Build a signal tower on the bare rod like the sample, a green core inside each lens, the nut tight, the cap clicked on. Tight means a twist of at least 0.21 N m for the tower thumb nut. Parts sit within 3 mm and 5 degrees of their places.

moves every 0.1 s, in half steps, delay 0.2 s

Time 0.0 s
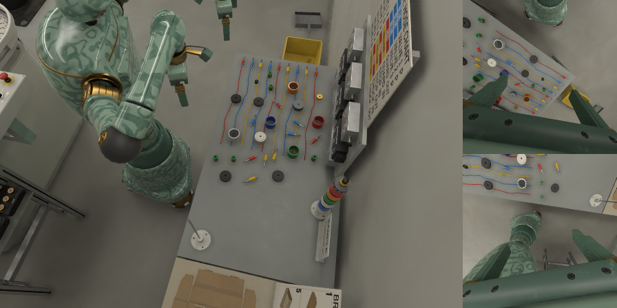C565 R464685389500600499516499401110e437657327 L491700469500600500483500599110e445657523

hold
B501499497
B502495489
R499500498 L499500498 B505490479
B507484468
B509479458
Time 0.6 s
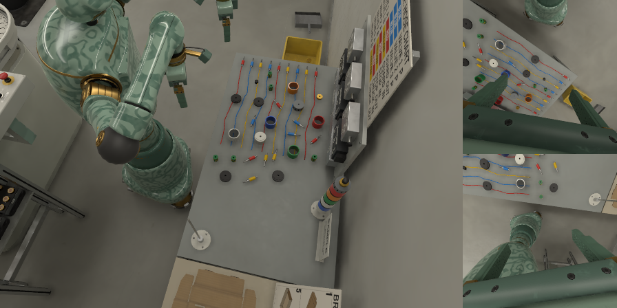C565 R464685385500600499513499401110e435657323 L493700464500600499486501599110e449657519

B511474448
L499498498 B513470439
B514467432
B515464426
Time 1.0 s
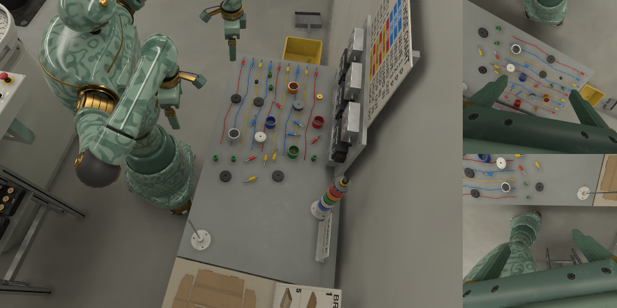C565 R461685366500600499501499400110e427657312 L500700441499600500498500600110e460657505

B516461421
B517460418
B517459418
B517459418
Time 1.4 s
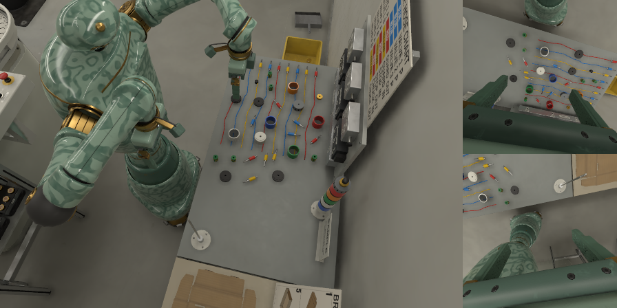C565 R451685335500600499479499402110e406657290 L505700400499600500520500598110e479657472

B516460419
B515462422
B515464427
B514467434
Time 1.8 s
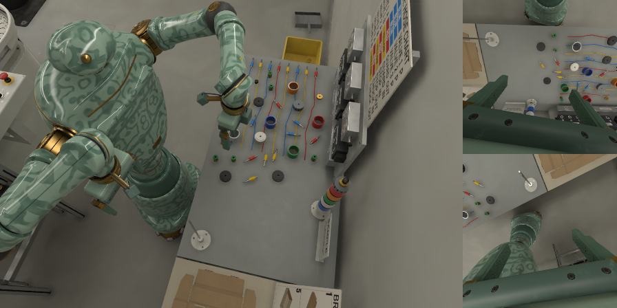C565 R430685301500600499455499411110e371657268 L499700349499600500545500589110e494657420

B513471441
R500498504 B511476450
B509480460
B507485470
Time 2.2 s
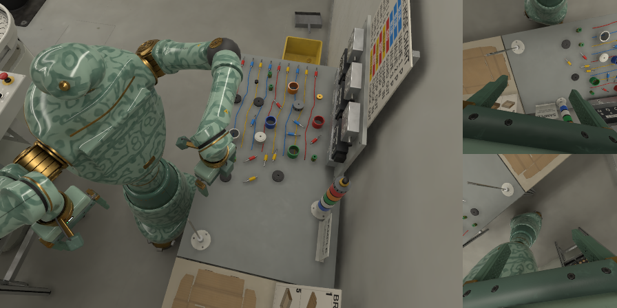C565 R413685283500600500441499419110e353657261 L489700320499600500559500581110e495657395

B504491481
B502496491
hold
hold
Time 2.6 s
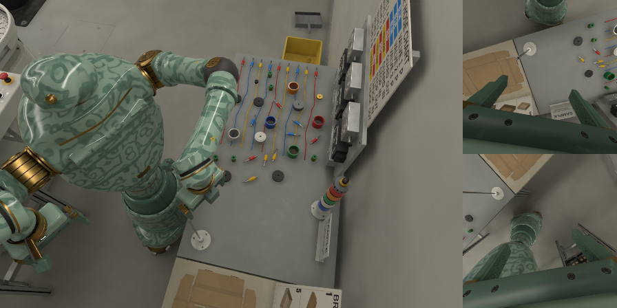C565 R404685276500600500435500424110e340657258 L483700307500600501565500576110e494657378

hold
hold
E502500
E515498
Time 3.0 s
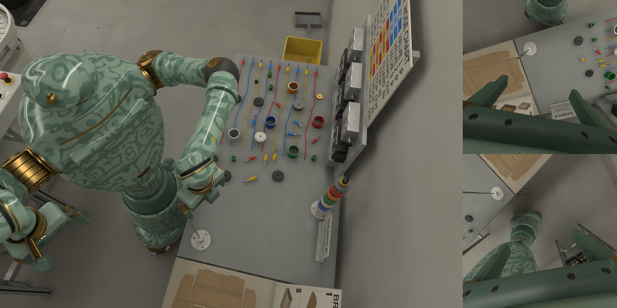C565 R404685276500600499435499424110e339657258 L483700307499600500565500576110e494657377

E541495
E574490
E607486
E632482
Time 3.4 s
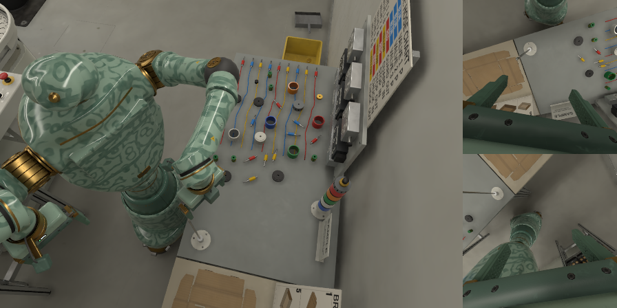C565 R404685276500600499435499424110e339657258 L483700307499600500565500576110e494657377

E648480
E653479
E647480
E628483
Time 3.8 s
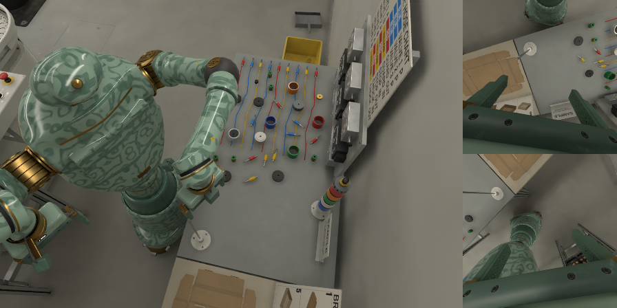C565 R404685276500600499435499424110e339657258 L483700307499600500565500576110e494657377

E600487
E565492
hold
hold
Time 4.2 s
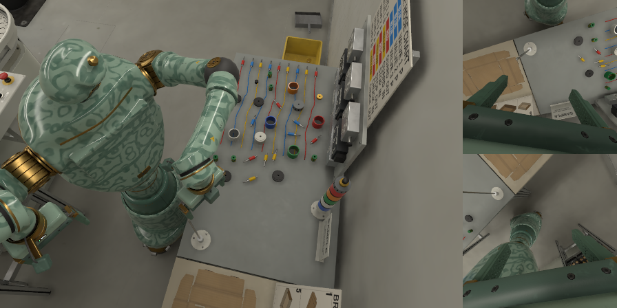C565 R404685276500600499435499424110e339657258 L483700307499600500565500576110e494657377

hold
hold
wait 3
L500500500
L500502496498502500500
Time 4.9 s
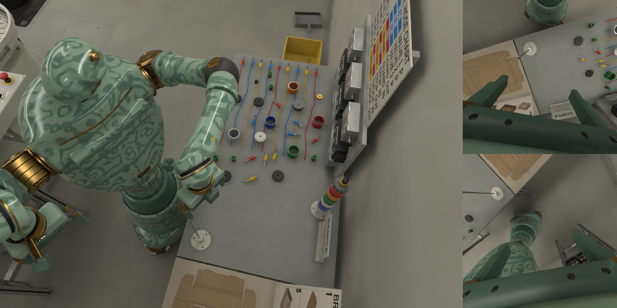C565 R404685276500600499435499424110e339657258 L483700307499600500565500576110e494657377

L499506492494502502500
L497510486490504505500
L498516480487506507500
L498518472483508507500
L499520464479508510500
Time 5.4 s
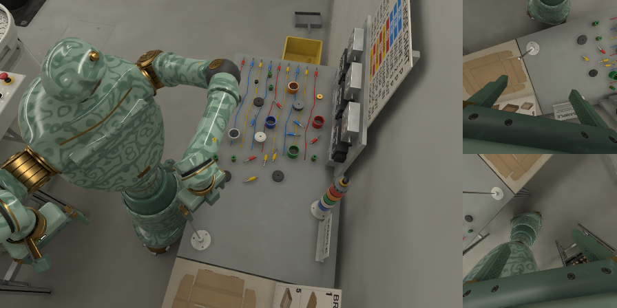C565 R404685276500600499435499424110e339657258 L482701305497600495566505575110e496661377

L501522458473510510500
L502522454467510509500e527548510
L506518449460512507500e527550512
L511512443456512507500
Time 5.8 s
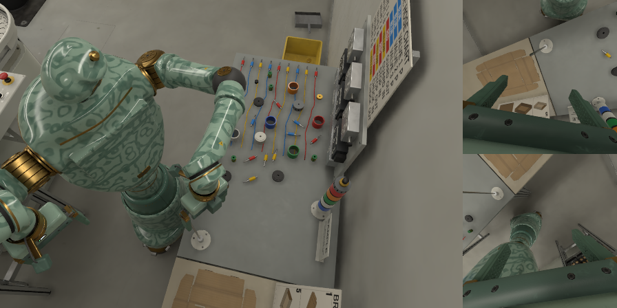C565 R404685276500600499435499424110e339657258 L482706297490597480570522568110e501670378

L519508440450510506500
L529500437444510502500
L541490441438508497500
L554480446433504491500
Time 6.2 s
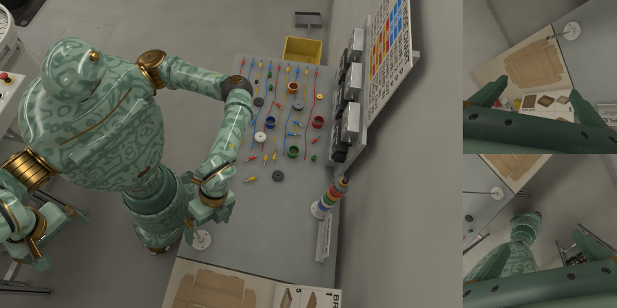C565 R404685276500600499435499424110e339657258 L485708284483585451574544551110e506683381

L569470456430500483500e519590539
L584460471428496476500e513598543
L599452488425490468500e508600550
L609446511424486458500e502596556
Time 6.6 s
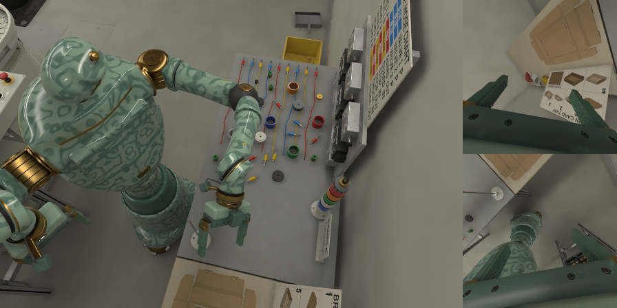C565 R404685276500600499435499424110e339657258 L498704274486555418579556525110e510701388

L616442541428480448500e497594564
L618440569431472437500e491590569
L610442596436466429500e484586574
L594446619441462418500e478582576
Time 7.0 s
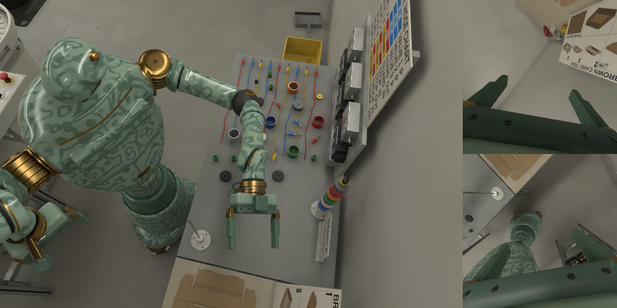C565 R404685276500600499435499424110e339657258 L520693278507508401593536509110e510719401

L573450637451460410500e472576578
L546458643460458403500e468566579
L524466647470454396500
L501484642481452391500
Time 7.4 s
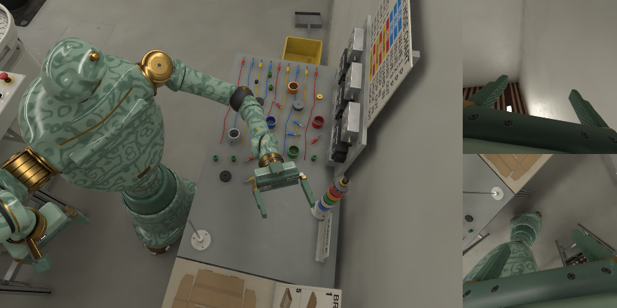C565 R404685276500600499435499424110e339658258 L537683299522467408596492526110e507730413

L493502633491448388500
L488522621501448388500e462526575
L483540608511450387500e464516573
L477558592521456386500e466506571
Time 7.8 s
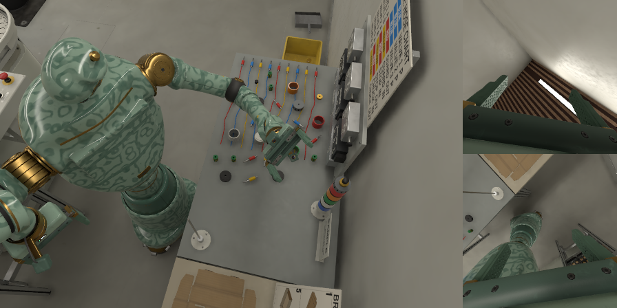C565 R404685276500600499435499424110e339657258 L539680332511439422543432559110e498740435

L472574580527464389500e469498569
L472586574534472393500e471490567
L474596570538482401500e473484562
L477600568541490406500e476478556
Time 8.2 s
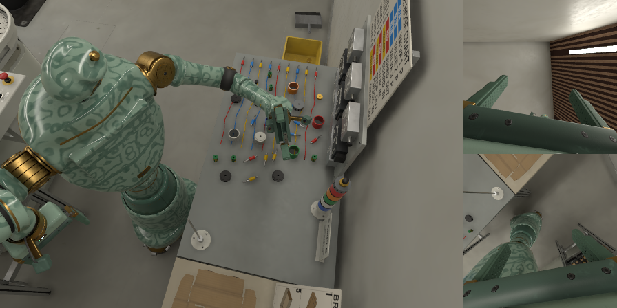C565 R404685276500600499435499424110e339658258 L534694350490452413462421548110e491740450

L481604570543498414500e480474552
L486602571546504422500e484472547
L490596575547508430500e485470543
L494590579547512438500e489466539
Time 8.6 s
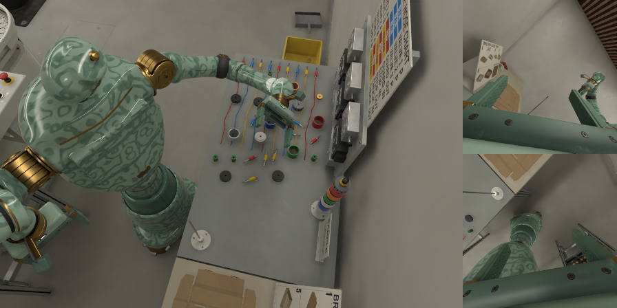C565 R404685276500600499435499424110e339657258 L530714365477490403416451524110e486735462

L498578580546516448500e491466533
L500568578543516456500e494468527
L502556574539516463500e496468524
L502548570536516471500e498470520
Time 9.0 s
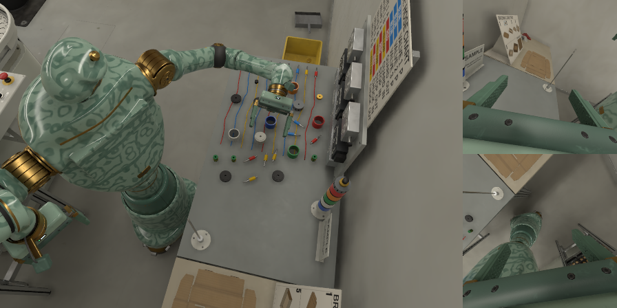C565 R404685276500600499435499424110e339657258 L529732381474531409404482521110e483729469

L503538566534516475500e499470518
L503528558528514480500e499476514
L502520548525512484500e501480510
L501516538519508488500e501484508
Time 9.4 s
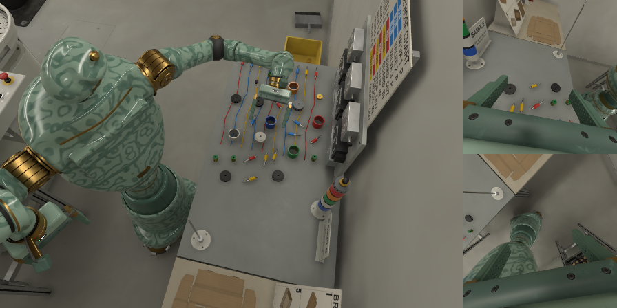C565 R404685276500600499435499424110e339657258 L530742395474557422404497529110e482724473

L500512530515506493500e500488506
L502506520510504495500
L501502510506504498500
hold
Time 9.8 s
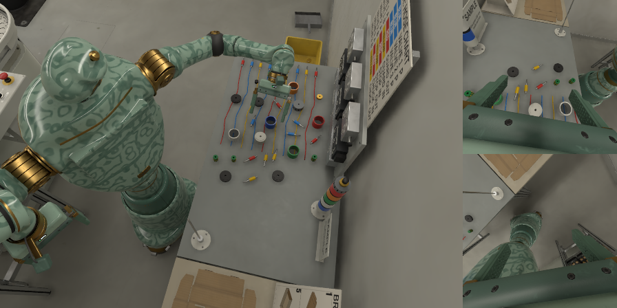C565 R404685276500600499435499424110e339657258 L530745403475568431406500534110e482722474

hold
hold
hold
L500518500500500500494
L500540500500500500485
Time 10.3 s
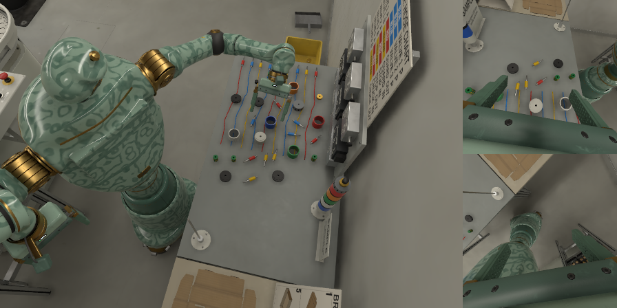C565 R404685276500600499435499424110e339657258 L530745404474570433406500535110e482721474

L500564500
L498576502500500500489
L500586502
L500590500500498500492e489538487
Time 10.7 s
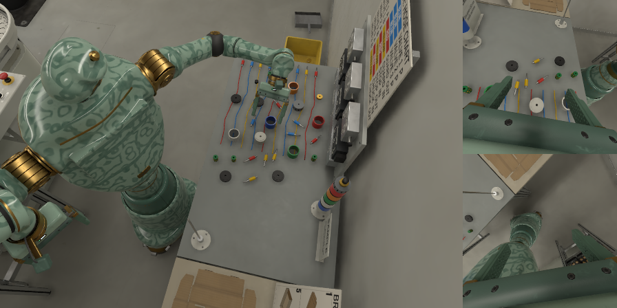C565 R404685276500600499435499424110e339657258 L530755404474569433407500536084e480725474

L500584500e489538485
L498574500500500498496
L500556500
L500540500
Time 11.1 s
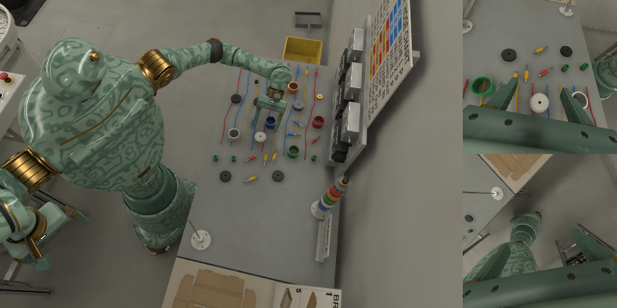C565 R404685276500600499435499424110e339657258 L530771404474569432406499535076e479731471

L500520500
hold
hold
hold
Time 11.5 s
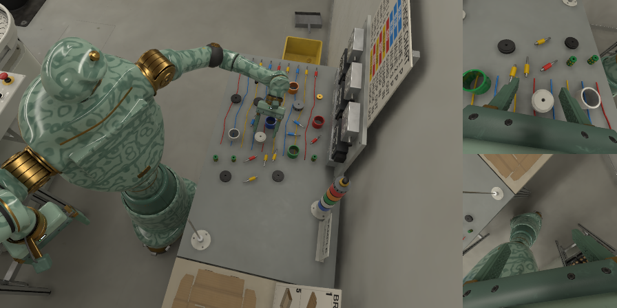C565 R404685276500600499435499424110e339657258 L530780403475569432406500535072e478734470

hold
L489516507
L479534514
L479548514
L487552509
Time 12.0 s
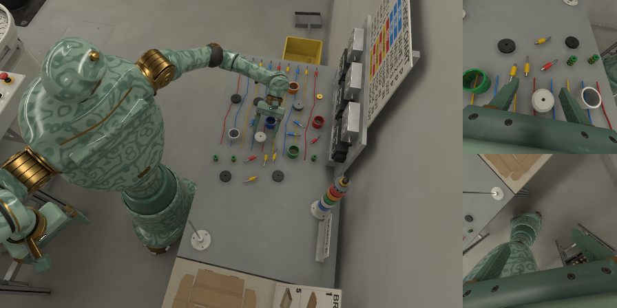C565 R404685276500600499435499424110e339657258 L530781404475569433406500535072e478734470

L494548502
L498536500
L500518500502500500500
hold
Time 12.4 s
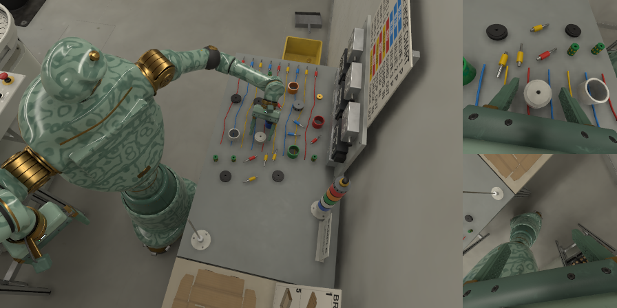C565 R404685276500600499435499424110e339657258 L527791406475569432406500535072e475738469

L500500500
L500500500500500500466
hold
hold
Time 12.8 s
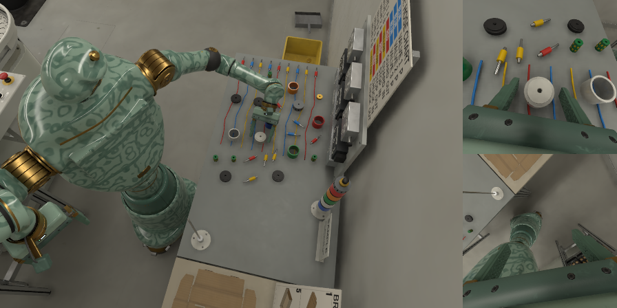C565 R404685276500600499435499424110e339657258 L527794406475570433406500535072e475738468

hold
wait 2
L498474500e496496506
L498448498e495488514
L493426487e495480518
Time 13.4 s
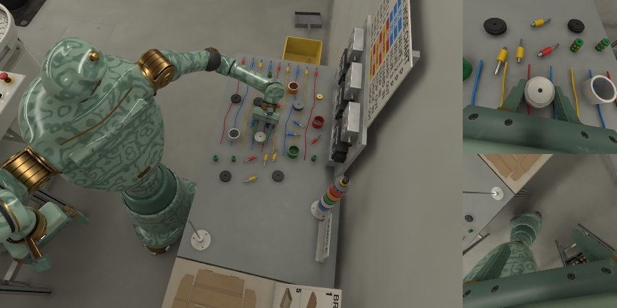C565 R404685276500600499435499424110e339657258 L527794406475570433406500535048e475738469

L484414471e497480516
L472414448
L465424433498500502500
L462426425
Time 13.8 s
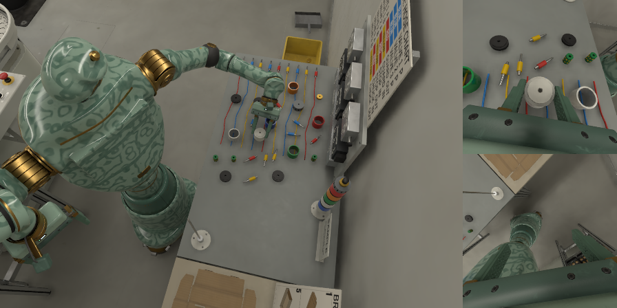C565 R404685276500600499435499424110e339657258 L525778402475570433406500535048e474735472

L462426425
L460426423
L460428423e526506476
L460426423e533506467
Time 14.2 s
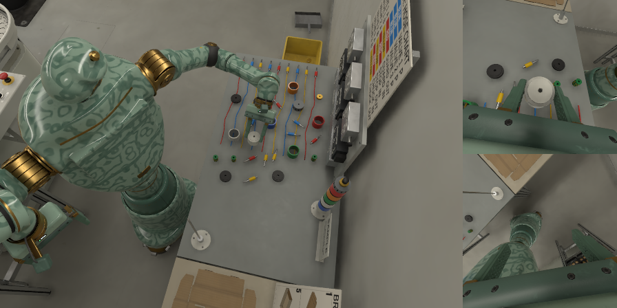C565 R404685276499600499435499424110e339657258 L518765388475570433406500535048e476734471

L460428425
L460426423
L462426423
L462426423e553498440
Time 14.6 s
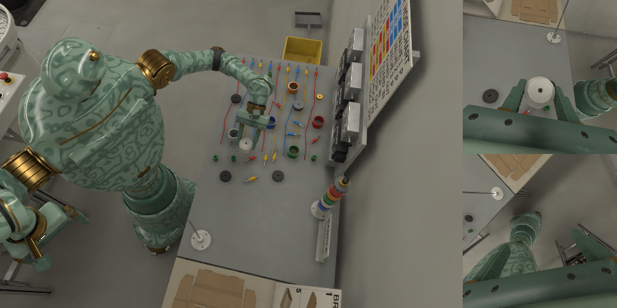C565 R404685276499600499435499424110e339657258 L508748371475570433406499535048e486734463

L462426425e552500428
L460426423
L460426423
L460426423
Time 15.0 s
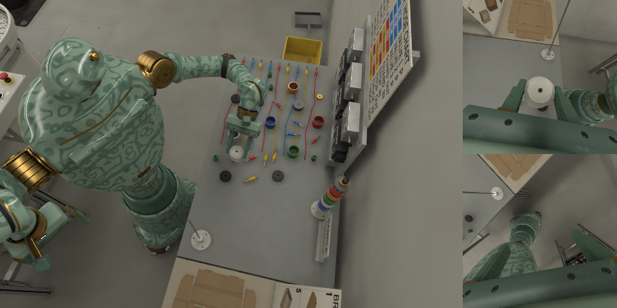C565 R404685276499600499435499424110e339657258 L500733355475570433406500535048e497732448

L460426423
L460426423
L460428421e531470385
L455442415
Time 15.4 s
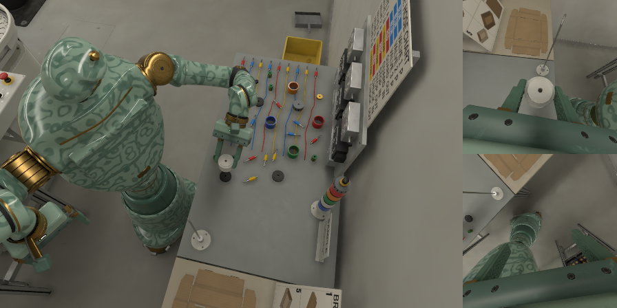C565 R404685276499600499435499424110e339657258 L493720341475570433406500535048e505728433

L451460410498500500500
L451482412
L453500419
L463508437
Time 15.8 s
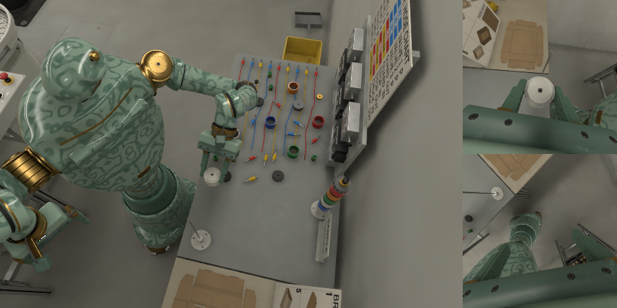C565 R404685276499600499435499424110e339657258 L482708321475570433406499535048e510721405

L474508456
L486504477
hold
hold
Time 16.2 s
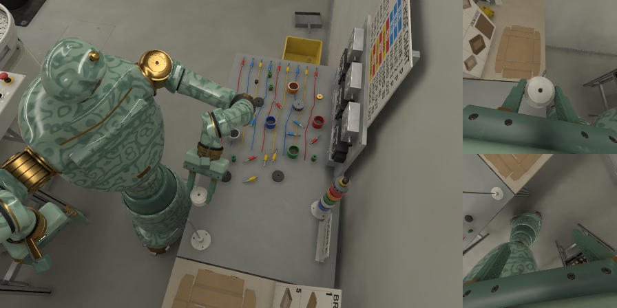C565 R404685276500600499435499424110e339657258 L476710310475570433406500535048e508721396

hold
L491498485e492504481
L479498466
L470500448
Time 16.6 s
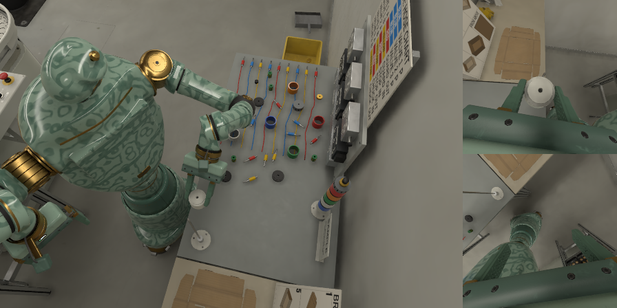C565 R404685276500600499435499424110e339657258 L475710309475569433406500535048e507721394

L468500446
L475506460
L484512477
L493510493
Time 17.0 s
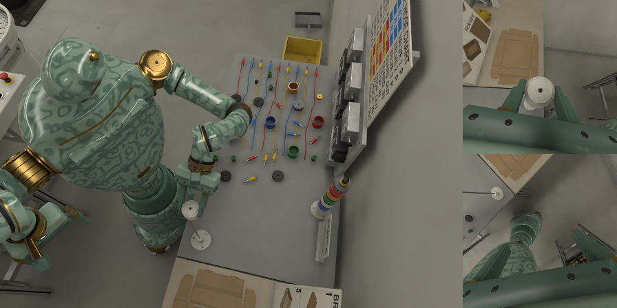C565 R404685276500600499435499424110e339657258 L469710299475570433406500535048e504720385

hold
hold
hold
L500500500
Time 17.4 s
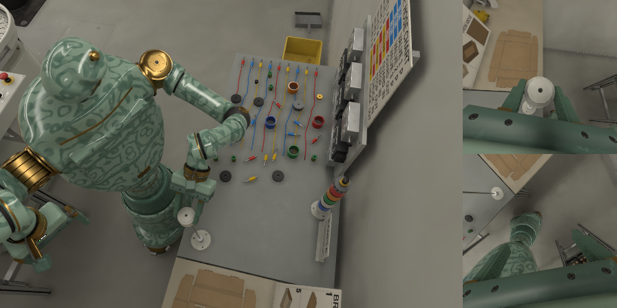C565 R404685276500600499435499424110e339657258 L468712297475570433406500535048e503721384

L500504500
L498508500
L498508500
L500508502
L500508502
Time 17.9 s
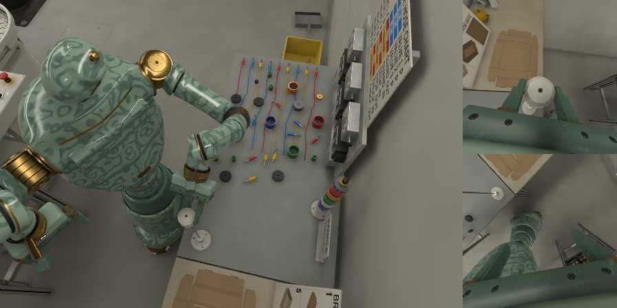C565 R404685276500600499435499424110e339657258 L468713297475570433406500535048e503722384

L500508502
L498508500
hold
L498502500
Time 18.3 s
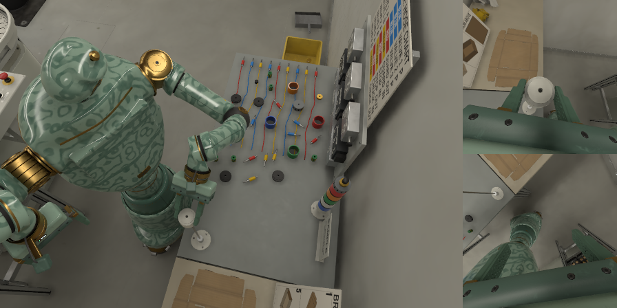C565 R404685276500600499435499424110e339657258 L468715297475570433406500535048e503723385

hold
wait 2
L500522500
L500550500
L500578502e482558526
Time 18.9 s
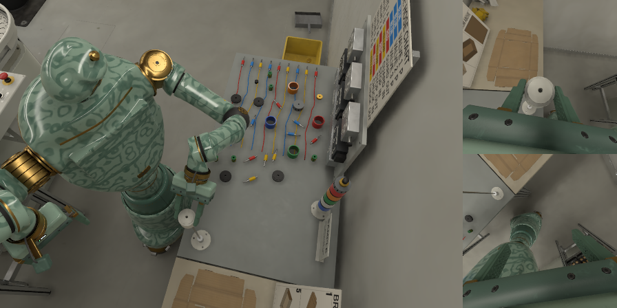C565 R404685276500600499435499424110e339657258 L468716297475570433406500535048e503723385

L500596502e474568532
L500606500
L500608500
L500612500
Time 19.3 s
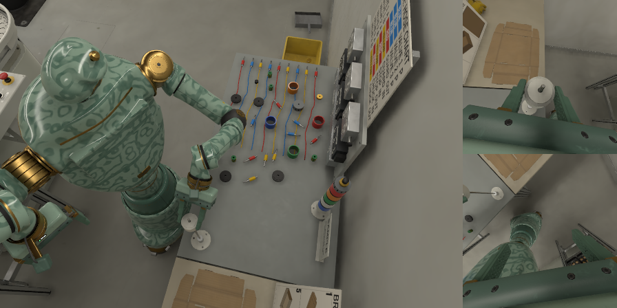C565 R404685276500600499435499424110e339657258 L468730297475569433406500535048e499734390

L500612500
L500610502e461554533
L500610502
L500604502
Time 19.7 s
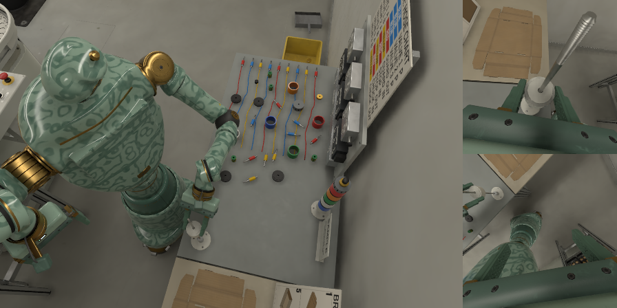C565 R404685276500600499435499424110e339657258 L468756297474569433406500535048e491749400

L500592502
L500572502
L500550500
L500526500
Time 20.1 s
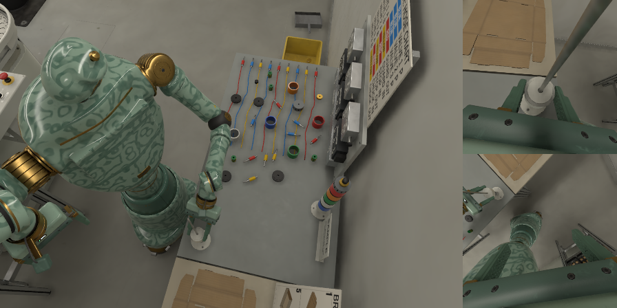C565 R404685276500600499435499424110e339657258 L468775297474569433406500535048e485755404

hold
hold
hold
hold
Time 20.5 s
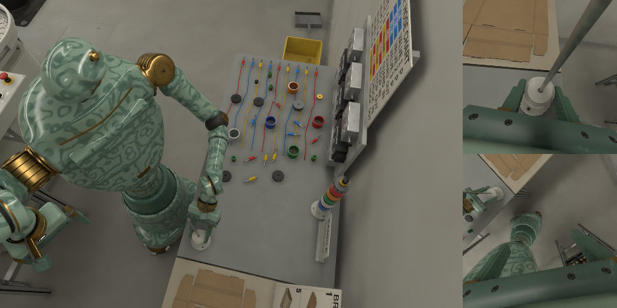C565 R404685276500600499435499424110e339657258 L468782297475569433406500535048e483757405

hold
L500496500
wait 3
L500500500
L500504500
L500508502
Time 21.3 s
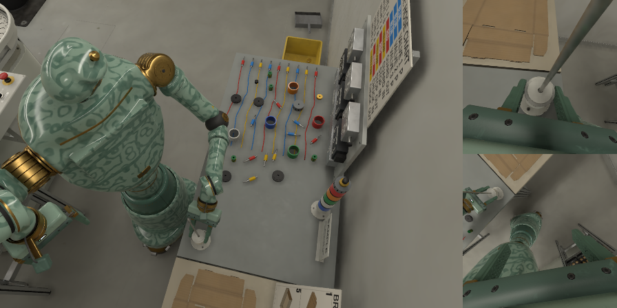C565 R404685276500600499435499424110e339657258 L468782297475569433406500535048e483757405

L500508502
L500508500
L500508500
L500508500
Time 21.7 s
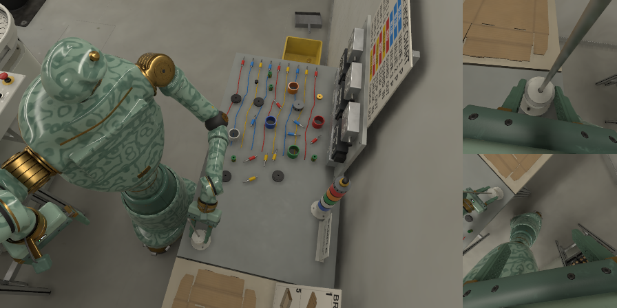C565 R404685276500600499435499424110e339657258 L468783297474569432406500535048e483757405

L500508500
L500508502
L500500500500500500500
hold
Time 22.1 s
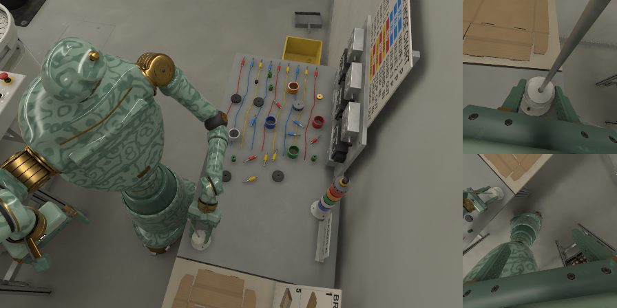C565 R404685276500600499435499424110e339657258 L468784297475569432406500535048e482757405

hold
hold
hold
hold
L500500500502500500514
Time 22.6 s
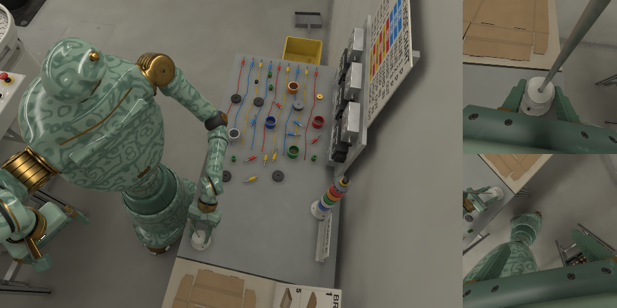C565 R404685276500600499435499424110e339657258 L468784297474569432406500535048e482757405

hold
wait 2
L498498502
L503488518
L513476535
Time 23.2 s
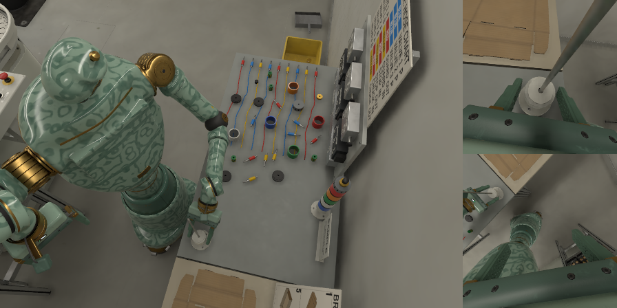C565 R404685276500600499435499424110e339657258 L468784297474570433406499535062e483757405

L521466559500504498500
L522464576500508500497
L517474593500514500500
L512488601500522500497
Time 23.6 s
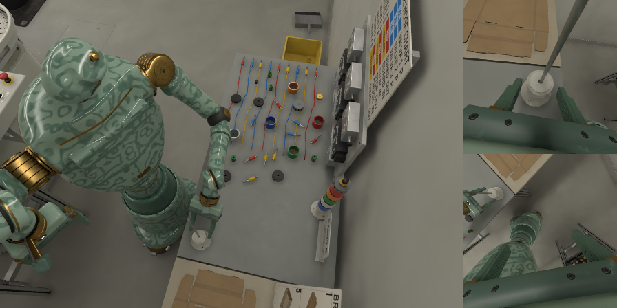C565 R404685276500600499435499424110e339657258 L471779305474570433407500536061e488754415

L511496607500528500500
L509502610500532502497e513462593
L509504610500532502500
L509504610500532500497
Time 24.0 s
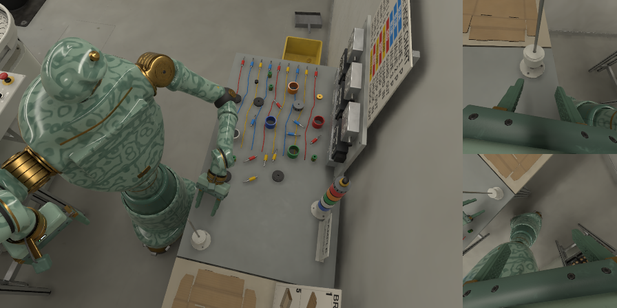C565 R404685276500600499435499424110e339657258 L473776324466570437412501548056e491749430

L509502612500532500500
L509502612500532500497
L509504610500532500500
L509504610502532502500
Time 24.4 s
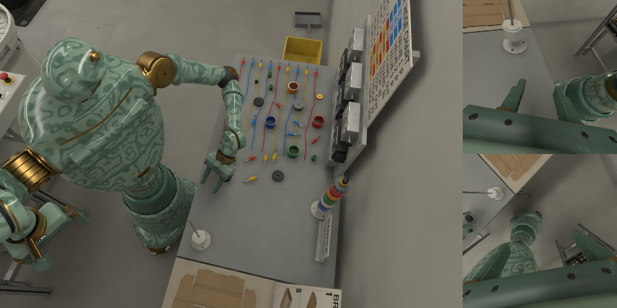C565 R404685276500600499435499424110e339657258 L475777349451569447427501568047e493735452

L510502604502530502500
L510502596500526500497
L506502574500522500500
L504502554502516500500
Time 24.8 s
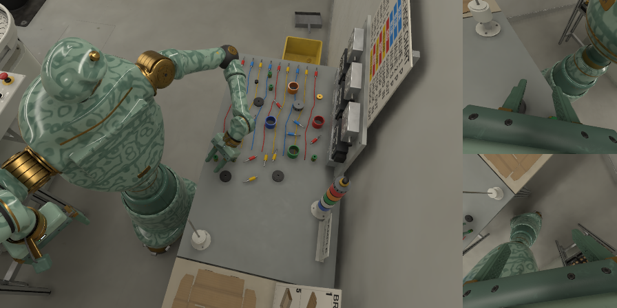C565 R404685276500600499435499424110e339657258 L477778369442570458441500581047e493725461

L502502530
L501500512500504500500
hold
hold
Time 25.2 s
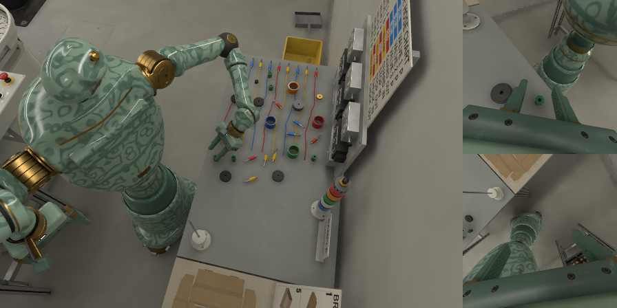C565 R404685276500600499435499424110e339657258 L478778381438570464450500587044e493717466

hold
hold
L500502500
hold
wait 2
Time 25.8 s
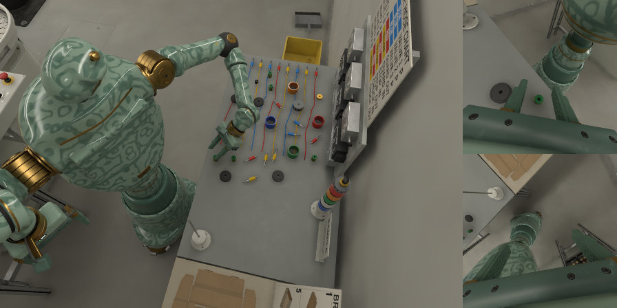C565 R404685276500600499435499424110e339657258 L478778381437570465451500587044e493717466

L496522506
L495546510
L495560510
L499560508
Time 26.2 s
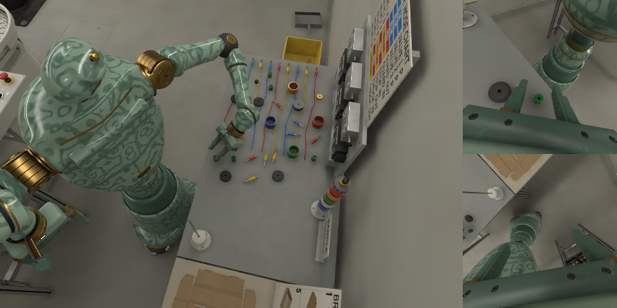C565 R404685276500600499435499424110e339657258 L478783382437569465451500587044e492719466

L498552506
L500538502
L500520500
hold
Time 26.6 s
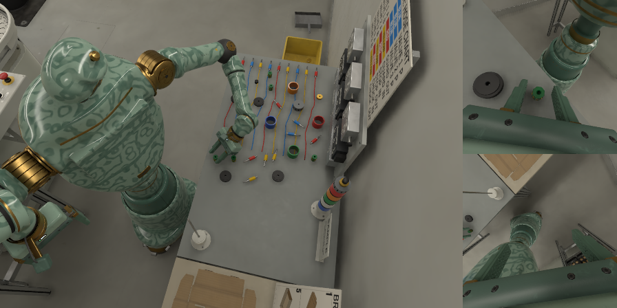C565 R404685276500600499435499424110e339657258 L477793383437569465451500587044e491724465

hold
L500498500502500500460
L500498500500500500460
L500500500500500500473
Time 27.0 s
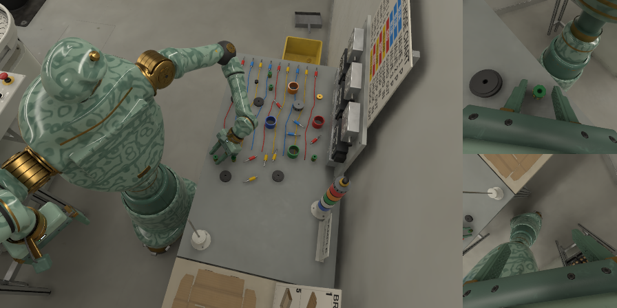C565 R404685276500600499435499424110e339657258 L477794383437570465451500587027e491725464

hold
hold
hold
L500474500
L500446498
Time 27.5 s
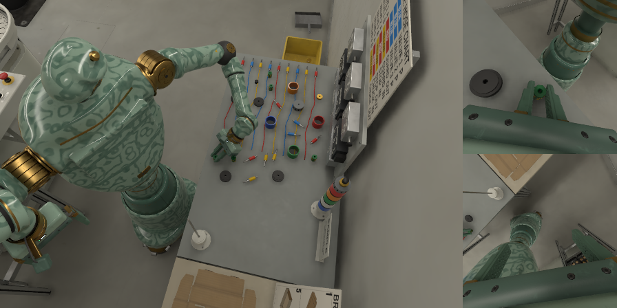C565 R404685276500600499435499424110e339657258 L477794383437570465451500587020e491725464

L497418484500496500500
L493406468500490502500
L492402448498486502500
L493404434498482502500
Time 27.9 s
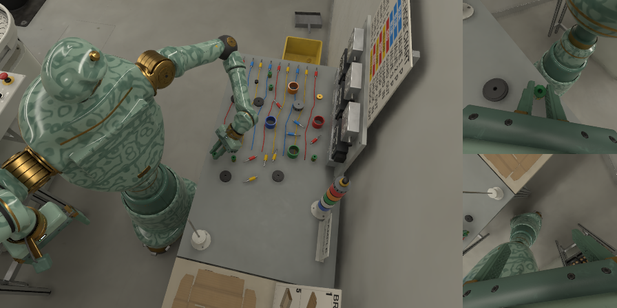C565 R404685276500600499435499424110e339657258 L477780380439570463448500585020e493718466

L492406426498480502500
L490406425498480500500
L490406425498480500500
L490408427498480502500
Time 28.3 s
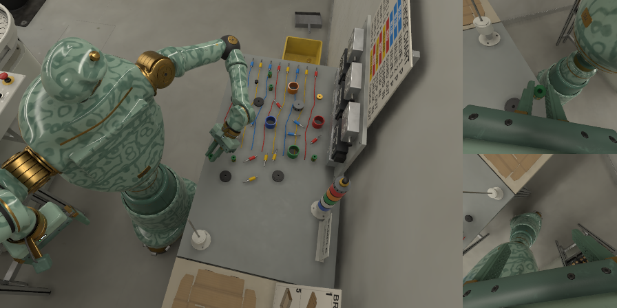C565 R404685276499600499435499424110e339657258 L476762367443570456438499579020e495718463

L492406426498478502500
L492408426498478500500e530528421
L490408427498478500500
L490408427500480500500
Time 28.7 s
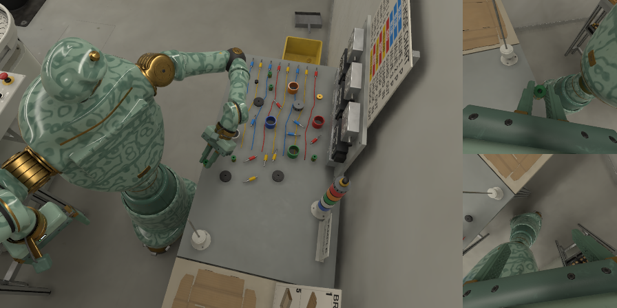C565 R404685276500600499435499424110e339657258 L474741350452570447426500567020e502725448

L492408426500480500500
L492408426498480500500
L490412423498480500500
L489422417498480500500
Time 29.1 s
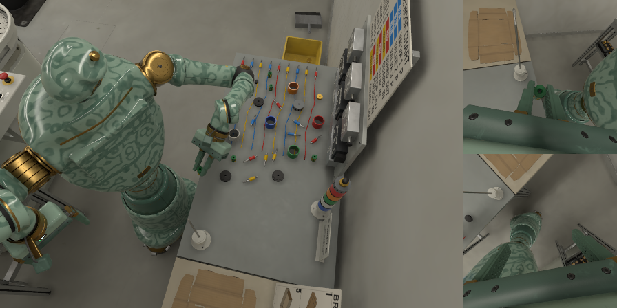C565 R404685276499600499435499424110e339657258 L472722335460570441417500556020e509722426

L488448405498480500500
L488474395498480500500
L487496393498482500500
L490506400498484500500
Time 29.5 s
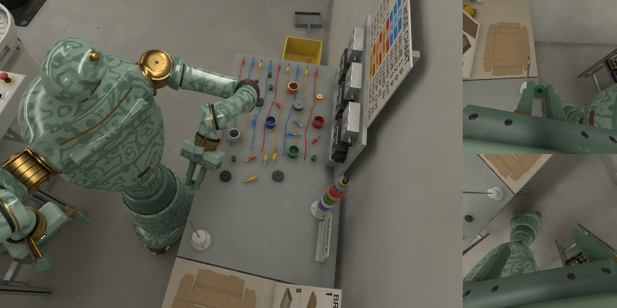C565 R404685276499600499435499424110e339657258 L470711315468570436410500544020e511715403

L492510422498488500500
L494508446498492500500
L498506474
hold
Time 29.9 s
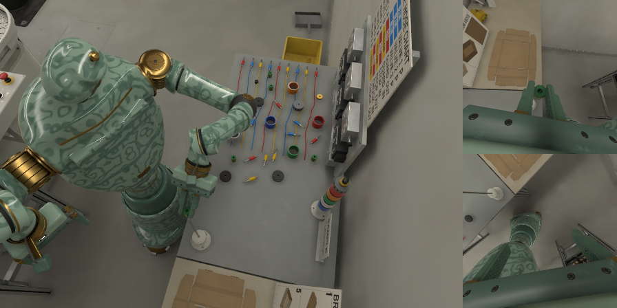C565 R404685276500600499435499424110e339657258 L468712298474570433407500536020e508713389

hold
hold
L498508500e496510498
L498514500e496514498
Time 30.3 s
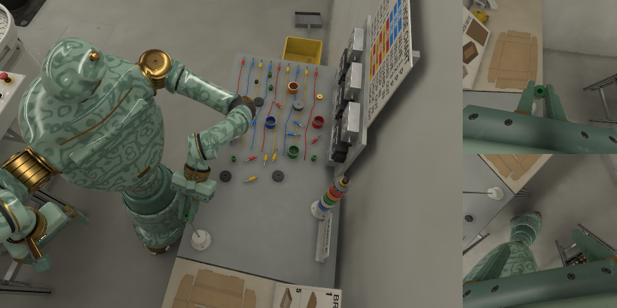C565 R404685276500600499435499424110e339657258 L468712297474569432406500535020e508714389

L498516500e496512500
L500512502e498508502
L500506502
L500504502
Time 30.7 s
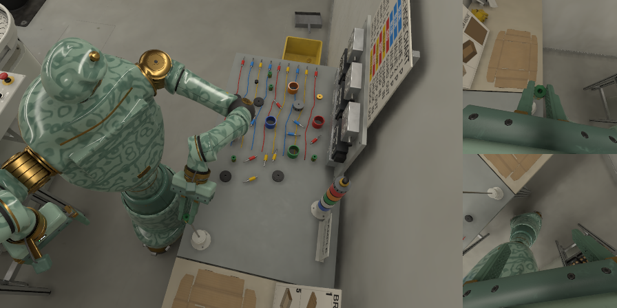C565 R404685276500600499435499424110e339657258 L468715297474569433406500535020e507716389

hold
hold
L500520500
L500546500
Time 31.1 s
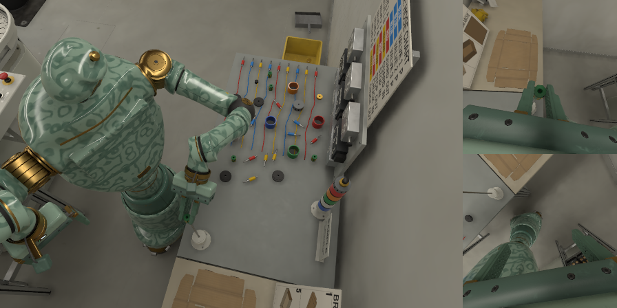C565 R404685276500600499435499424110e339657258 L468716297474569433406500535020e507717389

L500572500
L500588500
L500598500
L500604502
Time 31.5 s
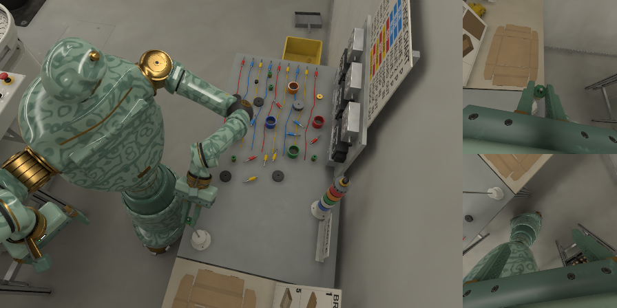C565 R404685276500600499435499424110e339657258 L468727297474569433407500535020e506722392

L500606500
L500604500502500500500e472556524
L500604502
L500600500
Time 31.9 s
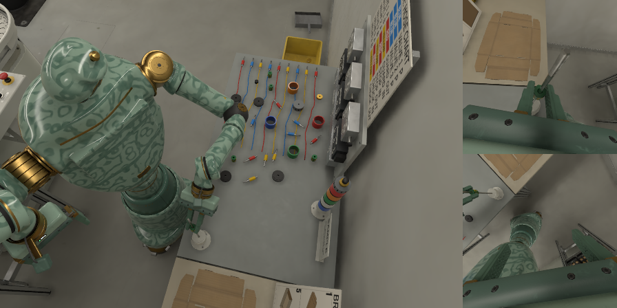C565 R404685276500600499435499424110e339657258 L468751297474569433407500535020e501737399

L500590500
L500578500
L500558500
L500538500500498498500
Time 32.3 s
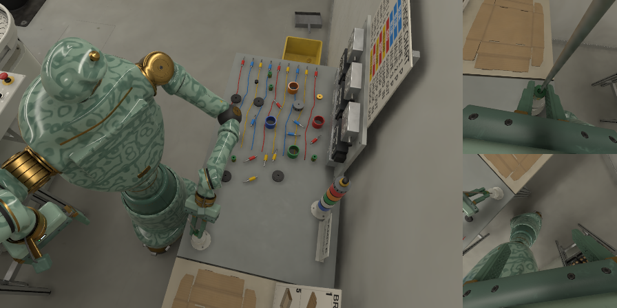C565 R404685276500600499435499424110e339657258 L468770297474570433407499536020e495745403

L500522502
L500514502
L500508500
hold
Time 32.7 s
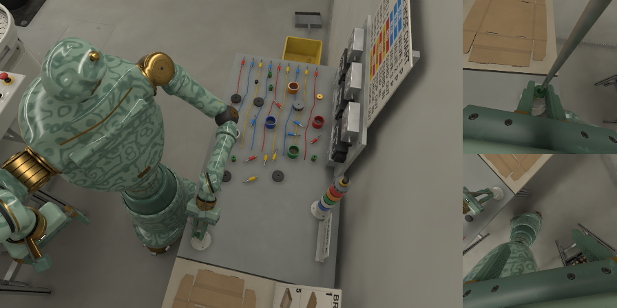C565 R404685276500600499435499424110e339657258 L468776297475570433406500535020e493748404

hold
L500500500500500500515
hold
hold
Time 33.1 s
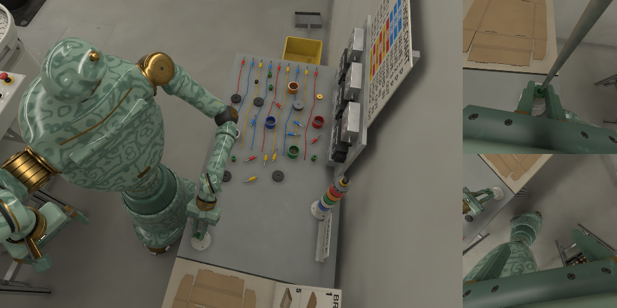C565 R404685276500600499435499424110e339657258 L468777297475570433406500535020e493748404

hold
L500496504
L506486520
L515474541
L525466566
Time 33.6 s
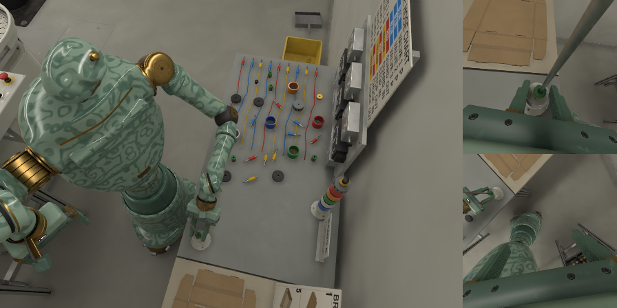C565 R404685276500600499435499424110e339657258 L468777297475570433406500535035e493748405

L535464583500502500504
L546478593
L552494596500500500506
L554504598
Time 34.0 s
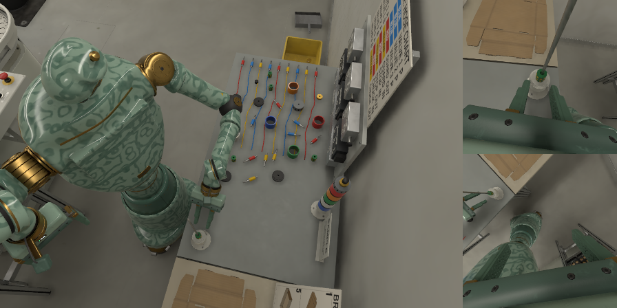C565 R404685276500600499435499424110e339657258 L473770309475570433406500535036e498744417

L554506598500500502503
L556508598
L556508598500500500503
L556508598
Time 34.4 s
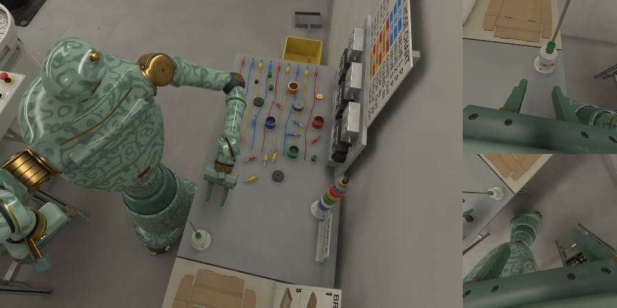C565 R404685276500600499435499424110e339657258 L485770332475569433406500535045e499734444

L556506600500502500504
L556506598
L556508598502500500503
L554508598
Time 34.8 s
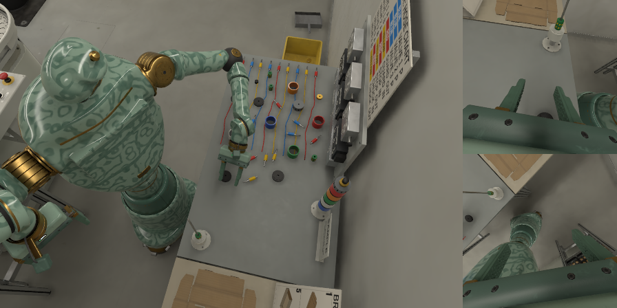C565 R404685276500600499435499424110e339657258 L496772350475569432406500535052e497724457

L554508598500500500503
L554508598
L554506596500500500504
L554506596
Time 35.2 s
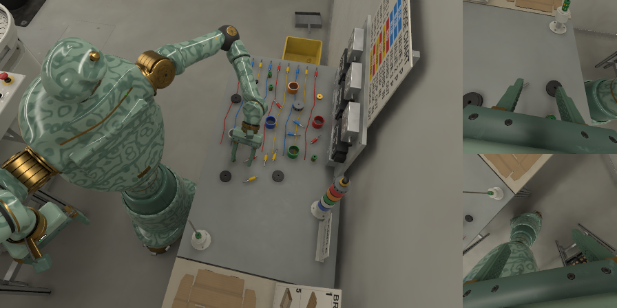C565 R404685276500600499435499424110e339657258 L509773373475569433406500535058e493704470

L556506598500502500503
L554508598
L552508596500500500503
L554506596
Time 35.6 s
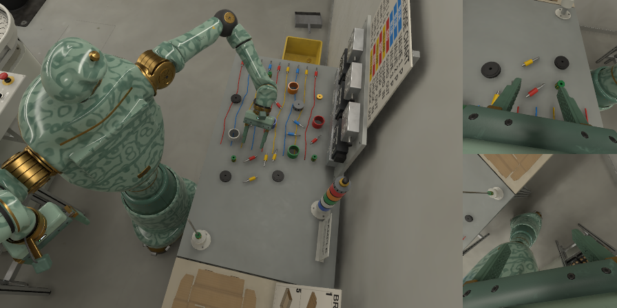C565 R404685276500600499435499424110e339657258 L519775391475569432406500535065e492695472

L552506596502500500503
L547508591
L543508581
L535508563
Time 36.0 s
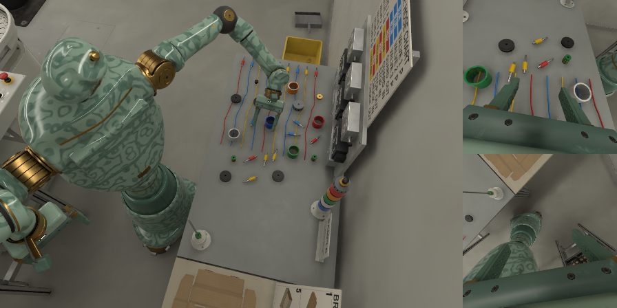C565 R404685276500600499435499424110e339657258 L532776413475569432406500535071e492694472

L524506546
L512504523
hold
L500500500
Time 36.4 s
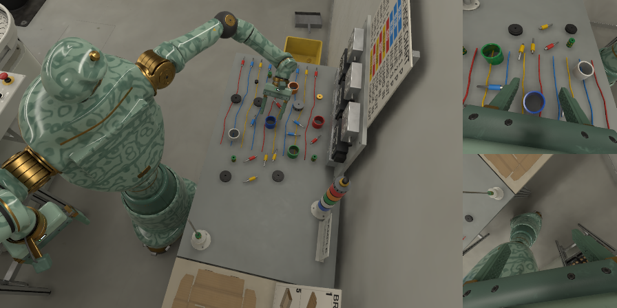C565 R404685276500600499435499424110e339657258 L539777426475569432406500535071e492700471

hold
L500504500
L500522500
L500544500
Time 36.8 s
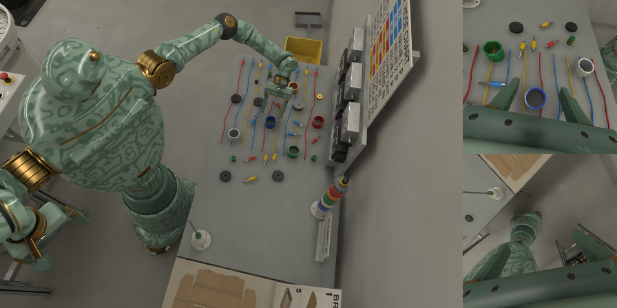C565 R404685276500600499435499424110e339657258 L539777426475570433406500535071e492700471

L498560498
L498564500
L500554500
L500540500
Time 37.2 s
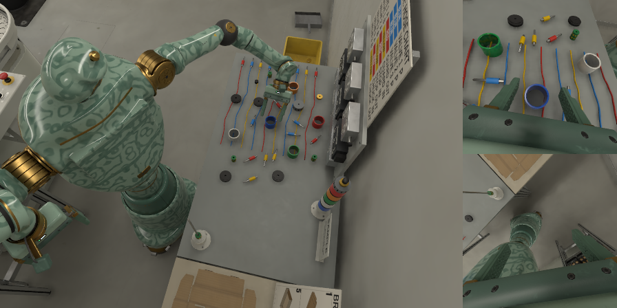C565 R404685276500600499435499424110e339657258 L539785426475569433406500535071e492708470

L500520500500500500500
hold
L500500500
L500500500500500500468
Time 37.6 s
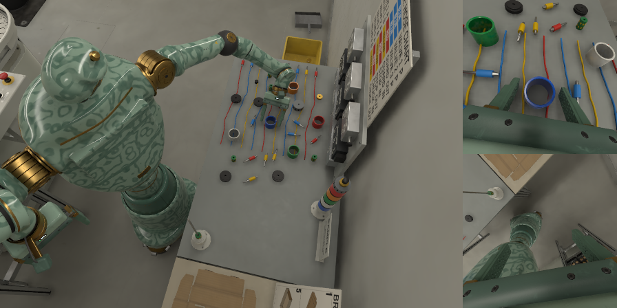C565 R404685276500600499435499424110e339657258 L539794426475569432406500535071e492716467

hold
hold
hold
hold
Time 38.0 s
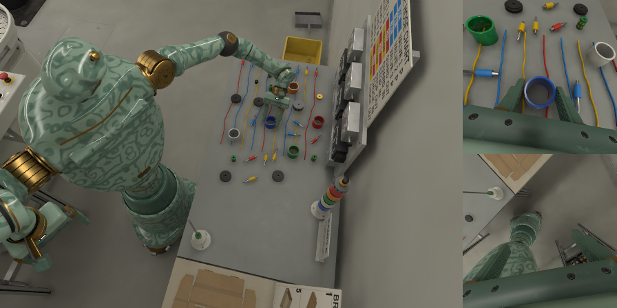C565 R404685276500600499435499424110e339657258 L539794426475569432406500535049e492716467

hold
L498474500
L498446496
L486428477
L472428452
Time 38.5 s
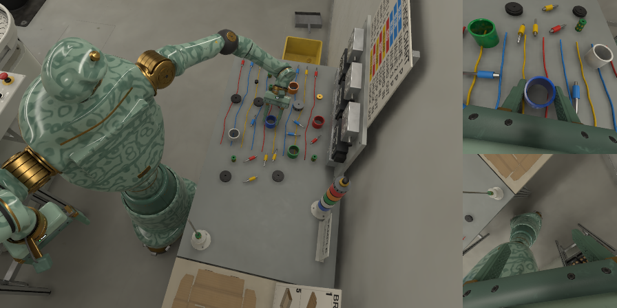C565 R404685276499600499435499424110e339657258 L539789425475569433406500535049e492711469

L458438427
L451452410
L446460404
L446462402
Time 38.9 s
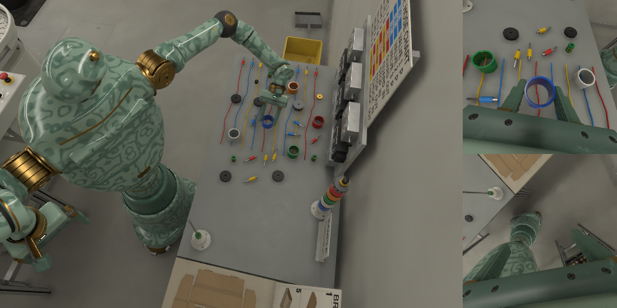C565 R404685276499600499435499424110e339657258 L533777414475570433406500535049e492698472

L446462404
L446460402
L448458404
L448456404
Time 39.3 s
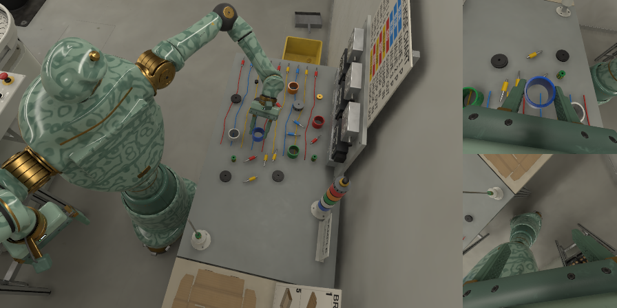C565 R404685276499600499435499424110e339657258 L520769392474570433406499535049e492690472

L448452406
L450446408
L453438409
L455434413
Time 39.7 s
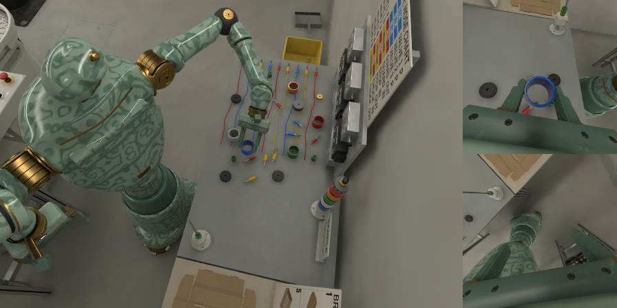C565 R404685276499600499435499424110e339657258 L509759372474570433407499536049e493698471

L455430417
L455430417498500500500
L455428417
L455428419
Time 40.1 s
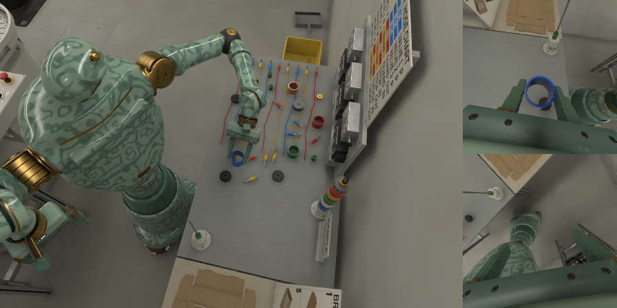C565 R404685276500600499435499424110e339657258 L501747357475570433406500535048e495712465

L455428419
L453428419
L453428419
L456428421
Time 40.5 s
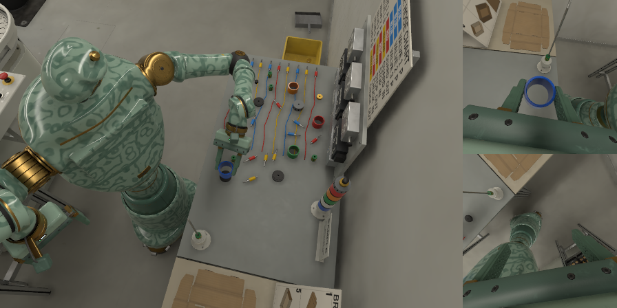C565 R404685276499600499435499424110e339657258 L491731338475570433406500535048e506722441

L456428421
L453430419498500500500
L453436415
L451448414
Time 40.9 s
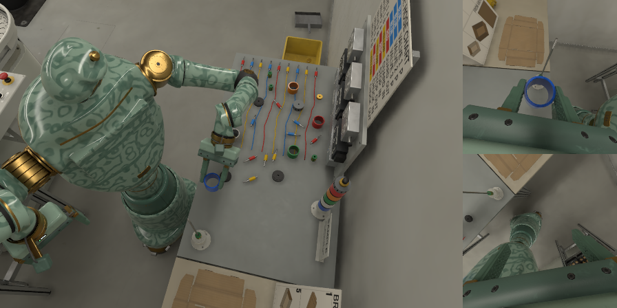C565 R404685276499600499435499424110e339657258 L483718323475570433406500535048e511719422

L451472412
L453496415
L463510433
L474510454
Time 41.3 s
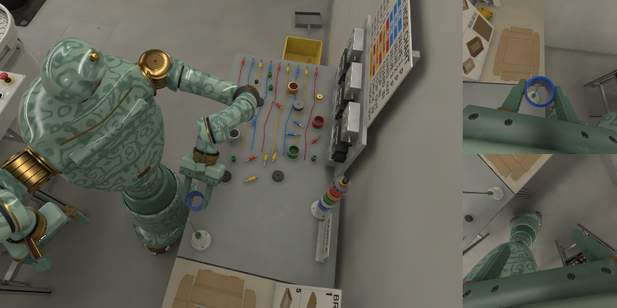C565 R404685276499600499435499424110e339657258 L471710303475570433407500535048e510711394

L488506479
L496502494
hold
hold
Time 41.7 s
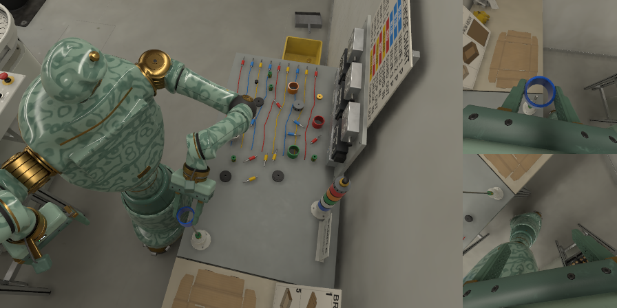C565 R404685276500600499435499424110e339657258 L468711297475570433406500535048e508711389

L500524502e496522506
L502552502e493540513
L502578500e490556521
L500592500e486560525
L498606502e482566530
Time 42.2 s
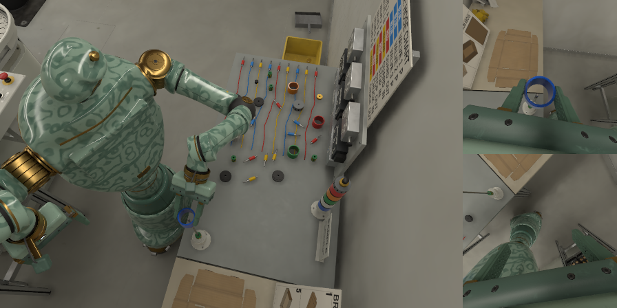C565 R404685276500600499435499424110e339657258 L468716297475569433406500535048e508716390

L500610502
L500610502
L500610502
L500610502
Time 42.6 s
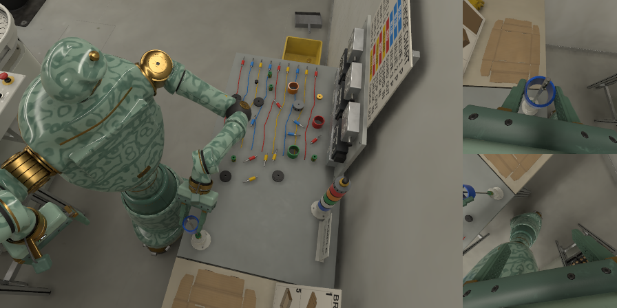C565 R404685276500600499435499424110e339657258 L468738297475569433406500535048e504729396

L500606502
L500598502
L500584502
L500562502
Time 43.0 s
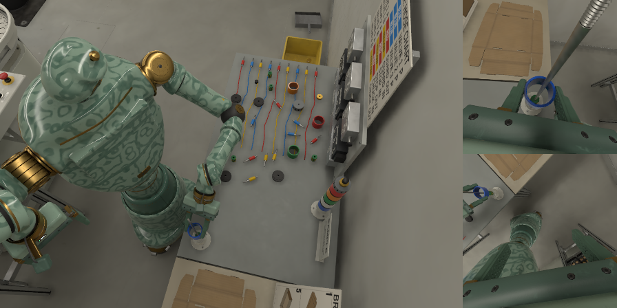C565 R404685276500600499435499424110e339657258 L468763297474569433407500535048e497742403

L500540500
L500524500
L498516502
L500508502
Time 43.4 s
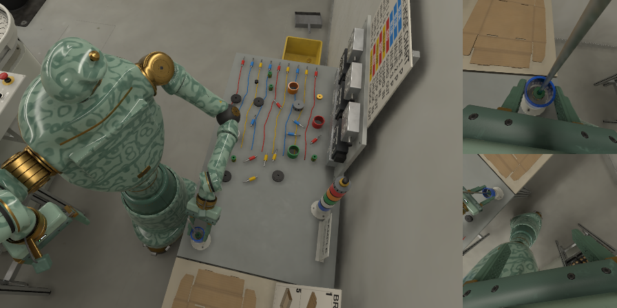C565 R404685276500600499435499424110e339657258 L468775297475569432406500535048e494746405

hold
L500500500
hold
L500500500502500500514
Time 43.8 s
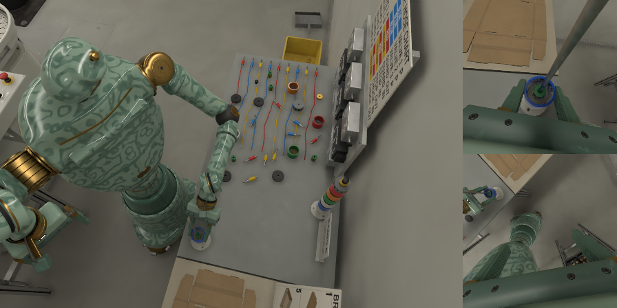C565 R404685276500600499435499424110e339657258 L468777297475569432406500535048e494747405

hold
L500500500500500500500
hold
L500496504
L505486518
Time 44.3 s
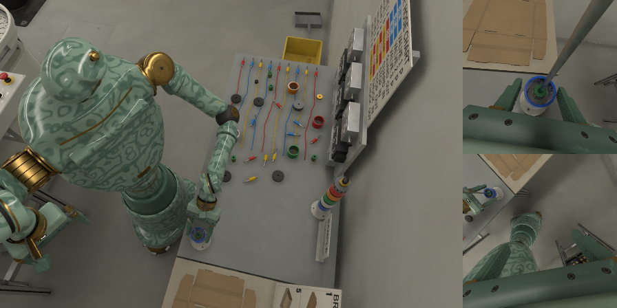C565 R404685276500600499435499424110e339657258 L468777297475570433406500535062e494747405

L513476535
L521468557
L526468574500500500503
L529482588
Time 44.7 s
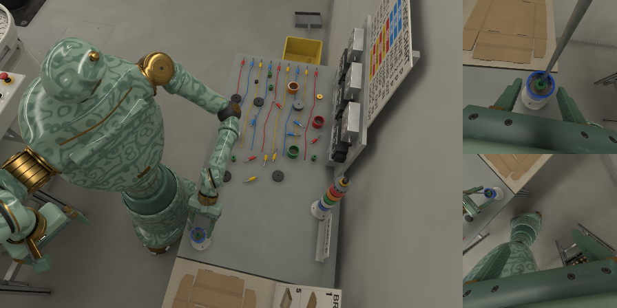C565 R404685276500600499435499424110e339657258 L470773302475570433406500535062e496745408

L530502594
L530514596
L530518598500500500503
L532520598
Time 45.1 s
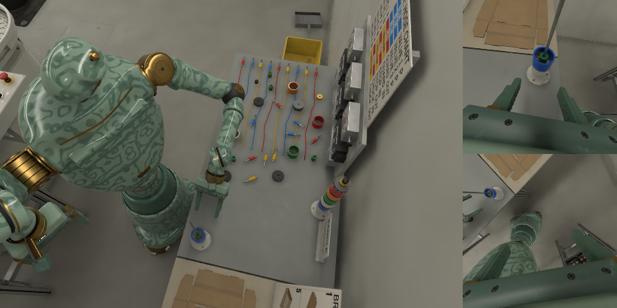C565 R404685276500600499435499424110e339657258 L477772322475570433406500535065e499740431

L532520596
L530520596
L530520596500502502503
L529518590
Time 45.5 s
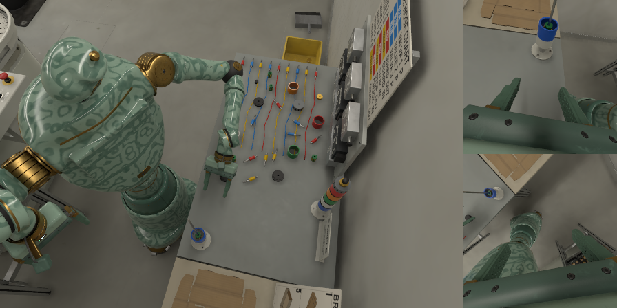C565 R404685276500600499435499424110e339657258 L483775340475569432406501535068e497733447

L526516578500500500500
L519512559
L511510543
L506506524
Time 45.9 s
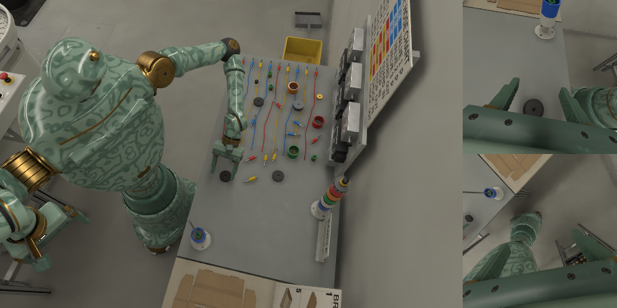C565 R404685276500600499435499424110e339657258 L489779359475569432406500535071e494718464

hold
hold
hold
L500522500
L500546500
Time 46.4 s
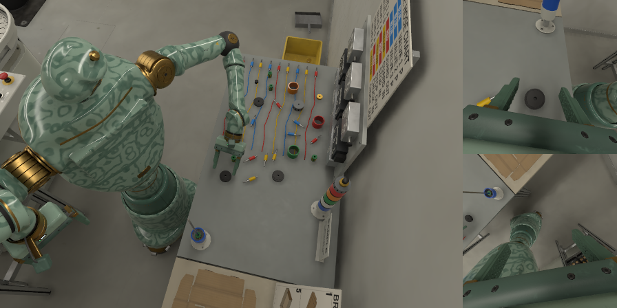C565 R404685276500600499435499424110e339657258 L489780362475569432406500535071e494715466

L500562500
L500564502
L498554502
L498538502
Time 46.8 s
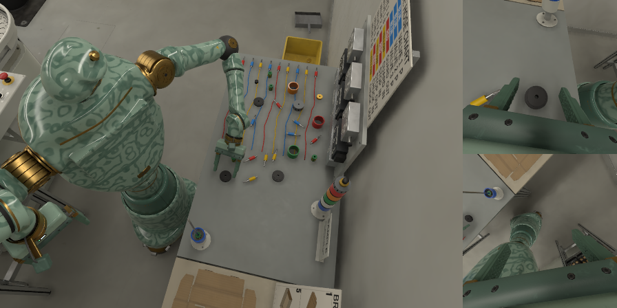C565 R404685276500600499435499424110e339657258 L490788362474569432406500535071e493720464

L500520500
hold
L500500500
L498500502502500500467
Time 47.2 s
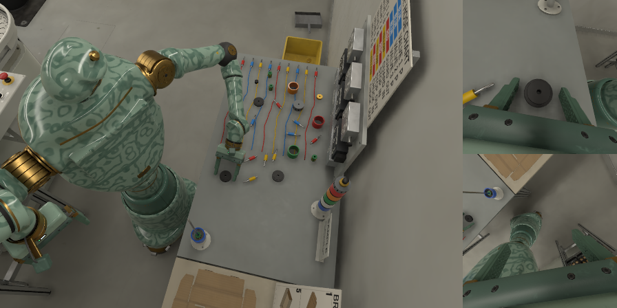C565 R404685276500600499435499424110e339657258 L489796362474569432406500535071e492726463

hold
L500498500500500500500
hold
hold
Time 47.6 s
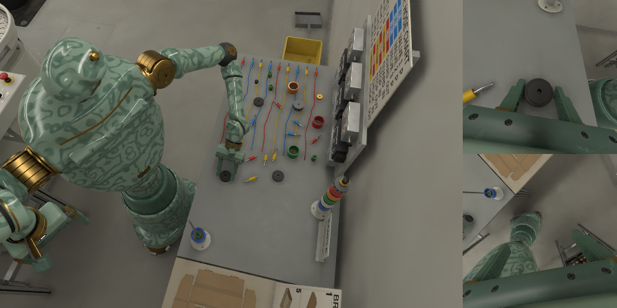C565 R404685276500600499435499424110e339657258 L489796362474570433406500535049e492726463

hold
L500474500
L500446498
L495420488
L490406473
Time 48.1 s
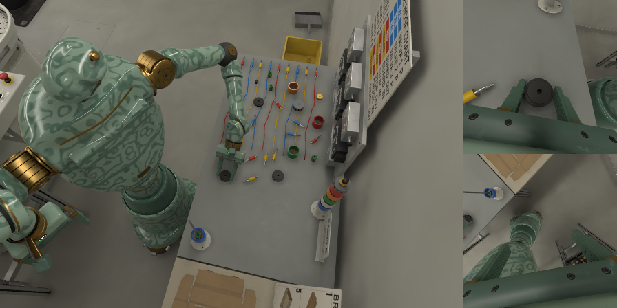C565 R404685276500600499435499424110e339657258 L490793362475570433406500535049e492722464

L484402455
L481404441
L479406435
L479406435
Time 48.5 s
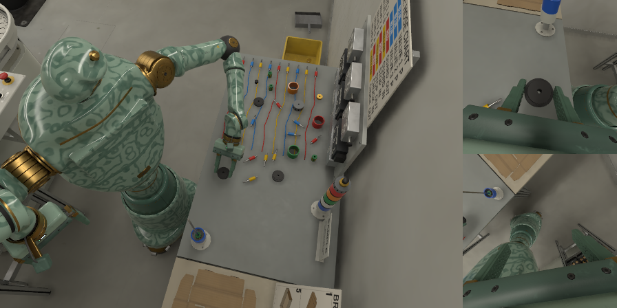C565 R404685276500600499435499424110e339657258 L488776357475570433406500535049e495719463

L479408437
L479406435
L479406435
L479406435498500500500
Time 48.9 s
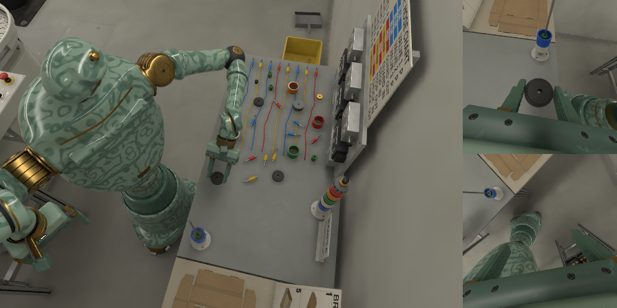C565 R404685276499600499435499424110e339657258 L483755342475570433406500535049e502724448

L479406435
L479406435
L477406438
L477406436
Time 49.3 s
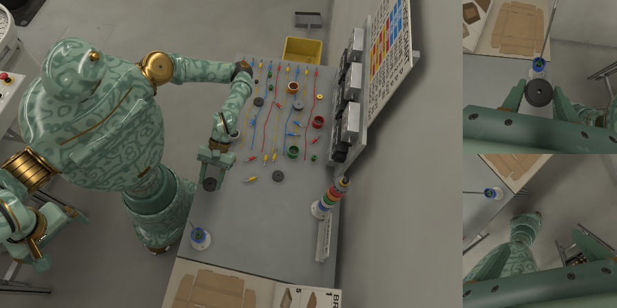C565 R404685276499600499435499424110e339657258 L479735328475570433406500535049e509722428

L477410434
L476420428
L472450420
L469484418
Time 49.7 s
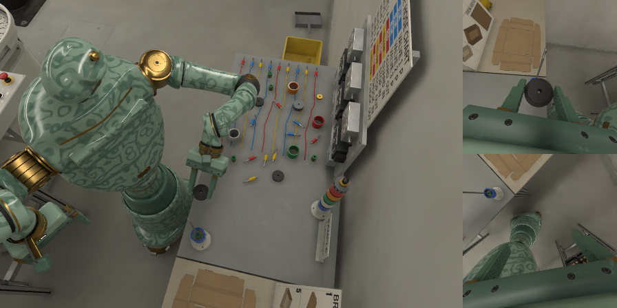C565 R404685276499600499435499424110e339657258 L474716314475570433406500535049e512713407

L474502432498500500500
L482508451
L490506475
hold
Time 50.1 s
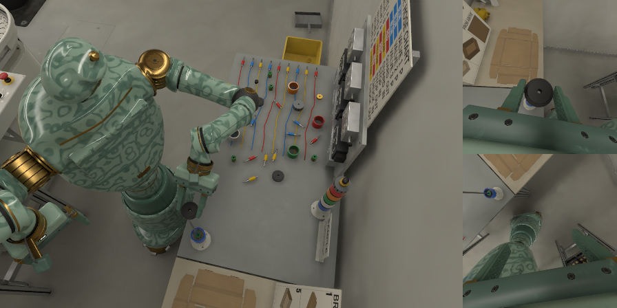C565 R404685276499600499435499424110e339657258 L469713299475570433406500535049e510710392

hold
hold
hold
L500508502
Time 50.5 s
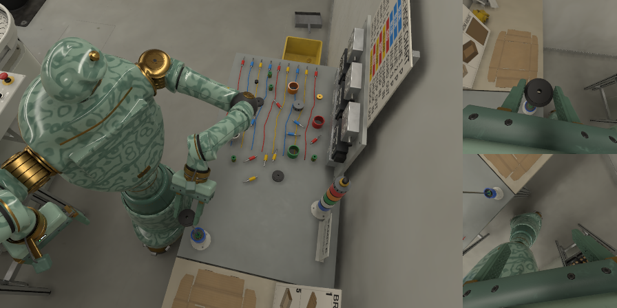C565 R404685276500600499435499424110e339657258 L468713297475569433406500535049e509710391

L500516502
L500522502
L500524502
L500538500
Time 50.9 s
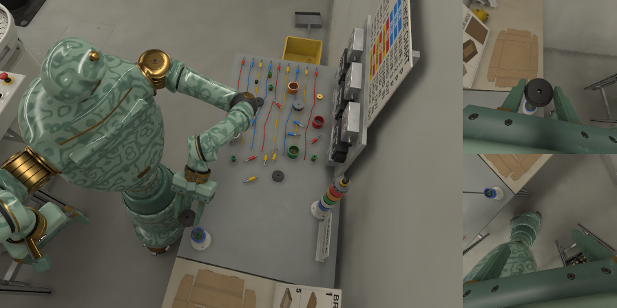C565 R404685276500600499435499424110e339657258 L468716297475569433406500535049e509712391

L500554500
L500578502e487554517
L500594502
L500604500
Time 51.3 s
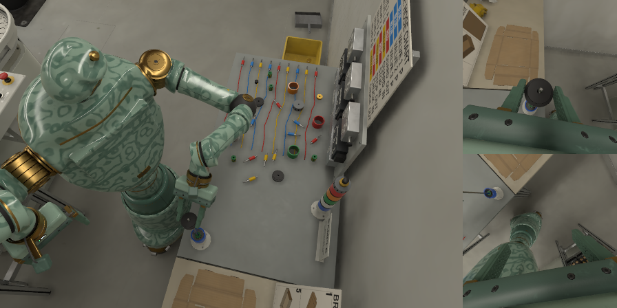C565 R404685276500600499435499424110e339657258 L468728297475569433406500535049e508720395

L500608500
L502610502
L502606502
L502596502
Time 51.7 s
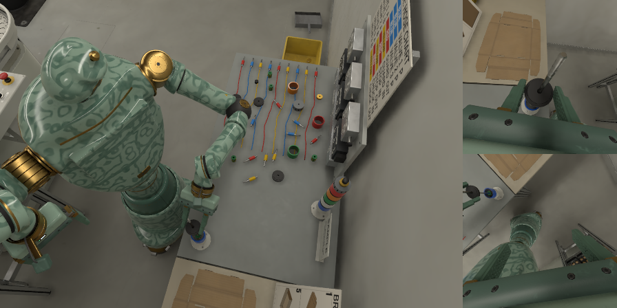C565 R404685276500600499435499424110e339657258 L468750297474569433407500536049e504732400

L500582502
L500560500
L500540500
L500524502
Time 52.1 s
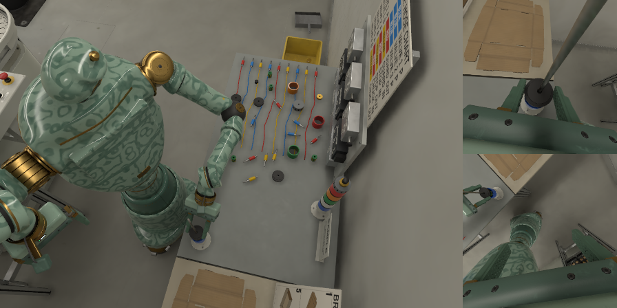C565 R404685276500600499435499424110e339657258 L468767297474569432406500535049e499740404

L500516502
hold
hold
hold
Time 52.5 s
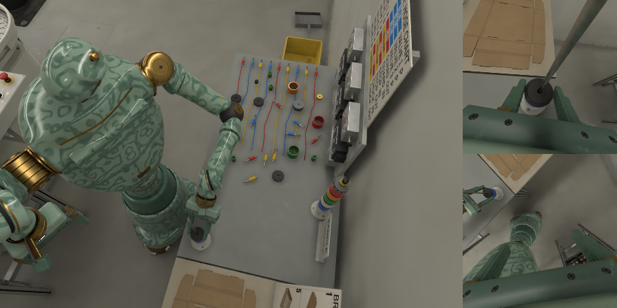C565 R404685276500600499435499424110e339657258 L468771297475569432406500535049e498742404

hold
hold
L502498502
hold
hold
L502498502500500500514
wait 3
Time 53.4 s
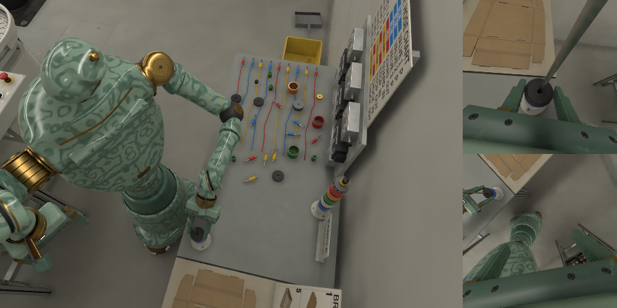C565 R404685276500600499435499424110e339657258 L468771297474569433406500535059e498742404

L501492510
L508478529
L520468555
L528466578
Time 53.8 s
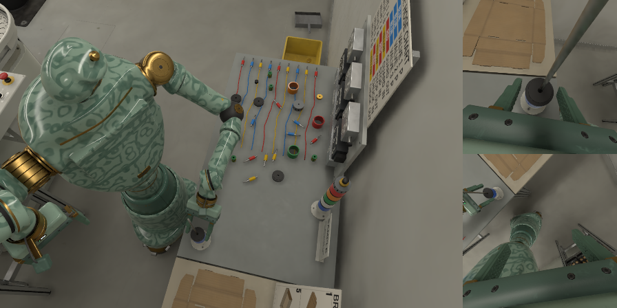C565 R404685276500600499435499424110e339657258 L469770299474569433406500535063e499741407

L534478594500504500496
L534500602502506500500
L537514605502508500500
L537520605500508500500
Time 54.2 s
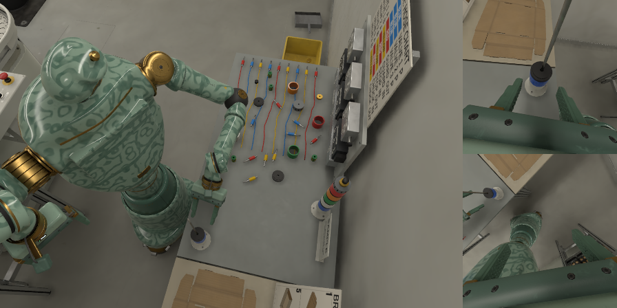C565 R404685276500600499435499424110e339657258 L475765315474569433407500537059e503735426

L537522605500508500495
L537524607500508500500
L537524607500508500497
L537522607500508500500
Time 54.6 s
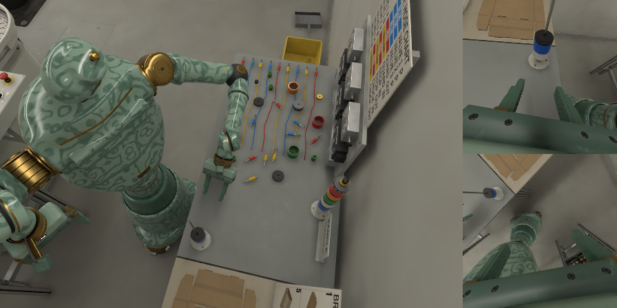C565 R404685276500600499435499424110e339657258 L482769337471570434409500541054e501727448

L537522605500508502497
L536524603502508500500
L536524601502508500497
L534520598500506500500
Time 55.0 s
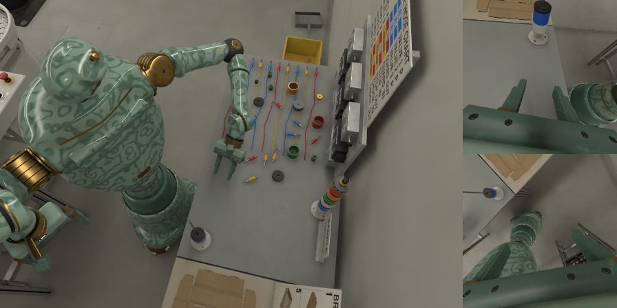C565 R404685276500600499435499424110e339657258 L489773357467569436411500546048e497716461

L529516582500506500500
L519512561
L511508537500504500500
L505504518
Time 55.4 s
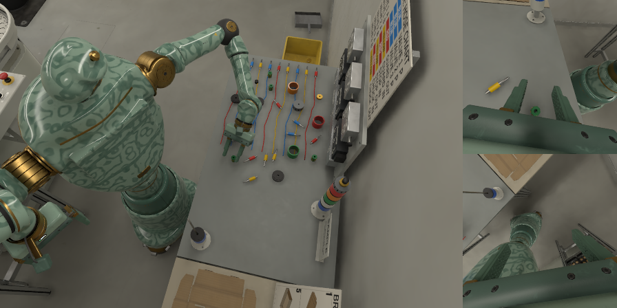C565 R404685276500600499435499424110e339657258 L496777376465569437413500549045e493703470

hold
hold
hold
hold
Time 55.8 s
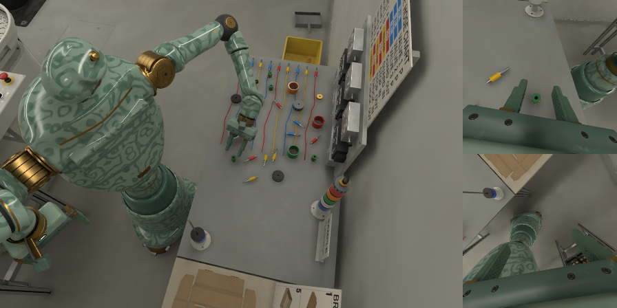C565 R404685276500600499435499424110e339657258 L498778381464569438414500551045e493701471

hold
L498502498
hold
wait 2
L498520502
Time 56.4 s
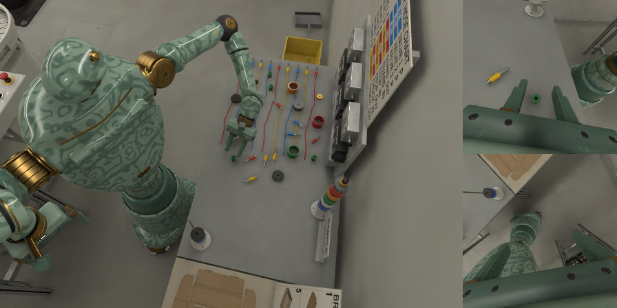C565 R404685276500600499435499424110e339657258 L497779381464569438414500551045e493701471

L498544502
L498560500
L500562500
L498552500502500500500
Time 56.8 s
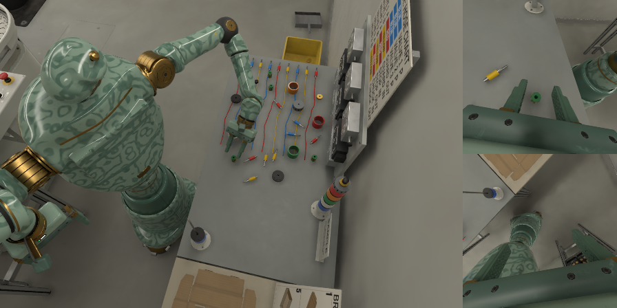C565 R404685276500600499435499424110e339657258 L497783381463569438414500551045e493704470

L498538502
L498520500
hold
hold
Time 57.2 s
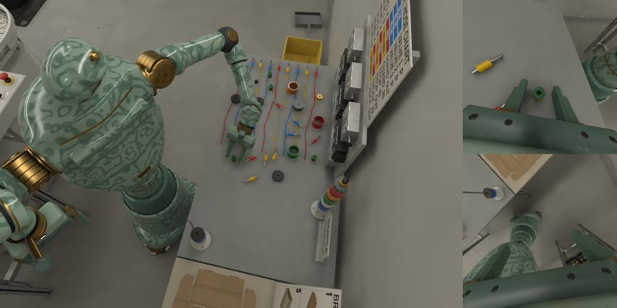C565 R404685276500600499435499424110e339657258 L497794381463569438414500551045e493712468

L500498502500500500460
L500498502500500500460
L500500500500500500460
hold
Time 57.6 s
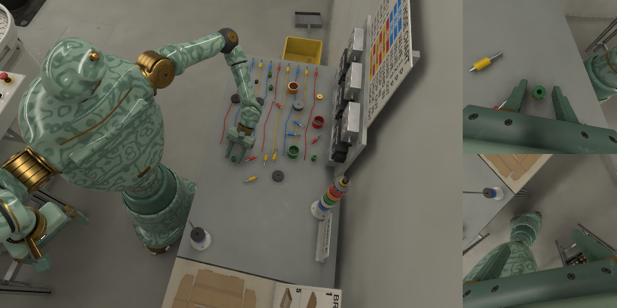C565 R404685276500600499435499424110e339657258 L497795381463570438414500551041e493713468

hold
hold
L500474500
L498446496
L495420482500498500500
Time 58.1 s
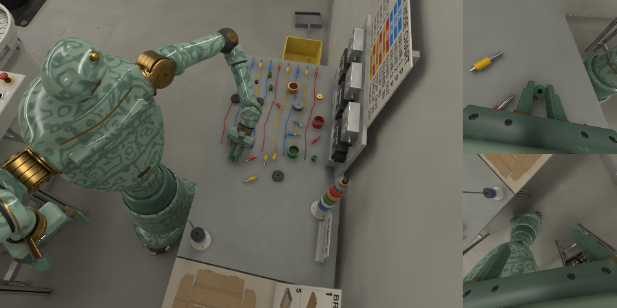C565 R404685276500600499435499424110e339657258 L497794381463570438414500551021e493712468

L487408465
L480408445498498500500
L474412430498496502500
L474416422498494502500
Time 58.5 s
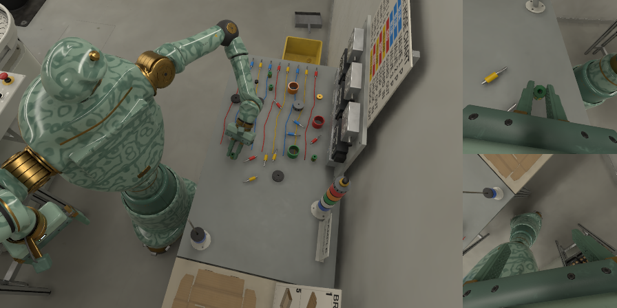C565 R404685276500600499435499424110e339657258 L495778376464570438413500550021e493704469

L472418422
L472416422498494500500
L472416422500494500500
L472416422500494500500
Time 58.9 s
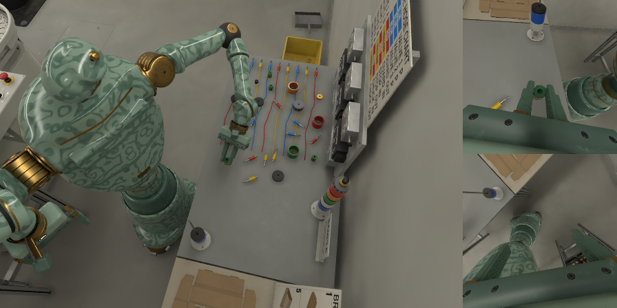C565 R404685276499600499435499424110e339657258 L490761360466570437412500547021e497709464

L474418422498494500500
L474418422
L472416422498496500500
L472416422500494500500
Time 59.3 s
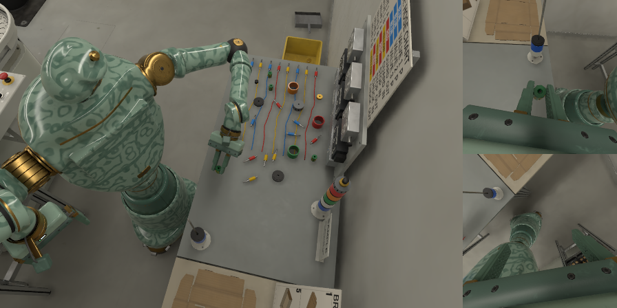C565 R404685276500600499435499424110e339657258 L484743344469570435410500543021e505717448

L472416422500494502500
L472418422498496502500
L472418422498496500500
L470420420498494500500
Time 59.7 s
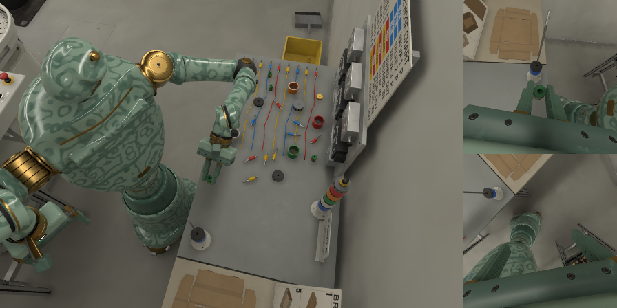C565 R404685276499600499435499424110e339657258 L479726328471570434408499540021e512716425

L469428416500494500500
L469458414
L469488412498496498500
L474506428
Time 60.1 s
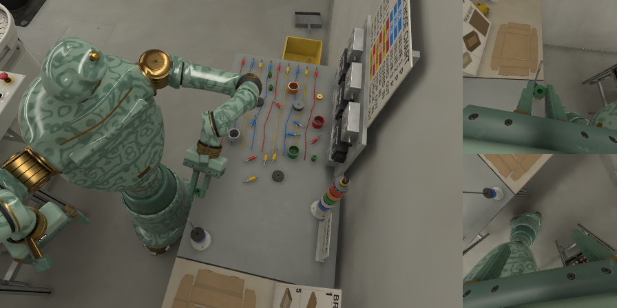C565 R404685276499600499435499424110e339657258 L473711310473570434407499537021e513708402

L482508451
L492506477
hold
hold
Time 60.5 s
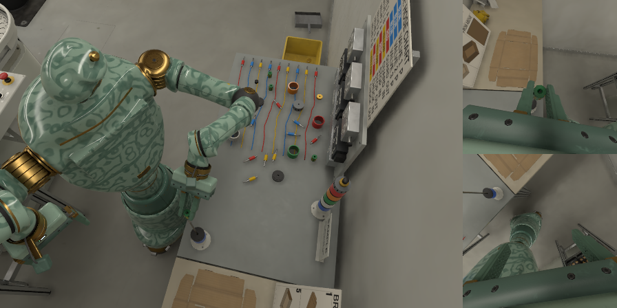C565 R404685276499600499435499424110e339657258 L468711298475570433407500536021e510707392

L500500502
hold
L498508500
L498514500
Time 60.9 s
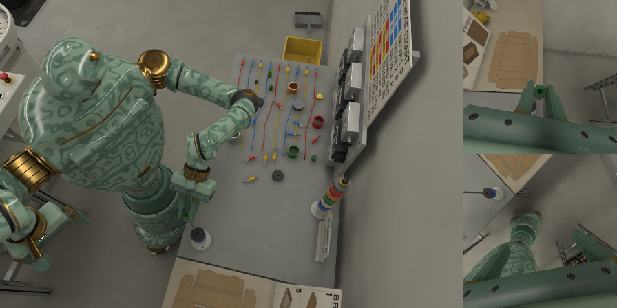C565 R404685276500600499435499424110e339657258 L468712297475569432407500536021e510707391

L500516500
L500512502
hold
hold
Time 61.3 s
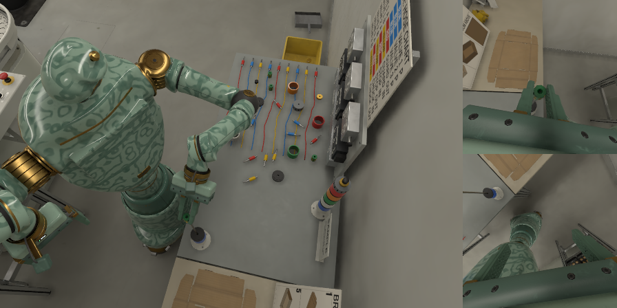C565 R404685276500600499435499424110e339657258 L468715297475569432407500536021e510709392

L500500500
hold
L500504500
L498522500
L500544500
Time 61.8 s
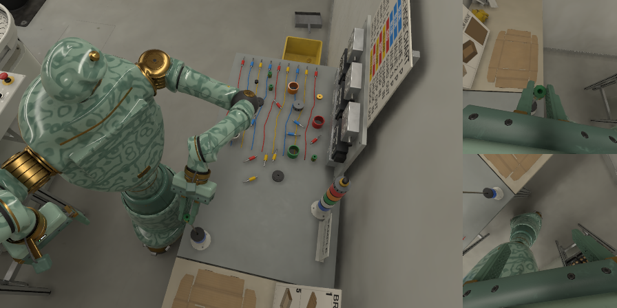C565 R404685276500600499435499424110e339657258 L468715297475569432407500536021e510710392

L500572500
L500590500
L500600500
L500604500502500500500
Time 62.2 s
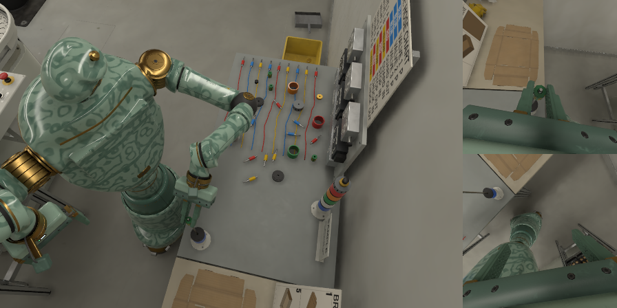C565 R404685276500600499435499424110e339657258 L468726297474569432407500536021e509715394

L500606500
L500604500
L500596500
L500578500
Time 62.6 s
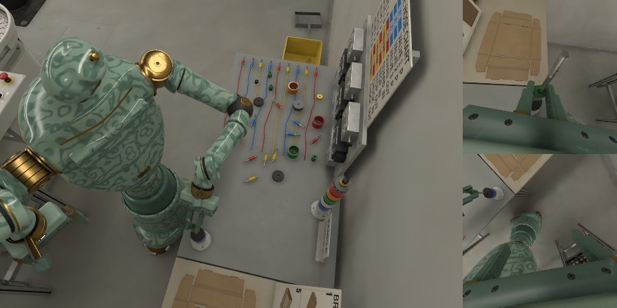C565 R404685276500600499435499424110e339657258 L468748297474570433407500536021e506726399

L500558500
L500538500
L500524500
L500516500
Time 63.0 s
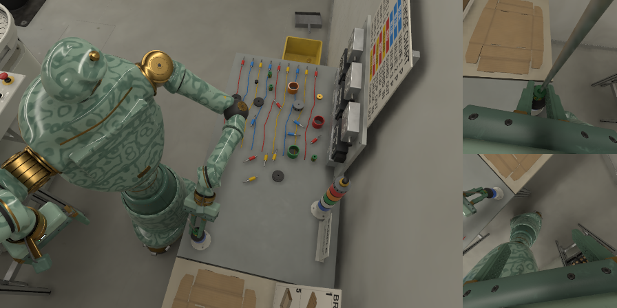C565 R404685276500600499435499424110e339657258 L468764297474570433407500535021e502736402

L500508500
hold
hold
L500500500500500500514
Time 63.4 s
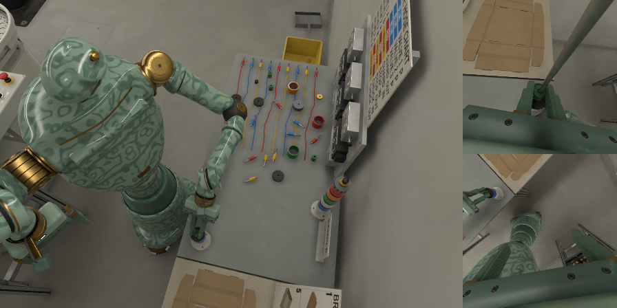C565 R404685276500600499435499424110e339657258 L468766297474570433407500536021e501737402

hold
hold
hold
L500496504
L506484522
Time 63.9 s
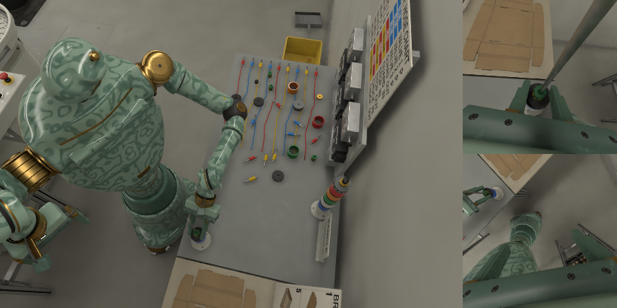C565 R404685276500600499435499424110e339657258 L468766296474570433407500536035e501737402

L516472545
L524466570500502500500
L529470590500504500505
L529488606500510500500
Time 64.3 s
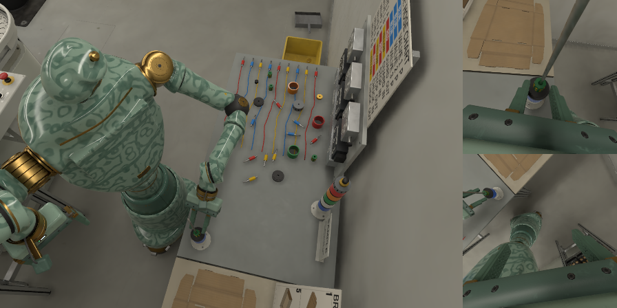C565 R404685276500600499435499424110e339657258 L471762305474570433407500536035e504734411

L527508612500514500505
L527518612500518500500
L527520614500518500504
L527522614500518502500
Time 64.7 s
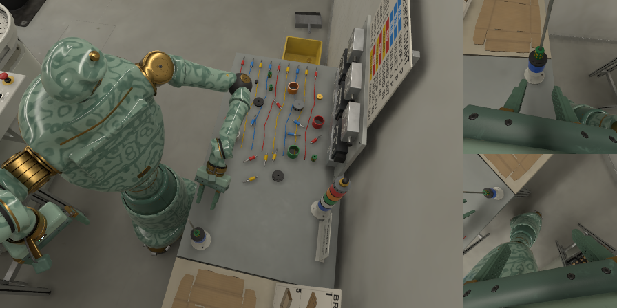C565 R404685276500600499435499424110e339657258 L477762327469570435410501544045e505728434

L525522616500518502504
L527522614502518500500
L527522614502518500505
L527522614500518500500
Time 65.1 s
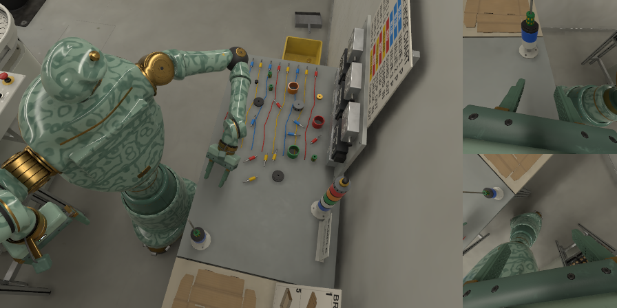C565 R404685276500600499435499424110e339657258 L482766351461570440416500555053e501717456

L527522614500518500504
L527522616502518500500
L527522616502516500504
L527522614500516500500
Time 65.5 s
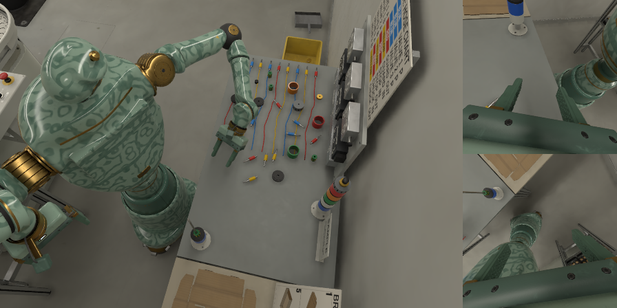C565 R404685276500600499435499424110e339657258 L487770371455569444423500563062e496707466

L527522614500518500504
L527522612502518500500
L524520600502516502500
L519514581500512502500
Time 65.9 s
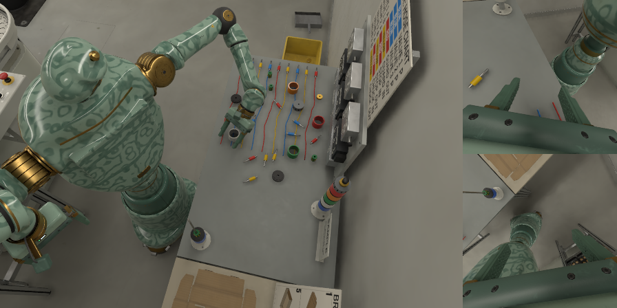C565 R404685276500600499435499424110e339657258 L493775398448570451431501573070e490693473

L513510557500508500500
L507506532502506500500
L501502512502502500503
hold
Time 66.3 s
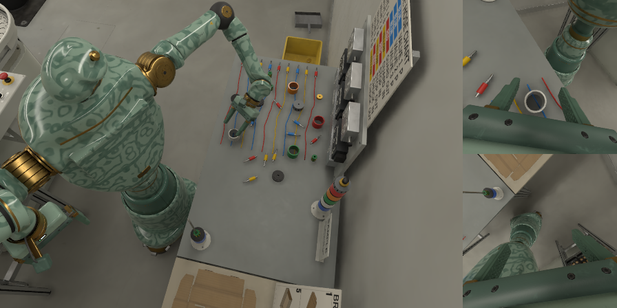C565 R404685276500600499435499424110e339657258 L496777410444569454436500577070e489691474

L500500500
hold
hold
L502522500
L502544500
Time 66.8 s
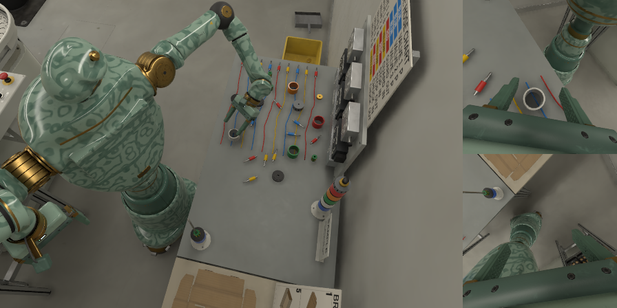C565 R404685276500600499435499424110e339657258 L496777410445570454436500577073e489691474

L504558500
L504560500
L502550500
L500538500
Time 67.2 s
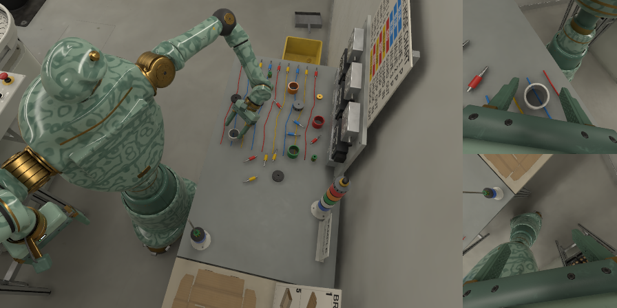C565 R404685276500600499435499424110e339657258 L497788410444569454436500577073e492699472

L500520500
hold
hold
L500498502500500500466
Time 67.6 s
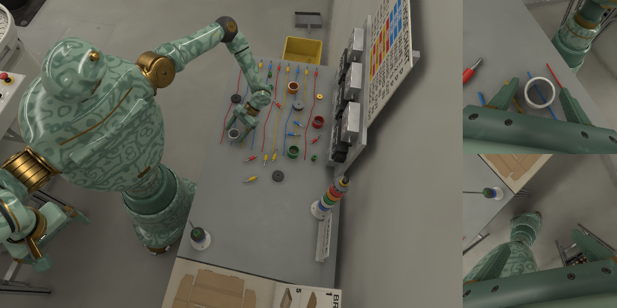C565 R404685276500600499435499424110e339657258 L497793410444569454436500577073e492703471

hold
hold
hold
hold
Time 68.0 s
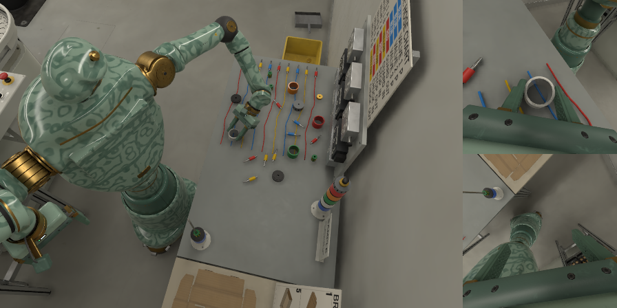C565 R404685276500600499435499424110e339657258 L497793410444569454436500577048e492703471

hold
L500474500
L498448496
L494424480500498500500
L489414461500496500500
L483418437498492500500
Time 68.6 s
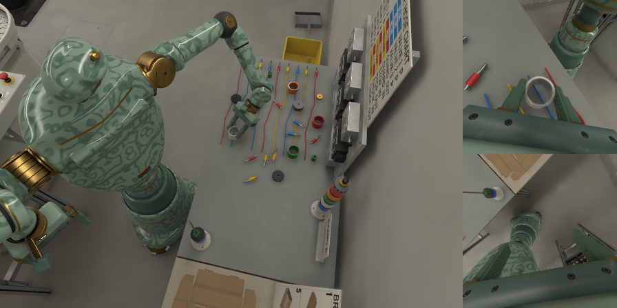C565 R404685276500600499435499424110e339657258 L497784409445570454436500577048e491696473

L478426420498488502500
L477432412498488502500
L477432410498488500500
L475432408498486500500
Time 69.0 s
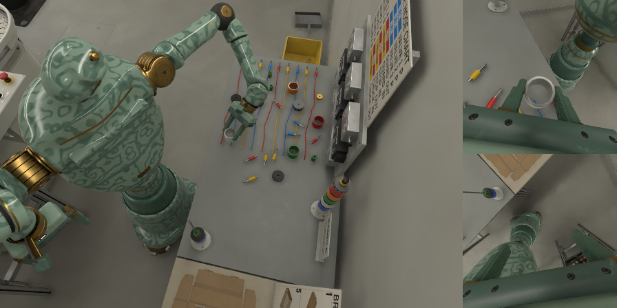C565 R404685276499600499435499424110e339657258 L493770396448570451431500573048e490691474

L475432408498486500500
L477430410498486500500
L477432410498486502500
L477432410498486502500
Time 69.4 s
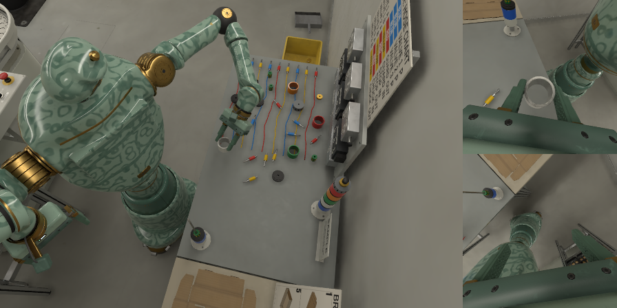C565 R404685276500600499435499424110e339657258 L488756377453570447425500566048e492694472

L477432410498488500500e540552443
L477432410498488500500
L477432410498486500500
L475432412498486502500
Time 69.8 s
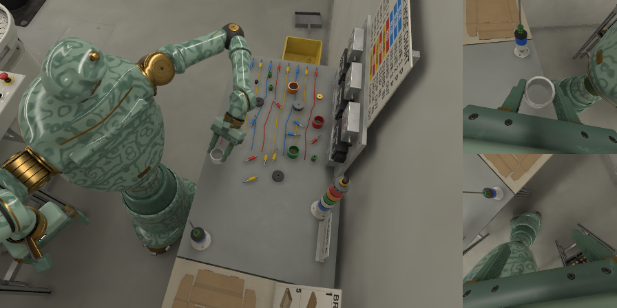C565 R404685276499600499435499424110e339657258 L484742358458570442419500559048e498705464

L475432412500486500500
L475432410500486500500
L477432410498486500500
L477434414498488500500
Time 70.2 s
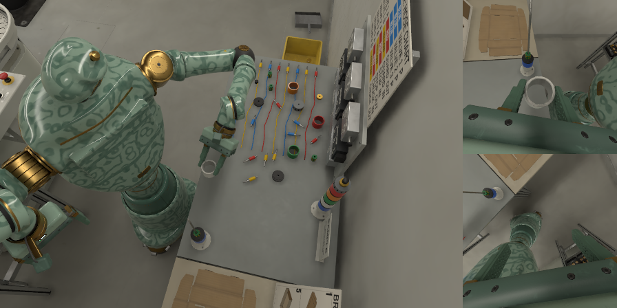C565 R404685276499600499435499424110e339657258 L478726337464570438413500550048e510713438

L477434414498488500500
L475438410500488500500
L474448406500488500500
L476470406498488500500
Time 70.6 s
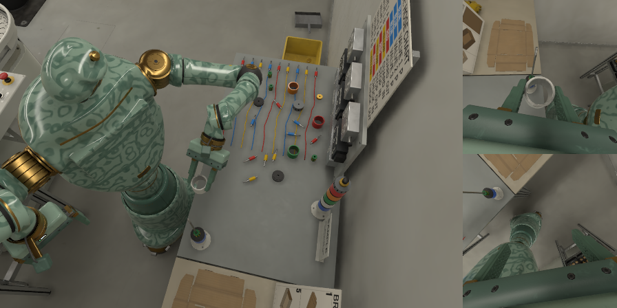C565 R404685276499600499435499424110e339657258 L473713318470570435409500542048e514708413

L477494412498490500500
L482508431
L488510451498496500500
L494506476
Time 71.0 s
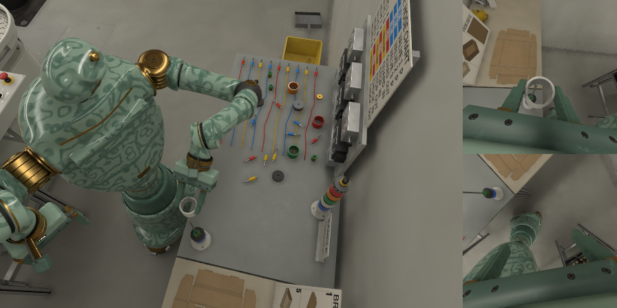C565 R404685276499600499435499424110e339657258 L468710300474570434407500536048e512704394

L500504494
hold
hold
hold
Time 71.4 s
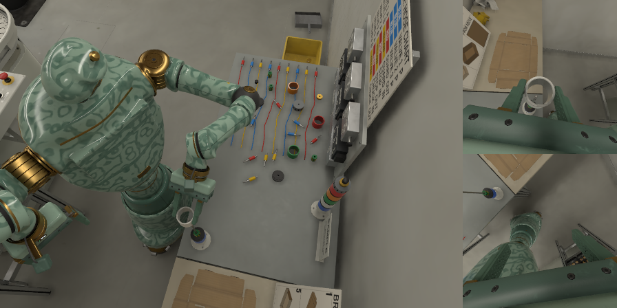C565 R404685276500600499435499424110e339657258 L468711297475569432406500535048e511704392

hold
L500524500
L500552500
L500580500
L500596500
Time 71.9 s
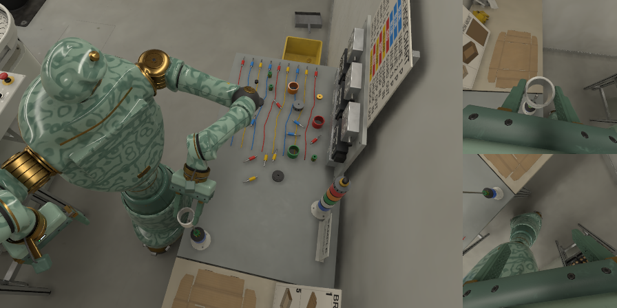C565 R404685276500600499435499424110e339657258 L468714297475569433407500535048e511705392

L500608502
L498612502
L498612502
L500612500
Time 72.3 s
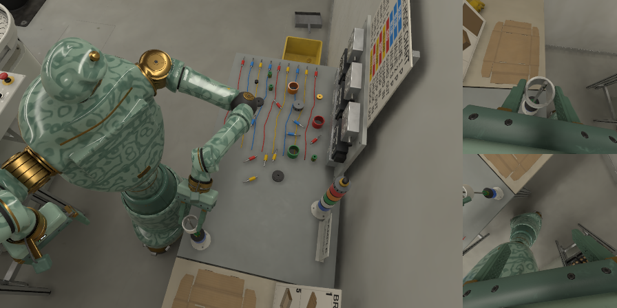C565 R404685276500600499435499424110e339657258 L468737297474569433407500536048e509720398

L500602502
L500586502
L500564502
L500542500
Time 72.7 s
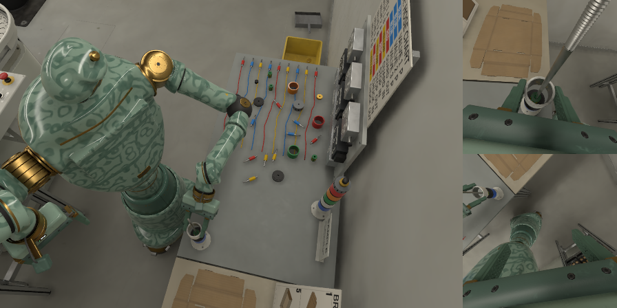C565 R404685276500600499435499424110e339657258 L468757297474569433407500536048e505729401

L500526500
L500518500
hold
hold
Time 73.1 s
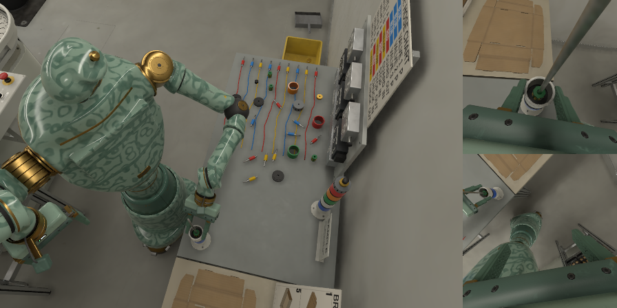C565 R404685276500600499435499424110e339657258 L468765297474569432406500535048e503734403

hold
L500500500
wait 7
L500500500500500500515
hold
hold
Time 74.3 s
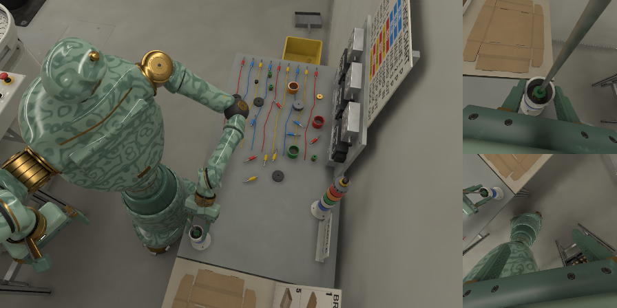C565 R404685276500600499435499424110e339657258 L468765297474569433406500535056e503735403

hold
hold
L503490514
L511480533
L527472556
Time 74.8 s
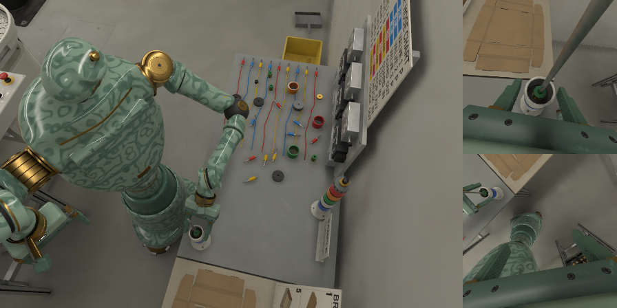C565 R404685276500600499435499424110e339657258 L468765297474569433406500535063e503734403

L544470575
L563482579
L578506576502500500503
L586522569
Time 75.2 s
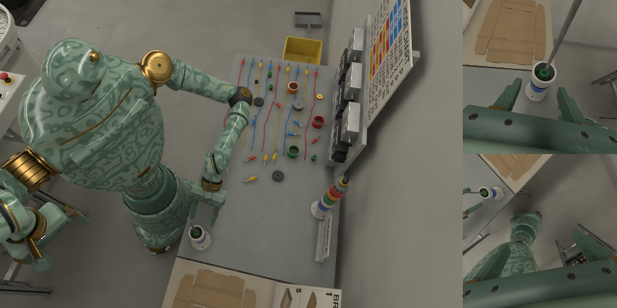C565 R404685276500600499435499424110e339657258 L477760311475569432406500535063e507729419

L590526569
L592526569
L590526569
L590526569
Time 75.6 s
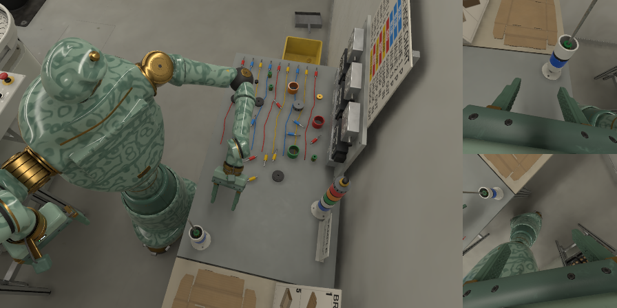C565 R404685276500600499435499424110e339657258 L495765326475570433406500535066e507725435

L590526567500500500503
L590528567
L588528567
L588526567
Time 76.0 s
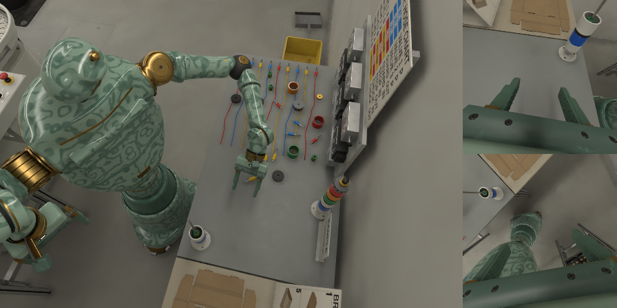C565 R404685276500600499435499424110e339657258 L514771340474569433406500535069e505722445

L590526569
L586526567
L581526562502500498503
L566520551
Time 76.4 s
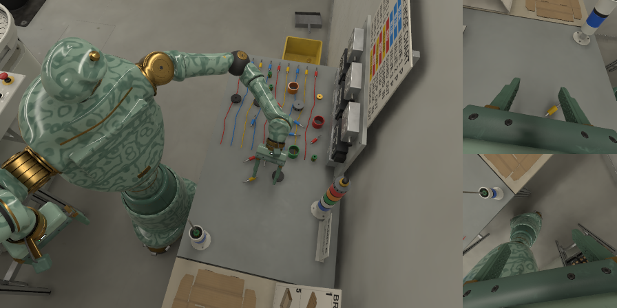C565 R404685276500600499435499424110e339657258 L532776354474569433406499535069e504721447

L549514536
L530508522
L513504509
hold
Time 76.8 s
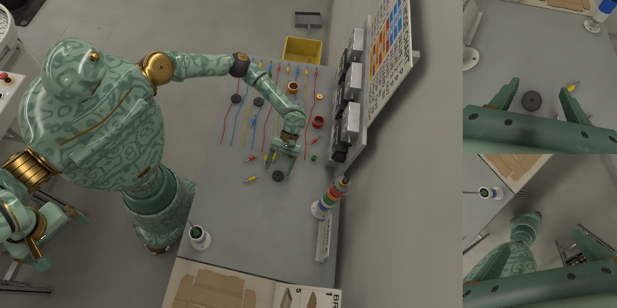C565 R404685276500600499435499424110e339657258 L543779362474569433407500536072e505722445

L498500500
hold
L500514500
L500536500
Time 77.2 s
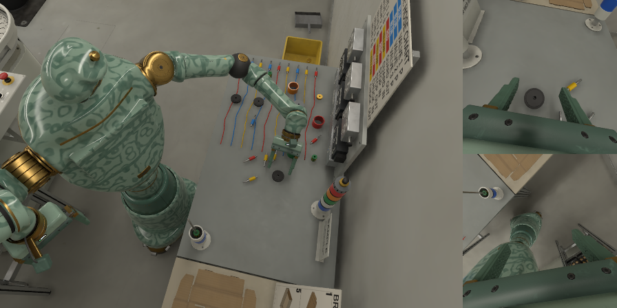C565 R404685276500600499435499424110e339657258 L544780362475570433407500535072e505722445

L500556498
L500564498
L500558498
L500546500
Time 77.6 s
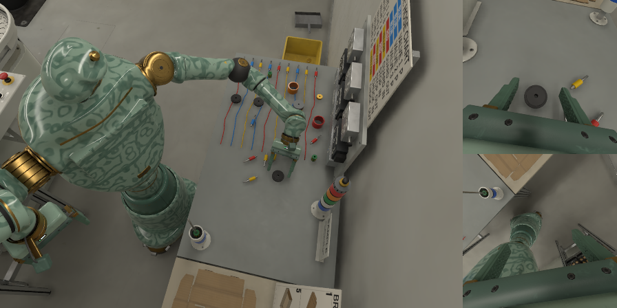C565 R404685276500600499435499424110e339657258 L544790362474570433407500536072e504726441

L500528502
hold
hold
L500498500500500500467
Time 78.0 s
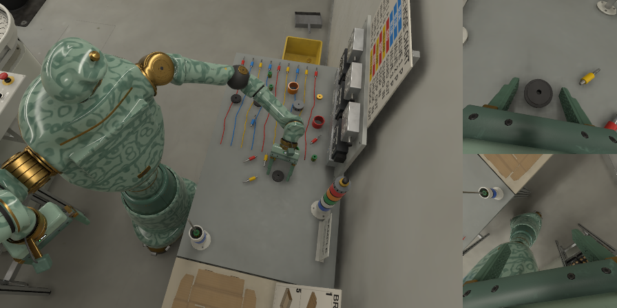C565 R404685276500600499435499424110e339657258 L544796362474570433407500535072e504730438

hold
hold
L498500500
hold
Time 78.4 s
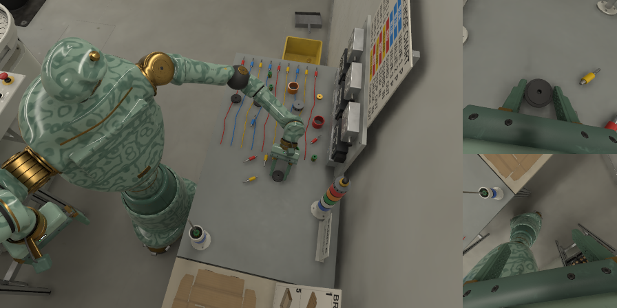C565 R404685276500600499435499424110e339657258 L544796362474570433407500535047e504730437

hold
L500496500500500500490
L500474500
L498448498
L487424491
L470414478
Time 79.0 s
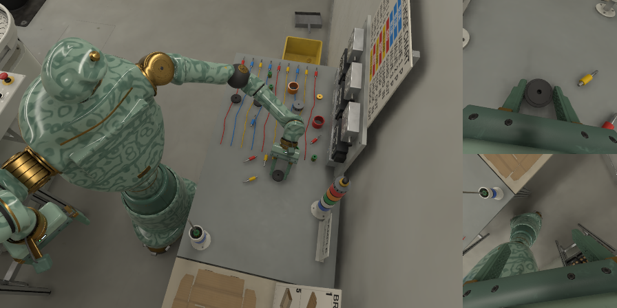C565 R404685276499600499435499424110e339657258 L544791362475570433406500535047e504727440

L455414461
L442418448
L435422445498500502500
L433424443
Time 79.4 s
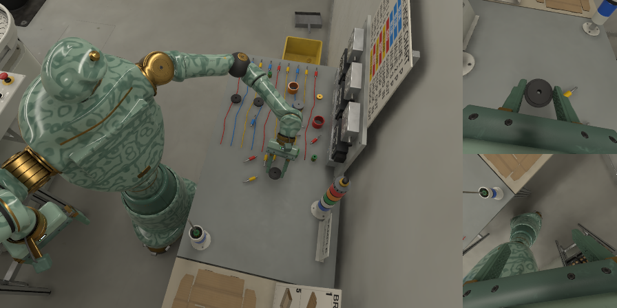C565 R404685276499600499435499424110e339657258 L535774355475570433406500535047e505720446

L433426445
L435424445
L435424445
L433424445
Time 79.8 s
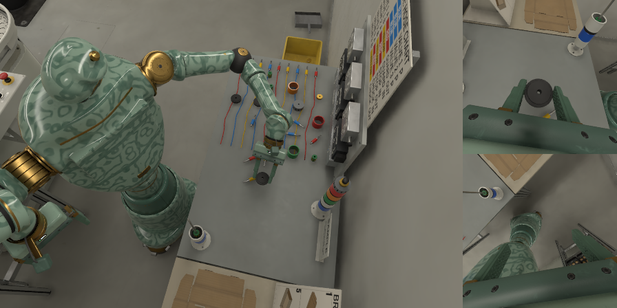C565 R404685276499600499435499424110e339657258 L522758343475570433406500535047e506716446

L433424443
L435426443
L435426445
L435424445
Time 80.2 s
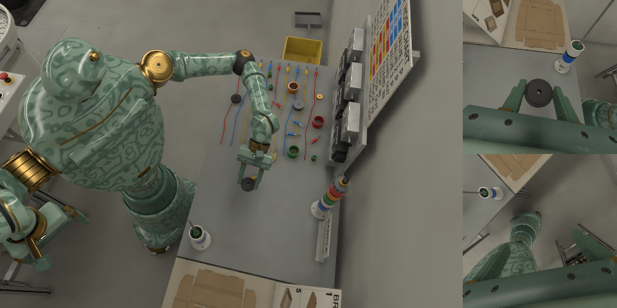C565 R404685276499600499435499424110e339657258 L510745333475570433406500535047e508715441

L433424445
L433424445
L433424445
L435426445498500500500
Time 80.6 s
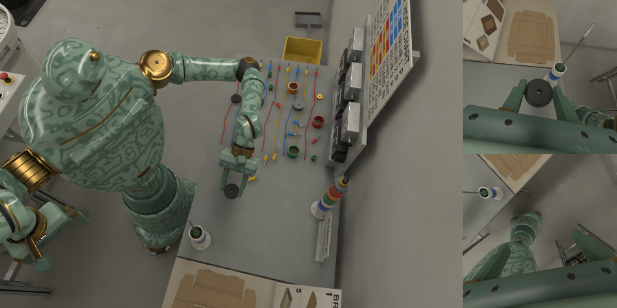C565 R404685276499600499435499424110e339657258 L496729321475570433406500535047e512712429

L433432443
L429440441
L427464440
L429490441
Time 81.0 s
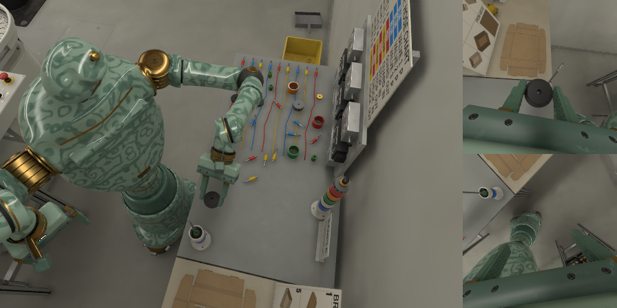C565 R404685276499600499435499424110e339657258 L481713308475570433406500535047e514704408

L442506452
L459508467
L481506483
hold
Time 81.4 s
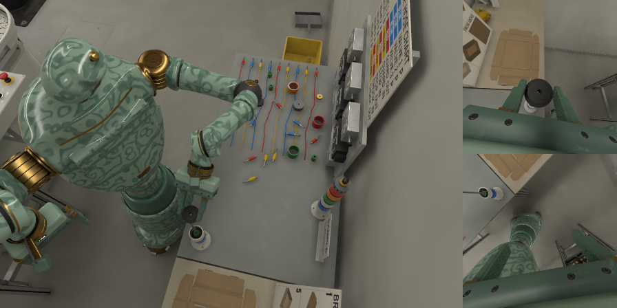C565 R404685276500600499435499424110e339657258 L469713298475570433406500535047e512703395

hold
hold
hold
L498508502
L500516502
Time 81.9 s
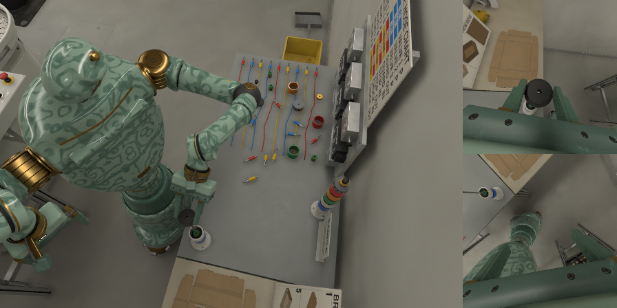C565 R404685276500600499435499424110e339657258 L468713297475569432406500535047e512703394

L500520500
L500524500
L498540500
L500558500
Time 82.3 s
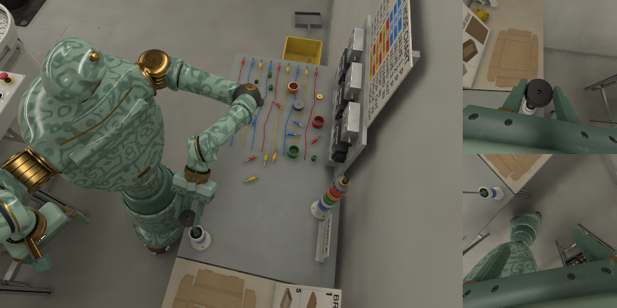C565 R404685276500600499435499424110e339657258 L468717297475569432406500535047e511705395

L500580500
L500596502
L500608500
L500608498
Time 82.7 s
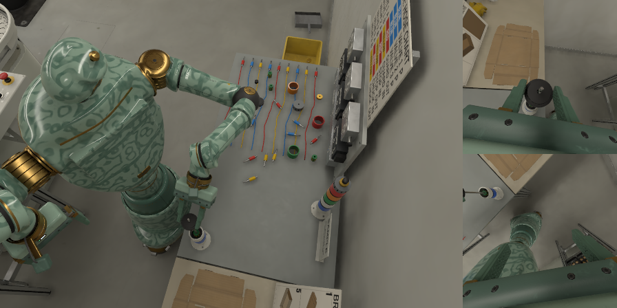C565 R404685276500600499435499424110e339657258 L468730297475569433406500535047e510715398

L500598500
L500584500
L500562500
L500540498
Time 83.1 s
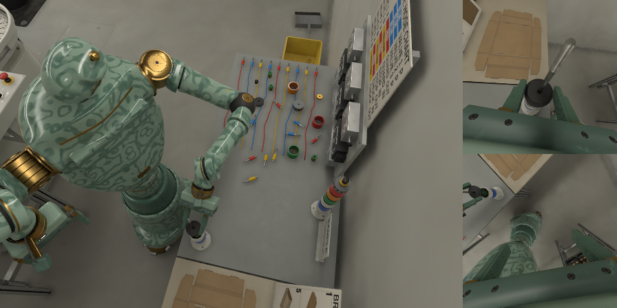C565 R404685276500600499435499424110e339657258 L468749297475569433406500535047e508724400

L500524500
L500518500
hold
hold
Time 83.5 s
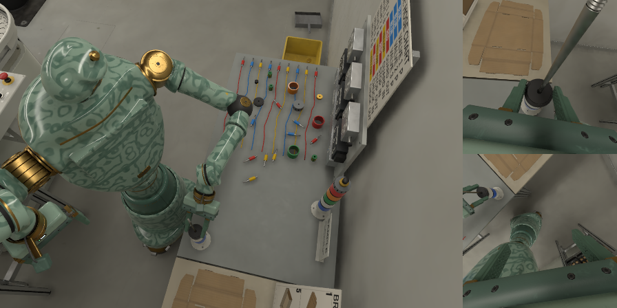C565 R404685276500600499435499424110e339657258 L468759297475569432406500535047e506729402

hold
L500502500502500500516
hold
hold
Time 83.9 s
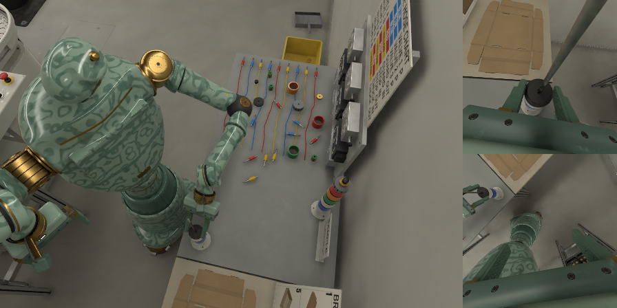C565 R404685276500600499435499424110e339657258 L468761297475569432406500535047e506729402

L498498500
L503490510
L510478529
L522470552
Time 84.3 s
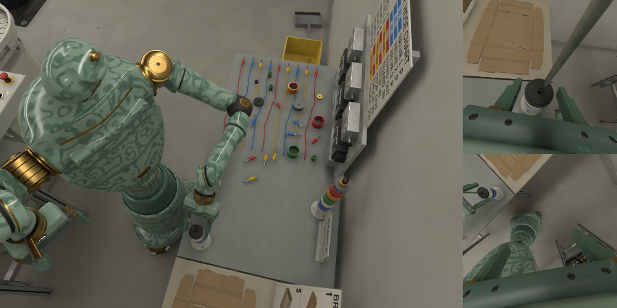C565 R404685276500600499435499424110e339657258 L468761297475570433406500535063e506729402

L536468571
L555482580500502500496
L568506577
L578524572500500500497
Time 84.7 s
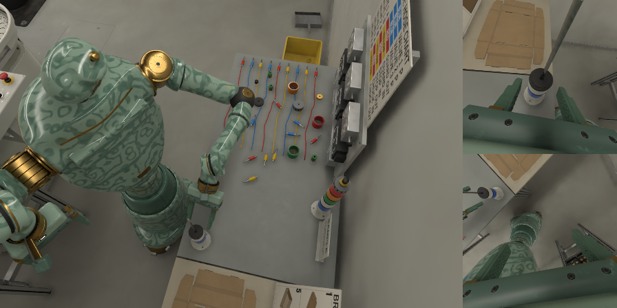C565 R404685276500600499435499424110e339657258 L474755309475570433406500535061e509724417

L582532572
L582534572500500500496
L582534572
L582532570500500500497
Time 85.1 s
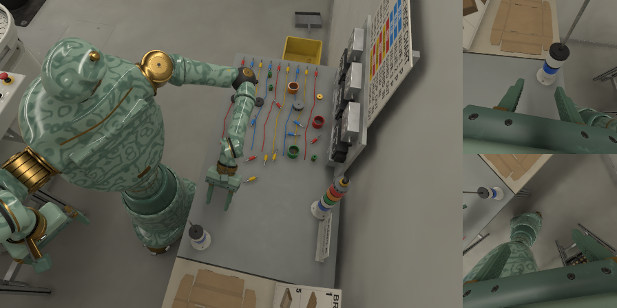C565 R404685276500600499435499424110e339657258 L490760324475570433406500535051e508721435

L580534570
L578532568500500500497
L571530565
L561526555
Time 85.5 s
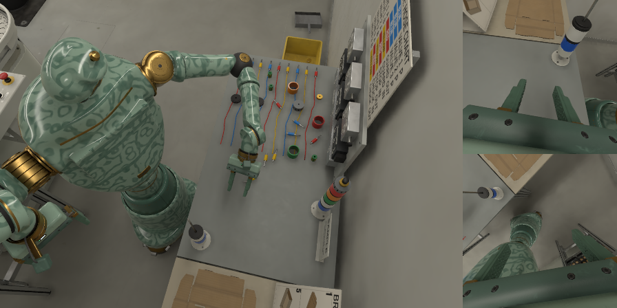C565 R404685276500600499435499424110e339657258 L507767338475569433406500535045e505718446

L545518539
L528510524
L511506511
hold
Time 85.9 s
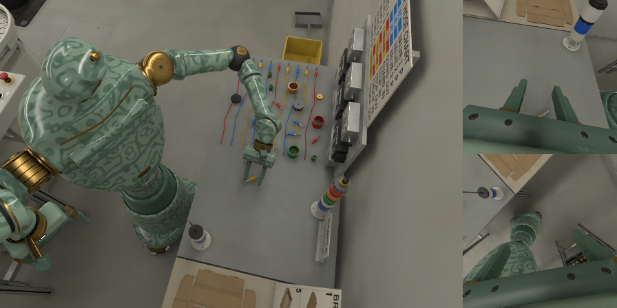C565 R404685276500600499435499424110e339657258 L518772348474569432407500535046e504718450

hold
hold
B500502502
B500508509
B499516519
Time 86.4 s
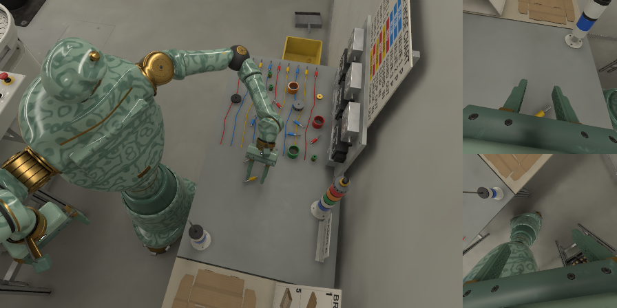C565 R404685276500600499435499424110e340657258 L519772349474569432406500535046e504718451

B499525530
B498533539
B497541547
B497546553
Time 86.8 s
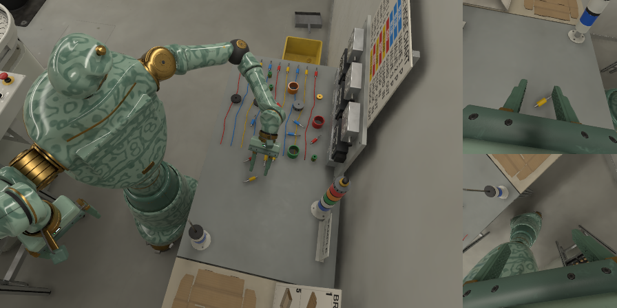C565 R415685283500600500440499420110e355657262 L525772364479569431404500529046e503718467

L500498502 B496550558
B496553562
B496554562
B496553561
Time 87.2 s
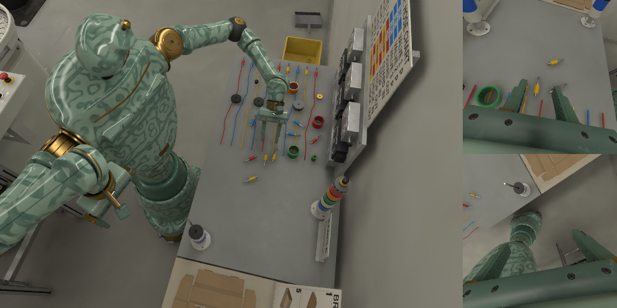C565 R441685305500600499453499412110e386657275 L537772402490569429401500514046e499718502

B496551559
B496547555
B497541549
B498535541
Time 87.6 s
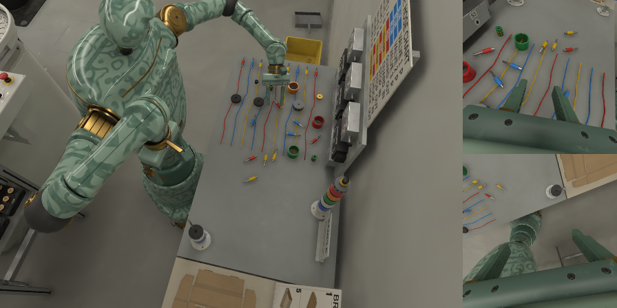C565 R466685334500600499469499405110e416657294 L543772446503569428400500496046e488718536

B499527531
B499518521
B499509511
hold
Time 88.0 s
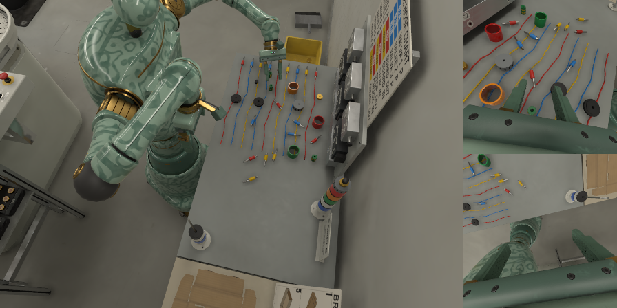C565 R478685354500600499480499402110e431657307 L543772473510569428401500485046e479718555

hold
hold
hold
hold
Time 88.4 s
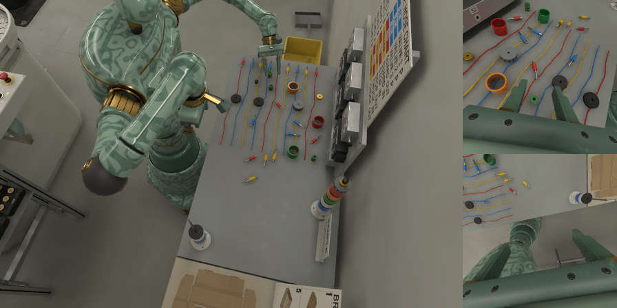C565 R479685355500600499481499402110e432657307 L542772476511569429401500484046e479718556

hold
hold
hold
hold
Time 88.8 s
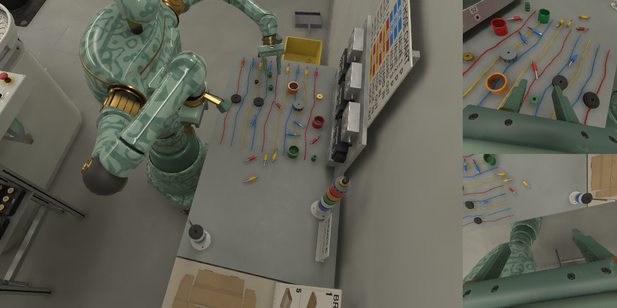C565 R479685355500600499481499402110e432657307 L542772476511569429401500484046e479718556

L500518500
L500540500
L500562500
L499574502
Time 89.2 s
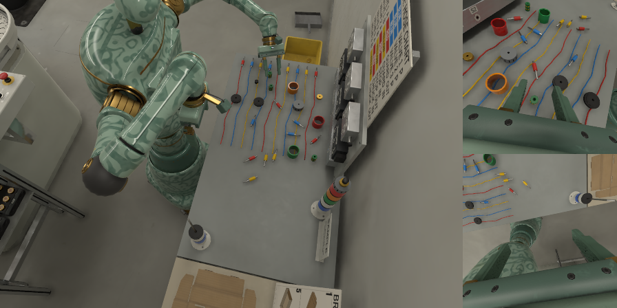C565 R479685355500600499481499402110e432657307 L542775475511569429401500484046e479719555

L500570500
L497560501
L499546502
L500532500
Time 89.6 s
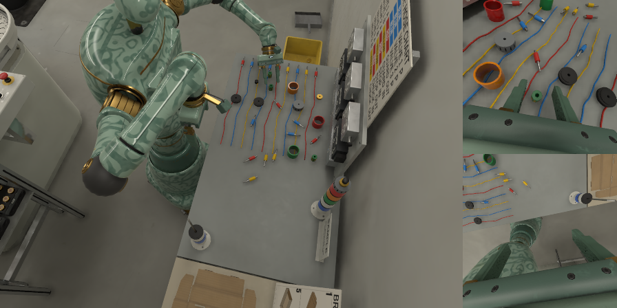C565 R479685355500600499481499402110e432657307 L543789475511569428401500485046e479726551

L500516500
hold
hold
L500500500502500501460
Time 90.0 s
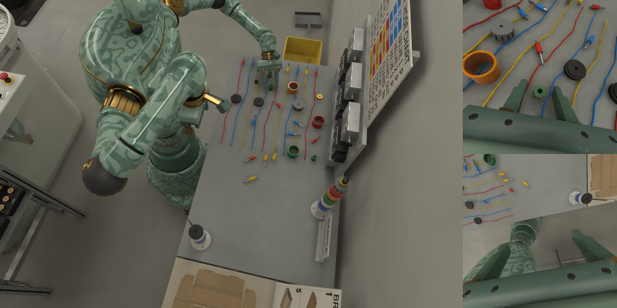C565 R479685355500600499481499402110e432657307 L543795475511569428401500484046e480728550

L500500500502500501460
L500500500500500500465
hold
hold
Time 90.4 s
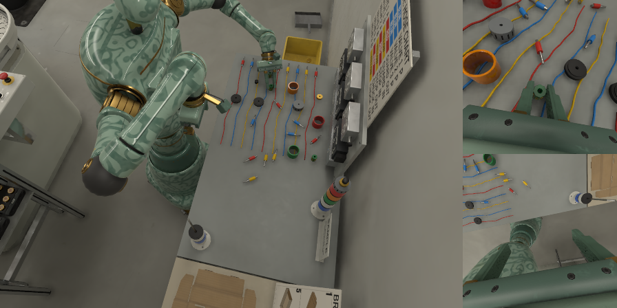C565 R479685355500600499481499402110e432657307 L543795475511570429401500484020e480728550

hold
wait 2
L498480499
L498460499
L500442500
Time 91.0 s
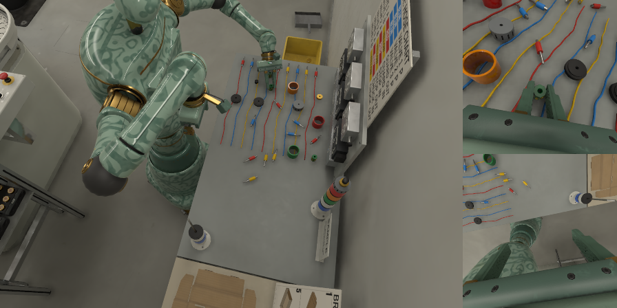C565 R479685355500600499481499402110e432657307 L542795475511569429401500484020e480728550

L498432499
L498428499
L498434499
L500448500
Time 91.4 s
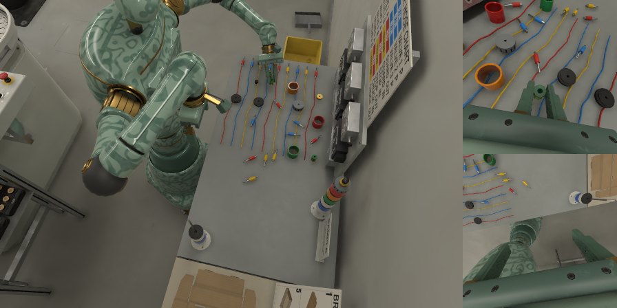C565 R479685355500600499481499402110e432657307 L542780475511570429401500484020e479721554

L500462500
L500480500
hold
hold
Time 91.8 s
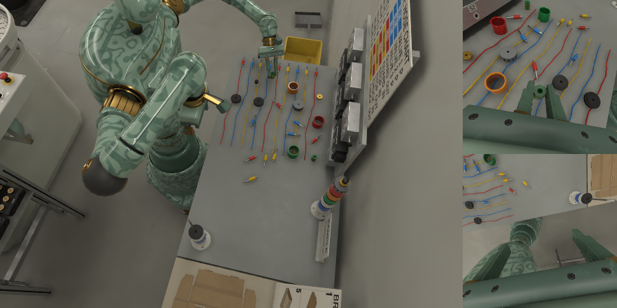C565 R479685355500600499481499402110e432657307 L542773475511570429401500484020e479718555

hold
B500498497
B500491489
B501481477
B501470464
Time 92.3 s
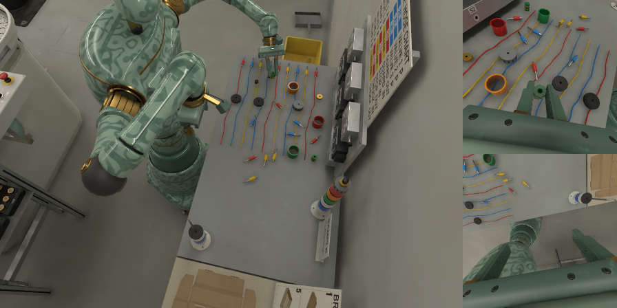C565 R478685354500600499480499402110e430657306 L543772473510569429401500486020e480718553

B500461453
B499453443
B499448436
B499444432
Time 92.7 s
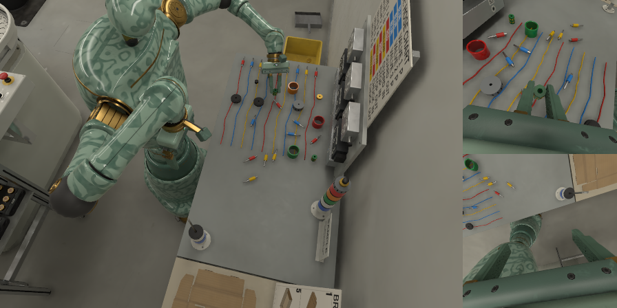C565 R466685335500600499470499405110e417657295 L544772446502569428400500496020e488718537

B499442430
B499442430
B500446434
L498498504 B500451440
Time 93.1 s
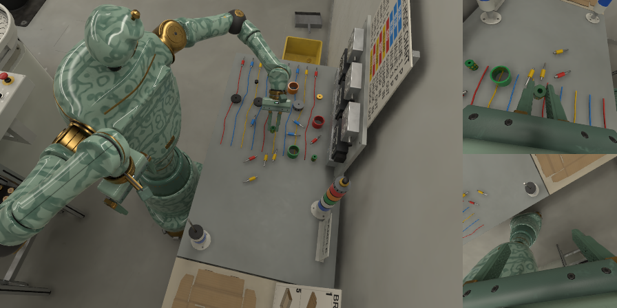C565 R439685303500600499451499413110e384657275 L537772397488570429401500516020e501718499

B500456447
B500464457
B500474469
B500485481
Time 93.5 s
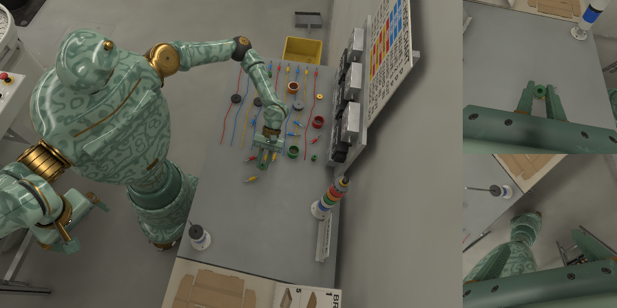C565 R412685282500600499438499422110e351657262 L524772358477570432405500532020e506718462

hold
hold
hold
hold
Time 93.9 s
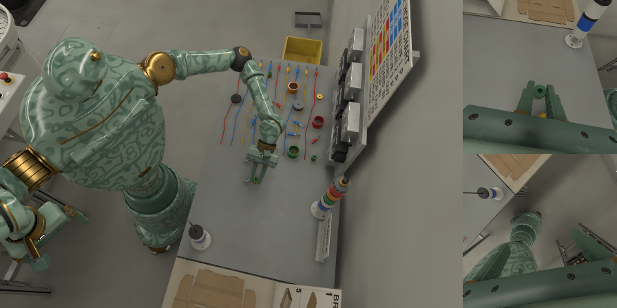C565 R404685277500600499434499425110e339657259 L520772348474570433407500537020e506718449

hold
hold
hold
L489482491
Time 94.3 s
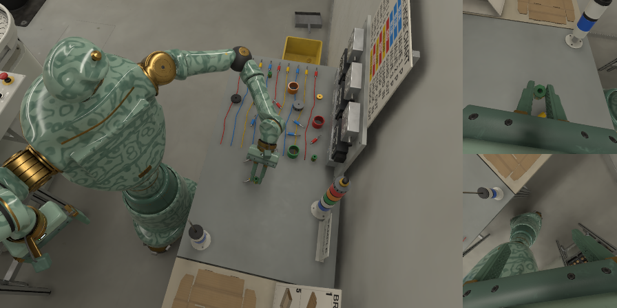C565 R404685277500600499434499425110e339657259 L520772348474570433407500537020e506718449

L476462476
L462442463
L454430456
L449422450
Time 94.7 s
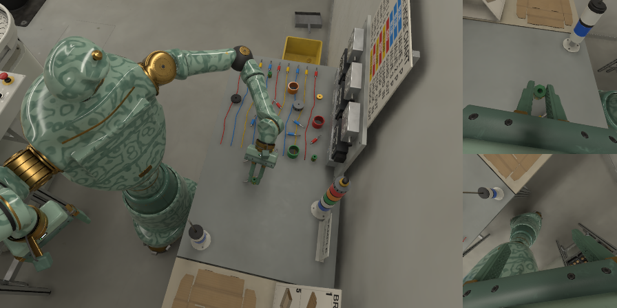C565 R404685277500600499434499425110e339657259 L516766344474570433407500537020e507717448

L447418449498500500500
L445416447
L445416449
L447418449
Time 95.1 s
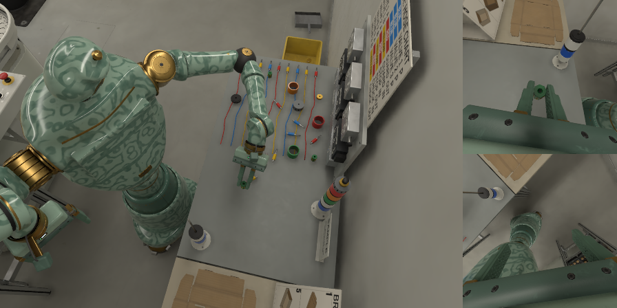C565 R404685277499600499434499425110e339657259 L506751335474569433407500536020e509715444

L447418449
L447418449
L445416449
L445416449
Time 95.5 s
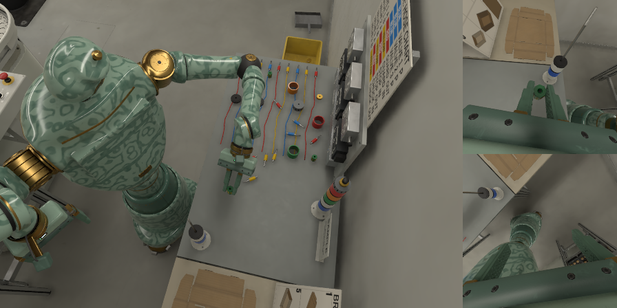C565 R404685277499600499434499425110e339657259 L494732323474570433407500536020e514711430

L445418447498498500500
L443424445
L438434441
L436462440
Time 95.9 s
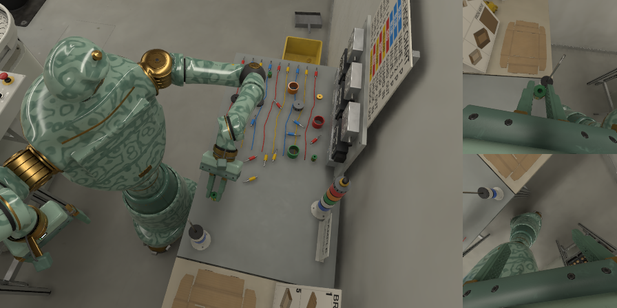C565 R404685277499600499434499425110e339657259 L483715312475569432406500535020e516704413

L438490439
L449506450
L465508467
L482506484
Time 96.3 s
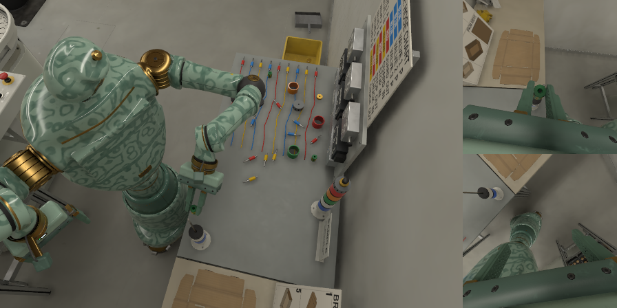C565 R404685277499600499434499425110e339657259 L470711299475569433406500535020e514700397

L494502497500500502500
hold
hold
L500506498
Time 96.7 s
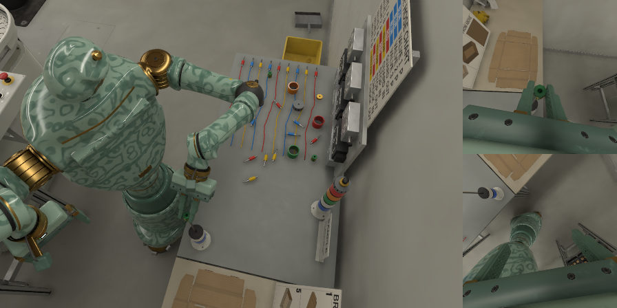C565 R404685277500600499434499425110e339657259 L468712297474569433406500535020e514701394

L498514498
L498516498
L500512500
L500506502
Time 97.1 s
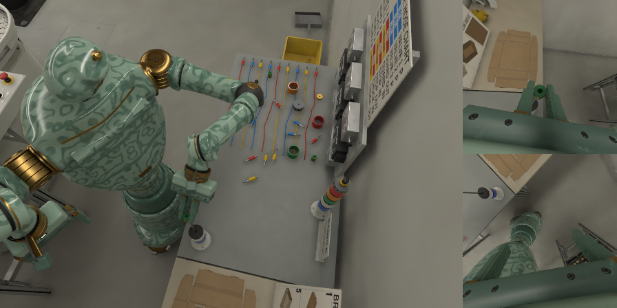C565 R404685277500600499434499425110e339657259 L468714297474569433406500535020e513702394

hold
hold
hold
L500522500
L498548500
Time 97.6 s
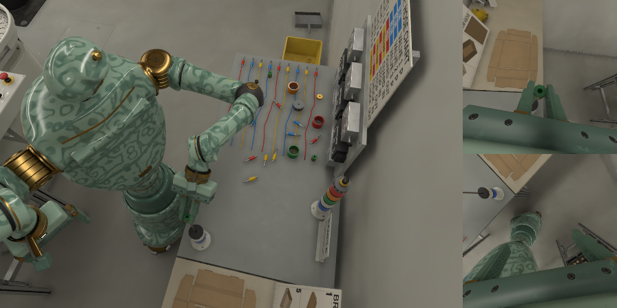C565 R404685277500600499434499425110e339657259 L468715297474569433406500535020e513703394

L500574500
L500590500500500498500
L500602500
L500604500
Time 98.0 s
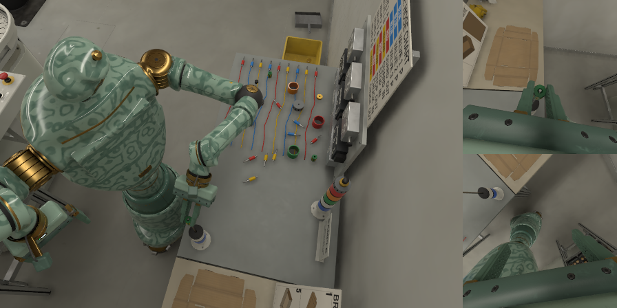C565 R404685277500600499434499425110e339657259 L468727297474569433406500535021e513711396

L500596500
L500582502
L500560502
L500540500
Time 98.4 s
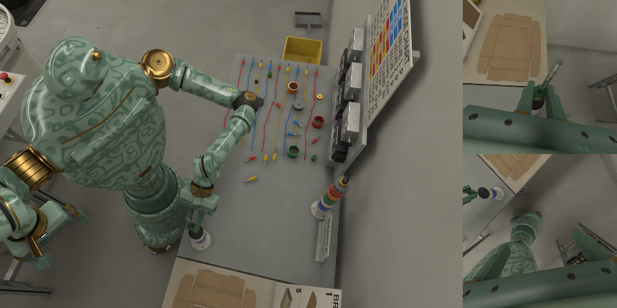C565 R404685277500600499434499425110e339657259 L468747297474569433407500536020e510722400

L500526500
L500516502
hold
L500502500
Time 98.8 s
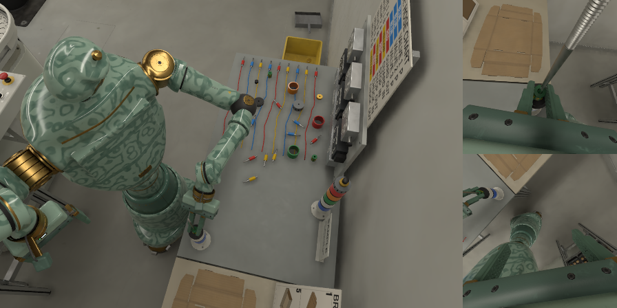C565 R404685277500600499434499425110e339657259 L468755297475569433406500535020e509725400

hold
hold
L500500500502498500515
hold
hold
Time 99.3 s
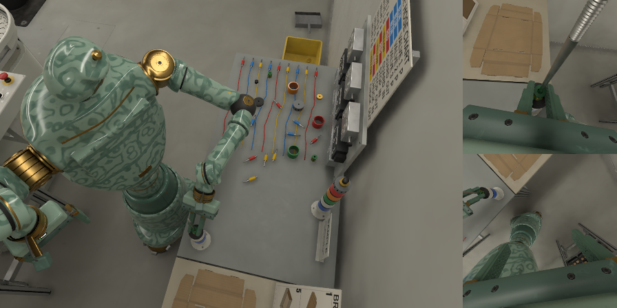C565 R404685277500600499434499425110e339657259 L468756297475569432406500535020e509726401

hold
L503492512
L509480529
L523468552
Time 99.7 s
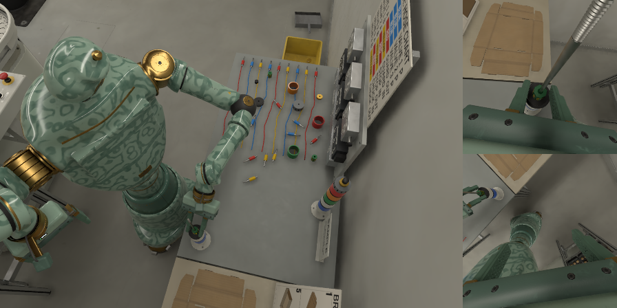C565 R404685277500600499434499425110e339657259 L468756297475570433406500535035e509725401

L537466573
L554478581500500500504
L568500580500498500500
L577518575500496500508
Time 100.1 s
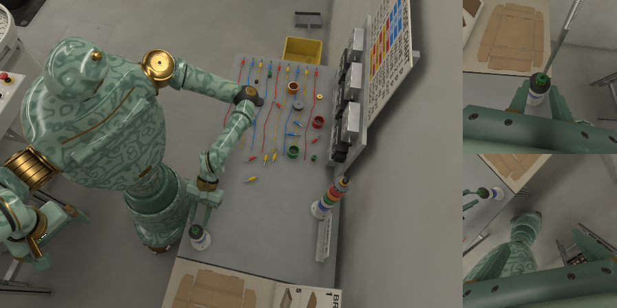C565 R404685277500600499434499425110e339657259 L474750309476570432406500534035e513721416

L581526575500496500500e493478597
L583528575500496500503
L583526575500494500500
L581526575500494500504
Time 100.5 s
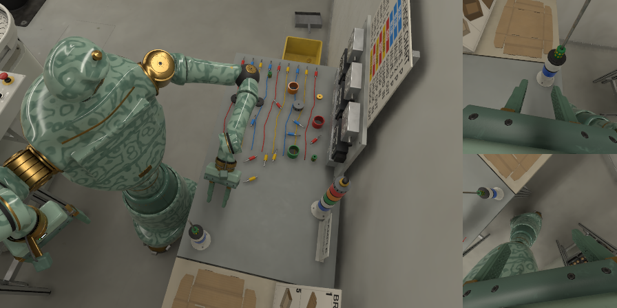C565 R404685277500600499434499425110e339657259 L490754324477569432405500532046e511717436

L581526573502496500500
L581528573502496500503
L581528575500496500500
L581526573500496500504
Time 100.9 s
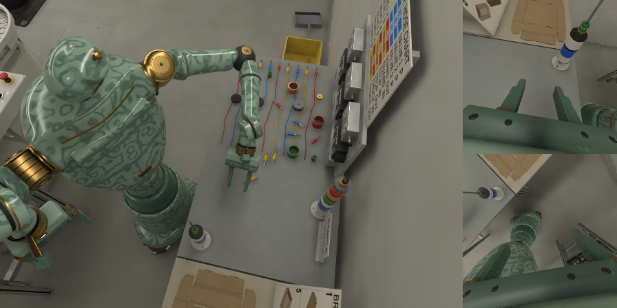C565 R404685277500600499434499425110e339657259 L507759340479570431404500529053e507713450

L581526575500494500500
L581526573500494500504
L581526573
L581526573502496498503
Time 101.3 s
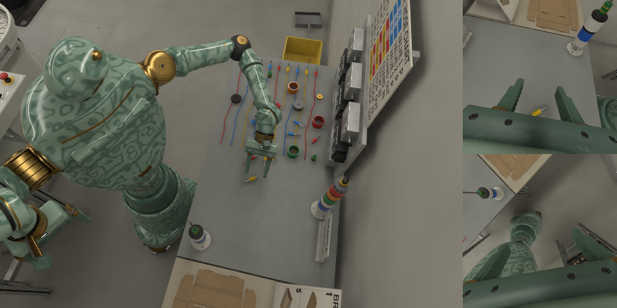C565 R404685277500600499434499425110e339657259 L522764353481569430403500526057e504710456

L579528575502496498500
L579526575500496500504
L581526573500496500500
L577526569502494500503
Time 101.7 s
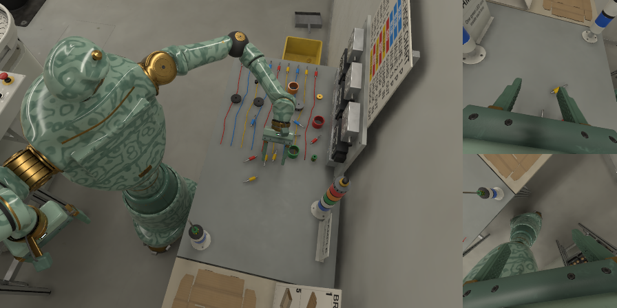C565 R404685277500600499434499425110e339657259 L541770371484569430403500522068e503710459

L572524566
L561520555502496498500
L546514540
L526510526
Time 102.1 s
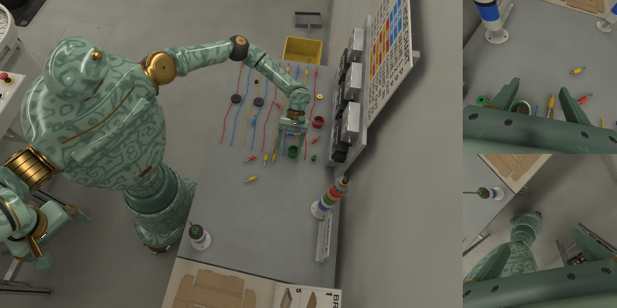C565 R404685277500600499434499425110e339657259 L557775385486569429402500519071e504714455

L511504511500498500500
hold
hold
hold
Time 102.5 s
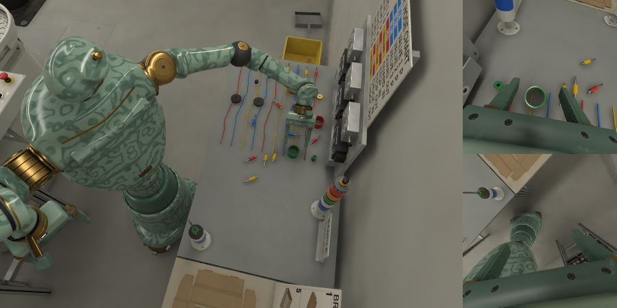C565 R404685277500600499434499425110e339657259 L562777389487569429402500518071e505715453

hold
L500522500
L500546500
L500562498
L500564498
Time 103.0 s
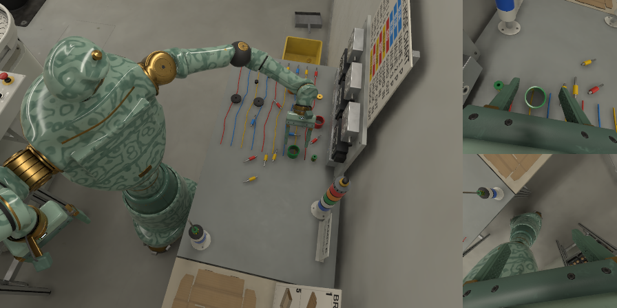C565 R404685277500600499434499425110e339657259 L562779389487569429402500518071e505716452

L500554498
L498538500
L498520500
hold
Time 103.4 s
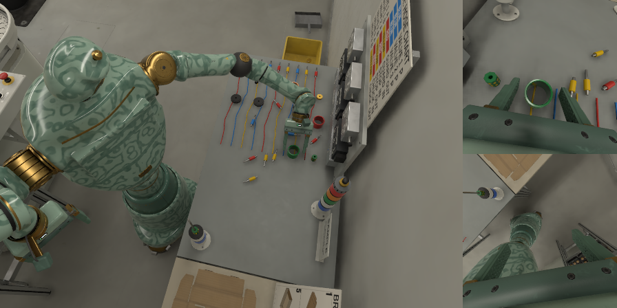C565 R404685277500600499434499425110e339657259 L562792389487569429402500518071e506724445

hold
L500498502502500500468
hold
L500500500
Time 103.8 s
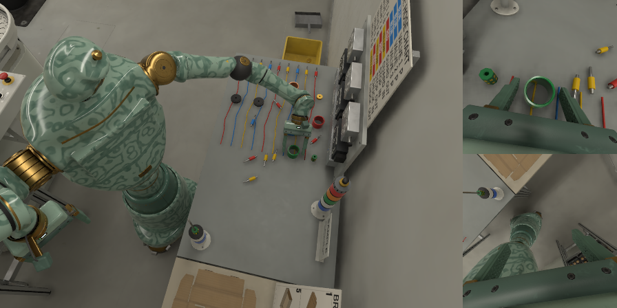C565 R404685277500600499434499425110e339657259 L562794389487569429402500518071e506724444

hold
hold
hold
L500474500
L498448498
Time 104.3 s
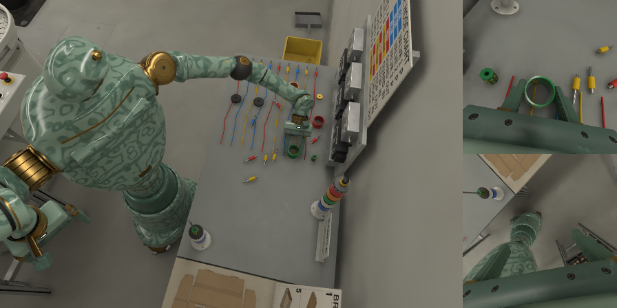C565 R404685277500600499434499425110e339657259 L562794389487570430402500518049e506724444

L485424487498502500500
L467416471
L451420452498504500500e492450545
L438430437e491454537
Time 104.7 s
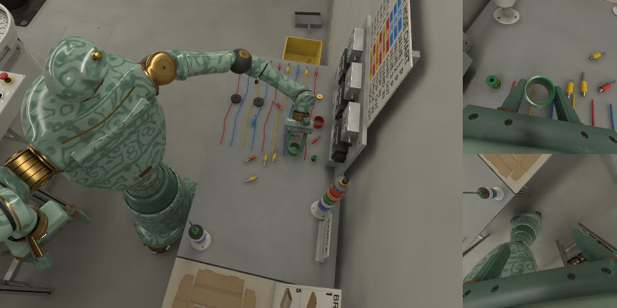C565 R404685277499600499434499425110e339657259 L560783387487570430402500518049e505716453

L431436432498504500500
L429436432498506500500
L429436432
L429436432500504502500
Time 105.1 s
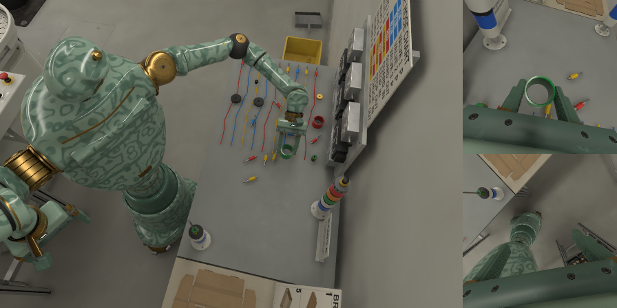C565 R404685277499600499434499425110e339657259 L547768374486570430402501521049e503708459

L429436432500504502500
L431436432498506500500
L431438432498506500500
L431438432
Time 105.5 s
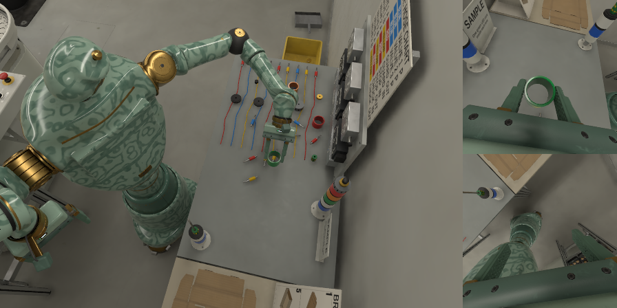C565 R404685277499600499434499425110e339657259 L533755360483570430403500524049e504706459

L429438432500504502500
L429436432500504500500
L429436432498504500500
L429438432498504500500
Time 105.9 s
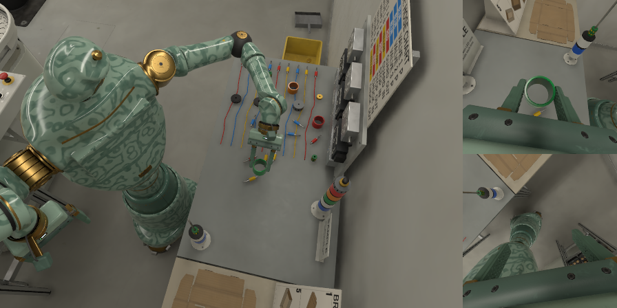C565 R404685277499600499434499425110e339657259 L518743346481570431404500527049e508706452

L429438432500506500500
L431436432500506500500e527488427
L432438434
L430438434498504502500
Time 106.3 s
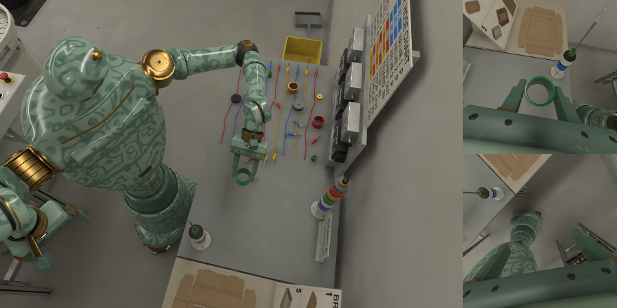C565 R404685277499600499434499425110e339657259 L506731334479570431404500529049e512707442

L430438434
L429438432498504500500
L429442432500504500500
L427450430500504500500
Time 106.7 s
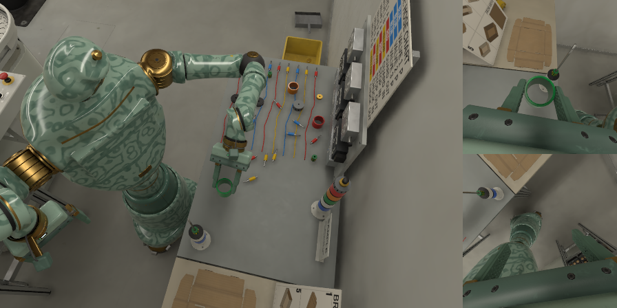C565 R404685277499600499434499425110e339657259 L492719320477570432405500532049e516703425

L427472430498504500500
L432496436
L445508449498502500500
L463508465
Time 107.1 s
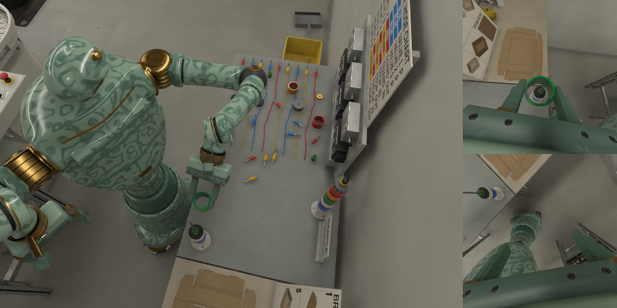C565 R404685277499600499434499425110e339657259 L475709304475570433406500535049e515697400

L480506484
hold
hold
hold
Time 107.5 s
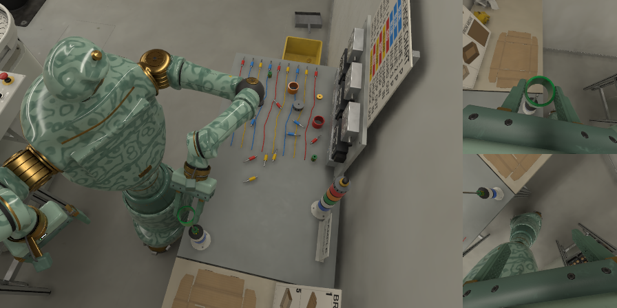C565 R404685277500600499434499425110e339657259 L468711297475569432406500535049e514697394

L500524500
L500554500
L500582500
L500598500
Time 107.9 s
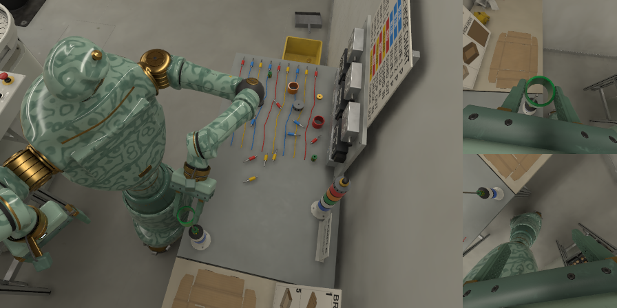C565 R404685277500600499434499425110e339657259 L468714297475569432406500535049e514701395

L498610500
L498612502
L500604502
L500590502
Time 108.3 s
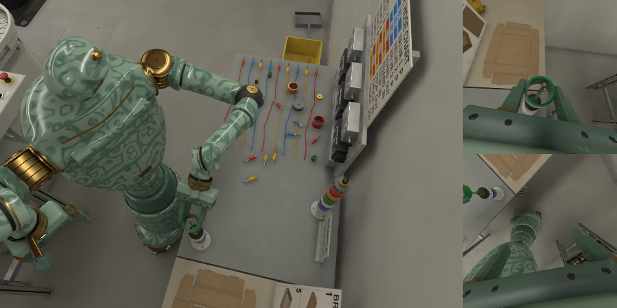C565 R404685277500600499434499425110e339657259 L468735297474569432406500535049e512714398

L500566502
L498544502
L500528500
L500518500502500500500
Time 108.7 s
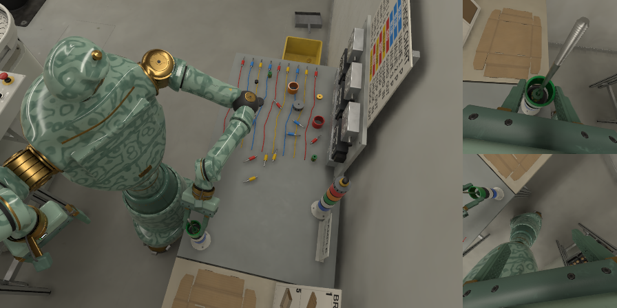C565 R404685277500600499434499425110e339657259 L468751297474569432406500535049e511721400

L500508500
hold
hold
L498500502500500500514
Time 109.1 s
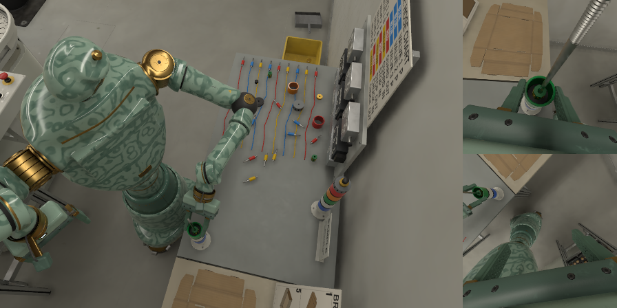C565 R404685277500600499434499425110e339657259 L468755297475570433406500535049e510723400

hold
L500500500
hold
L503492510
L509480527
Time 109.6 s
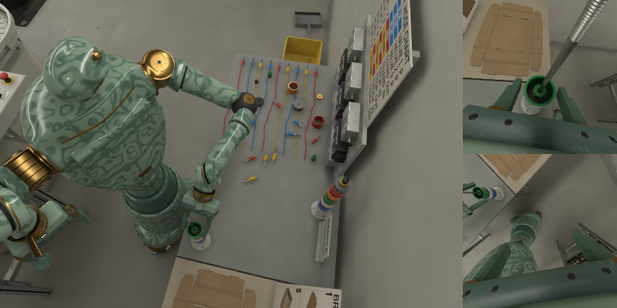C565 R404685277500600499434499425110e339657259 L468756297475570433406500535063e510723400

L521470550
L531468571
L540486583500500500503
L546514586
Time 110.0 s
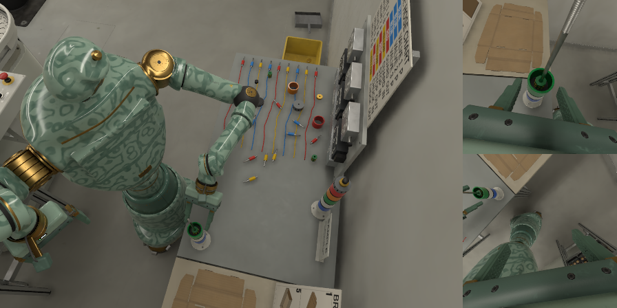C565 R404685277500600499434499425110e339657259 L472751306475570433406500535063e513720410

L550534586
L550544586e489488603
L552546586e485482598
L552546584
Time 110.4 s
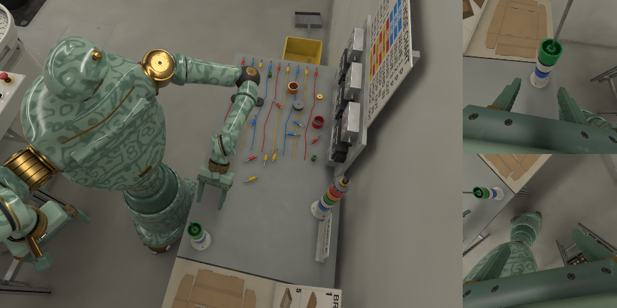C565 R404685277500600499434499425110e339657259 L481755322475570433406500535066e513718426

L552544584500500500504
L552546584
L550544580
L547542576
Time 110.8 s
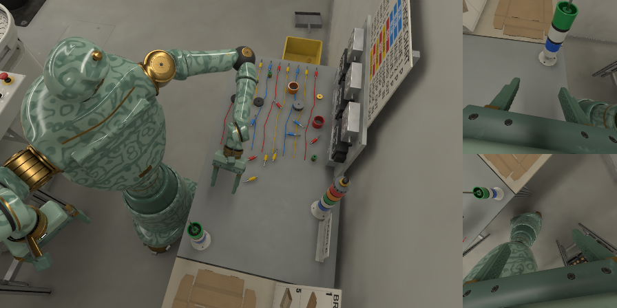C565 R404685277500600499434499425110e339658259 L491764339475569432406500535070e509715446

L540534563
L528524546
L517514529502500500503
L507506513
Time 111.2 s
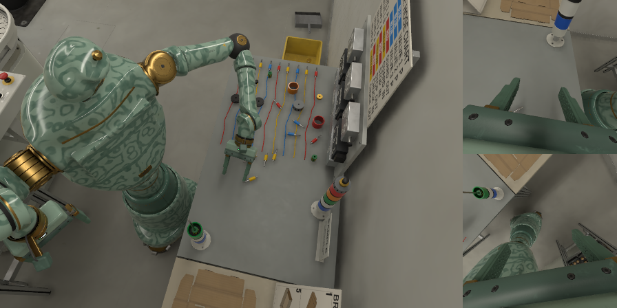C565 R404685277500600499434499425110e339658259 L501772355475569432406500535070e503710459

L502502504
hold
hold
hold
hold
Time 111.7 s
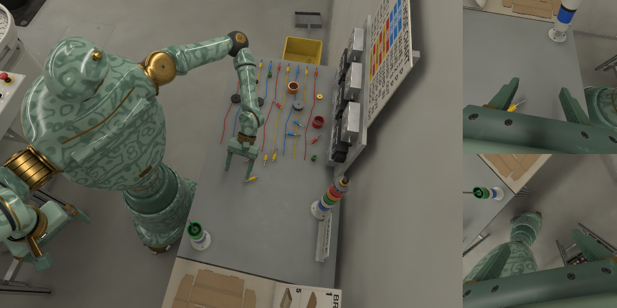C565 R404685277500600499434499425110e339657259 L502773356475570433406500535073e502710460

B500502503
B501508513
B503518528
B504528542
L506502506498500500500 B505536554
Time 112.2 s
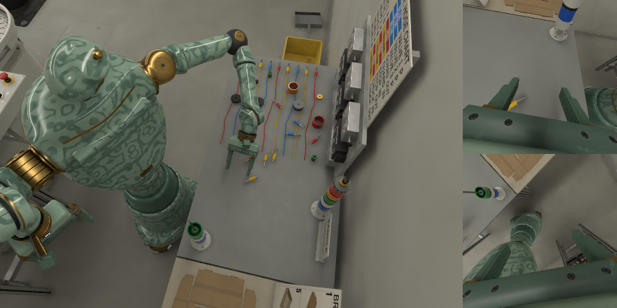C565 R410685279500600500437500422110e347658260 L505773362477570432405500531073e502710466

L502500504 B505543565
B505547572
B505550576
B505550576
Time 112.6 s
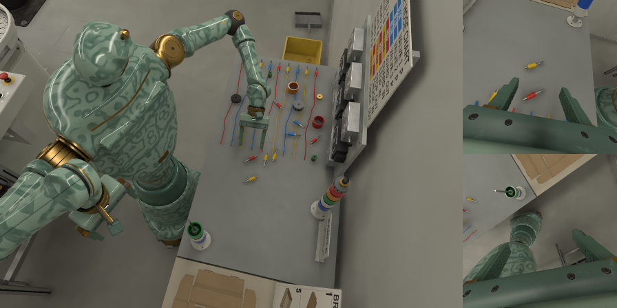C565 R441685297500600499452499412110e381658266 L519773396490570429401500514073e497710497

B505548573
B505544566
B505537556
B504530545
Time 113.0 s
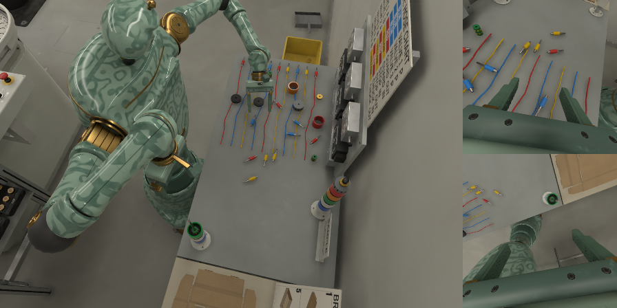C565 R468685321500600499469499405110e411657277 L527774432503569428400500495073e487710524

B503521532
B501511517
hold
hold
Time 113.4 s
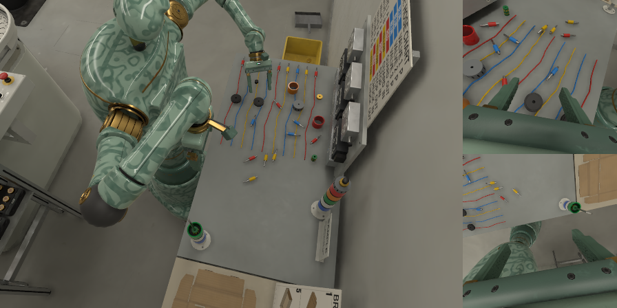C565 R483685339500600499481499402110e436657291 L528774457512569429401500483073e475710546

hold
hold
hold
hold
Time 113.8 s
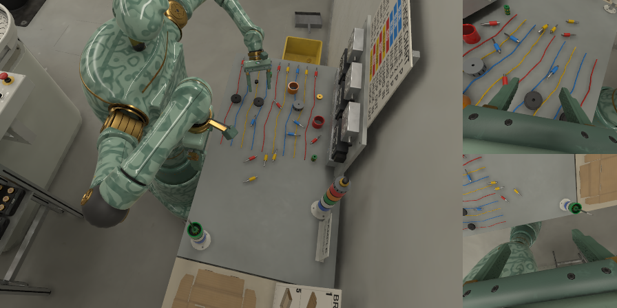C565 R483685338500600499481499402110e435657291 L527773456512569429401500483073e475710546

hold
hold
hold
L500520500
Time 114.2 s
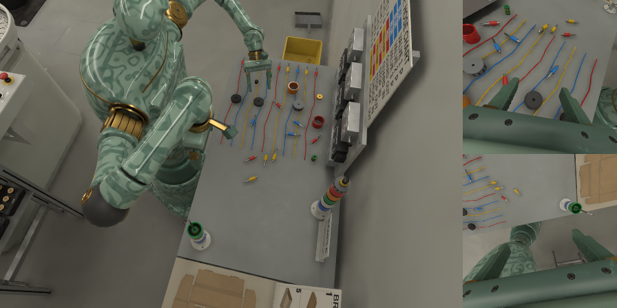C565 R483685338500600499481499402110e435657291 L527773456512569429401500483073e475710546

L500542500
L500562500
L500572500
L500572500
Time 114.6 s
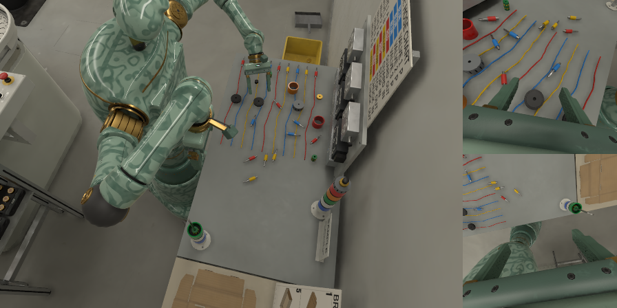C565 R483685338500600499481499402110e435657290 L527779456512569429401500483073e476712545

L500560500
L500546500
L499534502
L497518501
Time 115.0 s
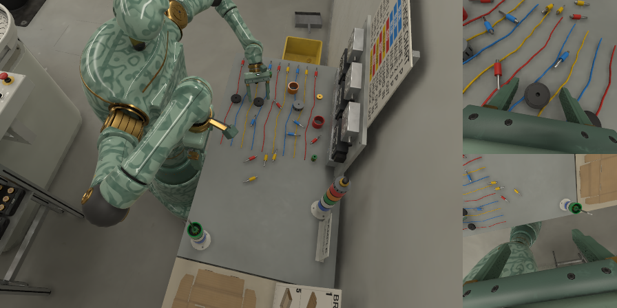C565 R483685338500600499481499402110e435657290 L528793456512569429401500483073e478719542

hold
hold
L500500500500500500466
hold
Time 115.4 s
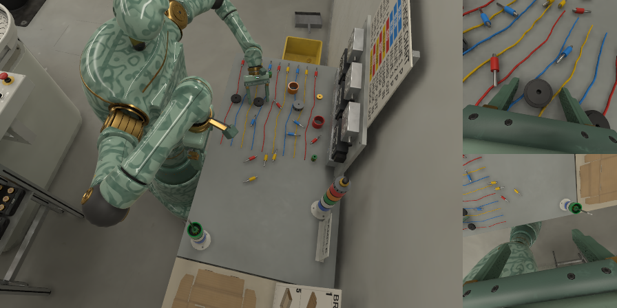C565 R483685338500600499481499402110e435657290 L527796456512569429401500483073e478721540

hold
L500498500
hold
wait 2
L500482500
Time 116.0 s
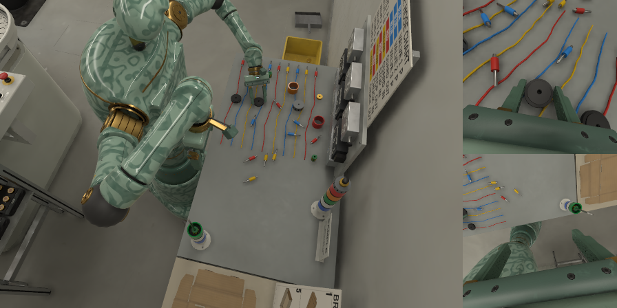C565 R483685338500600499481499402110e435657291 L527796456512569429401500483048e478721540

L500462500
L500442500
L497432501
L498428499
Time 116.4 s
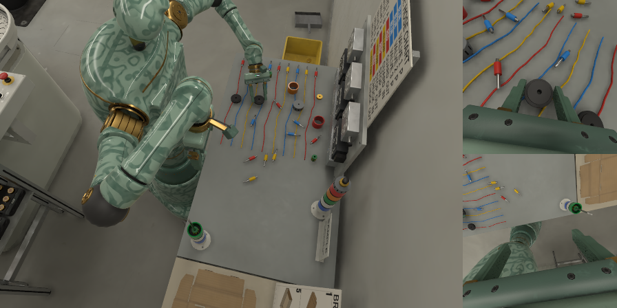C565 R483685338500600499481499402110e435657291 L528791456512569429401500483048e478719541

L498434499
L499448497
L500464500500500500500
L500480500
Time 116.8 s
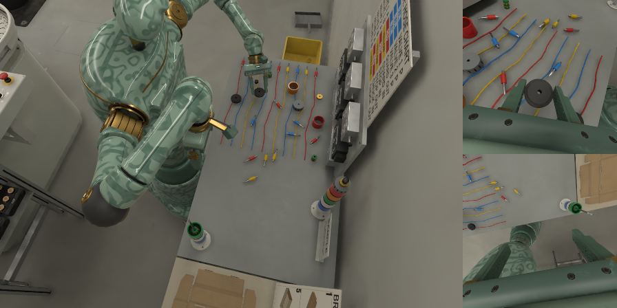C565 R483685338500600499481499402110e435657291 L527776456512570429401500483048e476711545

L500492500
hold
hold
B500498497
B499492488
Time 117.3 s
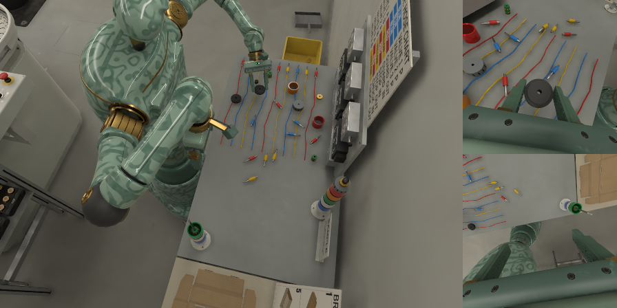C565 R483685338500600499481499402110e435657291 L527774456512570429401500483048e476710545

B497483476
B495473463
B493465452
B491459443
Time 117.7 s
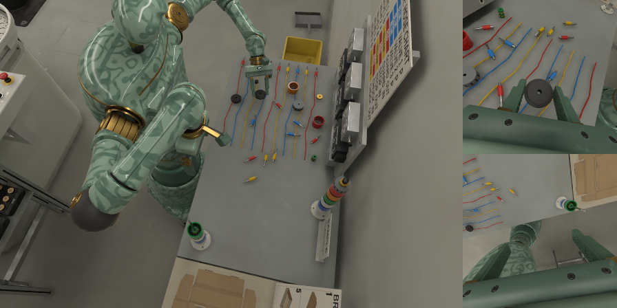C565 R477685332500600499476499403110e430657287 L528774446509569428401500488048e479710540

B490455436
B489452431
B489451430
B489451431
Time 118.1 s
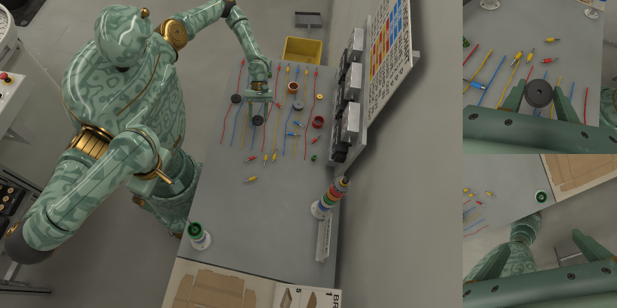C565 R450685303500600499458499409110e392657268 L522774406495570428400500507048e493710505

B490454436
B491458442
B493466451
B495474463
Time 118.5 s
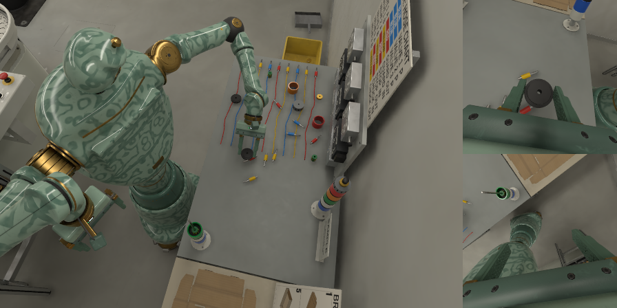C565 R419685281500600499441499419110e356658258 L508774369481570431403500526048e499710472

B497482475
B498492489
hold
hold
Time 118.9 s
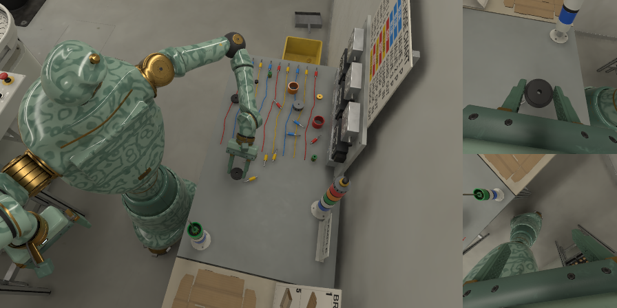C565 R404685274500600500435500424110e340658256 L501774354476570432406500533048e500710458

hold
hold
hold
hold
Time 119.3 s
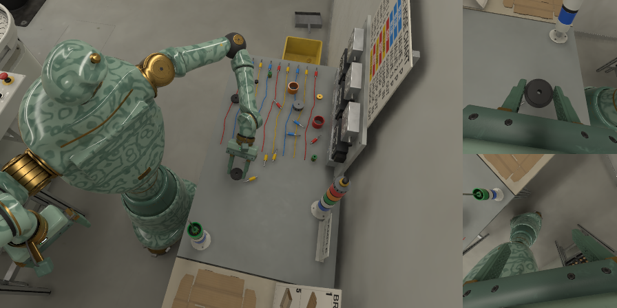C565 R405685274500600499435499424110e340657256 L501774355476570432406500533048e500710458

hold
L493482488
L484462473
L475442460
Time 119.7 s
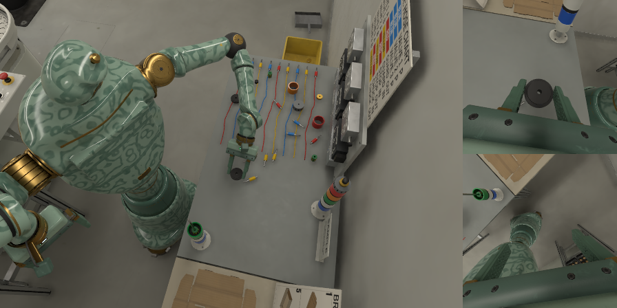C565 R405685275500600499435499424110e340657256 L501773354476569432406500533048e500710458

L470428452
L468420446
L468418442498502502500
L465416440
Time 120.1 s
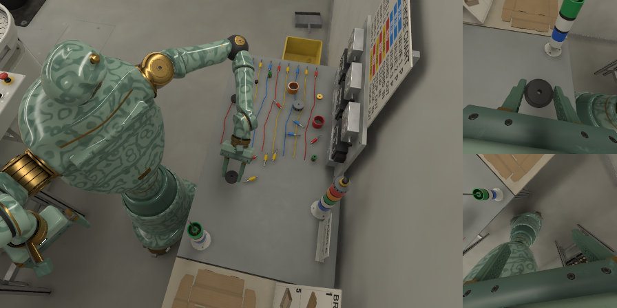C565 R405685274500600499435499424110e340657256 L496761346476570432406500533048e502710455

L466416442
L466416442
L466416442
L466416442
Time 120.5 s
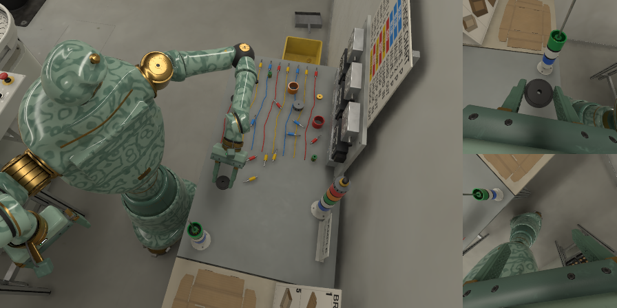C565 R405685274499600499435499424110e340657256 L489744334475569432406500534048e508710445

L466414442500502500500e524472418
L466416442e522464420
L466416442
L463424439498500500500
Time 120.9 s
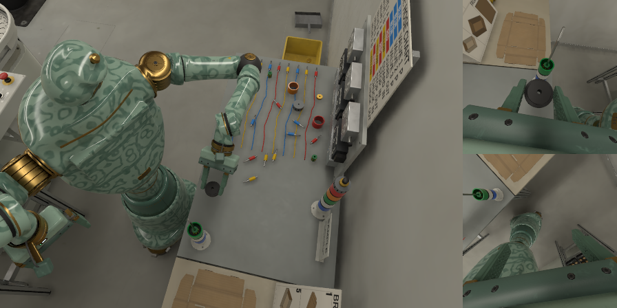C565 R405685274499600499435499424110e340657256 L482724320475570433406500535048e514705425

L461434433
L456464427
L459492429
L466506442
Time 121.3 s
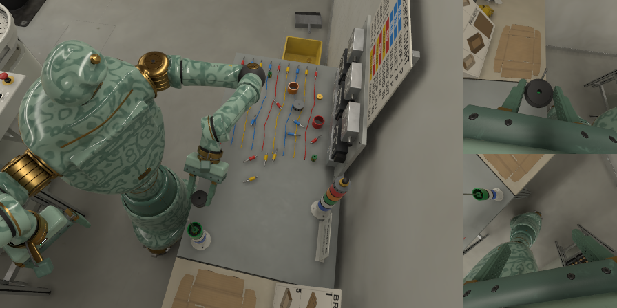C565 R405685274499600499435499424110e341658256 L475712309475569433406500535048e515699411

L477508460
L489506481
hold
hold
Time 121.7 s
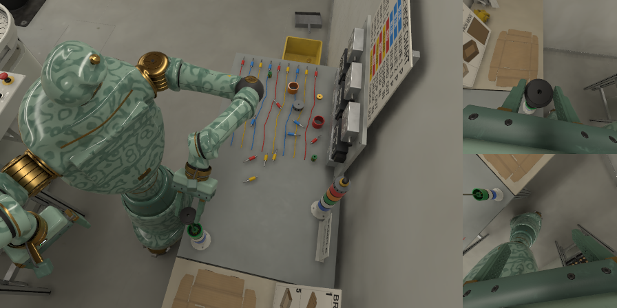C565 R405685274500600499435499424110e341658256 L468713297475569432406500535048e513698396

L500508502500502500500
L498514502
L498516500
L500512500
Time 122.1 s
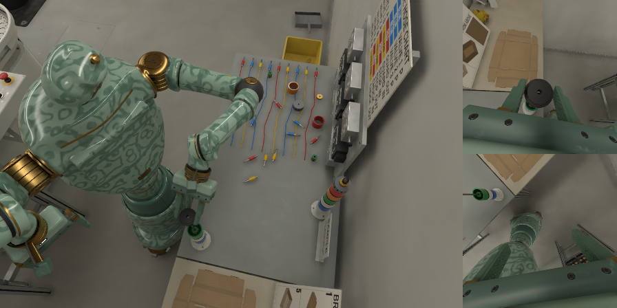C565 R405685274500600499435499424110e340658256 L468715297474569433407500536048e513699396

hold
L500502502
hold
hold
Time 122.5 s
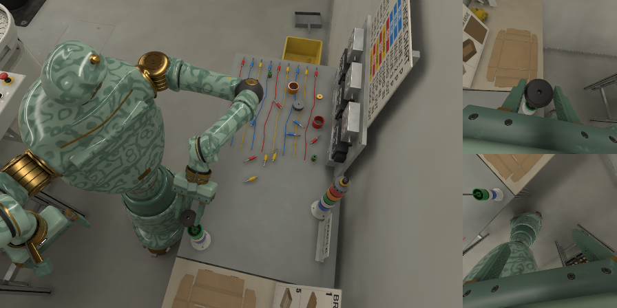C565 R405685274500600499435499424110e340658256 L468717297474569432407500536048e513700396

L500520502
L500544502
L500568502
L500582502
L500588502
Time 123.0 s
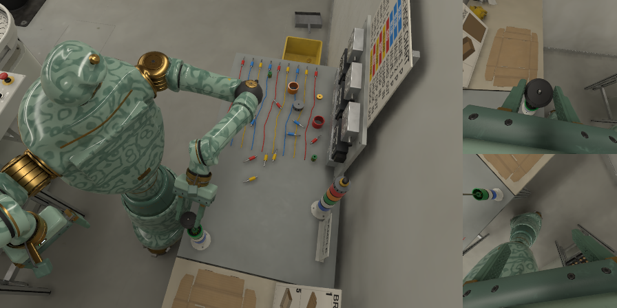C565 R405685274500600499435499424110e340658256 L468725297474569433407500536048e513705397

L500592502
L500580502502500498500
L500564502
L500544502
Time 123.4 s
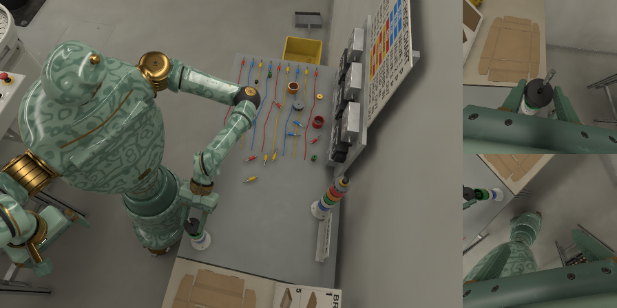C565 R405685274500600499435499424110e340658256 L468741297474569433407500536048e512713399

L500528502
L500518502
L500514502
L500508502
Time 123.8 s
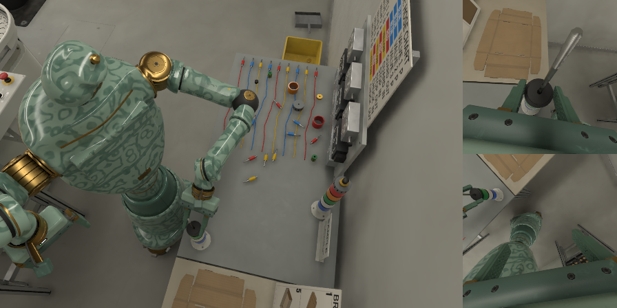C565 R405685274500600499435499424110e340658256 L468750297474570433407500536048e510719400

hold
hold
L500500500500500500500
hold
hold
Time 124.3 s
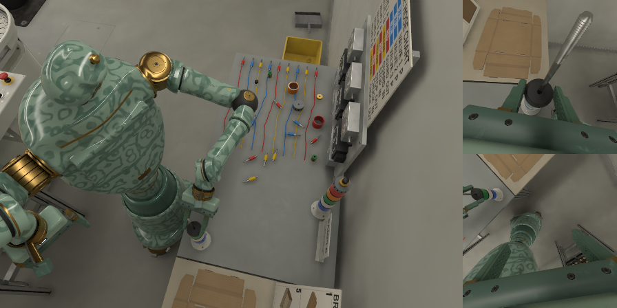C565 R405685274500600499435499424110e340658256 L468750297474569433407500536048e510719400

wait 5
L500500500500500500515
hold
hold
hold
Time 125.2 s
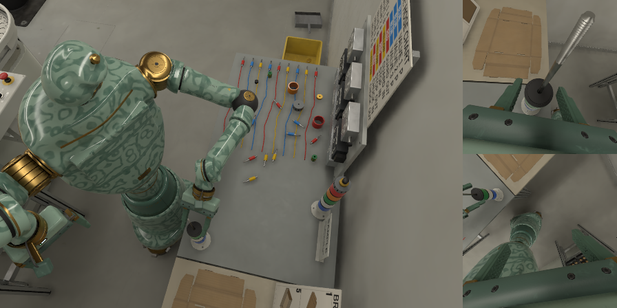C565 R405685274500600499435499424110e340658256 L468751297474569433407500536063e510719400

L500496506
L508486521
L517474543500498500500
L535468564500494500500
L552474574500488500497
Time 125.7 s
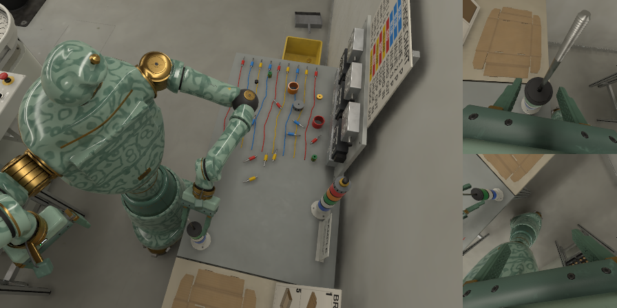C565 R405685274500600499435499424110e340658256 L469749300474569433407500535063e511718405

L574494573500478500500
L589516566502470500500
L595528561502464500500
L595528559500464500497
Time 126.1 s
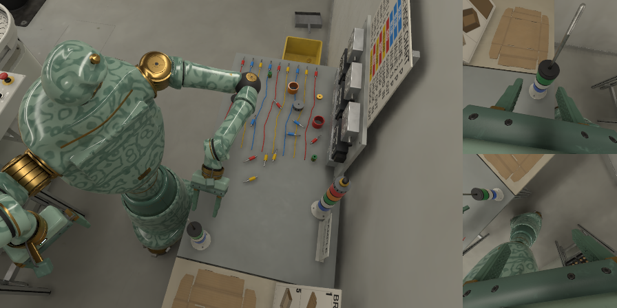C565 R405685274500600499435499424110e340658256 L481746314483569430403500524060e512715424

L597530561500462500500
L597530561500462500500
L595528561500462498500
L595528561500462498497e482486553
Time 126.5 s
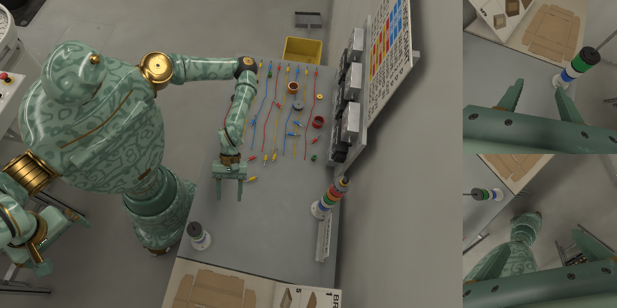C565 R405685274500600499435499424110e340658256 L499751325499570428400500501057e510715436

L593528559500462500500e483486545
L593528559500460500500e485490537
L591526559500462500500
L591528561500462500497
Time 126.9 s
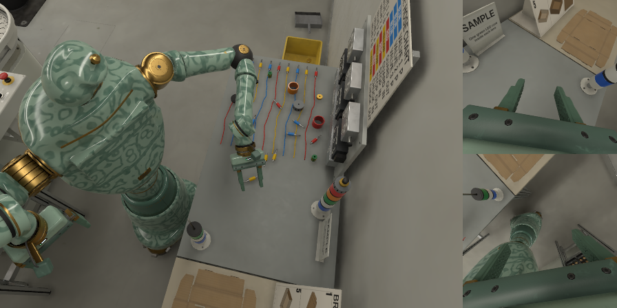C565 R405685274500600499435499424110e340658256 L521758339521569431404500471054e505712450

L593528561500462498500
L593528563502460498500
L591528563502460500500
L591528563500462500496
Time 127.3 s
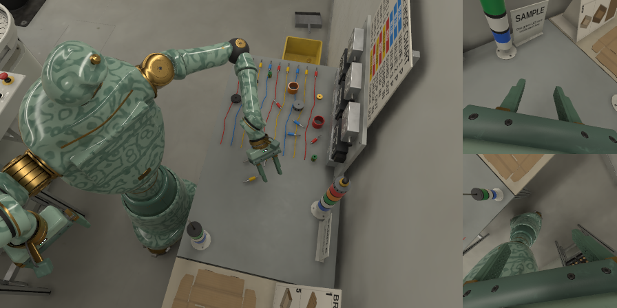C565 R405685274500600499435499424110e340658256 L541764352539569439416500446051e502712454

L591528563500462498500
L591528565500462498500
L593528565500462500500e503508490
L591528565500462500500e507508483
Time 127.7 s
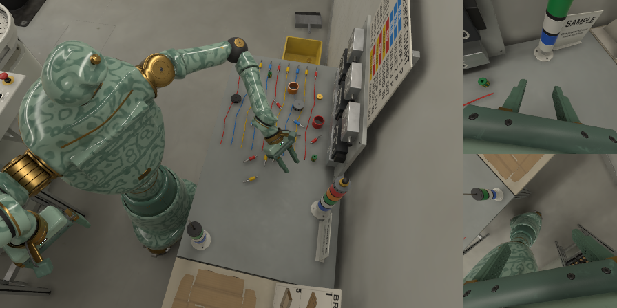C565 R405685274500600499435499424110e340658256 L560770365554569453434500425047e502714455

L585526560500466500500
L574524555500470500497
L559518542502476500500
L540512529502482498500
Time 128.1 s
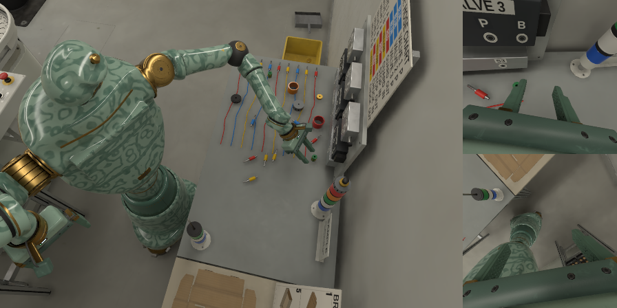C565 R405685274500600499435499424110e340658256 L576775377563570466453500412047e503715452

L521504512
hold
L500498500500500500500
hold
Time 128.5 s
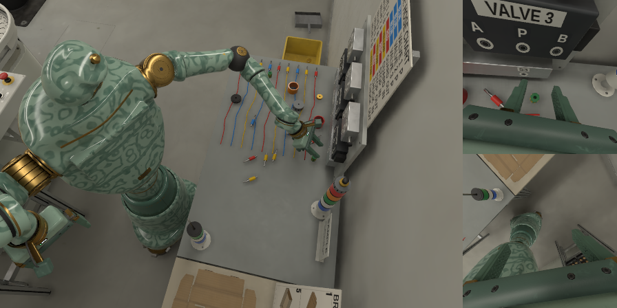C565 R405685274500600499435499424110e340658256 L586778383568569475465501406044e504718449

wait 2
L498522500
L498546500
L500562500
L500562500
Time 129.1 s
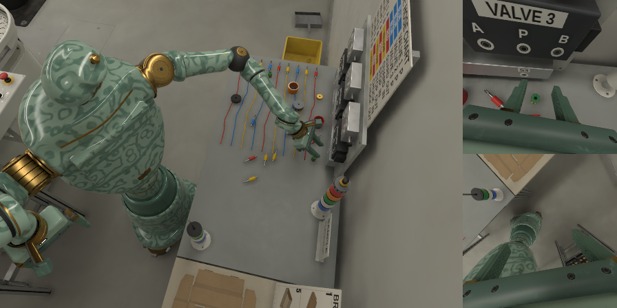C565 R405685274500600499435499424110e340658256 L586781383567569475465500407044e503720448

L498552500
L498538500
L498518502
L500506500
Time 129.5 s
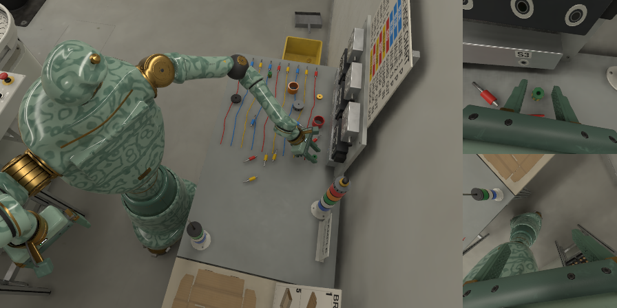C565 R405685274500600499435499424110e340658256 L586793383567569475465500406044e503726444

hold
L500498500500500500460
L498498500500500500460
L498498500500500500466
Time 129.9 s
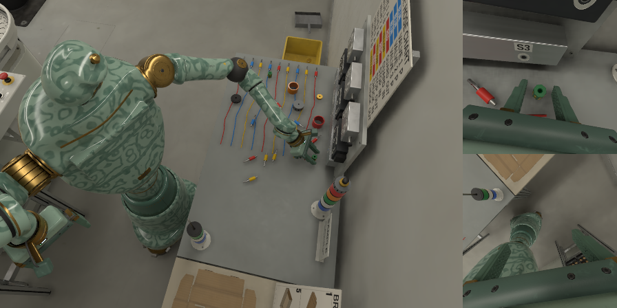C565 R405685274500600499435499424110e340658256 L586795383567569475465500406044e502726444

hold
hold
hold
L500474500
L498448498
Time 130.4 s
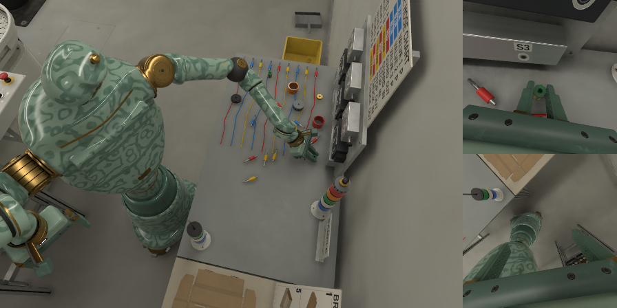C565 R405685274500600499435499424110e340658256 L586795383567569475465500407021e502726444

L485428487498506500500
L468422474500512500500
L447424458500522500500
L430436445500528502500e500460526
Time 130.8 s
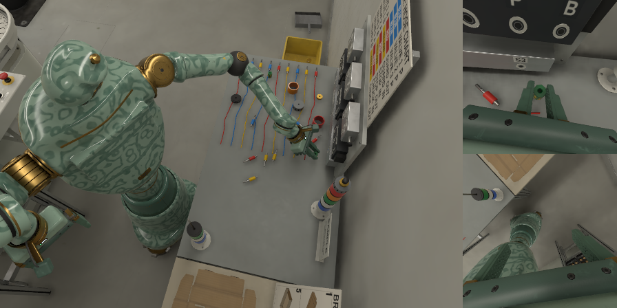C565 R405685274500600499435499424110e340658256 L584784382567569473462500407021e503722448

L421442438500532502500
L419444438500532500500
L419444438500534500500
L419444436500534500500
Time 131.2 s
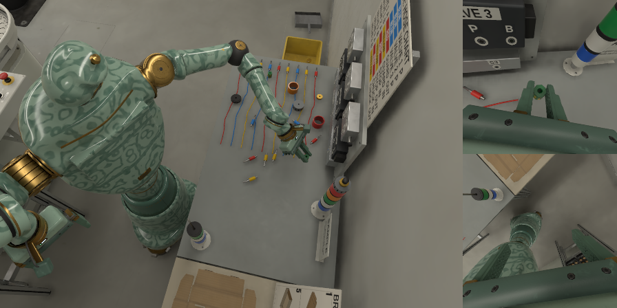C565 R405685274499600499435499424110e341658256 L567769369559569459443501418021e502713454

L419444436500534502500
L417442436500534502500
L417442438498536500500
L417442438498536500500
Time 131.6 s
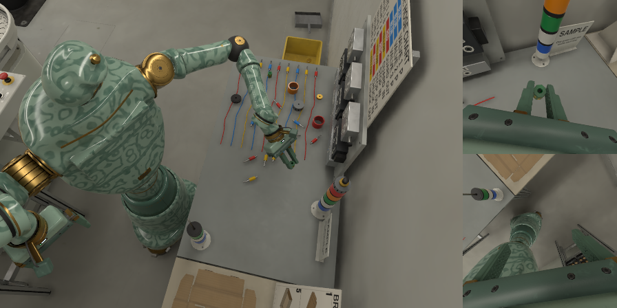C565 R405685274499600499435499424110e341658256 L553759358549570448427501432021e503710454

L417442438500536500500
L417444438500534500500e516490475
L415442436500536502500
L417442438500536502500
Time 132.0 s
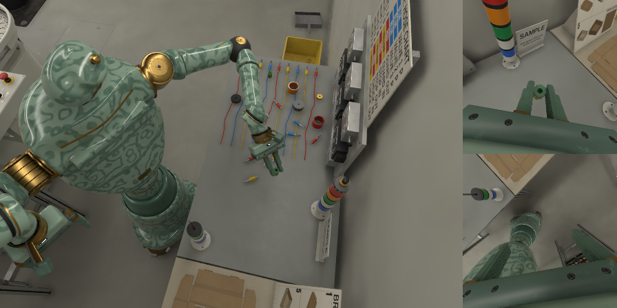C565 R405685274499600499435499424110e341658256 L534745343533569436411501454021e505708450

L417442440500536500500
L417442440500534500500
L415442440500534500500
L415442442500534500500
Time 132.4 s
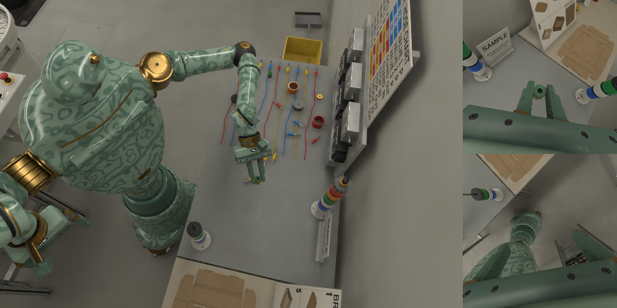C565 R405685274499600499435499424110e341658256 L516733331516570430402501478021e510707441

L418442444498534502500
L418442444498532502500
L417442442500532500500
L415444442500532500500e510470415
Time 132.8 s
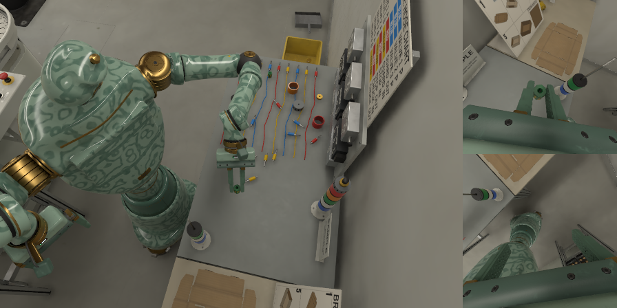C565 R405685274499600499435499424110e341657256 L501723321501570428400500499021e513705430

L415450442500530500500
L415456442498530500500
L418478444498526500500
L424498448498520500500
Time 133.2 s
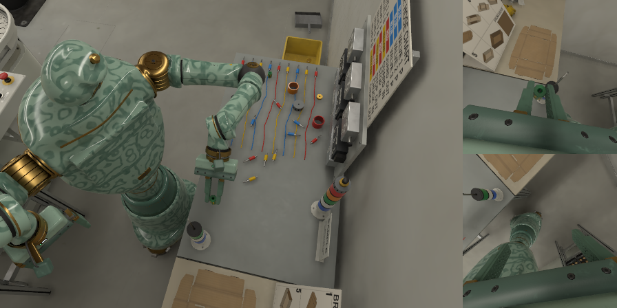C565 R405685274500600499435499424110e340657256 L482711307483570430403500524021e515699408

L441508458500514500500
L458508471500508500500
L477504486
hold
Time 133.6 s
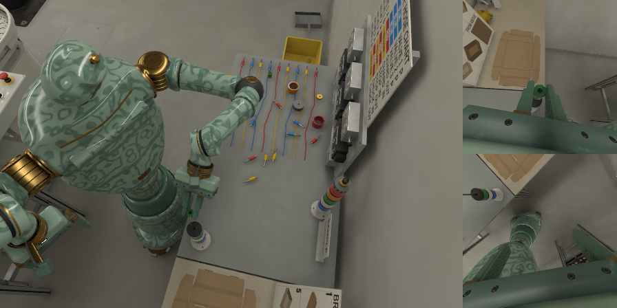C565 R405685274500600499435499424110e340657256 L469712298475570433406500535021e513699395

hold
hold
L500500502
hold
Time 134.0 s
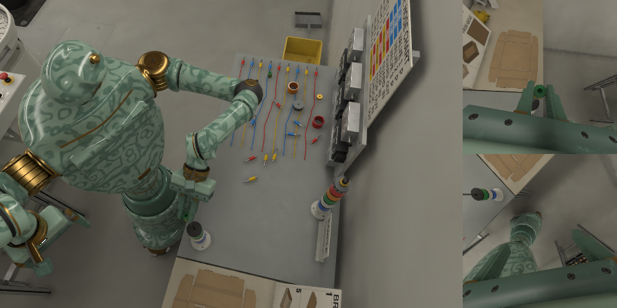C565 R405685274500600499435499424110e340657256 L468712297475570433406500535021e513699394

L500500502
hold
L500500502
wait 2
L500508500
L500516500
L500520500
L500520500
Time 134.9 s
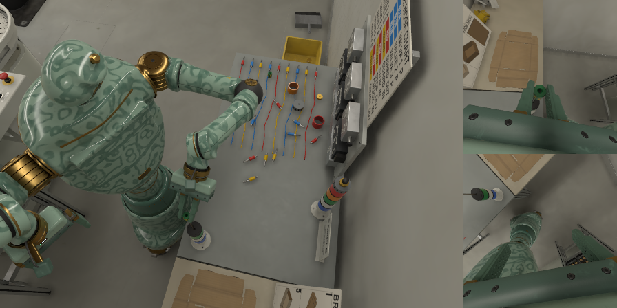C565 R405685274500600499435499424110e340657256 L468713297475570433406500535021e513700395

L500534502
L500552502
L500572500
L500588502
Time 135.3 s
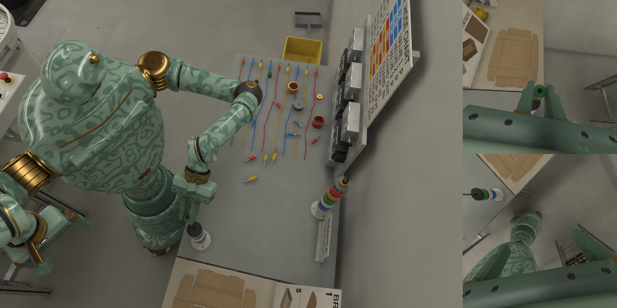C565 R405685274500600499435499424110e340657256 L468719297475570433406500535021e513704396

L498588502
L498578500
L500558500
L500540502
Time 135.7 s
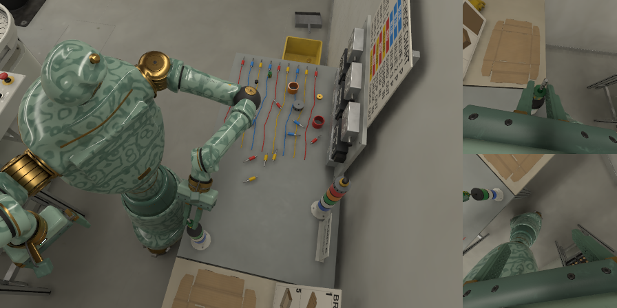C565 R405685274500600499435499424110e340657256 L468735297475570433406500535021e512712398

L500526502
L498516500
L500508500
hold
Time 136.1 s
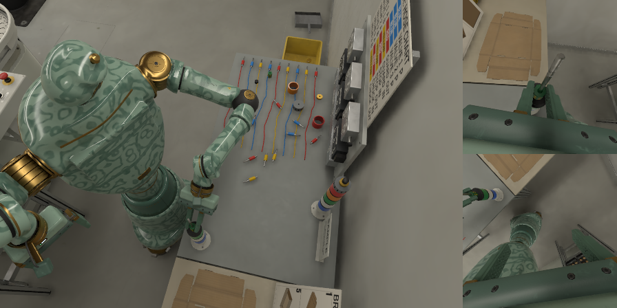C565 R405685274500600499435499424110e340657256 L468745297475570433406500535021e510718400

L500502502
hold
L500500500
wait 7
L500500500500500500514
hold
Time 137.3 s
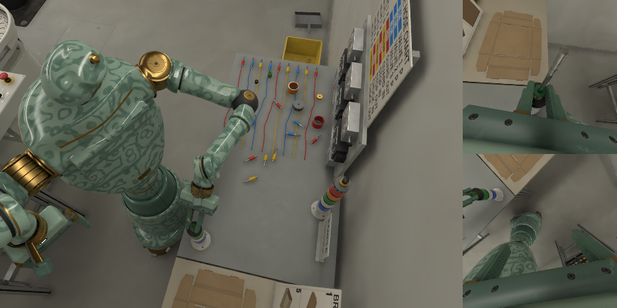C565 R405685274500600499435499424110e340657256 L468745297475570433406500535021e510718400

hold
hold
hold
L503490514
L511478533500502500503
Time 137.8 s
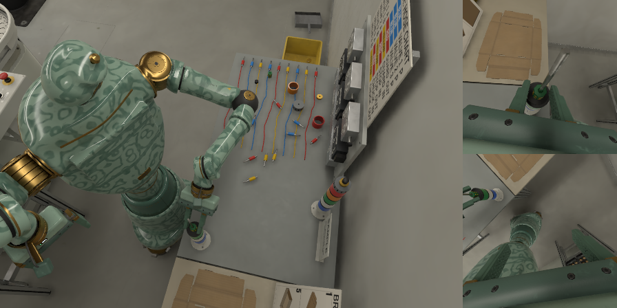C565 R405685274500600499435499424110e340657256 L468745297475570433406500535035e510718400

L530474552
L554478558500500500506
L578500546
L592530521500500500507
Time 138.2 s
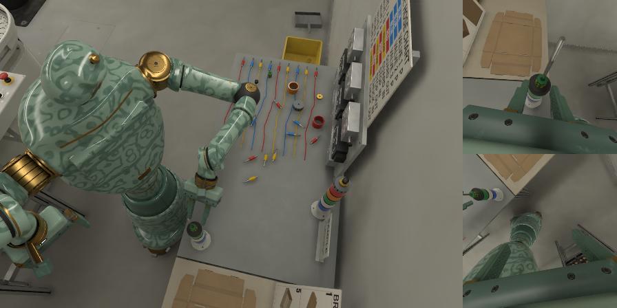C565 R405685274500600499435499424110e340657256 L474741306475570433406500535044e513715410

L598552503
L600558499500500500507
L602556500
L602556502500500500506
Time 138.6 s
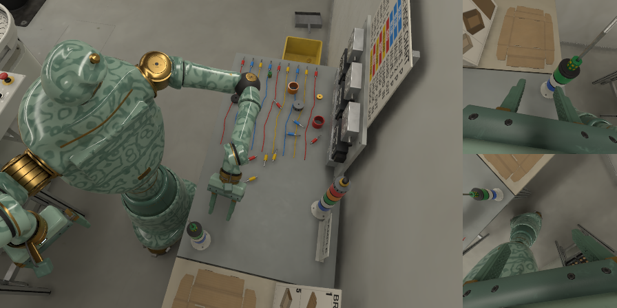C565 R405685274500600499435499424110e340657256 L494750308474569433407500536058e512717417

L600554501
L600556499500498498506
L596552499
L590550501
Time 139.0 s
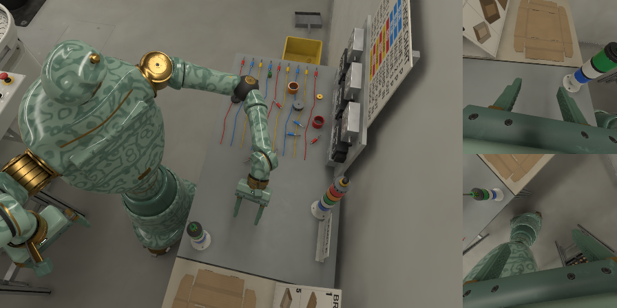C565 R405685274500600499435499424110e340657256 L515761308474569433407500536070e511721415

L576542500
L556532500
L532518500
L512506501502500498503
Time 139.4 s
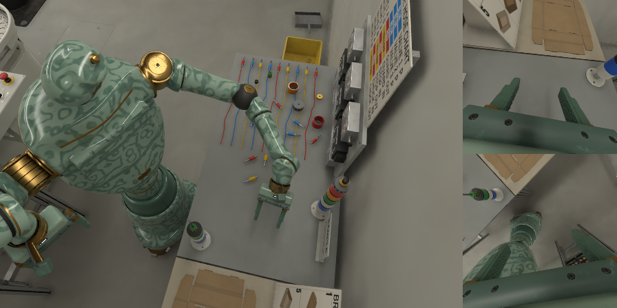C565 R405685274500600499435499424110e340657256 L530770308474569432406500535070e510723410

hold
hold
hold
hold
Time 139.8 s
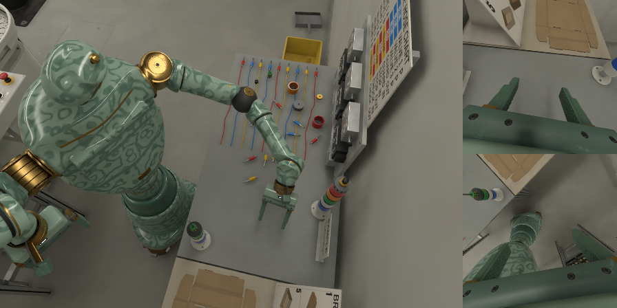C565 R405685274500600499435499424110e340657256 L533771308475570433406500535073e510723407

hold
L500498500
hold
L500498498
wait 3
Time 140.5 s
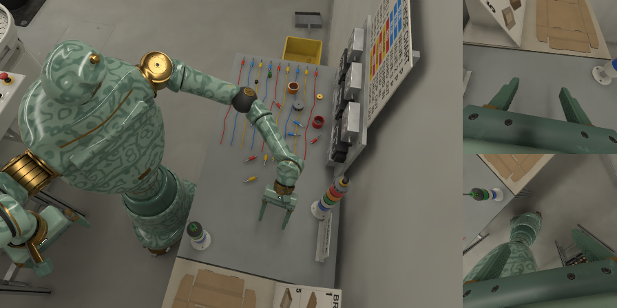C565 R405685274500600499435499424110e340657256 L533771308475570433406500535073e510723406

B500502503
B500508512
B501515525
B501523538
B501530549
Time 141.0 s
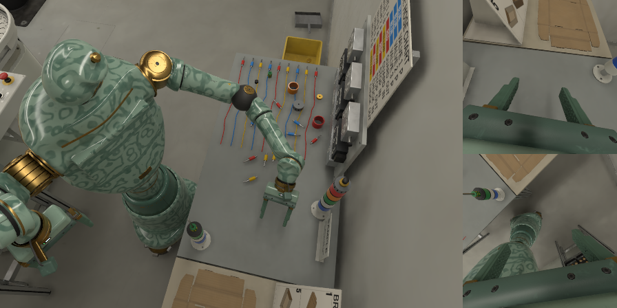C565 R410685277500600500438500422110e347658256 L537771315477570432405500532073e511723413

B501537558
B501542567
B500546574
B500549579
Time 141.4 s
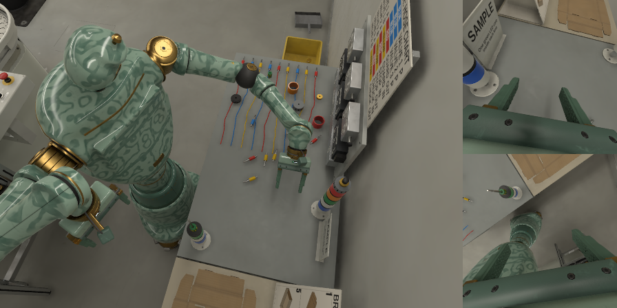C565 R432685290500600499449499414110e367657260 L552771345487570430402500519073e513723434

B500549580
B500549580
B500548577
B500546573
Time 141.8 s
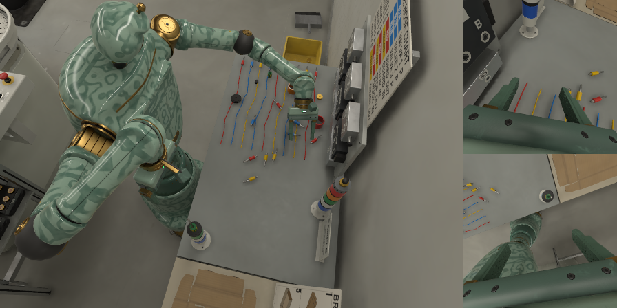C565 R463685319500600499470499405110e406657274 L568771400503570428400500496073e509723476

B501543568
B501537559
B501530549
L496498495500500500500 B501523537
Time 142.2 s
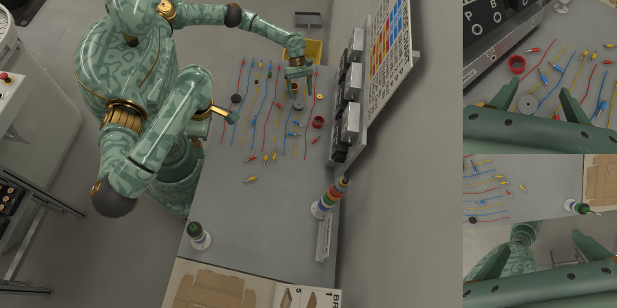C565 R487685353500600499492499400110e445657300 L570771455519570431403500474073e494723521

B501516525
B500508512
hold
hold
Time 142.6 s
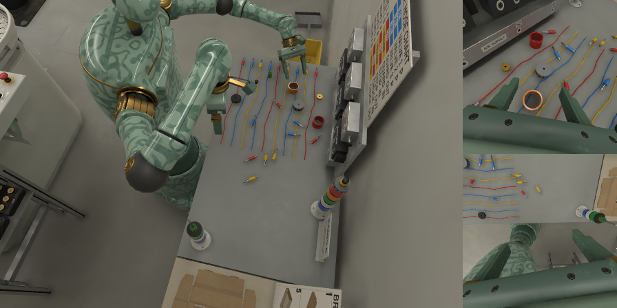C565 R493685367500600499500499400110e456657310 L568771475524569432406500466073e487723534

L500498497
hold
hold
hold
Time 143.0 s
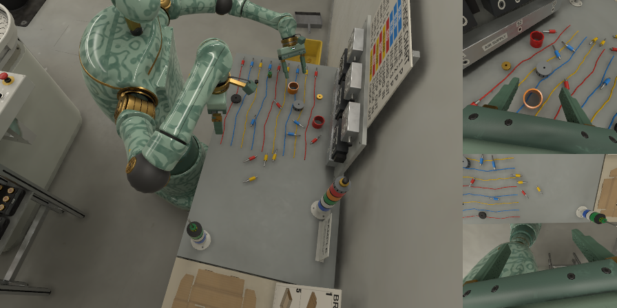C565 R493685366500600499500499400110e455657310 L568771474524570432406500466073e487723534

hold
L500518500
L501542498
L501564498
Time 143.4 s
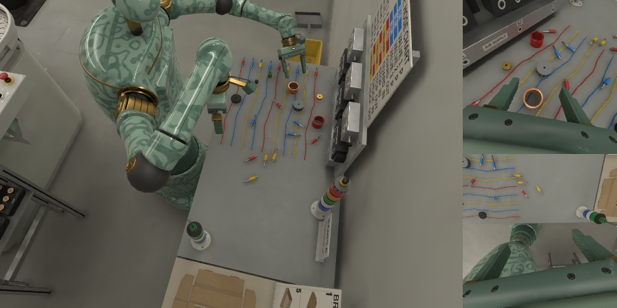C565 R492685366500600499500499400110e455657310 L568772474524570432406500466073e487723534

L504572498
L504568498
L504558498
L500544500
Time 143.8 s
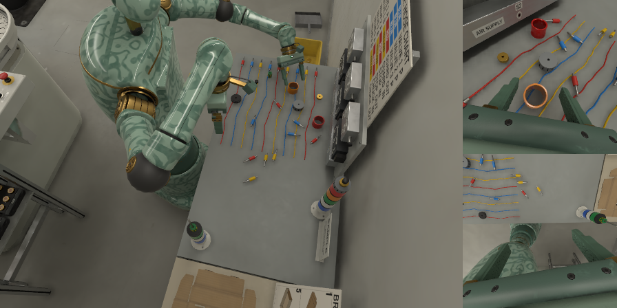C565 R493685366500600499500499400110e455657310 L569785474524569432406500467073e487728529

L499532502
L499518502
L500506500
hold
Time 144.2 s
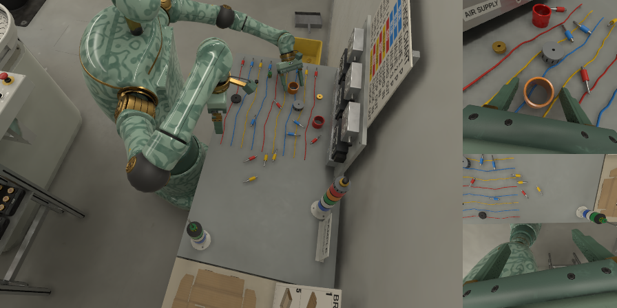C565 R493685366500600499500499400110e455657310 L569794474524569432406500466073e488732523

L500498500500500500466
hold
hold
hold
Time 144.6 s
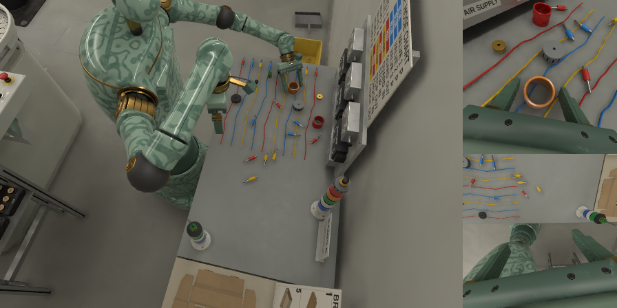C565 R493685366500600499500499400110e455657310 L569794473524569432406500466053e488732522

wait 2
L498482499
L498462499
L499440502
L499430502
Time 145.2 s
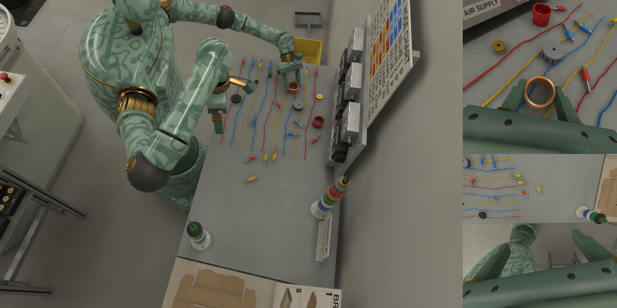C565 R493685366500600499500499400110e455657310 L569791473524569432406500466049e488731525

L500426500
L498434499
L498448499
L500462500500500500500
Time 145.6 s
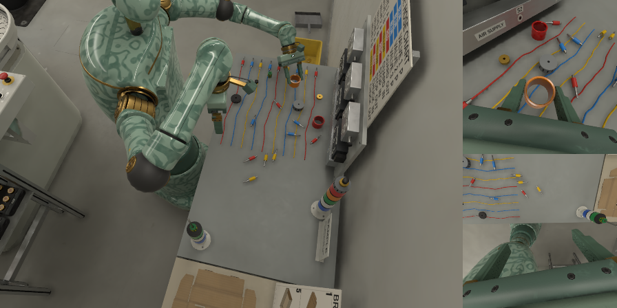C565 R493685366500600499500499400110e455657310 L569778473524570432406500466049e487725531

L498480499
hold
hold
hold
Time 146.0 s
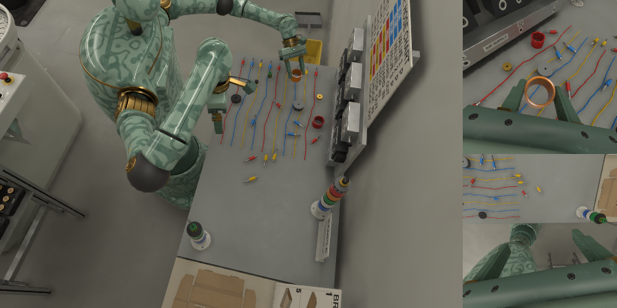C565 R493685366500600499500499400110e455657310 L569771473524570433406500466049e488723533

B500499497
B499494489
B499486477
B498478465
B497471453
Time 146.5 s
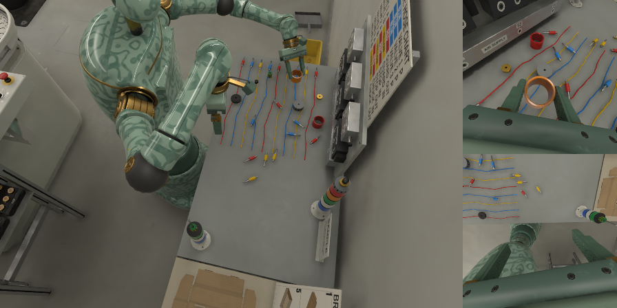C565 R492685365500600499499499400110e454657308 L569771471523569432405500467049e489723531

B495466443
B494461434
B494457428
B493454423
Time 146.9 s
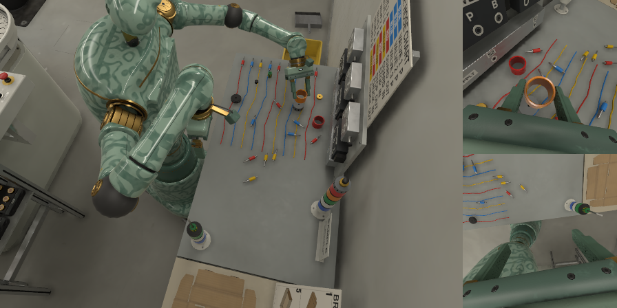C565 R481685343500600499486499401110e436657293 L572771439514570430402500480049e499723509

B493452420
B493452420
B493453421
B493456426
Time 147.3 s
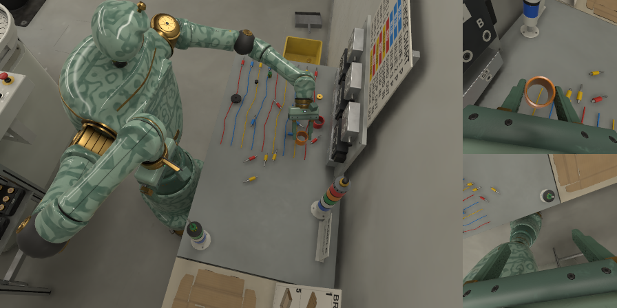C565 R452685308500600499462499408110e391657268 L564771378497570428400500505049e512723459

B494459432
B495463439
B496469449
B497475459
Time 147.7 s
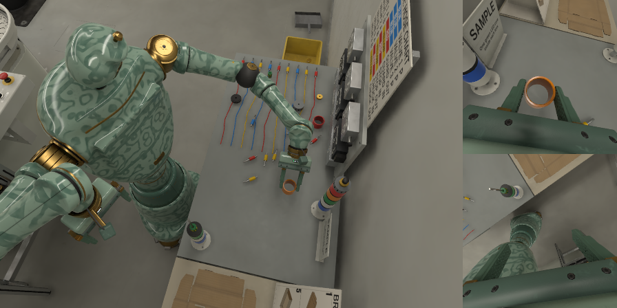C565 R422685285500600499444499417110e356657259 L546771331482570431403500525049e512723422

B498483472
B499491484
hold
hold
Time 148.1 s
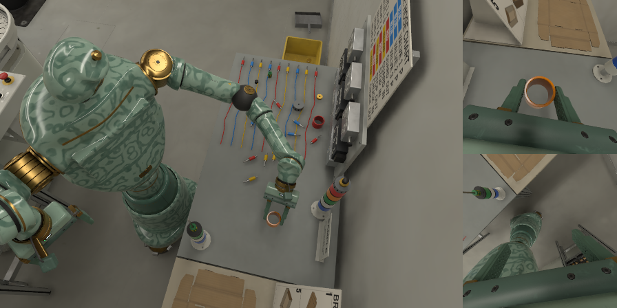C565 R404685276500600500435500424110e340658257 L533771308475570433407500535049e510723406

hold
hold
hold
hold
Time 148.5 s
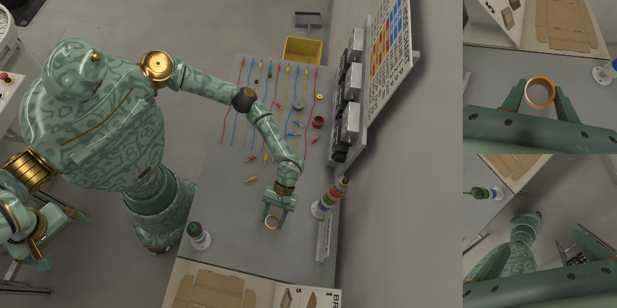C565 R405685276499600499435499424110e340657257 L533771307474570433407500536049e510723406

hold
L484480499
L467456495
L449432492
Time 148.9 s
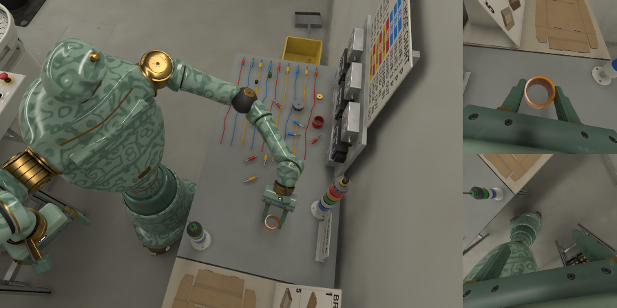C565 R404685276500600499435499424110e340657257 L533771307474570433407500536049e510723406

L437418491
L429410490
L429408490
L427406488498500502500
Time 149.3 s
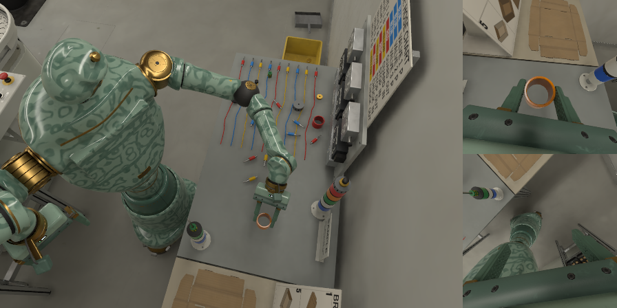C565 R404685276500600499435499424110e340657257 L522757306475570433406501535049e512716412

L427406488
L427406490
L427406490
L427408488
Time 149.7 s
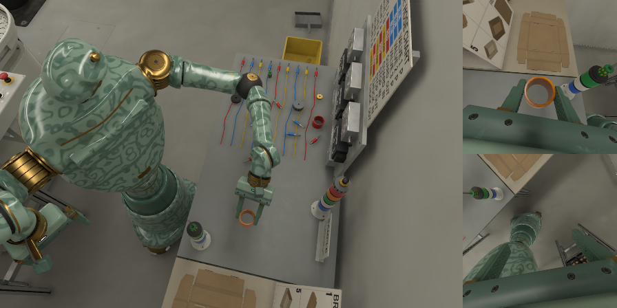C565 R404685276499600499435499424110e340657257 L507737303475569432406500535049e514708412

L427406488
L425410488
L421420488
L413450487
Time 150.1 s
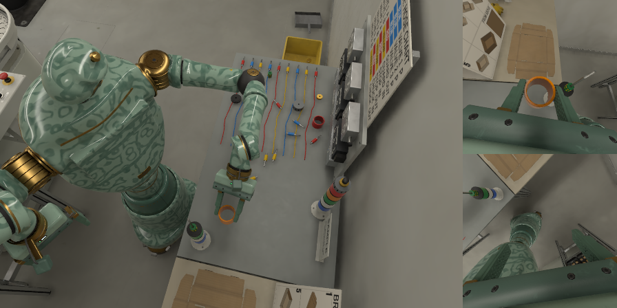C565 R404685276499600499435499424110e340657257 L492718301475569433406500535049e515699406

L407480485
L421502488
L445506492
L472504496
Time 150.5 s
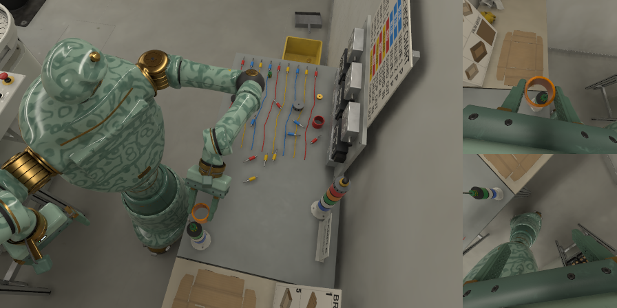C565 R404685276499600499435499424110e340657257 L476710298475570433406500535049e514695399

hold
hold
hold
L500520500
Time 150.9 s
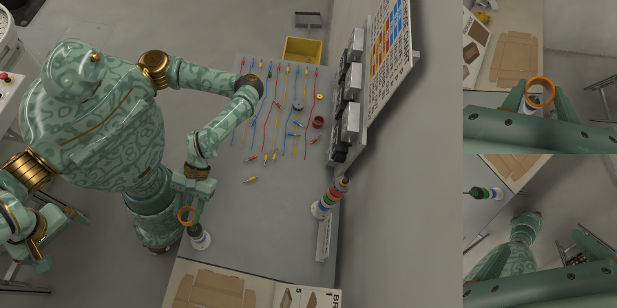C565 R404685276500600499435499424110e340657257 L468711297475569433406500535049e513695396

L498544500
L498566500
L500580500
L498590500
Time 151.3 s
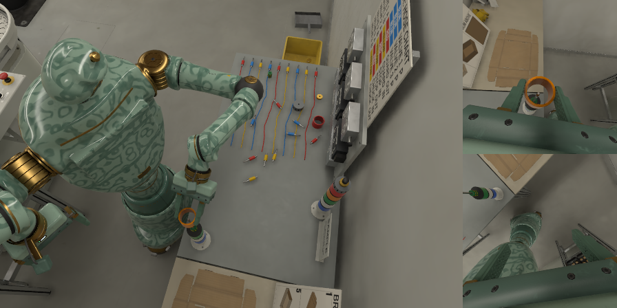C565 R404685276500600499435499424110e340657257 L468719297475569433406500535049e513700397

L498590500
L498578500
L498564500
L498546502
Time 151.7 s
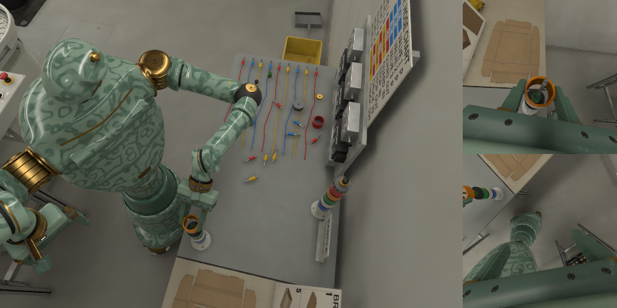C565 R404685276500600499435499424110e340657257 L468737297475569433406500535049e512710399

L500528502
L500518500
L500514500
hold
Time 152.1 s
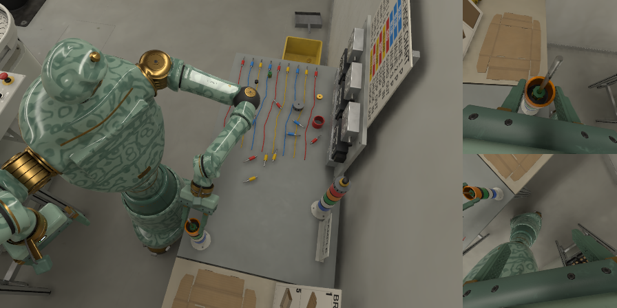C565 R404685276500600499435499424110e340657257 L468744297475569432406500535049e511714400

hold
hold
L498502500502500500514
hold
hold
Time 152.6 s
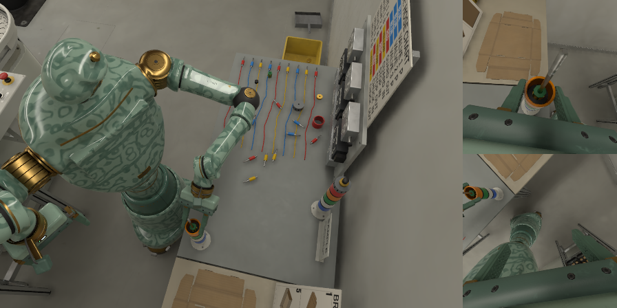C565 R404685276500600499435499424110e340657257 L468745297475569432406500535049e511715400

L500498500
L500496504
L505486518
L515474537
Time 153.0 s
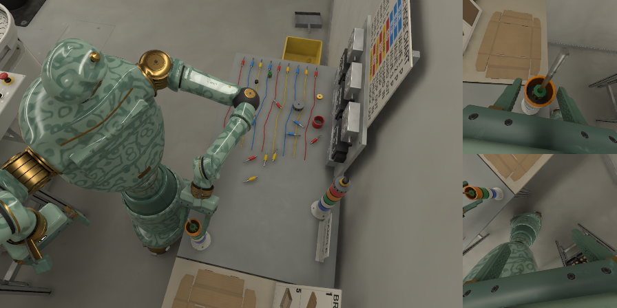C565 R404685276500600499435499424110e340657257 L468745297475570433406500535063e511715400

L529470556
L542476569
L559502565
L571532554500500500503
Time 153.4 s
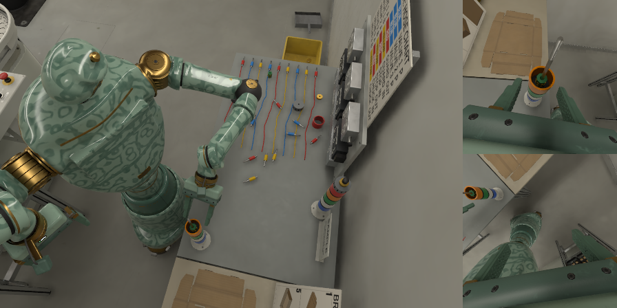C565 R404685276500600499435499424110e340657257 L473740307475570433406500535063e514711411

L578550546
L580554544
L578554544
L578554546500500500503
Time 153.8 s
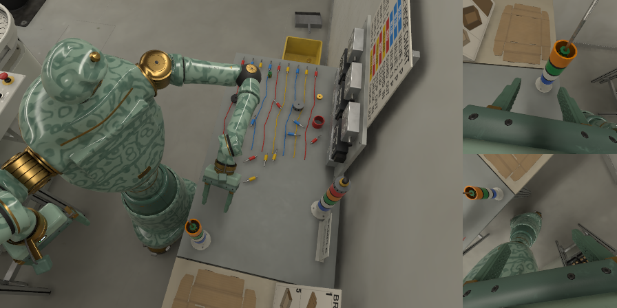C565 R404685276500600499435499424110e340658257 L489749318475570433406500535066e513713426

L580554546
L580552544
L578552544
L576552544
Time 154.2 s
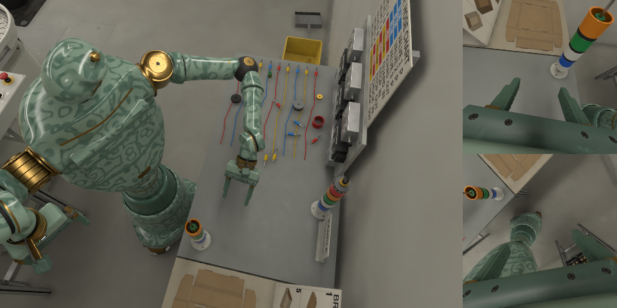C565 R404685276500600499435499424110e340657257 L503759326474569433406500535069e511715434

L572550542
L565544537502500498503
L550534528
L534524519
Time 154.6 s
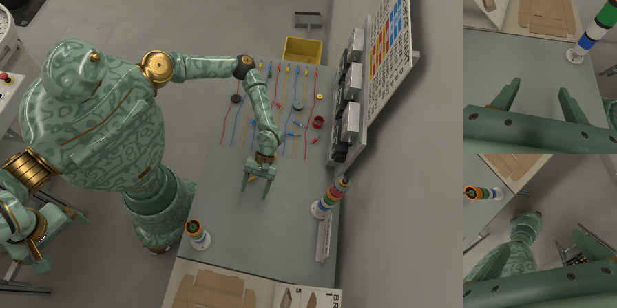C565 R404685276500600499435499424110e340657257 L519769335474569433406500535069e509717438

L517512509500498500500
L504504504
L500500502500500500500
hold
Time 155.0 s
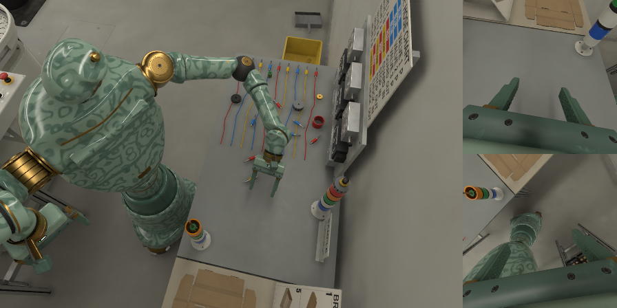C565 R404685276500600499435499424110e340657257 L525774338475569433406500535072e508719438

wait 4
L498500498
hold
hold
hold
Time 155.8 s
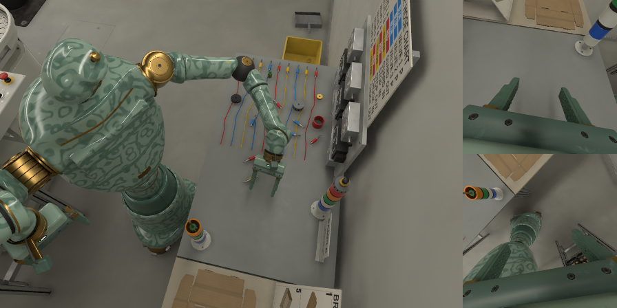C565 R404685276500600499435499424110e340657257 L525774338475570433406500535072e508719438

B498501502
B493505511
B486510523
B479515535
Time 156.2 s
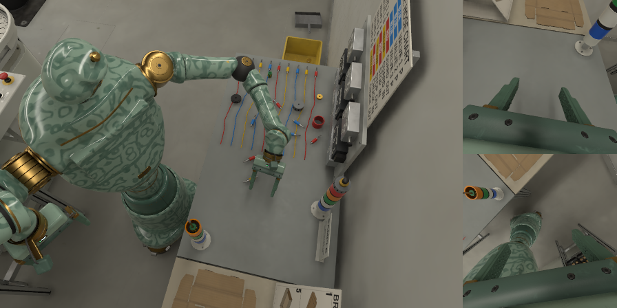C565 R405685277500600500436499423110e341657258 L525774340475570433406500534072e507719441

B472519545
B467522554
B462525562
B459527566
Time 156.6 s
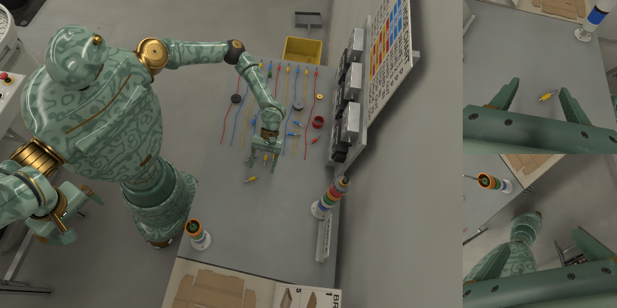C565 R414685293500600499446499416110e352657266 L525774371484570430402500522072e495719468

B457528568
B457528568
B459528566
B463525560
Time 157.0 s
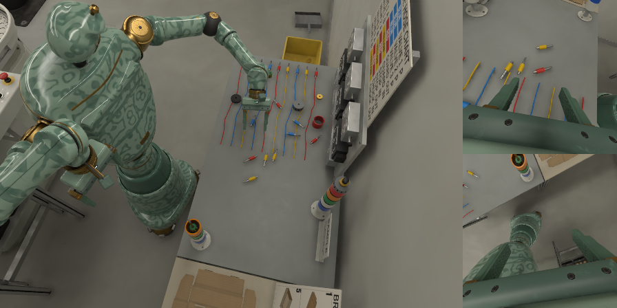C565 R423685316500600499461499408110e364657277 L519774411496570428400500505072e476719497

B467522553
B473518543
L500498496 B480514533
B487509521
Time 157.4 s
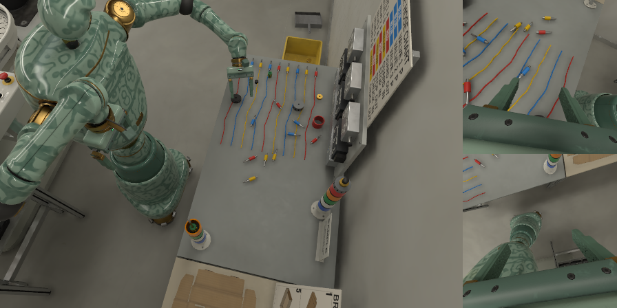C565 R427685340500600499477499403110e377657292 L506774450508569428401500489072e448719529

hold
hold
hold
hold
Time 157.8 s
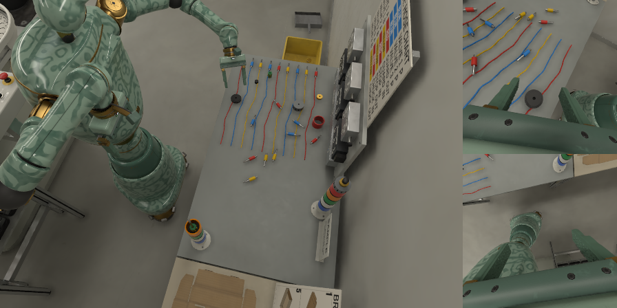C565 R427685347500600499482499402110e381657299 L501774461512569429401500484072e436719540

hold
hold
hold
L500502500
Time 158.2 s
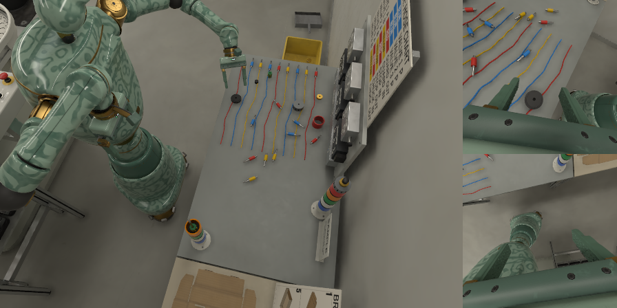C565 R427685347500600499482499402110e381657298 L501774461512569429401500484072e436719539

L500520500
L498540499
L499560497
L501572498
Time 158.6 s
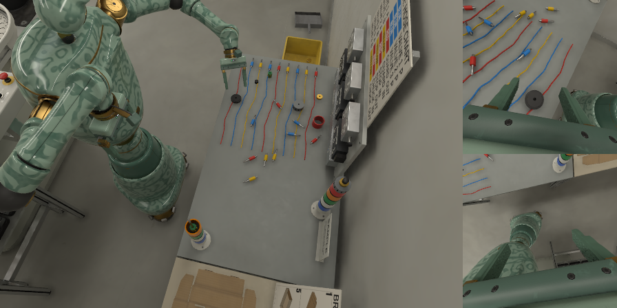C565 R427685347500600499482499402110e381657298 L501776461512570429401500484072e436720539

L499570497
L498560499
L500546500
L499534502
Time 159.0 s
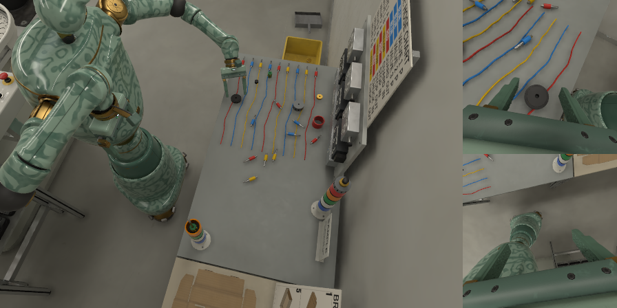C565 R428685347500600499482499402110e381657298 L501790460511569429401500484072e436726535

L500518500
hold
hold
L499498502500500500467
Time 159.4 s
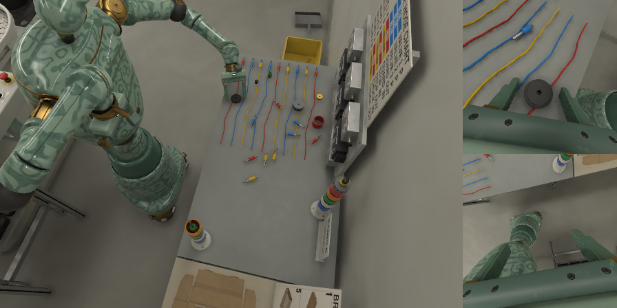C565 R427685347500600499482499402110e381657298 L501797460512569429401500484072e436730532

hold
hold
hold
hold
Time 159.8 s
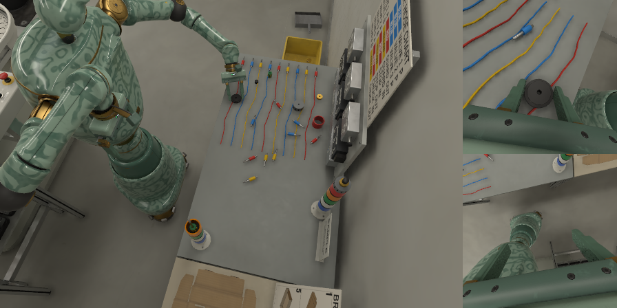C565 R427685347500600499482499402110e381657298 L501796460512569429401500484049e436730532

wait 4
L499500502
hold
hold
hold
L500482500
L498462499
L500440500
L498430499
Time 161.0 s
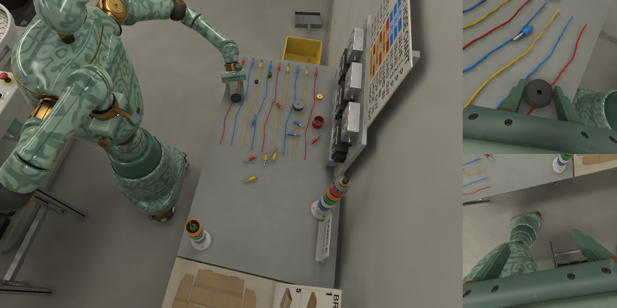C565 R428685347500600499482499402110e381657298 L501794461512569429401500483049e436730533

L498428499
L499434497
L501448498
L500464500
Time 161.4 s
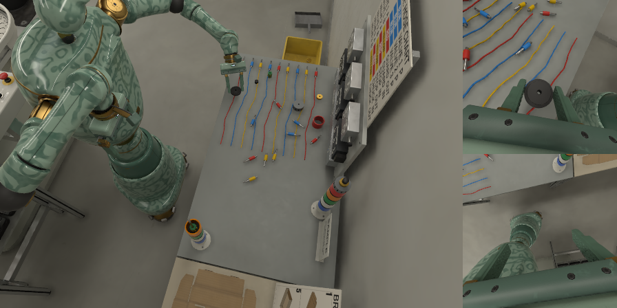C565 R427685347500600499482499402110e381657298 L501779460512570429401500483049e436722538

L500480500
L498492499
hold
hold
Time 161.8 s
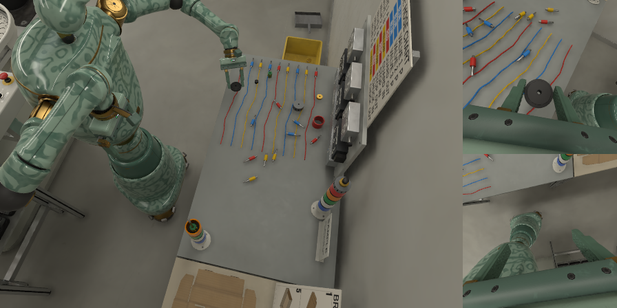C565 R427685347500600499482499402110e381657298 L501774460512570429401500484049e436720539

hold
B502499497
B505496491
B509493484
B513491478
B517488472
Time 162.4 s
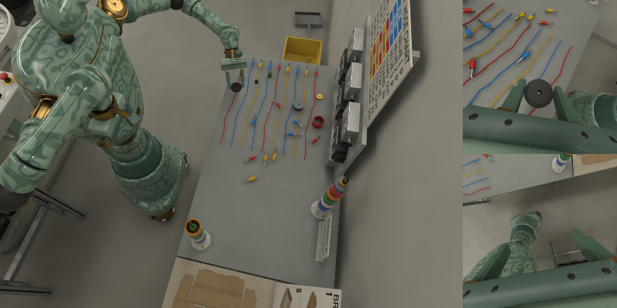C565 R427685345500600499480499402110e379657296 L502774457510569429401500485049e440720535

B521485466
B523483462
B525481458
B527480455
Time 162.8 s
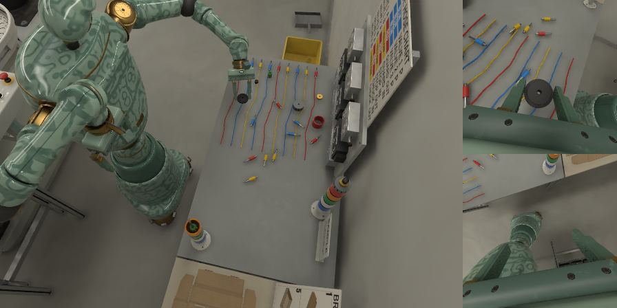C565 R426685335500600499473499404110e375657290 L510774441505569428400500493049e452720525

B528479452
B529478450
B530478450
B530478451
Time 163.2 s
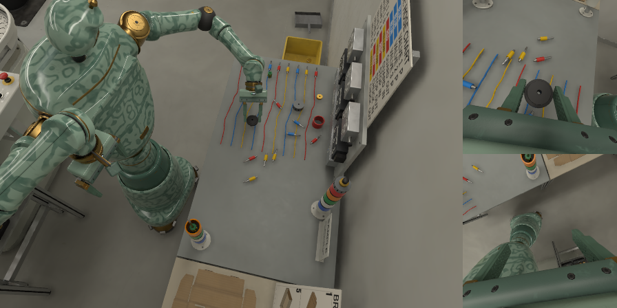C565 R422685314500600499459499409110e364657277 L520774407495569428400500507049e478720495

B528478452
B527480455
B525482458
B523483462
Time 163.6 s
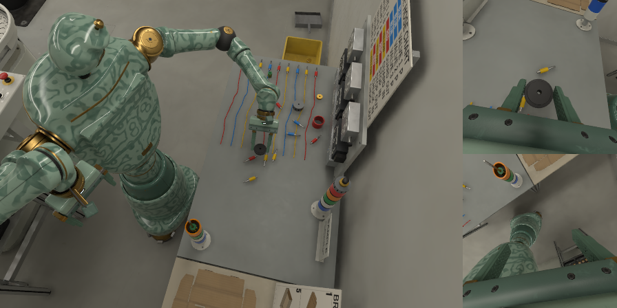C565 R417685297500600499448499415110e355657269 L525774377486570430402500520049e493720474

B519485467
B516488473
B513491478
B509494485
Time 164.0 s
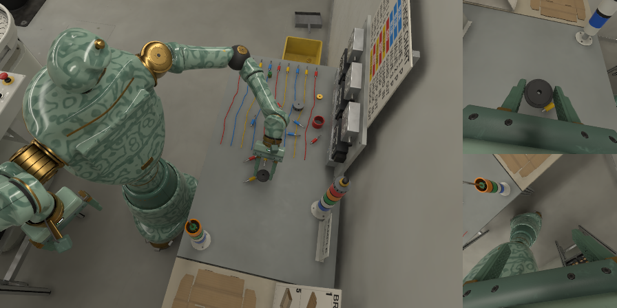C565 R409685282500600500438499422110e344657261 L527774348477570432405500532049e507720446

B505496492
hold
hold
hold
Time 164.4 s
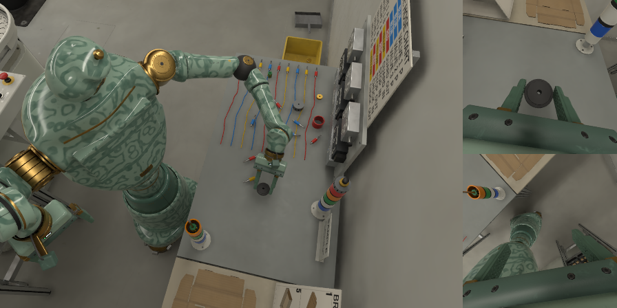C565 R406685277500600499435499424110e341657259 L526774339475570433406500535049e509720440

hold
hold
hold
hold
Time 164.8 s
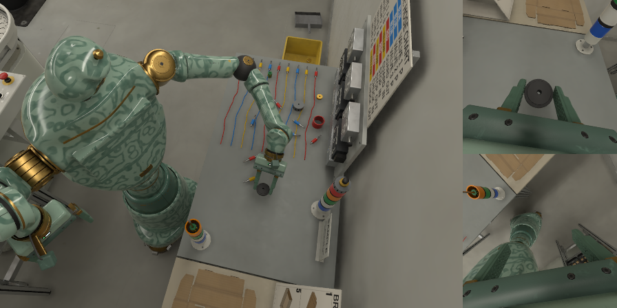C565 R406685278500600499435499424110e341657259 L526774339475569433406500535049e509720440

L487482491
L472462480
L457440469
L447428464
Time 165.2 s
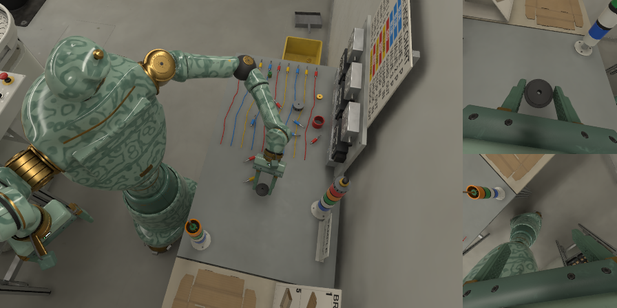C565 R406685278499600499435499424110e341657259 L524771337475570433406500535049e510718440

L443420460
L441418459
L440416457
L438416457
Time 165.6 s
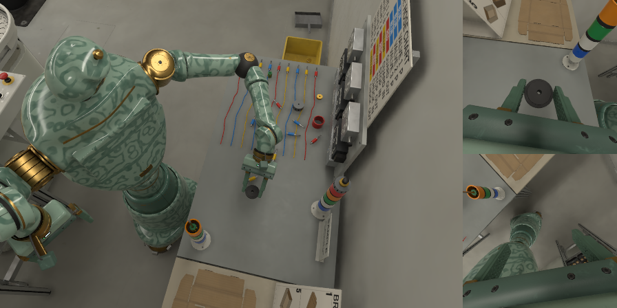C565 R406685278499600499435499424110e341657259 L513755329475570433406500535049e512714437

L440418457
L440416457
L440416457
L441418459
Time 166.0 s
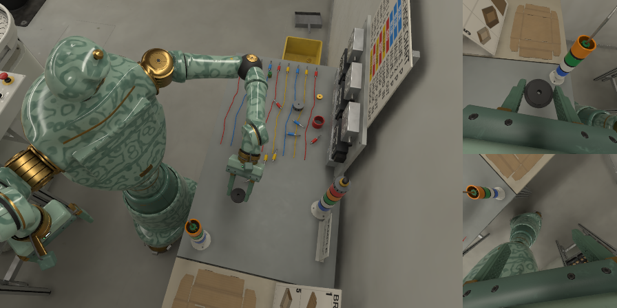C565 R406685278499600499435499424110e341657259 L502740321475570433406500535049e514710432

L439418459498502500500
L438416457
L436422455
L432434453
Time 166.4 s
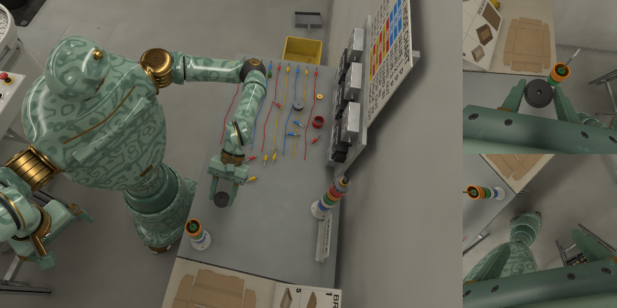C565 R406685278499600499435499424110e341657259 L489723313475570433406500535049e516704420

L428462449
L430488449
L443504458
L460508471
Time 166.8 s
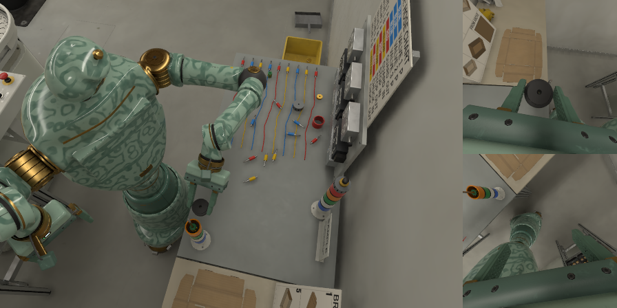C565 R406685278500600499435499424110e341657259 L475712302475570433407500536049e516696405

L479506488
hold
hold
hold
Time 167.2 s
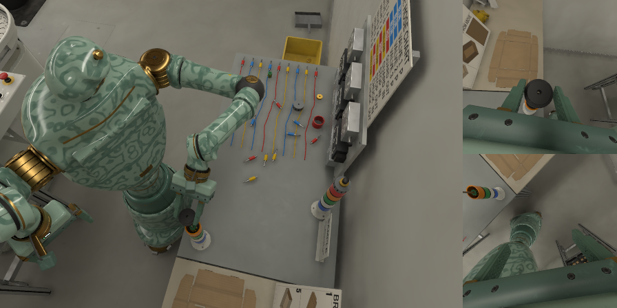C565 R406685277500600499435499424110e341657259 L468713297475570433406500535049e514696395

L498506500
L498514498
L500516498
L500512500
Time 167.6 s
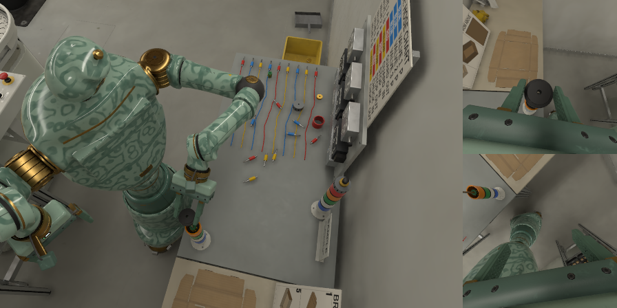C565 R406685277500600499435499424110e341657259 L468715297475569433407500536049e514697396

L500508502
hold
hold
hold
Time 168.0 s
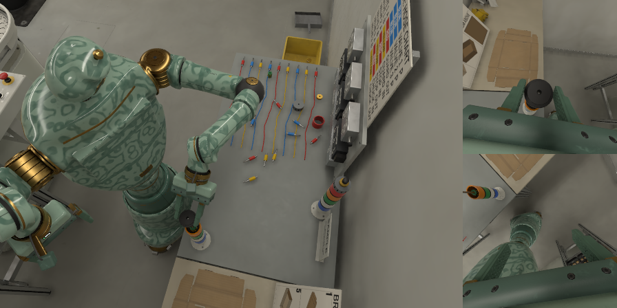C565 R406685278500600499435499424110e341657259 L468717297475569433407500536049e514698396

L500518500
L500542500
L500564500500498502500
L500574502
L498572502500500500500e499534512
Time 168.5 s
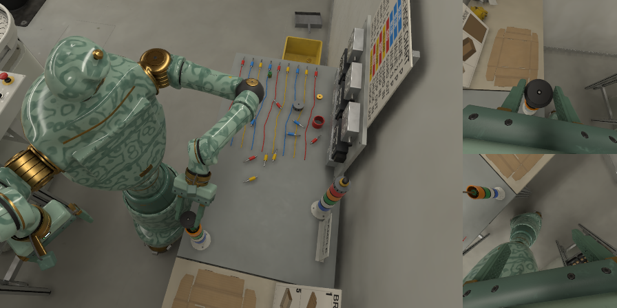C565 R406685278500600499435499424110e341657259 L468721297475569433407500536049e514701396

L500560502
L500542502
L500528500
L500518502
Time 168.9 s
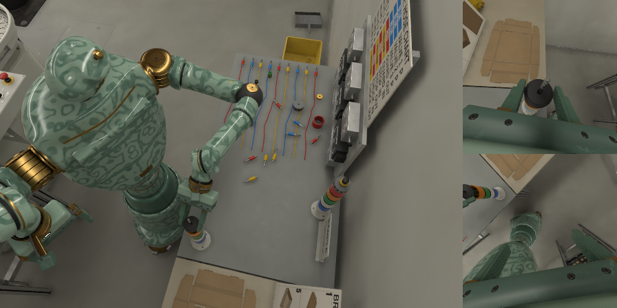C565 R406685277500600499435499424110e341657259 L468735297475569433406500535049e513708398

L500514502
L500508500
L500502500
hold
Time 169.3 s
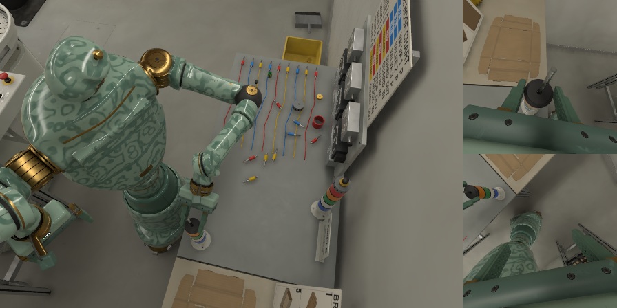C565 R406685277500600499435499424110e341657259 L468740297474569433406500535049e513711399

hold
L500502502502500500514
hold
hold
L498498500
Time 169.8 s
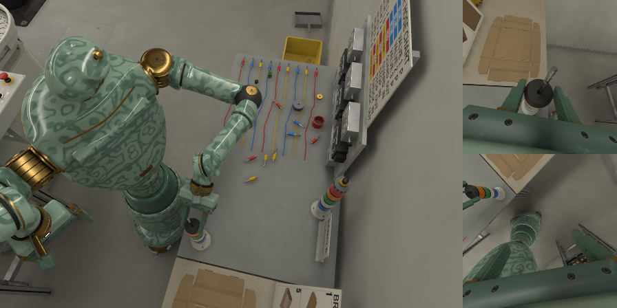C565 R406685278500600499435499424110e341657259 L468740297475570433406500535063e513711399

L503490510
L510476531
L528472550
L549480562
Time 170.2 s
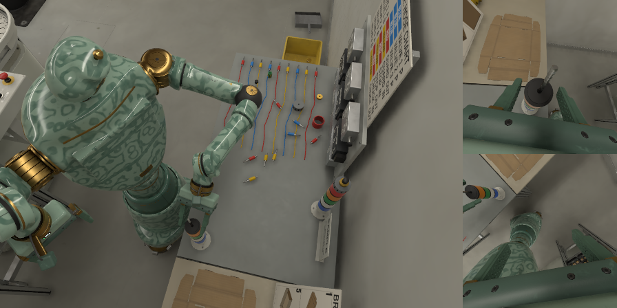C565 R406685277500600499435499424110e341657259 L468740298475570433406500535063e513711399

L571506557500500500495
L587538539
L594560523500500500497
L596568517
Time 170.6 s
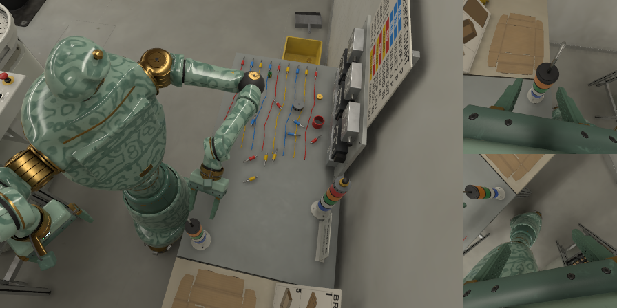C565 R406685278500600499435499424110e341657259 L478737309475570433406500535058e516708413

L594566517500500500497
L596566519
L596566519500500498496
L596566517
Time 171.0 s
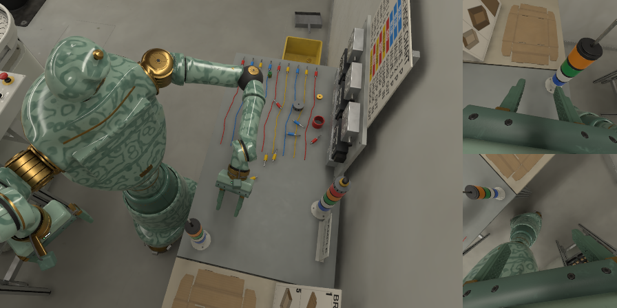C565 R406685277500600499435499424110e341658259 L497750313474569433406500535052e515713422

L591562515
L587560515502498500500
L573552514502498500496
L555538510
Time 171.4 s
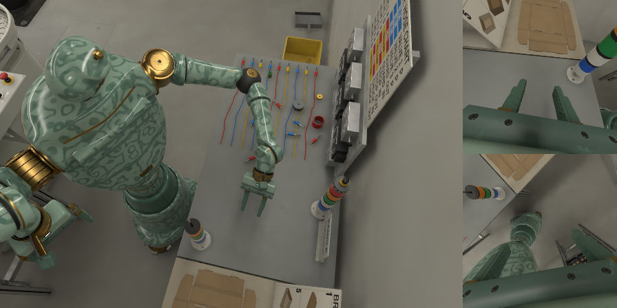C565 R406685278500600499435499424110e341657259 L517763316474569433407500536048e513718423

L533522505
L514510503
hold
hold
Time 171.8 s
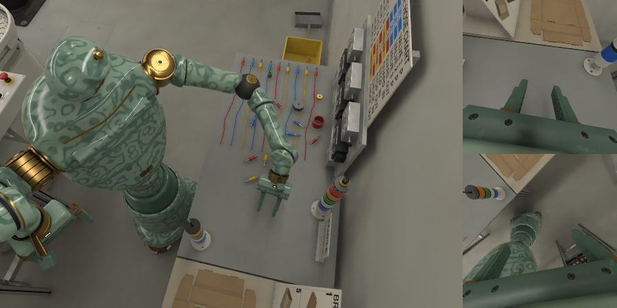C565 R406685278500600499435499424110e341657259 L529772318474569433406499535044e512721419

L498498500
B500502502
B498506509
B496513519
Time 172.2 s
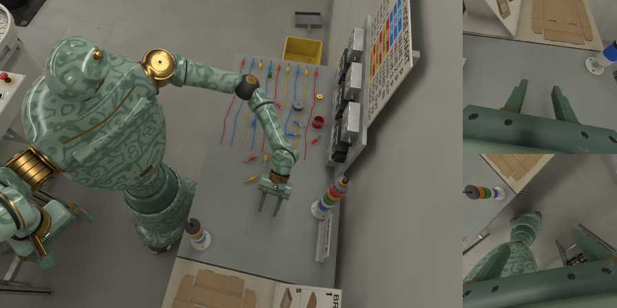C565 R406685278500600499435499424110e341657259 L529772318475570433406499535044e512721419

B494520529
B492528538
B489533547
B487539555
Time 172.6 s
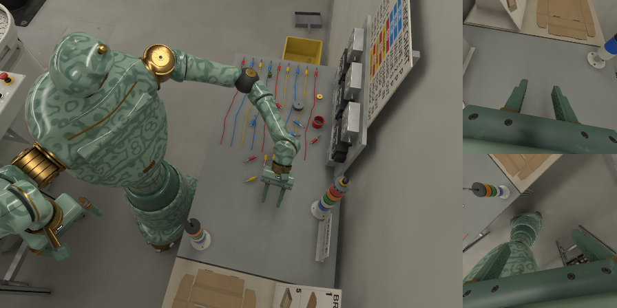C565 R415685285500600500440499420110e354658263 L536772333479570432404500529044e512721437

B485543562
B484546566
B483549570
B483550571
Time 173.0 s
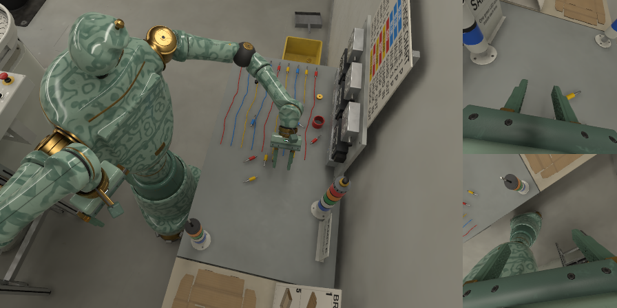C565 R437685307500600499454499411110e381657276 L547772374491570429401500513044e506721474

B483550571
B483549570
B483547567
B485544563
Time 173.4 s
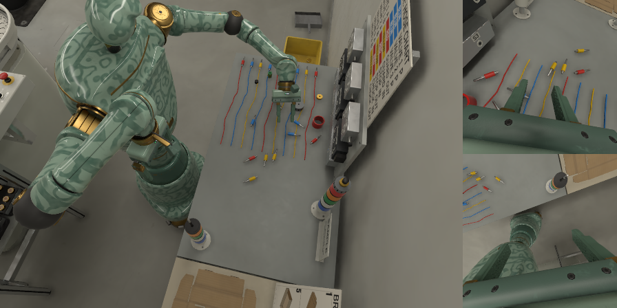C565 R458685339500600499473499404110e410657297 L553772427505570428400499492044e492721517

B487540557
B489535549
B490529541
B493522531
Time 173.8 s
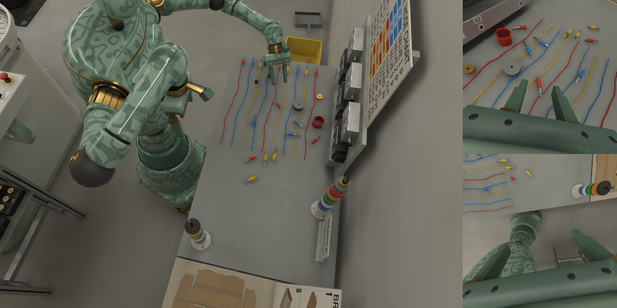C565 R469685366500600499489499401110e426657314 L549772469517569430403499476044e478721542

B495515522
B498508512
hold
hold
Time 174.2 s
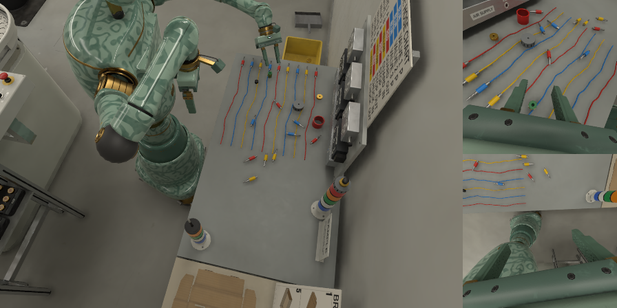C565 R474685384500600499499499400110e436657328 L542772494524569432406499467044e464721561

hold
hold
hold
hold
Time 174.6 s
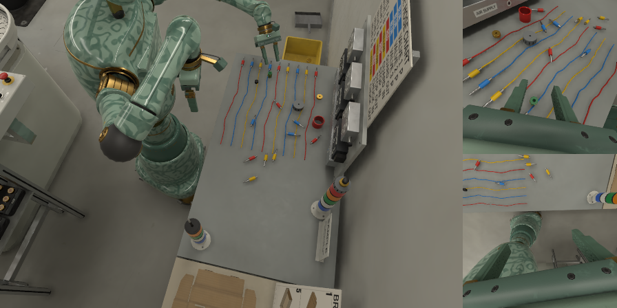C565 R474685384500600499499499400110e437657328 L543772494524570432406500466044e464721561

hold
hold
hold
L499502502
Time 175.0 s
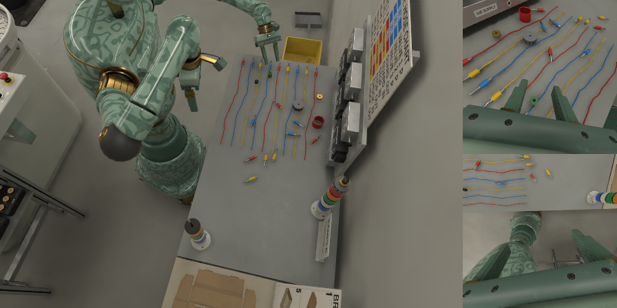C565 R474685384500600499499499400110e436657328 L543772494524570432406500467044e464721561

L499518502
L500540500
L500560500
L499572502
L498568503
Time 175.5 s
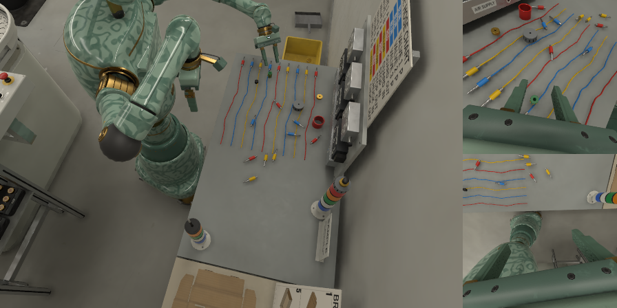C565 R474685384500600499499499400110e436657328 L543778495524570432406500467044e464725559

L498560503
L499544502
L499532502
L500516500
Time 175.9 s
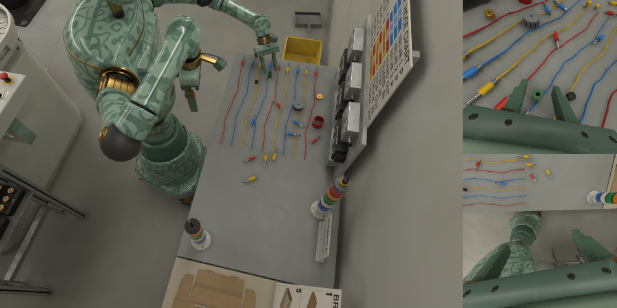C565 R474685384500600499499499400110e437657328 L542790495523569432406499467044e464730555

L500506500
hold
L497500500501500498460
L498498499501500498460
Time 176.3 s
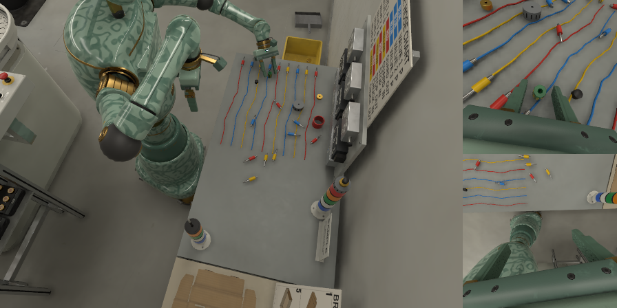C565 R474685384500600499499499400110e436657328 L543795495524569432406500467044e464732553

L500498500500500500460
L500498500500500500480
hold
hold
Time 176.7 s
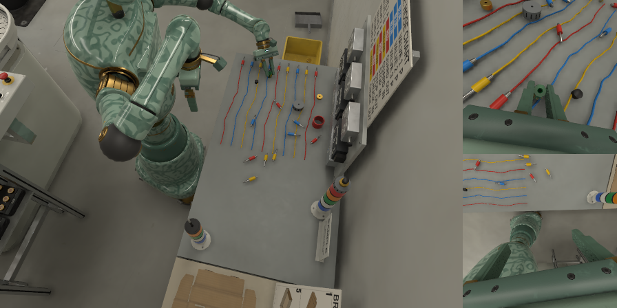C565 R474685384500600499499499400110e437657328 L542795495524570432406500467020e464732553

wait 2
L500482500
L500462500
L500440500
L498430499
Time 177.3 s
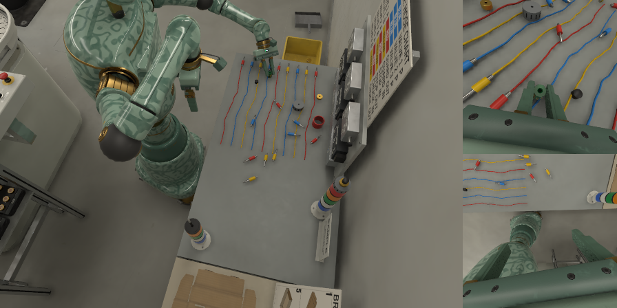C565 R474685384500600499499499400110e437657328 L543793495524570433406500466020e464730555

L497426500497500500500
L497434500
L500448500
L500464500
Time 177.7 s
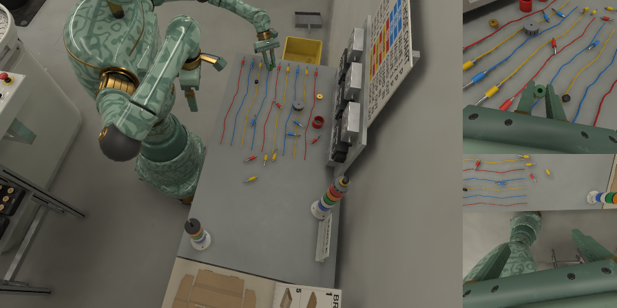C565 R474685384500600499499499400110e437657328 L542779495525569432406500466020e464724560

L500480500
hold
hold
hold
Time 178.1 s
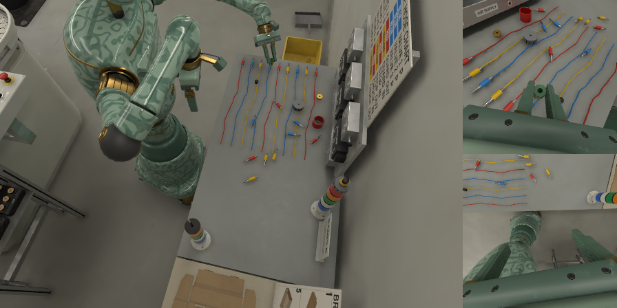C565 R474685384500600499499499400110e437657328 L542772495524569432406500466020e464722561

B501498497
B502492489
B504483477
B506474464
B508465451
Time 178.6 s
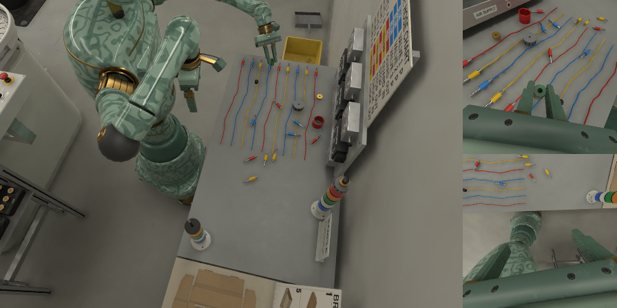C565 R473685381500600499497499400110e433657324 L544772491523569431405500468020e468722556

B508457442
B509451434
B510447428
B511443422
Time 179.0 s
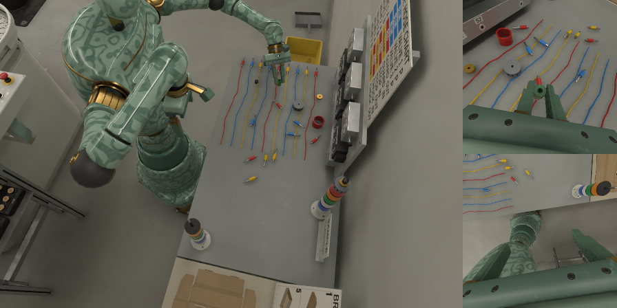C565 R465685354500600499482499402110e415657302 L551773452512569429402500483020e487722526

B511441420
B511441420
B511443422
B510446426
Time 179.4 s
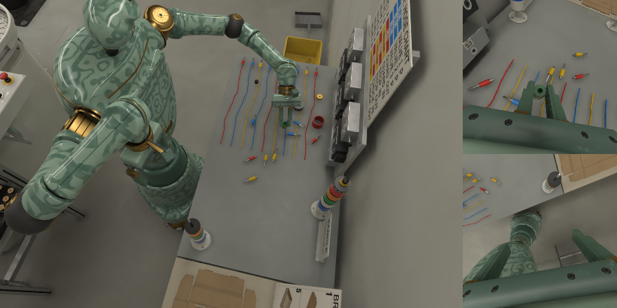C565 R445685317500600499461499408110e384657278 L550773393496569428400500505020e504722479

B509450433
B509457442
B508465452
B506473464
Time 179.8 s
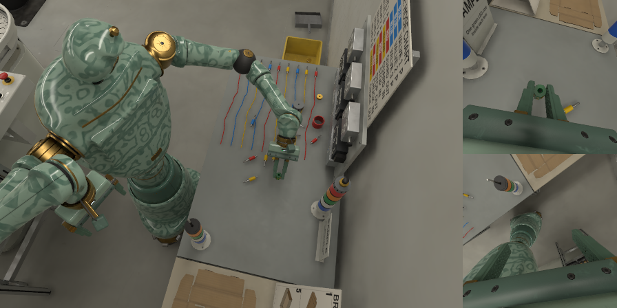C565 R422685291500600500444499417110e359658265 L540772346483569430403500524020e510722445

B504482476
B502492489
hold
hold
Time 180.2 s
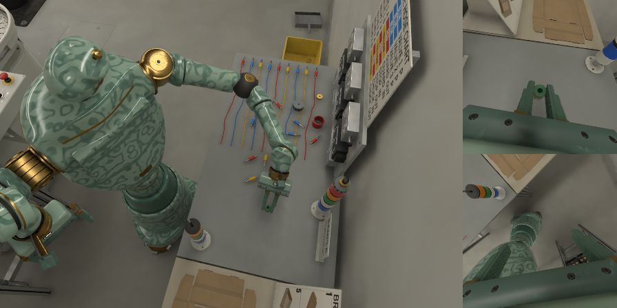C565 R405685277500600500435500424110e341658258 L529772319475569432406500534020e511722420

hold
hold
hold
hold
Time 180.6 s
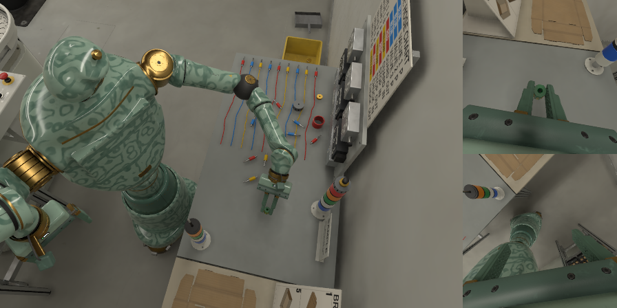C565 R405685277500600499435499424110e340657258 L529772318475569432406500535020e511722420

hold
L486480495
L469456488
L451432484
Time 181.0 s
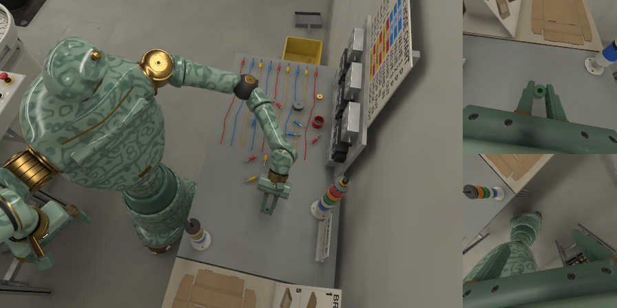C565 R405685277500600499435499424110e340657258 L529772319475569432406500534020e511721420

L440420480
L434410479
L432408477
L432406475
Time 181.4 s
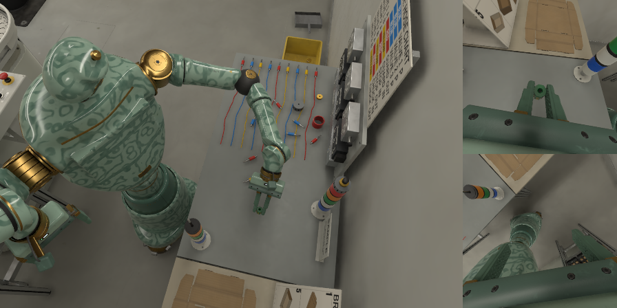C565 R405685277500600499435499424110e340657258 L520760315476569432406500534020e512717422

L432406475
L432406477
L430406477
L432408477
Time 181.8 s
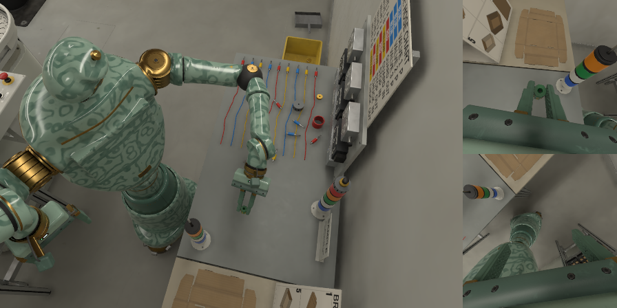C565 R405685277499600499435499424110e340657258 L504738310476569432406500534020e515707418

L432408475500502500500
L428410475
L424418474
L416450472
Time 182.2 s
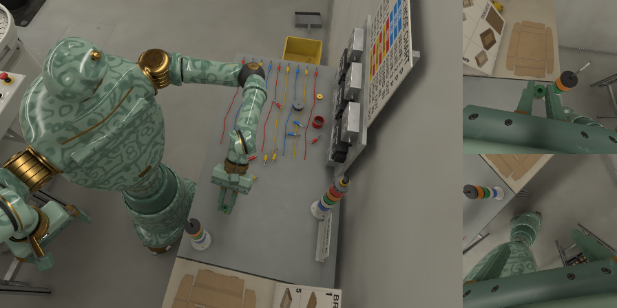C565 R405685277499600499435499424110e340657258 L490719305475570433406500535020e515697410

L414482470
L428502475
L448508482
L471504492
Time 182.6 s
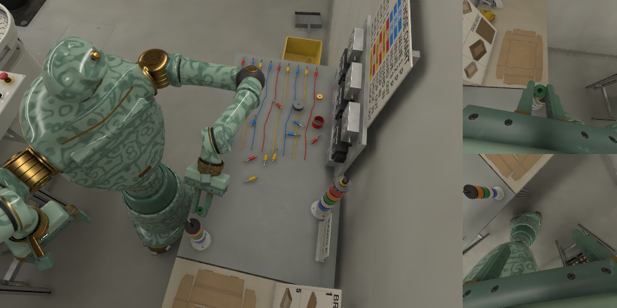C565 R405685277500600499435499424110e340657258 L473711299475570433406500535020e514693399

hold
hold
hold
L500500500
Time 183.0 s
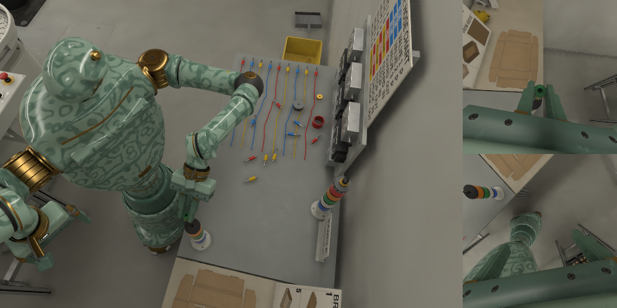C565 R405685277500600499435499424110e340657258 L468712297475570433406500535020e513693397

hold
L500500500
L500500498
hold
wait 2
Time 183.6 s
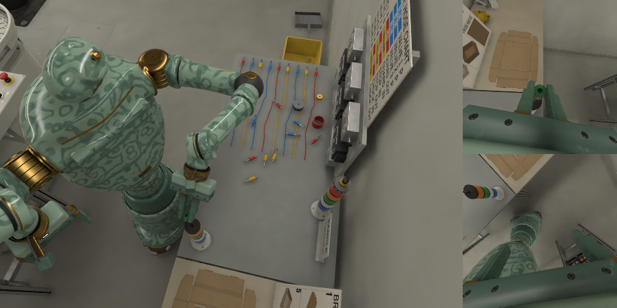C565 R405685277500600499435499424110e340657258 L468712297475570433406500535020e513693396

L500506502
L498514502
L498516502
L498512502
L500506502
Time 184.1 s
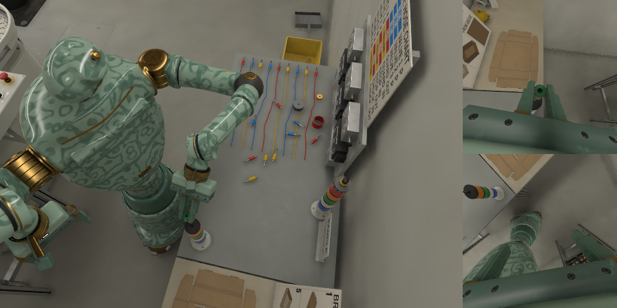C565 R405685277500600499435499424110e340657258 L468713297475570433406500535020e513694397

hold
L500500500
hold
L498504500
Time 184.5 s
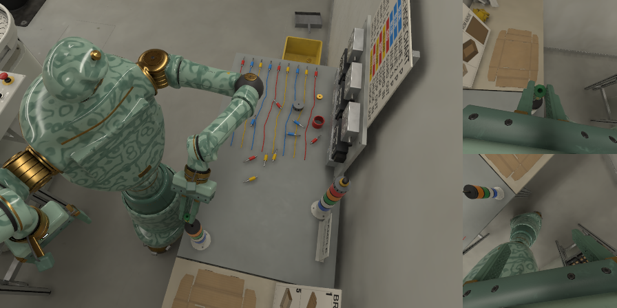C565 R405685277500600499435499424110e340657258 L468715297475570433406500535020e513695397

L498524502
L500548502
L500566500
L500572500
L500560502500500500500
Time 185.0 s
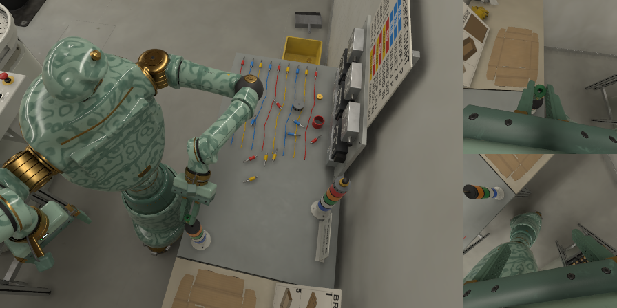C565 R405685277500600499435499424110e340657258 L468720297475570433406500535020e513698397

L500542502
L500528502
L500518500
L500508500
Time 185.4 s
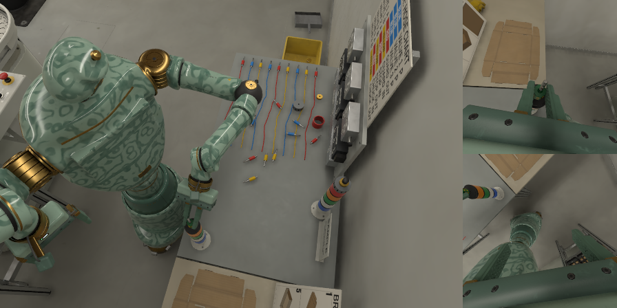C565 R405685277500600499435499424110e340657258 L468733297475570433406500535020e513706399

hold
L500500502
hold
hold
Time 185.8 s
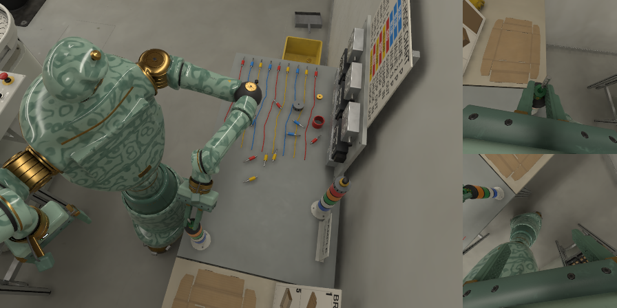C565 R405685277500600499435499424110e340657258 L468735297475570433406500535020e513707399

hold
hold
L500498502
hold
hold
hold
L500498502500500500515
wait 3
L503492512
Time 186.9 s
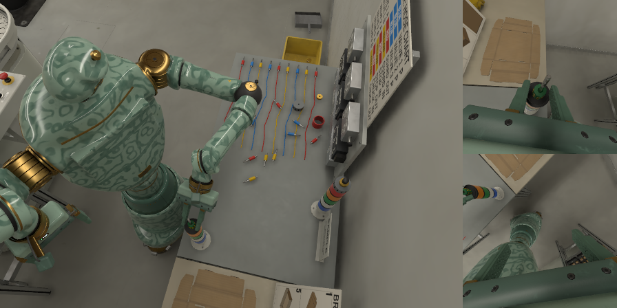C565 R405685277500600499435499424110e340657258 L468735297475570433406500535035e513707399

L510480529
L524470552500498500500
L538468571500494500500
L552482580500488500503e509484598
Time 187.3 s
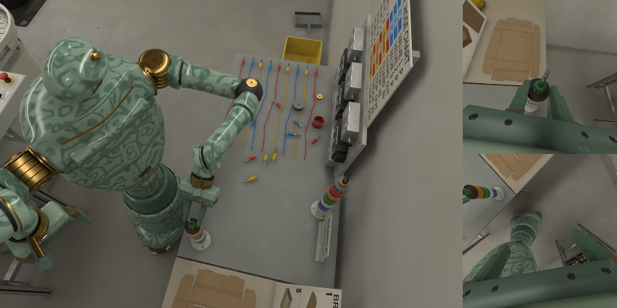C565 R405685277500600499435499424110e340657258 L471732303475570433406500534035e514705405

L566506581500480500500e502494606
L576526576500474500500e494504607
L582534574500470502500
L582534576500468502505
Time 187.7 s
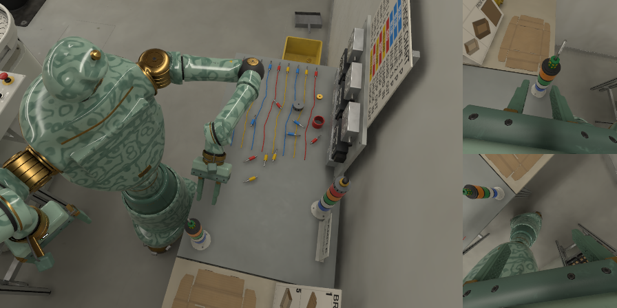C565 R405685277500600499435499424110e340658258 L484732319485569429402500522038e515703426

L582534576502468500500
L582534576502468500503
L582532574500466500500
L582532576500466500500
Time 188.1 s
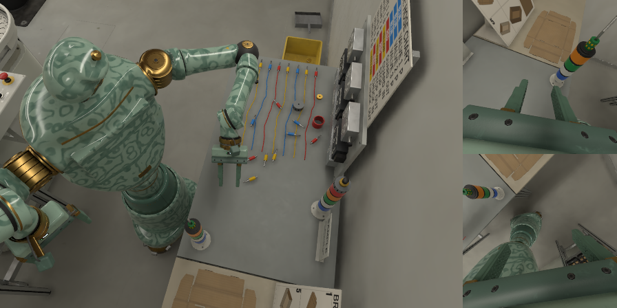C565 R405685277500600499435499424110e340658258 L501739335501569428400499499046e509704446

L580532576502466498500
L582534578502466498505
L582534578500464500500
L582532578500464500500
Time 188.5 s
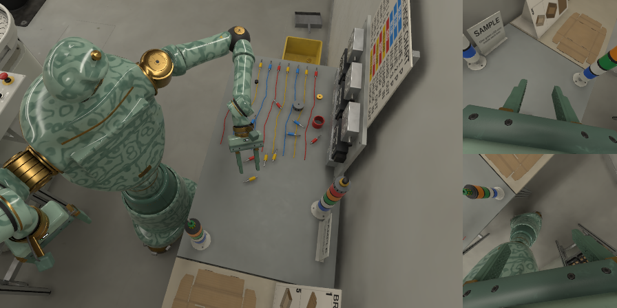C565 R405685277500600499435499424110e340658258 L518746351519569430403500474051e502702461

L582532580500464500500
L580532578500466500505
L580532580500464500500
L580532580502464500500
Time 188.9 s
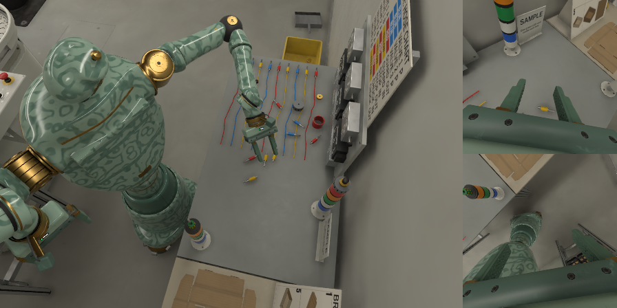C565 R405685277500600499435499424110e340658258 L535753367535569437413499451056e495699469

L580532580502464500500
L580534580500466500505
L580534580500466500500
L580532580500466498503
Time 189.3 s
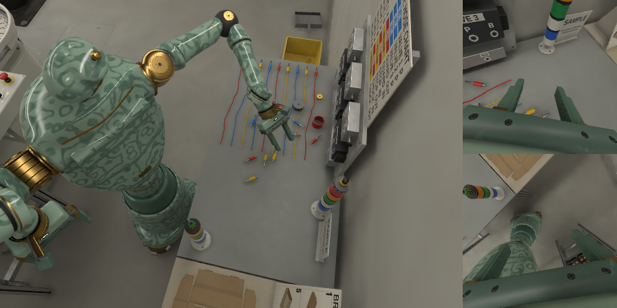C565 R405685277500600499435499424110e340658258 L550759381548570447426499432061e493697472

L578532580500466498500
L578532580500466500500
L578532580502466500500
L578530580502466500505
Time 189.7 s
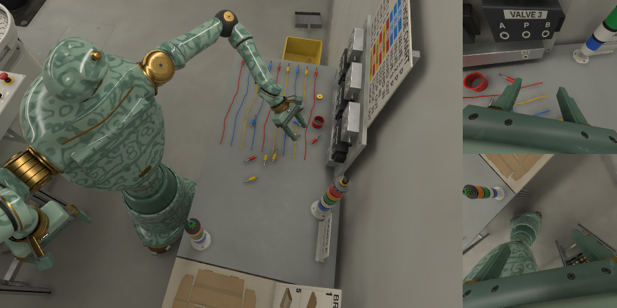C565 R405685277500600499435499424110e340658258 L567766398560569460445499417064e493697472

L578532580500466500500
L574530577500470500500
L565526567500474500500e520516474
L557522558500478500503
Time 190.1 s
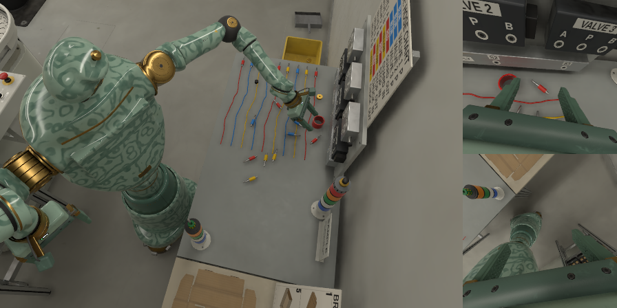C565 R405685277500600499435499424110e340658258 L585774417568570477468499405069e496702468

L546516545502482498500
L528514530502488500500
hold
L502498502500498500500
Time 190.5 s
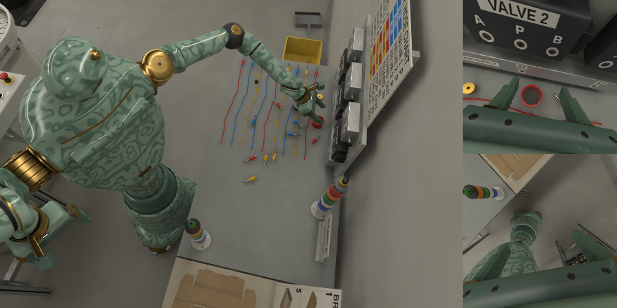C565 R405685277500600499435499424110e340657258 L595778427570570486480500402072e499705464

hold
hold
hold
hold
L500500498
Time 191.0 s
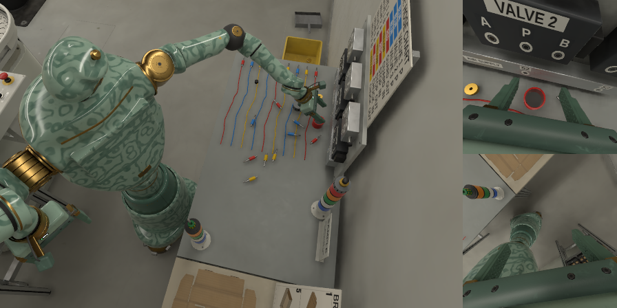C565 R405685277500600499435499424110e340657258 L595778427570570486481500402072e499705464

hold
L500500498
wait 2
L498520502
L498544502
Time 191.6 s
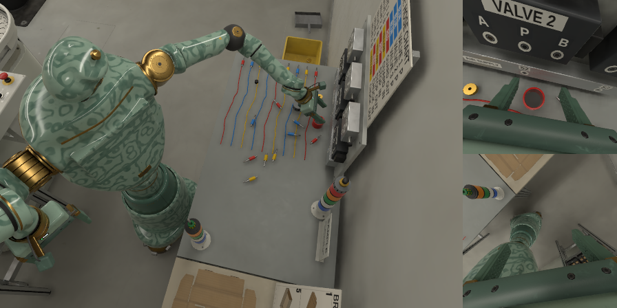C565 R405685277500600499435499424110e340657258 L595778427570570486481500402072e499705463

L498560502
L498562504
L498554502
L498538502
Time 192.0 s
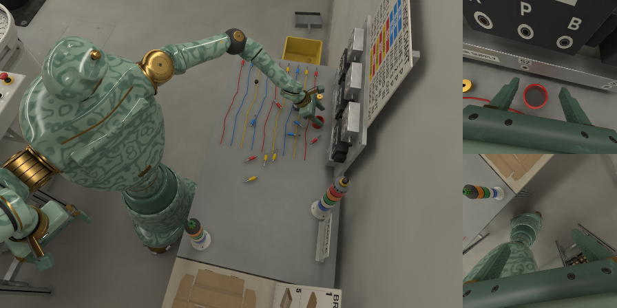C565 R405685277500600499435499424110e340657258 L595785427570570486481500402072e500709461

L498518502
hold
L500500500
L500500500500500500467
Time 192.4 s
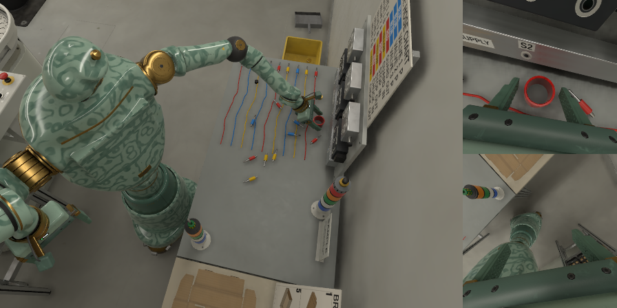C565 R405685277500600499435499424110e340657258 L595794428570570486481500402072e501714458

hold
hold
hold
hold
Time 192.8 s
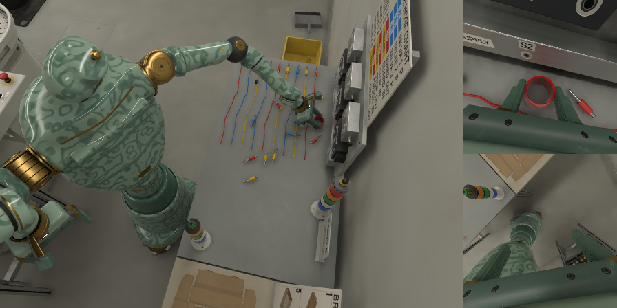C565 R405685277500600499435499424110e340657258 L595794428570570486481500402049e501714458

hold
L498472500
L496446496
L481426481500506500500
L463422461500514500500
L443430442500522500500
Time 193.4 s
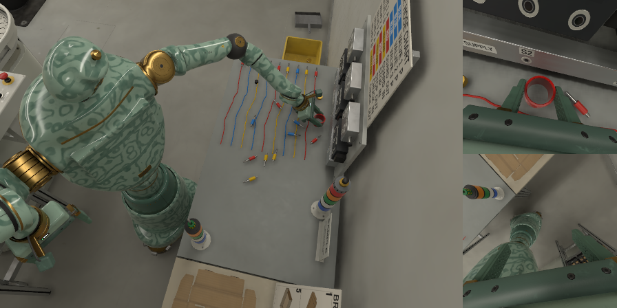C565 R405685277499600499435499424110e340657258 L594787427570570486481500402049e500709462

L430444427500526500500
L424450422500530500500
L422452420500532500500
L422452418498532500500
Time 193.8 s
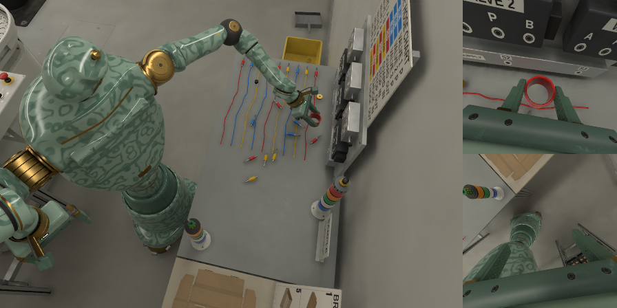C565 R405685277499600499435499424110e340657258 L584775417568570478469500405049e496702468

L422452418498532500500
L422450420500532500500
L420452420500532502500
L420452420500534502500
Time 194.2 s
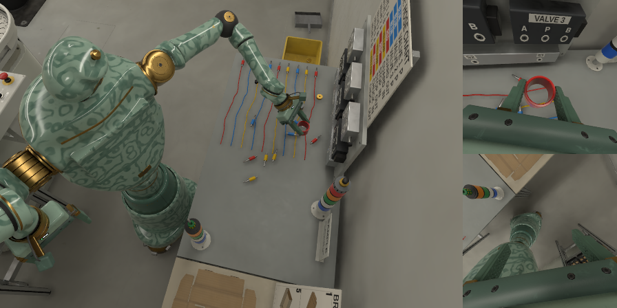C565 R405685277499600499435499424110e340657258 L568765400562569463449500414049e493697472

L420452420500534500500
L420450420498534500500
L420450420498534500500
L418452418500534502500
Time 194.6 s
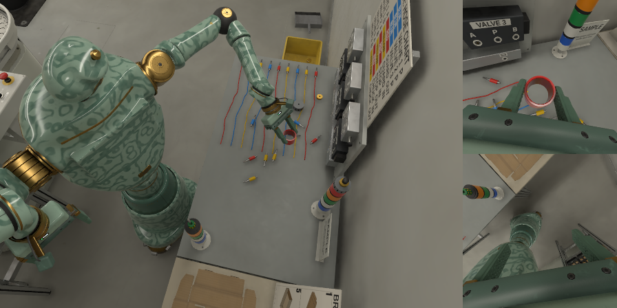C565 R405685277499600499435499424110e340657258 L550753382551569449428501430049e492695473

L420452420500534502500
L420450420500534500500
L418450422498534500500e531510464
L418452422498534500500
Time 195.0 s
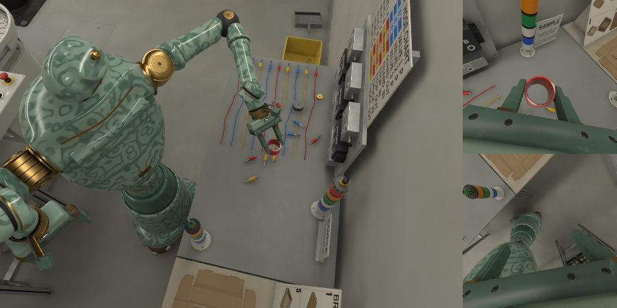C565 R405685277500600499435499424110e340657258 L533743366536570438414500449049e496698469

L418450422500534500500
L418452424500534502500
L420450424500534500500
L420450426500532500500
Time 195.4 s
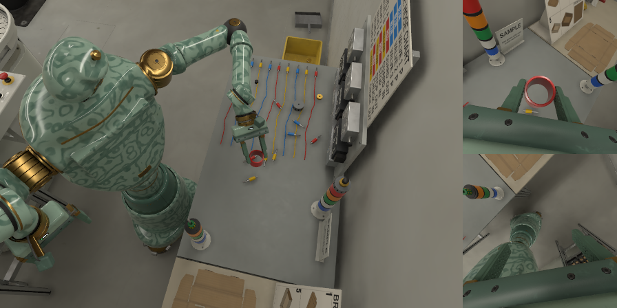C565 R405685277500600499435499424110e340657258 L518734352523570432405501469049e502699461

L418450424498532500500
L418450426498532500500e533490407
L418450426500530500500e531484405
L418450426500530500500e524480398
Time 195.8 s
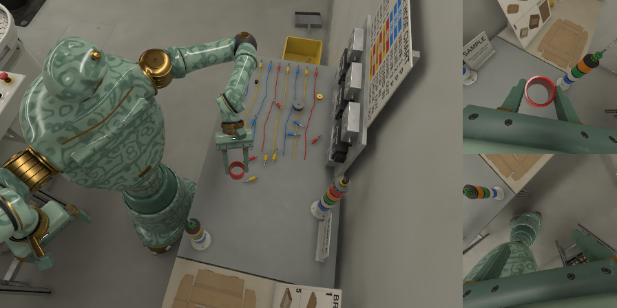C565 R405685277499600499435499424110e340657258 L499723334504570428400500495049e512700440

L418452426500530502500
L420454426498530502500
L424460424498528500500
L436480419498524500500
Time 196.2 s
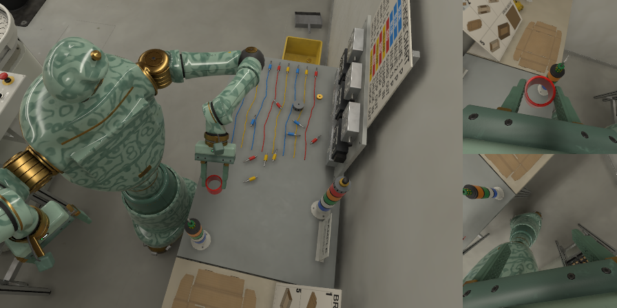C565 R405685277499600499435499424110e340657258 L482713318488570430401500517049e516696418

L450500418500518500500
L467510430498512500500
L480508451498508500500
L492506477498504500500
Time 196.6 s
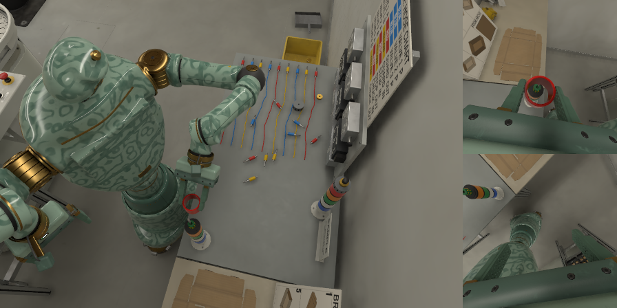C565 R405685277500600499435499424110e340657258 L469710301477570433405500533049e513694398

hold
L502500500
hold
L500502500
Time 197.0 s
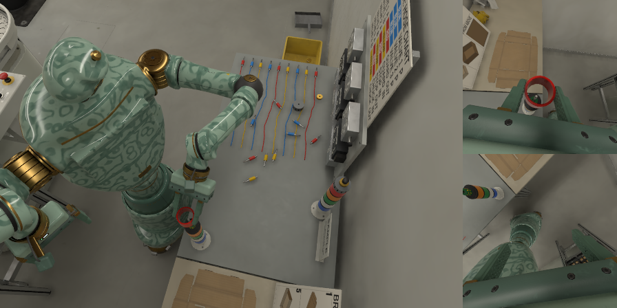C565 R405685277500600499435499424110e340658258 L468711297475570433406500535049e513695395

L500520502
L500540502
L500562502
L500574502
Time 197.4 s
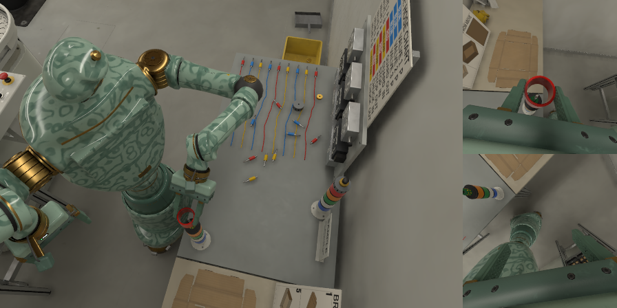C565 R405685277500600499435499424110e340658258 L468715297475570433406500535049e513697396

L500574502
L500562502
L498544502
L498528502
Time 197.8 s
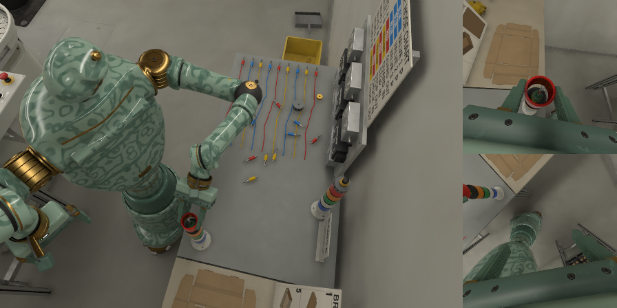C565 R405685277500600499435499424110e340658258 L468730297475569433406500535049e513706398

L500518500
L500514500
hold
hold
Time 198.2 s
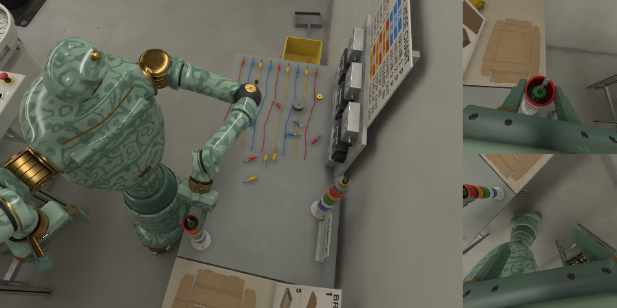C565 R405685277500600499435499424110e340658258 L468735297475569433406500535049e512709398

hold
L500502502500500500514
hold
L500500500
hold
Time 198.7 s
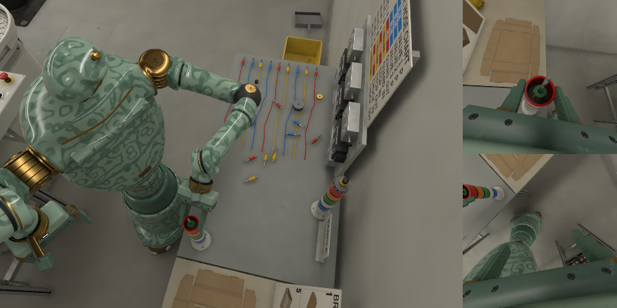C565 R405685277500600499435499424110e340658258 L468735297475569433406500535063e512709399

L500496504
L506484522
L515472543
L529468568500498500500
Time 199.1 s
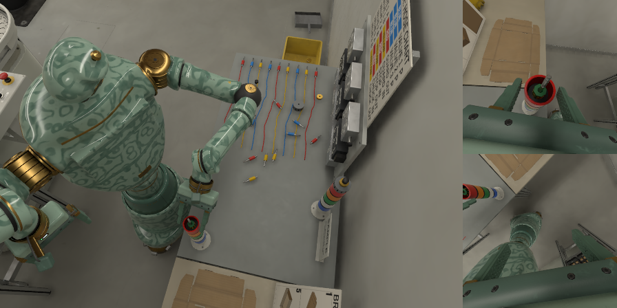C565 R405685277500600499435499424110e340658258 L468734298475569433406500535063e513709400

L543472585500494500500
L553494592500488500500
L561518592500484500500
L565532591502482500500
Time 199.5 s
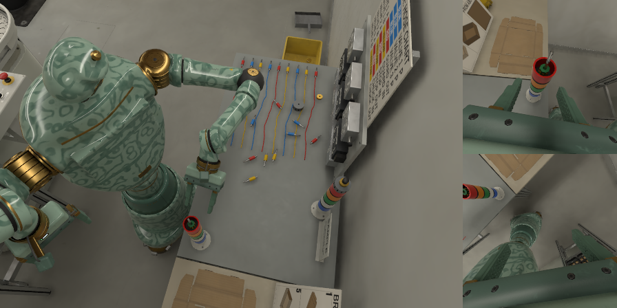C565 R405685277500600499435499424110e340658258 L475729312477569431405500532063e515706412

L567534593502482500503
L565536593500480500500
L565536593500480500500
L565534591500480500500
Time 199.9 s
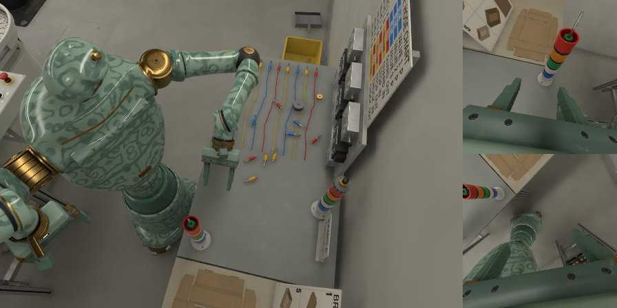C565 R405685277500600499435499424110e340658258 L491736334488569429401500517066e510706444

L567534591502480500500
L567534591502482500500
L567534591500480500500
L567534593500480500500
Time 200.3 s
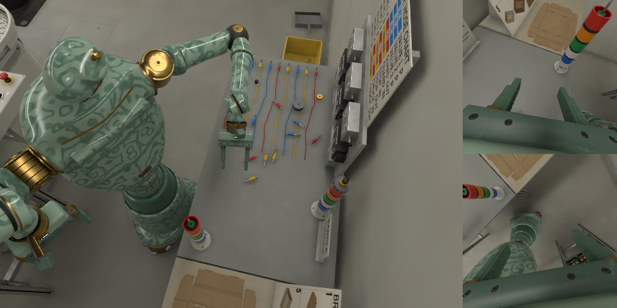C565 R405685277500600499435499424110e340658258 L503743350497569428400500505066e502703460

L565534593500480500500
L565534593502480500500
L565532591502480500503e459472535
L565532591500480500500e464480527
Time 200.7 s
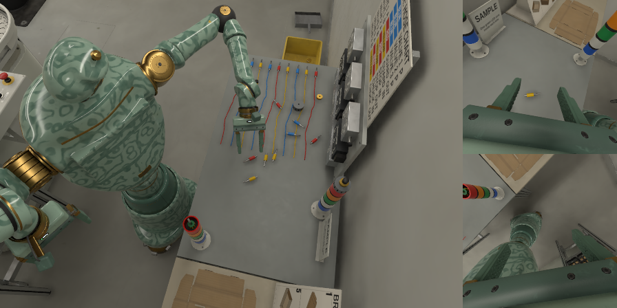C565 R405685277500600499435499424110e340658258 L516750370507569428400500490066e491694474

L565534593500480498500e468488523
L565536595502478498500
L567534595502478500500
L565534593500480500500
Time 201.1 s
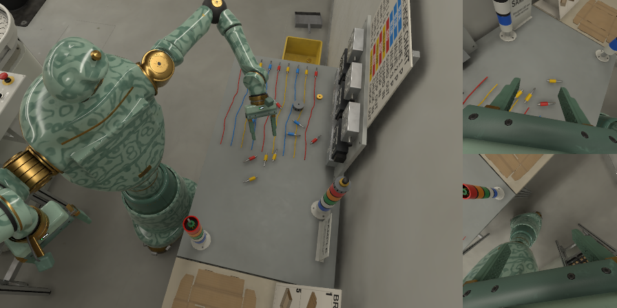C565 R405685277500600499435499424110e340658258 L530757389517569430403500476069e483689480

L567534595500480500500
L565534595500480500500
L565534595502480500500
L565534595502480500500
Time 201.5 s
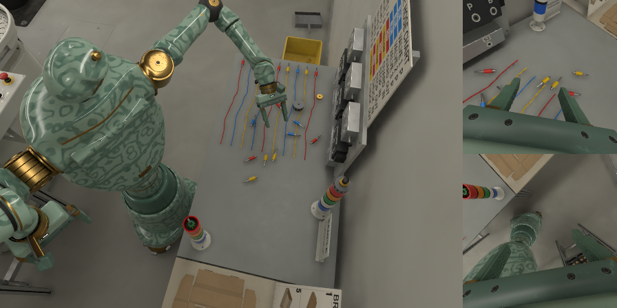C565 R405685277500600499435499424110e340658258 L546765411528569434408499461069e479690483

L563534593500480500503
L563532593500480498500
L565532591502480498500
L561532586502482500500
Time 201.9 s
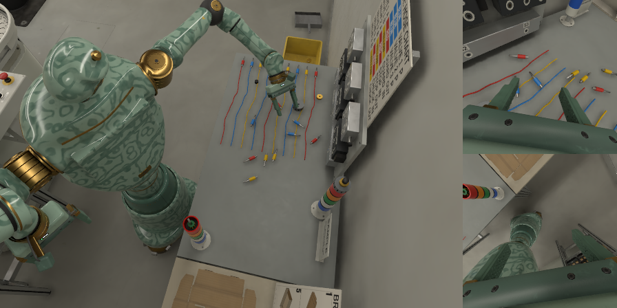C565 R405685277500600499435499424110e340658258 L558771428536569437414499450072e480693483

L552528574502484500500
L541524561502486500500
L532516546500490500500
L518510525500494500500
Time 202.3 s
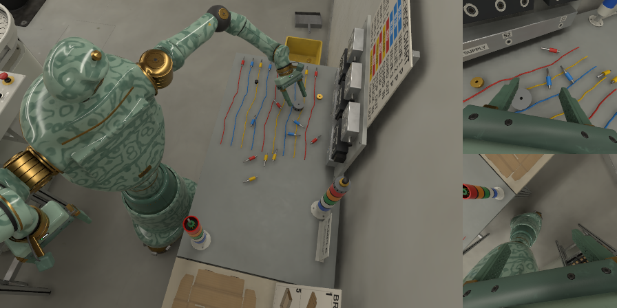C565 R405685277500600499435499424110e340658258 L571778446544569443421500439072e487698477

L507504510
hold
hold
L502520498
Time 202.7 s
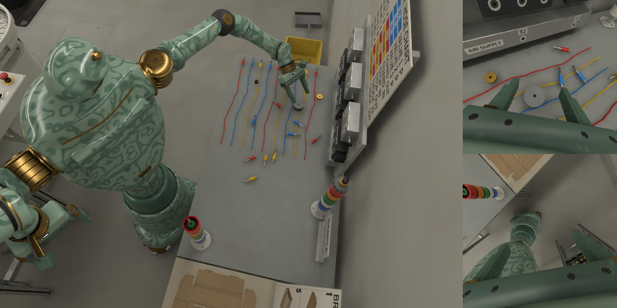C565 R405685277500600499435499424110e340658258 L573779450546569444423500436072e489699475

L504544498
L506562498
L504564500
L502554500
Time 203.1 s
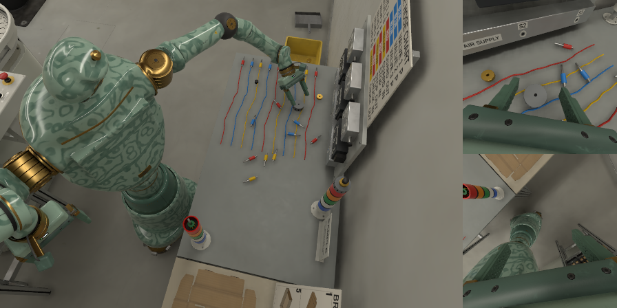C565 R405685277500600499435499424110e340658258 L574785449545569444423499437072e492700473

L500538500
L500520500
hold
hold
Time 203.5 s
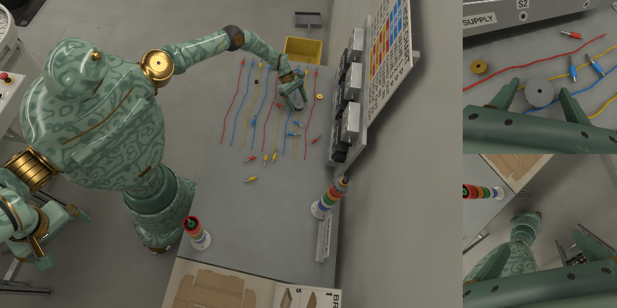C565 R405685277500600499435499424110e340658258 L574795450546569444423500437072e498708465

L498498500502500500467
hold
L500500500500500500500
hold
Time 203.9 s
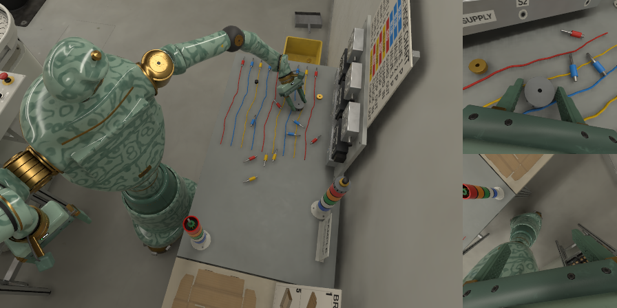C565 R405685277500600499435499424110e340658258 L574795450546570445423500436049e498708465

hold
hold
L500476500
L498448498
L485428483500504500500
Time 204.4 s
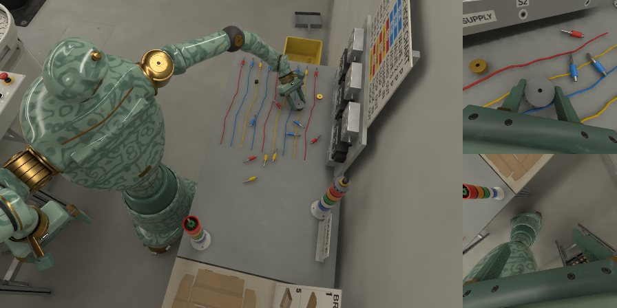C565 R405685277500600499435499424110e340658258 L574795449546570445423500436049e498708465

L469422462498508500500
L455430437498512500500
L444442422498516500500
L439450412500520500500
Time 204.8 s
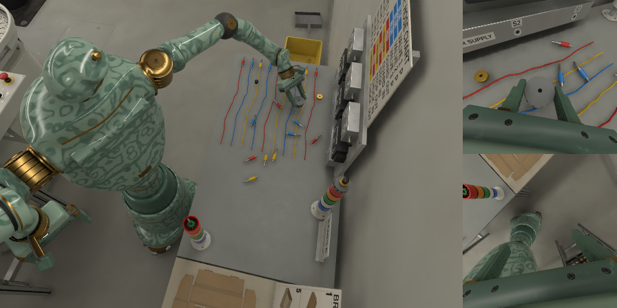C565 R405685277499600499435499424110e341658258 L570781444544570443421500439049e487698477

L437452411500520500500
L437452411498520500500
L437454413498518502500
L435454411498518502500
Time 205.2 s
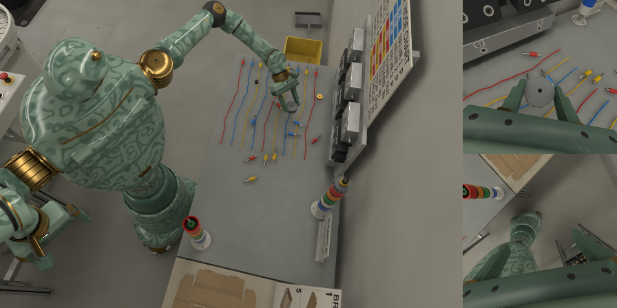C565 R405685277499600499435499424110e341658258 L558771427537570439414501449049e480693482

L435454411498520502500
L437454413500520502500
L435454413500520502500
L435454411498518500500
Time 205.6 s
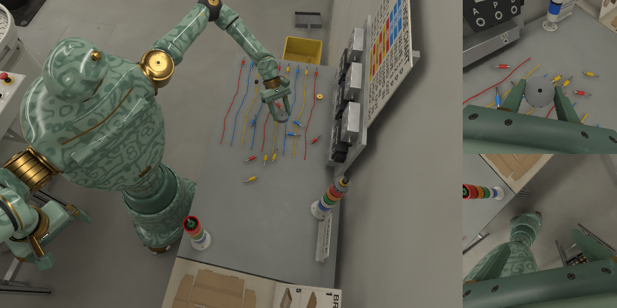C565 R405685277499600499435499424110e341658258 L545761409529569434408501461049e479687483

L435454413498518500500
L435454413500518502500
L437454413500520502500e523516486
L437454413498520502500
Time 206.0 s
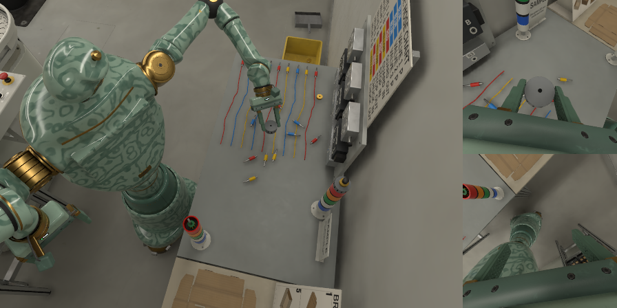C565 R405685277499600499435499424110e340658258 L532751391520570431404501473049e481684481

L437452413498518500500
L435454415500518500500
L437454415500518500500
L437454415498518500500
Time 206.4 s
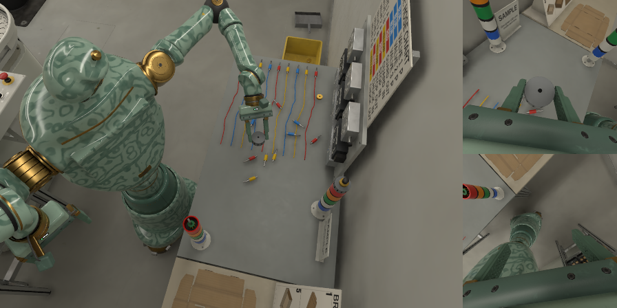C565 R405685277500600499435499424110e340658258 L519742373510570429401500486049e488690477

L437454415498518500500
L435452415498518500500
L435454415500518500500
L435454415500518500500e559530399
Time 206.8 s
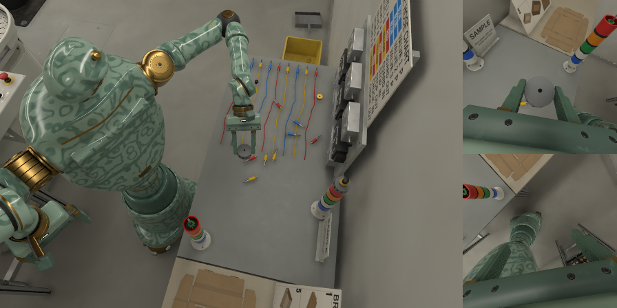C565 R405685277500600499435499424110e340658258 L506733355501570428400500499049e500700464

L437452416498518500500
L437452416498518502500
L436454417500518500500
L437454416500518500500
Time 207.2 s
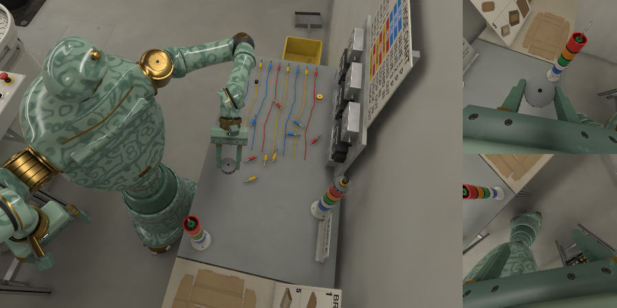C565 R405685277500600499435499424110e340657258 L495724339493570428401500510049e508705448

L437454416498518500500
L437458414498518500500
L441464412500516500500
L449482412500514500500
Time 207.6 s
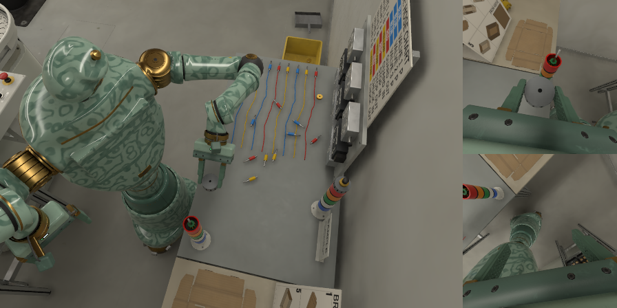C565 R405685277499600499435499424110e340657258 L480714319482570430403500525049e515703416

L457500415498510500500
L471510434498506500500
L483510455498504500500
L492506479
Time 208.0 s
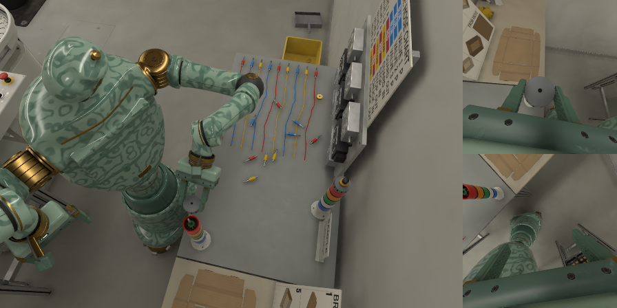C565 R405685277500600499435499424110e340657258 L470711301476570433406500534049e513701397

hold
hold
hold
L500498500
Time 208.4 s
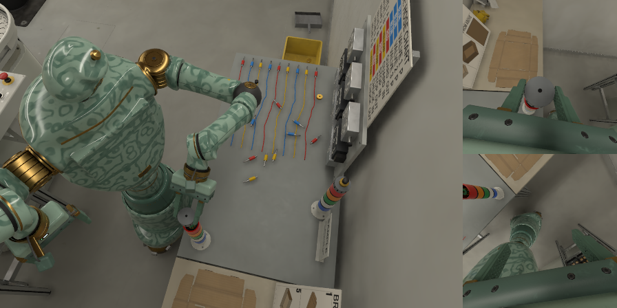C565 R405685277500600499435499424110e340657258 L468712297475569433406500535049e512702394

hold
L500504500
L500512502
L498518502
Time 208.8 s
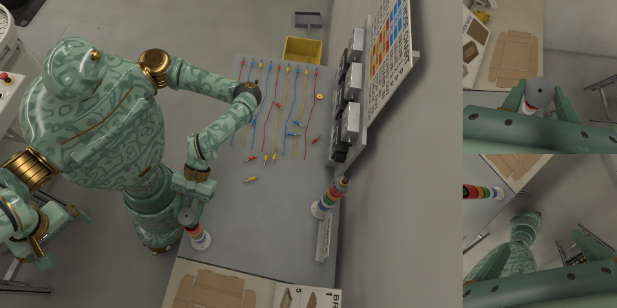C565 R405685277500600499435499424110e340657258 L468713297475569433406500535049e512702394

L498520502
L498530500
L500546500
L500552500
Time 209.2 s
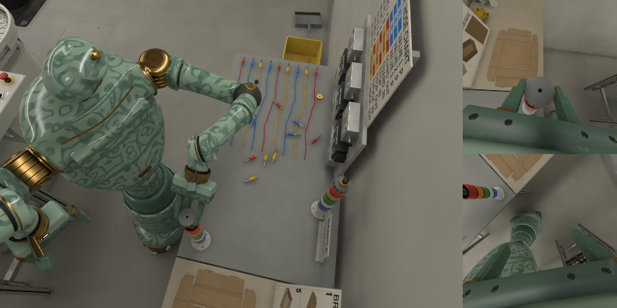C565 R405685277500600499435499424110e340657258 L468718297475569433406500535049e512705395

L500544502
L500532502
L500522500
L500514500
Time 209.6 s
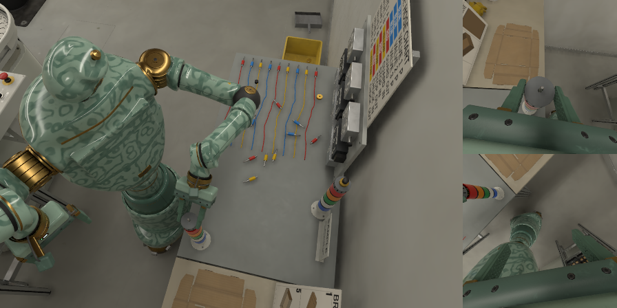C565 R405685277500600499435499424110e340657258 L468727297475569432406500535049e511710397

hold
hold
hold
L500500502500500500514
hold
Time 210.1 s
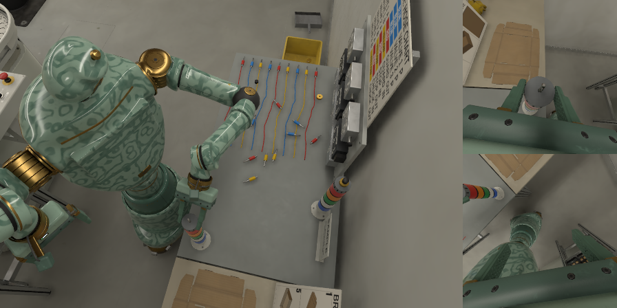C565 R405685277500600499435499424110e340657258 L468728297475569432406500535049e511711397

hold
hold
L503492510
L510478529
L524468556500498500500
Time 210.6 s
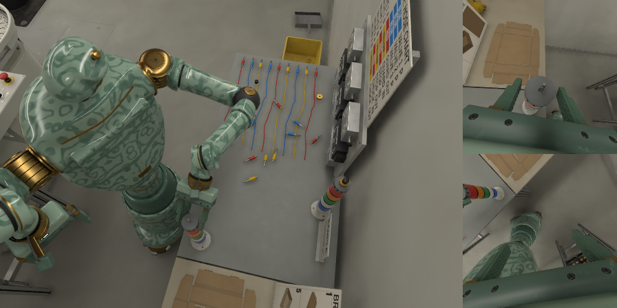C565 R405685277500600499435499424110e340657258 L468729297475569432406500535063e511711398

L538468579502494502500
L551486588502486502500
L563512589504478502500
L571532587504472504500
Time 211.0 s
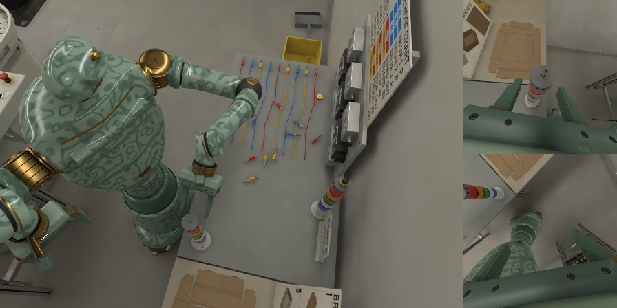C565 R405685277500600499435499424110e340657258 L473723307476569432406500533063e514709407

L573540587504468504500
L573540589504466504497
L573538589504466504500
L575538589504466504500
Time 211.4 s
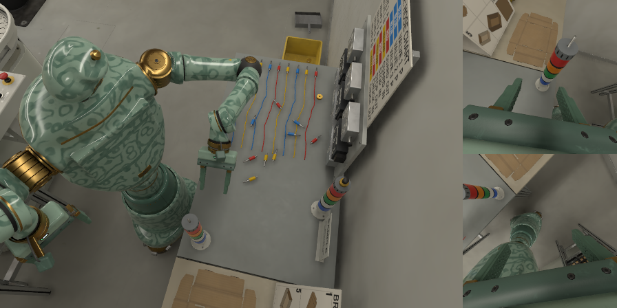C565 R405685277500600499435499424110e340657258 L489729328490571430401497511062e512709437

L575540587506464504500
L575540587506464504500
L575538589504462504500
L573538591504462504497
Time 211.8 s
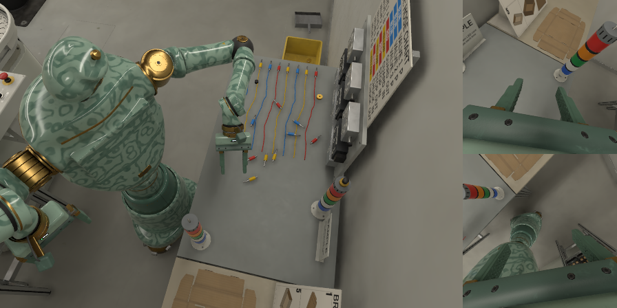C565 R405685277500600499435499424110e340657258 L504737346505573432401494486060e503705457

L573538591506462504500
L573538591506462504500
L573538589504462504500
L573538589504460504500
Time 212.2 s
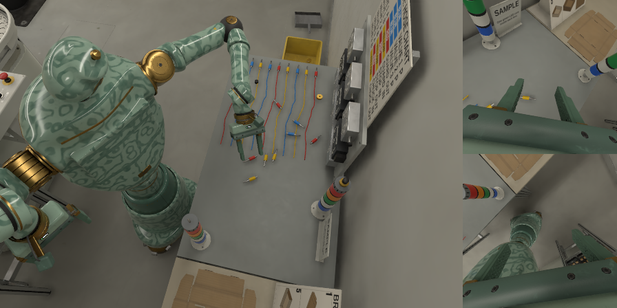C565 R405685277500600499435499424110e340657258 L520745365521575438409492460057e494696471

L571538591506460504500
L571536589506460504500
L571536589504460504500e483492515
L571536589504460504497e487496511
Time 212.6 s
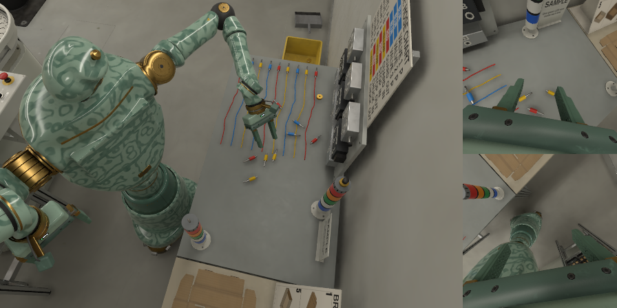C565 R405685277500600499435499424110e340657258 L533752381534578447422491438057e489691475

L571536591504460504500
L569538591506462506500
L571538593506462504500
L569538593506462504500
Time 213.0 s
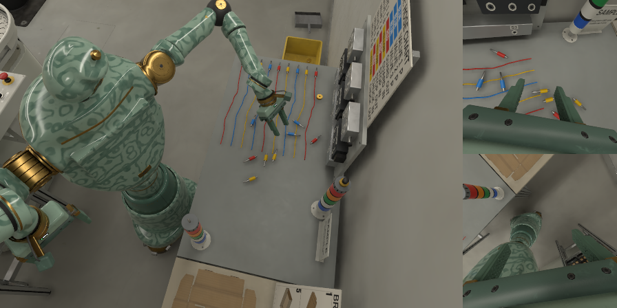C565 R405685277500600499435499424110e340658258 L548760399544580460443491418054e487689477

L569538593504460504500
L569536591504462504500
L569538591506464504500
L567538591506464504497
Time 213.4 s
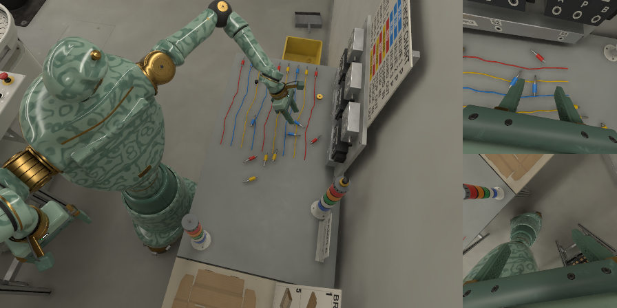C565 R405685277500600499435499424110e340657258 L565769421551583479471493405054e489692476

L567538591504464504497
L567536591504466502500
L567536589504466502500
L563536584504468502500
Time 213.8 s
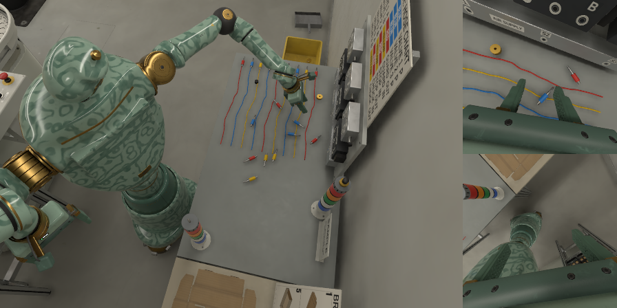C565 R405685277500600499435499424110e340657258 L577776438552585493493496400051e492697473

L556532576504472504500
L547526565504478502500
L540522551504482502500
L527516534502488500500
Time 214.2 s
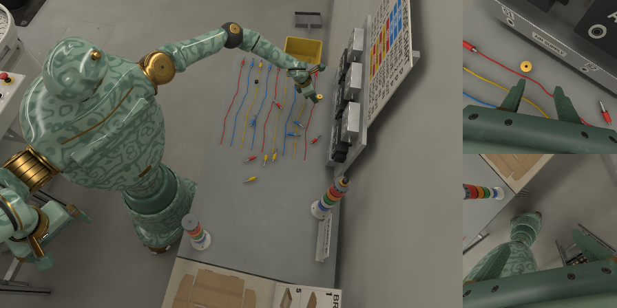C565 R405685277500600499435499424110e340658258 L591784456550586506516498401051e498707465

L511508513502494500500
hold
hold
hold
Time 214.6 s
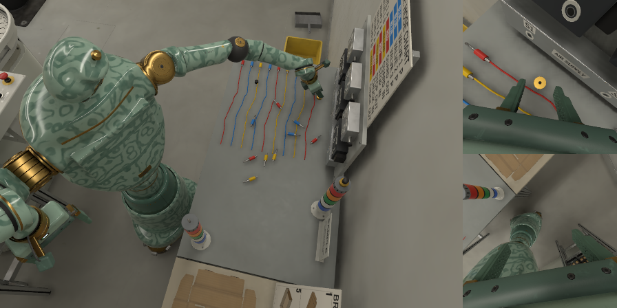C565 R405685277500600499435499424110e340657258 L596787464548587512525500403051e502713457

L491494481500504500500
L477486462500508500500
L462478447500510500500
L451472434498512500500
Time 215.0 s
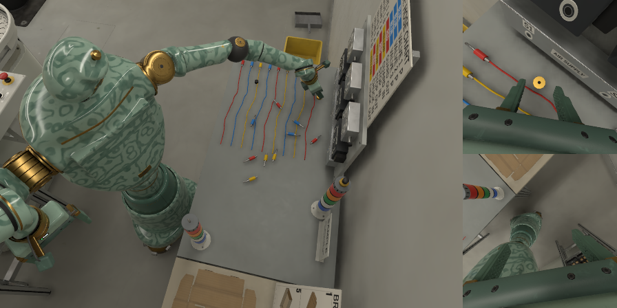C565 R405685277500600499435499424110e340657258 L596787462549587512524500403051e502712458

L446470422498516500500
L446470420500516502500
L443468416500516502500
L446468418498516500500
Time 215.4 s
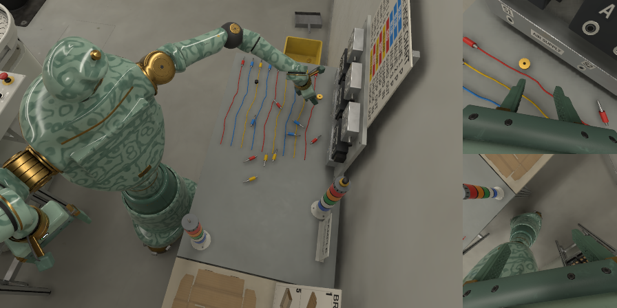C565 R405685277499600499435499424110e340657258 L585781448550586507514500401051e496703468

L448470426498516500500
L455474433500514502500
L466480446500510502500
L475486462498506500500
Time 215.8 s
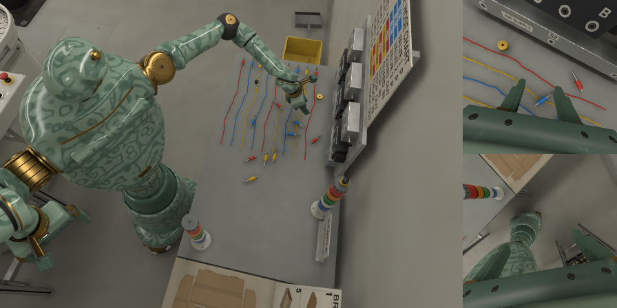C565 R405685277499600499435499424110e340657258 L575775433551586502504500400051e494699471

L487492481498504500500
hold
hold
hold
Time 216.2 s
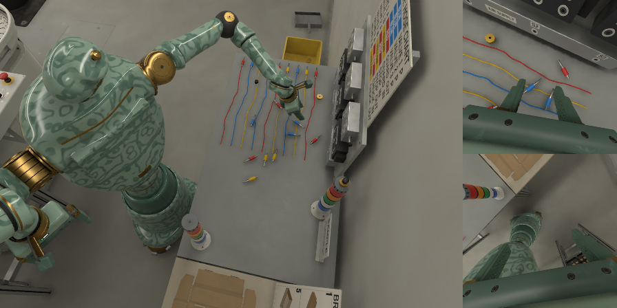C565 R405685277500600499435499424110e340657258 L570772425550586499499500400051e493698471

B500502500
B499511500
B498522500
B497532500
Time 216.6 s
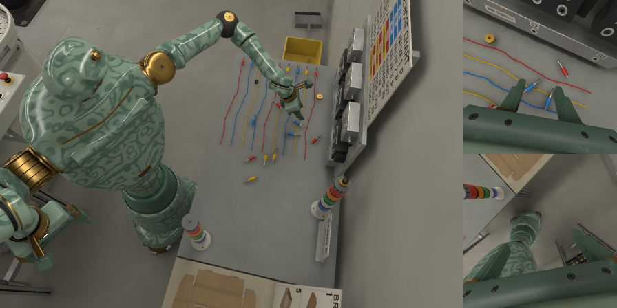C565 R405685277500600499435499424110e341657258 L570772425550587499499500400051e494698472

B497537500
B497539500
B497536500
B497530500
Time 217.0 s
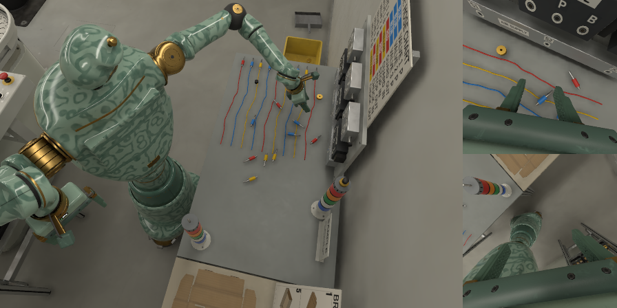C565 R415685291499600499435499424110e350657271 L580773439550587499499500400051e503698485

B498520500
hold
hold
hold
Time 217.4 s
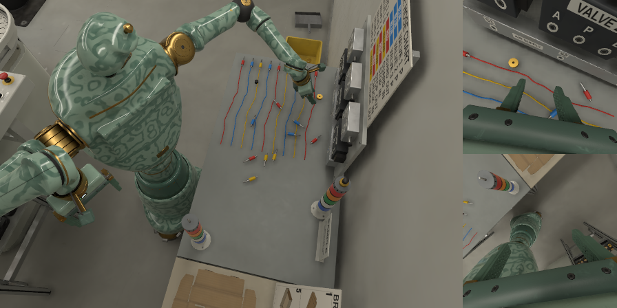C565 R420685298499600499435499424110e355657279 L585773446550587499499499400051e508698492

hold
hold
L511510513
L520518523
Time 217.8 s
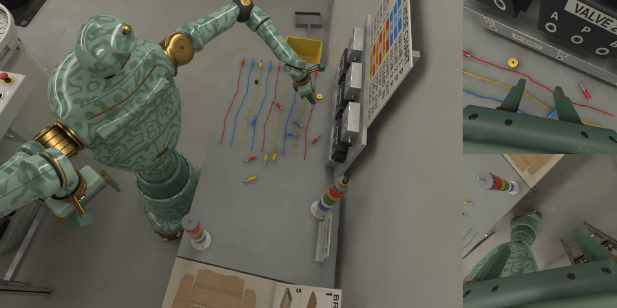C565 R419685297500600499435499424110e355657279 L584772445550587499499500400051e508698492

L524522530
L527524534
L527526534
L527526534
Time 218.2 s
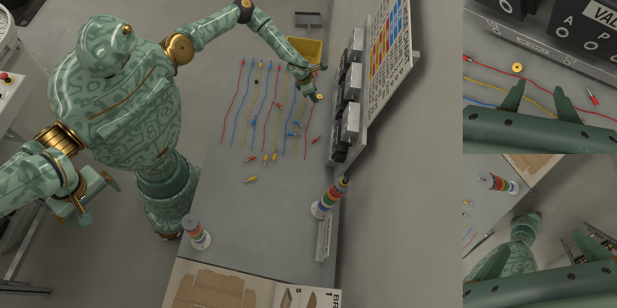C565 R419685297500600499435499424110e355657279 L589777451550587499499500400051e509700491

L527524534
L527524534
L527524534
L527524532
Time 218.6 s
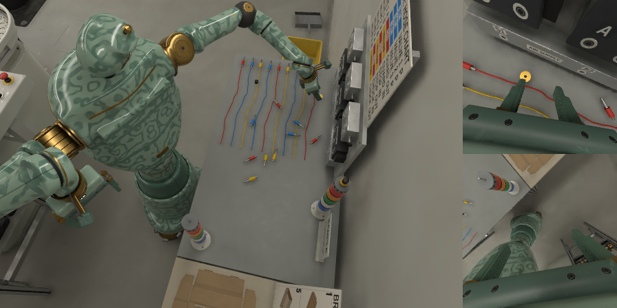C565 R419685297500600499435499424110e355657279 L594782457550587499499500400051e510702489

L524522528
L520516525
L511508515
hold
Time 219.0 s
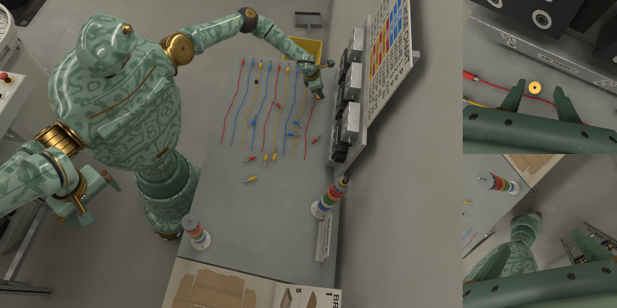C565 R420685297500600499435499424110e355657279 L600787463550587499499499400051e511706487

hold
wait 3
L500498502
hold
hold
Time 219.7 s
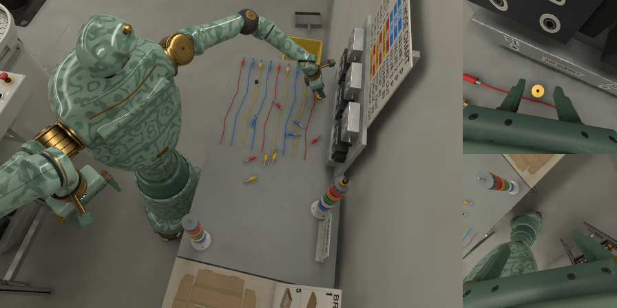C565 R420685297500600499435499424110e355657279 L601788465550587499499500400051e512707486

hold
L498514500
L498528500
L498536500
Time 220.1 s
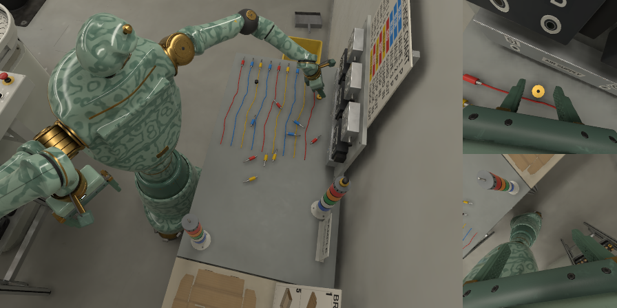C565 R420685297500600499435499424110e355657279 L601788465550587499499500400051e512707486

L500534500
L498530500
L498522500
L498514500
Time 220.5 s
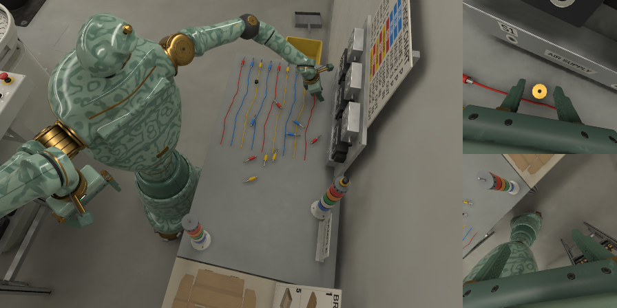C565 R420685297500600499435499424110e355657279 L601796465550587499499500400051e513712483

hold
hold
L500498500500500500460
L500498500500500500460
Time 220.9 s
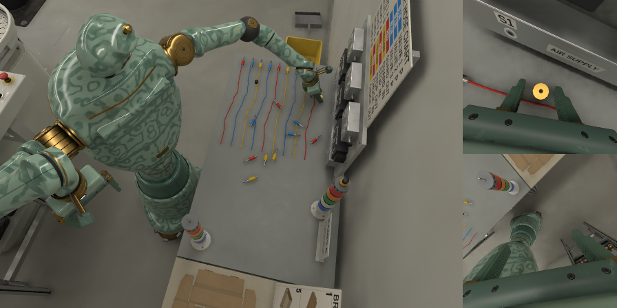C565 R420685297500600499435499424110e355657279 L600798465550587499499500400051e513713482

L500498500500500500460
L500500500500500500490
L500498500500500500490
L500498500500500500490
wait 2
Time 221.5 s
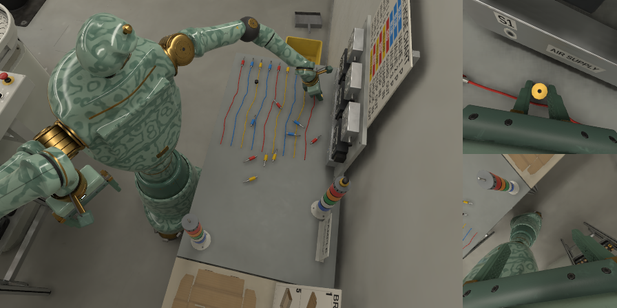C565 R419685297500600499435499424110e355657279 L601797465550587499499500400027e513713482

hold
hold
L498500500
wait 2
L500478500
L498454496
L487436485
L471432466
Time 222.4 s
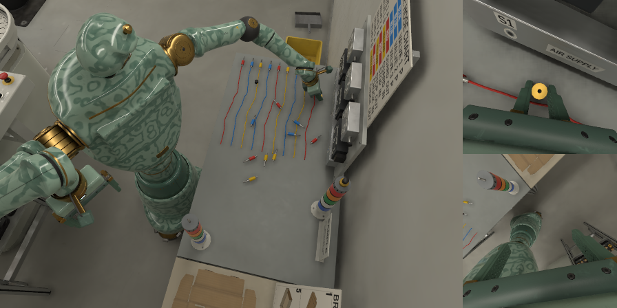C565 R420685297500600499435499424110e355657279 L600796465550587499499500400027e513712483

L458436451
L449442440
L447452440
L452458444
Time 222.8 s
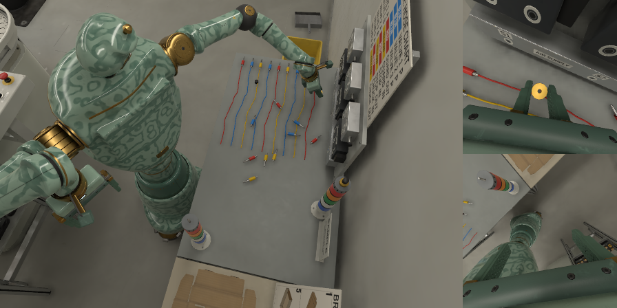C565 R419685297499600499435499424110e355657279 L594781457550586500499500400027e509701490

L463466457
L476476470
L487488485
L496496494
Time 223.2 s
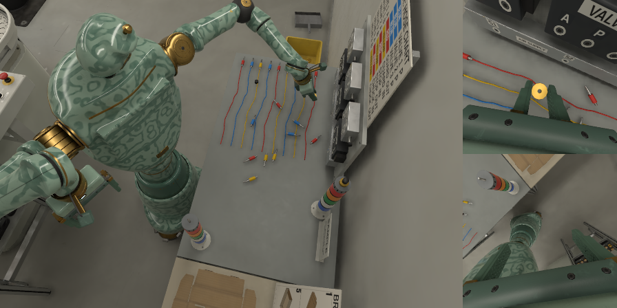C565 R419685297499600499435499424110e355657279 L585773447550587499499500400027e508698492

hold
hold
B500496500
B502485499
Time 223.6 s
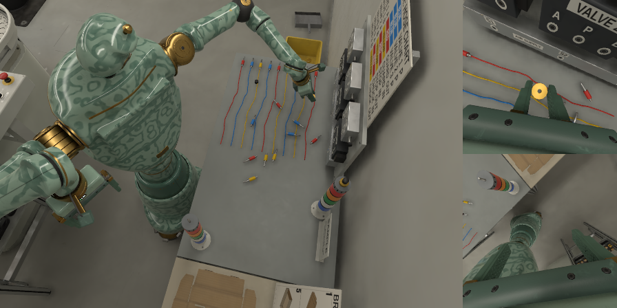C565 R420685297500600499435499424110e355657279 L584772446550587499499500400027e508698492

B503471499
B504460498
B504456498
B504459498
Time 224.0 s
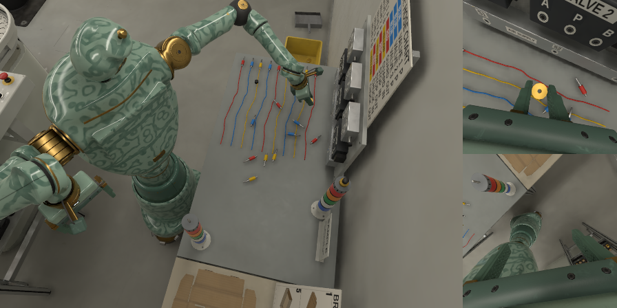C565 R415685291499600499435499424110e351657274 L580773439550587499499499400027e505698487

B504468499
B502482500
hold
hold
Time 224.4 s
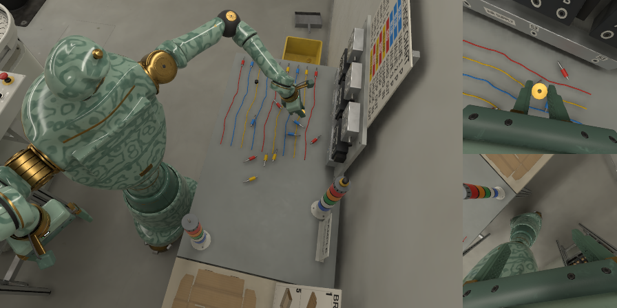C565 R405685277500600500435500424110e340658259 L571772424550587499498500400027e495698472

hold
hold
hold
hold
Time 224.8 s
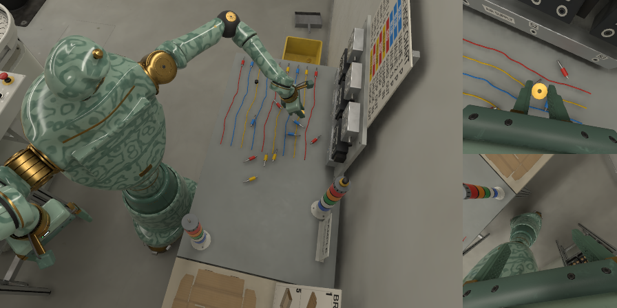C565 R405685278500600499435499424110e340657259 L571773425550587499498500400027e495698471

hold
L484488481500508500500
L468476458500516500500
L453462438500524500500
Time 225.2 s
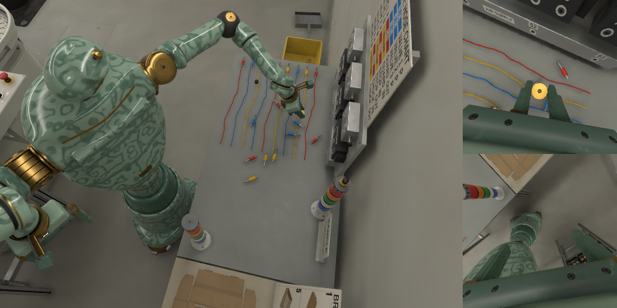C565 R405685278499600499435499424110e340657259 L570772423550587498496500400027e494697472

L442456425500532500500
L437452417500536500500
L435450415500538500500
L432450411500538500500
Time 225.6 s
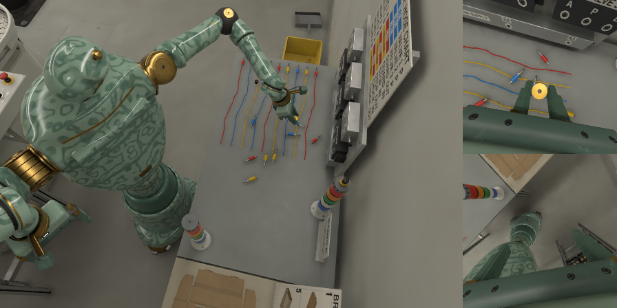C565 R405685278499600499435499424110e340657259 L559763409549586488476500403027e493695473

L431450411500540502500
L433450413498540502500
L435450415498540500500
L433452413500540500500
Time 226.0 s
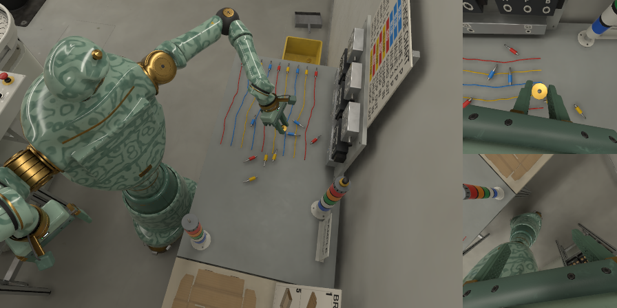C565 R405685277499600499435499424110e340657259 L545753391543587475450500414027e495696472

L433452413500540500500
L433452415500540502500
L433450415500540502500
L433450417500540500500e539520439
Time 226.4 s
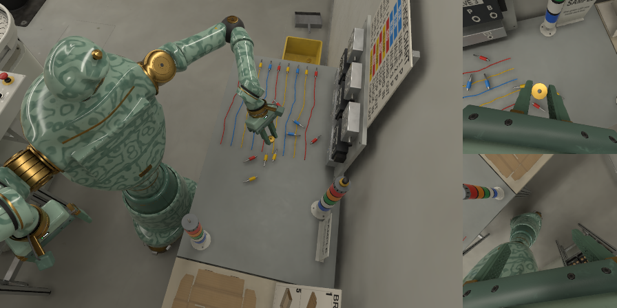C565 R405685277499600499435499424110e340657259 L531743373534587464427500432027e500701464

L431452417498540500500e539512433
L429450416498540500500
L431452417500540500500
L431450415500540500500
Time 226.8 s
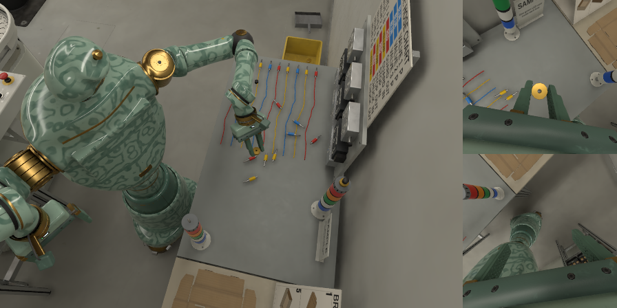C565 R405685277499600499435499424110e340657259 L518734358524587456412500452027e507704454

L431450417500538500500
L429448418498538500500
L429448416498538500500
L427452418500538502500
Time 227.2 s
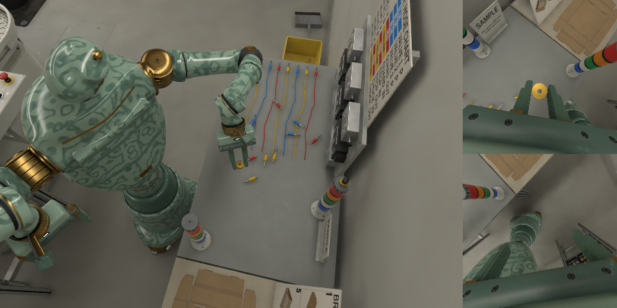C565 R405685277499600499435499424110e340658259 L504724341511587452402501478027e514704435

L427454418500536500500
L425464416498536500500
L423476416498536500500
L425492420498536500500
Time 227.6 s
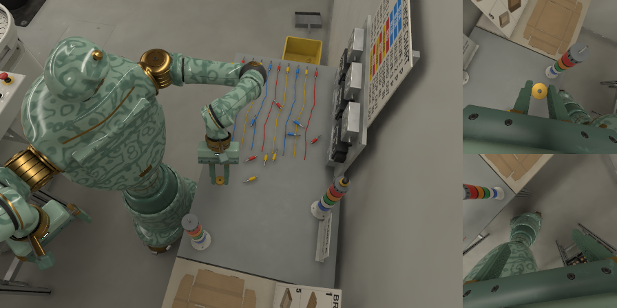C565 R405685277499600499435499424110e340658259 L487713321496587451400500509027e516698407

L430502428498532500500
L445508442498524500500
L463506459498518500500
L480504480
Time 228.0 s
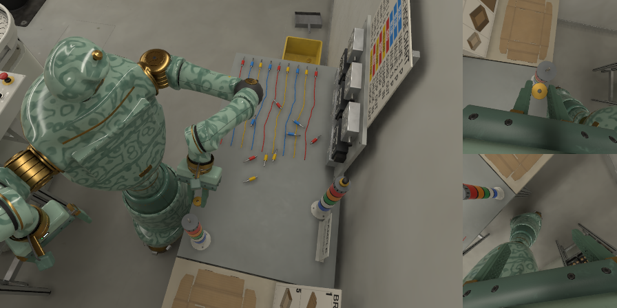C565 R405685277499600499435499424110e340658259 L474713307485587453405500530027e513696393

hold
hold
hold
hold
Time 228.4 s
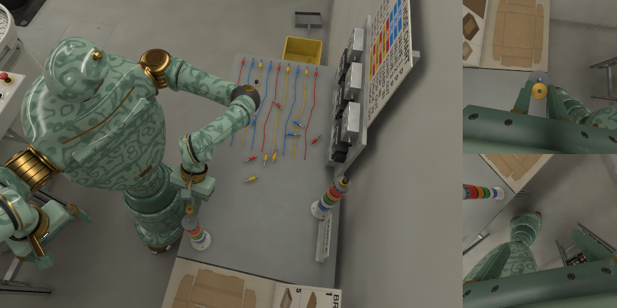C565 R405685277500600499435499424110e340658259 L470714303483587453406500535027e510696386

L498500498
L498500494
L497502490
L497502490
L495502490
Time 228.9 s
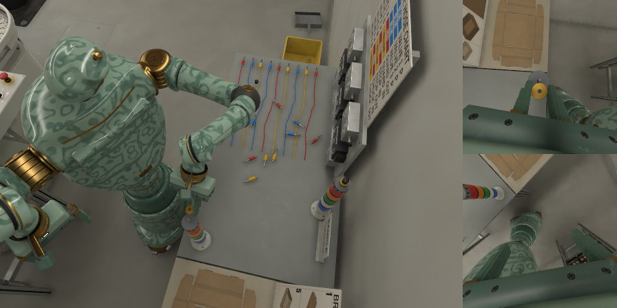C565 R405685277500600499435499424110e340658259 L470714302483587453406500535027e510697386

L495500490
L495500490
L497500490
L497502490
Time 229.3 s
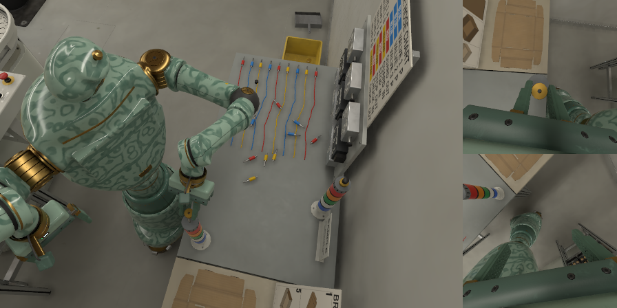C565 R405685277500600499435499424110e340658259 L469714300483587453406500535027e509697384

L495504492
L496506496
L498508500e498514498
L500510500
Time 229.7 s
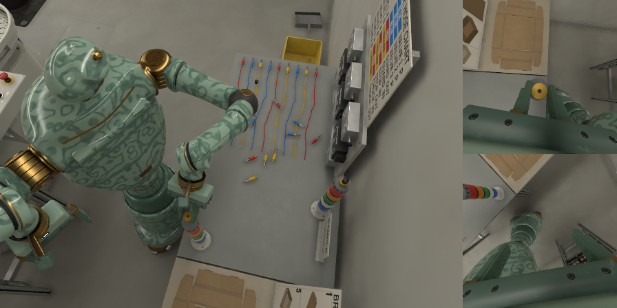C565 R405685277500600499435499424110e340658259 L469715298483587453406500535027e509697382

L500510500
L500510500
L500510502
L502512502
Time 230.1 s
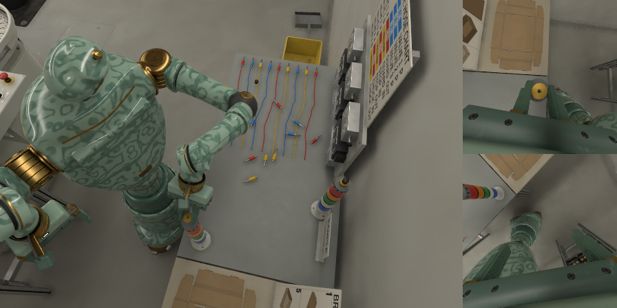C565 R405685277500600499435499424110e340657259 L468717298483587453406500535027e508699382

L502510502
L500510502
L500510502
L502510502
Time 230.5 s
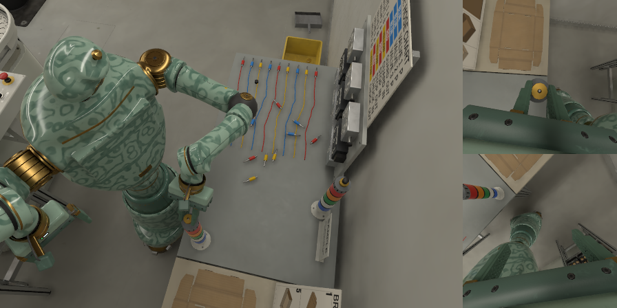C565 R405685277500600499435499424110e340657259 L468719298482586453406500535027e508701383

L502510502
L500510502
L500510502
hold
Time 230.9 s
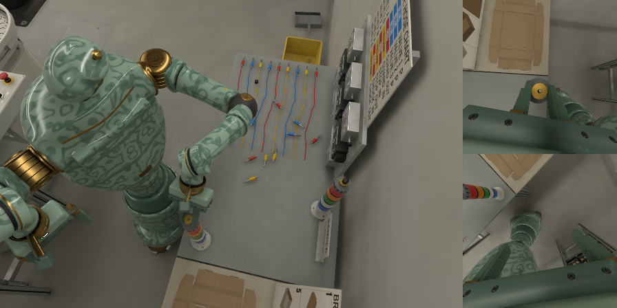C565 R405685277500600499435499424110e340657259 L468722298483586453406500535027e508702383

L502502502
hold
hold
L502502502
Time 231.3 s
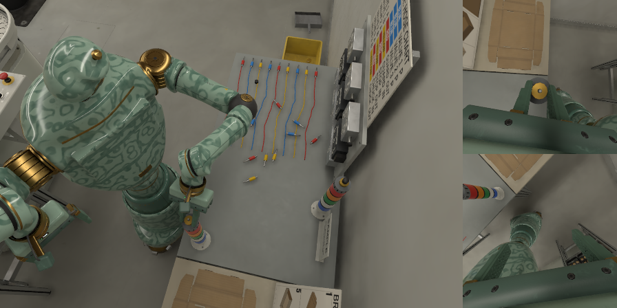C565 R405685277500600499435499424110e340657259 L468723298482586453406500535027e508703383

L502504502
L502506502
hold
L502506502502500500500
hold
hold
L502500502500500500500
hold
hold
hold
L500498502
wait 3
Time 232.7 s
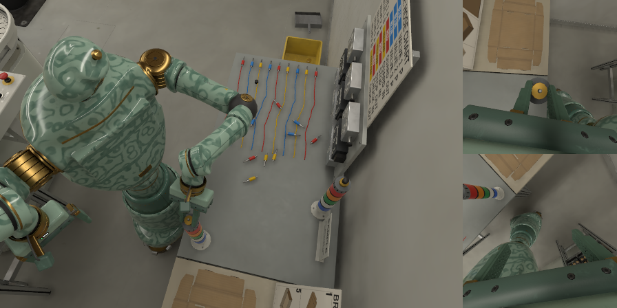C565 R405685277500600499435499424110e340657259 L468723298482586453406500535027e508703383

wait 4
L500498502500500500517
hold
hold
L498500500
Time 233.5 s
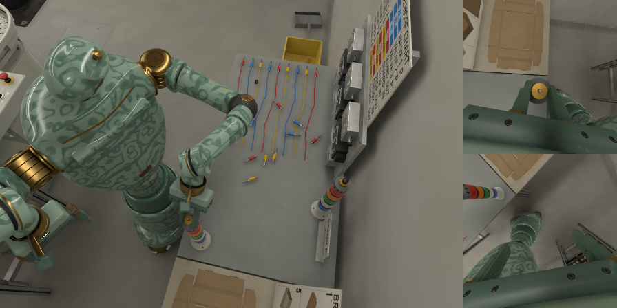C565 R405685277500600499435499424110e340657259 L468723298482586453406500535043e508703383

hold
L500502500508496497500
L502502502516490497500
L502496502522486494500
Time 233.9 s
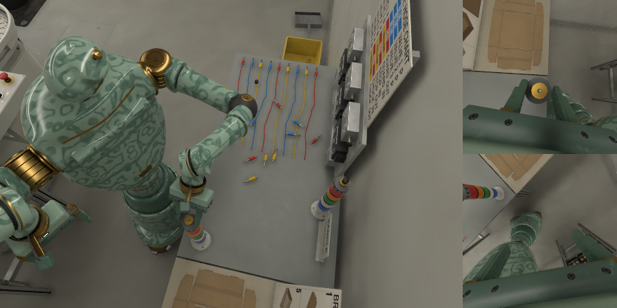C565 R405685277500600499435499424110e340657259 L468723298482587453406500535044e508703383

L500492504525482492500
L500490504529480492500
L500492504532478493500
L500494504532478495500
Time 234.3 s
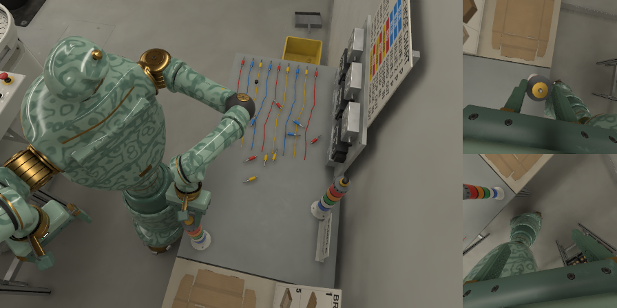C565 R405685277500600499435499424110e340657259 L469722298492595469403499523044e505693376

L498498504532480495500
L498500504530482496500
L500500504526484496500
L500506504518488499500
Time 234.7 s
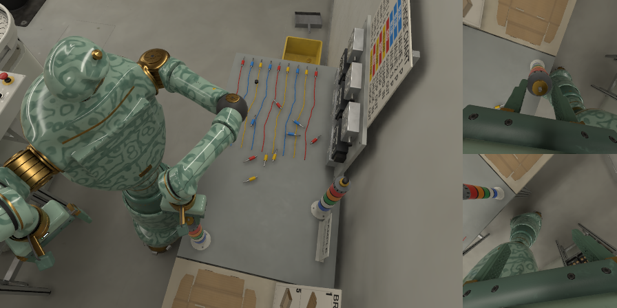C565 R405685277499600499435499424110e340657259 L469722299498599488400499509044e500685370

L500512502510492499500
L500510502504496500500
hold
hold
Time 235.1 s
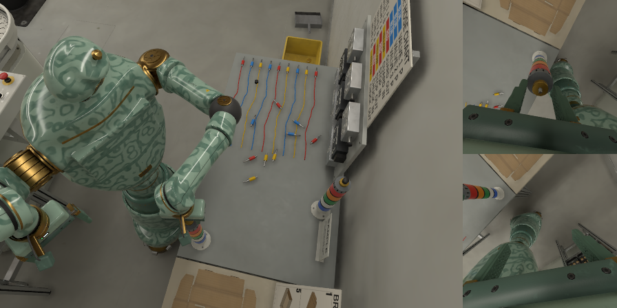C565 R405685277500600499435499424110e340657259 L469723299500600500400500501044e496682365

L498500500500500500460
L500500500500500500460
L500500500500500500460
L500500502500500500490
L500500502500500500490
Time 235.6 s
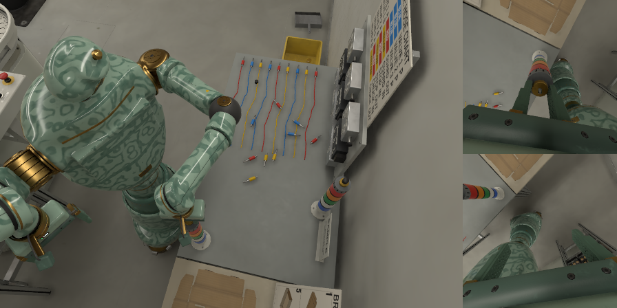C565 R405685277500600499435499424110e340657259 L469724299500600500400500501027e495682365

L500500502500500500490
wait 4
L500500500500538498500
L500500500500576498500
L502500500500602498500e498488500
L502500500500610498500
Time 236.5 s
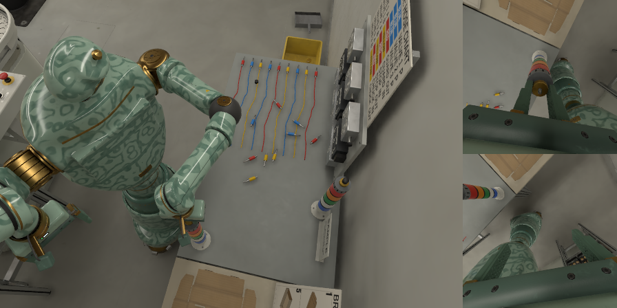C565 R405685277500600499435499424110e340657259 L469724299500600500401500510026e495681365

L502500500500614498500
L502500500500614498500
L502500500500614498500
L502500498500614498500
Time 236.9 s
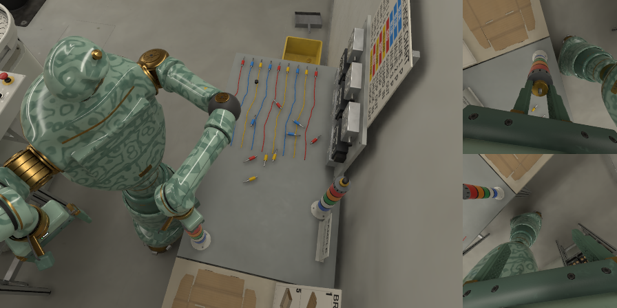C565 R405685277500600499435499424110e340657259 L469724299499600500445499583026e495677366

L500500498500616498500e496486502
L500500498500616498500
L500500498500614498500
L500500498500612500500
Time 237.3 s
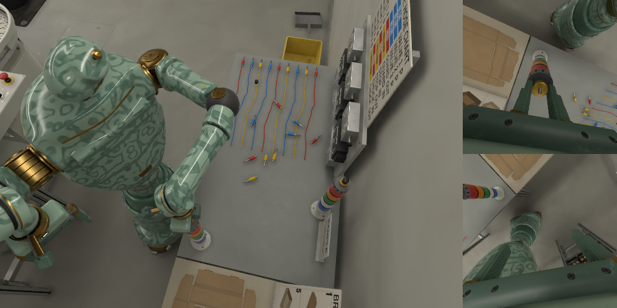C565 R405685278500600499435499424110e340657259 L469724299500600500524500597026e494673366

L500498498500588500500
L500498498500560498511
L500498498498532498500
hold
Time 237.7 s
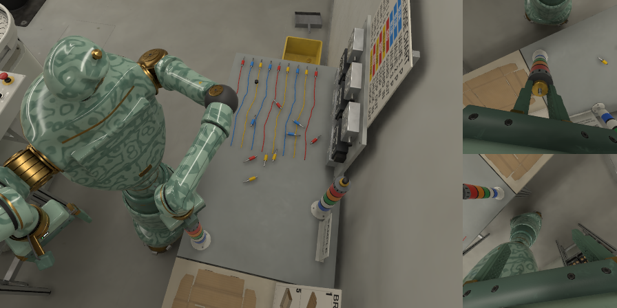C565 R405685278500600499435499424110e340657259 L469724299499600501578500563026e493671367

hold
L500500502500492500500
L500500502500454502500e504512498
L500500500500412502500
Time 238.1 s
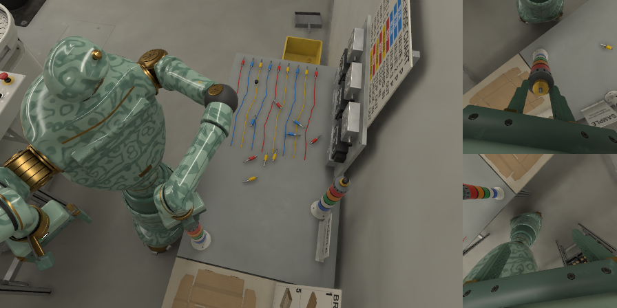C565 R405685277500600499435499424110e340657259 L469724298500600500586500551037e493670367

L498500500500388502500
L498498500500384500500
L498498502500384500500e504516498
L500500502500384500500
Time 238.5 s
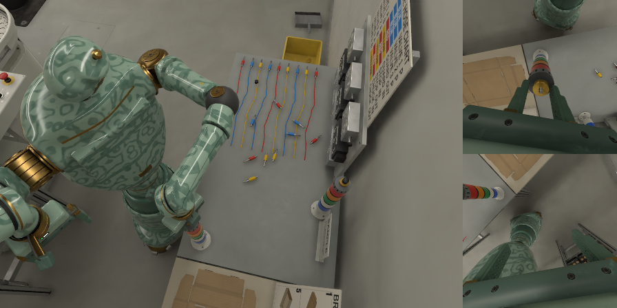C565 R405685277500600499435499424110e340657259 L469724298499600500540500592037e494673366

L500500502500386502500
L500500500500386502500
L500500500500386500500e502520496
L498500502500384500500
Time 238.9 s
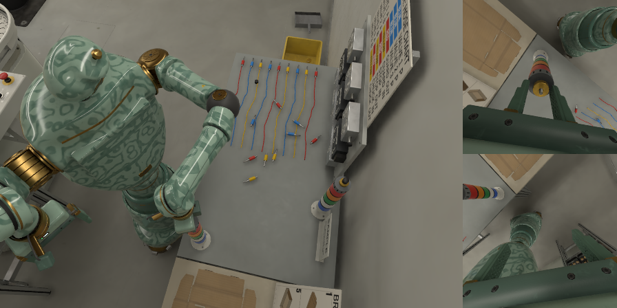C565 R405685277500600499435499424110e340657259 L469724299499600500459500591037e495676366

L498500502500384500500
L500498502500386500500
L500498502500386500500e502526496
L498500500500386500500
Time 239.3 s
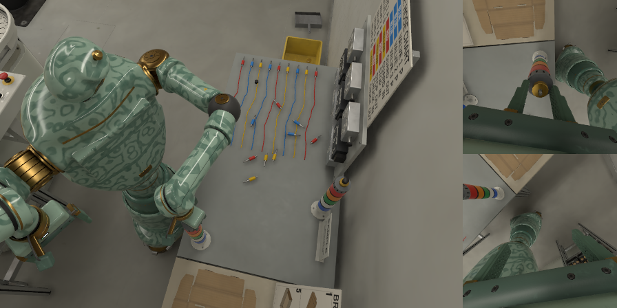C565 R405685277500600499435499424110e340658259 L469724299500600500405500530037e495680365

L498502500500386500500
L500500500500384500500
L500500502500384500500
L500498502500384500500
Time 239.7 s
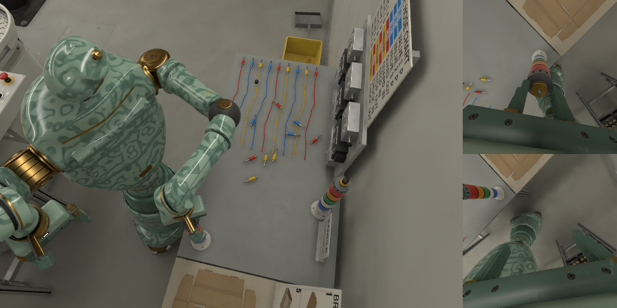C565 R405685277500600499435499424110e340657259 L469724299500600500409500459037e495684364

L498498502500384500500e500506500
L498500500500386500500e500500502
L500500502500386500500e500498500
L500500502500384500500e500500500
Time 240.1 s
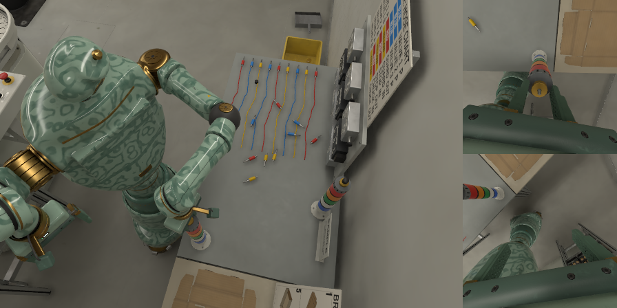C565 R405685277500600499435499424110e340657259 L469724299500600500469500405037e495687364

L500500502500386500500e500498500
L500498500500384500500
L500498500500384502500e500498500
L498500500500386502500
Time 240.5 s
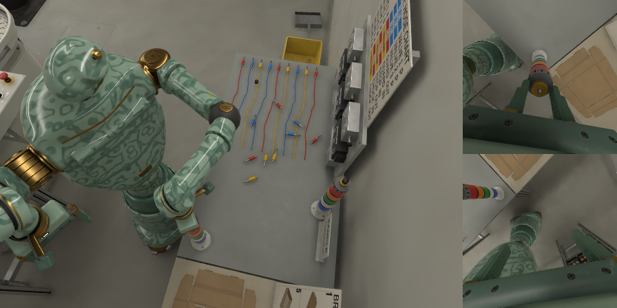C565 R405685277500600499435499424110e340657259 L469724299500600500549500413037e495687364

L498500502500394500500
L498500502500408500500
L500498502500444500500
hold
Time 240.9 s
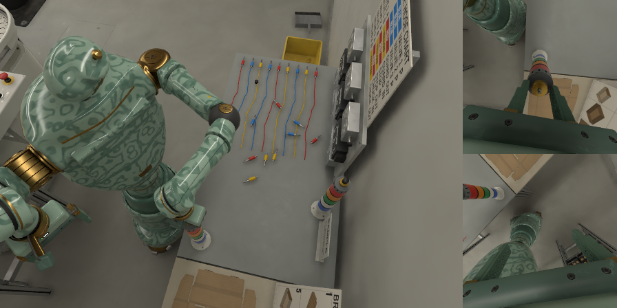C565 R405685277500600499435499424110e340657259 L469724299500600500597500476037e495688363

hold
L498500500498500500462
hold
L500500500500500500500
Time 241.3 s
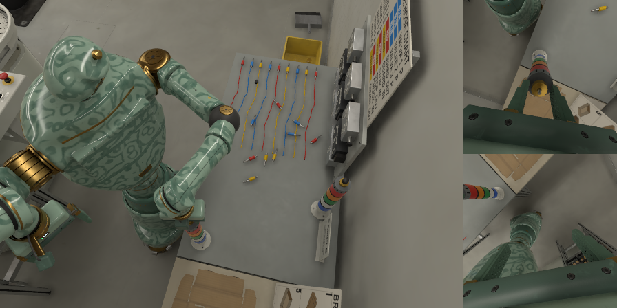C565 R405685277500600499435499424110e340657259 L469724299500600501600500501037e495689363

hold
hold
hold
L500498500500546500500
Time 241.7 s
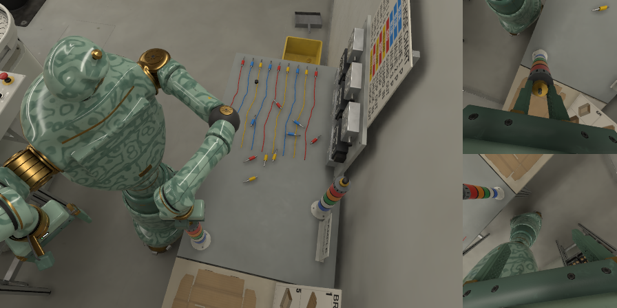C565 R405685277500600499435499424110e340657259 L469724299500600500600500501027e495690363

L500500500500594500500
L500498500500614500500
L500498502500616498500
L500498502500614498500
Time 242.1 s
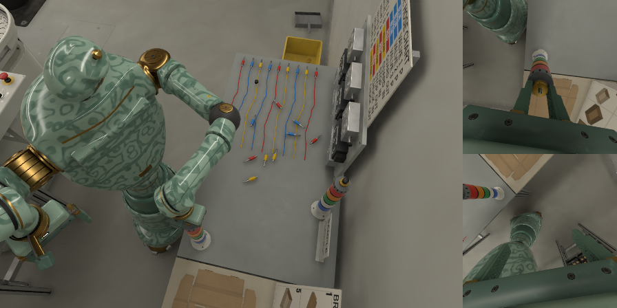C565 R405685278500600499435499424110e340657259 L469724299499600500587501450027e495686364

L500498500500616498500
L500498500500614498500
L500498500500616498500
L500498500500616498500e500486506
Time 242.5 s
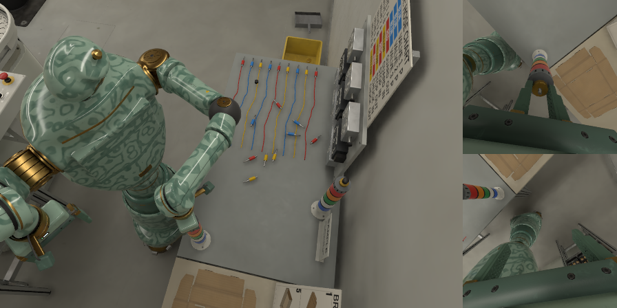C565 R405685278500600499435499424110e340657259 L469724299499600500522500402027e495681365

L500498500500616498500
L500498500500616498500
L500498500500614500500
L500498500500614500500
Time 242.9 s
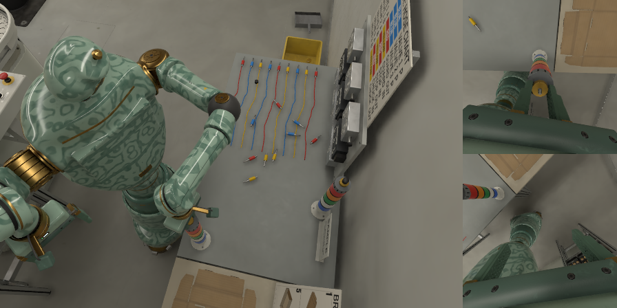C565 R405685278500600499435499424110e340657259 L469724299500600500442500418027e495678366

L500498500500614498500
L500498500498616498500
L500498500498616500500
L500498500500618500500
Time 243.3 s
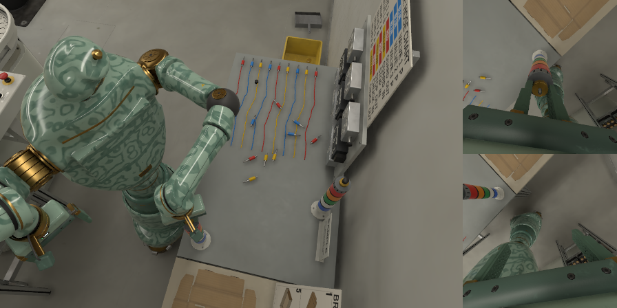C565 R405685277500600499435499424110e340657259 L469724299500600500403500477027e494674366

L500498500500616498500e498494500
L498498500500614498500
L500498500500614498500
L498498500500616498500
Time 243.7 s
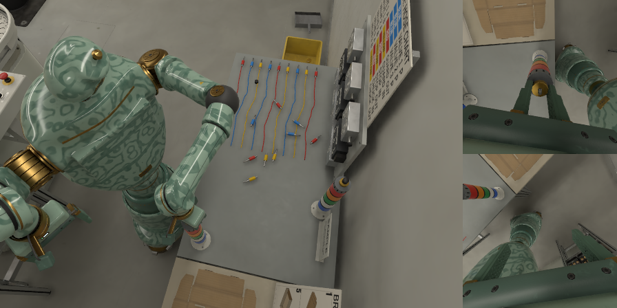C565 R405685277500600499435499424110e340658259 L469724299500600500424499565026e494672367

L498498500500616500500
L498498500500614500500
L498498500500614500500
L498498500500616500500
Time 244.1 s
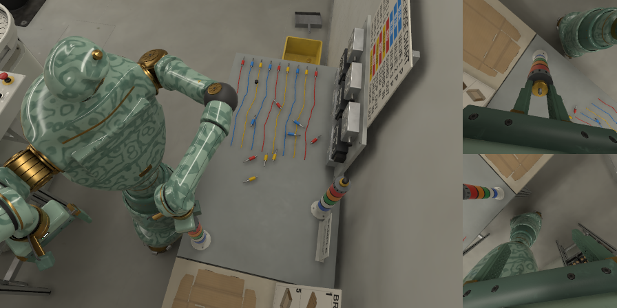C565 R405685277500600499435499424110e340657259 L469724299500600500497500600026e493669367

L498498500500612500500
L498498500500592498500
L498498500500564500511
L500498500500534500500
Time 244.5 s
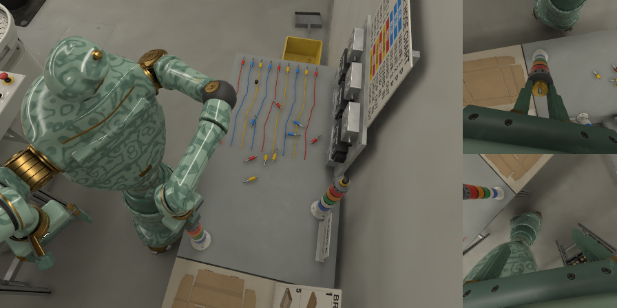C565 R405685277500600499435499424110e340657259 L469724299500600500568500574026e492667367

hold
hold
L500498502500492500500
L498498502500454500500
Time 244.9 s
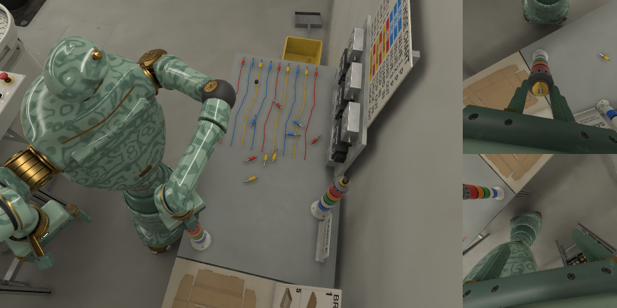C565 R405685277500600499435499424110e340657259 L469724299500600500578500563037e492667367

L498500500500412500500
L500500500500390500500e506514500
L500500502498384500500
L500500502498384500500
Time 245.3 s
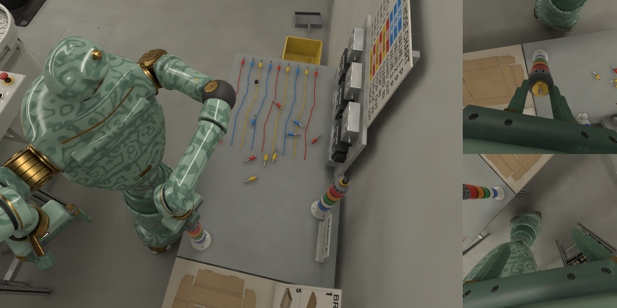C565 R405685277500600499435499424110e340657259 L469724299500600501546500589037e492667367

L500500502500384502500
L498500500500386502500
L498500500500386500500
L500500500500384500500
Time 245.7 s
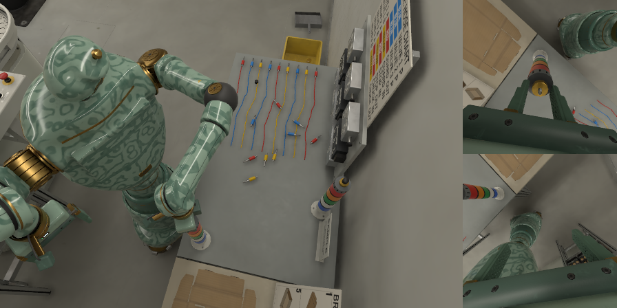C565 R405685277500600499435499424110e340657259 L469724299500600500456500590037e493670367

L500498502500384500500
L500498502500384500500e506518500
L498500502500384500500
L498500500498386500500
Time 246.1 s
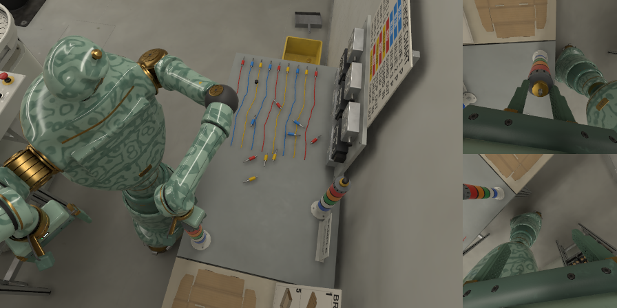C565 R405685277500600499435499424110e340657259 L469724299500600500404500527037e494672367

L500500500498384500500
L500498502500384502500
L500500502500384502500
L498500500500384500500
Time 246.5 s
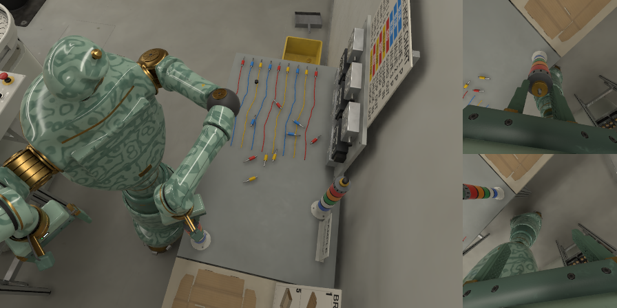C565 R405685277500600499435499424110e340657259 L469724299500600500415500447037e495675366

L500500500500386500500e502524494
L498498500500386500500
L500500502500384502500
L500500502500386500500
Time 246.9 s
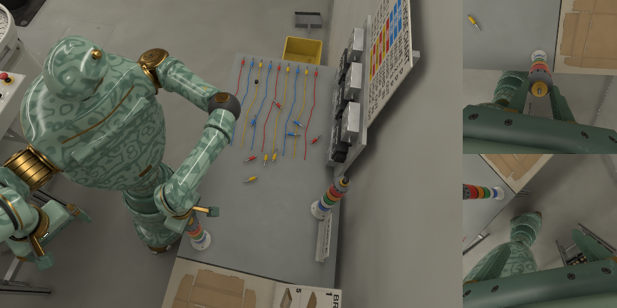C565 R405685277500600499435499424110e340657259 L469724299500600500473500404037e495678366

L500500502500384500500
L498500500500384500500
L498500500500386502500
L498500502500386502500
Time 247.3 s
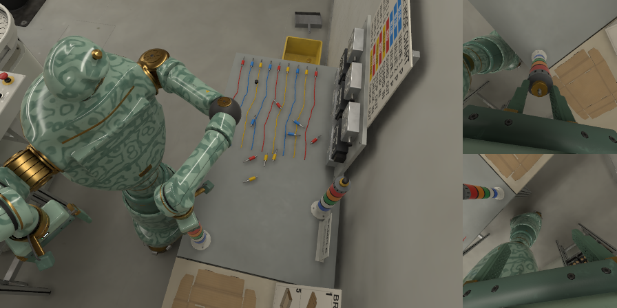C565 R405685277500600499435499424110e340657259 L469724299500600500561500421037e495683365

L500500502500386502500
L500498502500394500500e498526494
L500500500500408500500
L498500500500444500500
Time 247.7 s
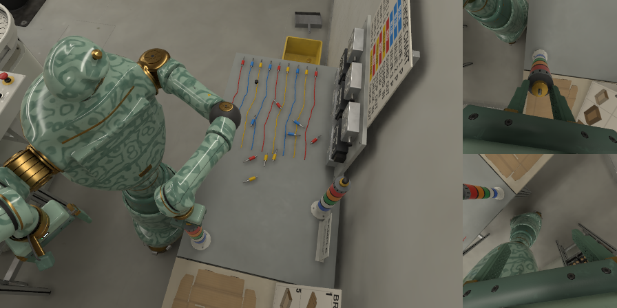C565 R405685277500600499435499424110e340657259 L469724299500600500598500482037e495687364

hold
hold
L500500502500500500462
hold
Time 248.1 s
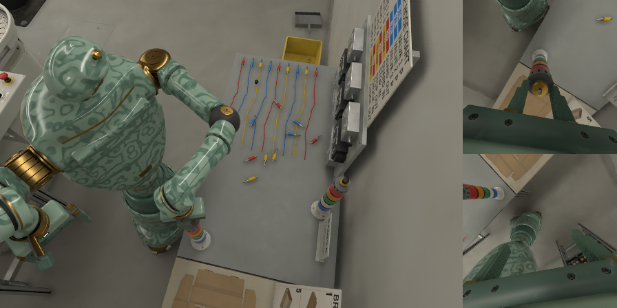C565 R405685277500600499435499424110e340657259 L469724299500600500599500516037e495690363

hold
hold
hold
hold
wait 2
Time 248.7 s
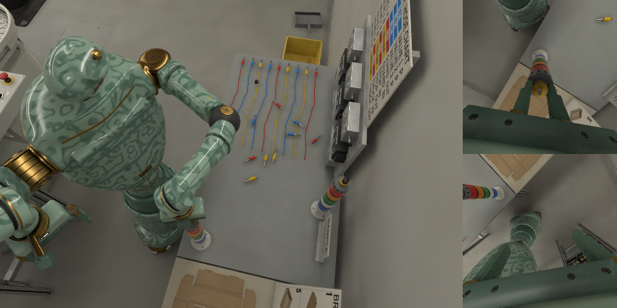C565 R405685277500600499435499424110e340657259 L469724299500600500599500515027e495690363

L500498500500546500500
L500498500500594500500
L500498500500614500500
L500498500500616498500
L500498500500614498500
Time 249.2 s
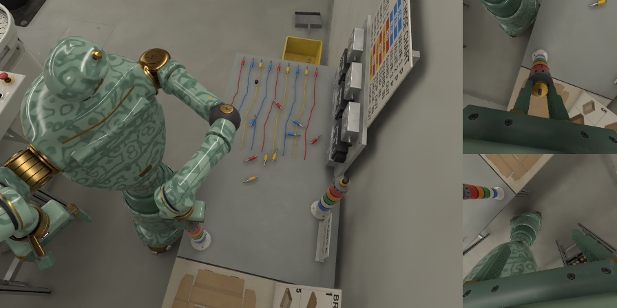C565 R405685278500600499435499424110e340657259 L469724299499600500596501473027e495687364

L500498500500614498500
L500498500500616498500
L500498500500616498500e498484502
L500498500500616498500
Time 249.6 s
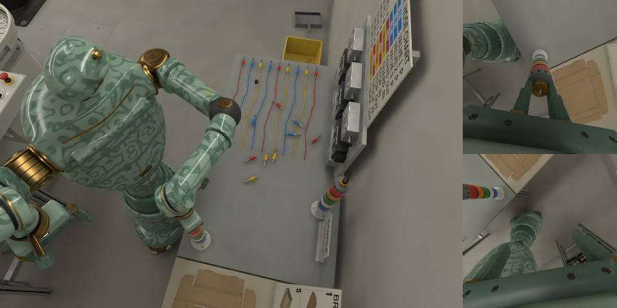C565 R405685277500600499435499424110e340657259 L469724299499600500545501411027e495681365

L498498500500614498500
L498498500500614498500
L498498500500616500500
L500498500500616500500
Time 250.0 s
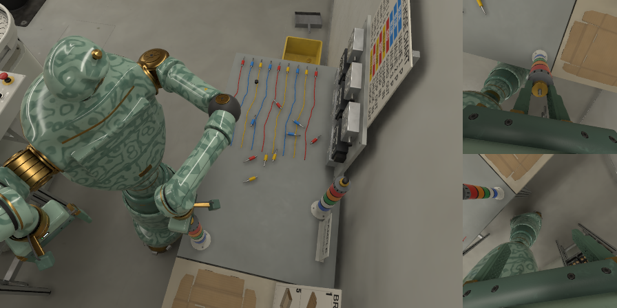C565 R405685277500600499435499424110e340657259 L469724299500600500474500403027e495679365

L500498500500616500500
L500498500498616498500
L500498500498616498500
L500498500500614498500e498492502
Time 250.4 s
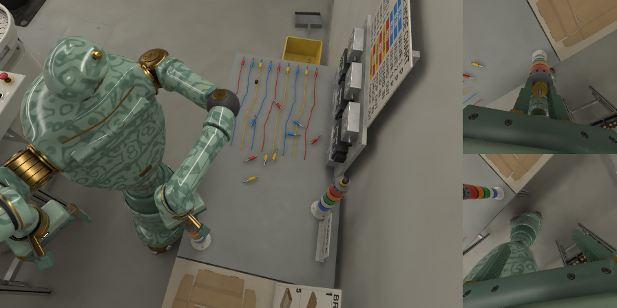C565 R405685277500600499435499424110e340657259 L469724299500600501407500464027e494674366

L500498500500614498500
L500498500500614498500
L500498500500616500500
L500498500500616498500
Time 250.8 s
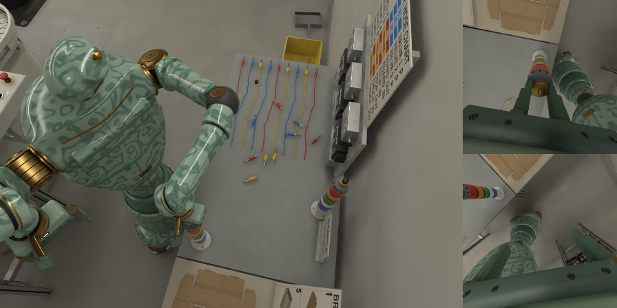C565 R405685277500600499435499424110e340658259 L469724299500600500411500545027e494672367

L500498500500616498500
L500498500500614498500
L500498500500616500500
L500498500500614500500
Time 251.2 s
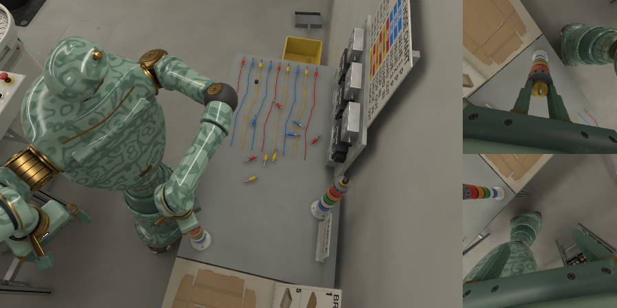C565 R405685277500600499435499424110e340658259 L469724299500600500473500596027e493669367

L500498500500614498500
L500498500500608498500
L500498500500594498511
L500498500500558500500
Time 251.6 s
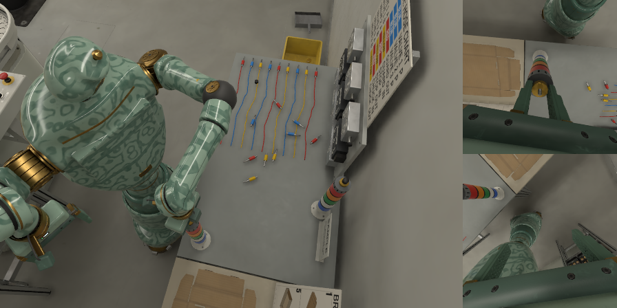C565 R405685277500600499435499424110e340658259 L469724299500600500544500590027e492667367

L498498500500522500500
hold
L498498502500492500500
L500500502500454500500e504508500
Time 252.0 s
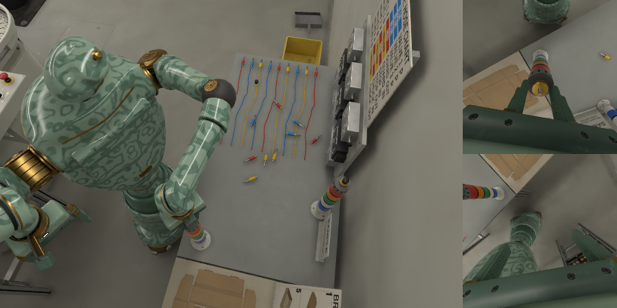C565 R405685277500600499435499424110e340658259 L469724299500600500579500562038e492666368

L500500502500410500500
L500500500500388500500
L500500502500384502500
L500500500500384502500
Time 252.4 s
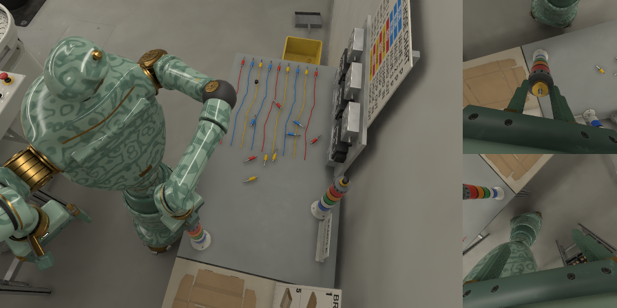C565 R405685277500600499435499424110e340658259 L469724299500600500546500589038e492668367

L500498500500386500500
L498498500500386500500e504514498
L498500502500386500500
L500500502498384500500
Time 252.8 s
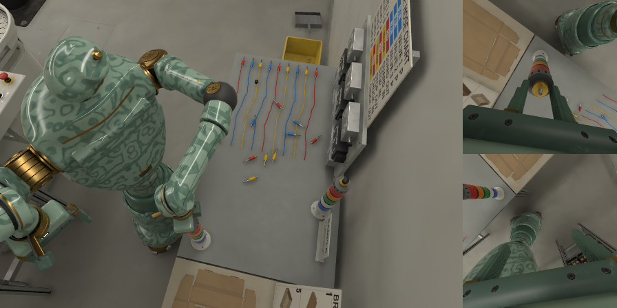C565 R405685277500600499435499424110e340658259 L469724299500600500465500594038e493669367

L500500502498384500500
L500498500500384500500
L498498500500384502500
L498500500500386502500
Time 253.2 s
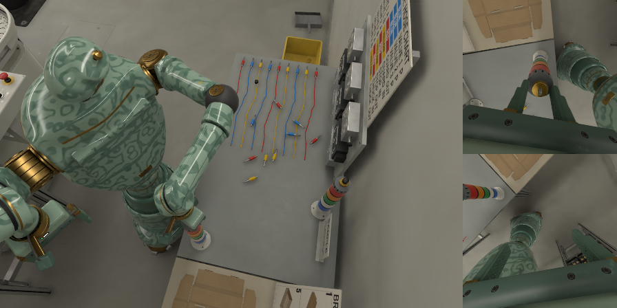C565 R405685277500600499435499424110e340658259 L469724299500600500412500547038e494671367

L500500502500386500500e506522498
L500500502500384500500
L500500502500384500500
L500500500500384500500
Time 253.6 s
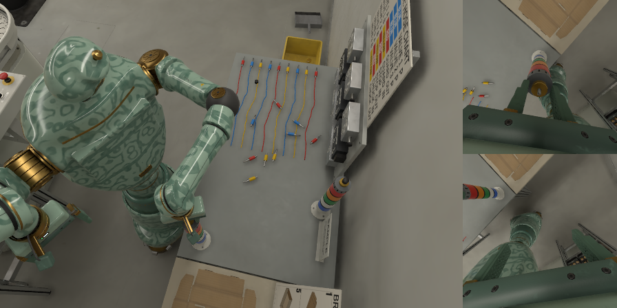C565 R405685277500600499435499424110e340658259 L469724299500600500410500457038e495676366

L500500500500386500500
L498498502500384500500
L498498502500386500500
L498500500500386502500
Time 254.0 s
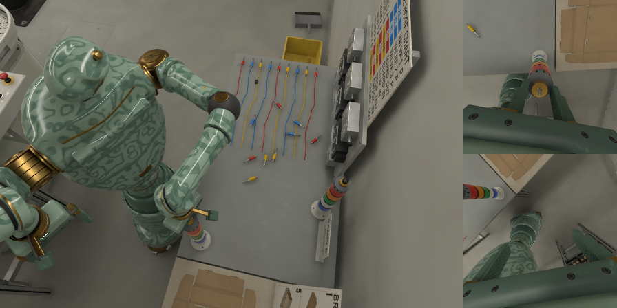C565 R405685277500600499435499424110e340658259 L469724299500600500472500404038e495679366

L500500500500386502500e502526496
L500500500500386500500
L500500502500386500500
L498500502500386500500
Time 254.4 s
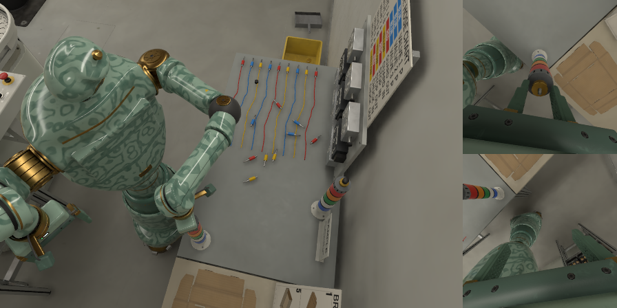C565 R405685277500600499435499424110e340657259 L469724299499600500543500410038e495682365

L500500502500386500500
L500500500500392500500
L500500500500408500500
L498498500500444500500
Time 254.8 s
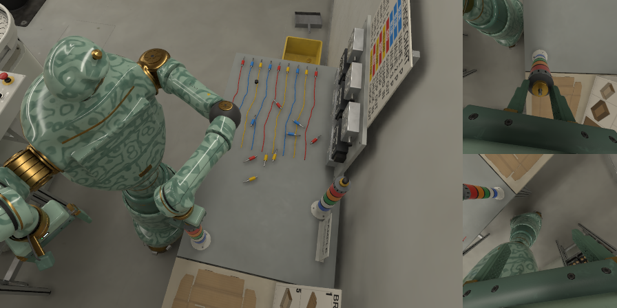C565 R405685277500600499435499424110e340657259 L469724299500600500596500471038e495686364

L498498502
hold
L500500502500500500462
hold
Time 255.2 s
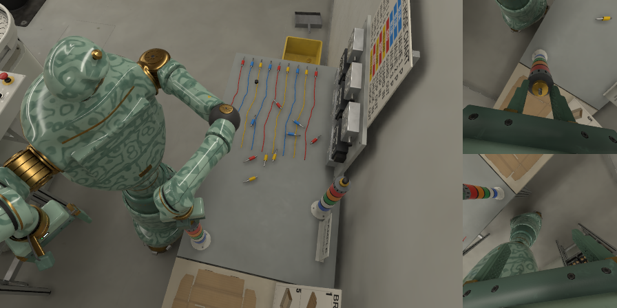C565 R405685277500600499435499424110e340657259 L469724299500600500599500514038e495688363

hold
hold
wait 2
L500500500500546500500
L500500500500594500500e502488504
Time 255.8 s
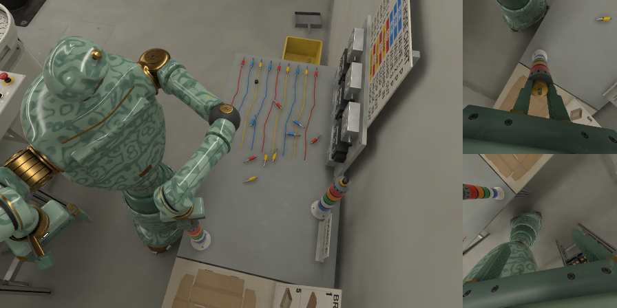C565 R405685277500600499435499424110e340657259 L469724299500600500599500515027e495688363

L500500500500616500500
L500500500500614500500
L500500500500614498500
L500500500500614498500
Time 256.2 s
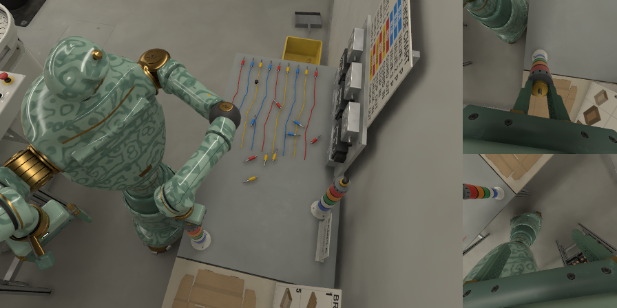C565 R405685278500600499435499424110e340658259 L469724299500600500593500462027e495686364

L500500500500616498500
L498500500500616498500
L498500500500616498500
L498500500500614498500e498488502
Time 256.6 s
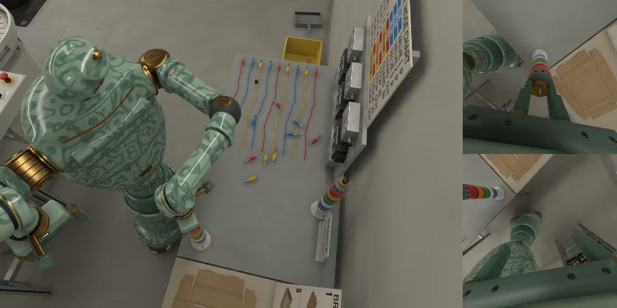C565 R405685277500600499435499424110e340658259 L469724299499600500524500403027e495680365

L498500500500616500500
L498500500500616500500
L498500500500616500500
L498498500500616498500
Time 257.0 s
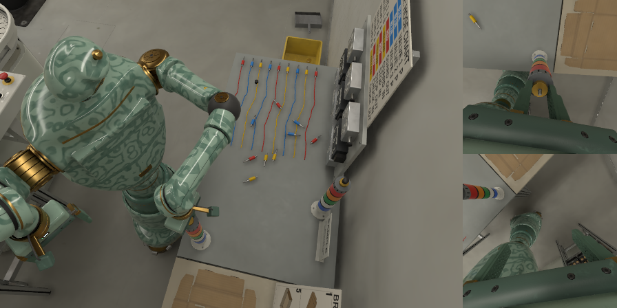C565 R405685277500600499435499424110e340657259 L469724299500600500454500411027e495678366

L498498500500616498500
L498498500500616500500
L500498500500616500500
L500498500500616500500
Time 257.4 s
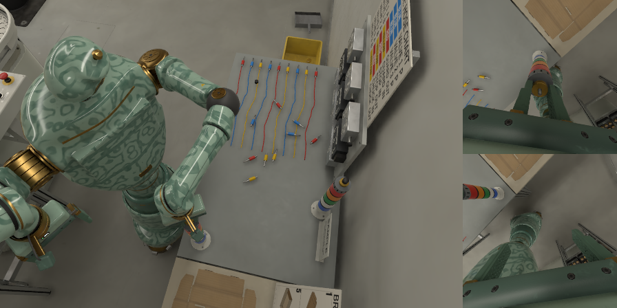C565 R405685277499600499435499424110e340657259 L469724299500600500403500474027e494674366

L500498500500616498500
L500498500500614498500e498494500
L500498500500614500500
L500498500500616500500
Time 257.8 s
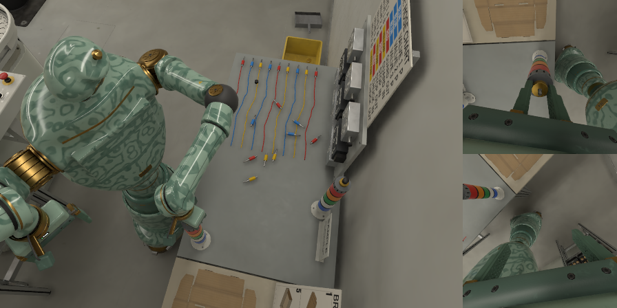C565 R405685277500600499435499424110e340657259 L469724299500600500422500563027e493670367

L500498500500616500500
L500498500500616498500
L500498500500616498500
L500498500500616500500
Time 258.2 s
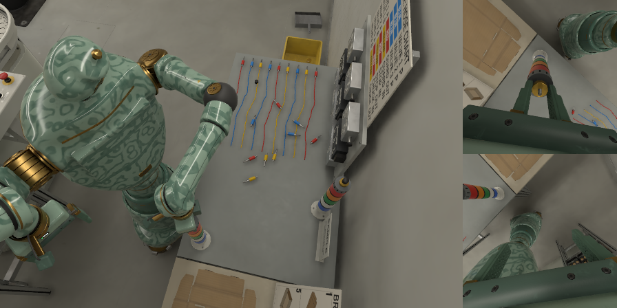C565 R405685277500600499435499424110e340657259 L469724299500600501484499599027e493669367

L500498500500610500500
L500498500500596500511
L500498500500562500500
hold
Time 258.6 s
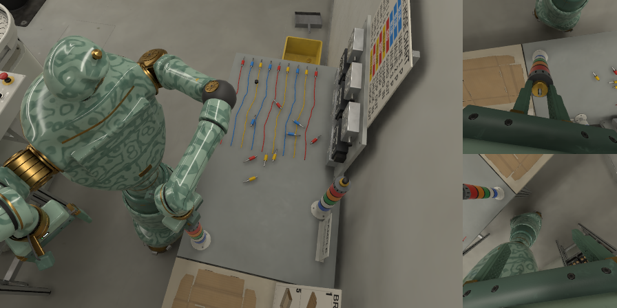C565 R405685277500600499435499424110e340657259 L469724299500600500561500579027e492667367

hold
L498500502500492500500
L498500500500454500500
L500500500498410500500e506512500
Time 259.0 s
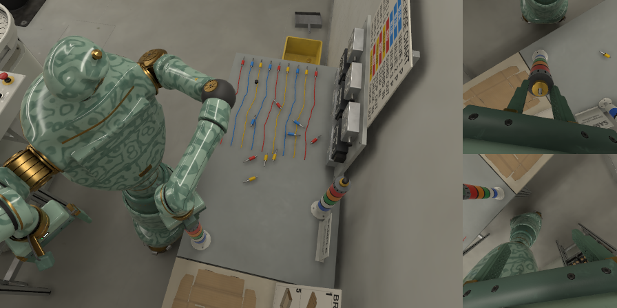C565 R405685277500600499435499424110e340657259 L469724299500600501580500560038e492666367

L500498500498388500500
L500500502500386500500
L500500502500386500500
L498500502500384502500
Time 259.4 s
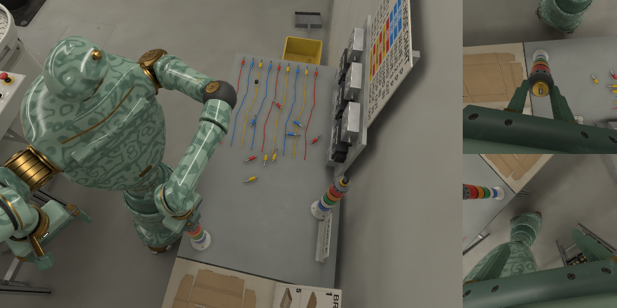C565 R405685277500600499435499424110e340657259 L469724299500600500530500595038e493668367

L498498502500384502500
L500500500500386500500
L500500500500384500500e504514498
L498500500500384500500
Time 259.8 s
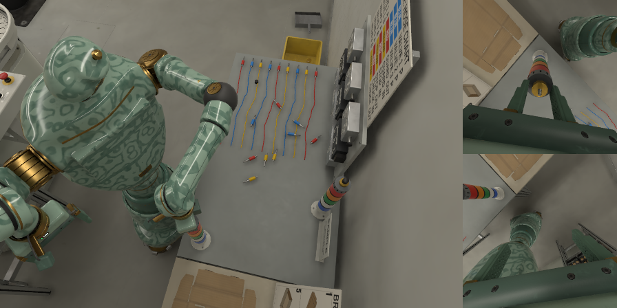C565 R405685277500600499435499424110e340657259 L469724299500600500449499586038e493670367

L500498502500384500500
L500498502498386500500
L500500502498384500500
L500500500500384500500e504518498
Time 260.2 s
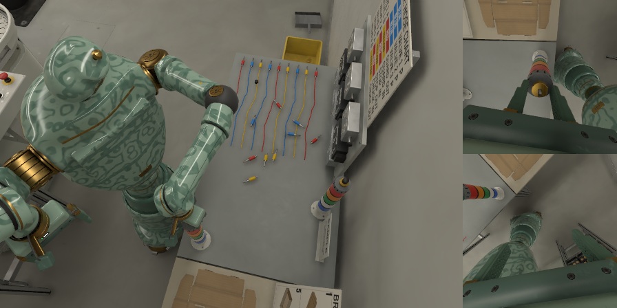C565 R405685277500600499435499424110e340657259 L469724299500600501405500530038e494672367

L498500500500386502500
L498500500500384502500
L500500502500386500500
L500500502500386500500
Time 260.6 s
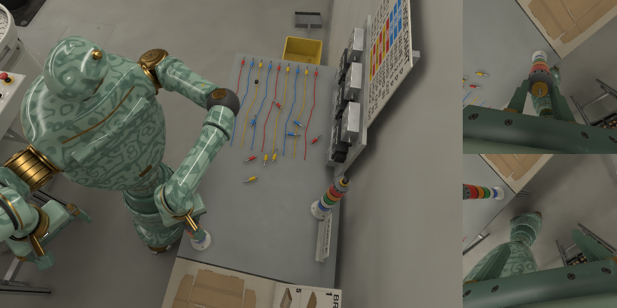C565 R405685277500600499435499424110e340657259 L469724299499600500419500441038e495676366

L500500502500384500500
L500498500500384500500e502522496
L498500500500384500500
L498500500500384502500
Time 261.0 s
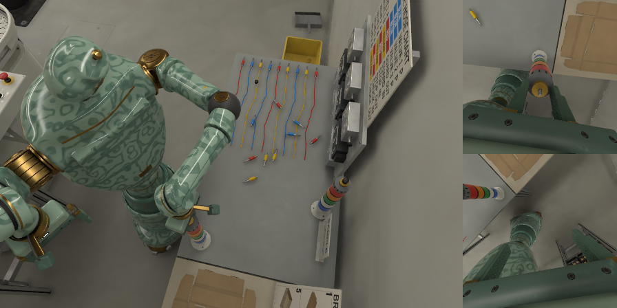C565 R405685277500600499435499424110e340658259 L469724299500600500489500401038e495679366

L498500502500384502500
L500498502500386500500
L500500502500386500500
L500500500500386500500
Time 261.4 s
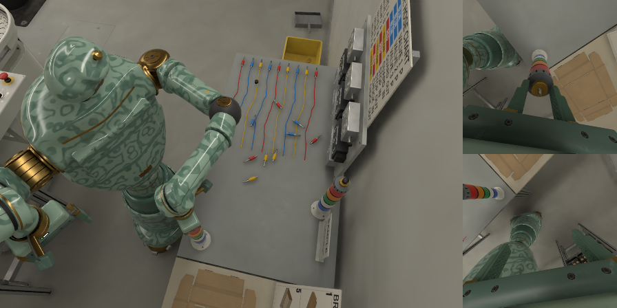C565 R405685277500600499435499424110e340658259 L469724299500600500567500425038e496683365

L500500500500394500500e498526494
L498498500500408500500
L498500502500444500500
L500500502500478500500
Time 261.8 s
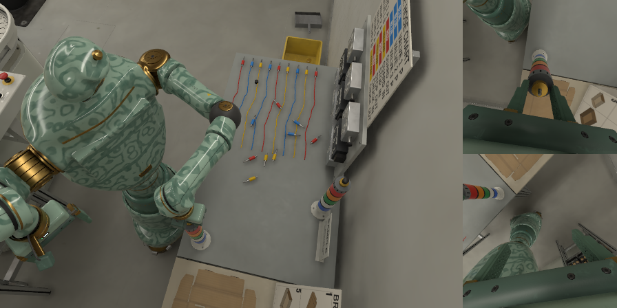C565 R405685277500600499435499424110e340657259 L469724299500600500600500495038e495688364

hold
L500500500500502500462
hold
hold
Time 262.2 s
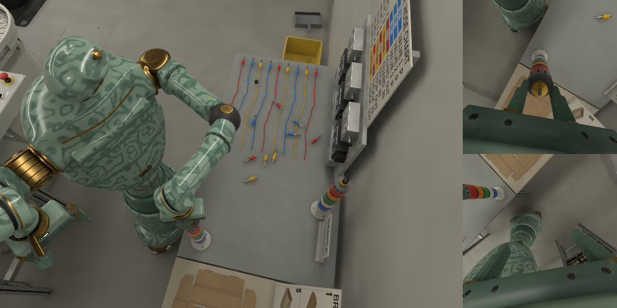C565 R405685277500600499435499424110e340657259 L469724299500600500599500512038e495689364

L500498500500500500500
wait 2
L500498500500546500500
L500498500500592500500
L500498500500614500500
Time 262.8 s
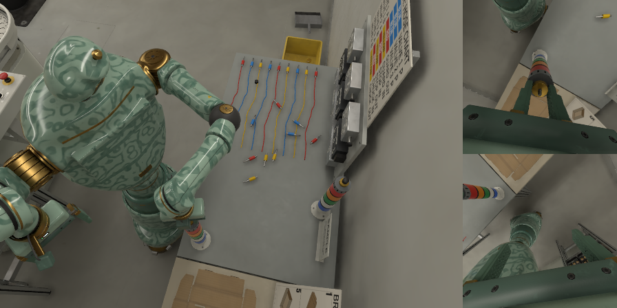C565 R405685277500600499435499424110e340657259 L469724299500600500599500511027e495689363

L500498500500614498500
L500498502500616498500
L500498502500616498500
L500498502500616498500
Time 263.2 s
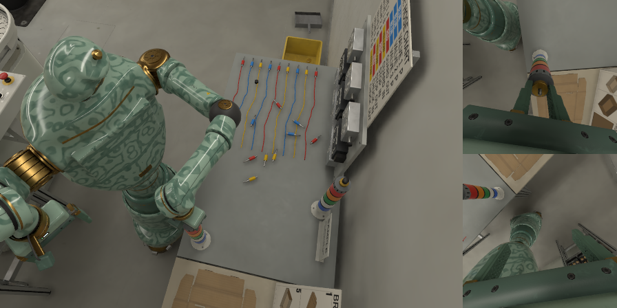C565 R405685277500600499435499424110e340657259 L469724299499600500582501442027e495684365

L500498502500614498500e498482502
L500498500500614498500
L500498500500616498500
L500498500498616498500
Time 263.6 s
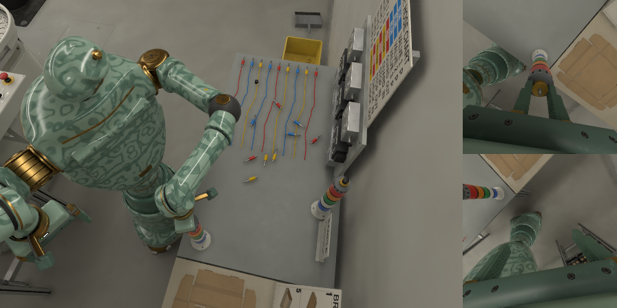C565 R405685277500600499435499424110e340658259 L469725299499600500501500400026e495679366

L500498500498616498500
L500498500500614498500
L500498500500614500500
L500498500500616500500e498490502
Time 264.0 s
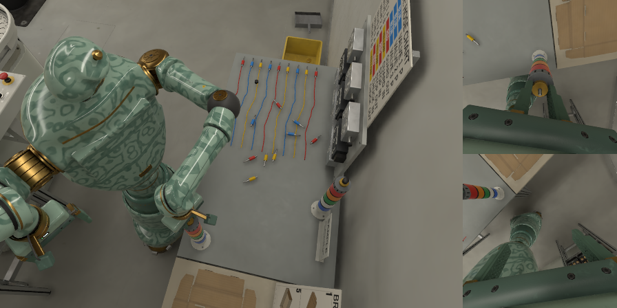C565 R405685277500600499435499424110e340658259 L469725299500600500434500425026e495676366

L500498500500616498500
L500498500500616498500
L500498500500616498500
L498498500500614500500
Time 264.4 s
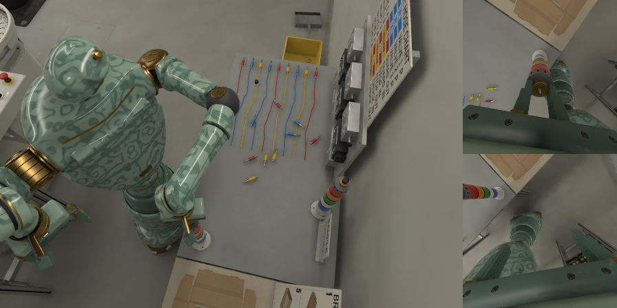C565 R405685277500600499435499424110e340657259 L469725299500600500400500509026e494672367

L498498500500616500500
L498498500500616498500
L498498500500616498500
L498498500500616498500
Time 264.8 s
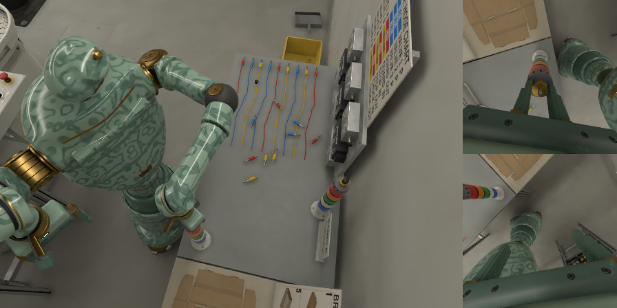C565 R405685277500600499435499424110e340658259 L469725299500600500439499579026e493669367

L498498500500614500500e500500500
L498498500500614500500
L498498500500614500500
L498498500500608500500
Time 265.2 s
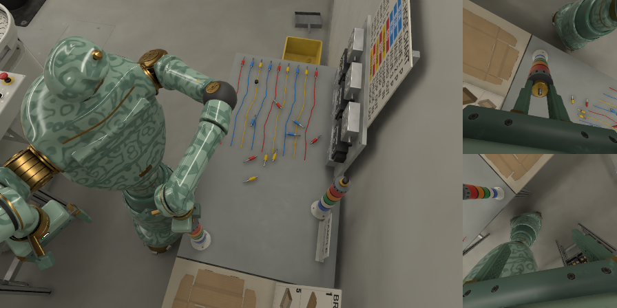C565 R405685277500600499435499424110e340657259 L469725299500600500518500598026e493668367

L498498500500594500511
L498498500500556500500
L498498500500522500500
hold
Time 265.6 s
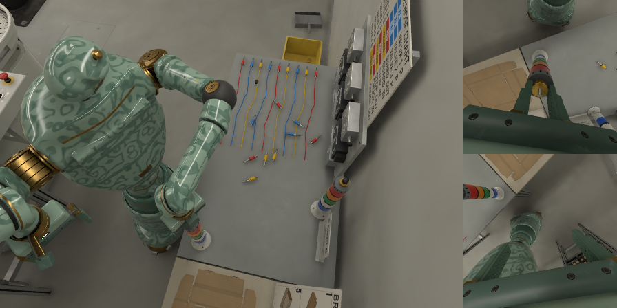C565 R405685277500600499435499424110e340657259 L469725299500600500578500562038e492667367

L502498502500492500500
L502498502500458500500
L500498502500420500500
L498500500500396500500
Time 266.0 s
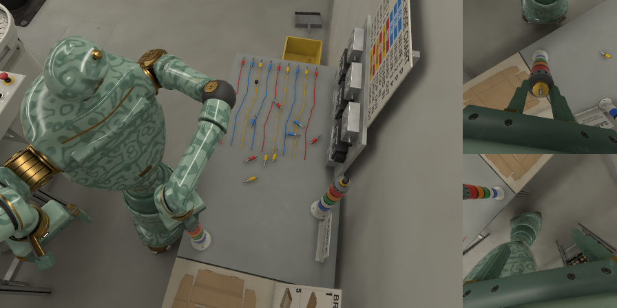C565 R405685277500600499435499424110e340657259 L469725299500600500577500563037e492667367

L498500500500388500500
L500500502500386500500
L500500502498386500500
L500500500498386500500e506516498
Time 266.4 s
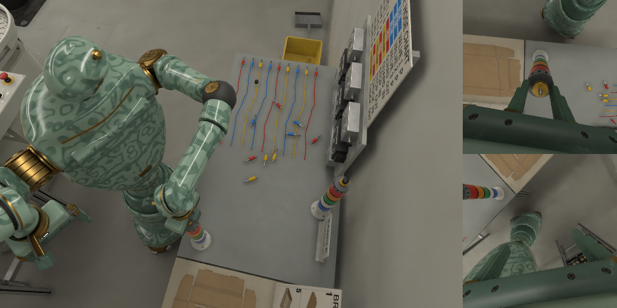C565 R405685277500600499435499424110e340657259 L469724299500600501514499599037e492668367

L498500500500384502500
L500500502500384502500
L500498502500384500500
L500498502500384500500
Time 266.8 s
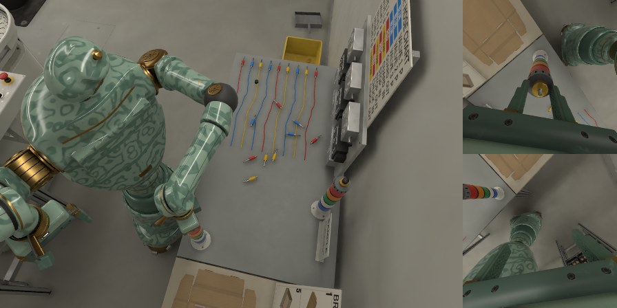C565 R405685277500600499435499424110e340658259 L469725299499600500437499577037e494671367

L498500500500386500500
L498500500500386500500
L500500500500386500500
L500498500500384500500e506520500
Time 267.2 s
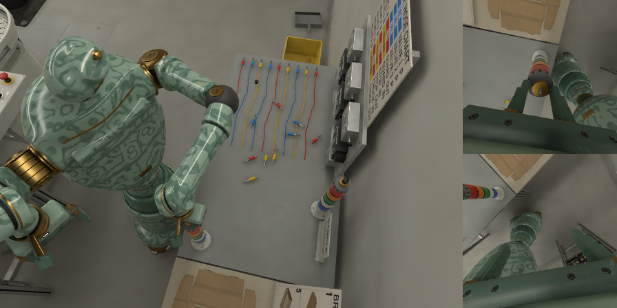C565 R405685277500600499435499424110e340658259 L469725299500600500400500505037e494672367

L500498502500384500500
L500500502500384500500
L498502502500384500500
L498500500500386500500
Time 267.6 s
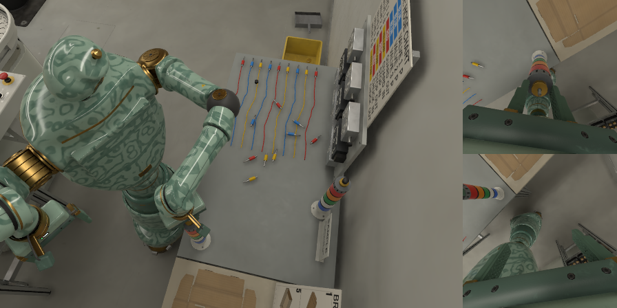C565 R405685277500600499435499424110e340657259 L469724299500600500423500437037e495675366

L500500500500384500500
L500498500500384500500
L500498502500390500500
L498500502500414500500
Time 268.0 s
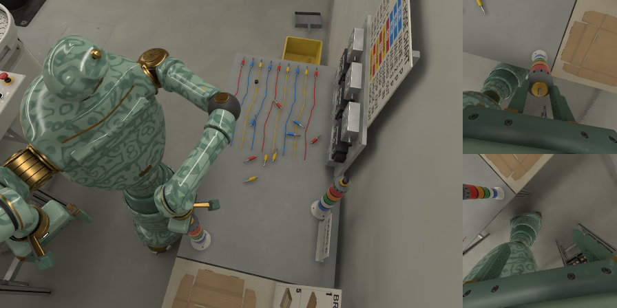C565 R405685277500600499435499424110e340657259 L469725299500600500495500400037e495679366

L498500502500440500500
L498500500500470500500
L500500500
hold
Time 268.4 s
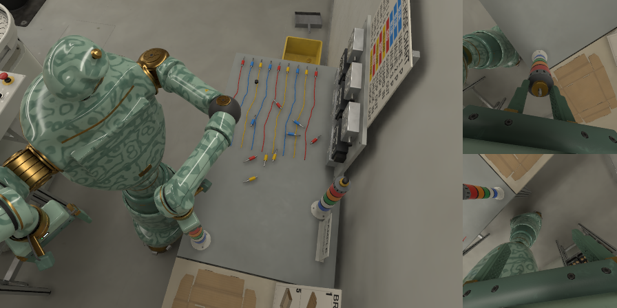C565 R405685277500600499435499424110e340657259 L469724299500600500558500419037e495681365

L500498502500500500462
hold
hold
hold
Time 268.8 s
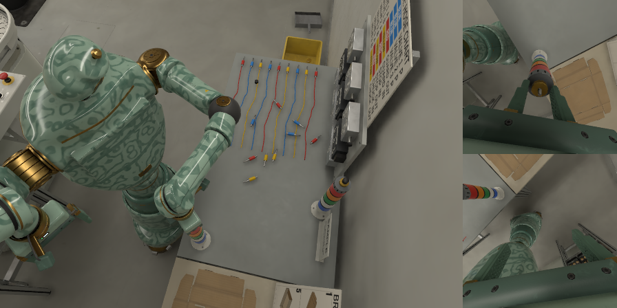C565 R405685277500600499435499424110e340657259 L469725299500600501560500420027e495681365

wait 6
L498498502498546500500e502502500
L498498502500592500500
L498498502500614500500
L498498502500616498500
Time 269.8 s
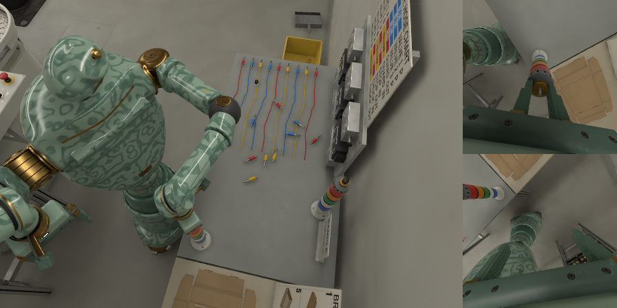C565 R405685277500600499435499424110e340657259 L469725299500600500550500414027e495681365

L500498502500616498500
L500498502500616500500
L498498502500616500500
L498498502500616498500
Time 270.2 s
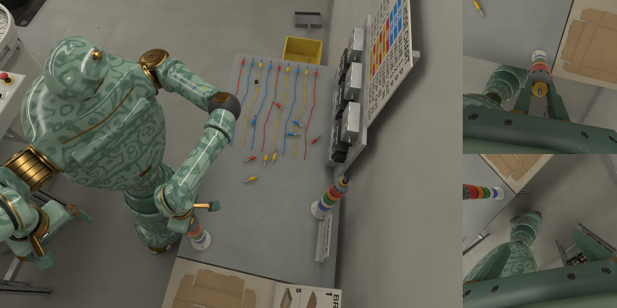C565 R405685277500600499435499424110e340657259 L469725299500600500470500404027e495677366

L498498502500614498500
L498498502500616498500
L498498502500616500500
L498498502500616500500e498490502
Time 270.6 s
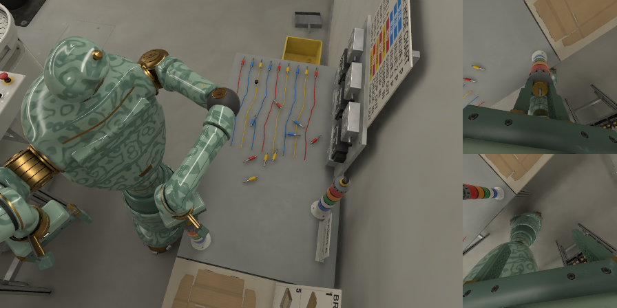C565 R405685277499600499435499424110e340658259 L469725299500600500405500467026e494673367

L498498502500616498500
L498498502500614498500
L498498502500616498500
L498498502500616498500
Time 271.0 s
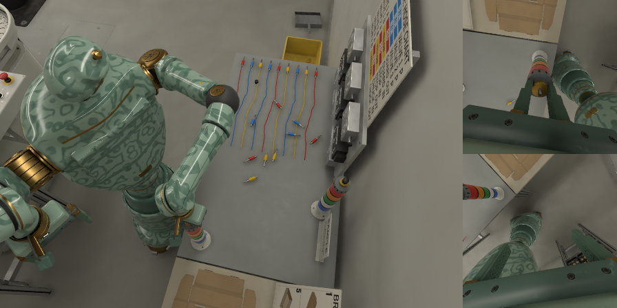C565 R405685277500600499435499424110e340657259 L469725299499600500408500539026e494671367

L498498502500616498500
L498498502500614498500e498496500
L498498502500616500500
L498498502500468500500
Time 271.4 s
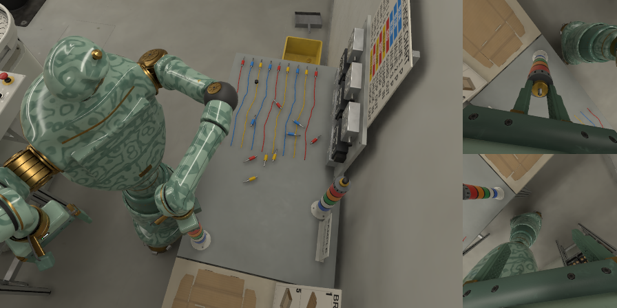C565 R405685277500600499435499424110e340657259 L469725299500600500467500594028e493668367

hold
hold
hold
L502500502500498500500
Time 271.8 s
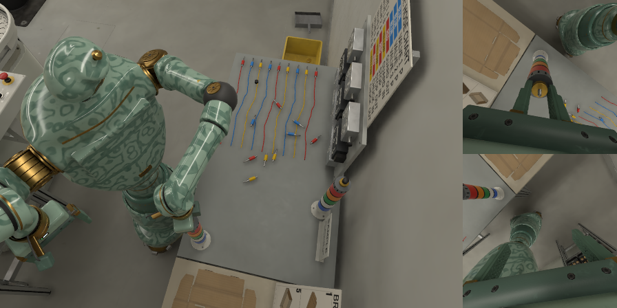C565 R405685277500600499435499424110e340658259 L468725299500600500474500597028e493669367

L502500502500504500500
L502500502500518500500
L502500502500532500500
L500500502500540500500
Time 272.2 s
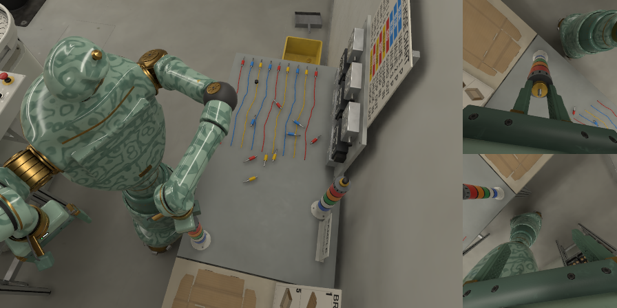C565 R405685277500600499435499424110e340658259 L469725299500600500478500598027e493669367

L500500502500540498500
L498500502500540498500
L498498502500532500500
L496498502500520500500
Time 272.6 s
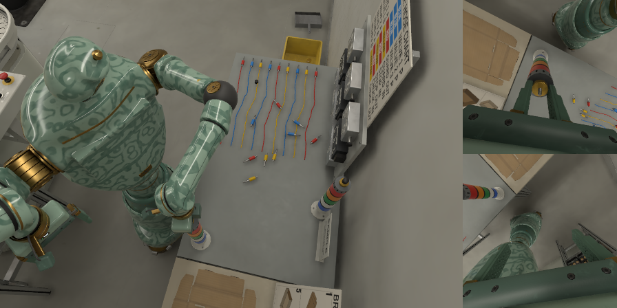C565 R405685277500600499435499424110e340658259 L469725299500600500503500600027e493668368

hold
hold
L498498502500500500515
hold
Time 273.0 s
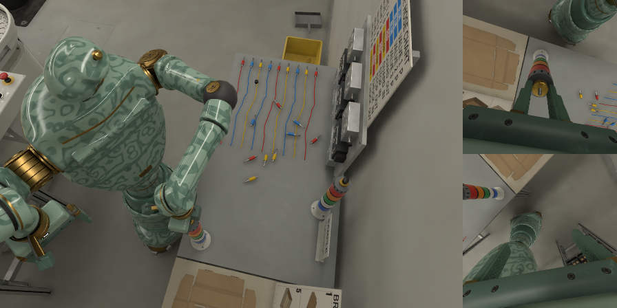C565 R405685277500600499435499424110e340658259 L469725299500600500514500599027e493668368

hold
hold
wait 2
L500474502
L502452506
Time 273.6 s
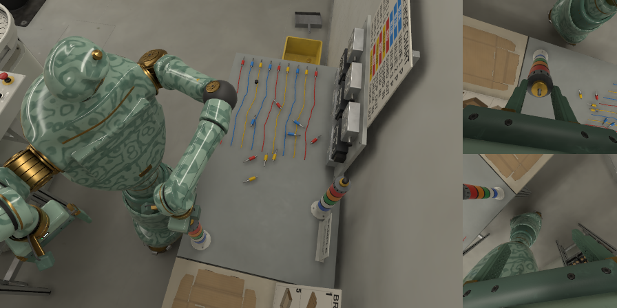C565 R405685277500600499435499424110e340658259 L469725299500600500514500599042e493668368

L518454527500492500500
L538476549500484502500
L556508570500480502500
L563536579500476500500
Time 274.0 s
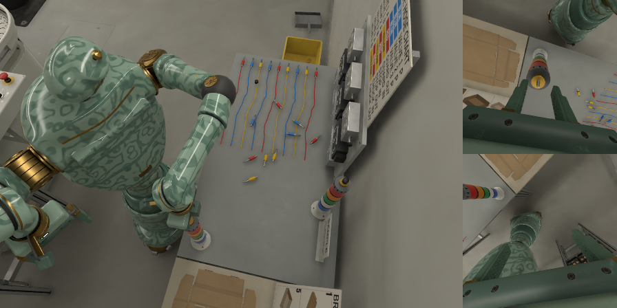C565 R405685277500600499435499424110e340658259 L471717302500600500511500599042e495663373

L563550583502474500500
L561550581502474500500
L561550581502474500500
L563550581500474500500
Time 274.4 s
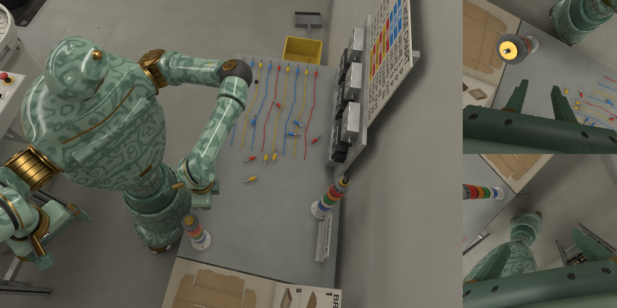C565 R405685277500600499435499424110e340658259 L484724318500600500494500600042e507668390

L563550583502474500500
L563550581502474500500
L561548581502474500500
L563550581500474500500
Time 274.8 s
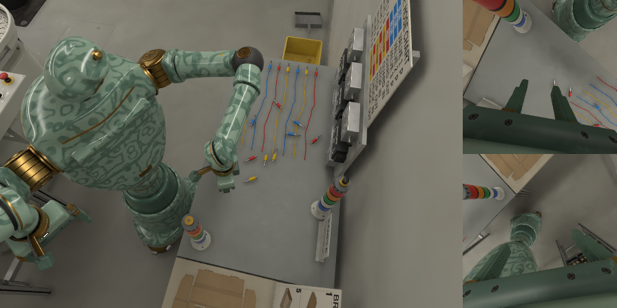C565 R405685278500600499435499424110e340658259 L497735335500600500475500597042e513674408

L563550581500474500500
L563550583500472500500
L561548581502472500500
L563548581502474500500
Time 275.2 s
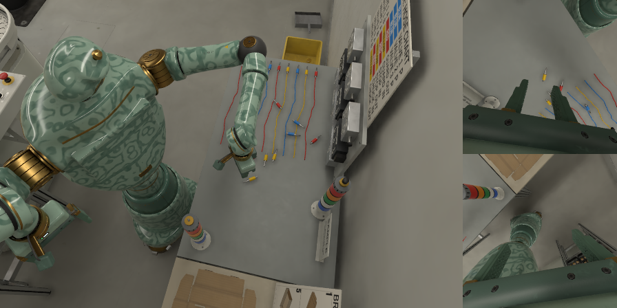C565 R405685277500600499435499424110e340658259 L510746352500600499457500590042e515681426

L563550581500474500500
L563550581500474500500
L563550581502474500500
L563550581502474498500
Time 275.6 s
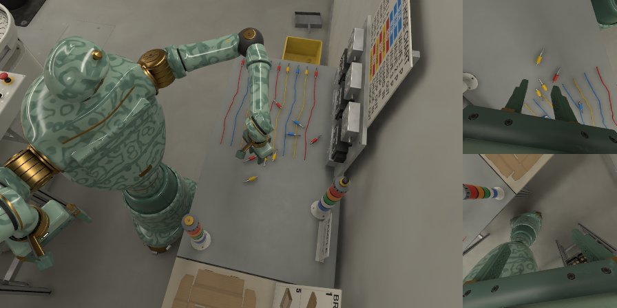C565 R405685277500600499435499424110e340658259 L523756369499600499440500580042e513688441

L561548581500474498500
L561548581500474500500
L556546576500478500500
L554542568500480498500
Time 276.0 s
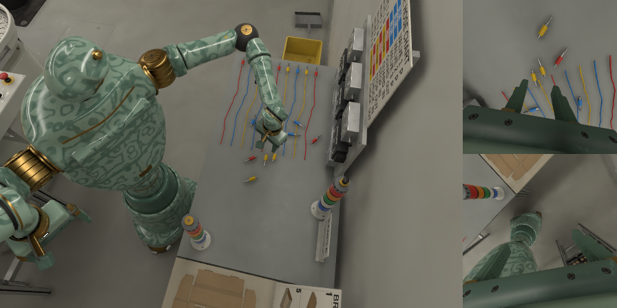C565 R405685277500600499435499424110e340658259 L535765384500600500428500569042e510692449

L543532555500484498500
L529522540502488500500
L516510521
L504502506500498498500
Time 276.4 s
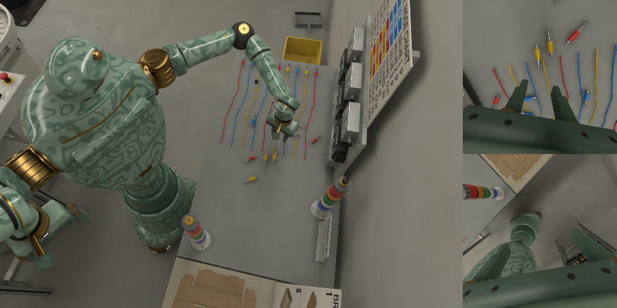C565 R405685277500600499435499424110e340658259 L546774398499600500418500558042e507695454

hold
hold
hold
hold
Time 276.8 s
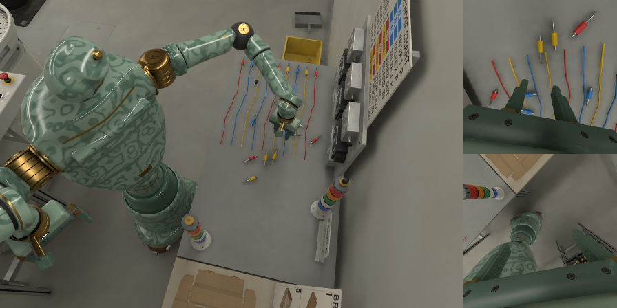C565 R405685277500600499435499424110e340658259 L548776401500600500417500555042e507696455

L500500500
L500500498
hold
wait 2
B499502503
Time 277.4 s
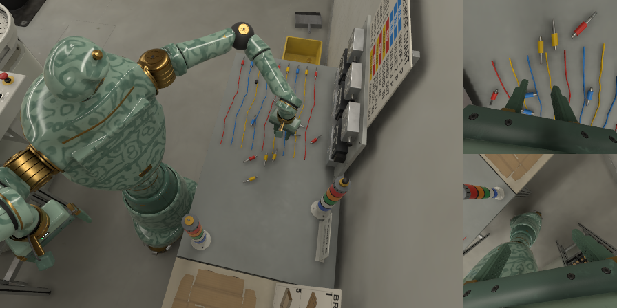C565 R405685277500600499435499424110e340658259 L548776400500600500417500555042e507696455

B494507513
B488514526
B481520540
L500500508 B476526550
B473530557
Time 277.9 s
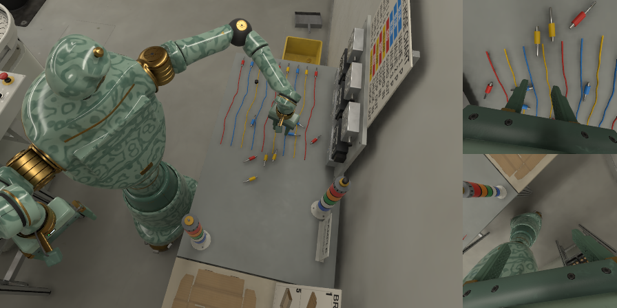C565 R410685283500600500439500421110e349658263 L547776413500600500414500551042e502696469

B472531560
B471530560
B473529556
B478525547
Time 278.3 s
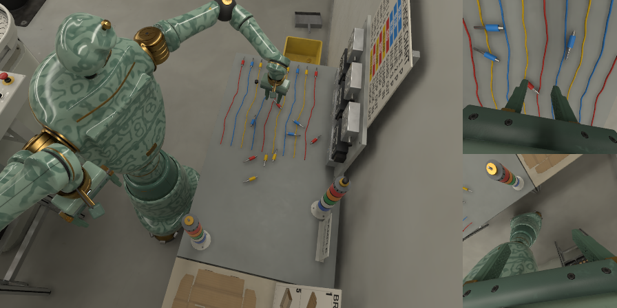C565 R423685302500600499451499413110e363658271 L540776450500600500408500538042e489696495

B483519536
B489512523
hold
hold
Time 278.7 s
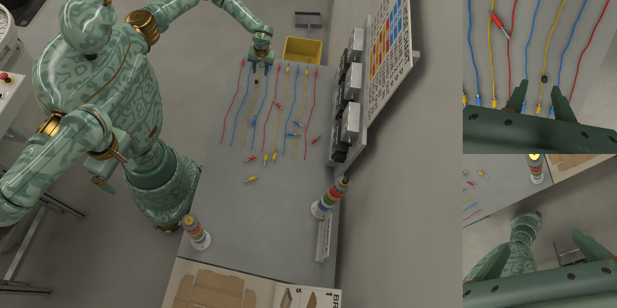C565 R433685322500600499463499407110e378657283 L527776485500600499403500525042e471696522

hold
hold
hold
hold
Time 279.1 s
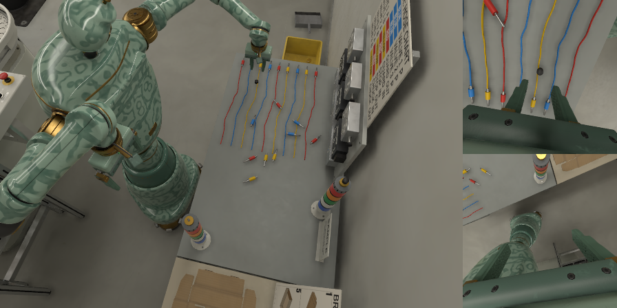C565 R434685323500600499465499406110e379658284 L525776488500600500403500523042e468696525

hold
L501518498
L498540499
L498562499
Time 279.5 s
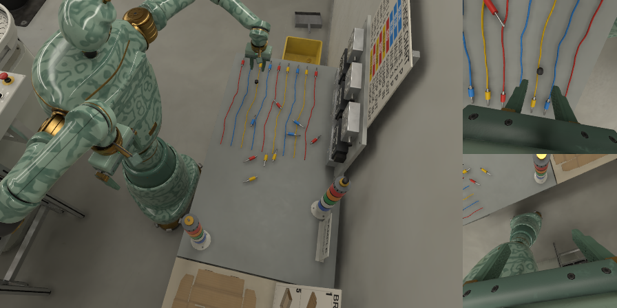C565 R434685324500600499465499406110e379658284 L525776488500600500403500523042e468696525

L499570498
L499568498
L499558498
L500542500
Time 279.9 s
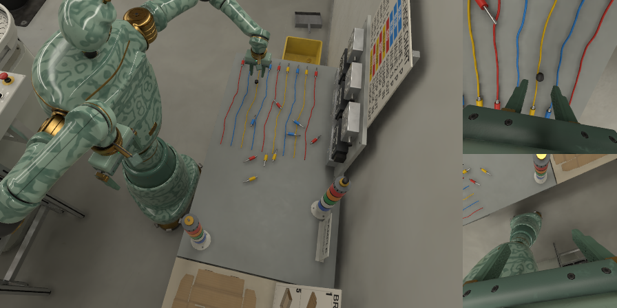C565 R434685324500600499465499406110e379658284 L525789488499600500403500523042e472701522

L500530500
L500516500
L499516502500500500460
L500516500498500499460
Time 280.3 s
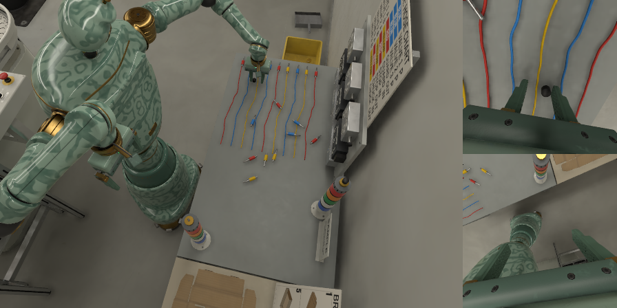C565 R433685324500600499465499406110e379657284 L525796488500600500403500523042e473703520

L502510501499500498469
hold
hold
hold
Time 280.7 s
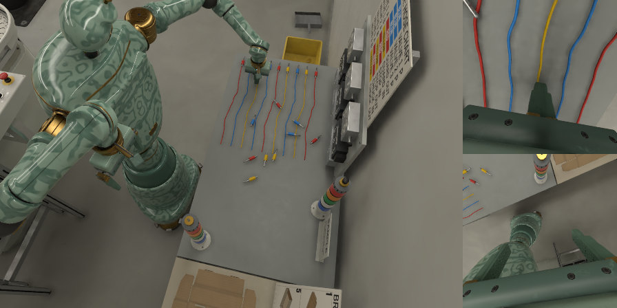C565 R434685324500600499465499406110e379658284 L526798488500600500403500523000e474704520

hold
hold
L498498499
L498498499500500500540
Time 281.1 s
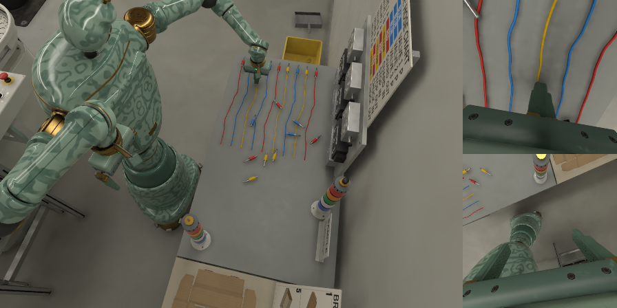C565 R434685324500600499465499406110e379658284 L525798488500600500403500523000e473704520

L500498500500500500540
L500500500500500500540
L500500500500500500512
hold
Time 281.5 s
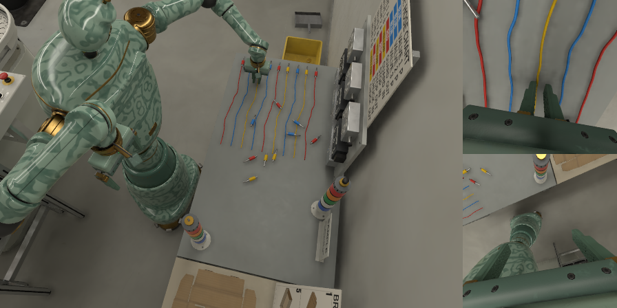C565 R434685324500600499465499406110e379658284 L525798488500600500403500523040e473704520

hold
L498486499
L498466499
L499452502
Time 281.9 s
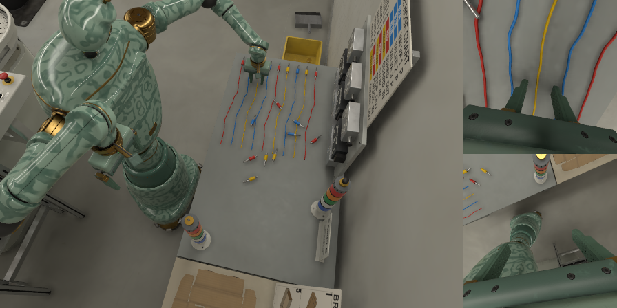C565 R434685324500600499465499406110e379658284 L525798488500600500403500523042e473703520

L499452502
L498466499
L498484499
hold
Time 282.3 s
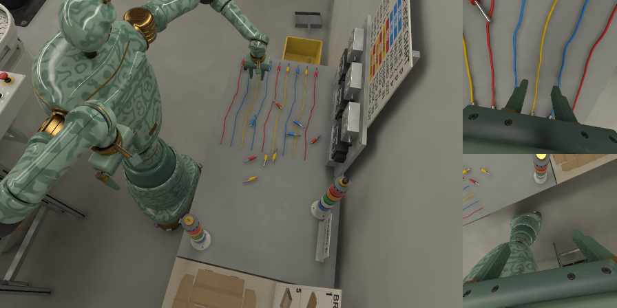C565 R434685324500600499465499406110e379658284 L525790488501600500403501523042e471701522

hold
hold
hold
L499500502
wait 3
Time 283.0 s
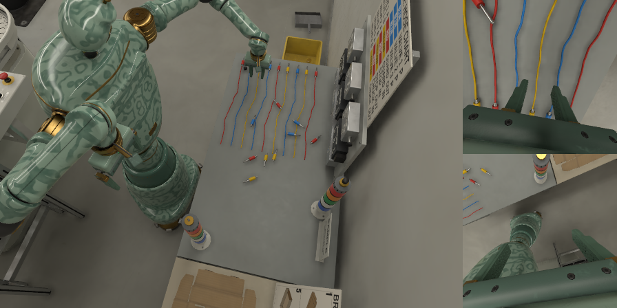C565 R434685324500600499465499406110e379658284 L525788488500600500403500523042e471700523

L496498505500492500500
L493498511500482500500
L489500516500472500500
L487500517500466500500
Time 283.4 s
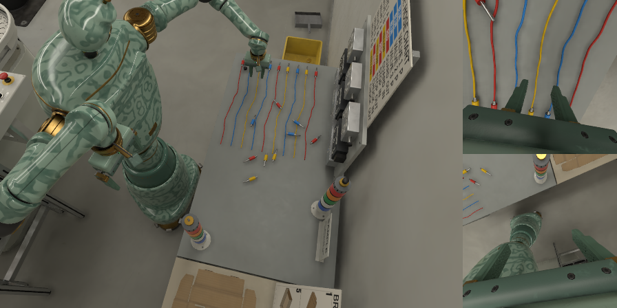C565 R434685324500600499465499406110e379658284 L525788489500600500402500519042e470700523

L486498519499462502500
L486498519499462502500
L486500521500462500500
L486500519500462500500
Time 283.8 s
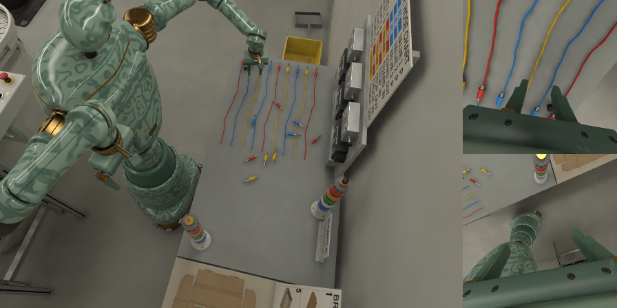C565 R434685324500600499465499406110e379658284 L522788492499600500400499494042e468700526

L486498519500460500500
L486498519500460500500
L486498519500460500500
L486498519500462500500
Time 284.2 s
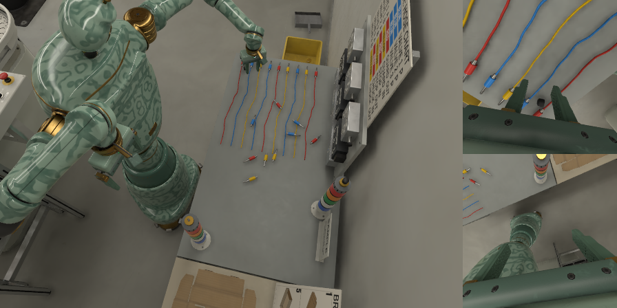C565 R434685324500600499465499406110e379658284 L519788497499600500407500463042e464700529

L486500519500462500500
L486500519500462500500
L486500519500460500500
L486498519500460500500
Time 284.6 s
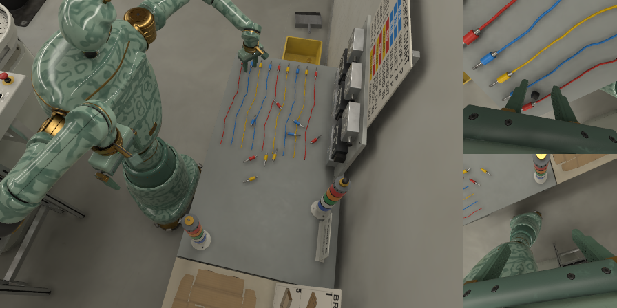C565 R434685324500600499465499406110e379658284 L517788500499600500419500441042e461700531

L486498521500462500500
L486498519500462500500
L486500519500464500500
L489500518500466500500
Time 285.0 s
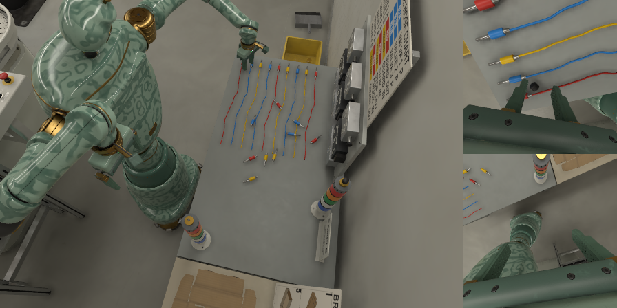C565 R434685324500600499465499406110e379658284 L514787505499600500442500419042e457699534

L490498514500474500500
L493498511500482500500
L495500505500490500500
hold
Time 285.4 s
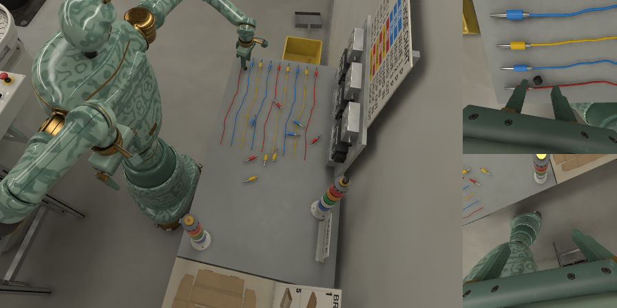C565 R434685324500600499465499406110e379658284 L512787508500600500459500409042e454699535

hold
hold
L501500502501494504500
L501504502501486511496
L503508503501478519500
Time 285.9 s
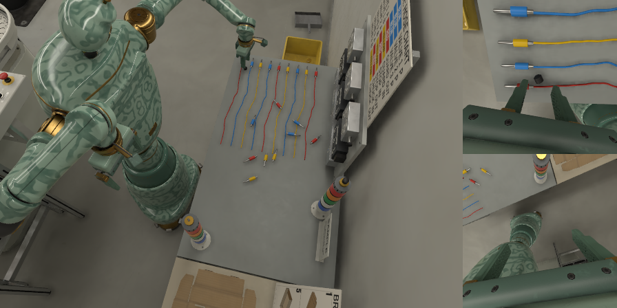C565 R434685324500600499465499406110e379658284 L512788508499600500461500408042e454699535

L503508503502474523497e542502474
L504508501502472523500
L505506504502470523497
L501508504501470525500
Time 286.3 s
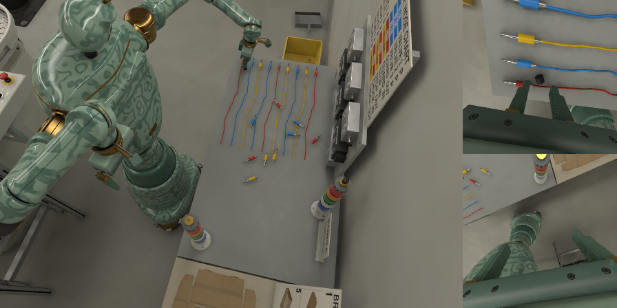C565 R434685324500600499465499406110e379658284 L512789509485599500476497403035e460700532

L503506503501470525497
L506506502503470526500
L504508501503470526497
L504508501502472523500
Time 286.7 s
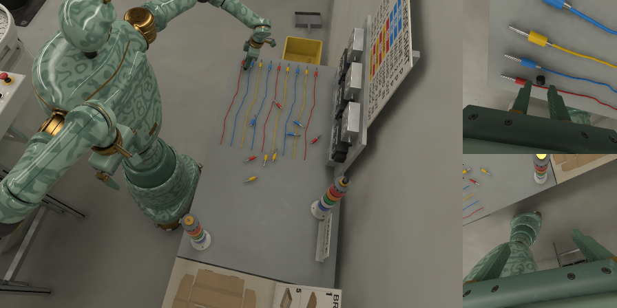C565 R434685324500600499465499406110e379658284 L513791509466594495502496400029e471702523

L503506503502474521500
L504504501502480517500
L502502501501486511500
L500502500503492505500
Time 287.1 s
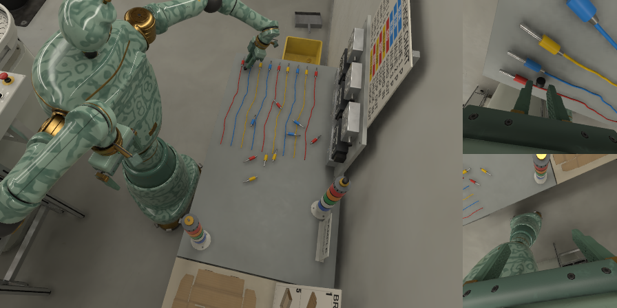C565 R434685324500600499465499406110e379658284 L514792510454588490520499402026e476706516

hold
L500498500500500500500
hold
hold
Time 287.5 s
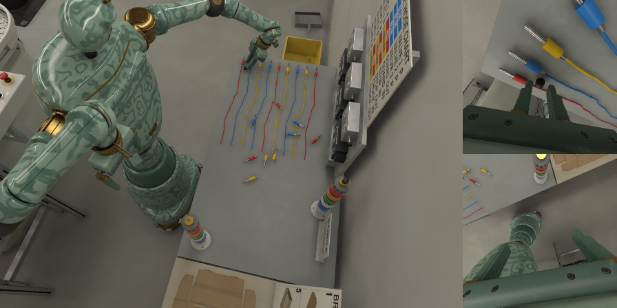C565 R434685324500600499465499406110e379658284 L515793510452587488525500403026e479708512

L490510497500502500500
L483522493500504500500
L481524493
L487520496
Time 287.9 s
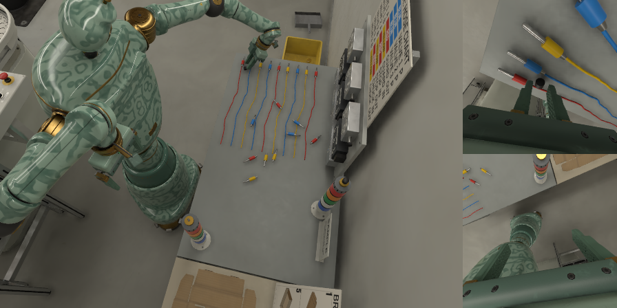C565 R434685324500600499465499406110e379658284 L513794509451587488524500403026e478709513

L492512498
L496504499
hold
L498500499500500500474
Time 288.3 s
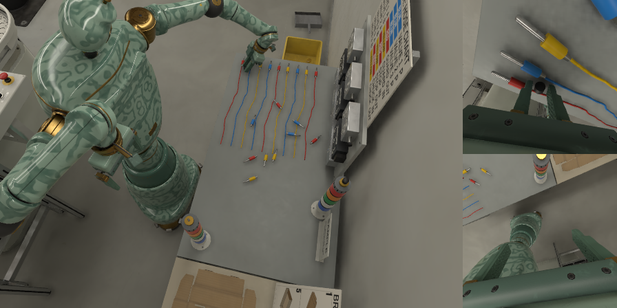C565 R434685324500600499465499406110e379658284 L511797508451587489523500403026e477710513

hold
hold
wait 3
L500474500
L502450501501502496500
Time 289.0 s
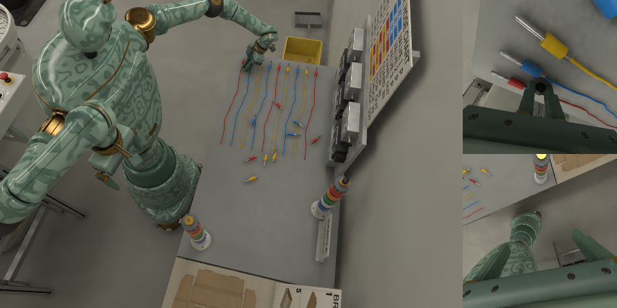C565 R434685324500600499465499406110e379658284 L511798508451587489523500403017e477710514

L503432503502510486500
L503426503502518478500
L503428503503522476500
L503434503502522478500
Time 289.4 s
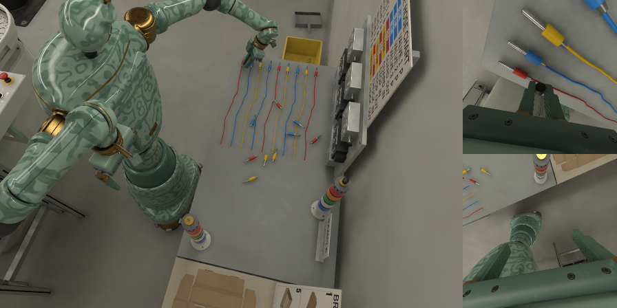C565 R434685324500600499465499406110e379658284 L512787509457590492518500402017e471701523

L504448501503518482500
L502464501501512488500
L500482500502506494500
hold
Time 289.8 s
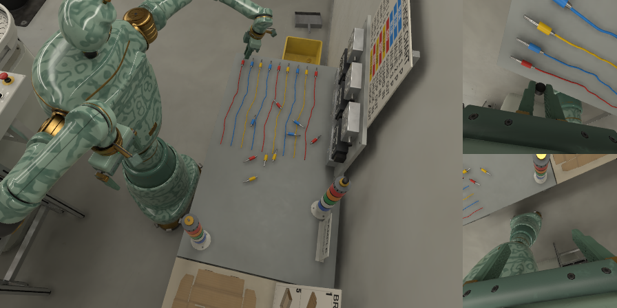C565 R434685324500600499465499406110e379658284 L513775509470595498505500400017e464697529

hold
L500500500
hold
B503496493
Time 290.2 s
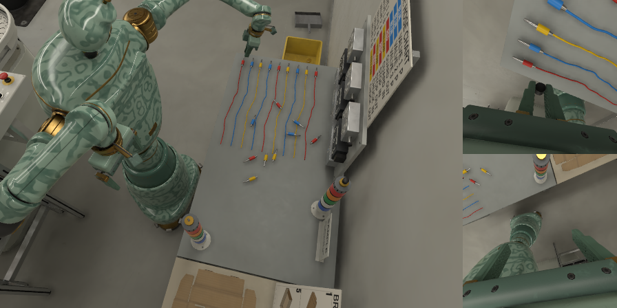C565 R434685324500600499465499406110e379658284 L513773509472596500502500400017e463696530

B509489480
B515481466
B519475454
B523469445
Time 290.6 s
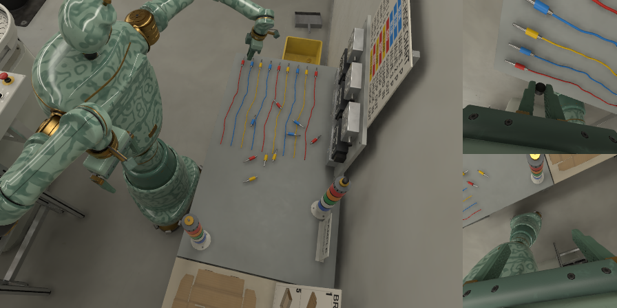C565 R430685317500600499460499408110e374658280 L519774498472596501497500400017e470696520

B525466439
B525465438
B524466441
B523469447
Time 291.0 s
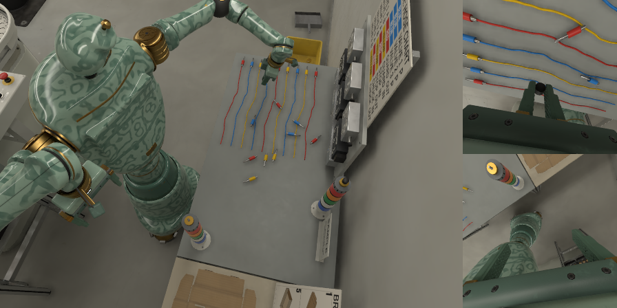C565 R419685296500600499447499415110e361658270 L534773462473596505482500402017e486696497

B519476457
B513483469
B507491483
hold
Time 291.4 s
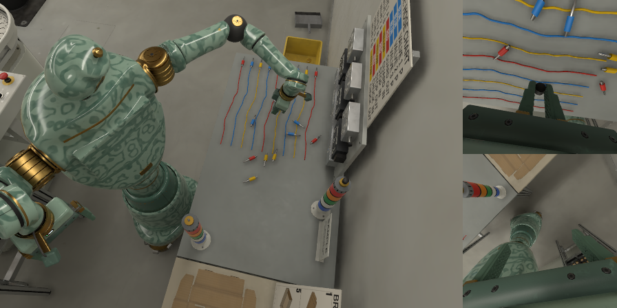C565 R405685277500600500435500424110e340658259 L543773424474596510468501405017e503696461

hold
L500500502498500500500
hold
hold
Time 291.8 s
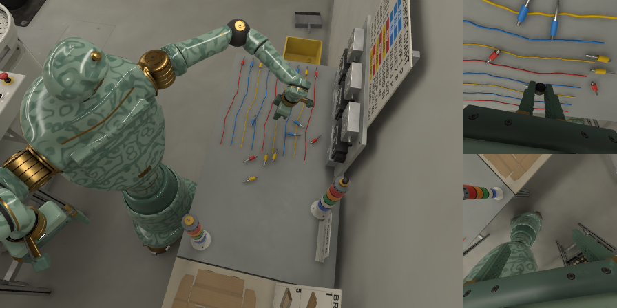C565 R404685277500600499434499425110e339658259 L543773423474596509467500406017e504696459

hold
L500500502
hold
hold
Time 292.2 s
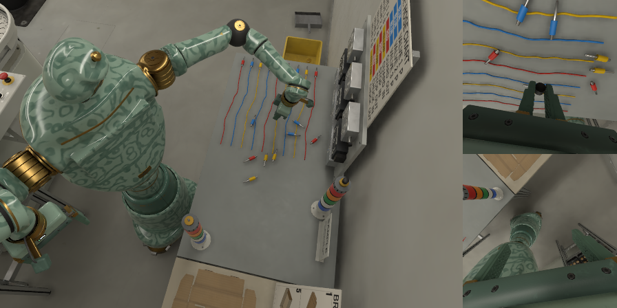C565 R404685277500600499434499425110e339658259 L543773422474596509467500406017e503696459

L488488481498508496500
L474474460495516494500
L462462439493522491500
L453454424491528489500
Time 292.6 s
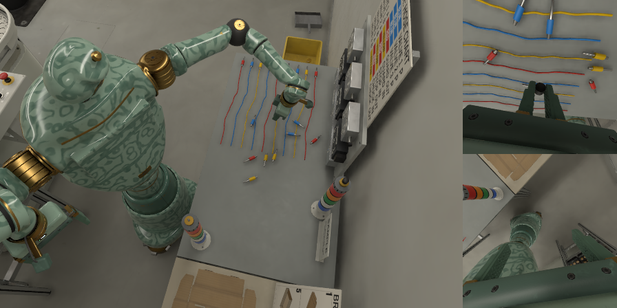C565 R404685277499600499434499425110e339658259 L542772420476597509463499407017e503696460

L448450414489532489500
L448448412489534489500
L448448412489532489500
L448446412489532487500
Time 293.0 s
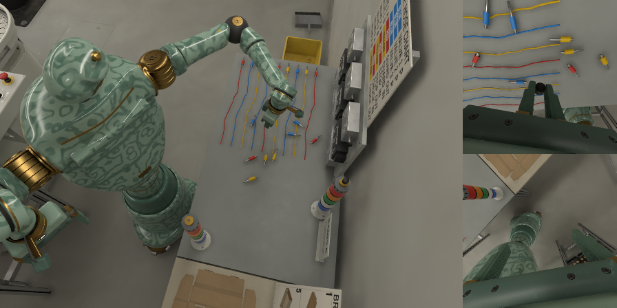C565 R404685277499600499434499425110e339658259 L531761402487599506442498418017e503694461

L446446411487534487500
L446448411487534489500e523478462
L448448410485534489500e522472460
L448448412481532488500e518476460
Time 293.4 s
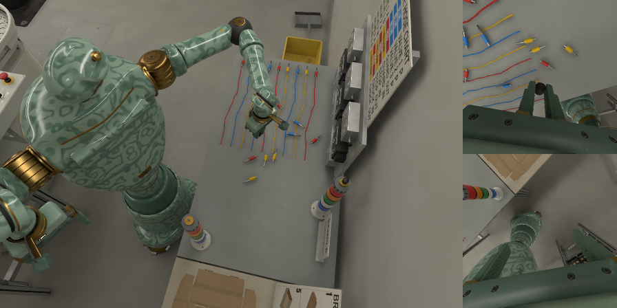C565 R404685277499600499434499425110e339658259 L521751386497600501426498432017e505692457

L450448414477530490500
L450450418475528492500
L453454422473528492500
L455456426469526493500
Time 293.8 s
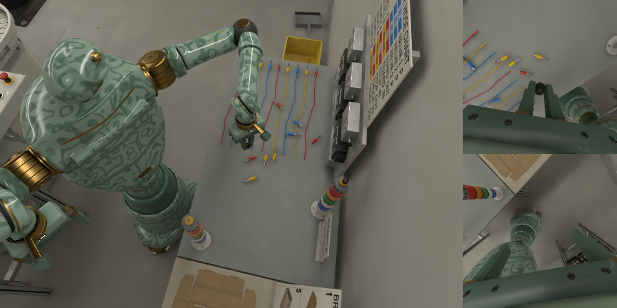C565 R404685277499600499434499425110e339658259 L511741368504599487413497451017e509687448

L457458428469526493500
L459458429469526495500
L459458429467524495500
L459458429467524495500
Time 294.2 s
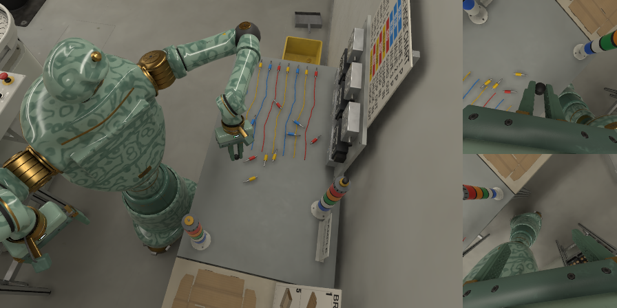C565 R404685277500600499434499425110e339658259 L502732353505594467405495469017e511686443

L458458432469524495500
L458456432469526495500
L458456432467526493500e508500473
L458456432467524495500e507500471
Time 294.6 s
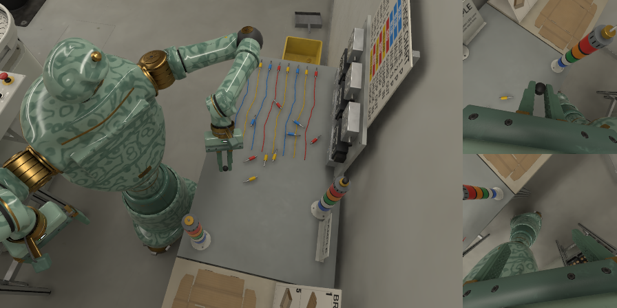C565 R404685277500600499434499425110e339658259 L492722336501583445401494490017e514685435

L456458430467524495500e507500463
L453464428470526497500e508508455
L453476428470528499500
L455488426472528503500
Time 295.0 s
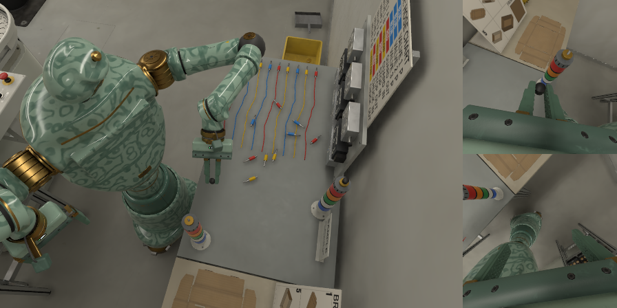C565 R404685277500600499434499425110e339658259 L484715324494571430400498507017e515685430

L457498428474528504500
L460506435476526506500
L467508451480520504500
L479506466486514503500
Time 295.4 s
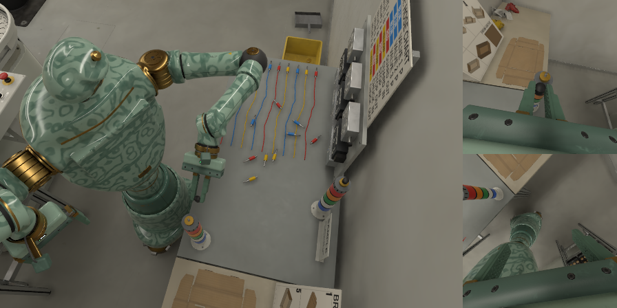C565 R404685277500600499434499425110e339657259 L473713307475556421404499529017e517692416

L490502481
L497500492496502500500
L500500500498500500500
hold
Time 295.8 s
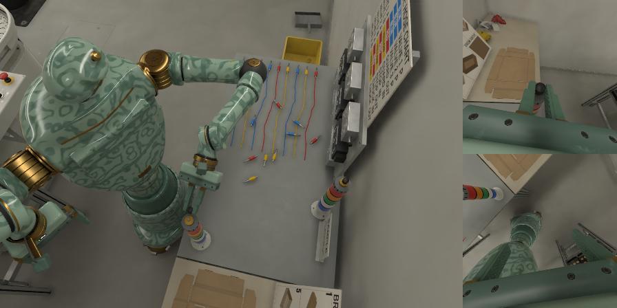C565 R404685277500600499434499425110e339657259 L470714303470550419406500535017e516696413

L500500500
L498500496
L495502492
L495504490
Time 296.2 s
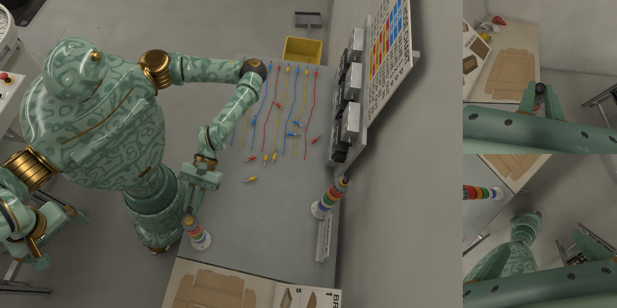C565 R404685277500600499434499425110e339657259 L470714302469550419406500535017e516696412

L497506490
L497504492
L497504492
L495504490
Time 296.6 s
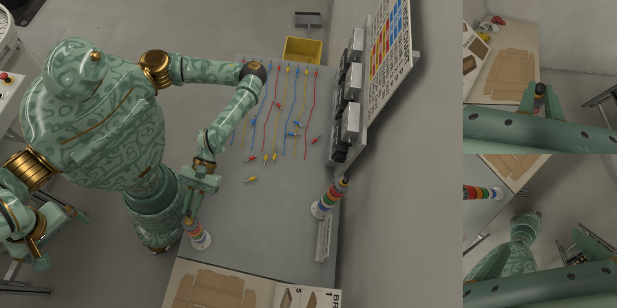C565 R404685277500600499434499425110e339657259 L469715300469550419406500535017e516696410

L495504490
L495504492
L497506494
L498508496
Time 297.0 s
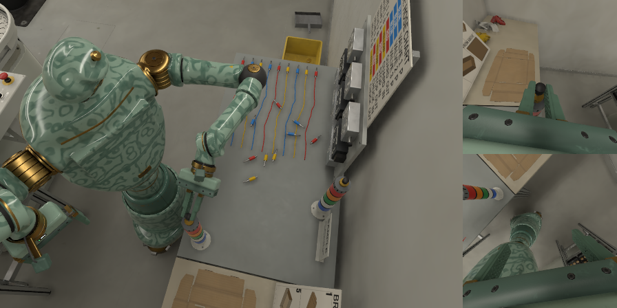C565 R404685277500600499434499425110e339657259 L469716298469550419406500535017e516697408

L500510498
L500510500
L500510502
L500512502
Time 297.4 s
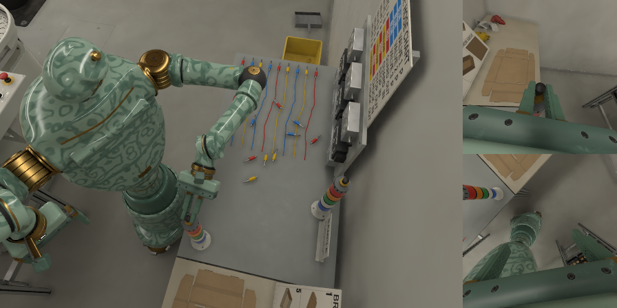C565 R404685277500600499434499425110e339657259 L468718298469550419406500535017e516698407

L500512500
L500510500e500498500
L500510500
L500512500
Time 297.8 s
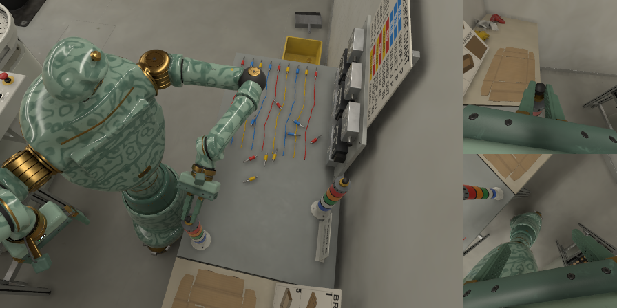C565 R404685277500600499434499425110e339657259 L468720298469550419406500535017e516699408

hold
hold
L500506500
L500502500
L500500500
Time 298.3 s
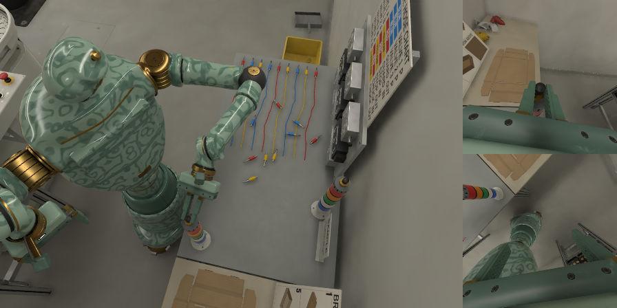C565 R404685277500600499434499425110e339658259 L468720298469549418406500535017e516699408

L500496502
hold
hold
hold
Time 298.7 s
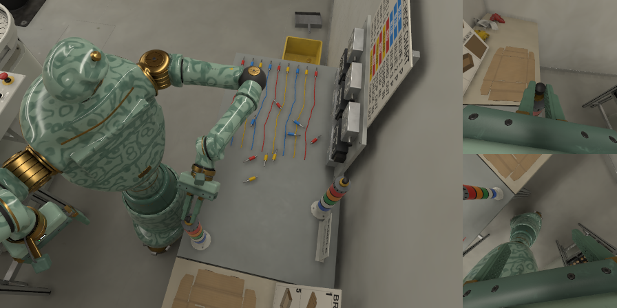C565 R404685276500600499434499425110e339658259 L468720298469550419406500535017e516698408

L500496502500500500525
hold
hold
hold
L500488504500500500507
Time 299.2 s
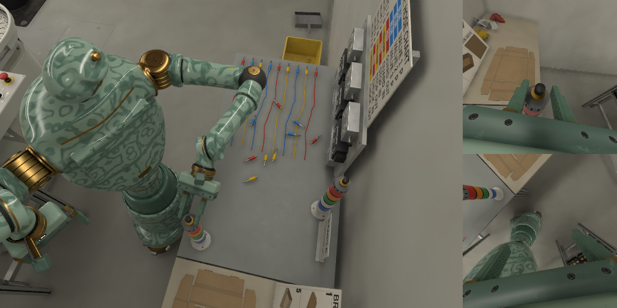C565 R404685277500600499434499425110e339657259 L468720298469550419406500535042e516698408

L503468512
L516454527498500500510
L534452545
L554464559500500500507
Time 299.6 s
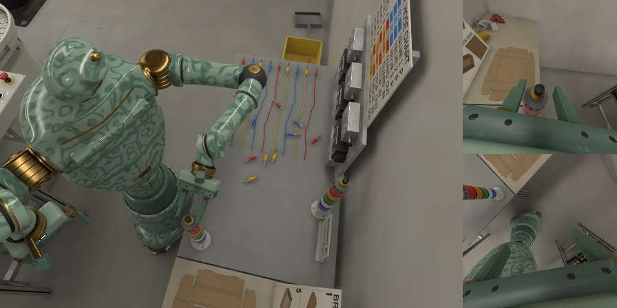C565 R404685276500600499434499425110e339657259 L469717299469550419406500535049e516697409

L570482568
L577496571500500500506
L579500571
L577502569500500500506
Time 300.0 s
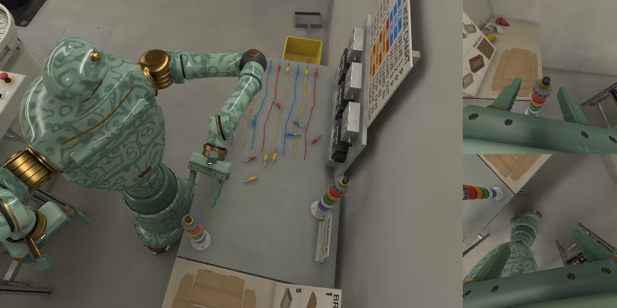C565 R404685277500600499434499425110e339658259 L481710312470550419406500535072e516695428

L572502566
L561500555
L546500540
L526502524
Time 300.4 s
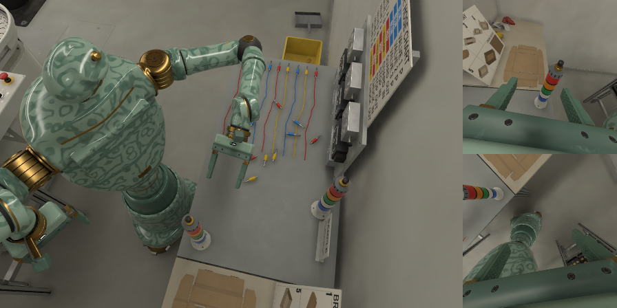C565 R404685277500600499434499425110e339658259 L495710325470549418406500535078e513696440

L511500511
L502500502502500500503
hold
hold
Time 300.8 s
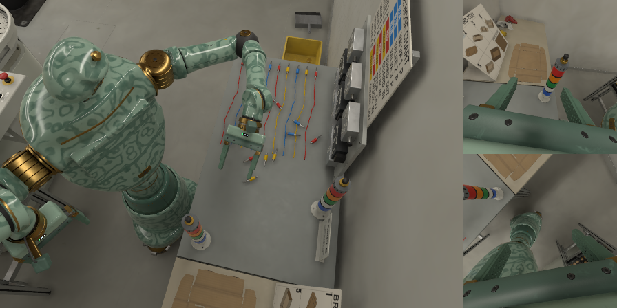C565 R404685277500600499434499425110e339657259 L501710330469549419406500535078e511697446

hold
hold
hold
hold
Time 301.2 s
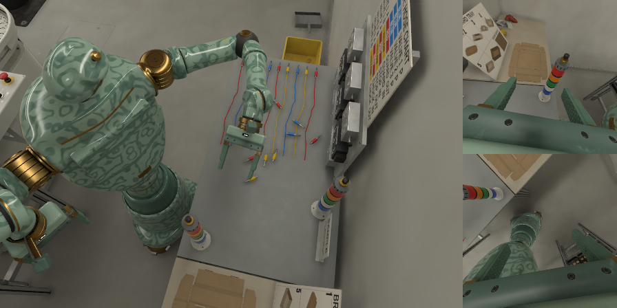C565 R404685277500600499434499425110e339657259 L501710330469550419406499535081e511697445

hold
hold
hold
hold
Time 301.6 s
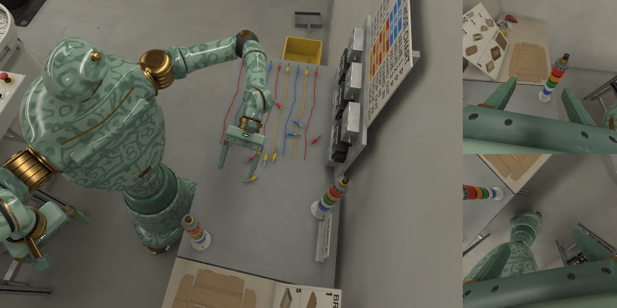C565 R404685277500600499434499425110e339657259 L501710330469550419406500535081e511697445

hold
hold
hold
hold
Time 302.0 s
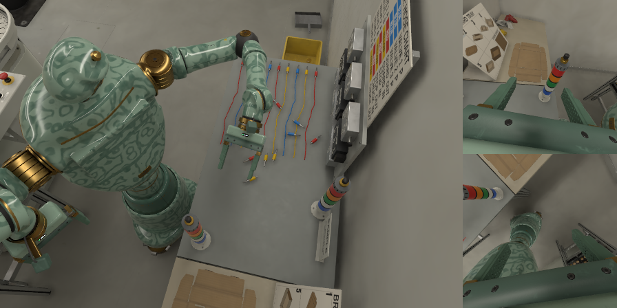C565 R404685277500600499434499425110e339657259 L501710330469550419406500535081e511697445

done
